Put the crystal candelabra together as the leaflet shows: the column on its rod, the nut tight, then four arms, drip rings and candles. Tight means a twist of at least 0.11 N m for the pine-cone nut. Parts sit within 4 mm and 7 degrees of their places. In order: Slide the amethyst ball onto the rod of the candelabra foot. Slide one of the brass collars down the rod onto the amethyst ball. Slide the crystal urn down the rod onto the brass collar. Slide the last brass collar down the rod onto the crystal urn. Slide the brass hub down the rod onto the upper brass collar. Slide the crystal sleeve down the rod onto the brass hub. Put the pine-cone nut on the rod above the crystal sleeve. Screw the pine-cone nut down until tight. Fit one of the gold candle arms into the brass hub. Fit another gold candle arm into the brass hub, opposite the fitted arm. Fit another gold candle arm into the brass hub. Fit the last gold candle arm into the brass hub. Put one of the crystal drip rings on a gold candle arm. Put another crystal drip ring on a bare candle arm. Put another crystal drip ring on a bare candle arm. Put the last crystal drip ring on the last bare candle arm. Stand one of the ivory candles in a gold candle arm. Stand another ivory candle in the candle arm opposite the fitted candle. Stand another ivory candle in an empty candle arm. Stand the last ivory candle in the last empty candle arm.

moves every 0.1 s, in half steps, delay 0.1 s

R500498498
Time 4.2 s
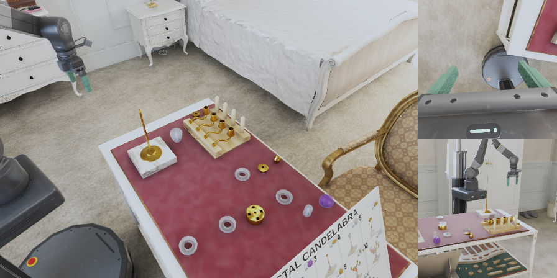C544 R368645481500600500575500434110e339527416

R500488498
R500472498
R500452498
R500434498
R498422496
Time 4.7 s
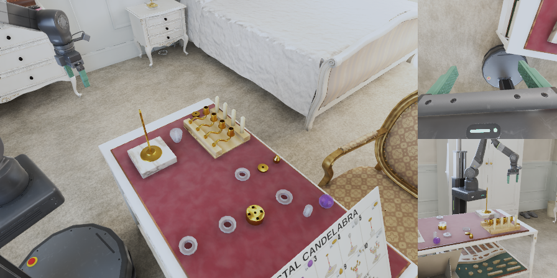C544 R368638481500600500575500434110e339525413

R500414498
R500418498
R500428498
R500444498
R500460498
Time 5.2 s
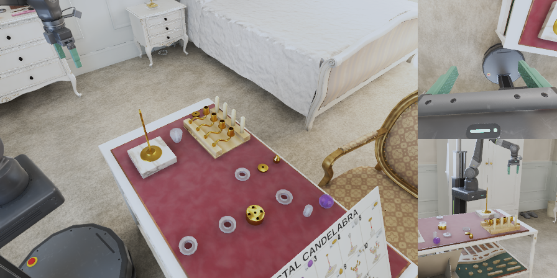C544 R368616481500600500575500434110e336521401

R500476498
hold
hold
hold
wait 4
B500499499
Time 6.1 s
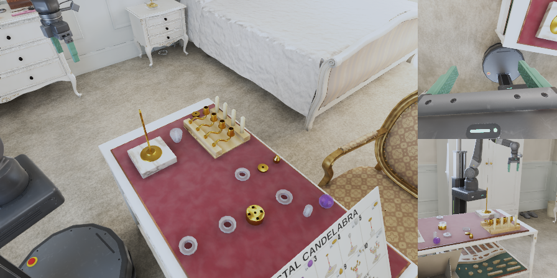C544 R368613481500600500575500434110e336521400

B501492495
R500498496 B502480487
B503466479
B504454471
B505445466
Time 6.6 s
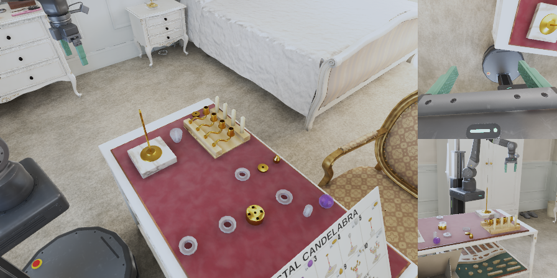C544 R386613470500600500571500430110e349521391

B505440462
B505439461
B505441462
B505445465
B504453470
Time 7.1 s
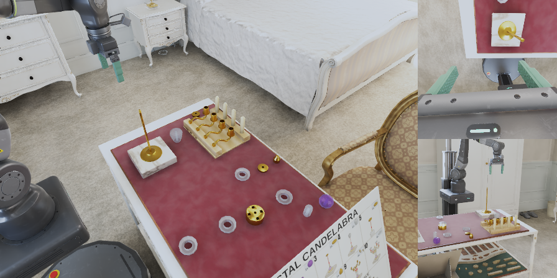C544 R425613439500600500561500420110e378521367

B503463476
B502476484
B501490493
hold
hold
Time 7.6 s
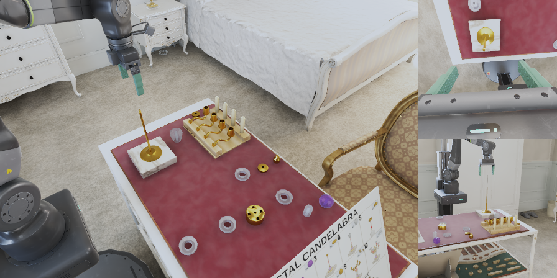C544 R438613427500600500556500417110e387521357

hold
hold
hold
hold
R512500482500494500500
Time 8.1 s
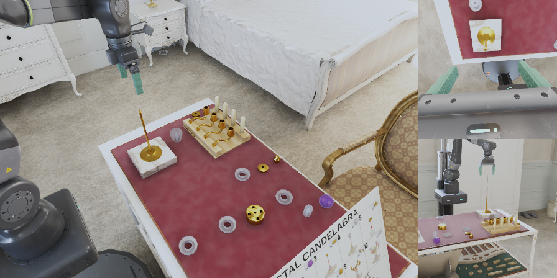C544 R438613428500600500556500417110e387521358

R528504462500488500500
R546506442500482502500
R559506428498478502500
R565508418498476500500
R567508414498474500500
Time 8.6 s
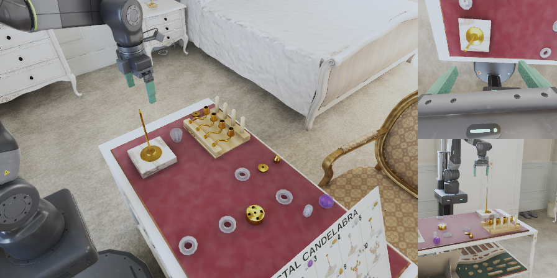C544 R451615412499600499570500428110e390520353

R569508414498474500500
R571510415498472502500
R571510413498472502500
R571508413496474500500
R569508414496474498500
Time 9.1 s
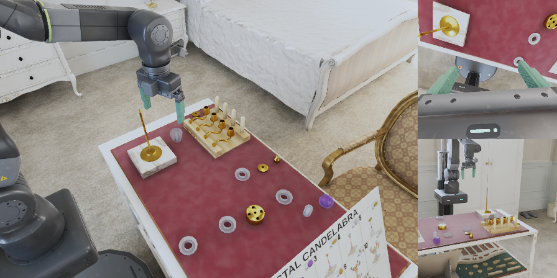C544 R468617391497600498584501447110e395521351

R569510414498472500500
R569508414498472500500
R571508415496474500500
R571508415496474498500
R569510414496472498500
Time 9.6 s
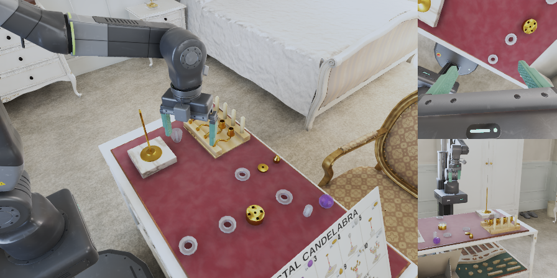C544 R489620366498600495596501472110e408524349

R569508414496472500500
R571508415496474500500
R571510415498474498500
R569510414498472498500
R569508414496472498500
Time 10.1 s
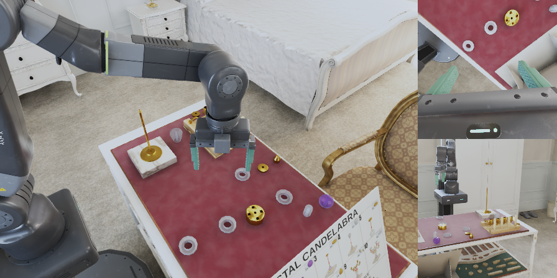C544 R509623343499600493600500498110e423529345

R569508416496474498500
R569508416496474498500
R567508414496474498500
R567508416498474498500
R567508416498472498500
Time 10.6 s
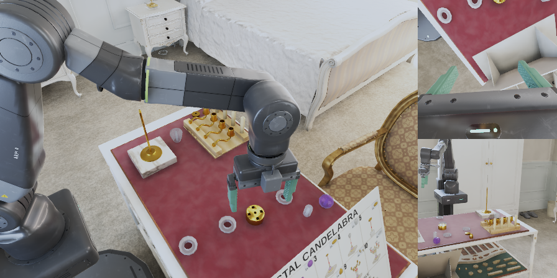C544 R526625322502600491598500520110e436536339

R569508416496472498500
R569506416496474498500
R567506418498474498500
R565508418498474498500
R563508424498476498500
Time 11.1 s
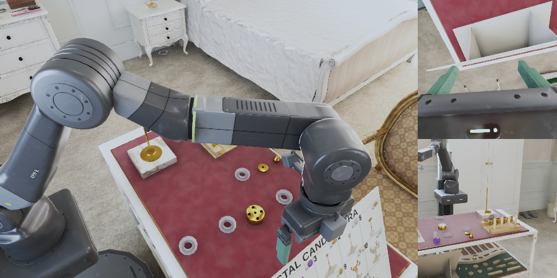C544 R547628297505599490588500547110e456554327

R554506432498478498500
R540504450498484498500
R524502466498490498500
R510498484498494498500
hold
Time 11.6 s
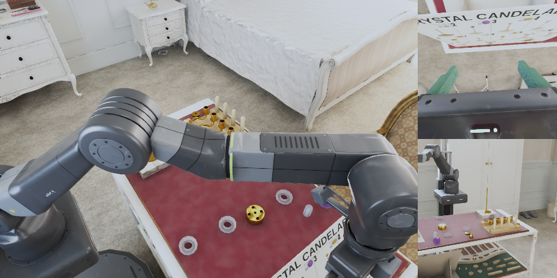C544 R558629285507599490581500559110e465566321

hold
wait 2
R498498500
R496488504502502500460
R496470508504506502460
R492466528506514504460
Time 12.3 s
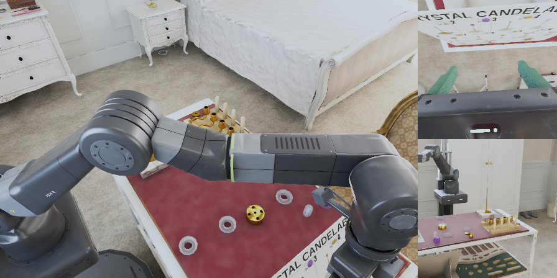C544 R558628285507599490582500558110e466567321

R486480556510522506500
R479496580512528506465
R479510590514532506500
R479518594516534508500
R481520594518534506500
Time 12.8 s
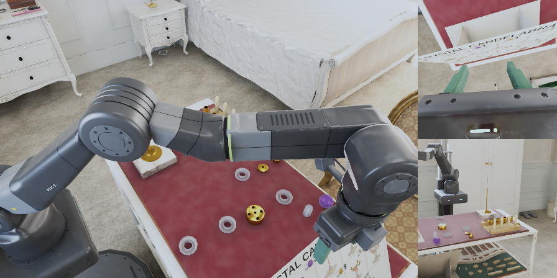C544 R554626303500600500593500536070e464563328

R487518594518534504500
R493518596518532504500
R505520594518532502500
R517520592518534500500
R529520588518534500500
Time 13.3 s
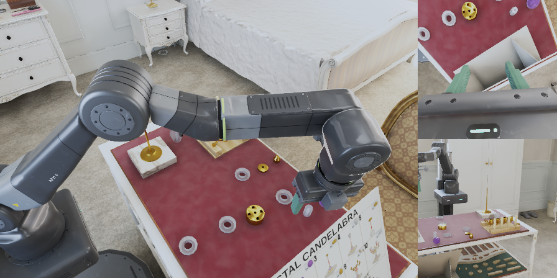C544 R553632329499599516600500505065e463562336

R539520582518532500500
R551520576518532498500
R560520570518534496500
R566520564518534494500
R570522560516534492500
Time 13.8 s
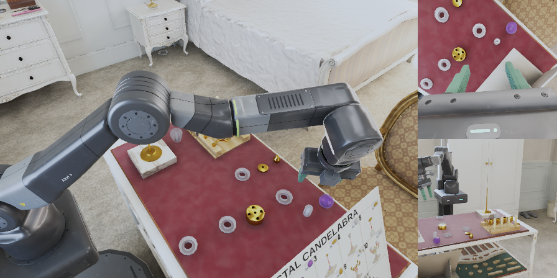C544 R567638350508595531596501474065e471574341

R570530556516534492500
R566542552516532490500
R558554544516532490500
R548564534514534488500
R534576524514534488500
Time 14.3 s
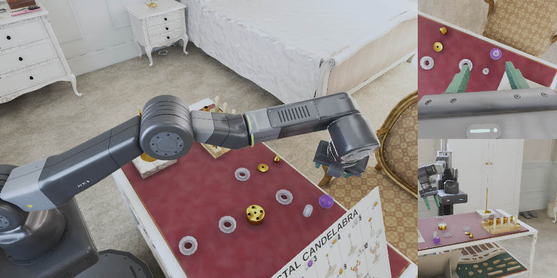C544 R585650364525588540584501445065e477589346

R522584514514534486500
R514588504512534486500
R506588500510534486500
R502586498508530486500
R500580496506522488500
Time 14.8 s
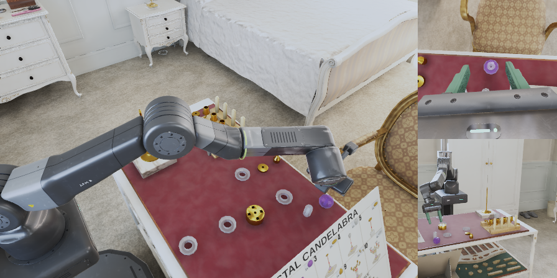C544 R590673368547580538562500422065e477589348

R498568496504514494500
R498550498
R498530500
R498512500
R496500500500500498500
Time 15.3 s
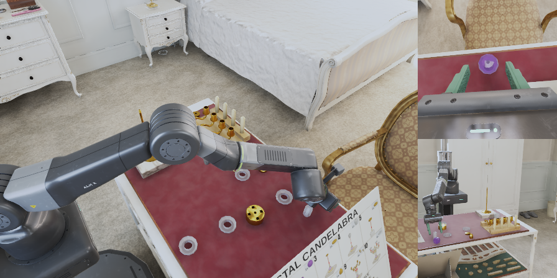C544 R591688367553577536555500417065e479595349

hold
hold
R510504506
R520514514
R522528518
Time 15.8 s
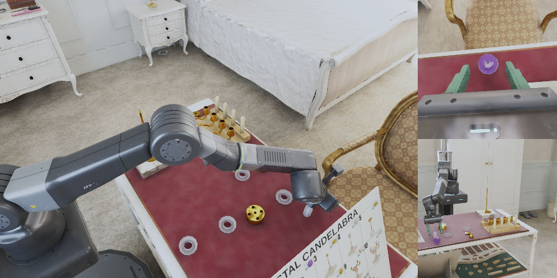C544 R592689368554576536555500417065e480599350

R520534514
R512532508
R502528504
R498520502
R498516500
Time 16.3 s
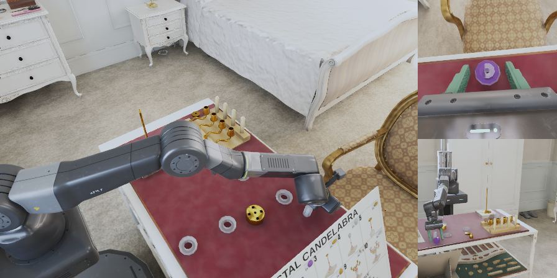C544 R596698370554576536555500417065e482609351

hold
hold
hold
hold
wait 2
R496496502
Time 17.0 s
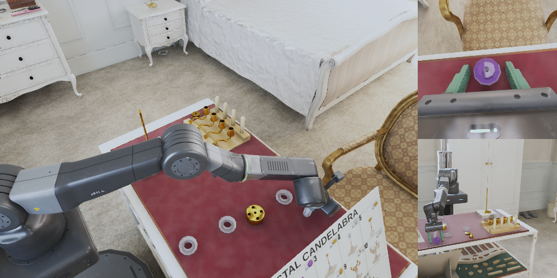C544 R596700370554576536555500417065e482610351

R496496504
hold
hold
R496496500
hold
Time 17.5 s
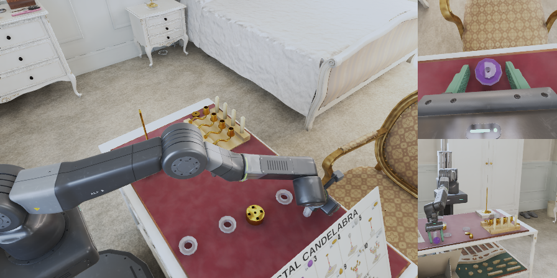C544 R596699371554576536555500417065e482610351

R498496500500500500460
R498498500500500500460
R498498500500500500460
hold
R496498500500500500460
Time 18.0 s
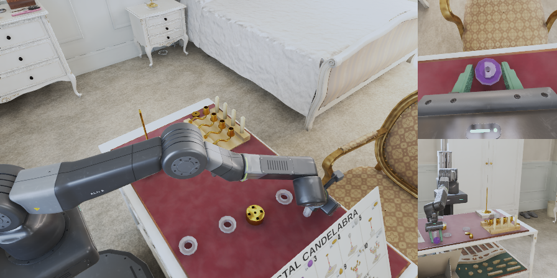C544 R596699371554576536555500417047e482610351

R496498502500500500490
R496498500500500500490
R498498500500500500490
hold
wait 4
R494476502500498500500
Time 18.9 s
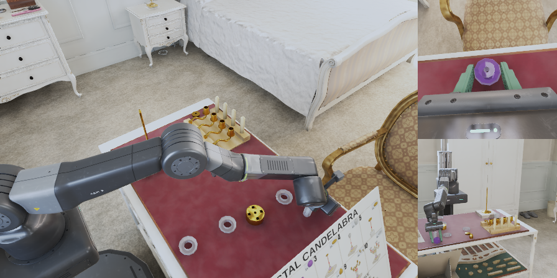C544 R596699371554576536555500417047e482610351

R486456506500494500500
R456446518500488498500
R424454529500482500500
R408454537498478500500
R402454539500476500500
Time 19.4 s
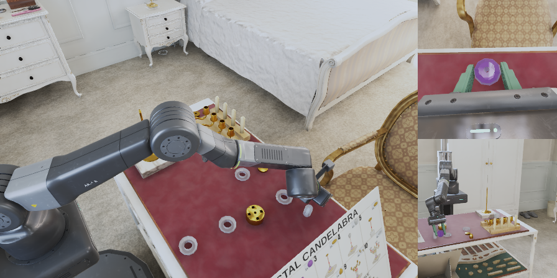C544 R585689375550576541564500423047e478594351

R400454541500476500500
R398456541500476502500
R398456541500476502500
R398456541500476502500
R400456539500476500500
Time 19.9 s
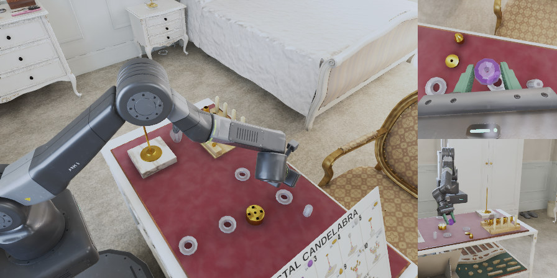C544 R558678386540576551579500438047e467570353

R400456539500476500500
R398456539500476500500
R398456541500476502500
R398456541500476502500
R400456539500474500500
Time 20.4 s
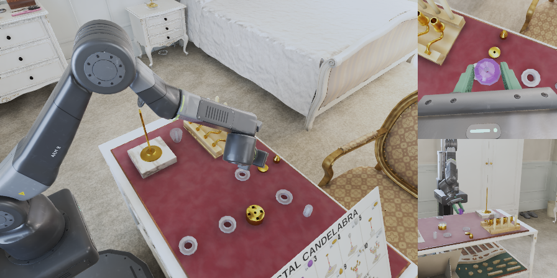C544 R531666396528577558590500457047e453553355

R398456539500474500500
R398456539500476500500
R398456539500476502500
R400456539500476502500
R400456539500476500500
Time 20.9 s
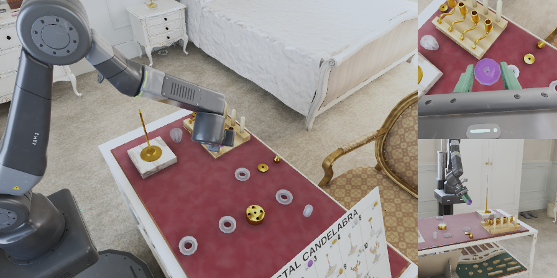C544 R501654408513577563598500480047e433537357

R398456537502476500500
R398456537502476500500
R400458537500476502500
R400458537500476502500
R400456537500476500500
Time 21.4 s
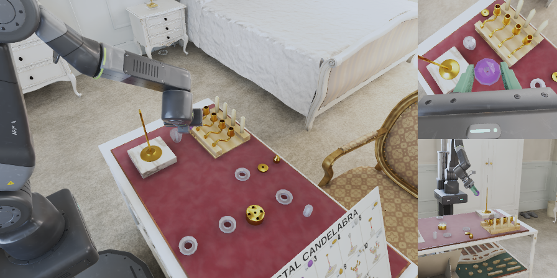C544 R474643418499577564600500502047e415528357

R398456535500476500500
R398456535500476500500
R400456535502476500500
R404458535500478500500
R414464529500480502500
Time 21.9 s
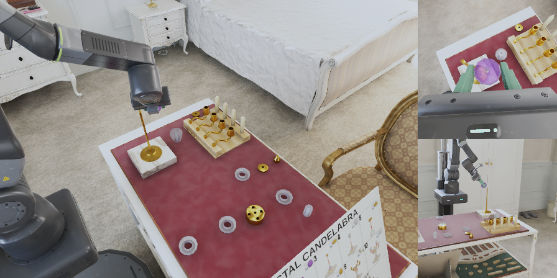C544 R447631428486577562597499523047e398522354

R428476525500482502500
R458502514502488500500
R484522504
R498520500
hold
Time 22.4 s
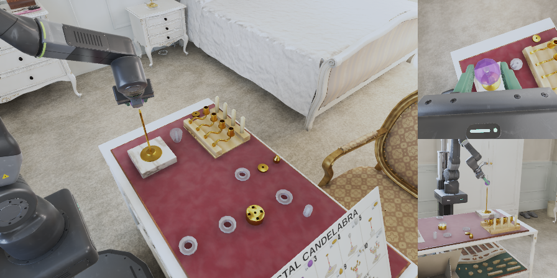C544 R437632431480576561595500532047e395521354

hold
hold
R500498498
hold
R502500498
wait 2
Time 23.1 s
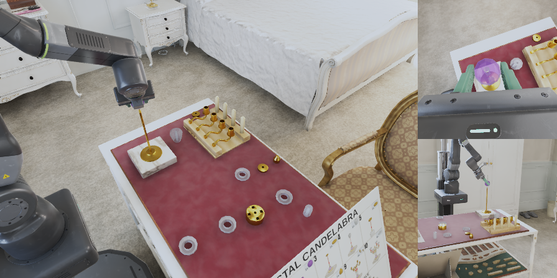C544 R437632431480576561595500532047e395522355

hold
R498504496
R498512496
R500514498
R500512500
R500508498
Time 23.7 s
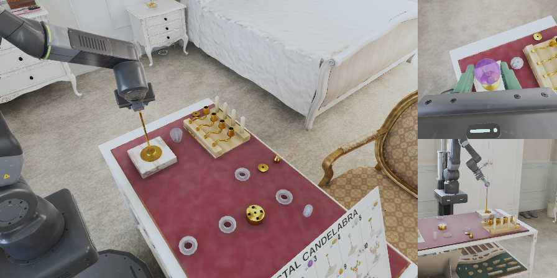C544 R437635431480576561595500532047e397522356

R500506498
R498504498
hold
hold
hold
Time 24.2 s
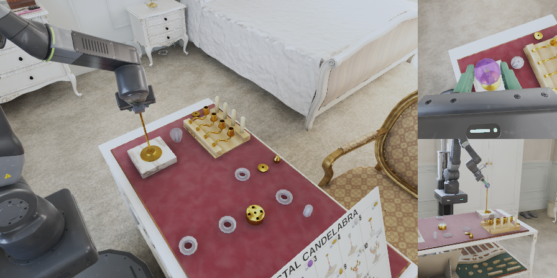C544 R437637431480576561595500532047e398522357

R502502500498500508500
R504508500496500514500
R504512500
R502512498
R500508498502500492500
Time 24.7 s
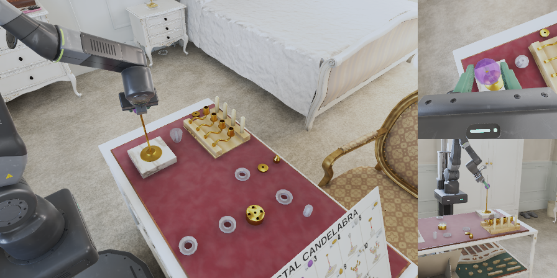C544 R437638431474576560594507532047e401524359

R498506498504500486500
R498502498
R498500498
hold
hold
hold
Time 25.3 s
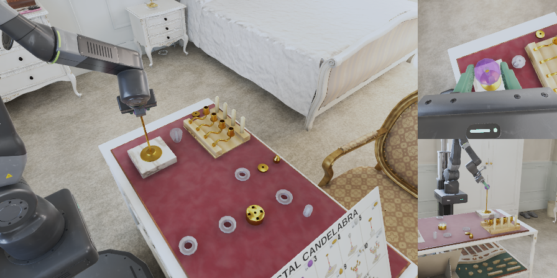C544 R437640431479576561595500532047e400523359

hold
hold
R498498498
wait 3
R498518498
R498538498
R500556498
R500562498
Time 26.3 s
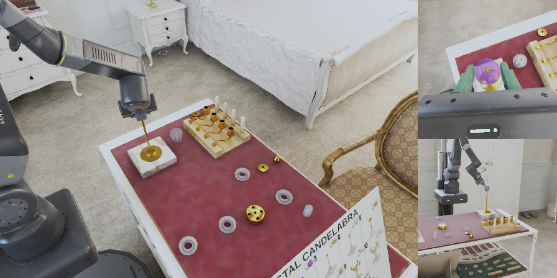C544 R437647431479576561595500532047e405526363

R498566498
R498566498
R498566498
R500564498
R500564498
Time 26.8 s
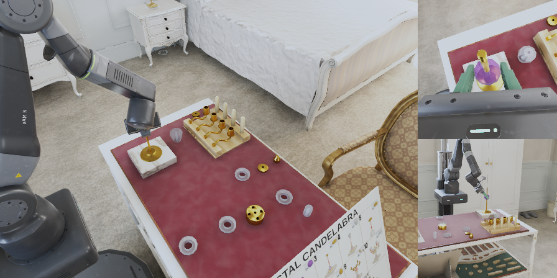C544 R437664431479576561595500532047e415532372

R498566498
R498564496
R498560496
R498550498
R498538498
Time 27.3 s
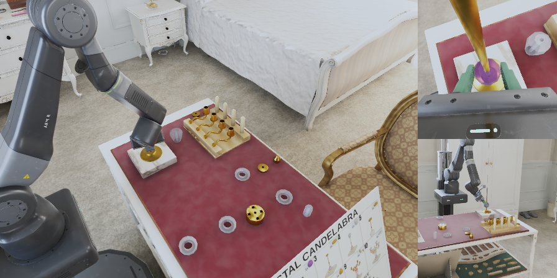C544 R437682431479576561595500532047e428544382

R500524498
R500516498
R498512498
R498510498
R498506498
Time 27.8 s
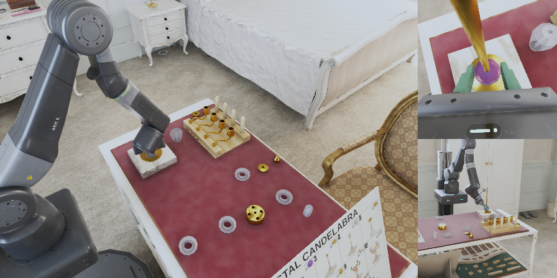C544 R437688431479576561595500532047e433550386

hold
hold
R498504498498500498519
hold
hold
hold
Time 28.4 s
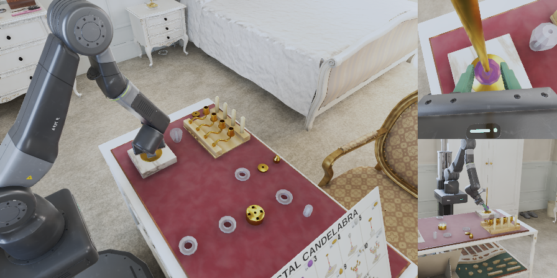C544 R437688431479577561595500532063e434551386

hold
hold
hold
hold
R504482486
R510464474
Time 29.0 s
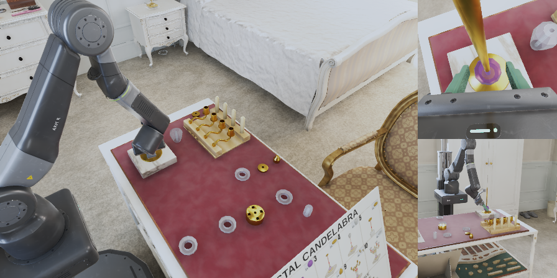C544 R437687430480577561595500532066e433549385

R516444470500504500500
R526438470496508500500
R552458460492514498500
R580488451490518498500
R594506445490520498500
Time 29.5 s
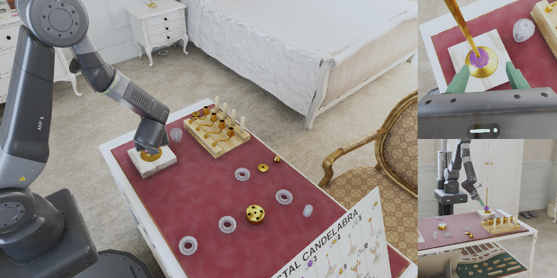C544 R449676420486580559597500523066e429540373

R594512443490520498500
R592510443490520498500
R594510445490520498500
R596510451490520498500
R598510459488520498500
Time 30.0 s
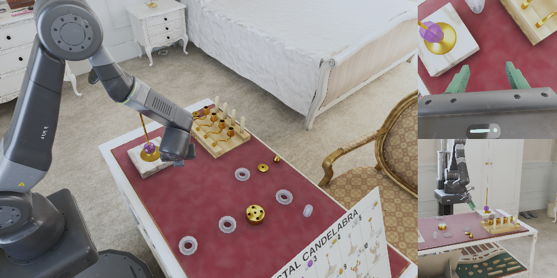C544 R473679406496584554600501506066e437543367

R602510469488520498500
R604510479490522500500
R606508491490522500500
R606508499488520500500
R604508509488520500500
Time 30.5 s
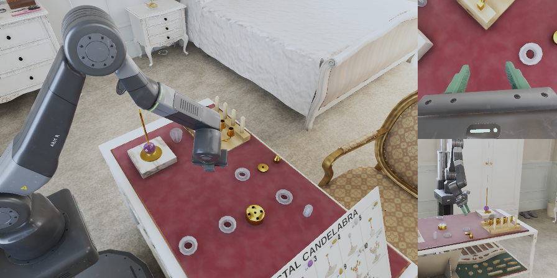C544 R505682400506590544599501485066e448552366

R604506519490520500500
R602506527490520500500
R602506531490520502500
R600506533490520502500
R598506531490520502500
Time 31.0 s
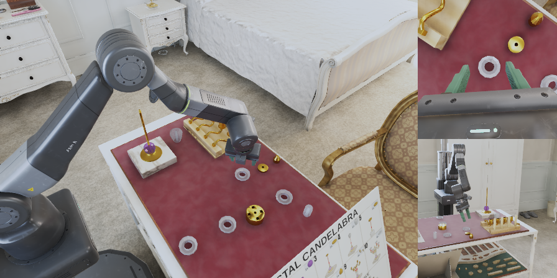C544 R533684407511594533594501467066e458566372

R588508529492520502500
R572514525494516502500
R540522514496510500500
R512528506
R500518500
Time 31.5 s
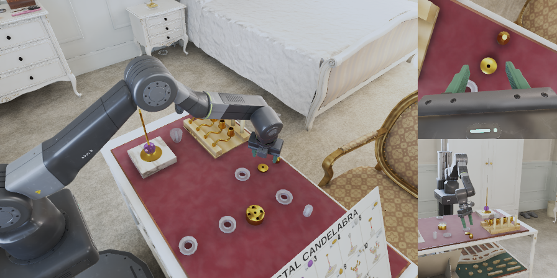C544 R549689412513596526590500456066e465582377

hold
hold
hold
R496504500508500496491
R496510500514500492500
R496514496522500490500
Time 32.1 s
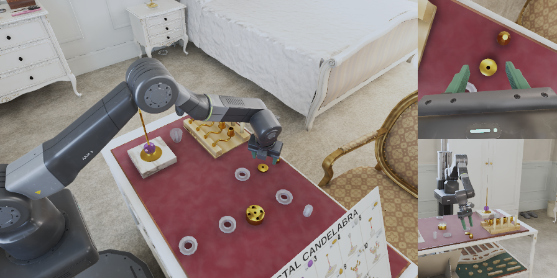C544 R548691412515594530590500456066e465581376

R498516498528500486500
R498520498532500484500
R498520502530500484500
R500518502526500488500
R500516502518500490500
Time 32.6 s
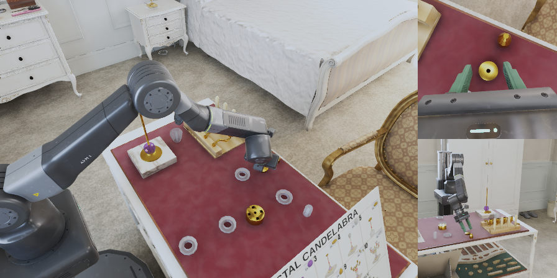C544 R548696412526581552590500456057e468581369

R500518500510500494500
R498518502
R498512502
hold
hold
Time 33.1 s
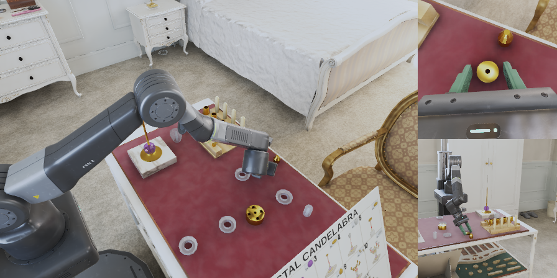C544 R549700412529577558590500456057e470584368

hold
hold
hold
R498496502
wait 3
R498498500500500500460
R498498500500500500460
R498498500500500500460
hold
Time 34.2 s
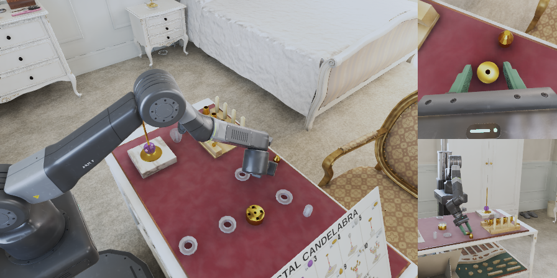C544 R549700412529577558590500456055e470584368

R498498498500500500460
R496498500500500500490
R498498500500500500490
R498498500500500500490
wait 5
R496478500500498500500
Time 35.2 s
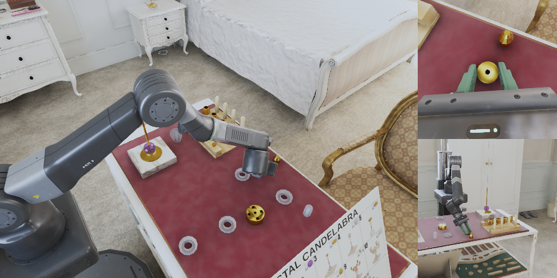C544 R549700412528577558590500456039e470584368

R488458502500496500500
R464446506500492500500
R436448512500488500500
R418444515500484500500
R412444517500482500500
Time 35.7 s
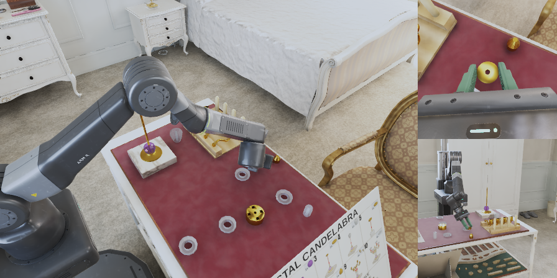C544 R539689414524577560593500462039e463570367

R410444515500480500500
R408444515500480500500
R408442517500482500500
R408442517500482502500
R408442515500482502500
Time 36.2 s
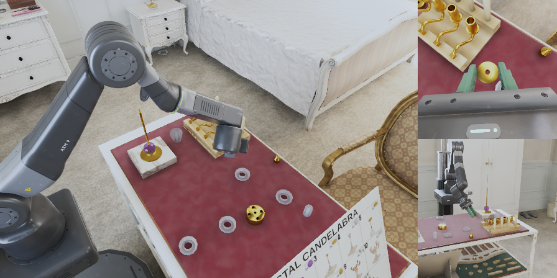C544 R515674418515576563598499478039e449553367

R410444515500482500500
R408444515500480500500
R408444515500482502500
R410442515500482502500
R410442515500482500500
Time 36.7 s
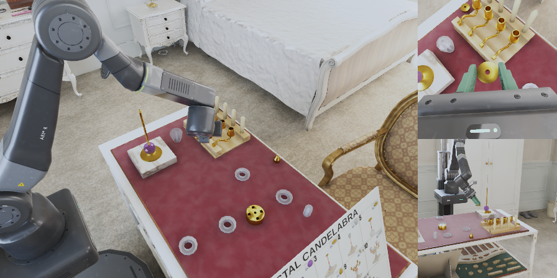C544 R490659422503577564600500495039e431538365

R410444515500482500500
R410444513500482500500
R410444513500482500500
R410444513500482502500
R408444515500480502500
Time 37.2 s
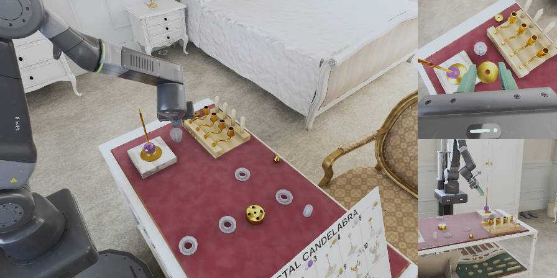C544 R466643426493577564599499511039e412527360

R410442515500480500500
R410442513502482500500
R412448511502484500500
R426470509500484502500
R444496508500486502500
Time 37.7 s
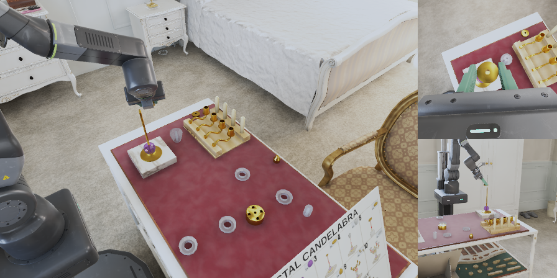C544 R444630430484576562597499526039e397522354

R470518506
R490526502500498500500
R500518498
R500506498
hold
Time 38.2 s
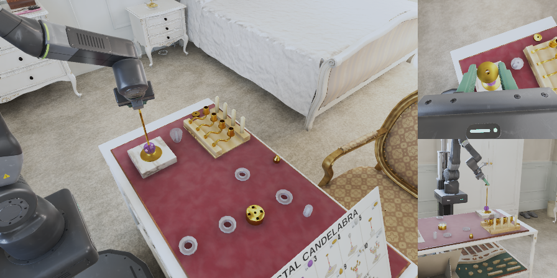C544 R437633431479577561595500532039e396522355

hold
hold
hold
R500498498
R502500498
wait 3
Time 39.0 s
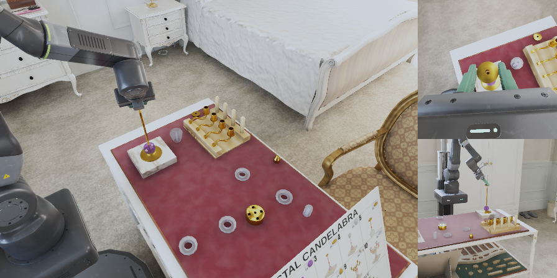C544 R437633431479577561595500532039e396522355

R498504498
R498512498
R500514498
R500512500
R500508500
R498506498
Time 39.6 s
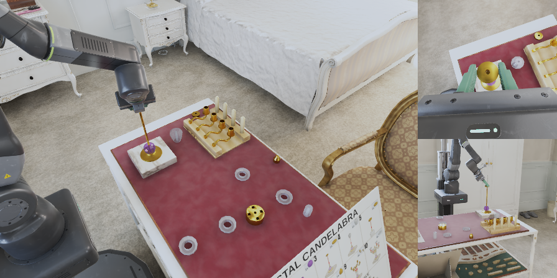C544 R437637431479577561595500532039e398523357

R498504498
hold
hold
R500498498
R500500498500500502500
R502504498498500506500
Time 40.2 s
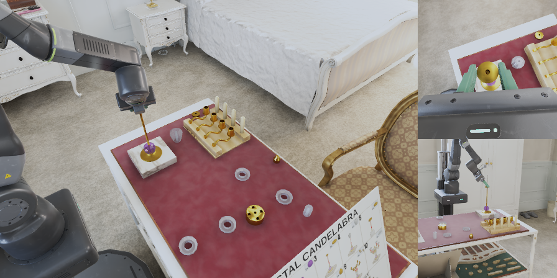C544 R437637431479577561595500532039e399523357

R504510500496500512500
R502512500
R500512500
R498510498502500492500
R498506498504500488500
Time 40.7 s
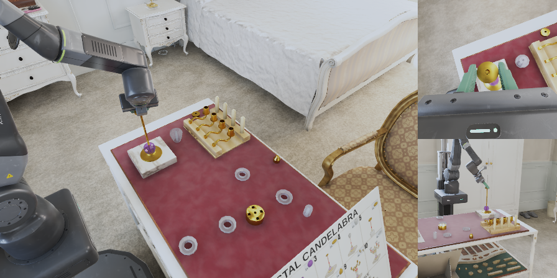C544 R437640431475576559594506532039e402524360

R498502498504500492500
R498500498502500496500
hold
hold
R498516498
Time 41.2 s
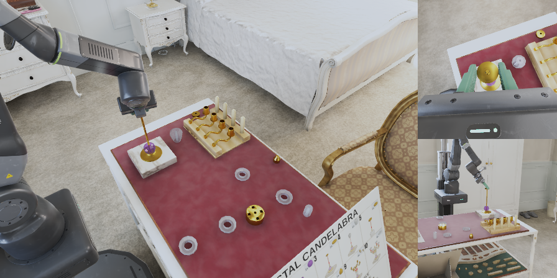C544 R437641431479576561595500532039e401524359

R500536498
R500552498
R500560498
R498564498
R498562498
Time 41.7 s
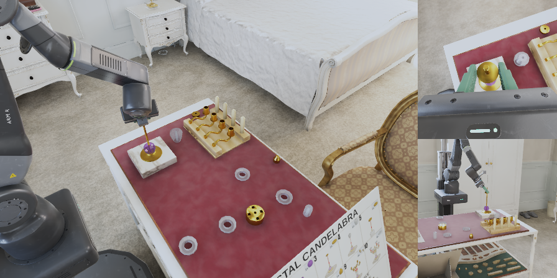C544 R437653431479576561595500532039e410529368

R498562498
R500562498
R500560498
R498556498
R498546498
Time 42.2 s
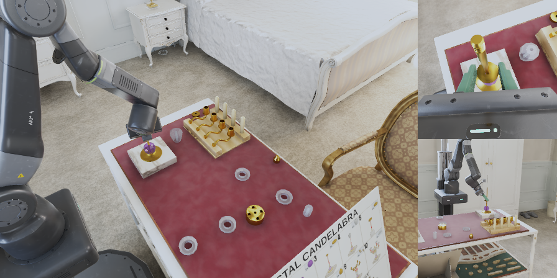C544 R437671431479576561595500532039e422538378

R498532498
R498520498
R498514498
R500512498
R500512498
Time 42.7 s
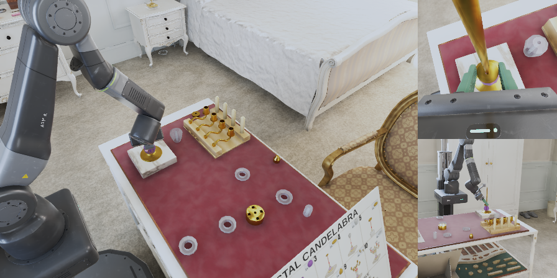C544 R437678431479576561595500532039e427543381

hold
R498504498
hold
hold
R498504498498500500518
hold
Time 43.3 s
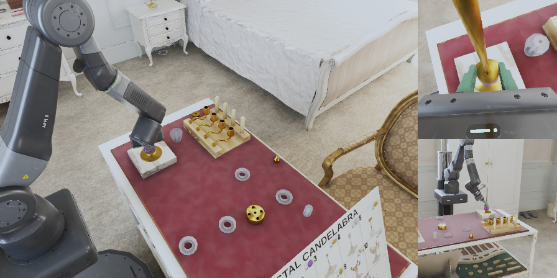C544 R437679431479576561595500532039e427543381

hold
hold
hold
hold
hold
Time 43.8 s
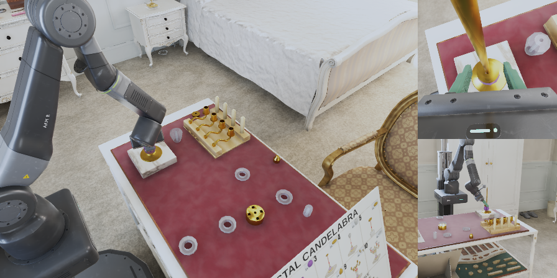C544 R437680431479577561595500532057e428544382

hold
hold
R504482486500500500515
R508462474
R506436474
R502418484
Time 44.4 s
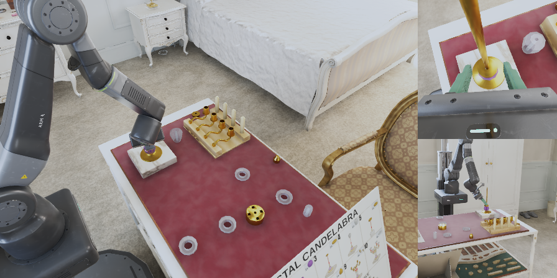C544 R438672427479577561595500532069e423538375

R500404492494500498500
R500396496490500496500
R500394498488500496500
R502394500488500496500
R508396508488500496500
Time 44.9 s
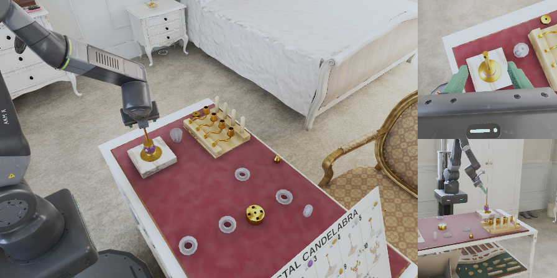C544 R439644426482582554595500532072e401524359

R516406520488500496500
R534444544488500496500
R552486564488500496500
R555530572488500498500
R554558568490500496500
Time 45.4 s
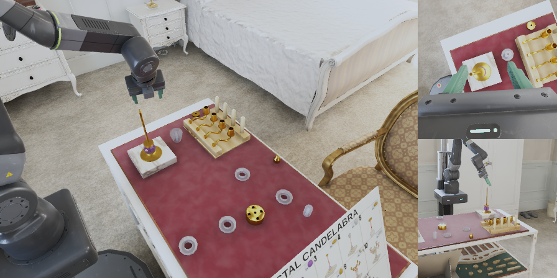C544 R449634439485588544595501532072e401525365

R548572562490500496500
R542580554490500496500
R536588544490500496500
R530594534490500494500
R520600520490500494500
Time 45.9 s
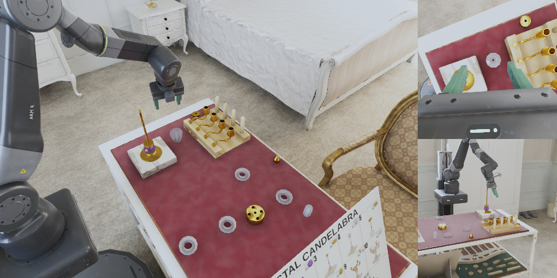C544 R460656453488593534595500533072e415539386

R508604508490502496500
R502598500492502496500
R500586496494500498500
R500564496
R500542498500500498500
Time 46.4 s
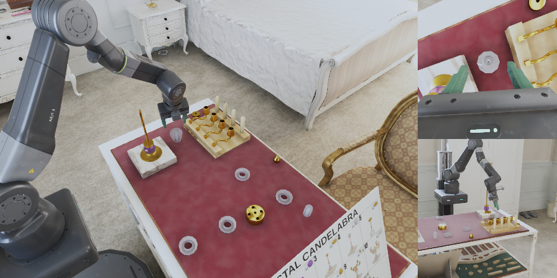C544 R462681454490596528595501532072e422553399

R498518496
R498504496
hold
hold
R498504502506500504500
R496510504516500506500
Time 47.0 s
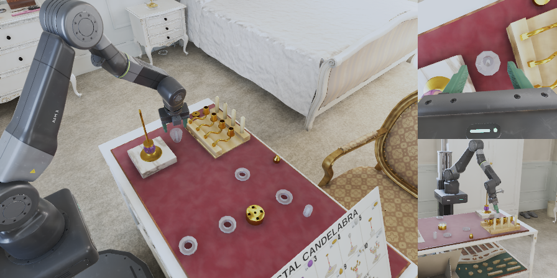C544 R461683454490595529595500532072e423554400

R498516506524500508500
R496518508530500510500
R498520508534500510500
R498520506532500510500
R498516504528500508500
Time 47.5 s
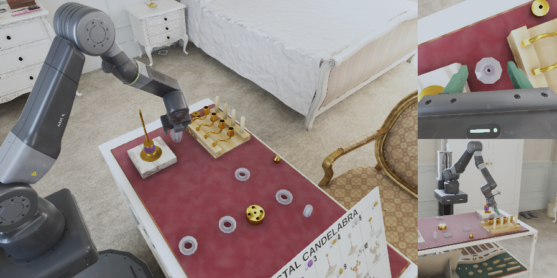C544 R461689457483584551595500532072e433559398

R498514504522500506500
R498516500
R498518498504500502500
R498512498
hold
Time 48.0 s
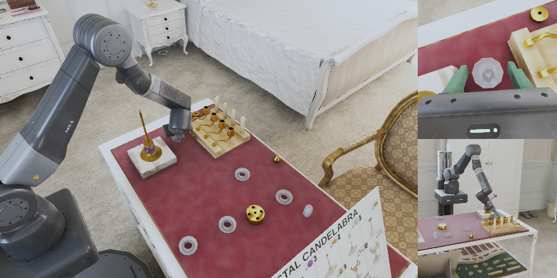C544 R460693457480577561595500532072e438564397

hold
R500498498500500500460
R500498498500500500460
R500498500500500500460
R498498500500500500460
R498498500500500500490
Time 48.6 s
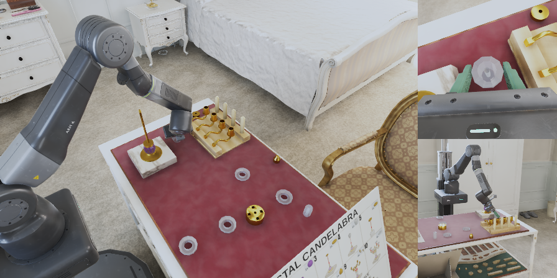C544 R461694457479577561595500532055e438564397

R498498498500500500490
R498498498500500500490
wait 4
R498478498
R498456498
R500430498500498500500
R500412498500496500500
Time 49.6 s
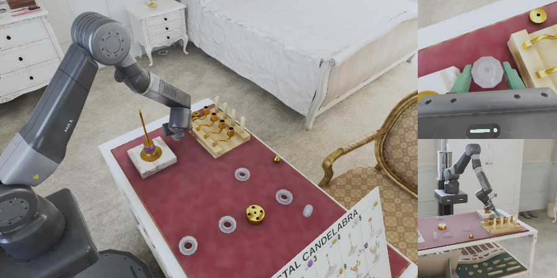C544 R460688457479577561595500532055e435558395

R500400498500492500500
R498396498502490500500
R496394498502490500500
R494394496500490500500
R490396492500490500500
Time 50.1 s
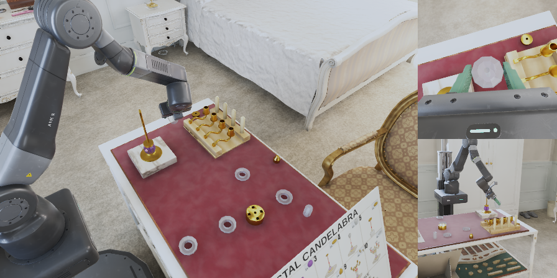C544 R460661457475577559592500539055e424543384

R486398484500490500500
R476402474500490500500
R466408464500490500500
R452422450502490500500
R444434440502490500500
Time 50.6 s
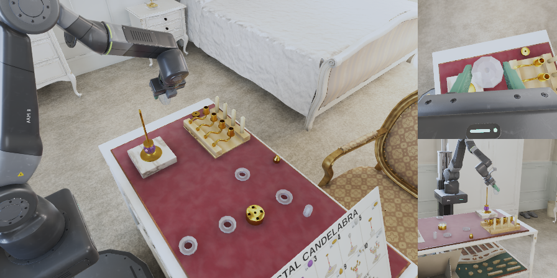C544 R454635450470577556588500547055e411530371

R438448432500490502500
R438458430500490502500
R444472438500492500500
R454484450500494500500
R472506472
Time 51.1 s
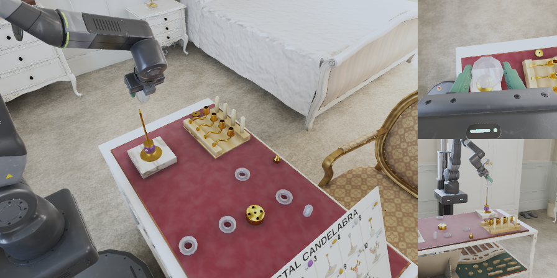C544 R439624433465577554584499554055e398522356

R490522490500498500500
R498520498
hold
R500498498500500500500
hold
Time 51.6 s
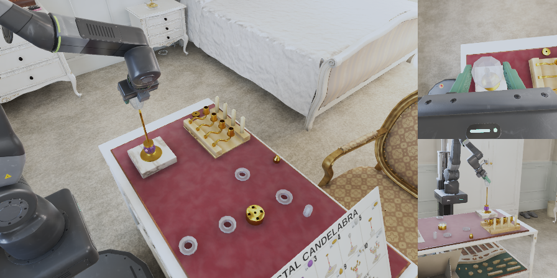C544 R436627431465577554583500555055e398523357

hold
R500504498
R500510498
R498512498
R498510498
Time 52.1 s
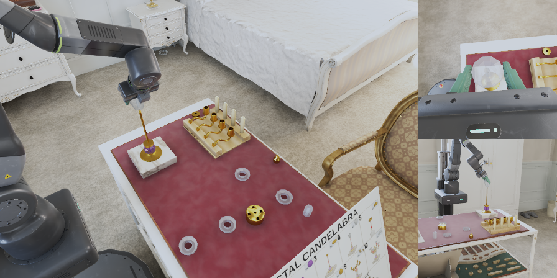C544 R437629431464577554583500555055e400523358

R498508498
R498506498
hold
hold
R500498498
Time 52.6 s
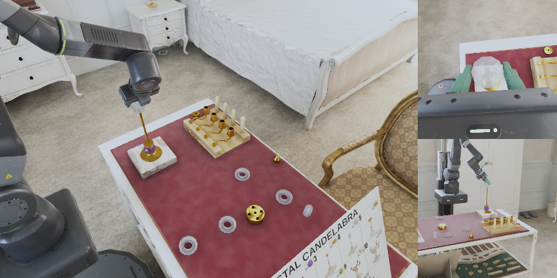C544 R437631431464577554583500555055e400523358

hold
R500498500500500502500
R502504500496500506500
R504510502494500510500
R504510502496500508500
R502510500
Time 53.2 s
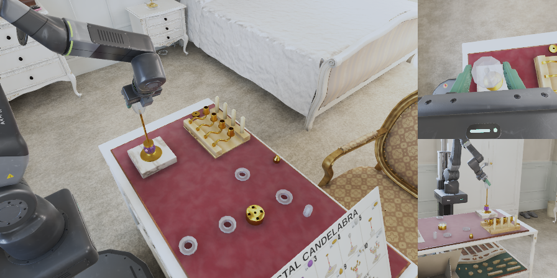C544 R437633431460576551583507555055e403525361

R498508498504500492500
R496506496508500488500
R496502496506500490500
hold
hold
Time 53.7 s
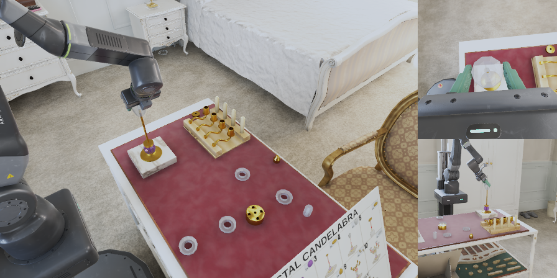C544 R437635431464577553583500556055e402524360

hold
R500518498
R498540498
R500556500
R500562498
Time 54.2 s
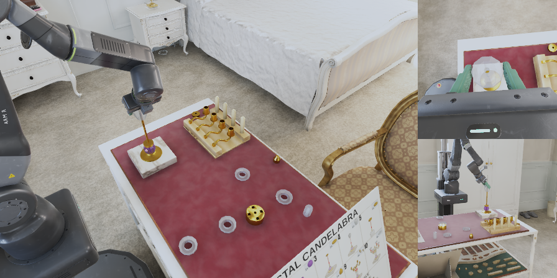C544 R437643431464577553583500556055e407527364

R500566498
R498566498
R498566498
R500564498
R500554498
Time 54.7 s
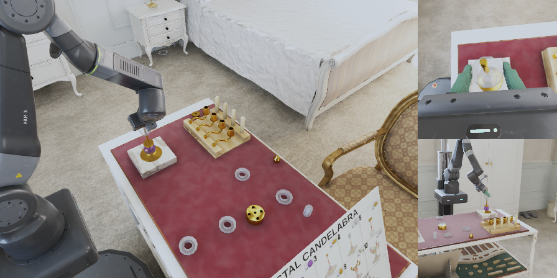C544 R437661431464577553583500556055e418535374

R498540498
R498526498
R498516498
R500512498
R500512498
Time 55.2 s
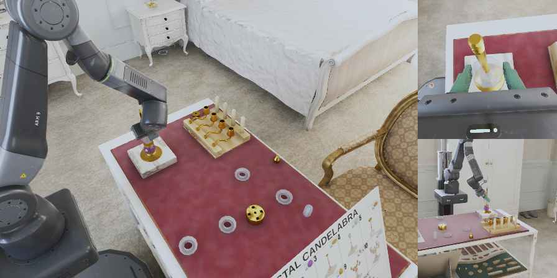C544 R436669431464577553583500556055e423539379

hold
hold
R498504498500500500517
hold
hold
hold
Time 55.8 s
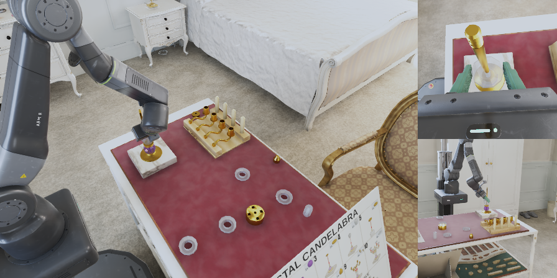C544 R437670431464576554583500556059e423540379

hold
hold
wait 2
R506482486
R514462476
R512438478500502500500
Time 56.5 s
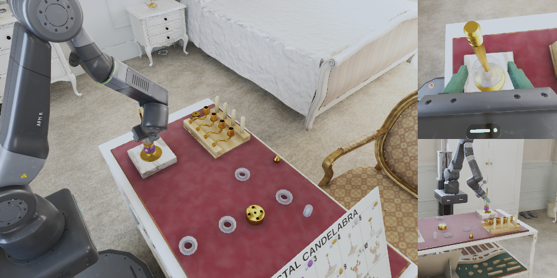C544 R438668429464576553583500556072e422537376

R508422486500506500500
R504420494498516498500
R504428500494528496500
R504434502494536498500
R504434502494538498500
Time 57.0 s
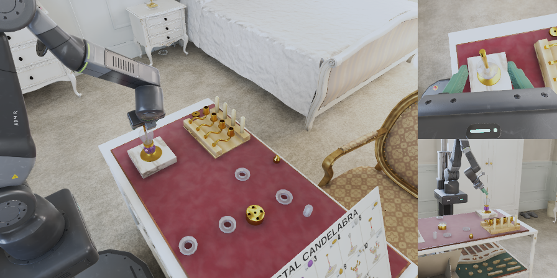C544 R440649427474578556591500542072e406526362

R508434504494536498500
R512436512494536498500
R520452528494536498500
R528468544494536500500
R534492552494538500500
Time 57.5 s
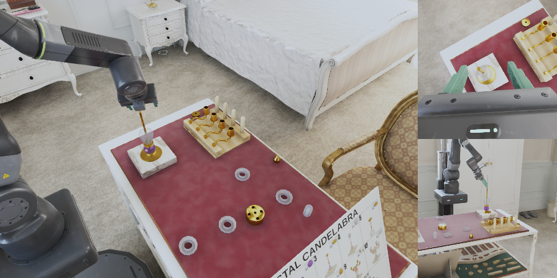C544 R444633432495582557600500509072e393521355

R536510554494538500500
R534522552494536500500
R532530550494536500500
R530534548496538500500
R530536546496538502500
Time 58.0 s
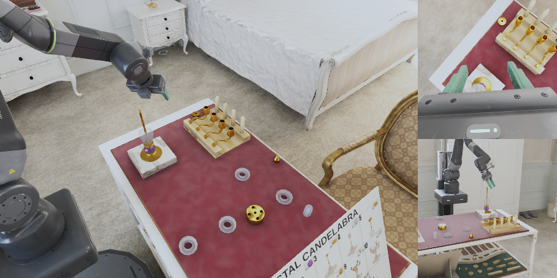C544 R453638446513585550597500474072e397526369

R530538544496538502500
R530540542496538502500
R528540542496536502500
R528540540494536502500
R526540540496538504500
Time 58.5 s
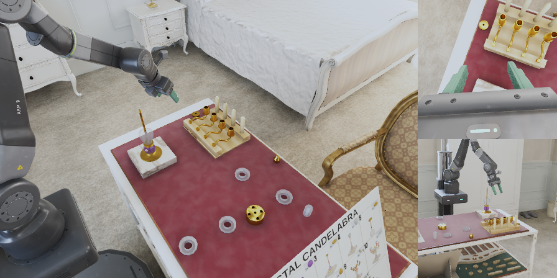C544 R460647458526588540584500446072e401533383

R526540540496538504500
R528538540496536504500
R526538540498536504500
R526540540498538504500
R524540540498538504500
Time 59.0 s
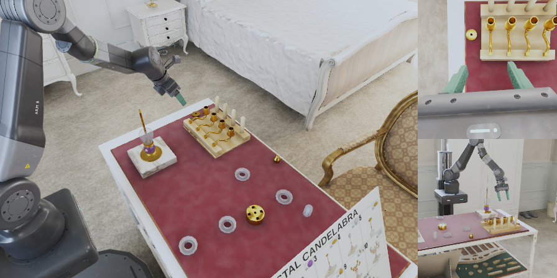C544 R468660471534591524557500418072e407548402

R524540540498536506500
R524538540498536506500
R526538542498536504500
R524538542500536504500
R524538540500536506500
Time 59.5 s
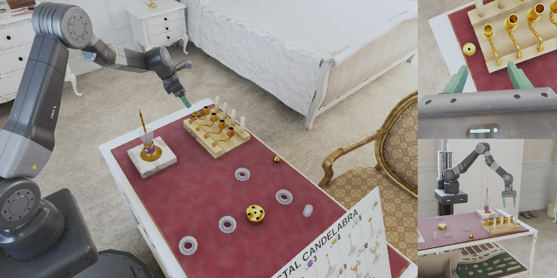C544 R475671483536593509526499403072e412566417

R524538540500536506500
R524540542500536506500
R522540542500534506500
R520538534502532504500
R514536526502528504500
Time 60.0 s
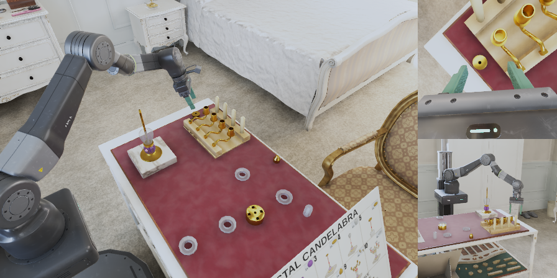C544 R481681494532595498495499400072e416585426

R508532514502518502500
R502530502500508502500
R500516496
hold
R498498498
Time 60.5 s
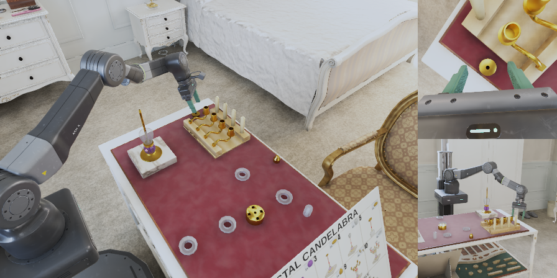C544 R483690497529596494480499402072e418599430

hold
hold
hold
R500498496
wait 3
R498502496500500492485
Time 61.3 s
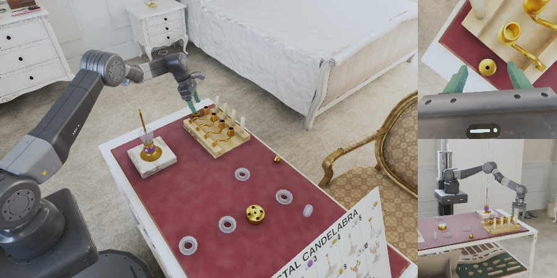C544 R483690497529596494481499402072e418599430

R496508498498500484500
R496512500496500474500
R498518498494500468500
R500522498492500466500
R502520498494500466500
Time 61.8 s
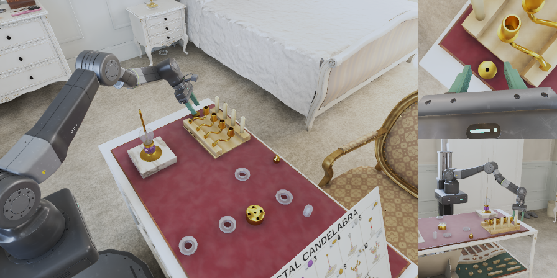C544 R482694497550586489480499402057e413601433

R502518498496500472500
R502516496496500480500
R502516496498500488500
R500518496
R500510498
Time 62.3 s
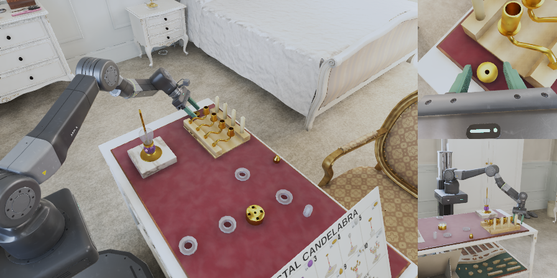C544 R483700497563576487480500402057e410607435

hold
R500498498
hold
R500498498500500500460
R500498498500500500460
R498498496500500500460
R498498496500500500460
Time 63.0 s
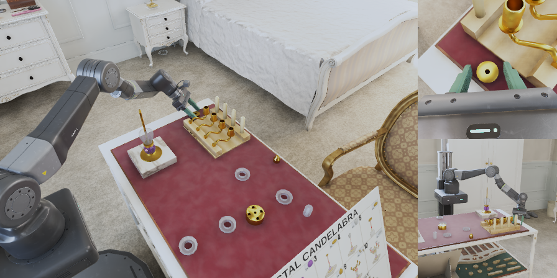C544 R483700497563576487480500402056e410608435

R500498498500500500461
hold
hold
hold
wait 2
R500476498
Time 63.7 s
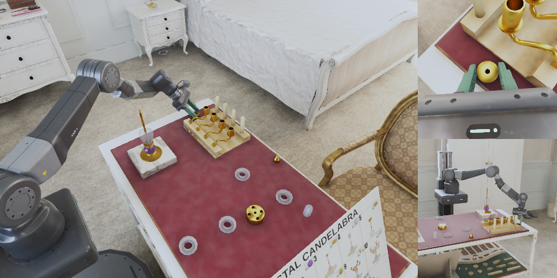C544 R483700497563576487480500402039e410608435

R498454496
R490434484
R480426468
R468424450
R458430436
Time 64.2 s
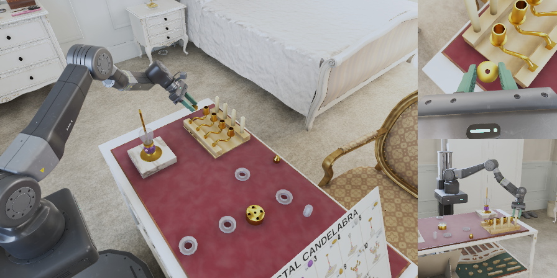C544 R479684491563576488480500402039e408589431

R454432430
R455432428
R455434428
R457434428
R457434428
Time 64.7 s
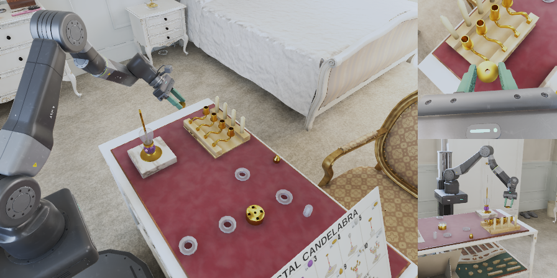C544 R467666472564576488481500402039e401562417

R454432430
R454432430
R454434430
R457434428
R455434428
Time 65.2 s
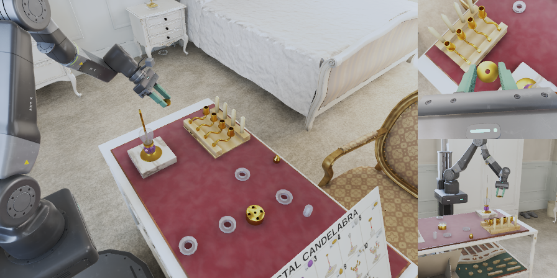C544 R455649453564576488481500402039e392541400

R454434430
R456434430
R456434430
R456438432
R462460440
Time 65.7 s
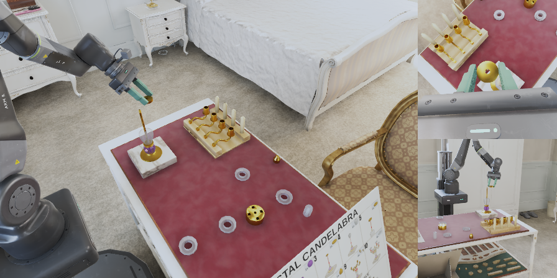C544 R443632435564576488481500402039e384527377

R472486454
R486512476
R496526492
R500520500
R500506500
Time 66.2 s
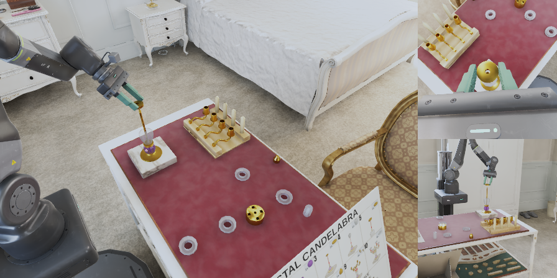C544 R439634429563576487480500402039e382526374

hold
hold
R500506498
R500512498
R502514498
R502510498
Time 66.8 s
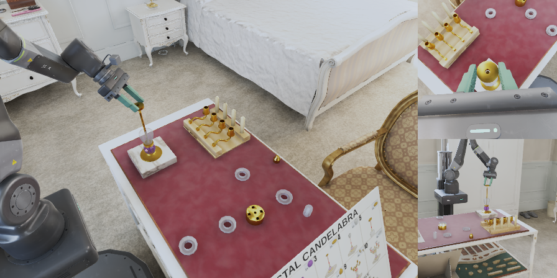C544 R439635429563576487480500402039e382526375

R500510498
R500508498
R500504498
hold
hold
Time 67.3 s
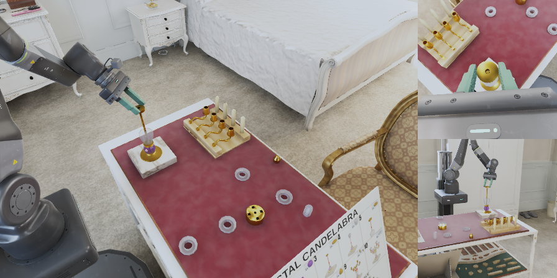C544 R439638429563576487480500402039e383527377

R500504496508500498500
R498510494514500498500
R498512494
R500512496
R500510496492500502500
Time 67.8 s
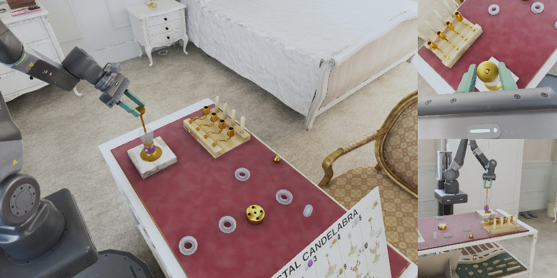C544 R439640429564576492480506402039e383527376

R500506498488500502500
R498504498490500502500
hold
R500498498
hold
R500502498
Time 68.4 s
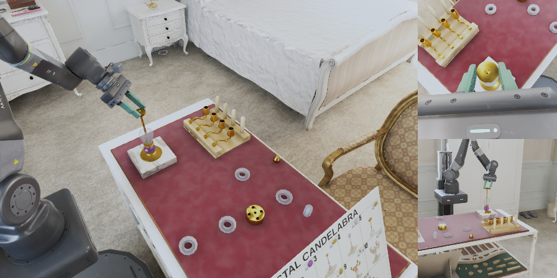C544 R439641429563576487481500402039e383528379

R500520498
R500540498
R500556498
R500562498
R500554498
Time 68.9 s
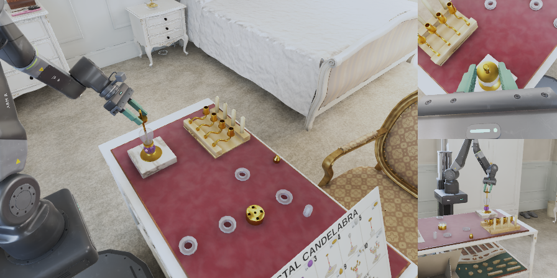C544 R439653429563576487480500402039e385533388

R500542498
R500528496
R500518496
R500514498
R500512498
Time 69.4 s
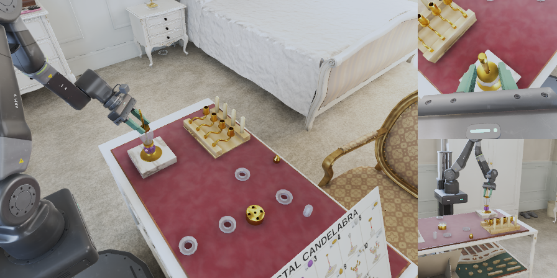C544 R439661429563576487480500402039e387537394

R500508498
hold
hold
R500504498500500502518
hold
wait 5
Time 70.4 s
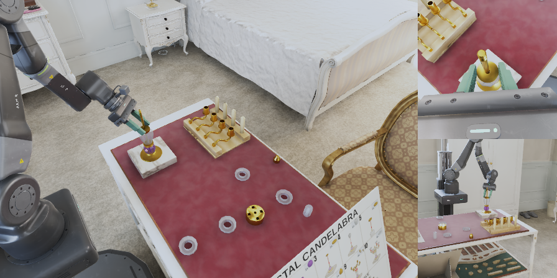C544 R439661429564576487481500402039e387537395

hold
hold
hold
R486482500500500500519
R474460504
R474434502
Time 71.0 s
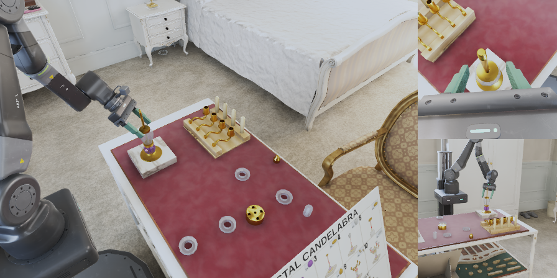C544 R438659429563577487481499402076e384535392

R486416500502498502500
R506406490502492508500
R526414480502488512500
R552450462502486514500
R574492447502486516500
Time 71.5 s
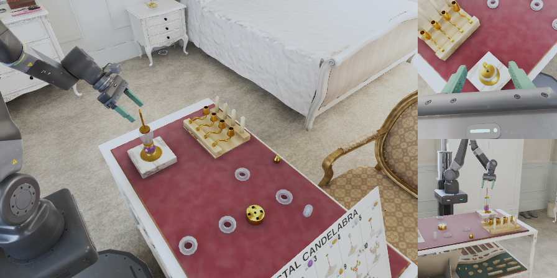C544 R439638427559581493487500401076e384524370

R584522441502486516500
R582536441500486514500
R580540441500486514500
R578542441500486514500
R578544441500484514500
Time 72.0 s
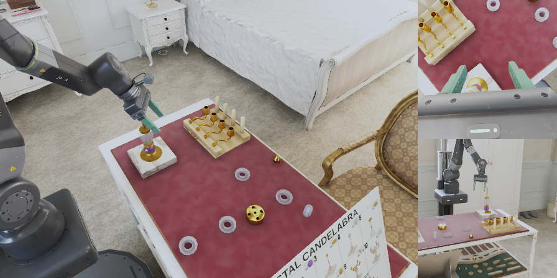C544 R459644413548588500500500400076e393524366

R580542443500484514500
R580542441498486514500
R578542441498486514500
R578542441498486516500
R578540441496486516500
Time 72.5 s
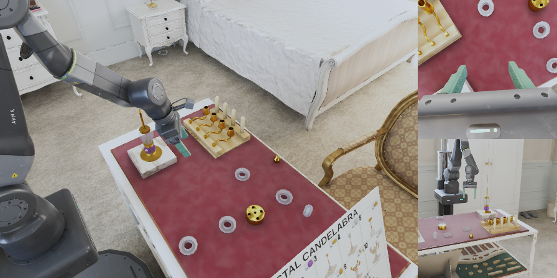C544 R483657396533594505515501401076e415531367

R578540441496484514500
R578540441496484514500
R578540441496486514500
R576540441494486514500
R576540439494484514500
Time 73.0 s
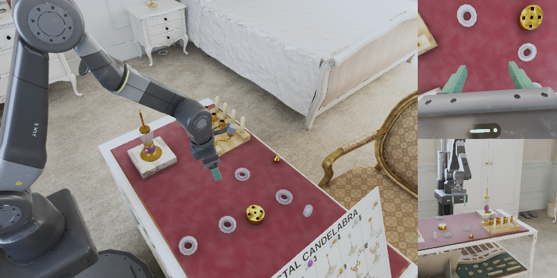C544 R505668380518598506528501404076e437542364

R578540439494484514500
R578540439494486512500
R576540441494486512500
R568538446494486512500
R556538454494488510500
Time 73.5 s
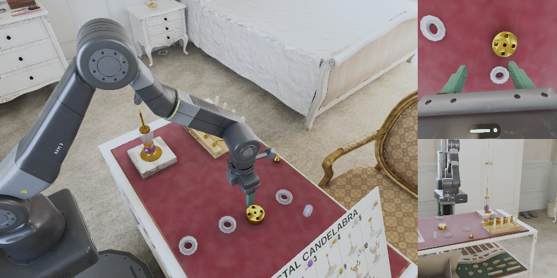C544 R525679365505600503541500409076e454556359

R532536474496494506500
R510534492498498502500
R498520500
hold
hold
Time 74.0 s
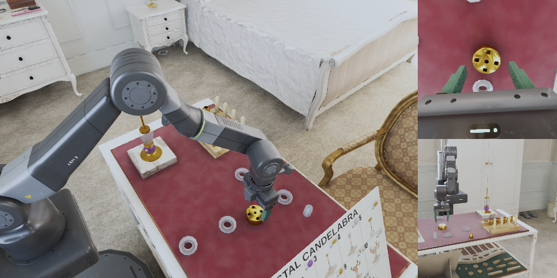C544 R533688359500600500546500411076e464567357

hold
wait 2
R498498502
R496498504
hold
hold
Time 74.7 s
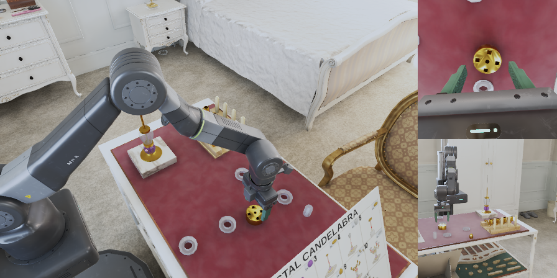C544 R532688359500600500546500411076e464567358

hold
R498516500
R500534500
R500542500
R498538498
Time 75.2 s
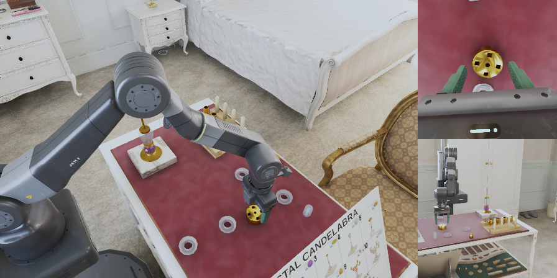C544 R533694359500600500546500411076e466571358

R496530500
R498518500
R498508500
R498502500
hold
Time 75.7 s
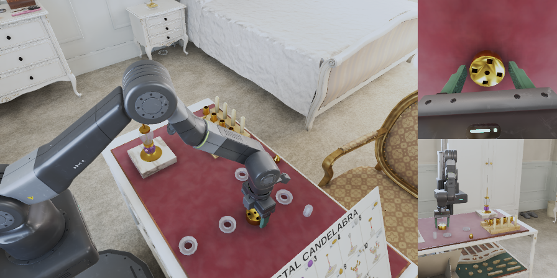C544 R533699359500600500546500411076e468574359

hold
R498498500500500500460
R498498500500500500460
R498498500500500500460
R498498500500500500460
R498498500500500500490
R498498500500500500490
R498498500500500500490
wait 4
R496476502
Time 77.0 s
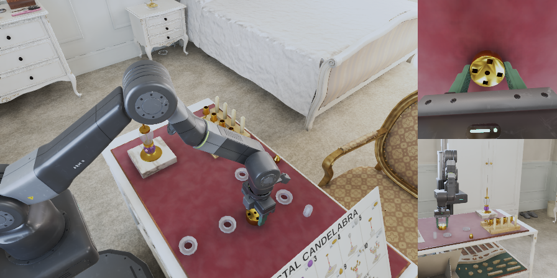C544 R533699359500600500546500411058e468574359

R490456506
R468444524500496498500
R444442542500494498500
R430440554500492500500
R424442555500492502500
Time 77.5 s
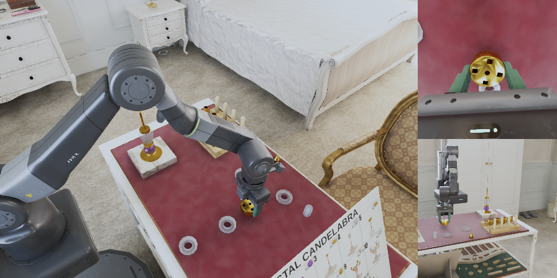C544 R524688365501600500548500413058e458561362

R422442555500492502500
R424442555500492500500
R424442555500492500500
R424442555500492500500
R424442555500492500500
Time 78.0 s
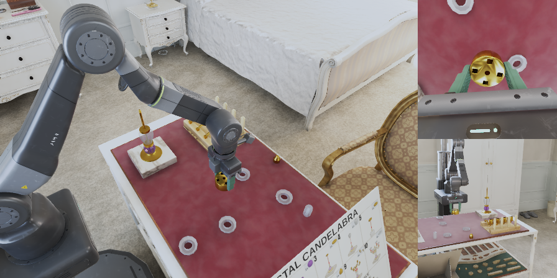C544 R504673380500600500555499417058e439545368

R424442555500492502500
R424442555502492502500
R424444555502492500500
R424444555500492500500
R424442555500490502500
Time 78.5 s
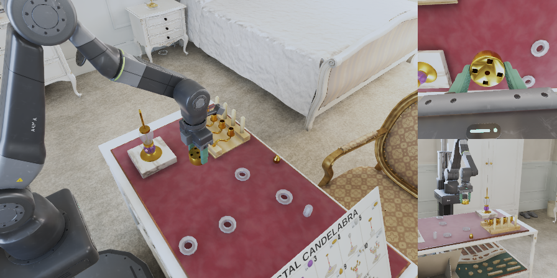C544 R483658395501600500561500421058e420534369

R424442555500490502500
R424442555500492500500
R424444555500492500500
R426444555502492500500
R426442555502492502500
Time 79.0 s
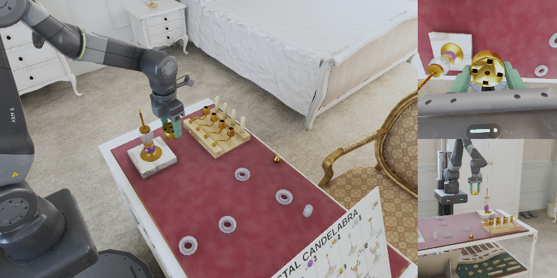C544 R465644409500600499567499426058e406527367

R424442555500492502500
R424442555500492500500
R428446553500492500500
R438466548500492502500
R452490538502494502500
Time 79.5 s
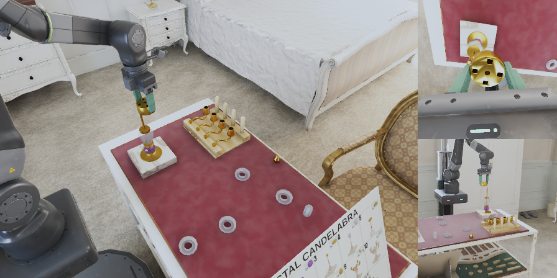C544 R443629425501600500573499432058e391523364

R472514520
R490524506
R500518498500500500500
hold
R500498498
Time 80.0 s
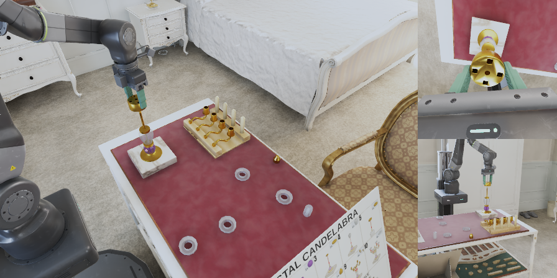C544 R438633429500600500574500433058e391524367

hold
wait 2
R500496496
hold
R500498496
hold
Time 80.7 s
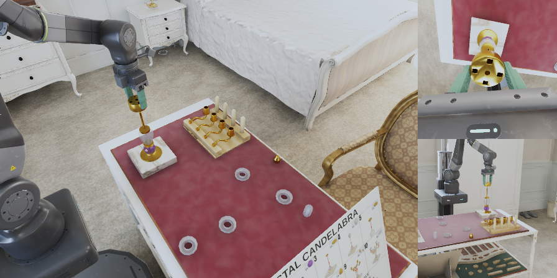C544 R438633429500600500574500433058e391524366

hold
R500496498
R500500498
R500506498
R500510496
R500510496
R498510498
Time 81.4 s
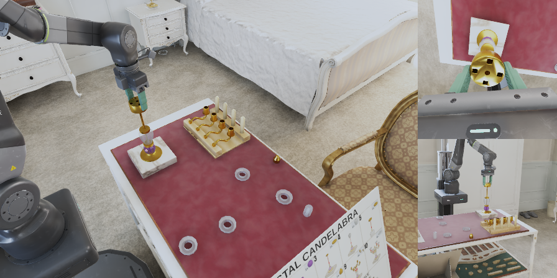C544 R438635429500600500574500433058e392524368

R498508498
R498504498
hold
hold
R500496498
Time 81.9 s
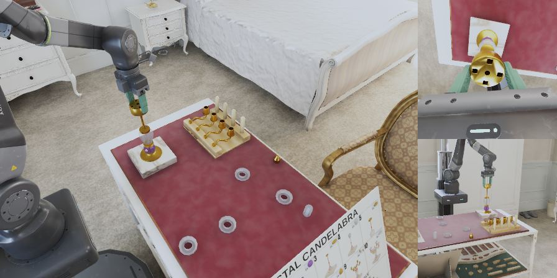C544 R438637429500600500574500433058e392525368

hold
R498500498500500496500
R496508498498500490500
R494510500498500490500
R496508498
R496508498
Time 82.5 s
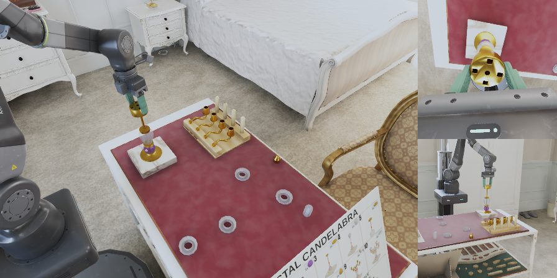C544 R438639429506600499574495433058e391525369

R496510498
R498508498500500504500
R500506496502500510500
R500504496502500510500
R500500498502500506500
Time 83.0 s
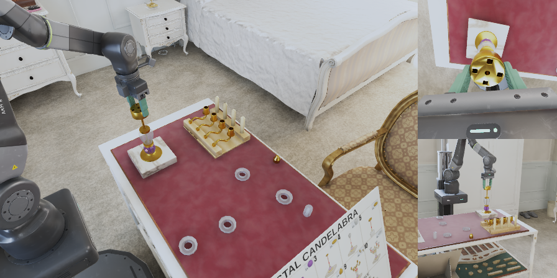C544 R438641429501600500574499433058e393526371

hold
hold
R500512496
R500530496
R500544498
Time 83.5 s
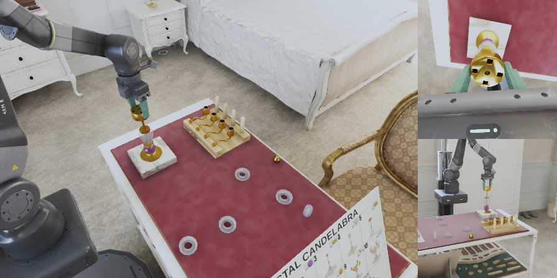C544 R438645429500600500574500433058e394527373

R500548498
R500540498
R500530498
R500518498
R500512498
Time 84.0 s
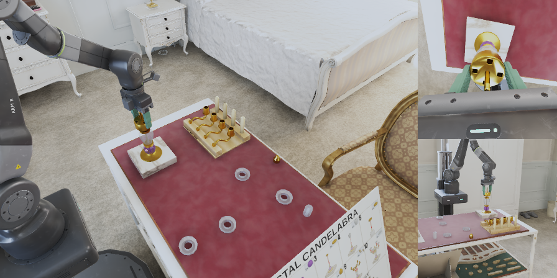C544 R438655429500600500574500433058e397530379

R500510498
R500508498
R500504498
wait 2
R500500498500500500518
hold
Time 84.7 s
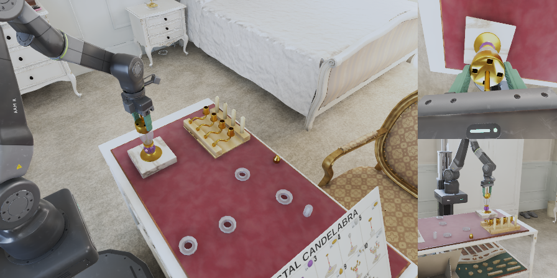C544 R438657429500600500574500433058e398531380

hold
hold
hold
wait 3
R498478496
R500456496
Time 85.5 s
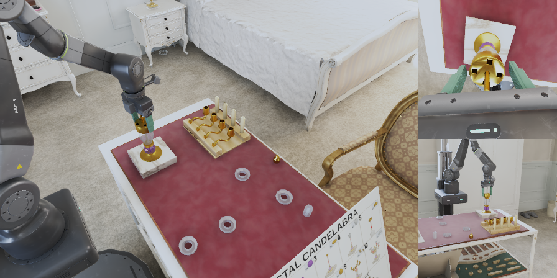C544 R438657429500600500574500433076e397530379

R500430498
R502416498500502498500
R516410490502504498500
R534418480504508498500
R562452468504510496500
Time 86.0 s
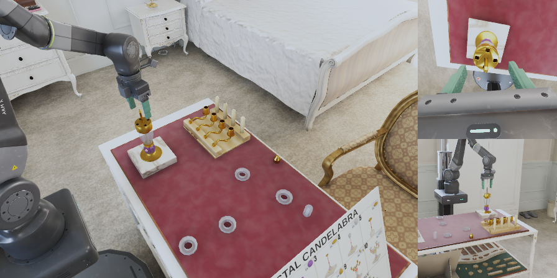C544 R440637428501600501573500432076e393524366

R582490459504510496500
R592518453502508496500
R592528453502508496500
R590532455504508496500
R588534455504510494500
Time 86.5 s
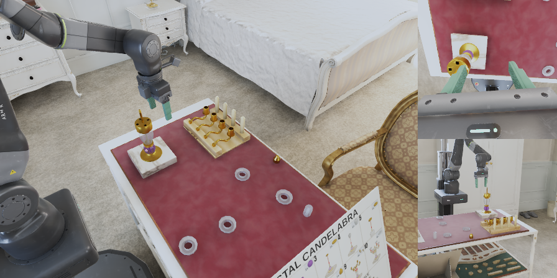C544 R463637417504600504567500425076e403526366

R588536455502510494500
R588536455502508494500
R588534455504508494500
R586534453504510494500
R586532453502510494500
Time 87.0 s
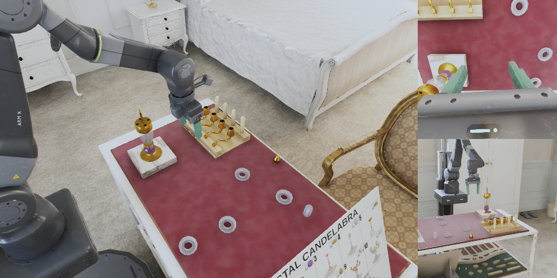C544 R488647405509599507560501420076e419532368

R588532455502508494500
R588534455502508494500
R588534455504510494500
R586532455504510494500
R586532455502510494500
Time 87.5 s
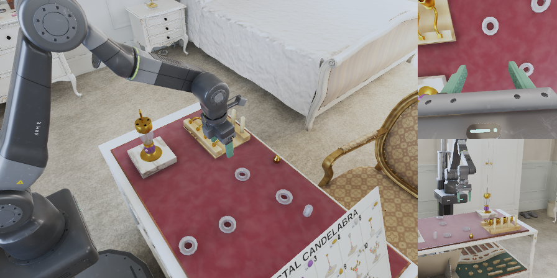C544 R512656393514599509553501415076e436542366

R586534455502508494500
R588534455502508494500
R588532455502510494500
R586532455502510494500
R586532455502508494500
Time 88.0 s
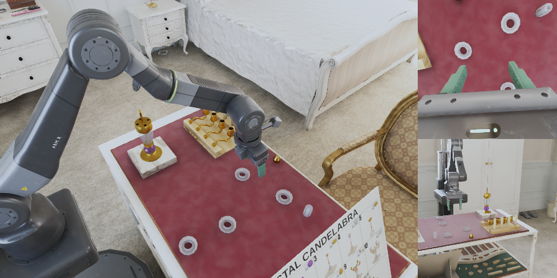C544 R534665382518598510546500411076e450552364

R586532457502508494500
R586532457502510494500
R588532455502510494500
R588534455502510494500
R584534457502508494500
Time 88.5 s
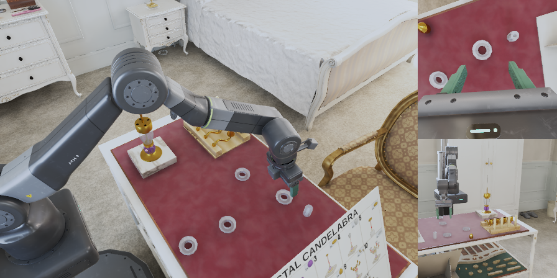C544 R561675368523597510538500407076e468574357

R574532463502508494500
R560530468500508494500
R534532482500504496500
R510530494
R500518500
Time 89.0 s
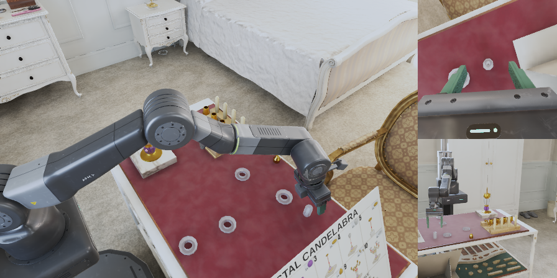C544 R577685360527596510532500405076e477591354

R498504502500500498500
hold
R496496500
hold
R498500500500500498466
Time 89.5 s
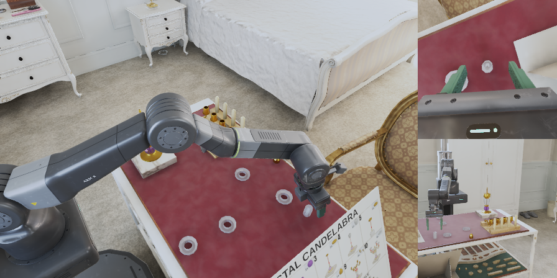C544 R577687360528596510532500405076e477591354

R498516502500500496500
R496532502502500494500
R498538502502500494500
R498536500502500494500
R498530500
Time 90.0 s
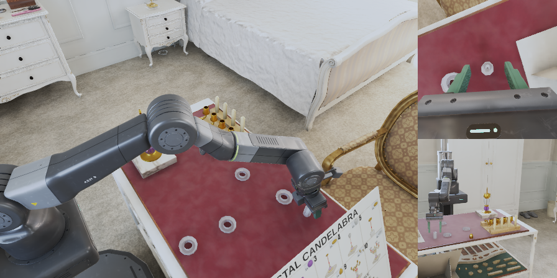C544 R577694360531594511532500405042e477594354

R498518500
R498508500
hold
hold
hold
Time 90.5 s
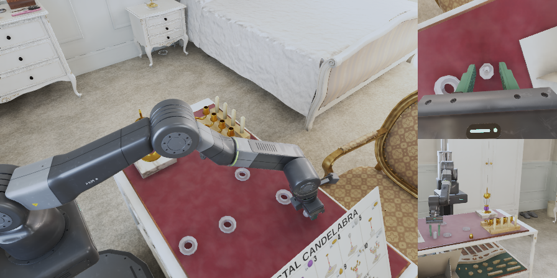C544 R577698360532594511532500405042e478595354

hold
R496498502
R496496504
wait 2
R496498500
hold
R498498500500500500460
R498498500500500500460
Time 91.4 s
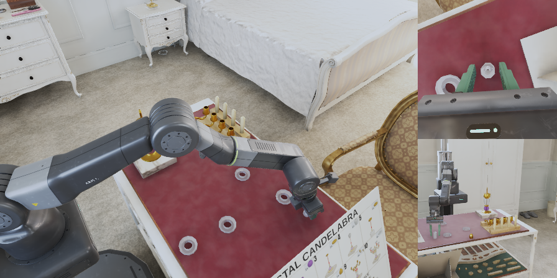C544 R577697361532594511532500405042e478595355

R498498500500500500460
hold
hold
R496498500500500500476
hold
hold
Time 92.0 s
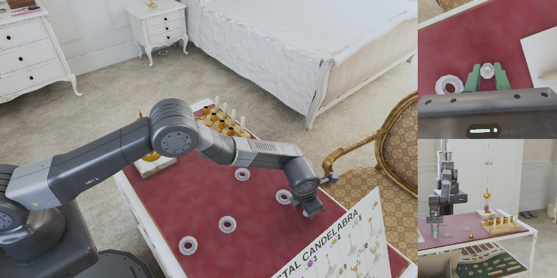C544 R577697361532594511532500405024e478595355

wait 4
R496478502
R488458506
R464448518
R436454532
R420454539
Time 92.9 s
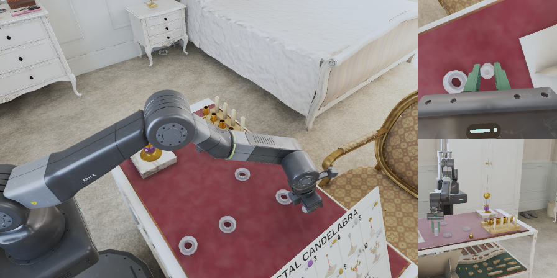C544 R574691362532594511532500405024e475587355

R414456543
R412456543
R410456545
R410456545
R412458543
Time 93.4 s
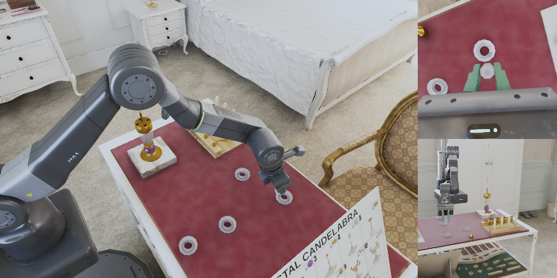C544 R551679374533594511532500405024e461564361

R412458543
R412456543
R412456543
R412458543
R412458543
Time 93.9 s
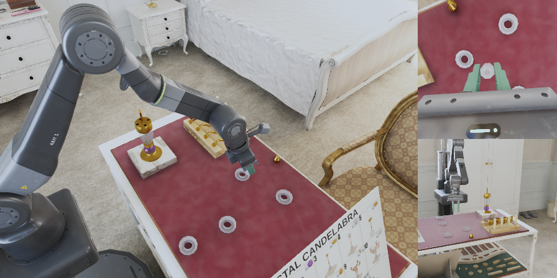C544 R527668385533594511532500405024e443548366

R412456543
R412456543
R412458543
R412458543
R412458543
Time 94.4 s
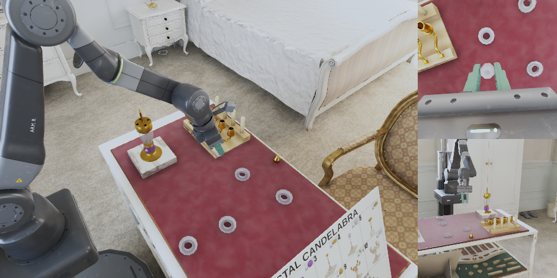C544 R501655398533594511532500405024e420533368

R412458541
R414458541
R414456543
R412458543
R412458541
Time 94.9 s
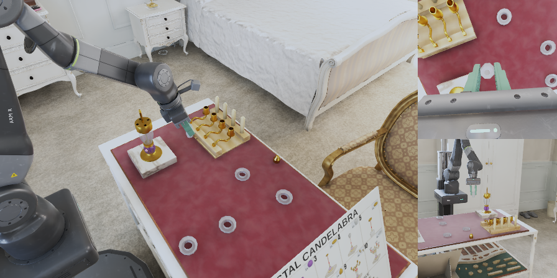C544 R477644410533594511532500405024e402525365

R412458541
R412458543
R414456543
R414458543
R416460541
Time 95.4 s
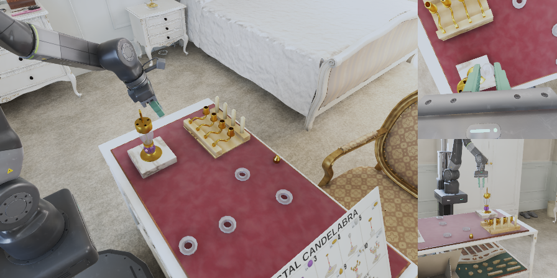C544 R453633422533594511532500405024e388521358

R426468535
R442480530
R466504518
R488522506
R500520500
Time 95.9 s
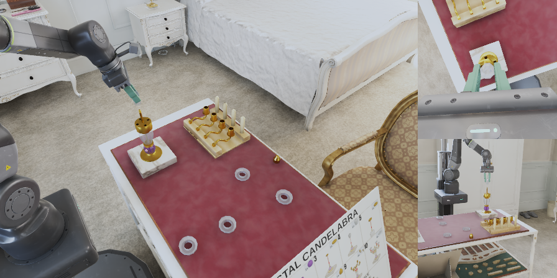C544 R438628429533594511532500405024e383521357

hold
hold
hold
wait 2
R502500496
hold
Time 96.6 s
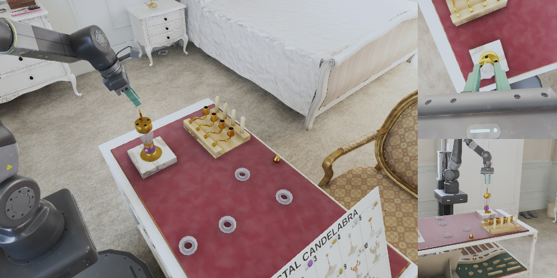C544 R438631429532594511532500405024e384521358

R502500498
hold
hold
R500506498
R500512498
R500512498
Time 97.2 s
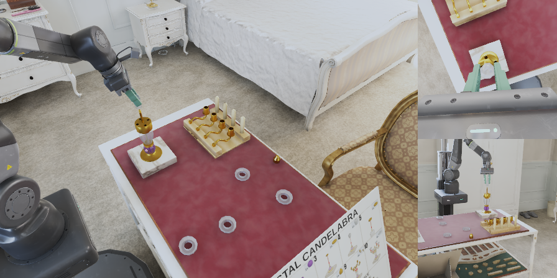C544 R439632429532594511532500405024e384521359

R500510498
R500510498
R500508500
hold
hold
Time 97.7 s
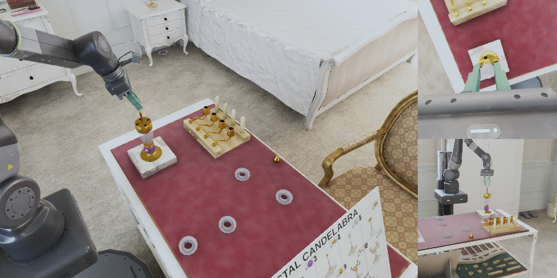C544 R439635429532594511532500405024e385522361

hold
R500506494508500502500
R502510492512500504500
R502510494510500502500
R500512496502500500500
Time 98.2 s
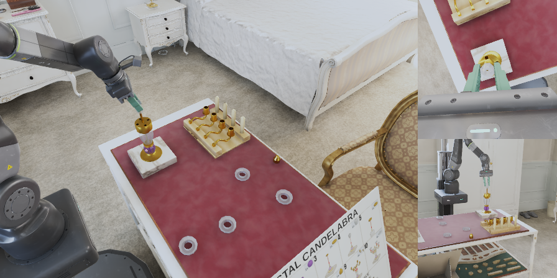C544 R439636429531594517533507406024e385521360

R500512498492502498500
R500508500486502496500
R498504500490500496500
hold
R500498498
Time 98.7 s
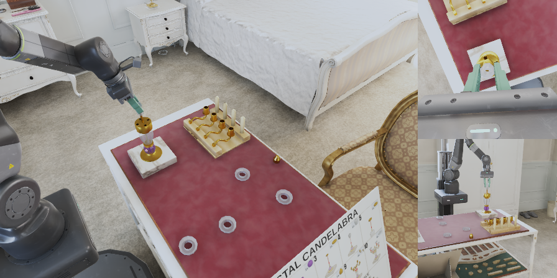C544 R438638429533594511532500405024e385522363

hold
R500500498
R500516498
R500530498
R500532500
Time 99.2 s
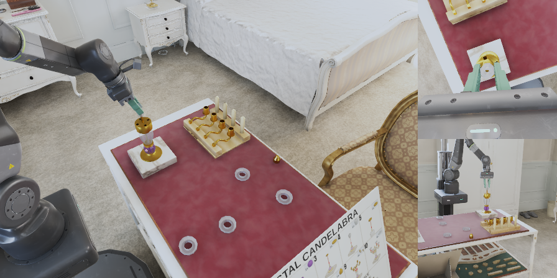C544 R439642429533594511532500405024e386523366

R500526498
R500520498
R500514498
R498512498
R498512498
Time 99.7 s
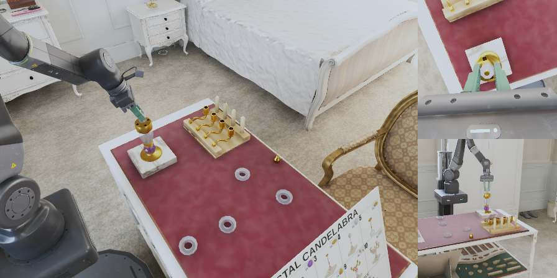C544 R439647429533594511532500405024e388525370

hold
hold
R500504498500500502519
hold
hold
hold
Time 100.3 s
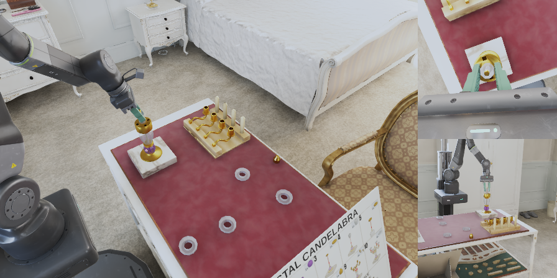C544 R438648429532594511532500405043e388525371

hold
hold
R500478498
R500454498
R504430498500498500503
R514422498
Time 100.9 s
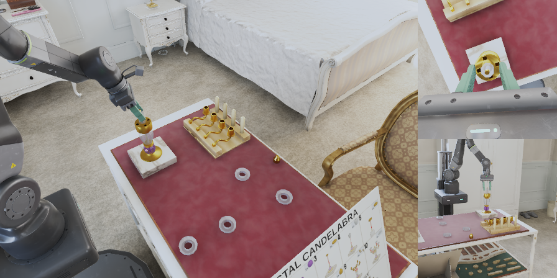C544 R439642429532594511532500405043e386523364

R546450494500496500500
R580490493498496500500
R600520493498496502500
R600536493500494500500
R598542491500494500500
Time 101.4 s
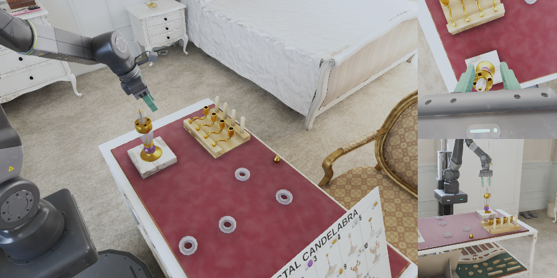C544 R457636428531594512536500407046e394524367

R596542491500494500500
R596542491500494500500
R596542491500496500500
R596542491500496500500
R596542491500494500500
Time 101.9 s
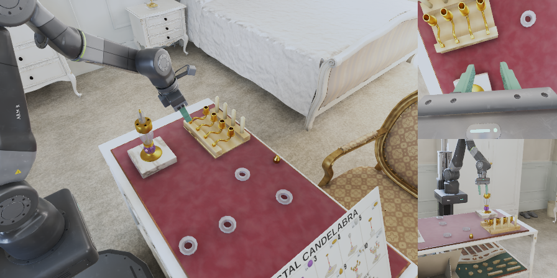C544 R483648426529595513541500409046e412533377

R596540491500494498500
R596540491500494498500
R594540491500494500500
R594540491500496500500
R596540491500496500500
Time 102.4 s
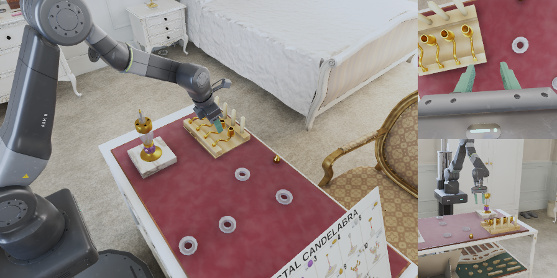C544 R510660424528595515546500411046e432547382

R596540491500494500500
R594542491500494500500
R594542491500494500500
R594540491500494500500
R594540493500496500500
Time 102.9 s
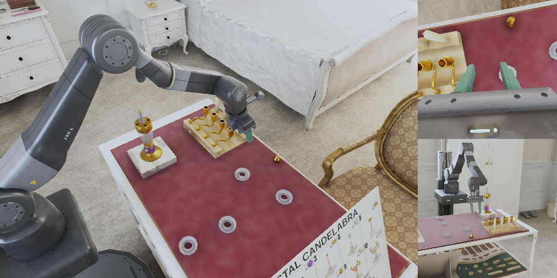C544 R536671422526595515551500414046e451566384

R594540493500496500500
R594540491500494500500
R584540493500494498500
R568538494500496498500
R538536496
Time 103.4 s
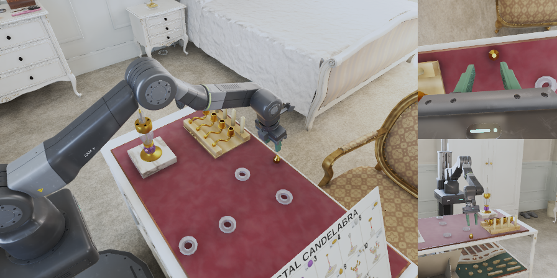C544 R561683421524596516555500416046e466593384

R512532498
R498518502
hold
hold
hold
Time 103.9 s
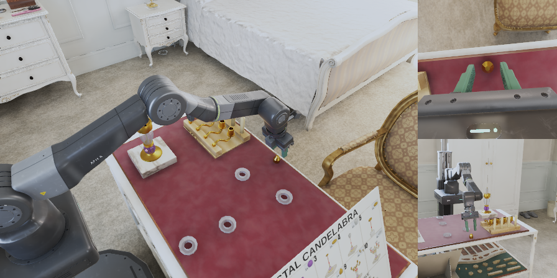C544 R564689420525596516555500417046e468597384

hold
hold
R496496500
hold
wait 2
R498516500502500498500
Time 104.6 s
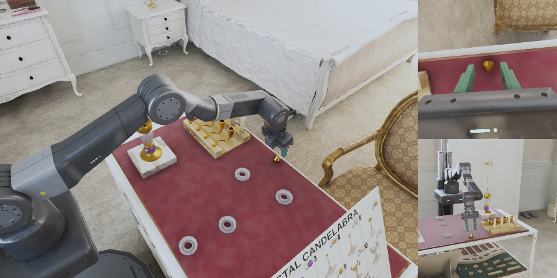C544 R564689421525595516555500417046e467597384

R498534500502500496500
R498544498502500494500
R498540500504498494500
R498530500
R498520500
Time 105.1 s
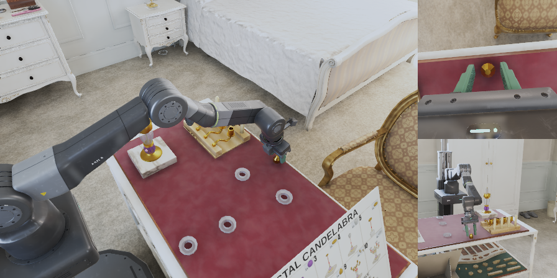C544 R564699421528594519556500417046e468601385

R500508500
hold
R498498498
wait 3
R498498500500500500460
R498498500500500500460
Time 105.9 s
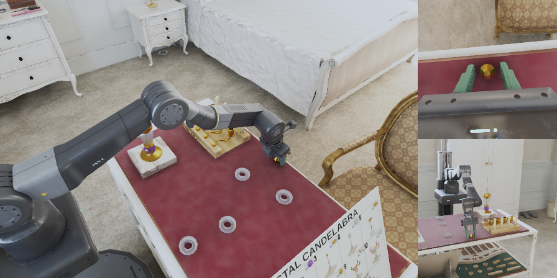C544 R564700421528594519556500417046e469602385

R498498500500500500460
R498498500500500500460
R498498500500500500473
hold
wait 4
R494478500500498498500
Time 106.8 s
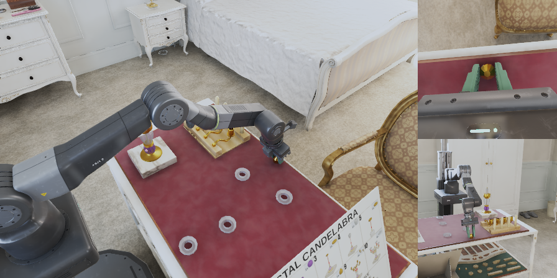C544 R564700421528594519556500417027e469602385

R488458500500492498500
R462446504500482500500
R432450506500472502500
R414448509500466500500
R408448509500462500500
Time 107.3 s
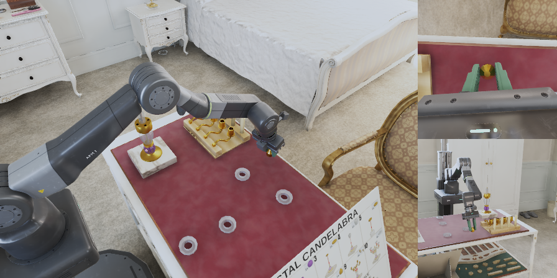C544 R552688422525594524571500429027e462583383

R406450507500462502500
R406452507500462502500
R406450509500462502500
R406450509500462500500
R406450507500462500500
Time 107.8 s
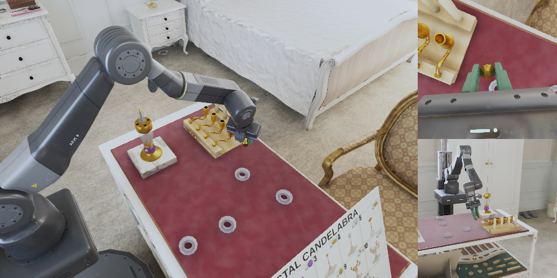C544 R529676424516594531590500455027e452565381

R406450507500462502500
R406450507498462502500
R406450507500462502500
R406450507500462502500
R408450507500462500500
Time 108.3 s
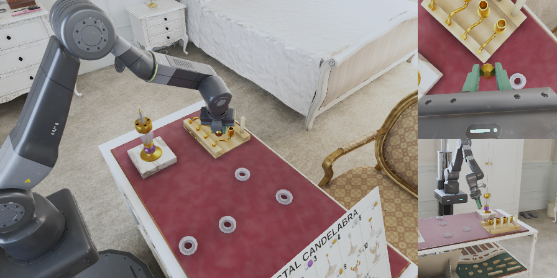C544 R501662426503594534600500493027e435546377

R406450507500462500500
R406450507500464500500
R406450505500462502500
R406450505500462502500
R408452505500462502500
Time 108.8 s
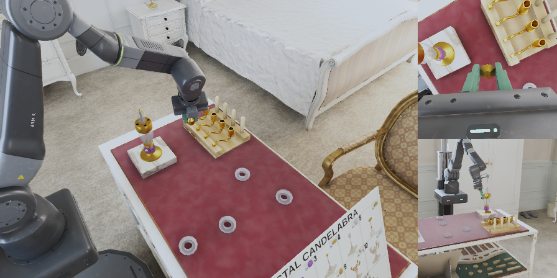C544 R476649428491594533596500528027e419534372

R406452505500462500500
R406450505500462500500
R408450505500462500500
R408450503500464502500
R410452503500464502500
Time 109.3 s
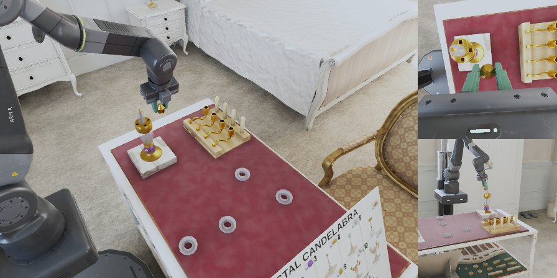C544 R451636429480594528581500559027e403526366

R418460503500466500500
R432472504500472500500
R460498502500482502500
R486520500500492502500
R498518498
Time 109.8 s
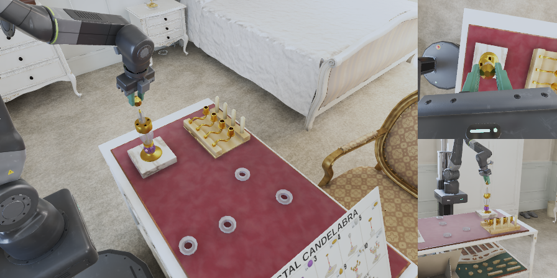C544 R436632430474594523566500575027e396524363

R500506498
hold
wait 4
R500500498
hold
R500498496
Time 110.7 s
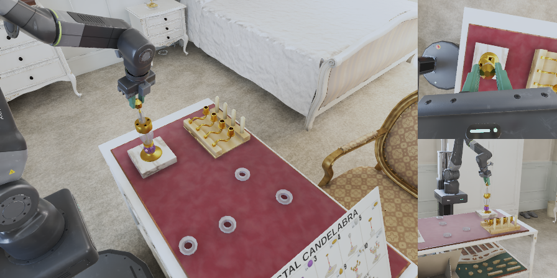C544 R437633430474594523566500575027e397524364

hold
R500498498
R500502500
R500508498
R498512498
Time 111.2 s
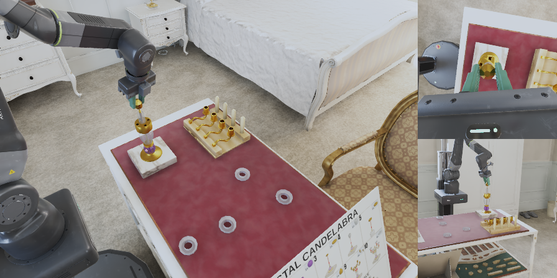C544 R437634430474594523566500575027e397524364

R498512498
R498510498
R500508498
R500506498
hold
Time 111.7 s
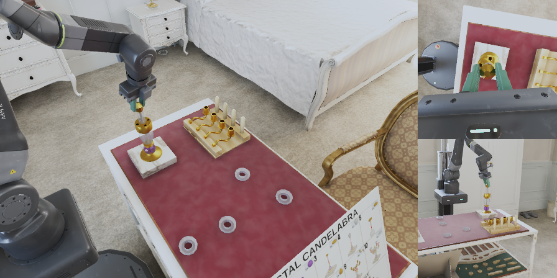C544 R437637430474594523566500575027e398525366

hold
hold
R498500498
R498502498
hold
R500500498
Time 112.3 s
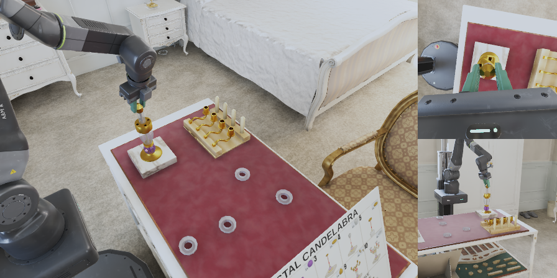C544 R437638430474594523566500575027e398525366

hold
hold
R500498498500500500518
hold
hold
hold
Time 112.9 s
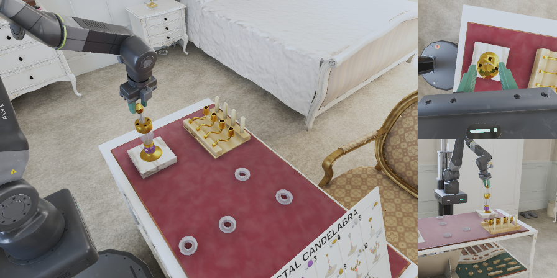C544 R437638430474594523566500575045e398525366

hold
hold
R500500498494500492500
R500502496488500486500
R498502496484500482500
R502502496482500480500
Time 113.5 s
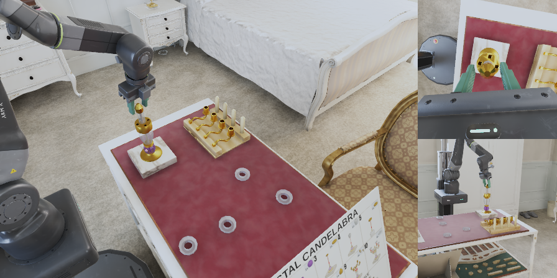C544 R437638430482597515566500575045e396525367

R502502496482500480500
R502502496484500482500
R500502496486500484500
R502502496488500486500
R500500496492500490500
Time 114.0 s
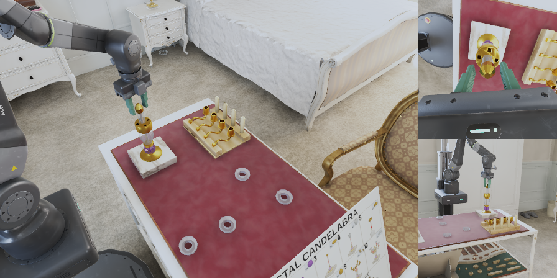C544 R438639429498600501566500575045e393525370

R500500498
hold
hold
R500498498502500500460
R498498498500500500460
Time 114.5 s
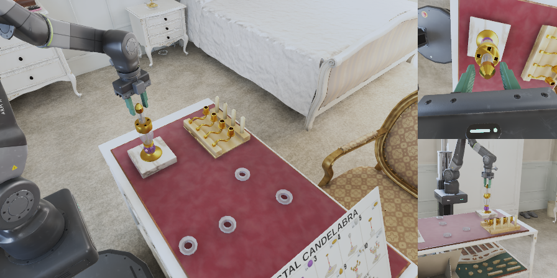C544 R438639429500600500566500575045e393525370

R498498498500500500460
R500500498500500500460
hold
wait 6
R500502496500504500500
R500502496500520500500
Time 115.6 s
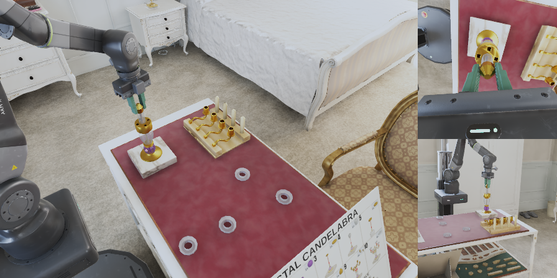C544 R438639429500600500566500575027e393525370

R500502496500542500500
R500502496500570500500
R500502496500590500500
R500502496500598500500
R500502496500602500500
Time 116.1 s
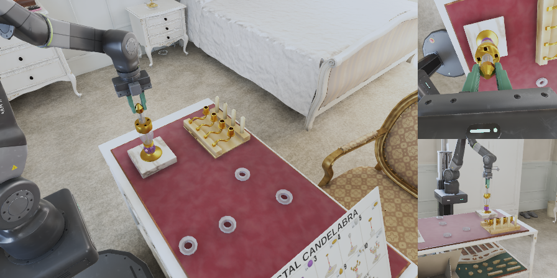C544 R438639429500600500596500527027e393525370

R498502496500602500500
R498502496502600500500
R498502496502600500500
R498502496500602500500
R498502496500602500500
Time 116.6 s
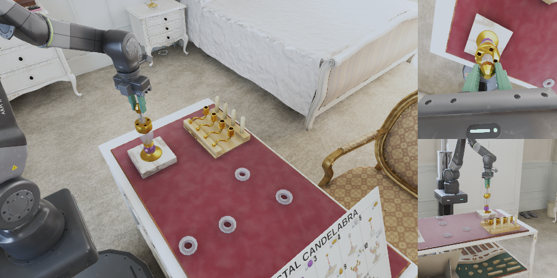C544 R438639429500600500584500446027e393525370

R498502496500600500500
R498502496500600500500
R498502496500602500500
R498502496500602500500
R498502498500602500500
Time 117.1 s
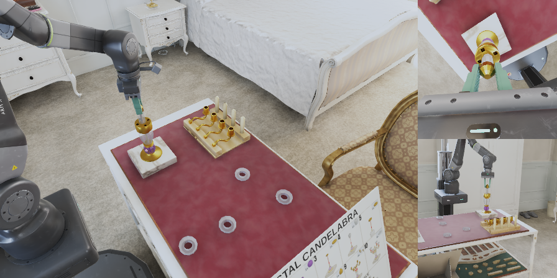C544 R438639429500600500496500400027e393525370

R498502498500600500500
R498502498500600500500
R498502498500602500500
R498502498500602500500
R498502498500600500500
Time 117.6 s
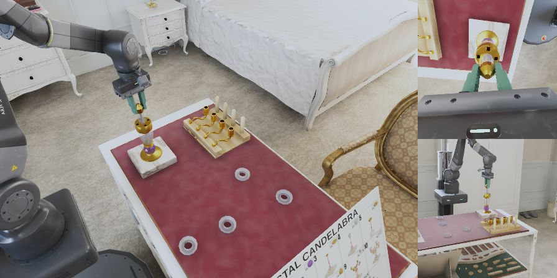C544 R438639429500600500417500445027e393525370

R498502498500598500500
R498502498500580500500
R498502498500558500500
R498502498500532500500
hold
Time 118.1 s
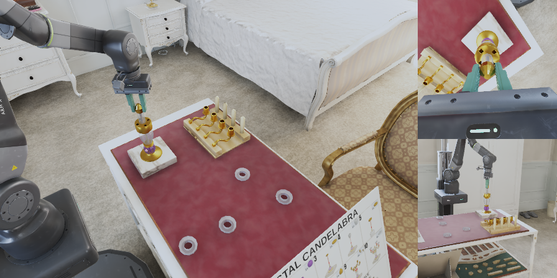C544 R438639429500600500401500513027e393525370

hold
R498502498500500500515
hold
hold
hold
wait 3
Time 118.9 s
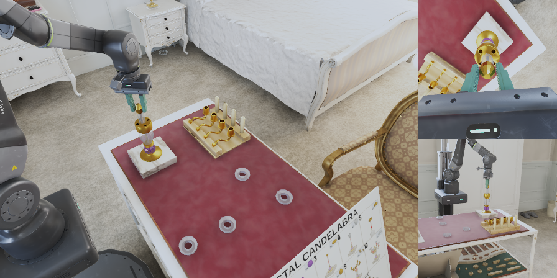C544 R438640429500600500401500514041e393525370

hold
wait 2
R500500498502478500500
R500500498502452500500
R500498498500424500500
R500498498500404500500
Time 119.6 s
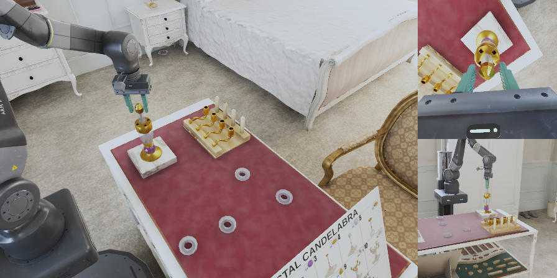C544 R438640429500600500401500490042e393525370

R500500500500394500500
R500500498500392500500
R498498498500392500500
R498498498500392500500
R500498498500392500500
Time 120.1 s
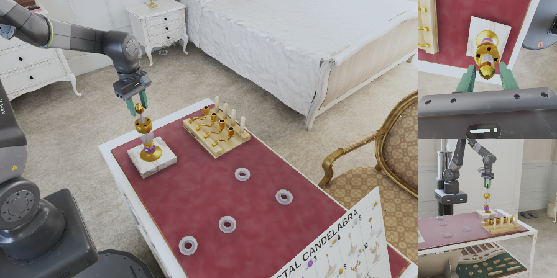C544 R438640429500600500455500411042e393525370

R500500498500392500500
R500500498500392500500
R500498498500392500500
R500498498500392500500
R500498498500392500500
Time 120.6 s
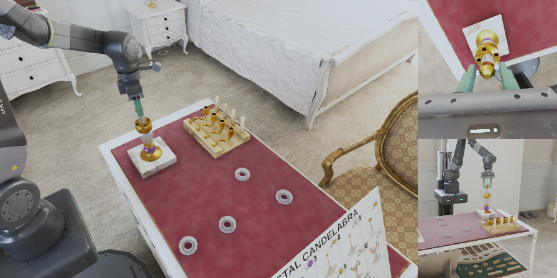C544 R438640429500600500552500415042e393525370

R498500498500392500500
R498500498500392500500
R500500498500392500500
R500498498500392500500
R500498498500392500500
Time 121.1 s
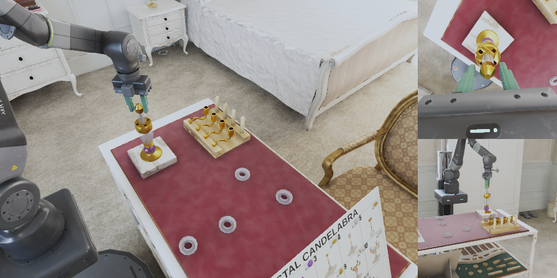C544 R438640429500600500600500500042e393525370

R500498498500392500500
R500500498500392500500
R498500498500392500500
R498498498500392500500
R500498498500392500500
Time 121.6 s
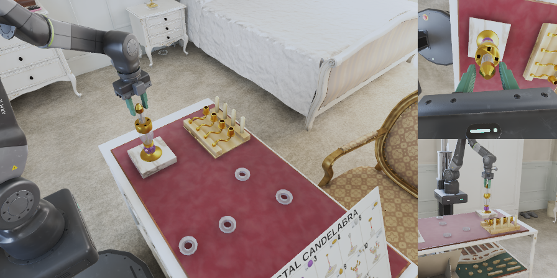C544 R438640429500600500553500585042e393526370

R500498498502392500500
R500498498502392500500
R500498498500392500500
R500500498500396500500
R498500498500414500500
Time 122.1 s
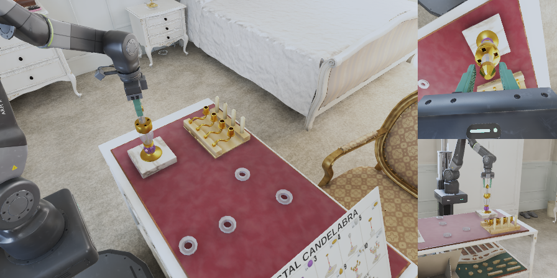C544 R438640429500600500455500589042e393526370

R498498498500438500500
R500498498500466500500
hold
hold
hold
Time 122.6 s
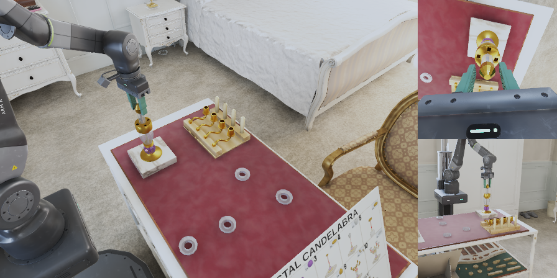C544 R438640429500600500424500566042e393526370

R498498498502500500460
R498498498502500500460
R500500498500500500460
R500500498500502500462
hold
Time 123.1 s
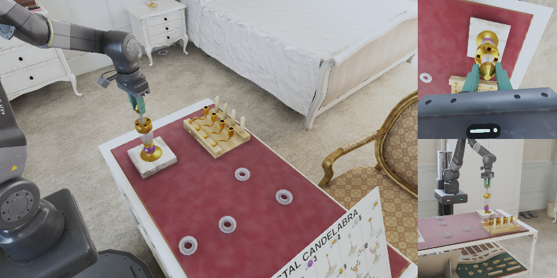C544 R438640429500600500425500566027e393525370

hold
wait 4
R500500498500522500500
R500500498500548500500
R500500498500576500500
R500500498500596500500
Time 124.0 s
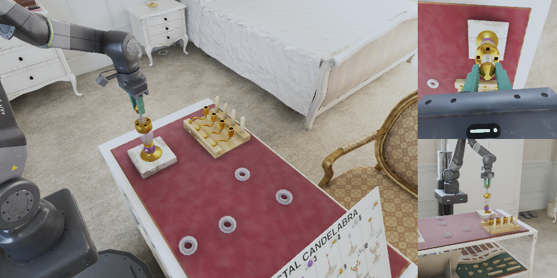C544 R438640429500600500444500583027e393525370

R500500498500606500500
R500500498500608500500
R500500498500608500500
R500500498500608500500
R500500496500608500500
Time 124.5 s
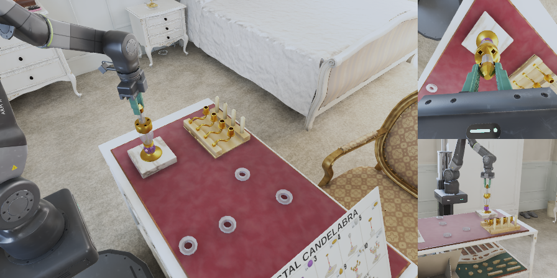C544 R438640429500600500539500592027e393525370

R500500496500608500500
R500500496500608500500
R500500496500608500500
R500500496500608500500
R500500496500608500500
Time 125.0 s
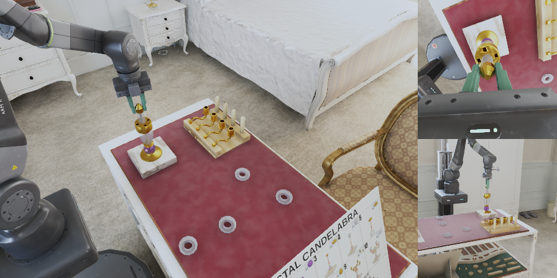C544 R438640429500600500599500516027e393525370

R498500496500608500500
R498500496500608500500
R498500496500608500500
R498500496500610500500
R498500496500610500500
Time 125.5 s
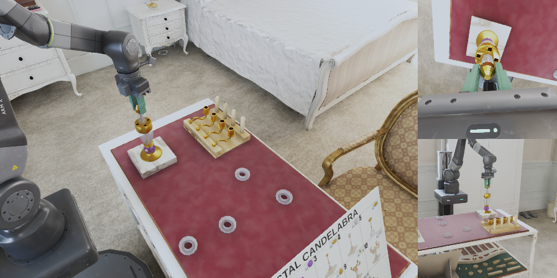C544 R438640429500600500565500424027e393525370

R498500496500608500500
R498500496500608500500
R498500496500608500500
R498500498500608500500
R498500498500608500500
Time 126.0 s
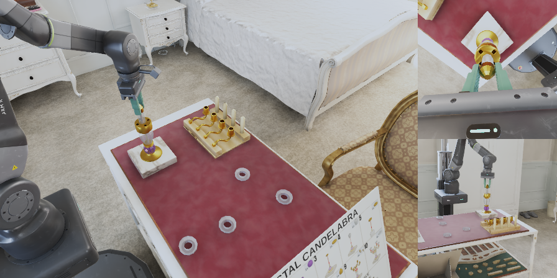C544 R438640429500600500469500405027e393526370

R498500498500608500500
R498500498500608500500
R498500498500608500500
R498500498500604500500
R498500498500586500500
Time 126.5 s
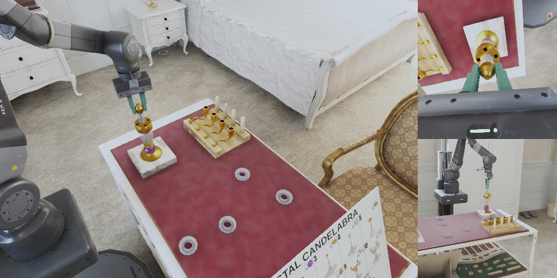C544 R438640429500600500403500476027e393525370

R498500498500562500500
R498500498500534500500
hold
hold
R500500498500500500515
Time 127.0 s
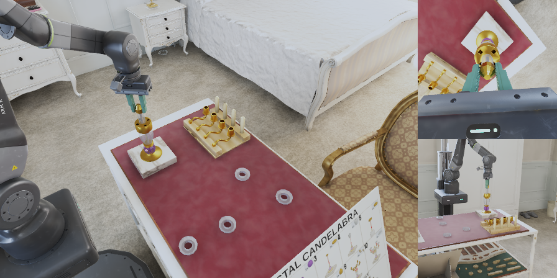C544 R438640429500600500401500515027e393525370

hold
hold
hold
hold
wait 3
R498498500500476500500
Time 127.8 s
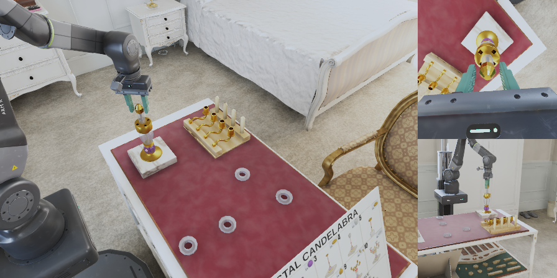C544 R438640429500600500401500515042e393526370

R498498498500450500500
R500500498500424500500
R500500498500404500500
R500498498500394500500
R498498498502392500500
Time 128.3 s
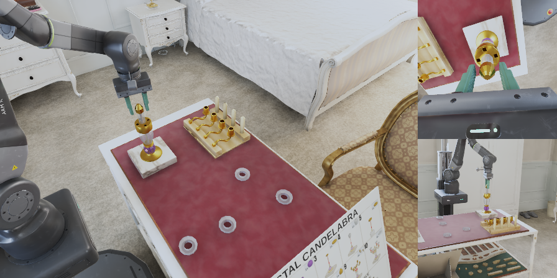C544 R438640429500600499417500444042e393526371

R500498498502392500500
R500500498500392500500
R500500498500392500500
R498498498500392500500
R500498498500392500500
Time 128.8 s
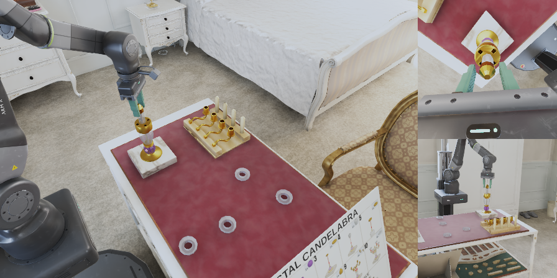C544 R438640429500600500504500400042e393525370

R500500498500392500500
R500500498500392500500
R498498498500392500500
R498498498500392500500
R500498498500392500500
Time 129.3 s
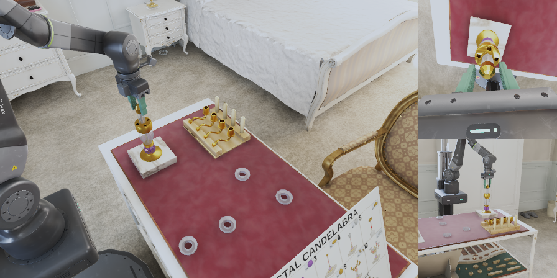C544 R438640429500600500587500451042e393525370

R500498498500392500500
R500500498500392500500
R500500498500392500500
R500498498500392500500
R500498498500392500500
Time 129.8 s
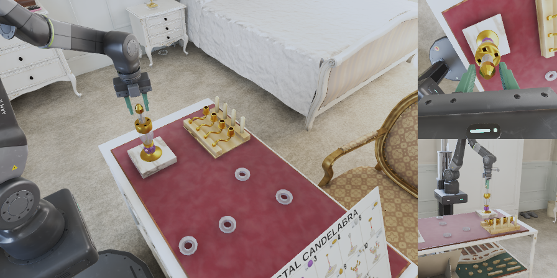C544 R438640429500600500592500539042e393526371

R498498498502392500500
R498500498502392500500
R500498498500392500500
R500498498500392500500
R500500498500392500500
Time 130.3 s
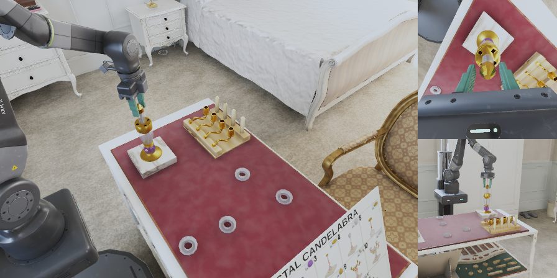C544 R438640429500600500504500600042e393526370

R500500498500392500500
R500498498502396500500
R498498498502414500500
R498498498500438500500
R500500498500466500500
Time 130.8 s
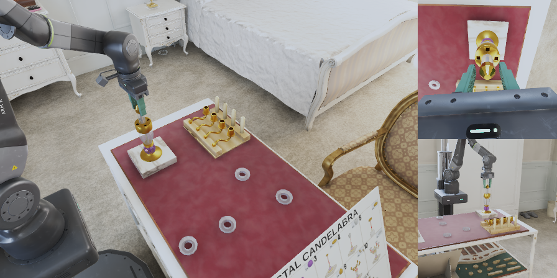C544 R438640429500600500428500569042e393526370

hold
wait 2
R498498498500500500460
R498498498500500500460
R500498498500500500460
hold
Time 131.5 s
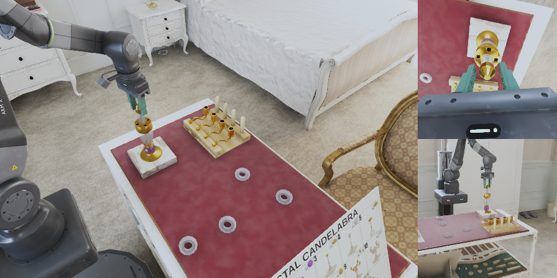C544 R438640429500600500425500566042e393526370

hold
R500500498500502498473
hold
R500500498500500500500
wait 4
R500500498500522500500
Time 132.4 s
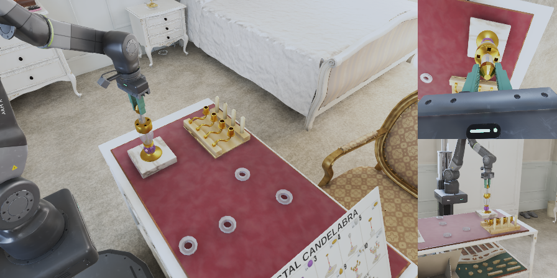C544 R438640429500600500425500566027e393526370

R500500498500548500500
R500500498500576500500
R500500498500598500500
R500500498500606500500
R500500498500608500500
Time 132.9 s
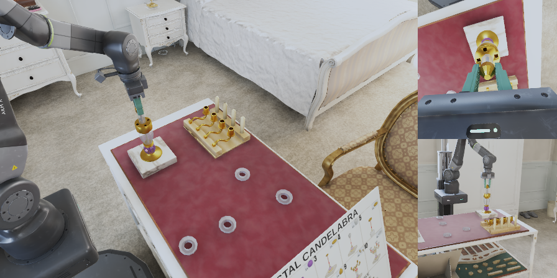C544 R438640429500600500479500598027e393526370

R500500498500608500500
R500500498500608500500
R500500498500608500500
R500500496500608500500
R500500496500608500500
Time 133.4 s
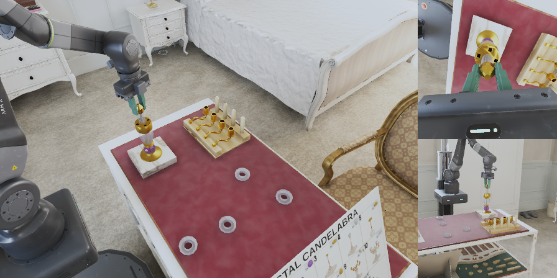C544 R438640429500600500565500576027e393526371

R500500496500608500500
R500500496500608500500
R498500496500608500500
R498500496500608500500
R498500496500608500500
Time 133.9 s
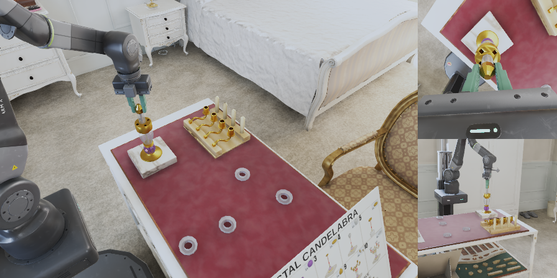C544 R438640429500600500597500475027e393526370

R498500496500608500500
R498500496500608500500
R498500496500608500500
R498500496500608500500
R498500496500608500500
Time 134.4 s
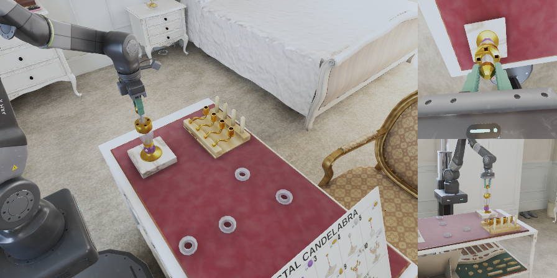C544 R438640429500600500529500404027e393526370

R498500498500608500500
R498500498500608500500
R498500498500608500500
R498500498500608500500
R498500498500608500500
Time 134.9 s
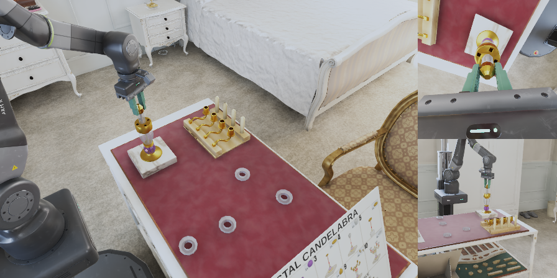C544 R438640429500600500434500425027e393526370

R498500498500610500500
R498500498500606500500
R498500498500586500500
R498500498500560500500
R498500498500532500500
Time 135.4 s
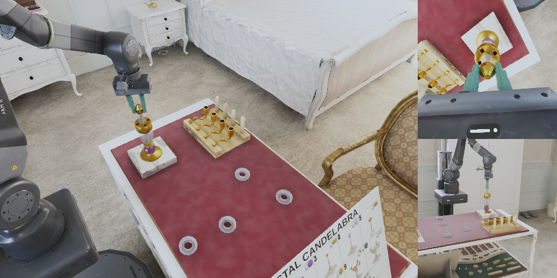C544 R438640429500600500400500500027e393526371

hold
R498500498500502500500
hold
hold
R498500498500500500515
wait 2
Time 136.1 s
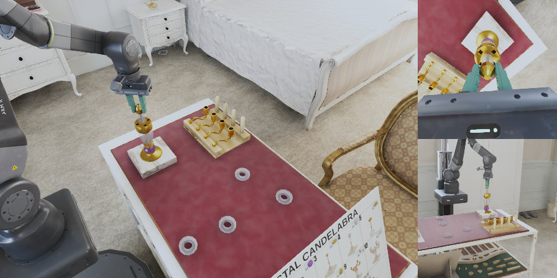C544 R438640429500600500401500515027e393526371

hold
hold
R500498498
hold
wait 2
R500498498500476500500
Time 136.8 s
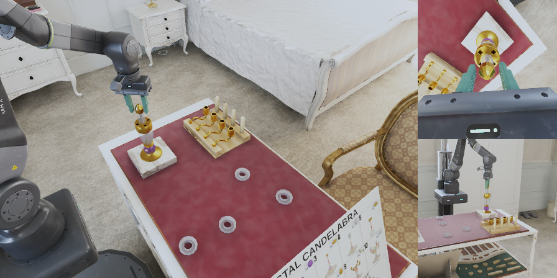C544 R438640429500600500401500515042e393526371

R500498498500450500500
R500500498500424500500
R500500498500404500500
R500498498500394500500
R498498498500392500500
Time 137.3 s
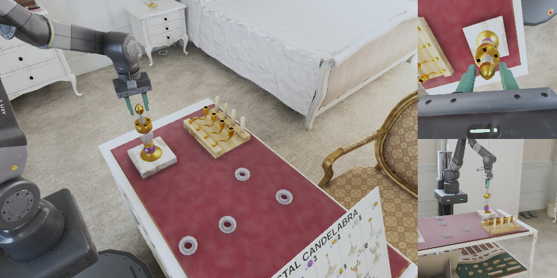C544 R438640429500600500417500444042e393526371

R498498498500392502500
R500500498500392502500
R500500498500392500500
R500498498500392500500
R500498498500392500500
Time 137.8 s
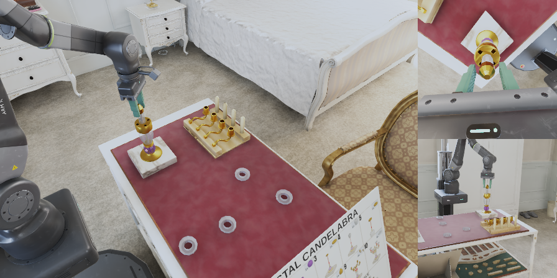C544 R438640429500600500504500400042e393526371

R500500498500392500500
R498500498500392500500
R498498498500392500500
R500498498500392500500
R500498498500392500500
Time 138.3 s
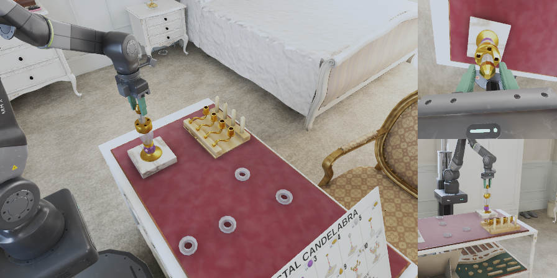C544 R438640429500600500582500442042e393526370

R500500498500392500500
R500500498500392500500
R500498498500392500500
R498498498500392500500
R498498498500392500500
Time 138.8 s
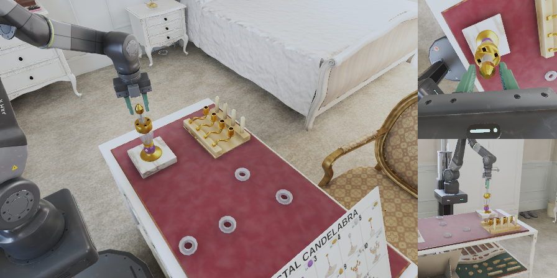C544 R438640429500600500587500549042e393526370

R500500498500392500500
R500500498500392500500
R500498498500392500500
R500498498500392500500
R500498498502392500500
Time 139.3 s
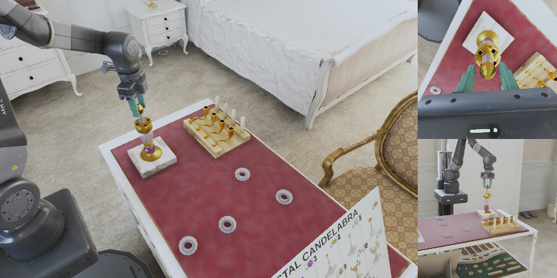C544 R438640429500600500504500600042e393526371

R498498498502392500500
R498498498500396500500
R500500498500414500500
R500500498500438500500
R500498498500468500500
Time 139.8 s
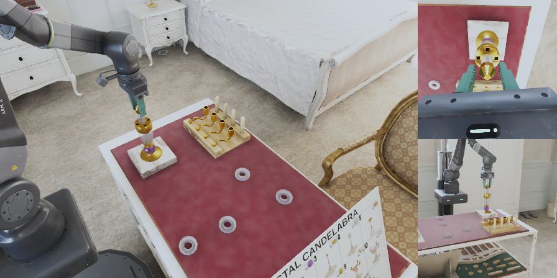C544 R438641429500600500428500569042e393526371

R500498498500490500500
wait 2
R498500498500500500460
R498500498500500500460
R500498498500500500460
R500498498
hold
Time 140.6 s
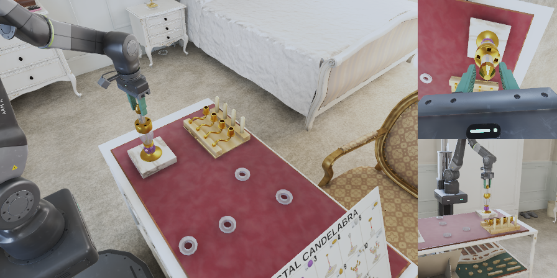C544 R438640429500600500425500566042e393526371

R500500498500500500472
hold
hold
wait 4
R500500498500522500500
R500500498500546500500
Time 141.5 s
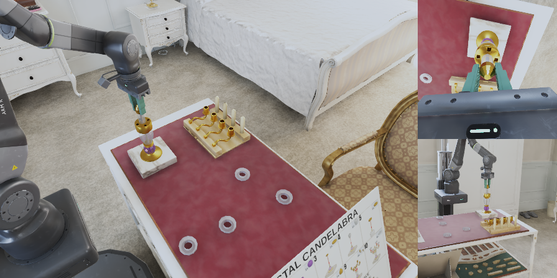C544 R438640429500600500429500571027e393526371

R500500498500572500500
R500500498500590500500
R500500498500600498500
R500500498500602498500
R500500498500602500500
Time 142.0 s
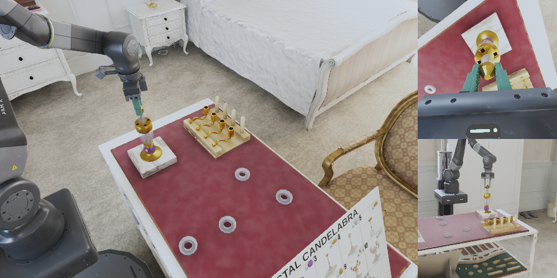C544 R438640429500600500504500600027e393526371

R500500498500602500500
R500500498500602500500
R500500498500602500500
R500500496500600500500
R500500496500600500500
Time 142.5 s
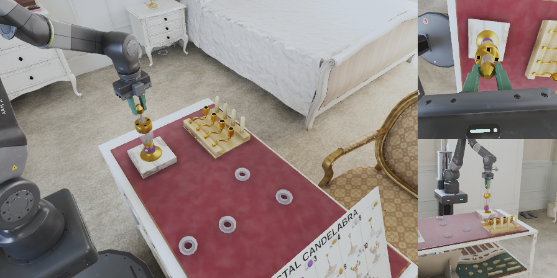C544 R438641429500600500578500562027e393526371

R500500496500602500500
R498500496500602500500
R498500496500602500500
R498500496500602500500
R498500496500602500500
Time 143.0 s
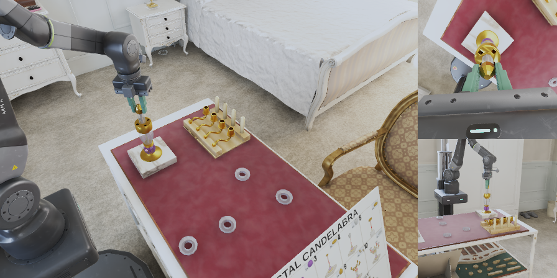C544 R438641429500600500593500463027e393526371

R498500496500598500500
R498500496500582500500
R498500496500564500500
R498500496500554500500
R498500496500552500500
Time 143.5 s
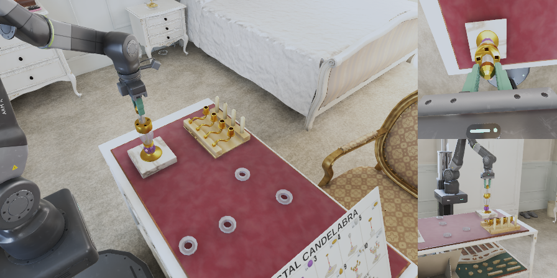C544 R438641429500600500545500411027e393526371

R498500498500554500500
R498500498500554500500
R498500498500554500500
R498498498500554500500
R498498498500554500500
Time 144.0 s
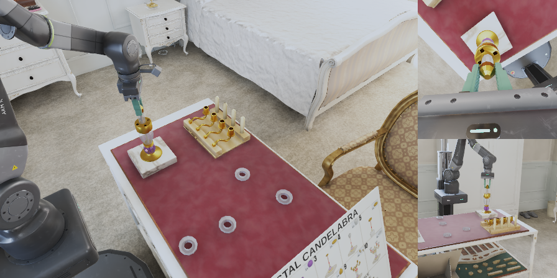C544 R438641429500600500502500400027e393526371

R500498498500550500500
R500500498500532500500
hold
hold
R500498496500502500518
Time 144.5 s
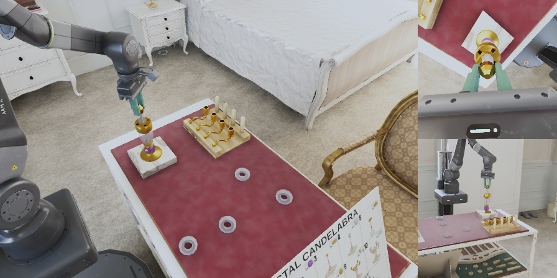C544 R438641429500600500474500403027e393526371

hold
hold
hold
hold
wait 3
R500478500
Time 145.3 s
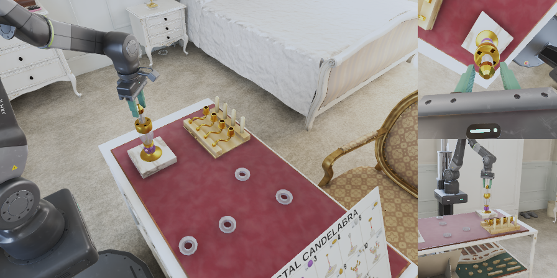C544 R438641429500600500474500404045e393526371

R500454500
R502430498500494500500
R512426502500486500500
R540468512500478500500
R568524522500472502500
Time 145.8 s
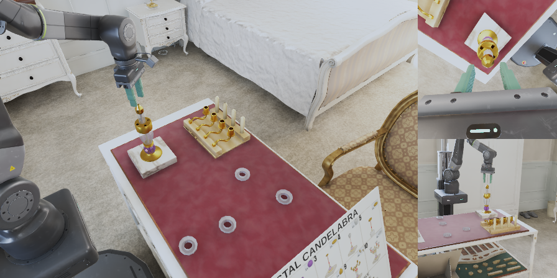C544 R440626430500600500481500402045e392524366

R580560527500470502500
R578572527500468500500
R574572525500468500500
R574572525502470500500
R574572523502470500500
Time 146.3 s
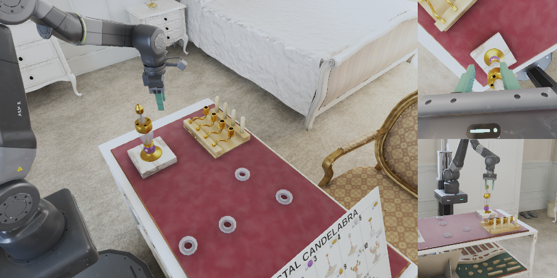C544 R458641436498600499507499400045e405533381

R574572523500468500500
R574572525500468500500
R572572523500470500500
R572572523502470498500
R572570523502470498500
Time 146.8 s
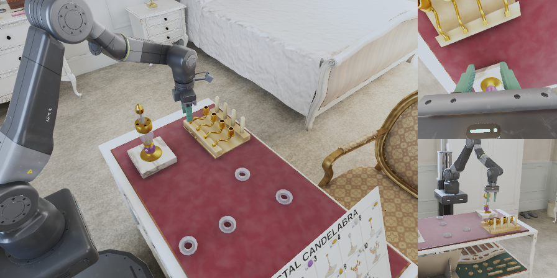C544 R481663444497600499538500407045e426553397

R564566520500472500500
R552562516500476500500
R530550510500486498500
R508536502502494498500
R498518498
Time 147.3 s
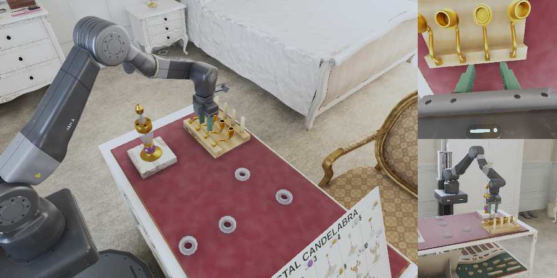C544 R494679449498600498555500417045e435567404

R498504498500500500500
R500498498
hold
R500502498500500500487
R498516498
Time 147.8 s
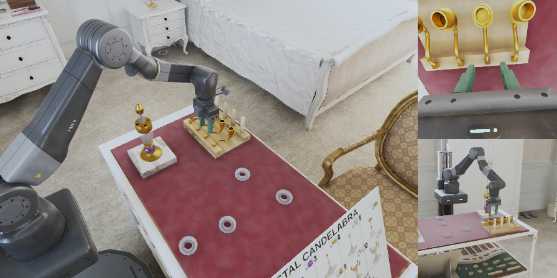C544 R494682449498600498556500417045e435569404

R498532498
R500540498
R500540498
R500530498
R498520498
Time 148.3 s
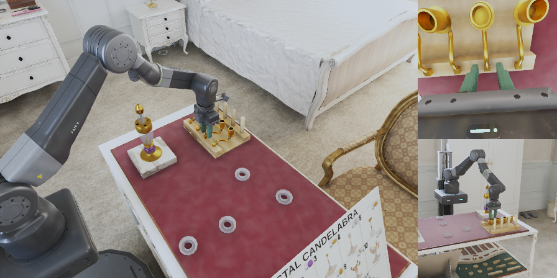C544 R494691449498600498556500417032e438574407

hold
hold
R500498500
hold
R500498498500500500468
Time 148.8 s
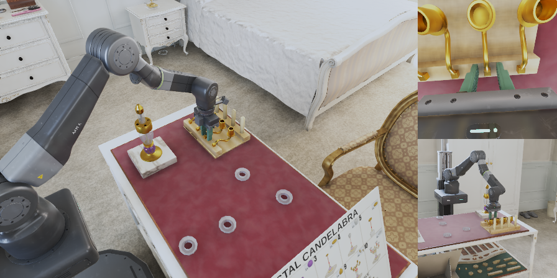C544 R494693449498600498556500417032e438575407

hold
R498498498
hold
hold
hold
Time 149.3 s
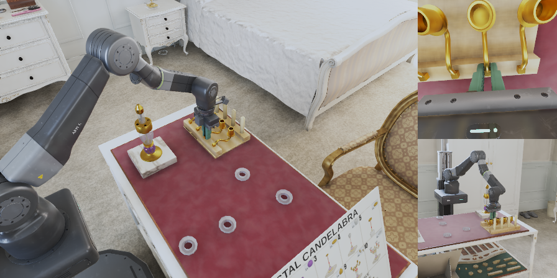C544 R494693449498600498556500417011e438575407

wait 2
R500482498
R500464498
R498454498502498500500
R494456498502494500500
R484456496500484500500
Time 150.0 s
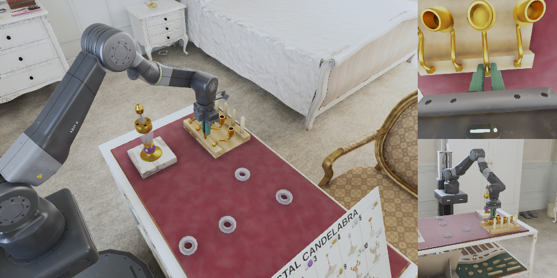C544 R494685449498600499558500419011e436570405

R468454494500474498500
R456450492500468498500
R448448492500466500500
R444448492500464500500
R444448492500462500500
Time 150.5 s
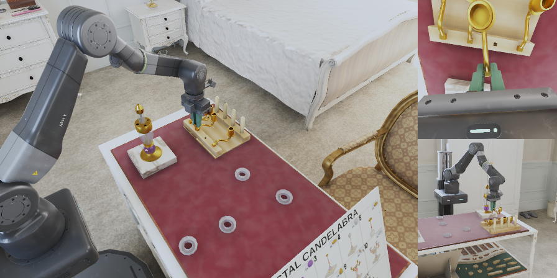C544 R482672447499600498579500439011e426557400

R444448490500462500500
R444448490500464500500
R444446490502464500500
R444448490502464500500
R444448490500464500500
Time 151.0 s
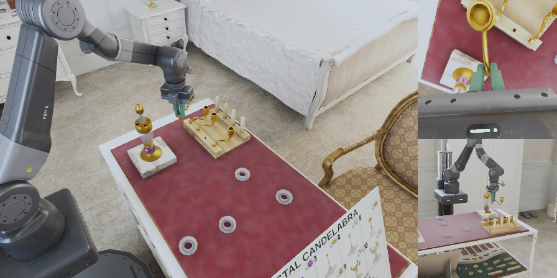C544 R467658445500600499595500470011e414544393

R444448492500464500500
R446448492500464500500
R446448492500462502500
R444448490500462502500
R444448490502464500500
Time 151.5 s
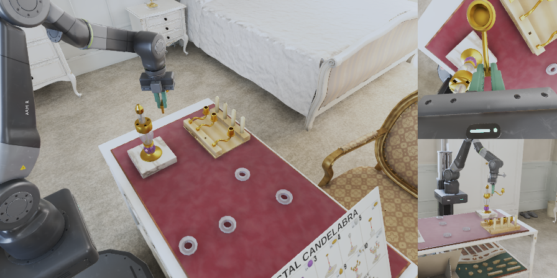C544 R452644443500600499600500505011e402534384

R444448490502464500500
R444448490500464500500
R444450492500464500500
R444456490500464502500
R450480490500464502500
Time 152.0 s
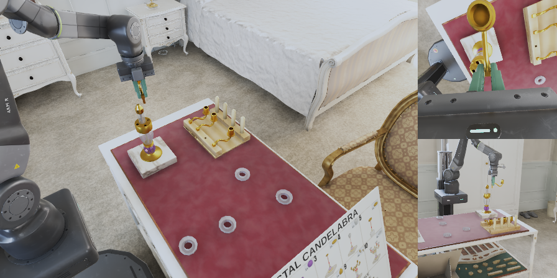C544 R438632441501600499593499536011e394528376

R460510492502466502500
R480540486502478500500
R500552480500490500500
R506550484
R504538492
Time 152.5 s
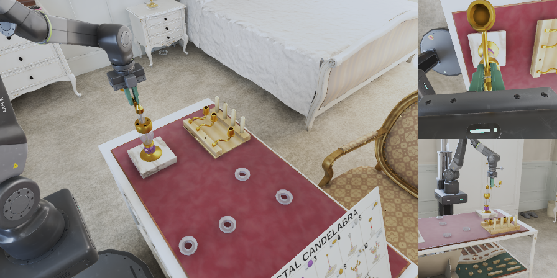C544 R432639437500600499584500555011e391527374

R500520496
hold
hold
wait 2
R504502494
R506504488
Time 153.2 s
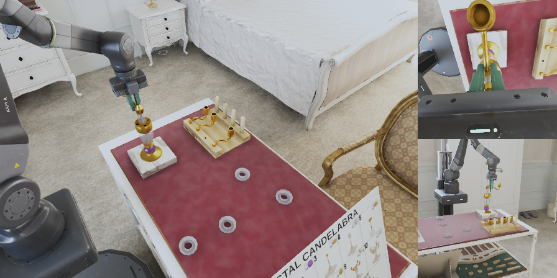C544 R432643437500600500584500554011e392528376

R508506486
R506506488
R502508492
R500508496
R500508498
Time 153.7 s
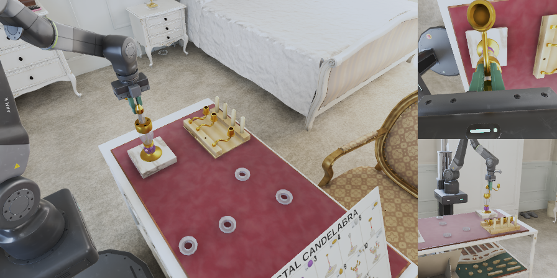C544 R434646435500600499584500554011e393528377

R500508498
R500504498502500500500
hold
hold
R498504498
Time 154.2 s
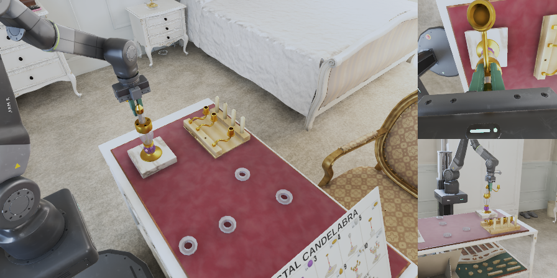C544 R434647435500600500584500554011e394528377

R498510498
R500514498
R500514498
R498514498
R498512498
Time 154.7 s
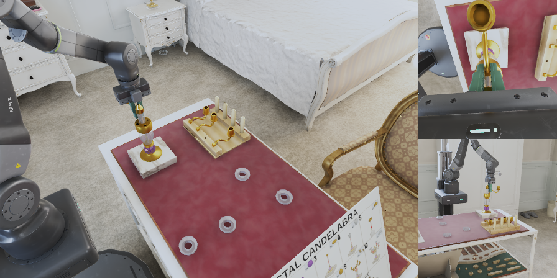C544 R434651435500600500584500554011e394530379

hold
R500500498
hold
hold
R498500498500500500515
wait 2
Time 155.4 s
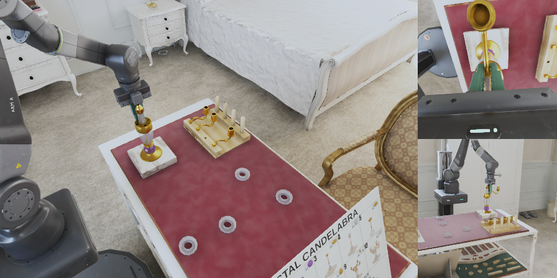C544 R434652435500600500584500554011e395530380

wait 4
R500498498
hold
hold
R496478502500500500506
R494456508
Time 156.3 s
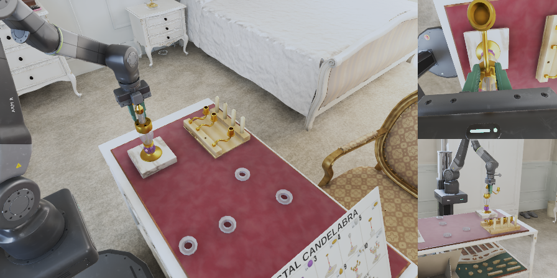C544 R434652435500600500584500554026e395530380

R490436516
R490424518500502500500
R494416512500512500500
R502418502500524500500
R526436496500532500500
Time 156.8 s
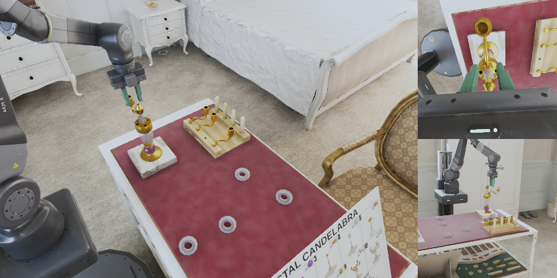C544 R432635439500600500586500551032e390526373

R550462494500534500500
R566496496500536500500
R570522496498536500500
R570536496498536500500
R568542496500536500500
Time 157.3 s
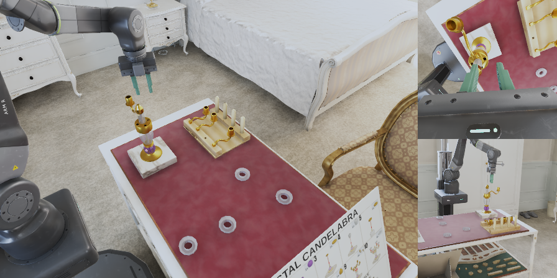C544 R445628438500600499598500521032e395527373

R566544494500536500500
R564544494500536500500
R564542494500536498500
R564544494500534498500
R564544496500534498500
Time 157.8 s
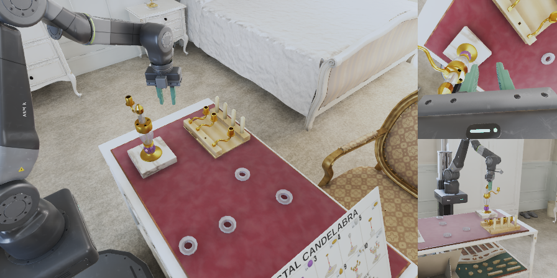C544 R465642438499600499599500484032e410536384

R564544496500536500500
R564542494500536500500
R564542494500536500500
R564542496500536498500
R564544496500536498500
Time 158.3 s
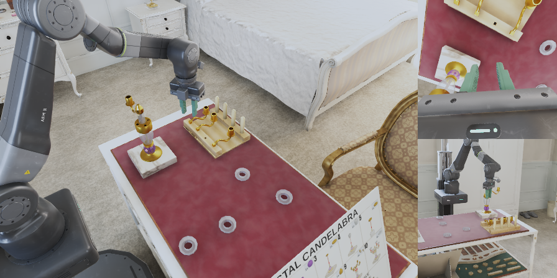C544 R483654437499600498588500452032e424547390

R564544496500534500500
R562546494500534500500
R556552494500536500500
R546558496500536500500
R528562498500530498500
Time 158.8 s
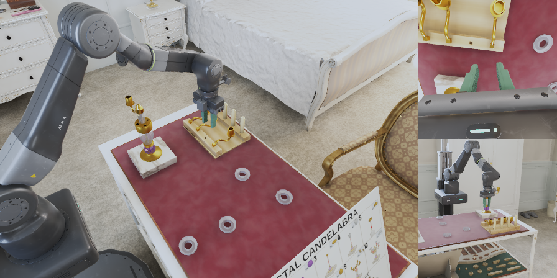C544 R500668436498600498567500425032e437560395

R510562500500520498500
R500550500500510500500
R500536498
R500518498
R498504498502500498500
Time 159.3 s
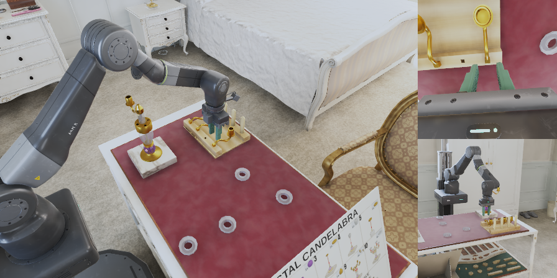C544 R503681436497600498556500417032e441567398

hold
R498498498500500500500
hold
hold
R498516500
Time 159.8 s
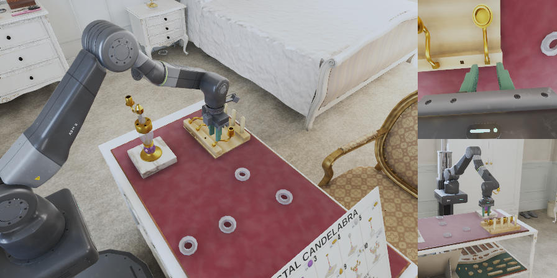C544 R503682436498600498556500417032e441567398

R498534500
R500542498
R500538498
R498530498
R498520500
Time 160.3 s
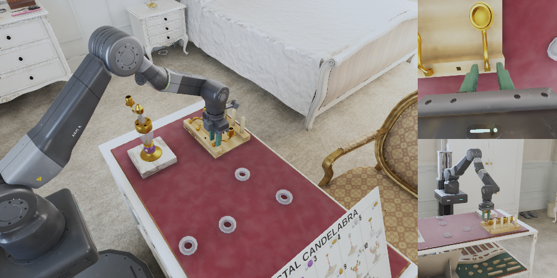C544 R503691436498600498556500417032e443573400

hold
R498502498
hold
hold
R500498498500500500468
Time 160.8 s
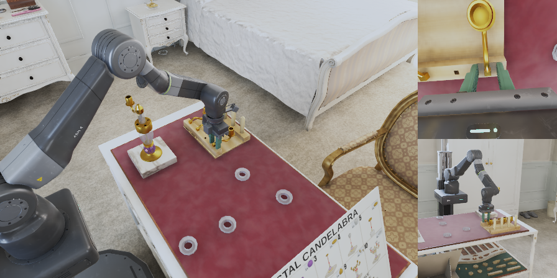C544 R502693436498600498556500417032e443574401

hold
hold
hold
hold
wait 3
R498482500
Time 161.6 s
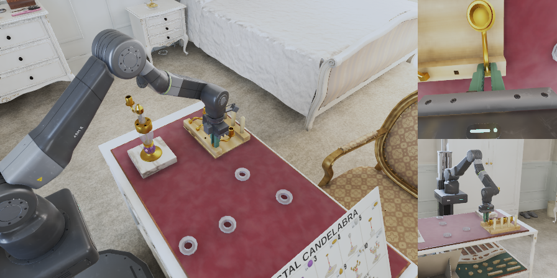C544 R503693436498600498556500417011e444574401

R498466500
R498456498500502500500
R496458498500506500500
R488460496502514500500
R476462492502524498500
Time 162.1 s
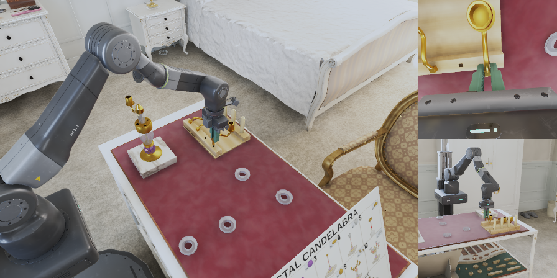C544 R501683436497600499551500414011e441567398

R462462490500530498500
R454462488500534500500
R452462488500536500500
R452462486500536500500
R450462486500534500500
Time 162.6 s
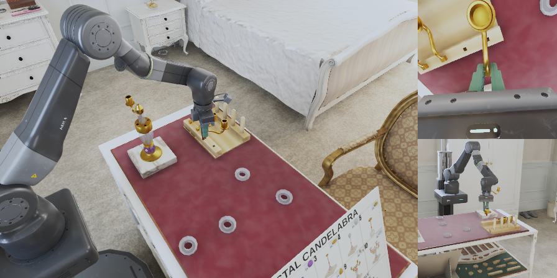C544 R490673433498600500522500402011e432555394

R450462486500534500500
R452462486500536500500
R452462486500536500500
R450462488500536500500
R450462488500534500500
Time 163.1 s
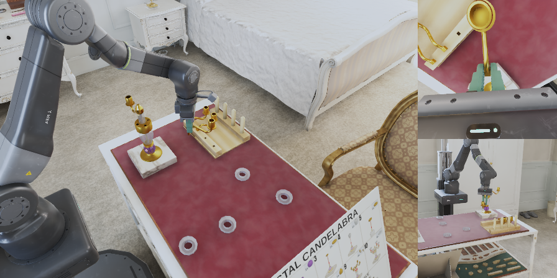C544 R477663430498600500488500401011e421544388

R452462486500534500500
R452464486500536498500
R452464486500536498500
R450462486500534500500
R450462486498534500500
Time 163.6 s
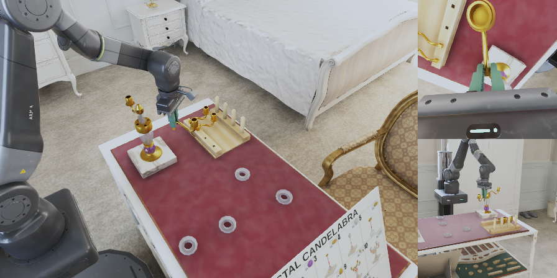C544 R464654426500600501456501410011e410534380

R452462486498536500500
R452462486500536500500
R450462486500536500500
R450462486500536500500
R452464486500534500500
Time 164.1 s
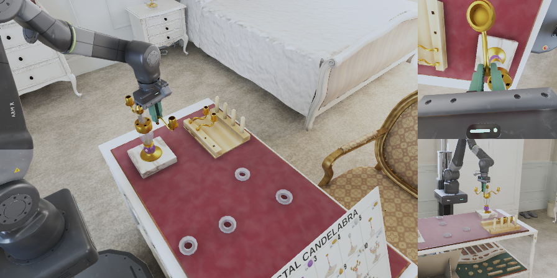C544 R452645423500600500431500428011e401528373

R458474488500530500500
R464486490500526500500
R478504492500518500500
R492518496
R500516500
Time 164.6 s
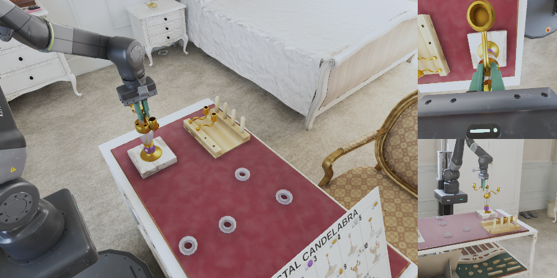C544 R443642421500600500416501446011e394525367

hold
hold
hold
R496504502
R492508508
R492508510
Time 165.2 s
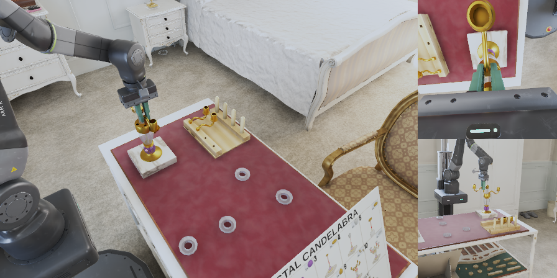C544 R443644422500600500416500446011e395525369

R494506508
R496506504
R498508500
R498508498
R500508498
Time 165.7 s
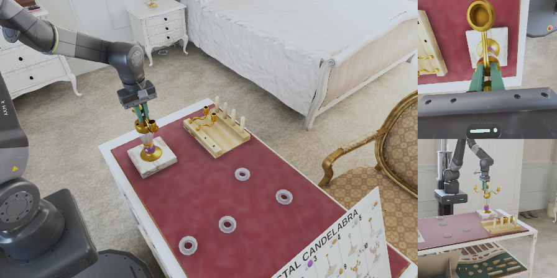C544 R441646423500600500416500446011e396526371

hold
hold
hold
R498504498
R498512498
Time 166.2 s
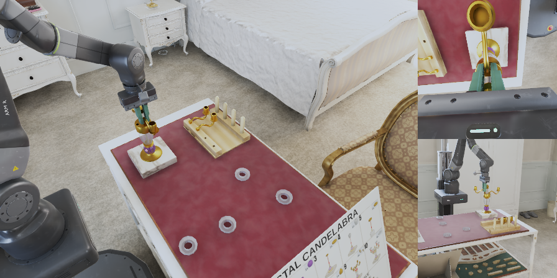C544 R441648423500600500416500446011e396527372

R500514498
R500514498
R500512498
R498512498
hold
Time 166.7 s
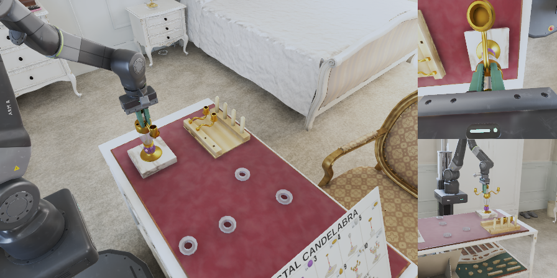C544 R441652423500600500416500446011e397528374

R500502498
hold
hold
R500500498498500500515
hold
R500500498500500500500
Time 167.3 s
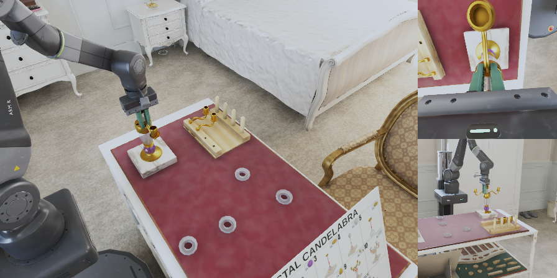C544 R441652423500600500416500446011e397528375

hold
hold
hold
hold
hold
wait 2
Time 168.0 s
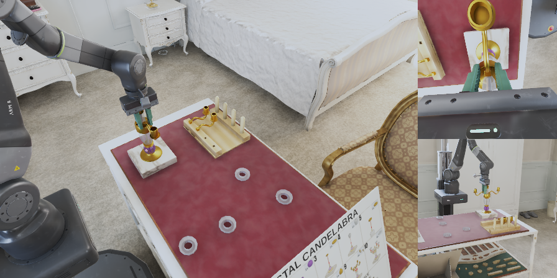C544 R441652423500600500416500446026e398528375

R502480494500500500506
R506456488
R508436480
R510426478500496500500
R512430490500482500500
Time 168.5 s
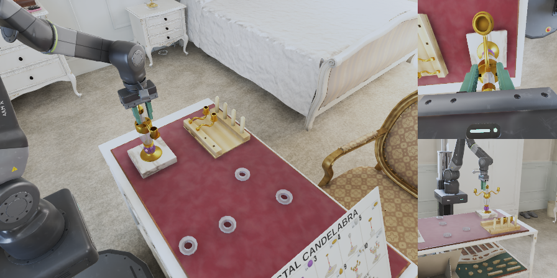C544 R443640420500600500417500445032e394524366

R516444508500470500500
R526476524500466500500
R538506536500464500500
R542526540500464500500
R540532538500464500500
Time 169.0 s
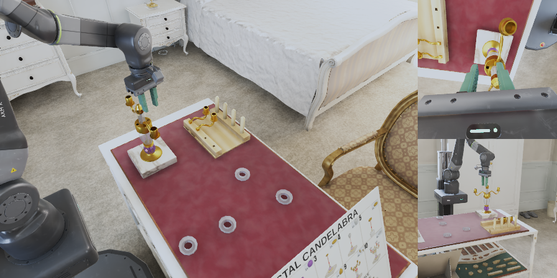C544 R451636427500600500438500422032e398527370

R536534536500464500500
R536534534502464500500
R538534534502464500500
R538534534500464500500
R538534536500464500500
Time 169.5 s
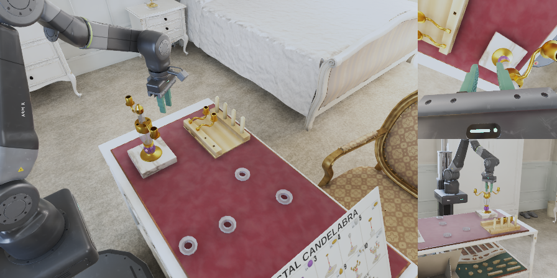C544 R462645437499600500468500405032e408535383

R538532536502464500500
R536532534502466500500
R536534534500466500500
R538534536500464500500
R538534536500464500500
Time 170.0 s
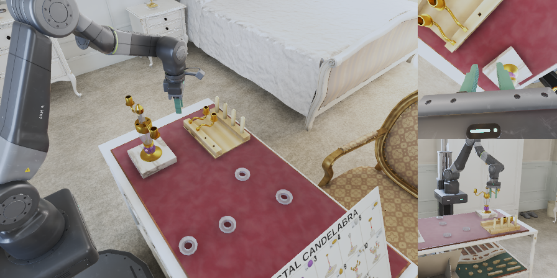C544 R472655448498600499502500400032e417546394

R536532534502464500500
R536534534502464500500
R536534534500464500500
R536538532500464500500
R532544528500464500500
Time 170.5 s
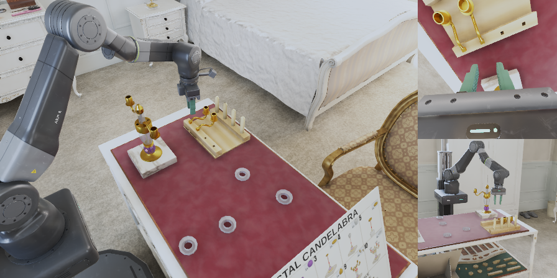C544 R482665458498600499535500406032e425559404

R524548522500466500500
R514552512502472500500
R504554502502478500500
R500546498
R498536498
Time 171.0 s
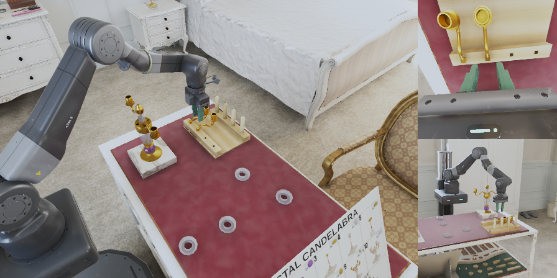C544 R486679461497600498556500417032e430570410

R500518498
hold
hold
hold
hold
R498516498
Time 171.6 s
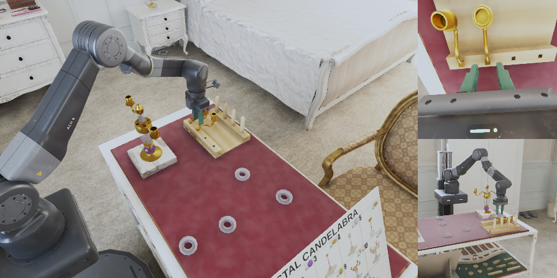C544 R486682461498600499556500417032e430571410

R498534498
R498542498
R500538498
R500530496
R500520498
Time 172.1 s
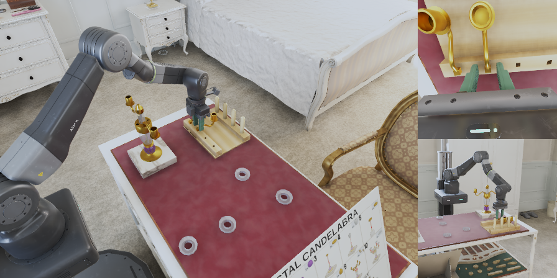C544 R486691461498600498556500417032e432577413

R498510498
hold
hold
hold
R500498498500498500468
hold
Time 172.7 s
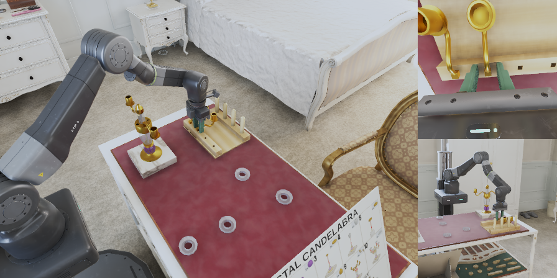C544 R486693461498600499556500417032e432577413

hold
hold
hold
hold
hold
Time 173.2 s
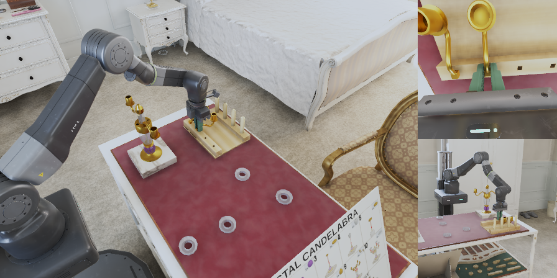C544 R486693461498600498556500417011e432578413

hold
R500480498
R500462498
R498450496
R494452494
R480450486
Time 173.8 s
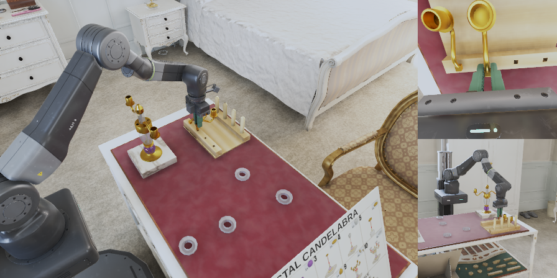C544 R485684461498600499556500417011e430572411

R464446476500502498500
R448434464
R438426456
R432424454502500500500
R430424454502502500500
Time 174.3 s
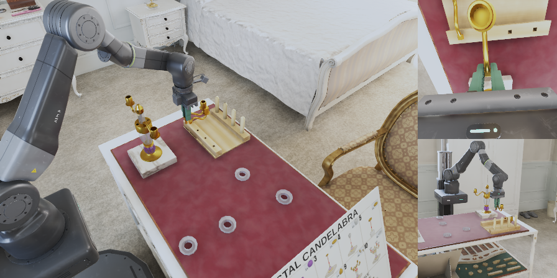C544 R471667452499600499556500417011e419552400

R432422452
R432422454
R432424454500502500500
R432426454
R438434456
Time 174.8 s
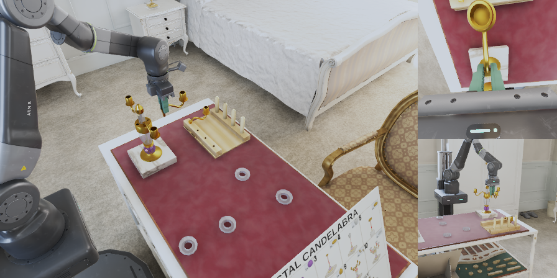C544 R453646439500600500554500416011e403533383

R448448464500500500500
R470484480
R488516492
R498520498
hold
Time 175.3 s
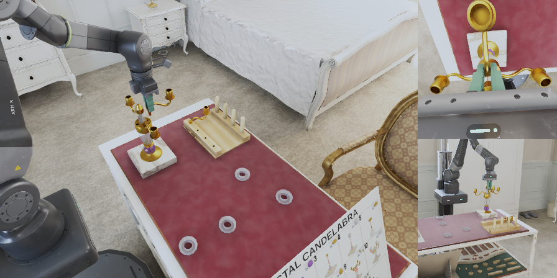C544 R446643434499600500554500416011e398529377

hold
R500498498500500498500
hold
R496502496
R490504492
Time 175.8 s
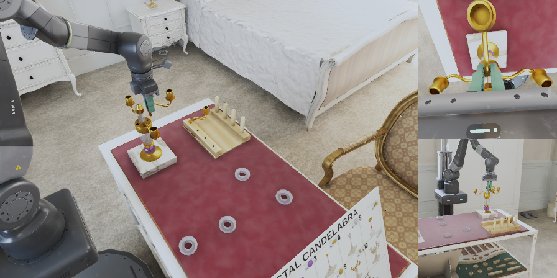C544 R446644434500600500554500416011e398529377

R488506492
R488506492
R490506492
R494508494
R498510498
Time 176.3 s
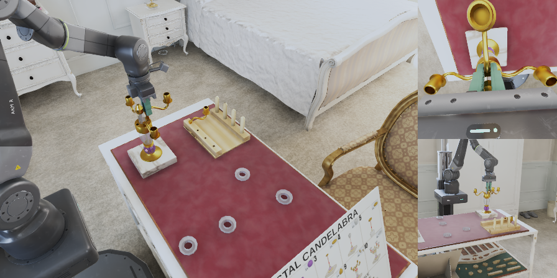C544 R443646433500600500554500416011e397529377

R500508498
R500504498
hold
hold
hold
R500506498
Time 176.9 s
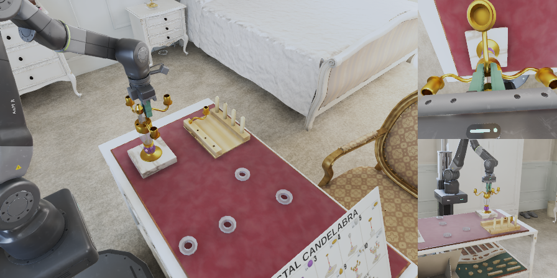C544 R443647433500600500554500416011e398530378

R500512498
R498514498
R498512498
R500512498
R500512498
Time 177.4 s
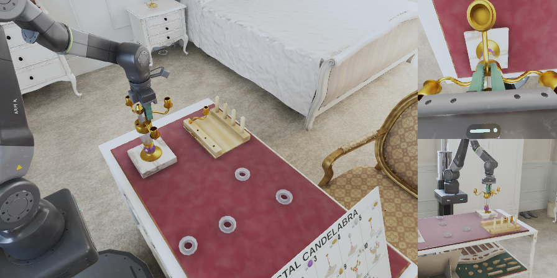C544 R443651433500600500554500416011e399531380

hold
hold
R498500498
hold
R498500498500500500515
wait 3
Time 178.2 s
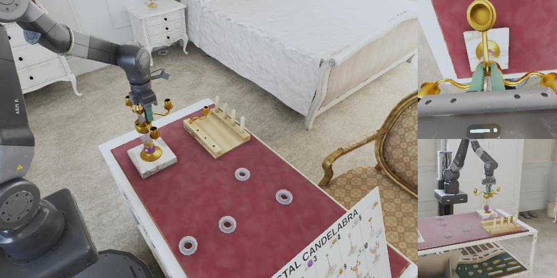C544 R443652433500600500554500416025e399531381

hold
hold
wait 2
R504478500502500500506
R510456504
R518436514500500500500
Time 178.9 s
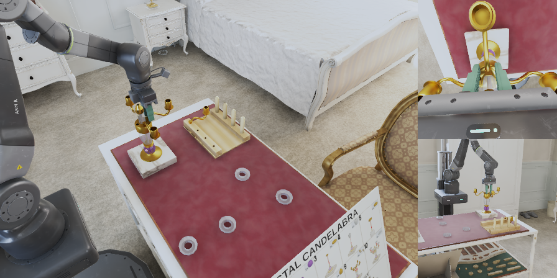C544 R444650433500600500554500416026e399531380

R526428528
R540438548
R556454566
R563462576498498502500
R565464578
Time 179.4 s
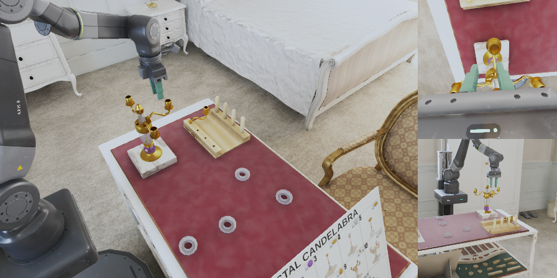C544 R457633448499600499555500416032e403534384

R565470578
R563482576
R561508574
R558538568
R542570550
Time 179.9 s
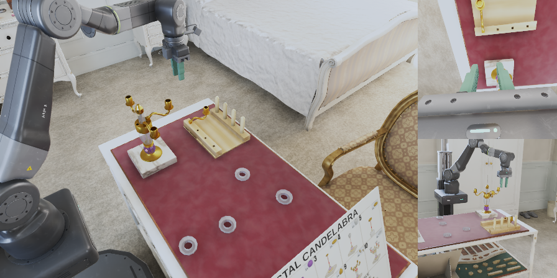C544 R474633469499600499555500417032e416551402

R526592528500498500500
R510602512
R504606504502500500500
R500606498502500500500
R500604496
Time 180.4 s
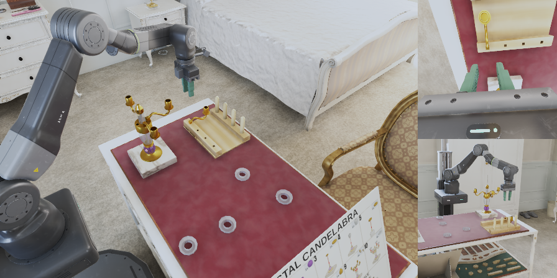C544 R477660474498600498556500417032e422565411

R498596498
R498584498
R498562496
R500542496
R500518498
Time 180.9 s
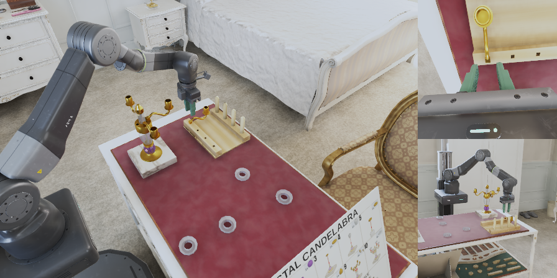C544 R477680474498600499556500417032e424573415

R500504498
hold
hold
R500498498500500502500
R500500498
R500516498
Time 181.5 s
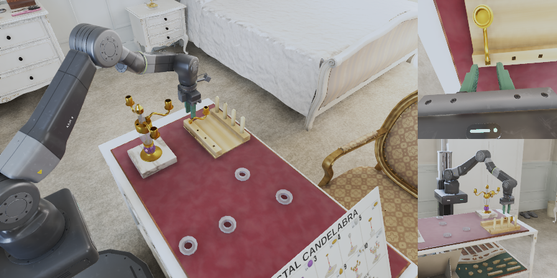C544 R477682474498600499556500417032e425575416

R498532496
R498540496
R498538496
R500530498
R500520498
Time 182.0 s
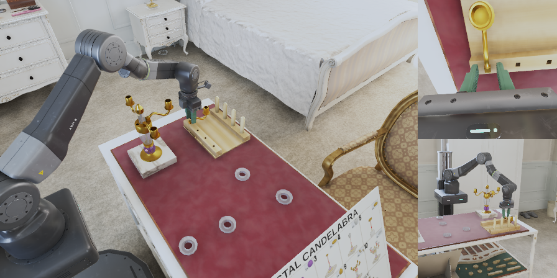C544 R477691474498600499556500417032e426580418

R500508498
R500500498
hold
hold
R498498498500498500468
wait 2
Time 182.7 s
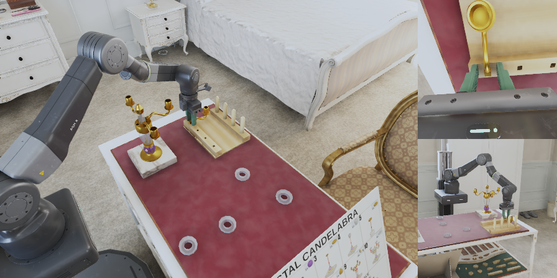C544 R477693474498600498556500417032e426581419

hold
R500498498
hold
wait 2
R500480498
R500462498
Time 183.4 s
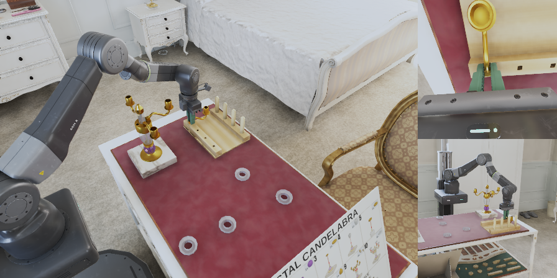C544 R477693474497600498557500418011e427581419

R500450498
R500450498
R500444498500496498500
R500438496500488498500
R498440498500478500500
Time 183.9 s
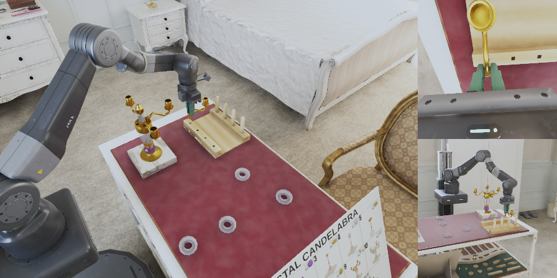C544 R477679474498600498558500419011e425574416

R498446498500468500500
R500450498500464500500
R500452496500464500500
R500450496502464500500
R500450498502462500500
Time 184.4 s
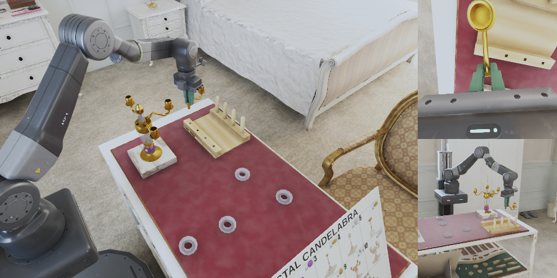C544 R477664474499600498582500443011e422566412

R498450496500462500500
R494452492500464500500
R490454488500464500500
R488454486500464500500
R484456484500464500500
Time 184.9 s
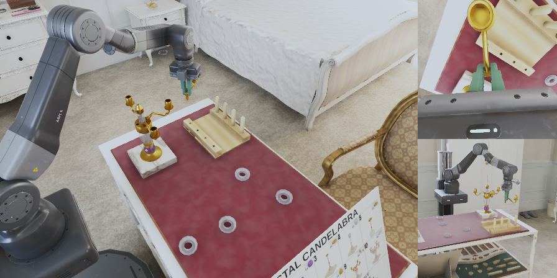C544 R475652472499600498597500475011e419559408

R482458480502464500500
R480460476502464500500
R478462474500464500500
R476466474500464500500
R476468474500464500500
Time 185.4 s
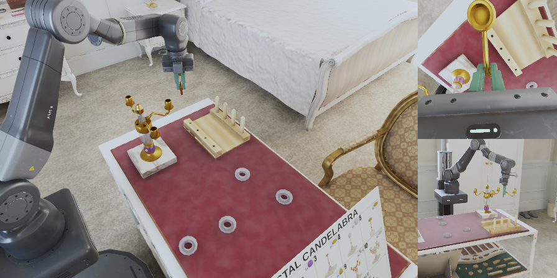C544 R470642466500600498600500510011e414550401

R474470472500464500500
R472472470500464500500
R470472468500462500500
R470474468500462500500
R470476468502464500500
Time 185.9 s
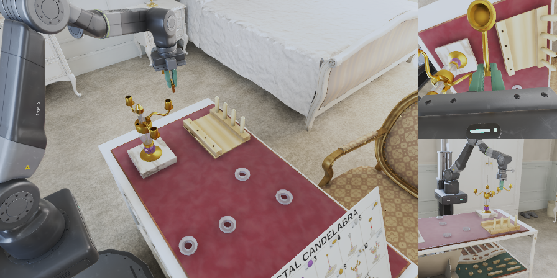C544 R463635459501600498590500544011e408541393

R470478468502464500500
R470478468500464500500
R470480468500464500500
R468482466500464502500
R466482466500464502500
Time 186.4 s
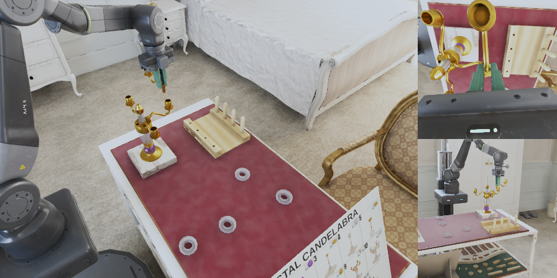C544 R454630450501600499570500572011e402533384

R468482466500464500500
R468482466500464500500
R468482466500464500500
R468484468500464500500
R468484468500462502500
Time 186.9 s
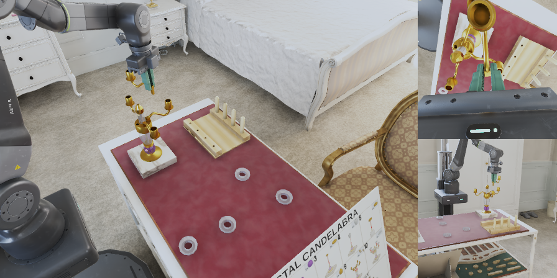C544 R447626443501600500544500590011e396528376

R466484466500462502500
R466482466500464500500
R468482466500464500500
R468486466500464502500
R468488466500464502500
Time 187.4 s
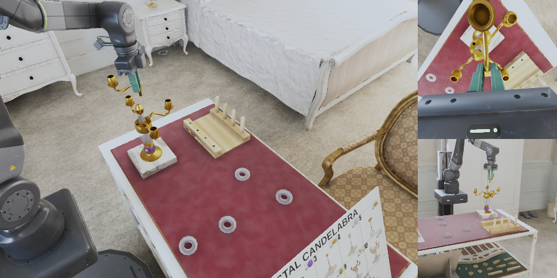C544 R437622433501600500507500600011e389523364

R466490466500464500500
R466494464500464500500
R468502466500464502500
R470512470500464502500
R478526478500464500500
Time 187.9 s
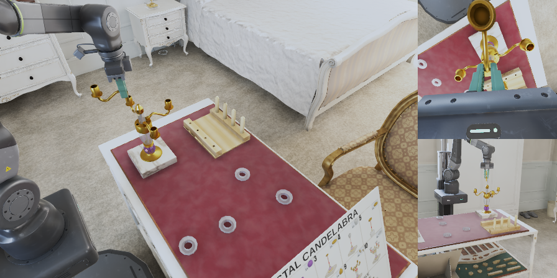C544 R429622424500600500473500596011e384520355

R486538484500464500500
R494544492500464502500
R500550498500468502500
R510556504500482500500
R518558508500494500500
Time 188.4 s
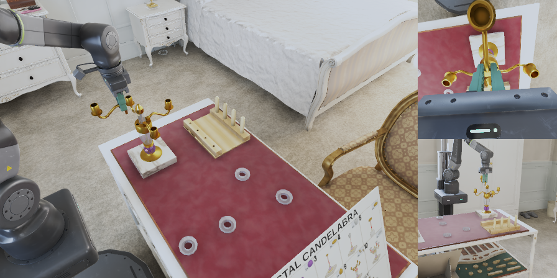C544 R428635423500600500446500584011e386522361

R514550504
R504536500
R500518498
hold
hold
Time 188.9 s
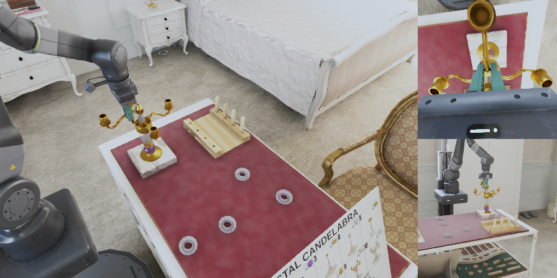C544 R430643424500600500446500584011e389524367

hold
R504502502
R510506504
R512508506
R510506504
R506506502
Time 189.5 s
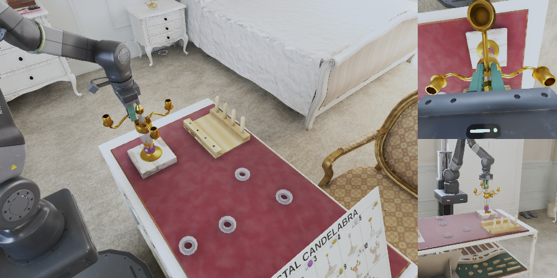C544 R432645425500600500446500584011e391525369

R502508498
R498510498
R498508498
hold
hold
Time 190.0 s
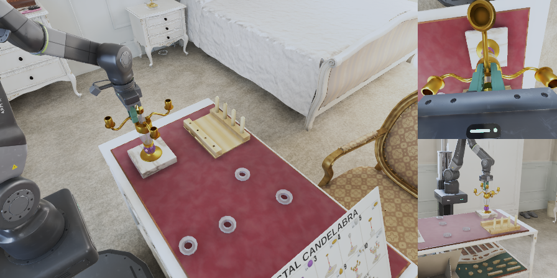C544 R432647425500600500446500584011e392525371

hold
R500506498
R500512498
R498514498
R498514498
R500514498
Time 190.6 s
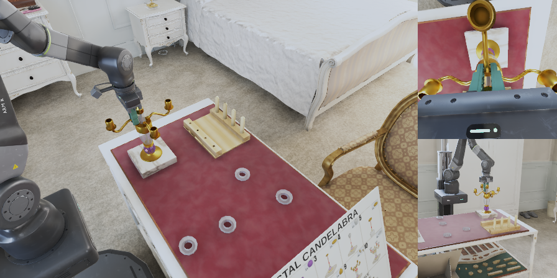C544 R432650425500600500446500584011e392526373

R500512498
R500506498
hold
R498500498
hold
R498500498500498500515
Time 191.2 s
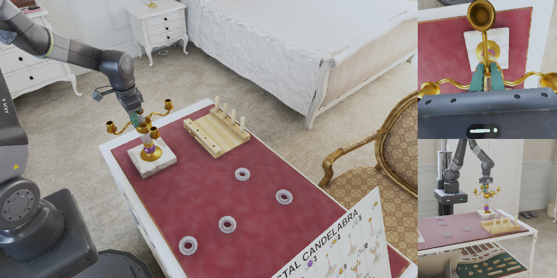C544 R432652425500600500446500584011e393527374

hold
hold
R500500498
hold
hold
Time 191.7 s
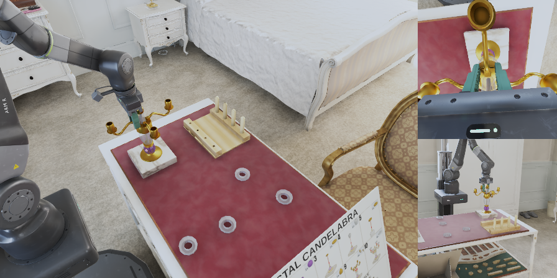C544 R432652425500600500445500584026e393527374

hold
R494480494500500500540
R490456492500502500540
R492430494500504500540
R498414494500508502540
R508410480498516504540
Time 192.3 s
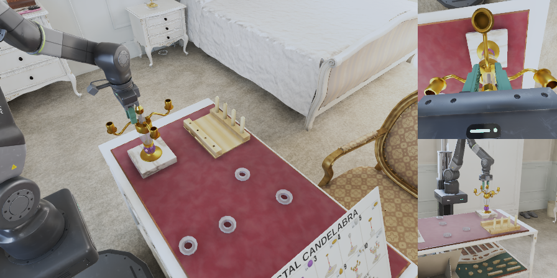C544 R431641425500600500447500585032e389523365

R518418462496524506531
R530452436496528506500
R541490416498530506500
R547516408498530506500
R547528408496528506500
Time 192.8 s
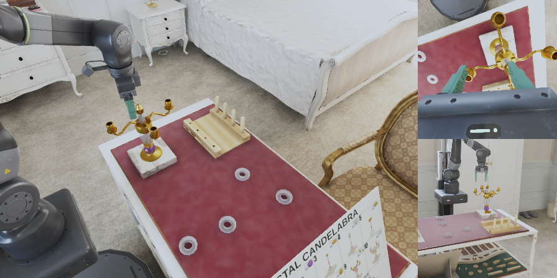C544 R438629409494600499469499595074e388520353

R545534410496528506500
R545536410498530506500
R545534410500530506500
R545534410498528506500
R545534410498528506500
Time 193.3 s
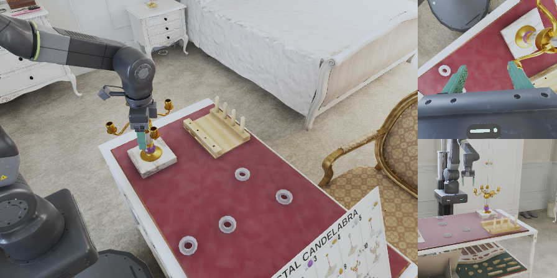C544 R451637385487599500496499600074e396521351

R545536412500528506500
R547536412500530506500
R547536412500530506500
R545536412500528506500
R543538414500528506500
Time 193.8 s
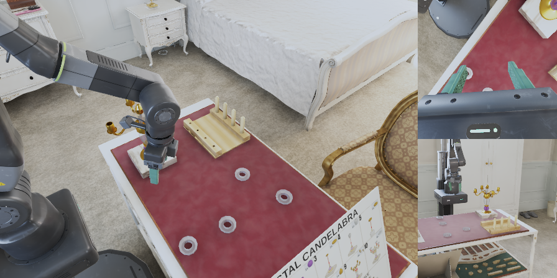C544 R464647361481598505524499597074e411525348

R543544416500528506500
R543552420500528504500
R538564430502530504500
R530576442502530506500
R518590464502528504500
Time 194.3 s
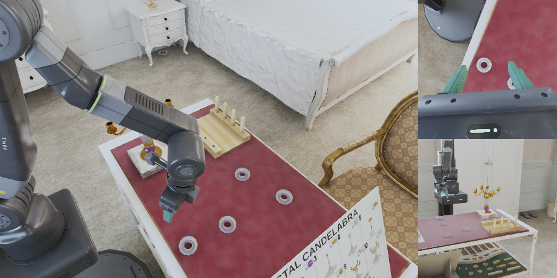C544 R475662341478597513550500587074e432534341

R508598484502528504500
R502592496502522504500
R500580500502514502500
R496560502
R496540502500502498500
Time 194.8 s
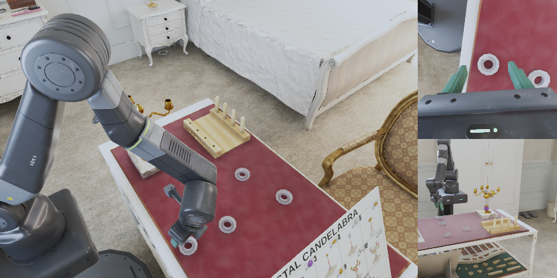C544 R477686337477595520566500575074e451548339

R496520502
hold
R498498500
hold
hold
hold
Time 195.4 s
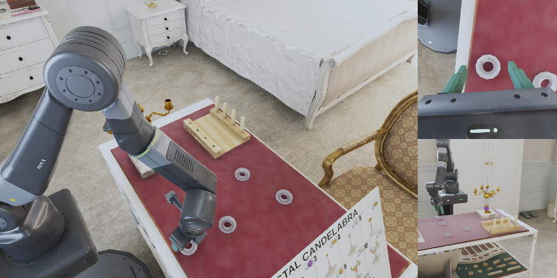C544 R477690337478595520566500575074e452549339

R496498502
hold
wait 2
R498516500
R498536500
R498542500
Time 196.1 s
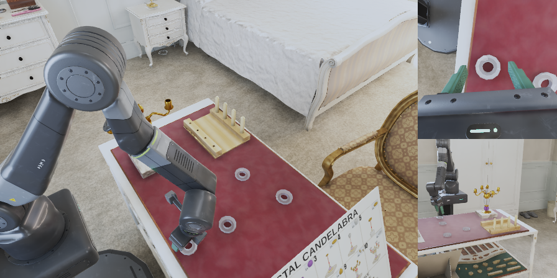C544 R477692337478595520566500575074e455552339

R498538500
R498530500
R496520500
R498508500
hold
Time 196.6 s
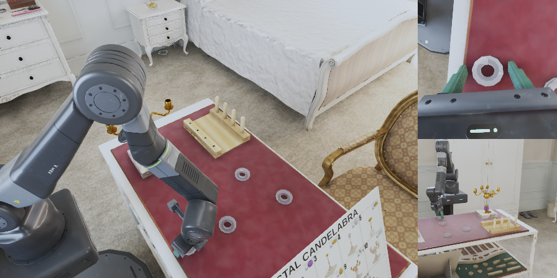C544 R477701337478595520566500575074e460557339

R498498502
hold
R498498500500500500460
R498498500500500500460
R498500500500500500460
hold
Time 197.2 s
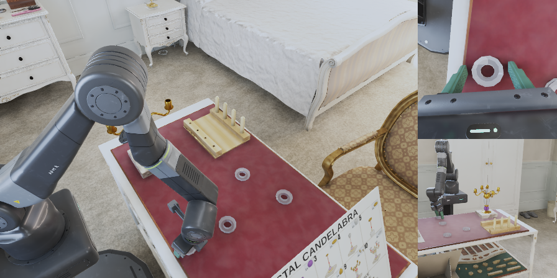C544 R477701337477595520566500575066e460558339

R498498500500500500460
R498498500500500498490
R498498500500500498490
R496498502500500500490
hold
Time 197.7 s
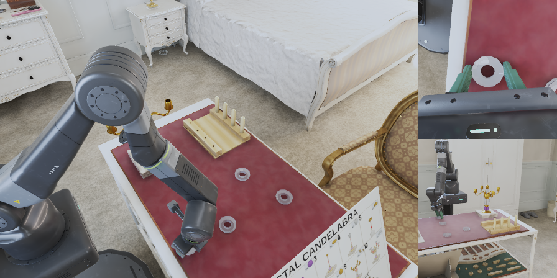C544 R477701337478595520566500575056e460558339

R498498500
hold
hold
hold
R496478502
R492458508500502500500
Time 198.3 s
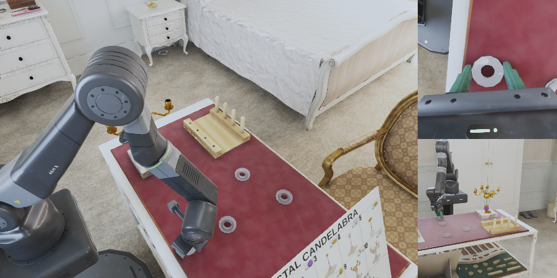C544 R477701337478595520566500575056e459556339

R476446526500506500500
R460444546500510500500
R450442560500512500500
R446440566500512500500
R446440568500514500500
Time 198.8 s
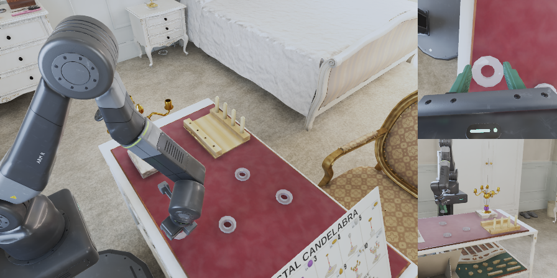C544 R470688346479596521571500571056e447545344

R444440568500514500500
R444440568502512502500
R444440568502512502500
R446440566502512500500
R446440566500512500500
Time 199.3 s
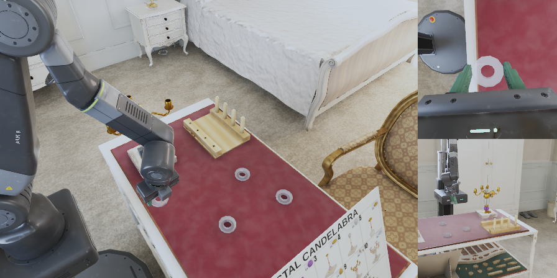C544 R453670366482596523580500560056e420529353

R446440566500512500500
R446440568502512500500
R444440568502514502500
R446440566502514502500
R446442566500512500500
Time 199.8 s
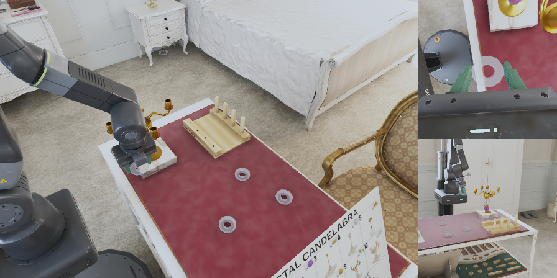C544 R438654385486596525587500550056e395521349

R446440566500512500500
R446440568502512502500
R448440568502512502500
R448440568502512500500
R450444566502512500500
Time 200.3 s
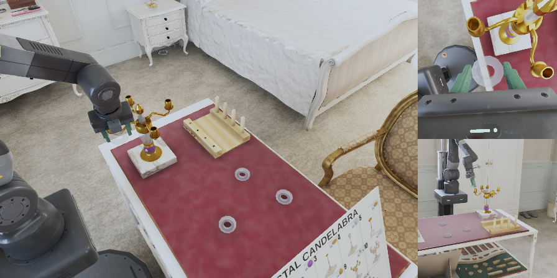C544 R424638403489596527592500540056e379518339

R458468556500512502500
R468492542500510502500
R484516524
R496526508
R500520500
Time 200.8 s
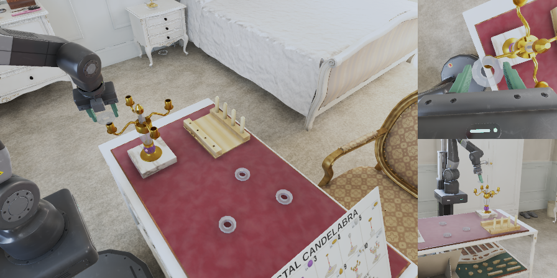C544 R415634413491596528595500532056e378518339

hold
hold
hold
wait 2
R502500498
R504500498
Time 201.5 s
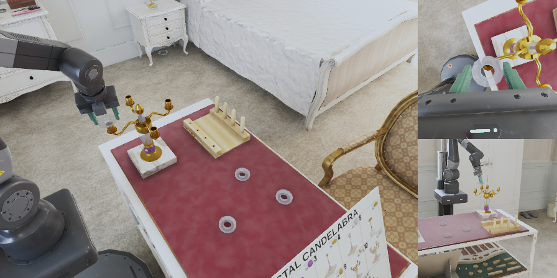C544 R415636413490596528595500532056e379518341

hold
hold
hold
R498502504502500498500
R496506510
R496508510502500498500
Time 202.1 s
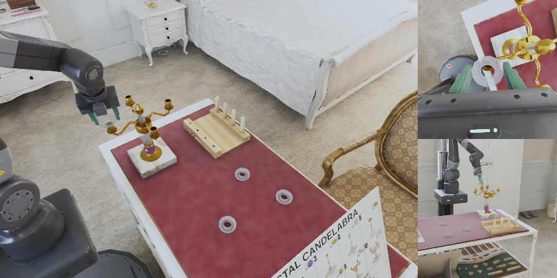C544 R415637415491595529595499532056e380518342

R496508508502500498500
R498508504
R500510502500500498500
R500514500
R500516500
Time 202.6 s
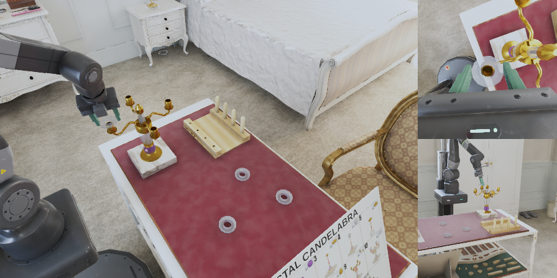C544 R414640416493595529595497532056e380519345

R502516500
R502514500
R502514500
R502516500
R502516500
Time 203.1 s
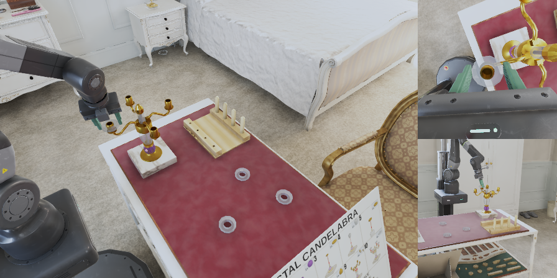C544 R415645416493595529595497532056e382519349

R502514500
hold
hold
R502500500
hold
R502500500500500500518
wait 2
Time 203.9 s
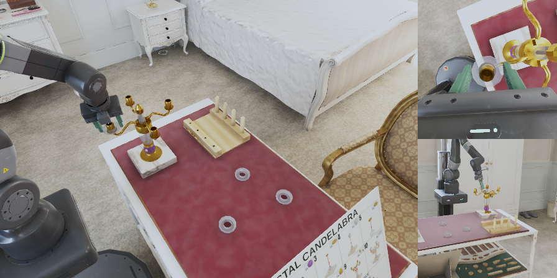C544 R415646416492595529595498532056e383519351

hold
hold
hold
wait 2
R500480498
R500456498
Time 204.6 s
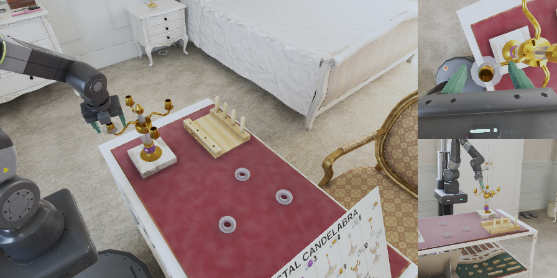C544 R415646416492595529595498532074e382519350

R502432498500502500500
R510420498498502500500
R544436494496504498500
R580466491494506498500
R600494489492506500500
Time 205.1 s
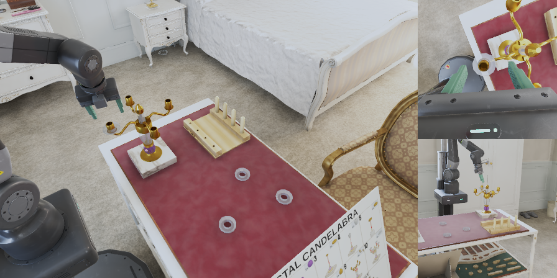C544 R421629415494596528595497530074e380518341

R606510489494506500500
R606518489494506498500
R606518489494506498500
R606518489494506498500
R604518487494506498500
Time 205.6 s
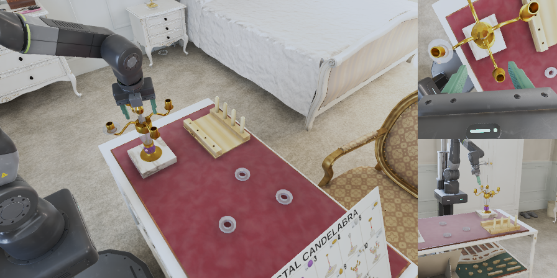C544 R450632413495597522597499525074e394521355

R604518487492504498500
R604518487492504498500
R604518489494506498500
R602516487494506496500
R602516487494506496500
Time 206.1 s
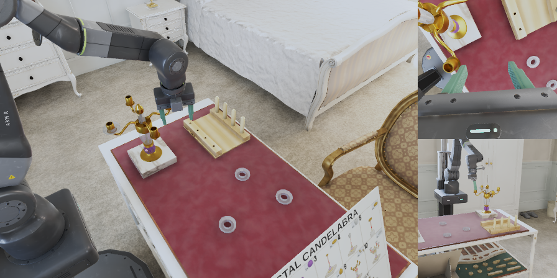C544 R478637410497599516598499520074e413529364

R602518489494506498500
R600522487494506498500
R598526487494506498500
R596532487494506498500
R594542489494506498500
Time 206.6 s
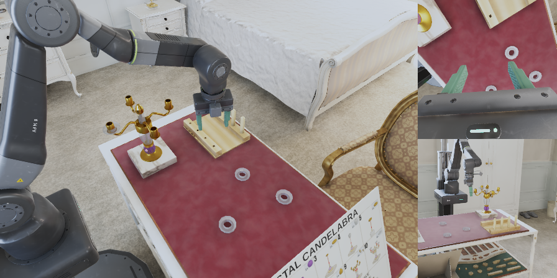C544 R506643406499599510599499515074e433542371

R586554491494506498500
R574566491494504500500
R554582492494504498500
R534594494494506498500
R514598496494506498500
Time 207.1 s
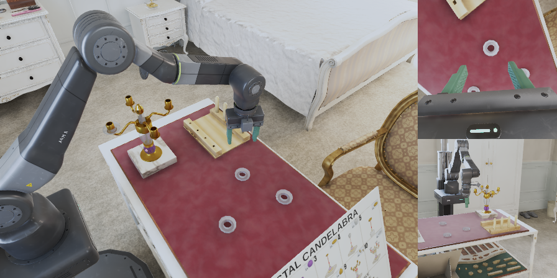C544 R526662404499600504599500510074e450560377

R504600498494506498500
R496594500
R496582500498502500500
R498560498
R498540498
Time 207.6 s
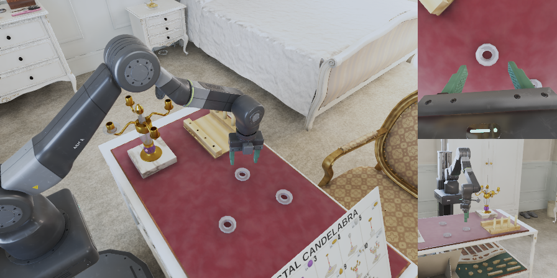C544 R527687404499600500600501507074e458573382

R498518500500500498500
hold
hold
hold
hold
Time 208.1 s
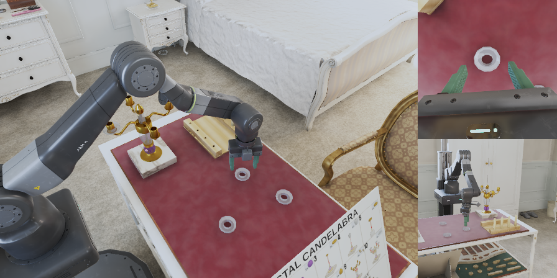C544 R528691404500600500600500507074e458574382

hold
R498496500
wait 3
R496518498
R496536498
R498542498
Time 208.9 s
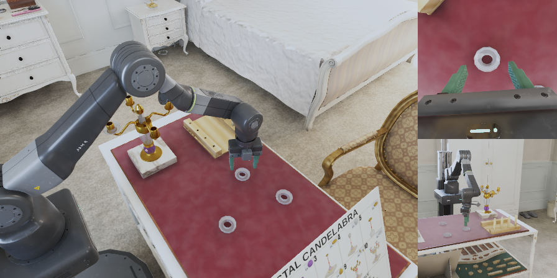C544 R527692404500600500600500507074e458575382

R498536500
R498530500
R498520500
R498510498
hold
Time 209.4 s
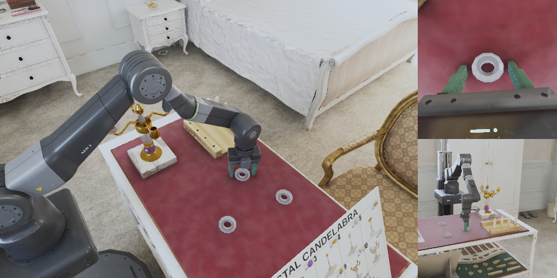C544 R527702404500600500600500507074e461581384

hold
hold
R500498500500500500460
R498498500500500500460
R498498500500500500460
hold
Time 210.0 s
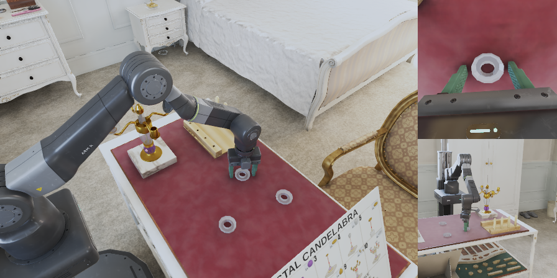C544 R527702404500600500600500507058e461581384

R498498500500500500460
R498498500500500500490
R498498500500500500490
R498498500500500500490
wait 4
R498476498
R498452498
R498426500
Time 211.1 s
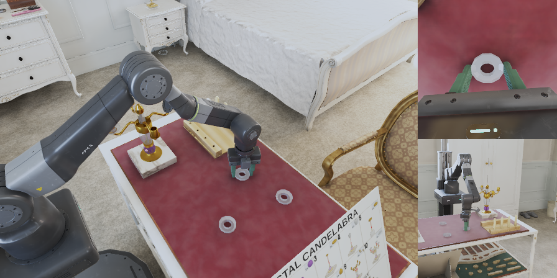C544 R527700404500600500600500507057e461580384

R498408500
R494396502
R486394504
R466400514
R448408522
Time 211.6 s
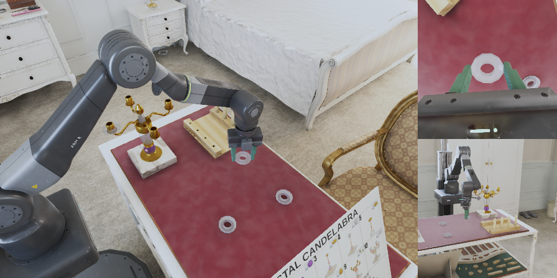C544 R525673404500600500600500506057e450561379

R432420530
R422430533
R416440537
R414446537
R410450539
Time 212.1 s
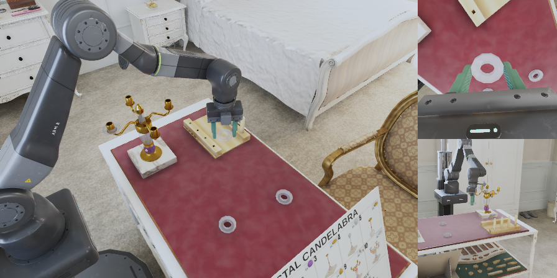C544 R505654413500600500600500507057e432545379

R408452539
R408454539
R408456539
R408456539
R408454539
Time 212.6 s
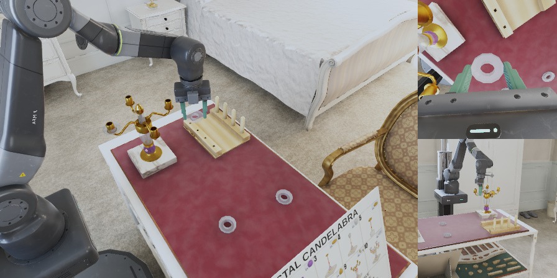C544 R483643423500600500600500507057e418536378

R408454539
R408456539
R408456537
R410454539
R410454539
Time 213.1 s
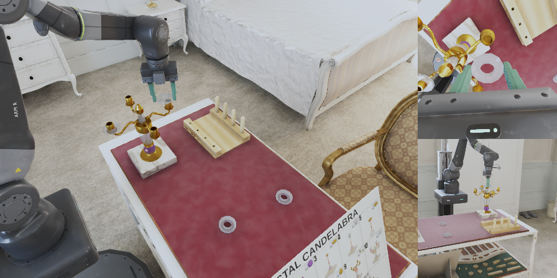C544 R458631434500600500600500507057e401529375

R408456539
R406458537
R408466537
R416496535
R428530531
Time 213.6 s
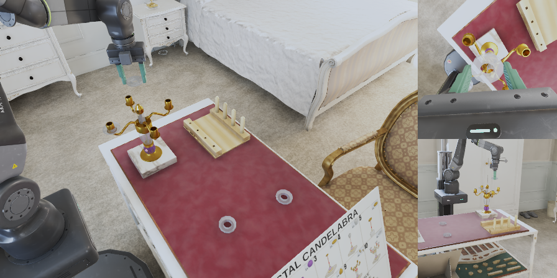C544 R430620446500600500600500507057e388525372

R458560518
R486574504
R500564498
R502542498
R500520496
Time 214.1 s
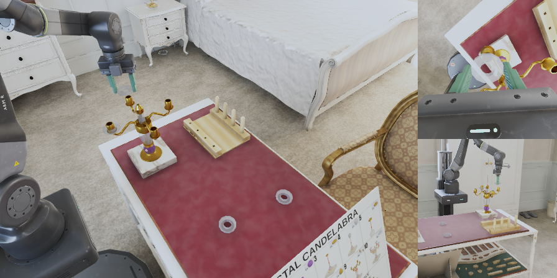C544 R423634450500600500600500507057e388528379

hold
hold
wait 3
R500498496
R502498496
hold
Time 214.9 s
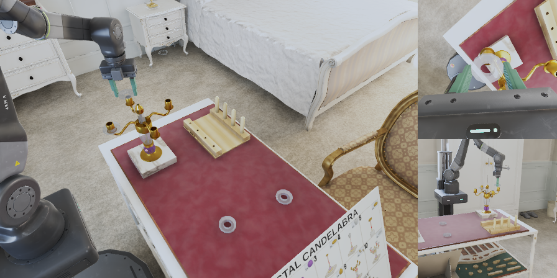C544 R423637450500600500600500507057e388529380

hold
hold
R498502502498500498500
R498506506
R498508510498500498500
R500506508498500498500
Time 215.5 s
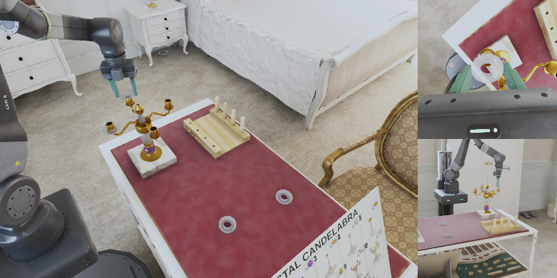C544 R423638451501600499600499506057e388530382

R500506504
R500508500
R500512496
R500514494
R502516496
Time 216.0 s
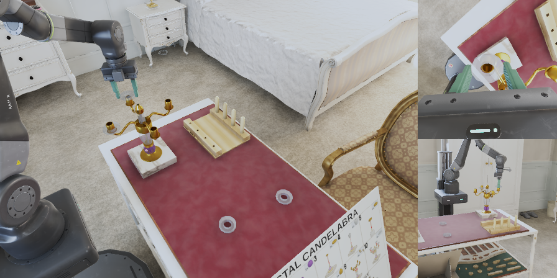C544 R423641452501600498600499507057e388531384

R502516496
R500514496
R500514496
R500514496
R502512496
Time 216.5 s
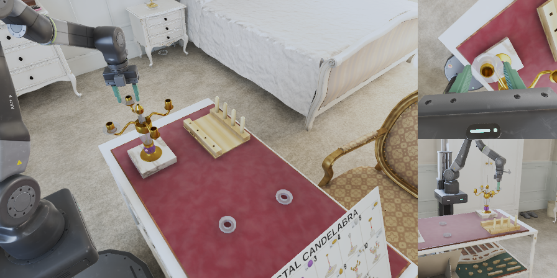C544 R423646452501600498600499507057e389532386

R500506496
R500502496
hold
hold
R500500496500500500518
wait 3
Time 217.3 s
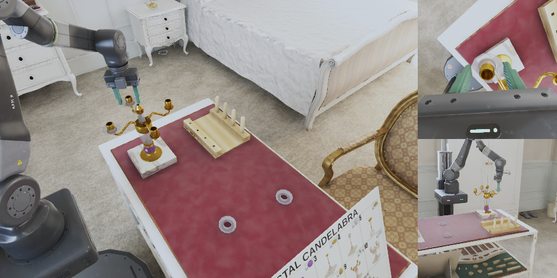C544 R423647452501600498600499507057e389532387

hold
hold
hold
hold
R500476498
R500452498
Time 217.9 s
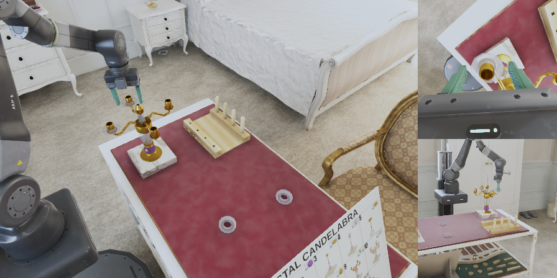C544 R423646452501600498600499507075e389532386

R500428496
R502412494
R512406482
R528416464
R546446442
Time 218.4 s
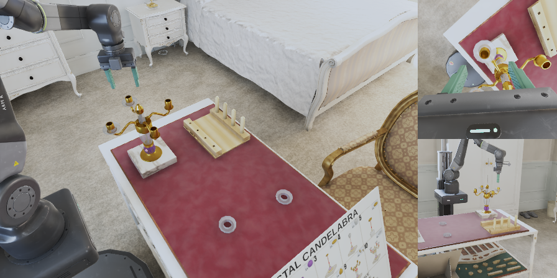C544 R426624448502600498600499507075e387526374

R563478426
R569504418
R571514417500500500500
R569520418
R569520418
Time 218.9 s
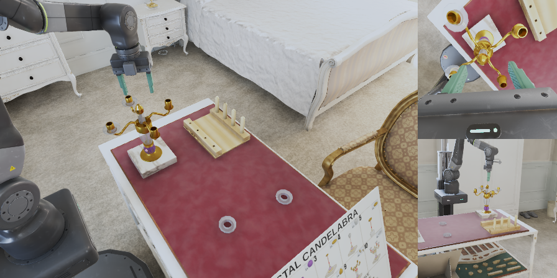C544 R444624427501600499600499507075e392523364

R569522418500500500500
R569522418
R569522418
R567522418
R567522418
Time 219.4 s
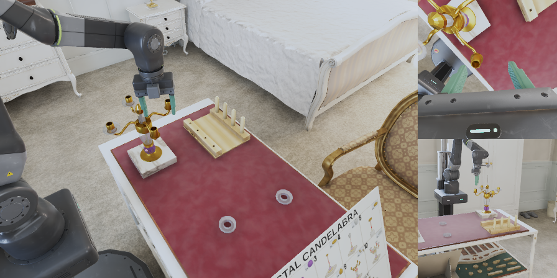C544 R463630405500600499600500507075e399523360

R567520420
R569520420
R569522420
R569522418500500500500
R567522420
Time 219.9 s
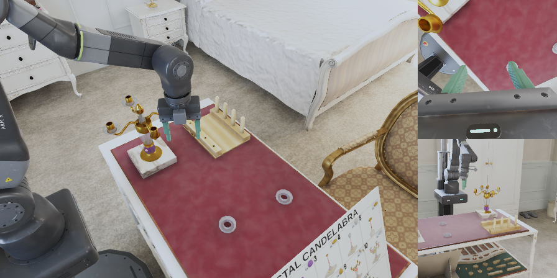C544 R480636386500600499600500507075e408525357

R567526420
R567530422500500498500
R565536424
R561544426
R556556432
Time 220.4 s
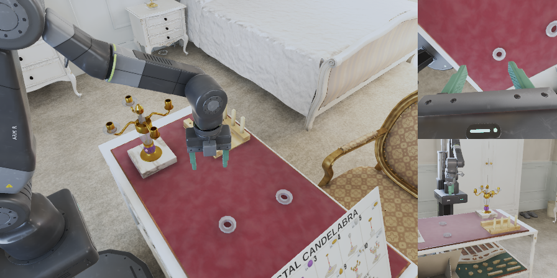C544 R500646363500600500600500507075e427532353

R548568440
R536582456
R522594472
R510602486500500500500
R502602496
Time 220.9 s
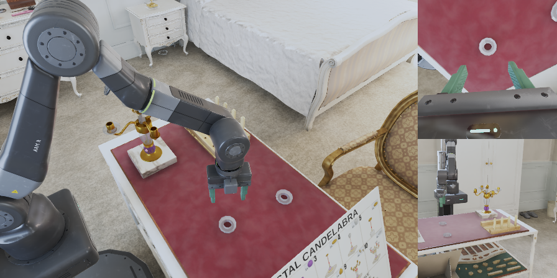C544 R510670352500600500600500507075e445545352

R498594500
R496582502
R496562500
R498542500
R498520500
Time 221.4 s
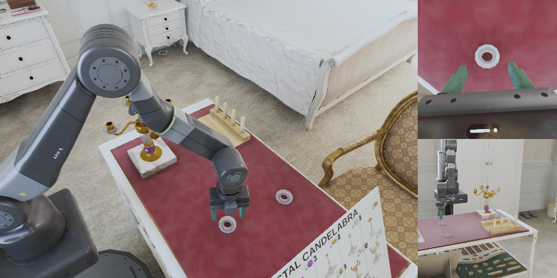C544 R510690352500600500600501507075e456556355

hold
hold
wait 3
R498498502
R496498504
hold
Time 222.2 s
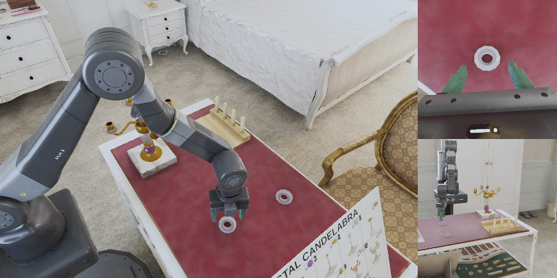C544 R510690353500600500600500507075e456556355

hold
hold
R498518498
R498536498
R498542500
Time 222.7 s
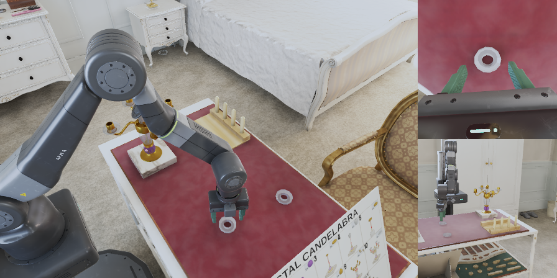C544 R509695353500600500600500507075e458559356

R500536502
R498528500
R498520500
R498510500
hold
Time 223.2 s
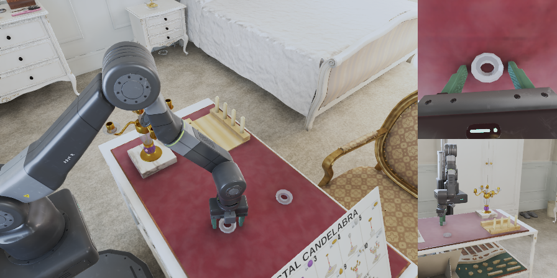C544 R510702353500600500600500507075e462564357

hold
R498498500502500500460
R498498500502500500460
R498498500500500500460
hold
R498498500500500498460
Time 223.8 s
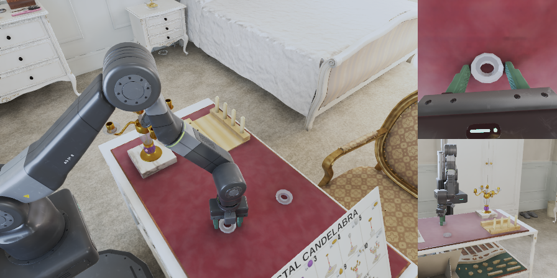C544 R510702353500600500600500507057e462564357

R498498500500500498490
R498498500500500500490
R498498500500500500490
hold
hold
hold
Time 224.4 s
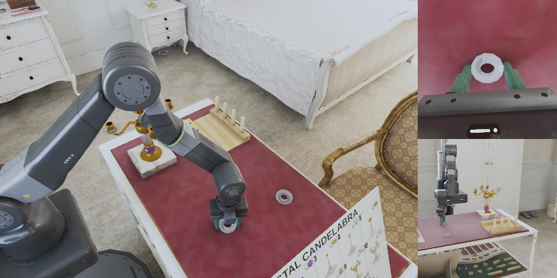C544 R510702353500600500600500507057e462564357

hold
R496478502
R492456506
R476440520
R460434536
R448430546
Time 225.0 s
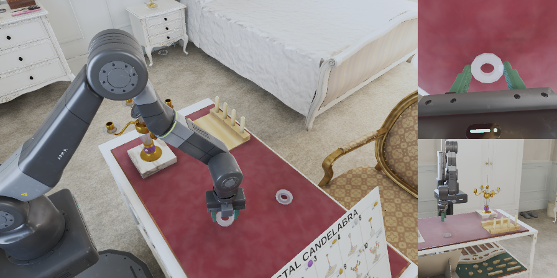C544 R505690357501600500600499507057e454554358

R442428550
R442426552
R442426552
R442426552
R442426550
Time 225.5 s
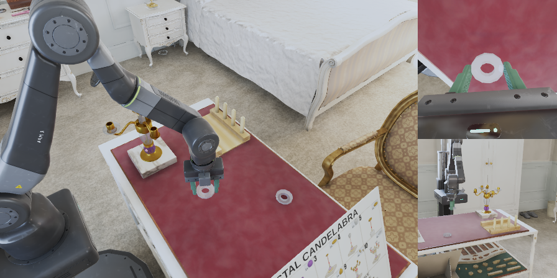C544 R490671370501600500600499507057e433539362

R442426550
R442426550
R444426552
R444426552
R444426550
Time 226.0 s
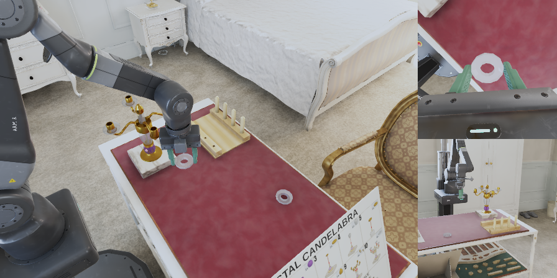C544 R474651384501600500600499507057e412527360

R442426550
R442426550
R444426552
R444428552
R444440550
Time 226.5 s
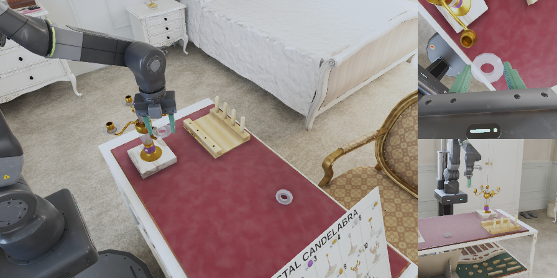C544 R459631398501600500600499507057e395521354

R458488538
R478536522
R492550510
R498538502
R500520500
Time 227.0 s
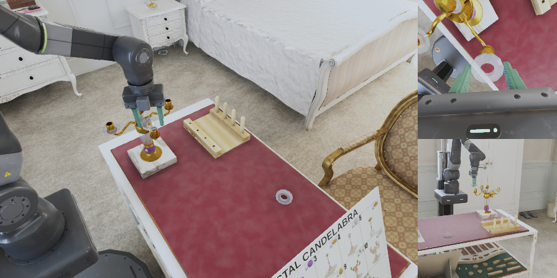C544 R452636404500600500600500507057e394522357

R500506498
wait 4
R500500498
hold
hold
hold
R500502504
R500506508502500502500
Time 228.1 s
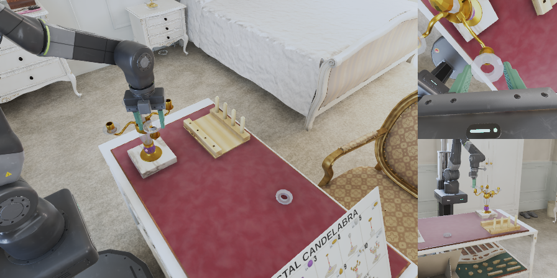C544 R453637404500600500600500507057e395522358

R498506510504500502500
R498506508504500502500
R498508504
R500510502
R498512500
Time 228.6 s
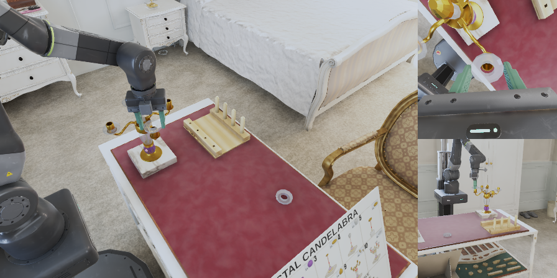C544 R453640406499600502600501507057e397523360

R498514500
R498516498
R498516500
R498514500
R498514500
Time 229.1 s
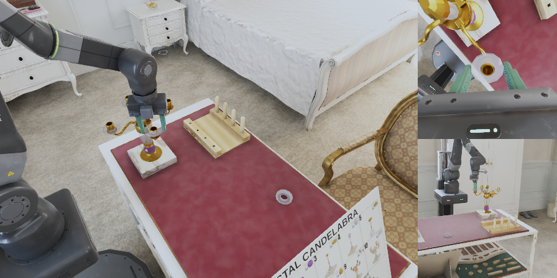C544 R452644406499600502600501507057e399524362

R498514500
R498514500
R498508500
hold
hold
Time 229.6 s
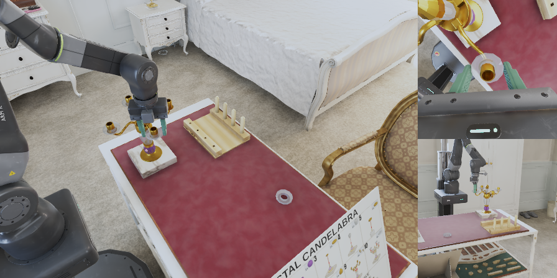C544 R452647406499600502600501507057e400525364

R498500500500500500518
hold
hold
hold
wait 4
R500478498
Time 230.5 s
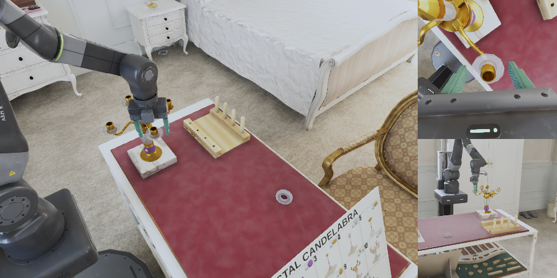C544 R452647406499600502600501507075e400525364

R500454498
R502430498
R512422494
R544454486
R578496477
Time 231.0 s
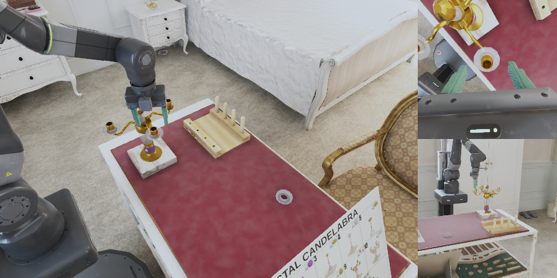C544 R455632406499600503600501507075e396522357

R594530473
R594544473
R592550475498500498500
R590550475
R590548473
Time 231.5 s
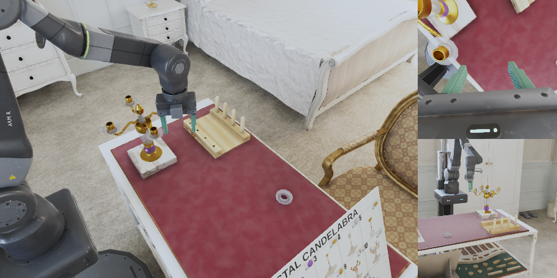C544 R480642399498600501600501507075e415530365

R590548473
R590548473
R590548473
R588548473
R588548475
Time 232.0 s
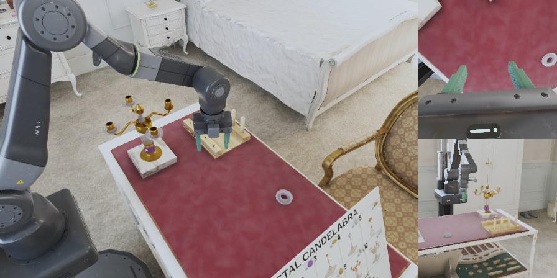C544 R505655392498600501600501507075e436543369

R590548475
R590548475498500498500
R588548475
R588546475
R590546475
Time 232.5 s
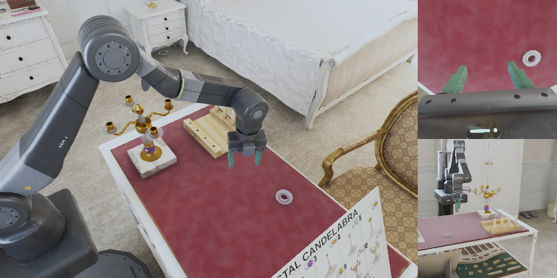C544 R530669385499600500600501507075e456562369

R590548475
R588548475
R586546475
R578546477500500496500
R564544482
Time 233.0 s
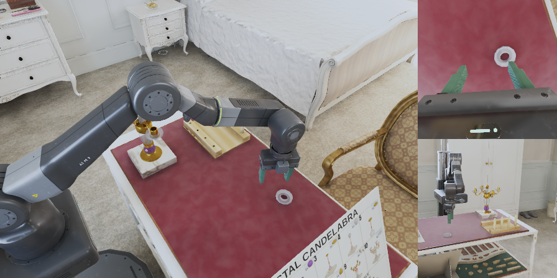C544 R554682379499600500600501507075e472588366

R536538490
R510532498
R498518502
hold
hold
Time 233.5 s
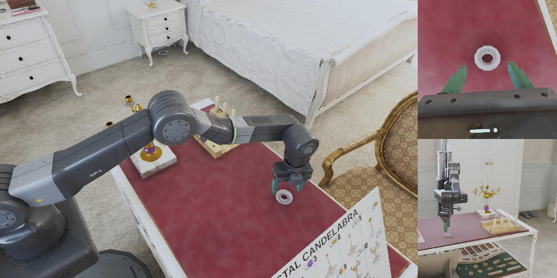C544 R561691377500600500600500507075e475597366

hold
hold
hold
R496496502
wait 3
R498516500
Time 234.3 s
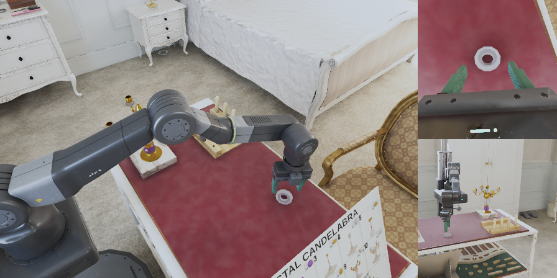C544 R561690377500600501600500507075e475597366

R498534500
R498542500
R498538502
R498530502
R496520500
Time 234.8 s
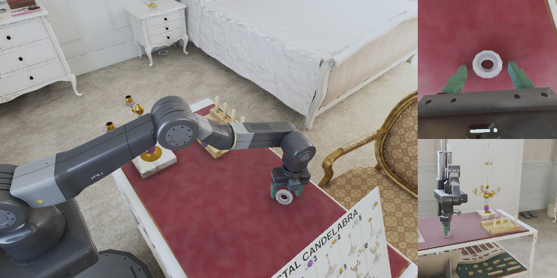C544 R561699377500600500600500507075e477602367

R496508500
hold
R498498500
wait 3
R498498500500500500460
R498498500500500500460
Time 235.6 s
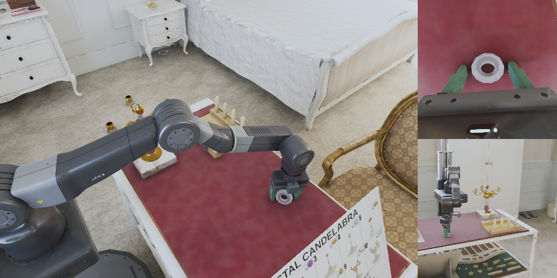C544 R561702377500600501600500507075e477604367

R498498500500500500460
hold
R496498500500500500460
R496498500498500500490
R498498500498500500490
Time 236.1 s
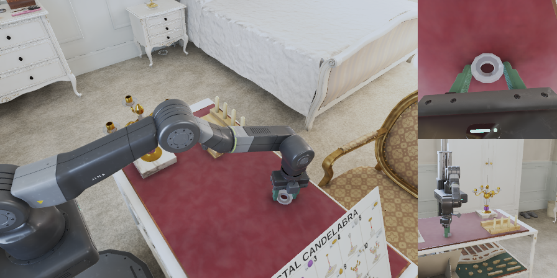C544 R561702377500600500600500507057e477604367

R498498502500500500490
hold
hold
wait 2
R494478502
R488456506
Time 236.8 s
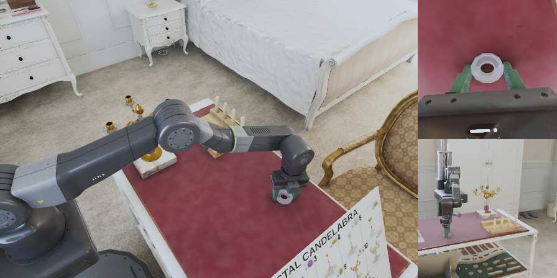C544 R561701377500600500600500507057e477603367

R466444522
R440446538
R426444547
R420444549
R420444549
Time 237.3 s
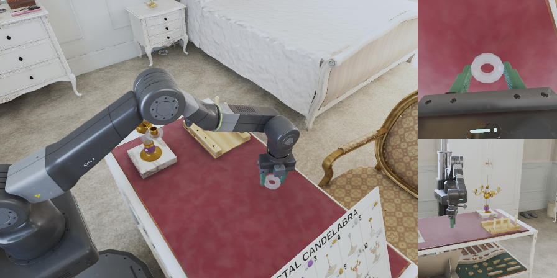C544 R546686387501600500600499507057e467580372

R420444551
R420444551
R418444551
R418444551
R420446551
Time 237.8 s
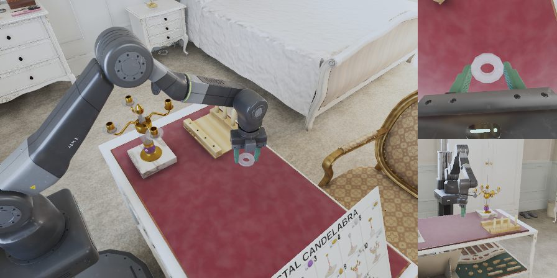C544 R524671401501600500600499507057e450560377

R420446549
R420444549
R420444551
R420446551
R420446549
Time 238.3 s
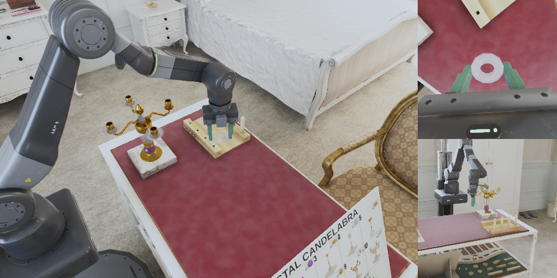C544 R502657415501600500600499507057e433546380

R420444549
R420444549
R420446549
R420446549
R422446551
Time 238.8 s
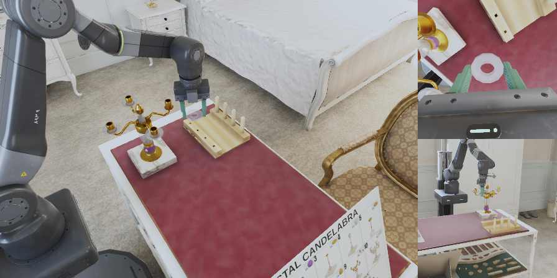C544 R481642429501600500600499507057e416537380

R420446549
R422450547
R432468542
R448492532
R472516518
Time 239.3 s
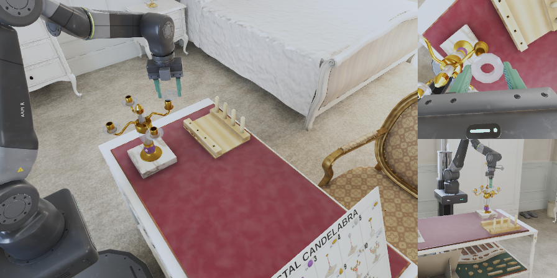C544 R462633441500600500600500507057e405533380

R490528504
R500520496
R500504496
hold
hold
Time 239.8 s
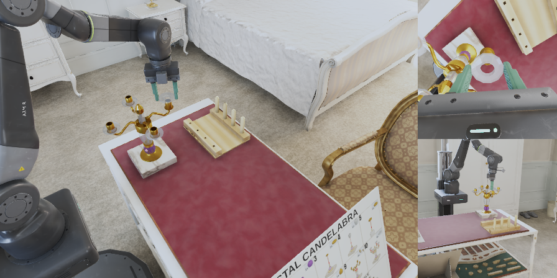C544 R461637442500600500600500507057e405533382

hold
hold
R500498496
R502500496
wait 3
R498500502500500502500
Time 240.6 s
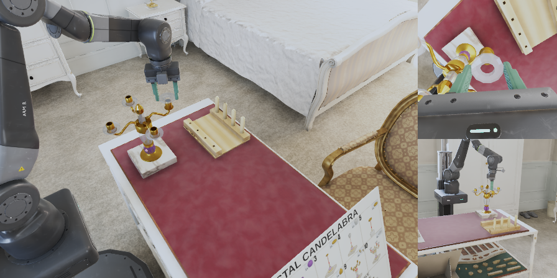C544 R461637441500600500600500507057e405534382

R498504508
R500506510498500502500
R498506508498500502500
R498508504
R498508500
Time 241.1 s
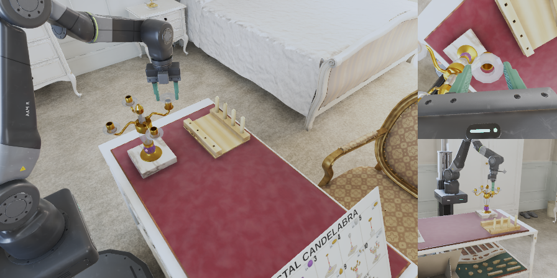C544 R461639444498600499600502507057e407536385

R498510498
R498514496
R498516496
R498516496
R498514498
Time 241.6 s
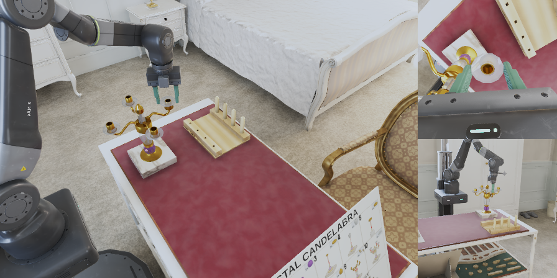C544 R461643444498600499600502507057e408537386

R498514498
R498514496
R498512496
R498506496
hold
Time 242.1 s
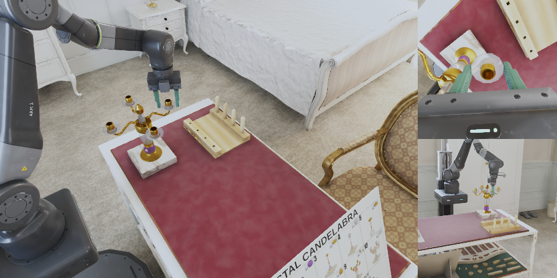C544 R460647444498600499600502507057e408537387

hold
R498500498500500502518
hold
hold
hold
hold
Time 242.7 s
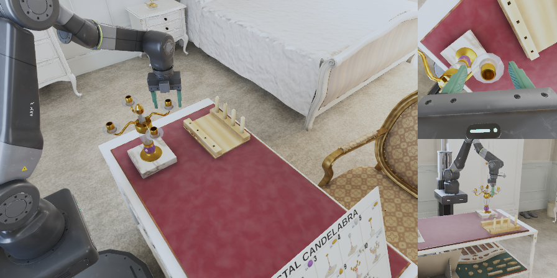C544 R460647444498600499600503507075e408538388

hold
R500478496
R500452496
R502428498502502498500
R512422500506506498500
R546454504508508500500
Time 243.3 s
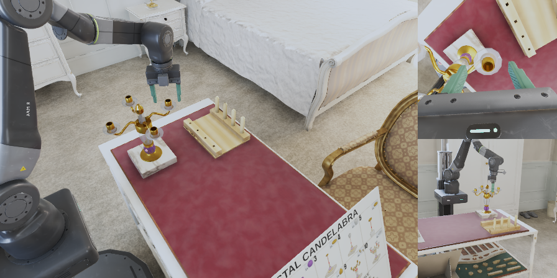C544 R461636444498600500600502506075e406534382

R582496507510508500500
R598530509510508500500
R596544509512510500500
R592548509512510498500
R592548509512510498500
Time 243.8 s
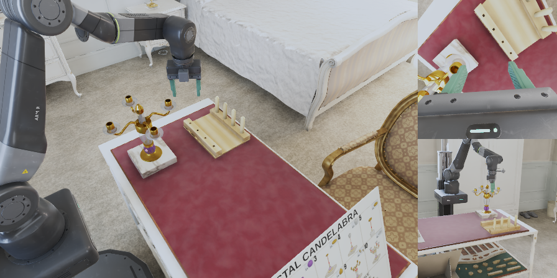C544 R483639446498600510600502497075e421543387

R594548509512510498500
R594548507512510496500
R594548507512510496500
R594548509512510496500
R594548509512508496500
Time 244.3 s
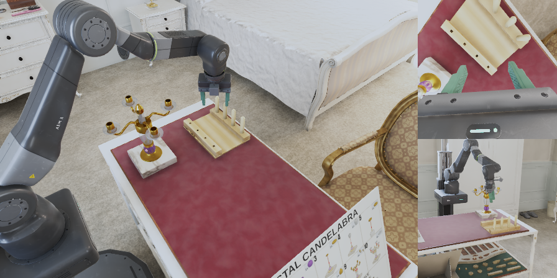C544 R506651449501598519599501489075e435555391

R590546509512508496500
R582546507510510496500
R566544506508508498500
R538538504506504498500
R512532500504502498500
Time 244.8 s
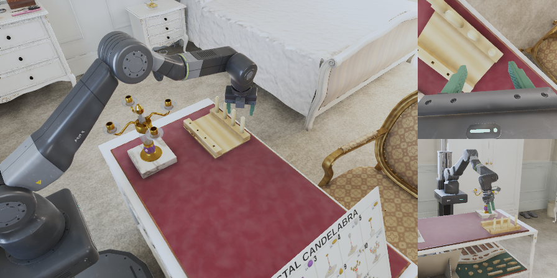C544 R531666451505596528598501481075e451576394

R498518498
hold
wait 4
R498498500
hold
R498498500
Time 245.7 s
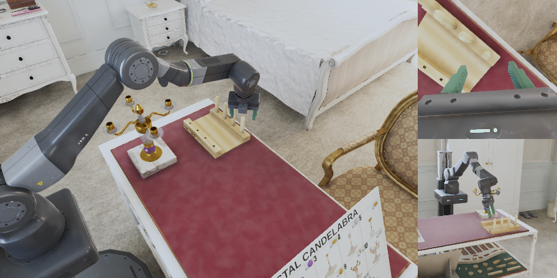C544 R531669452506595529598500480075e452577394

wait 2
R500514508500500500460
R502532516
R502548522
R504552524
R502550518
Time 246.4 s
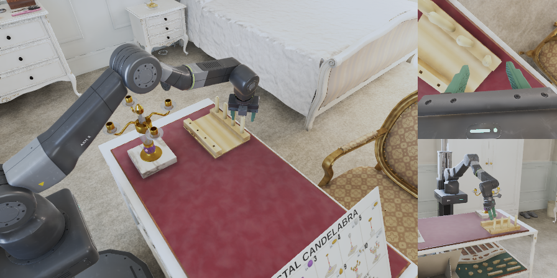C544 R532677455505596529598500480045e454586398

R500540508
R500528502
R498520500
R498510500
hold
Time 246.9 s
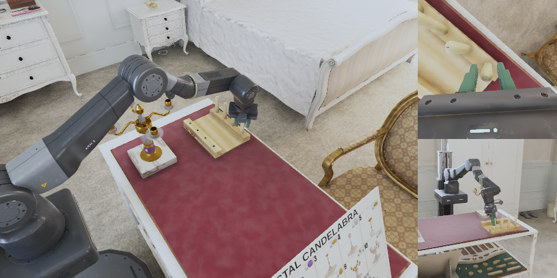C544 R532687458505596529598500480035e455591400

hold
R498498498500500500465
hold
hold
hold
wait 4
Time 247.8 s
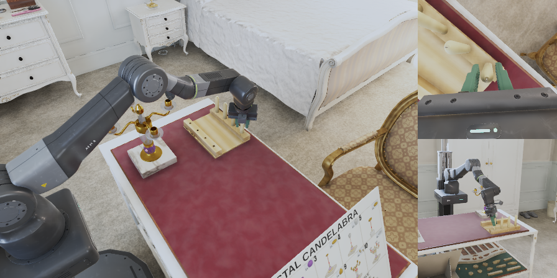C544 R532687458505596529598500480017e455591400

hold
hold
R500480498
R500462498
R498448498
R498444498
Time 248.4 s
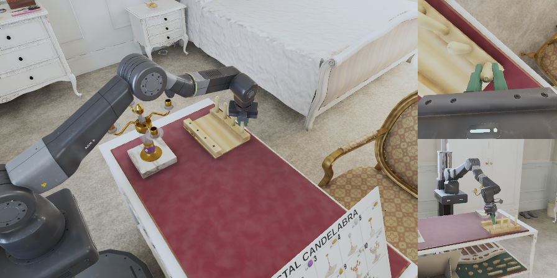C544 R532681457506596529598500480017e454587399

R498426500
R496408498
R490396498
R478396498
R454406498
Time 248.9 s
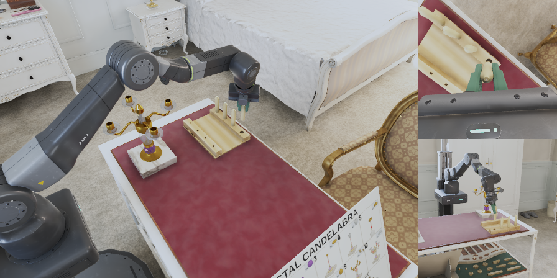C544 R531659457506595529598500480017e449574395

R430418496
R414432495
R404444495
R398456495
R396464495
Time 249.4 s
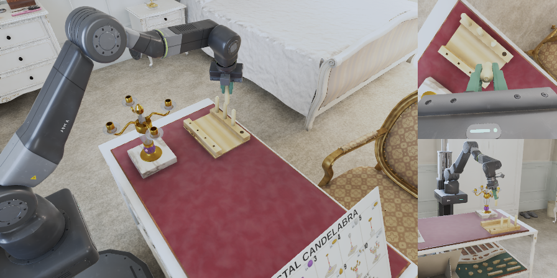C544 R510640457506595529598500480017e431551389

R394468495
R394470493
R392472493
R392472493
R394470495
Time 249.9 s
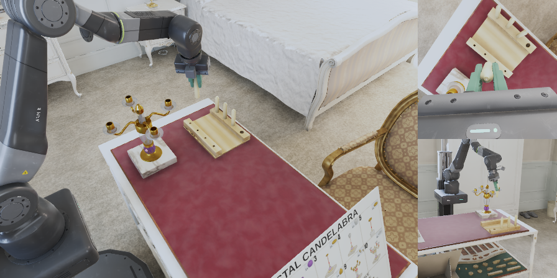C544 R481632455506595529598500480017e412536382

R394470495
R394472493
R392472493
R394470495
R394470493
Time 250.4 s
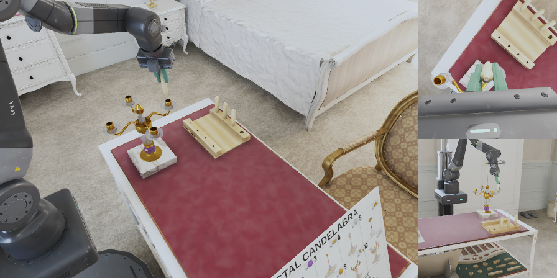C544 R452624454506595529598500480017e395526371

R394472493
R396476493
R410490495
R432508496
R464526498
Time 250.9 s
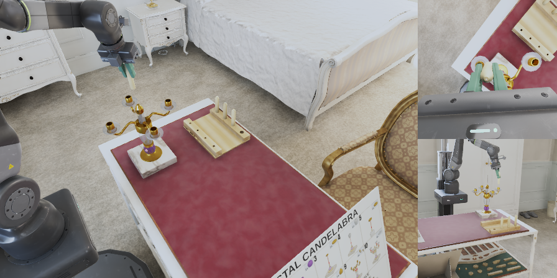C544 R426620453506596529598500480017e384522362

R488532498
R500522498
hold
hold
hold
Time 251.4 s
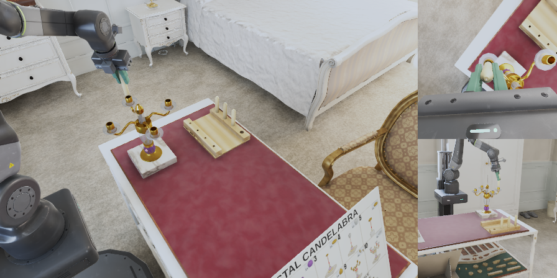C544 R423625453506596529598500480017e384522364

hold
hold
R502498498
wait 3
R498504498498500498500
R498508500496500496500
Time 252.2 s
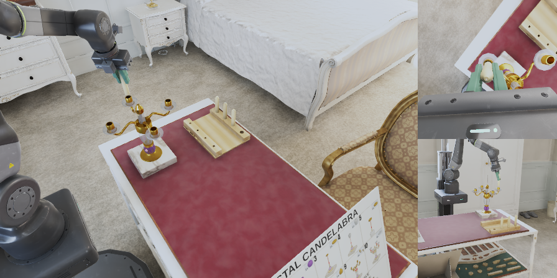C544 R423625453506596529598500480017e384522364

R498508500494500496500
R498506500
R498508500498500498500
R500510498
R500514496
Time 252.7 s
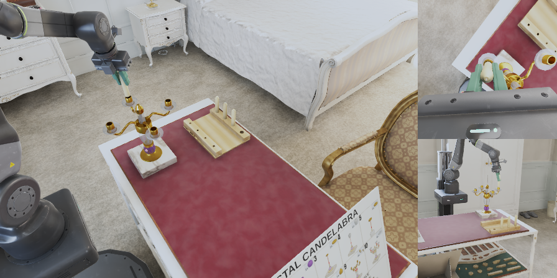C544 R423628453508596525598497481017e384523367

R502516496
R502518496
R500518496
R500518496
R500516496
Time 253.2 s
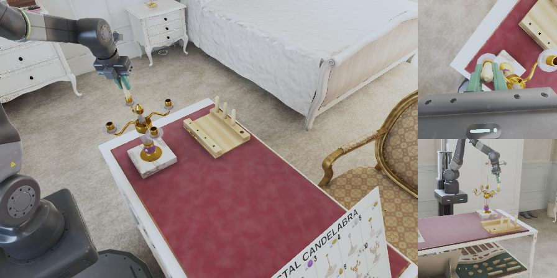C544 R423632453508596526598497481017e385524369

R500510496
hold
hold
R502500496498500500518
hold
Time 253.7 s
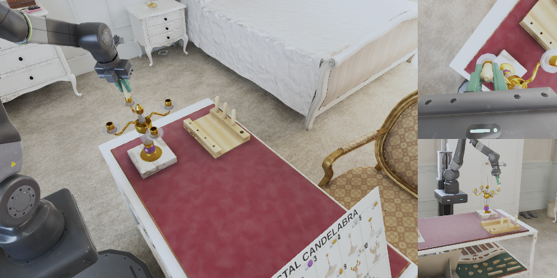C544 R423634453508596526598497481017e385524370

hold
hold
R500498498
hold
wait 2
R500476498
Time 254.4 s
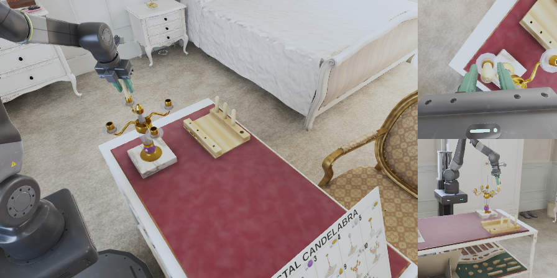C544 R423634453508597525598497481035e385524370

R502456504
R512458534
R528474562
R554496564500502500500
R576516549502506500500
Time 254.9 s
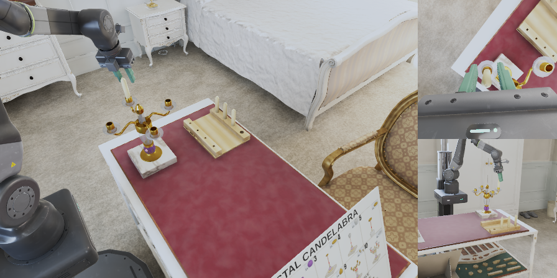C544 R427626462508597525598496480035e388527376

R592530523502506500500
R598536503502508500500
R600540493504508500500
R602540493502508500500
R602540493502508500500
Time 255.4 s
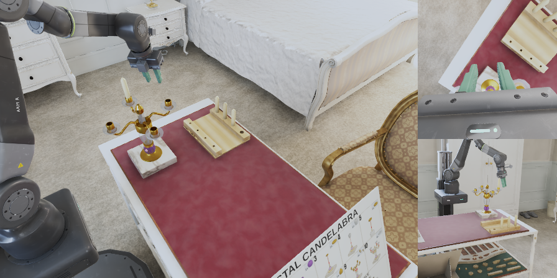C544 R453636466509596525597498474035e401535387

R600540495502508500500
R600540493502508500500
R600540493502508500500
R600540495502508500500
R600540495502508500500
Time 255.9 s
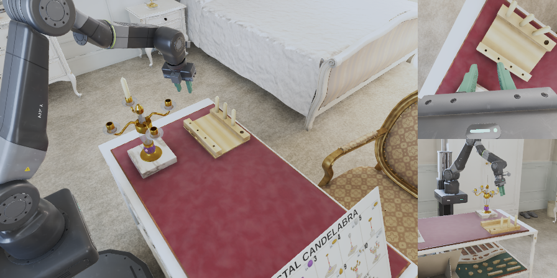C544 R478646466510596526595499468035e415544393

R600540495502510498500
R600540495502510498500
R600538495502508500500
R600538493502508500500
R590540495502508500500
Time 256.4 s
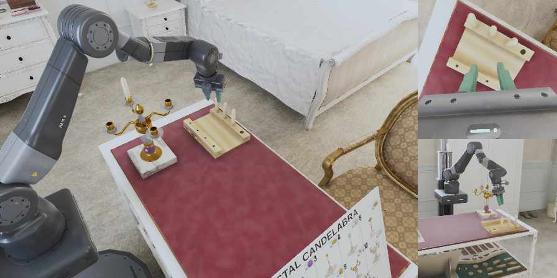C544 R508659465512596526591500459035e436564399

R574538495502506500500
R542536496502504498500
R514532498
R500518500
R498506500
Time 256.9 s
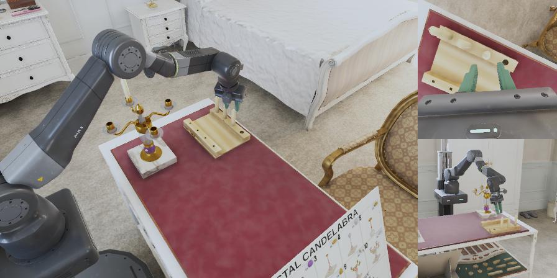C544 R522668464513596526590500456035e443574401

hold
R498498498
hold
hold
R502514506
R506532514
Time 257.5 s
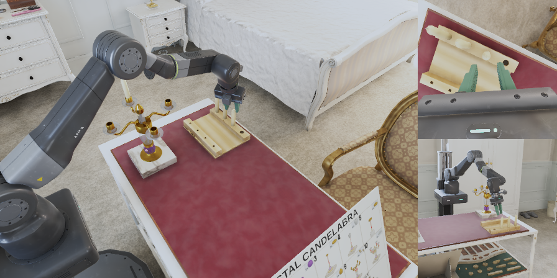C544 R522670465513595527590500456035e444576402

R510548522
R510552522
R506550514
R504540506
R500528502
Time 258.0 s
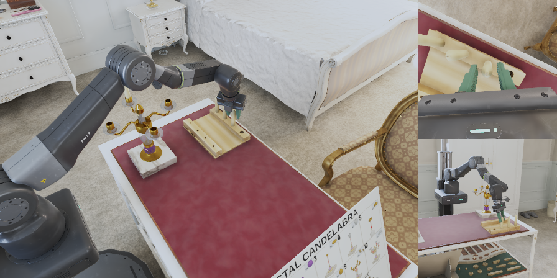C544 R524684470513596526590500456035e447588406

R498520498
R498510498
hold
R500498498
hold
R500498498500500500465
hold
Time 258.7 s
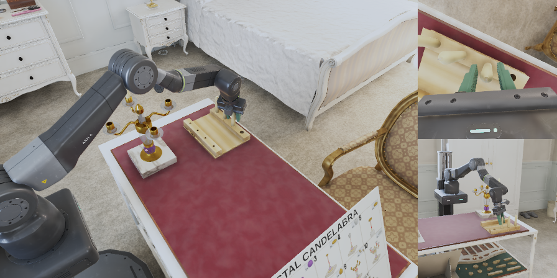C544 R524687470513596526590500456035e447589407

R498498498
hold
hold
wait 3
R500480498
R500462498
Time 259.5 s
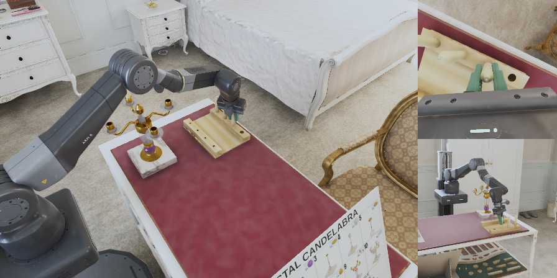C544 R524686470513596526590500456017e447589407

R498450498
R494448496
R480440482
R462434466
R444434452
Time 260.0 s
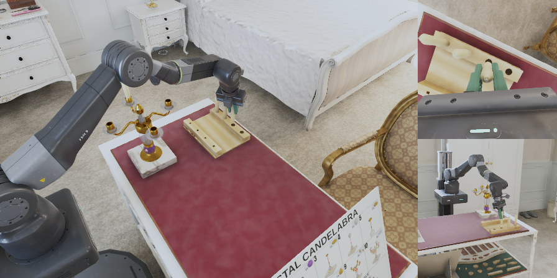C544 R522673467513595527590500456017e443575402

R434442442
R430448436
R428448435
R428448437
R428446437
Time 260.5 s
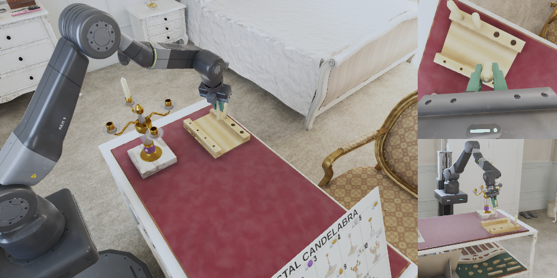C544 R504657452514595527590500456017e429550390

R428446437
R428446437
R428448437
R428448437
R428448437
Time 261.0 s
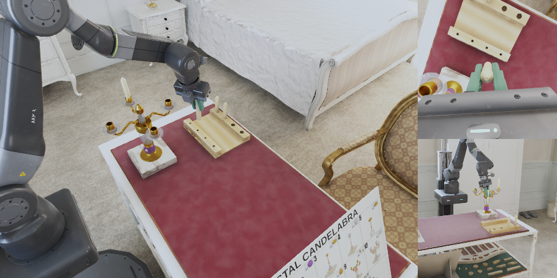C544 R485643435514595527590500456017e413532374

R428446437
R428446437
R428446437
R428448437
R430450440
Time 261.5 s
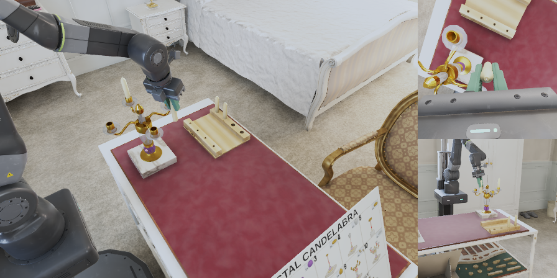C544 R467631419514595527590500456017e397523358

R438458446
R450470456
R472498476
R490522492
R500520500
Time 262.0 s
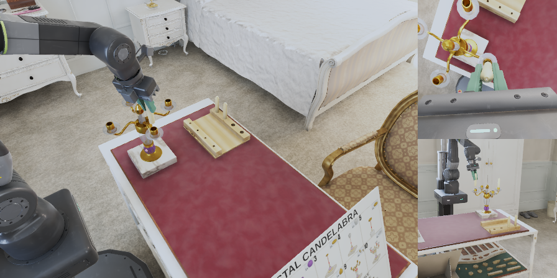C544 R453623406513595527590500456017e383518343

R500506500
hold
hold
R500504498502500502500
R502508498506500504500
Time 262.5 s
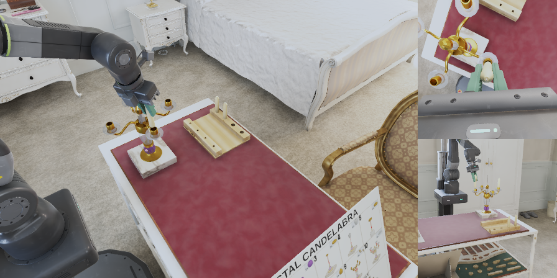C544 R453625406513595527590500456017e384519343

R502508498506500504500
R502506496504500502500
R500508498
R498510500
R498514500
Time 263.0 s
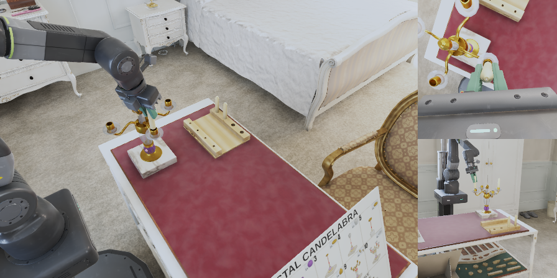C544 R453627406511595530590504456017e385519344

R500518500
R500518500
R498518500
R498518500
R498516500
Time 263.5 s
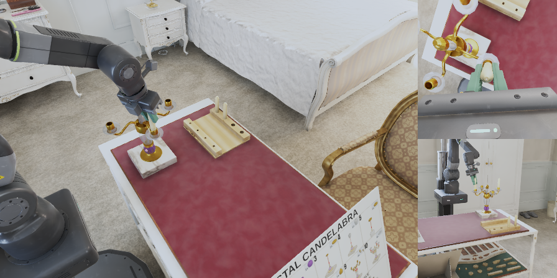C544 R453632406511595530590504456017e388519347

R498510500
hold
hold
R500500500502500502518
hold
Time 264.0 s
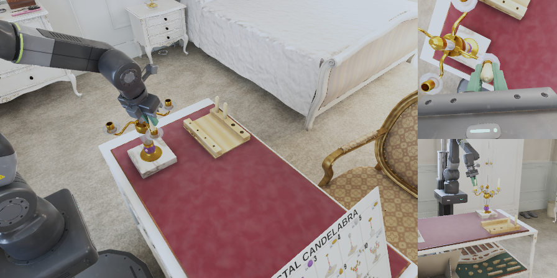C544 R453634406511595530590504456017e388519348

R500500500500500500500
hold
hold
hold
hold
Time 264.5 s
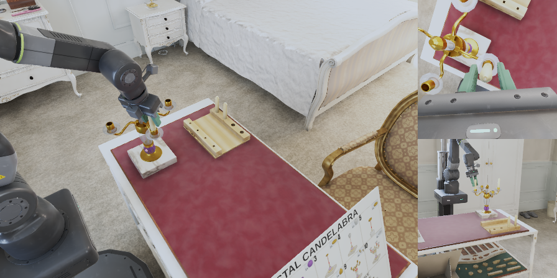C544 R453634407511595530590504456035e388519348

hold
hold
hold
R498478498
R496458494
R488454468
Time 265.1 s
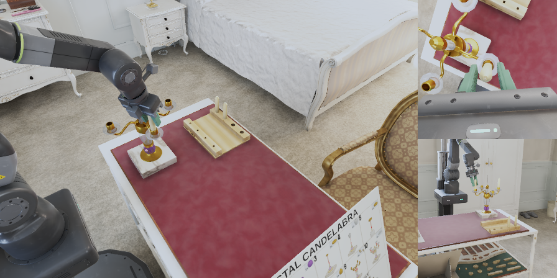C544 R453631406511595530590504456035e386519345

R480454444
R482434452
R490410476
R500400494
R510404508
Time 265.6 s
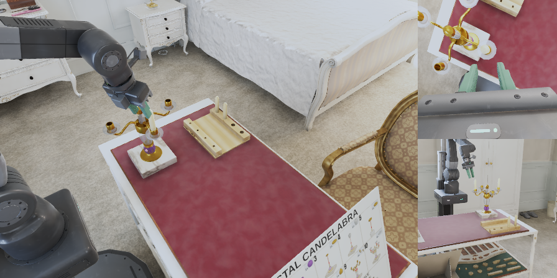C544 R450615397511595531590504456035e375518333

R530434536498500500500
R550472564
R559512576
R561538576
R557552572500500498500
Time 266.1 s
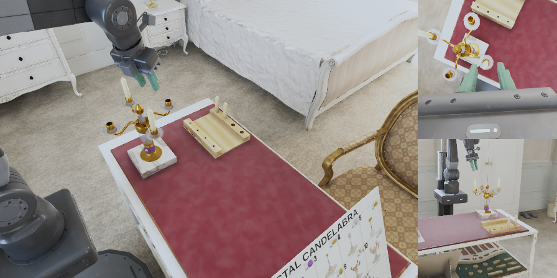C544 R461603410511595529590503456035e385519344

R556558568
R554560566500500498500
R554560568
R554560568
R554562566500500498500
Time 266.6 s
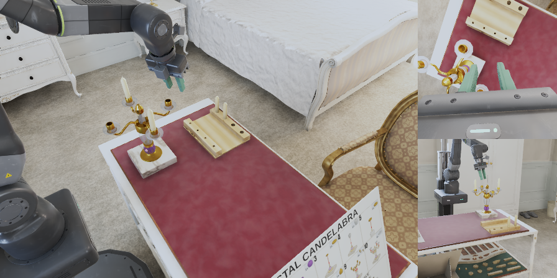C544 R474617428511595528590502456035e400524360

R554562566
R552560566
R552560566
R552560566500500498500
R554560566
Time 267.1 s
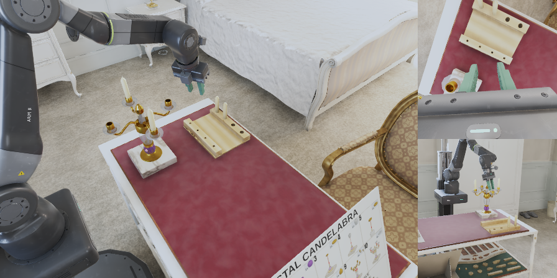C544 R490636448512595528590502456035e419540383

R554558566
R554558566
R554558566500500498500
R554560564
R550560562
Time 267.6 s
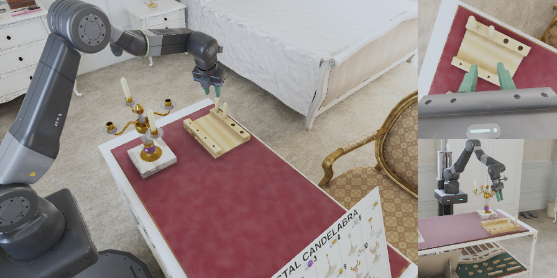C544 R505652467512596527590501456035e432561400

R540560550
R528560534500500498500
R514550516
R504538504
R500518498
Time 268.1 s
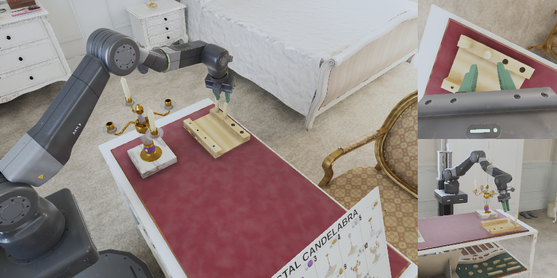C544 R513668477513596526590500456035e438577408

hold
hold
hold
hold
R502514506
R506532514
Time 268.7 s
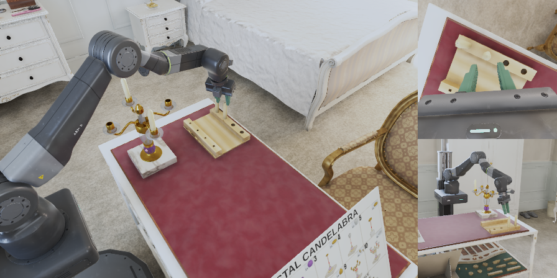C544 R513670477513596526590500456035e439578408

R510548520
R512552520
R508550514
R502540506
R500528502
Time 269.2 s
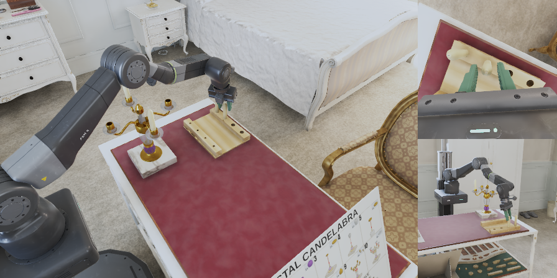C544 R516682482513596526590500456035e442589412

R500518500
R498510498
hold
hold
hold
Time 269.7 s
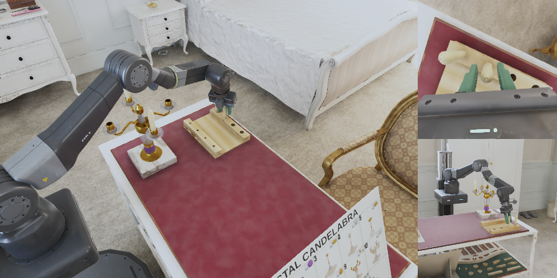C544 R516687482513596526590500456035e442592413

R500498498500500500465
hold
hold
hold
hold
hold
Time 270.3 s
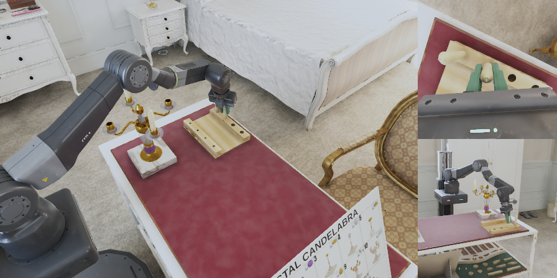C544 R516687482513596526590500456017e442593413

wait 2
R498480498
R498462496
R496452496
R492452492
R476448482
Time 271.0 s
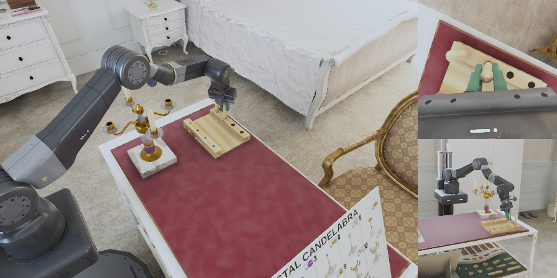C544 R515679482513596526590500456017e441586412

R458442470
R442432462
R434426456
R432424452
R432426452
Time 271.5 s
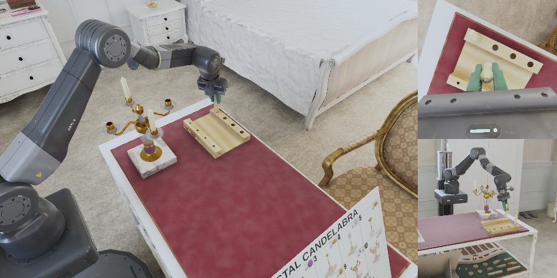C544 R502662473514595527590500456017e430561402

R432424452
R432424454
R432424454
R432424452
R432424452
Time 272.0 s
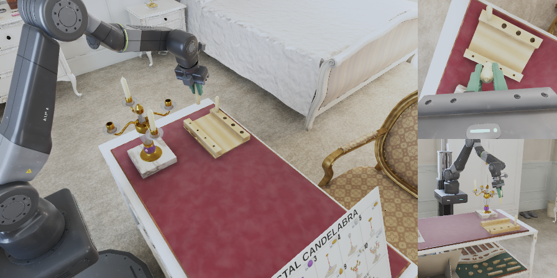C544 R484642460514595527590500456017e414540387

R432424454
R432424454
R434428454
R442450460
R454476468
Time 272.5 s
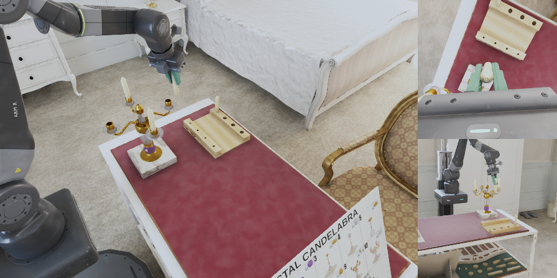C544 R466623448514595527590500456017e399527370

R474506482
R490524492
R498522498
hold
R500498498
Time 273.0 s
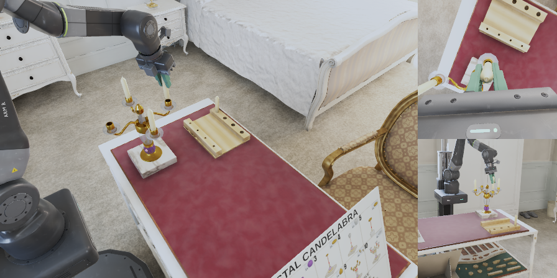C544 R461625445513596526590500456017e397526369

hold
hold
R500502498500500502500
R502506500498500506500
R502506500496500506500
R502506500496500504500
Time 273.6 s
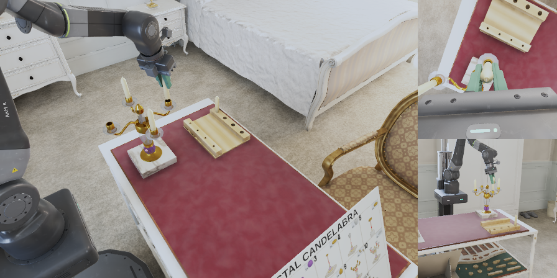C544 R462626445510596525590502456017e399527371

R500508498
R498510498
R498512498
R498516496
R498518496
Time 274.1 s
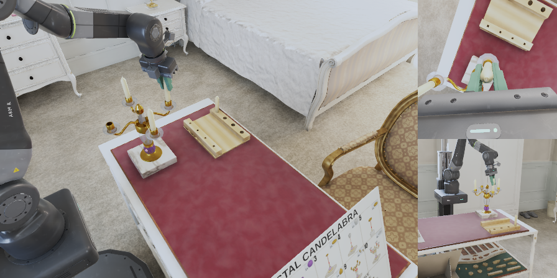C544 R462629445509597524590502456017e400528372

R498518498
R496518498
R496516496
R498508496
hold
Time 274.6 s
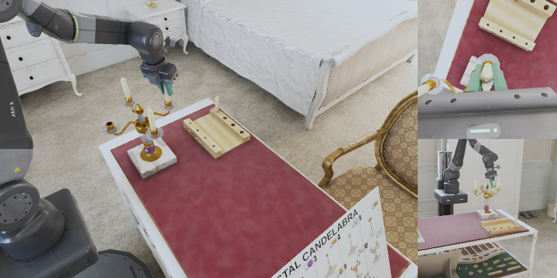C544 R461634445510597524590502456017e401529374

hold
R498498498500500502518
hold
R498500496500500500500
hold
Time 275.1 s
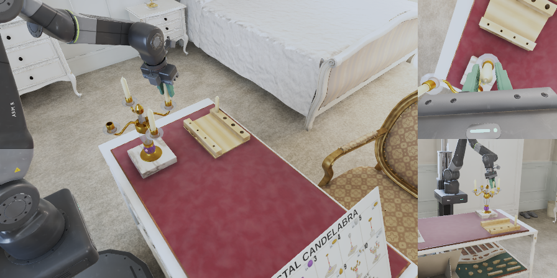C544 R461634445509597524590503456035e401529374

R498498498
hold
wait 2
R500478498
R502458502500502500500
R518452520500508500500
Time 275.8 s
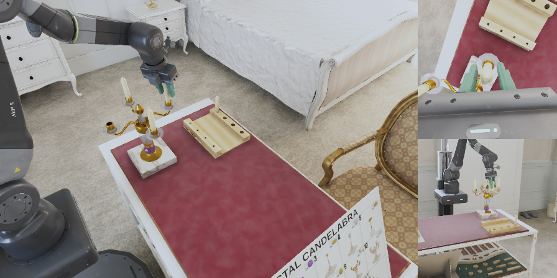C544 R462631445509597524590503456035e400528372

R538458542500516500500
R554464560500520498500
R562468570500522498500
R563470574502522498500
R563472574502522498500
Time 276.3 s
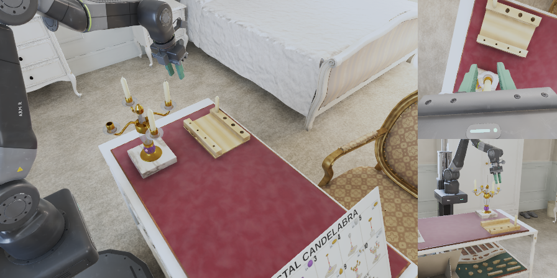C544 R474621460514597522581502442035e407535384

R563472572502522498500
R563478574502522498500
R563490574502522498500
R563504574500522498500
R560530566500522498500
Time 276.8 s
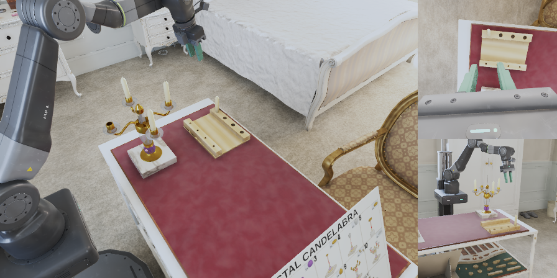C544 R492616481519596519567501426035e420555403

R550556556502522498500
R536578538502522496500
R520590522502522496500
R510598508502522498500
R504600498502522498500
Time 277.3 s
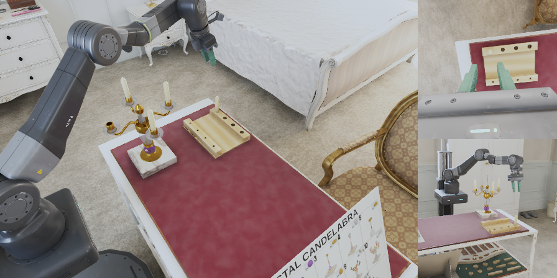C544 R502635493524596515550500413035e426575415

R502602494500522498500
R500598496500522498500
R500590496500516498500
R498576496500510500500
R498556496
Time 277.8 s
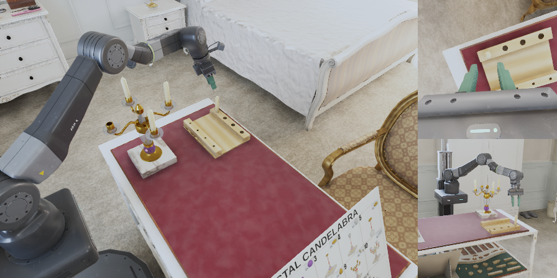C544 R502660492528596510534500406035e427582419

R500538498
R500516498502500498500
hold
hold
hold
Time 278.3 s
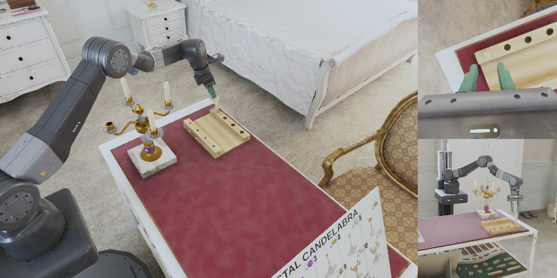C544 R502669492528595510532500405035e428585420

R504508500502500494500
R512520502504500488500
R518530504506500482500
R520536504508500476500
R520540504508500474500
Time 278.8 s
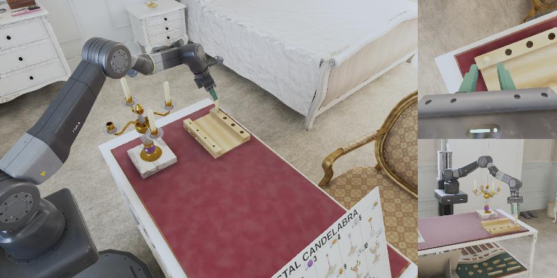C544 R505675493538592513532500405035e427587421

R518540504508500476500
R512534502508500480500
R504526500506500486500
R500520498
R500516496
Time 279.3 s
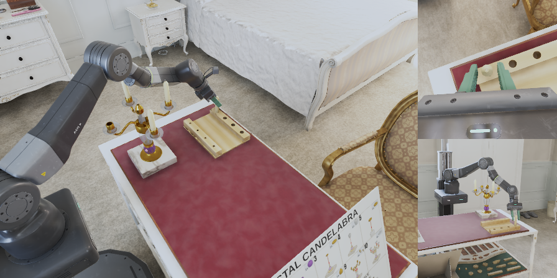C544 R508684495553583518532500405035e427590423

R502508496
hold
R500498498
hold
R498498498500500500465
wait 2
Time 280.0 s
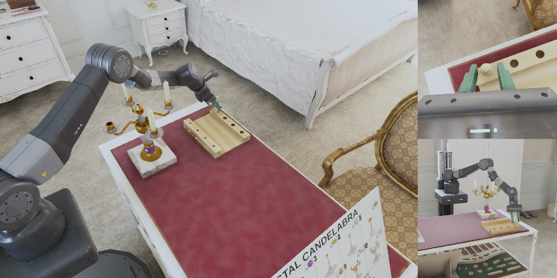C544 R509686495553583518532500405035e427591423

hold
hold
hold
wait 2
R500480498
R500462498
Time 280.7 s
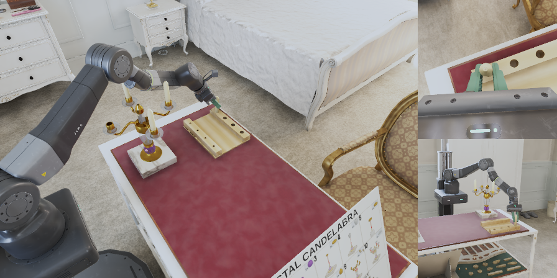C544 R509686495553583518532500405017e427590423

R498450496
R498448496
R500432498
R498416496500502500500
R482404490500504500500
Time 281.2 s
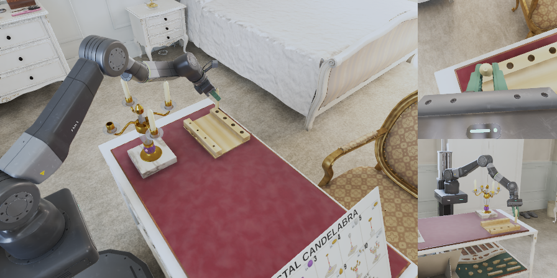C544 R509671495553583518532500405017e425580420

R462406484500506500500
R440418480500506500500
R424432473500504500500
R416444469500504500500
R410452467500506500500
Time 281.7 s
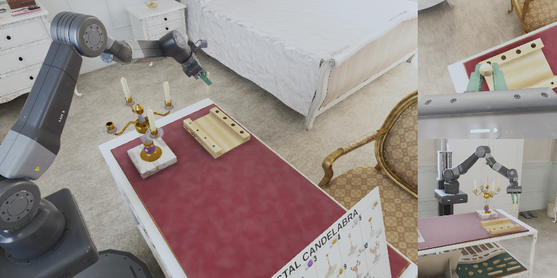C544 R494649490554582516528500404017e413560412

R408456467500506500500
R408458467500506500500
R408460463
R410460459498506502500
R412456453500506502500
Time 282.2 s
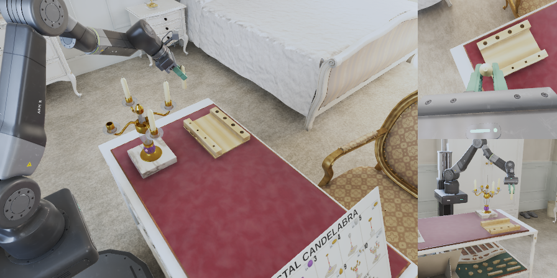C544 R470638481555582514523500403017e398544401

R416456449500506500500
R420456441500506500500
R424458439
R428458433498504502500
R433458428498506502500
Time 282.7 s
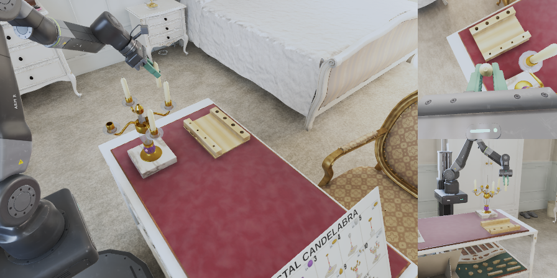C544 R448627466556582511519500402017e386531384

R437456424500506500500
R443456420500506500500
R449458416500506500500
R453460412498506502500
R455460410498506502500
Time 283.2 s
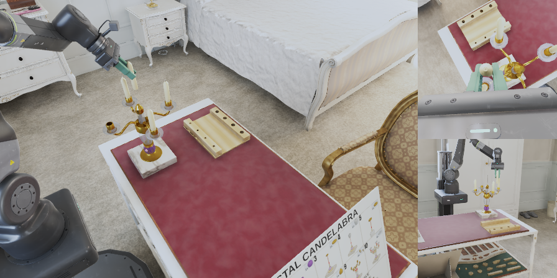C544 R433616447556582509514501401017e379523366

R455460410500506500500
R455464410500506500500
R457474412498506500500
R461504420498506502500
R468538436
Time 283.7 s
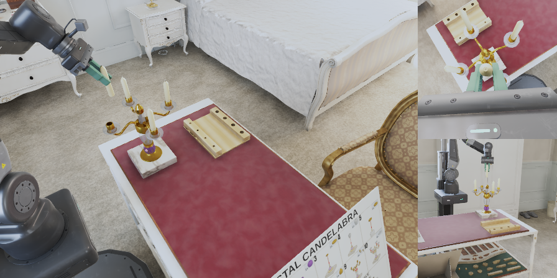C544 R420607421557582505509500400017e376518335

R482564464500504500500
R494574488500504500500
R500562500
R502542500
R500520500
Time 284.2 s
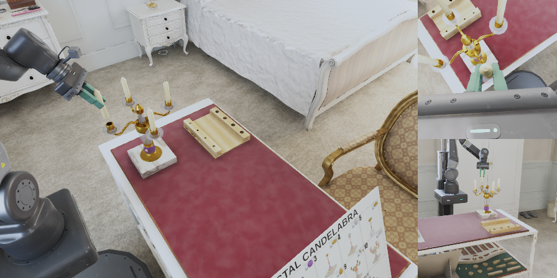C544 R416623414557582503506500400017e376518342

R500506498
R500500498
hold
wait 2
R502500500
R502500502
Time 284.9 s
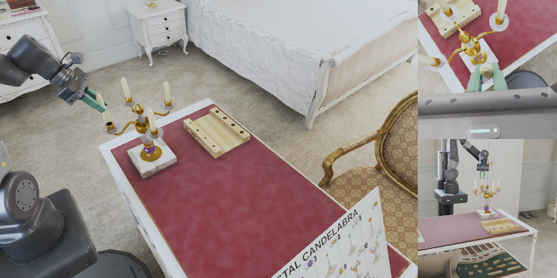C544 R416625414557582504506500400017e376518342

hold
hold
hold
R498504496502500498500
R498508496502500496500
R498508498504500494500
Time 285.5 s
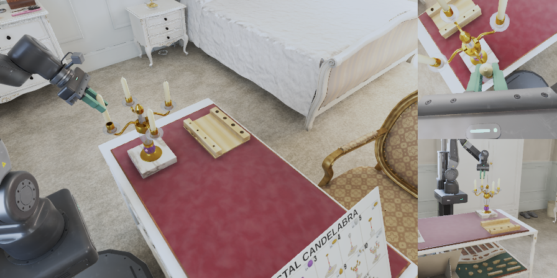C544 R416625414557582504506501400017e375518343

R498506498
R500508498502500498500
R500510498
R502514498
R502518500
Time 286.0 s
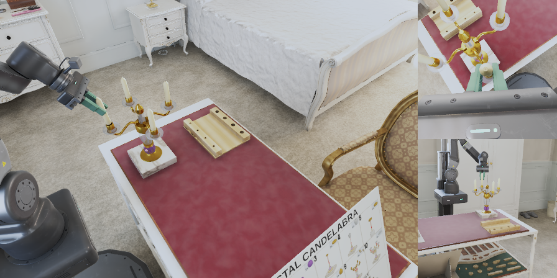C544 R416628414560580506506503400017e375518345

R502520500
R502518500
R502518500
R502516498
R502510498
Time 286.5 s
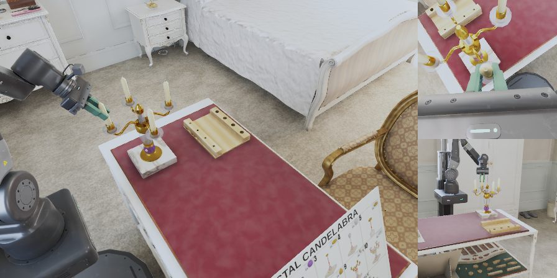C544 R416633414560580506506503400017e375519350

hold
hold
R500500500500500500518
hold
hold
hold
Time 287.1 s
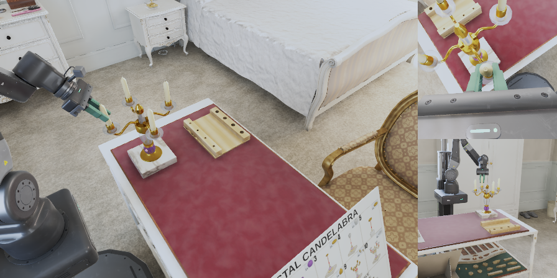C544 R416634414560580506506502400018e375519351

hold
hold
hold
hold
hold
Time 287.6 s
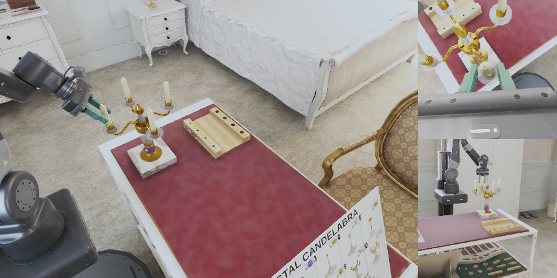C544 R416634414560580506506503400035e375519351

R492486498
R480470498
R472452496
R470438496
R474424498
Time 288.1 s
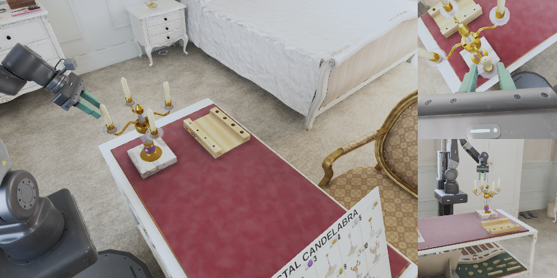C544 R411624414560580506506503400035e375518341

R480418498
R484422498
R486434500
R490452500
R494468500
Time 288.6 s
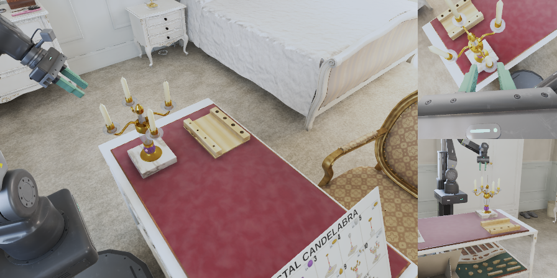C544 R406605413559580506506503400035e378518329

R498484500
hold
hold
hold
hold
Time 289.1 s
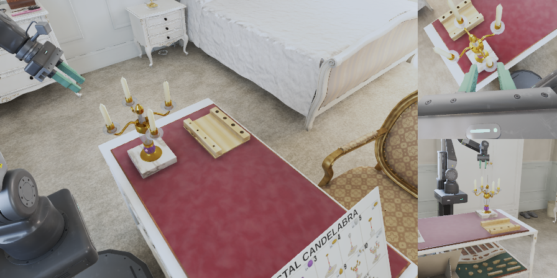C544 R405603414559580506506503400035e378518328

hold
hold
hold
hold
hold
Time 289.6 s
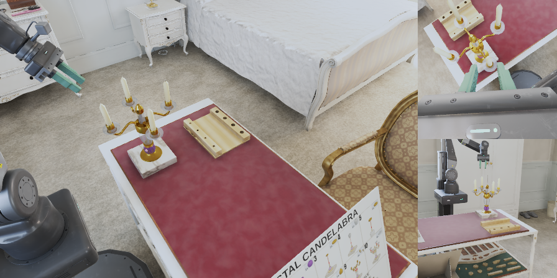C544 R405603414560580506506503400035e378518328

done
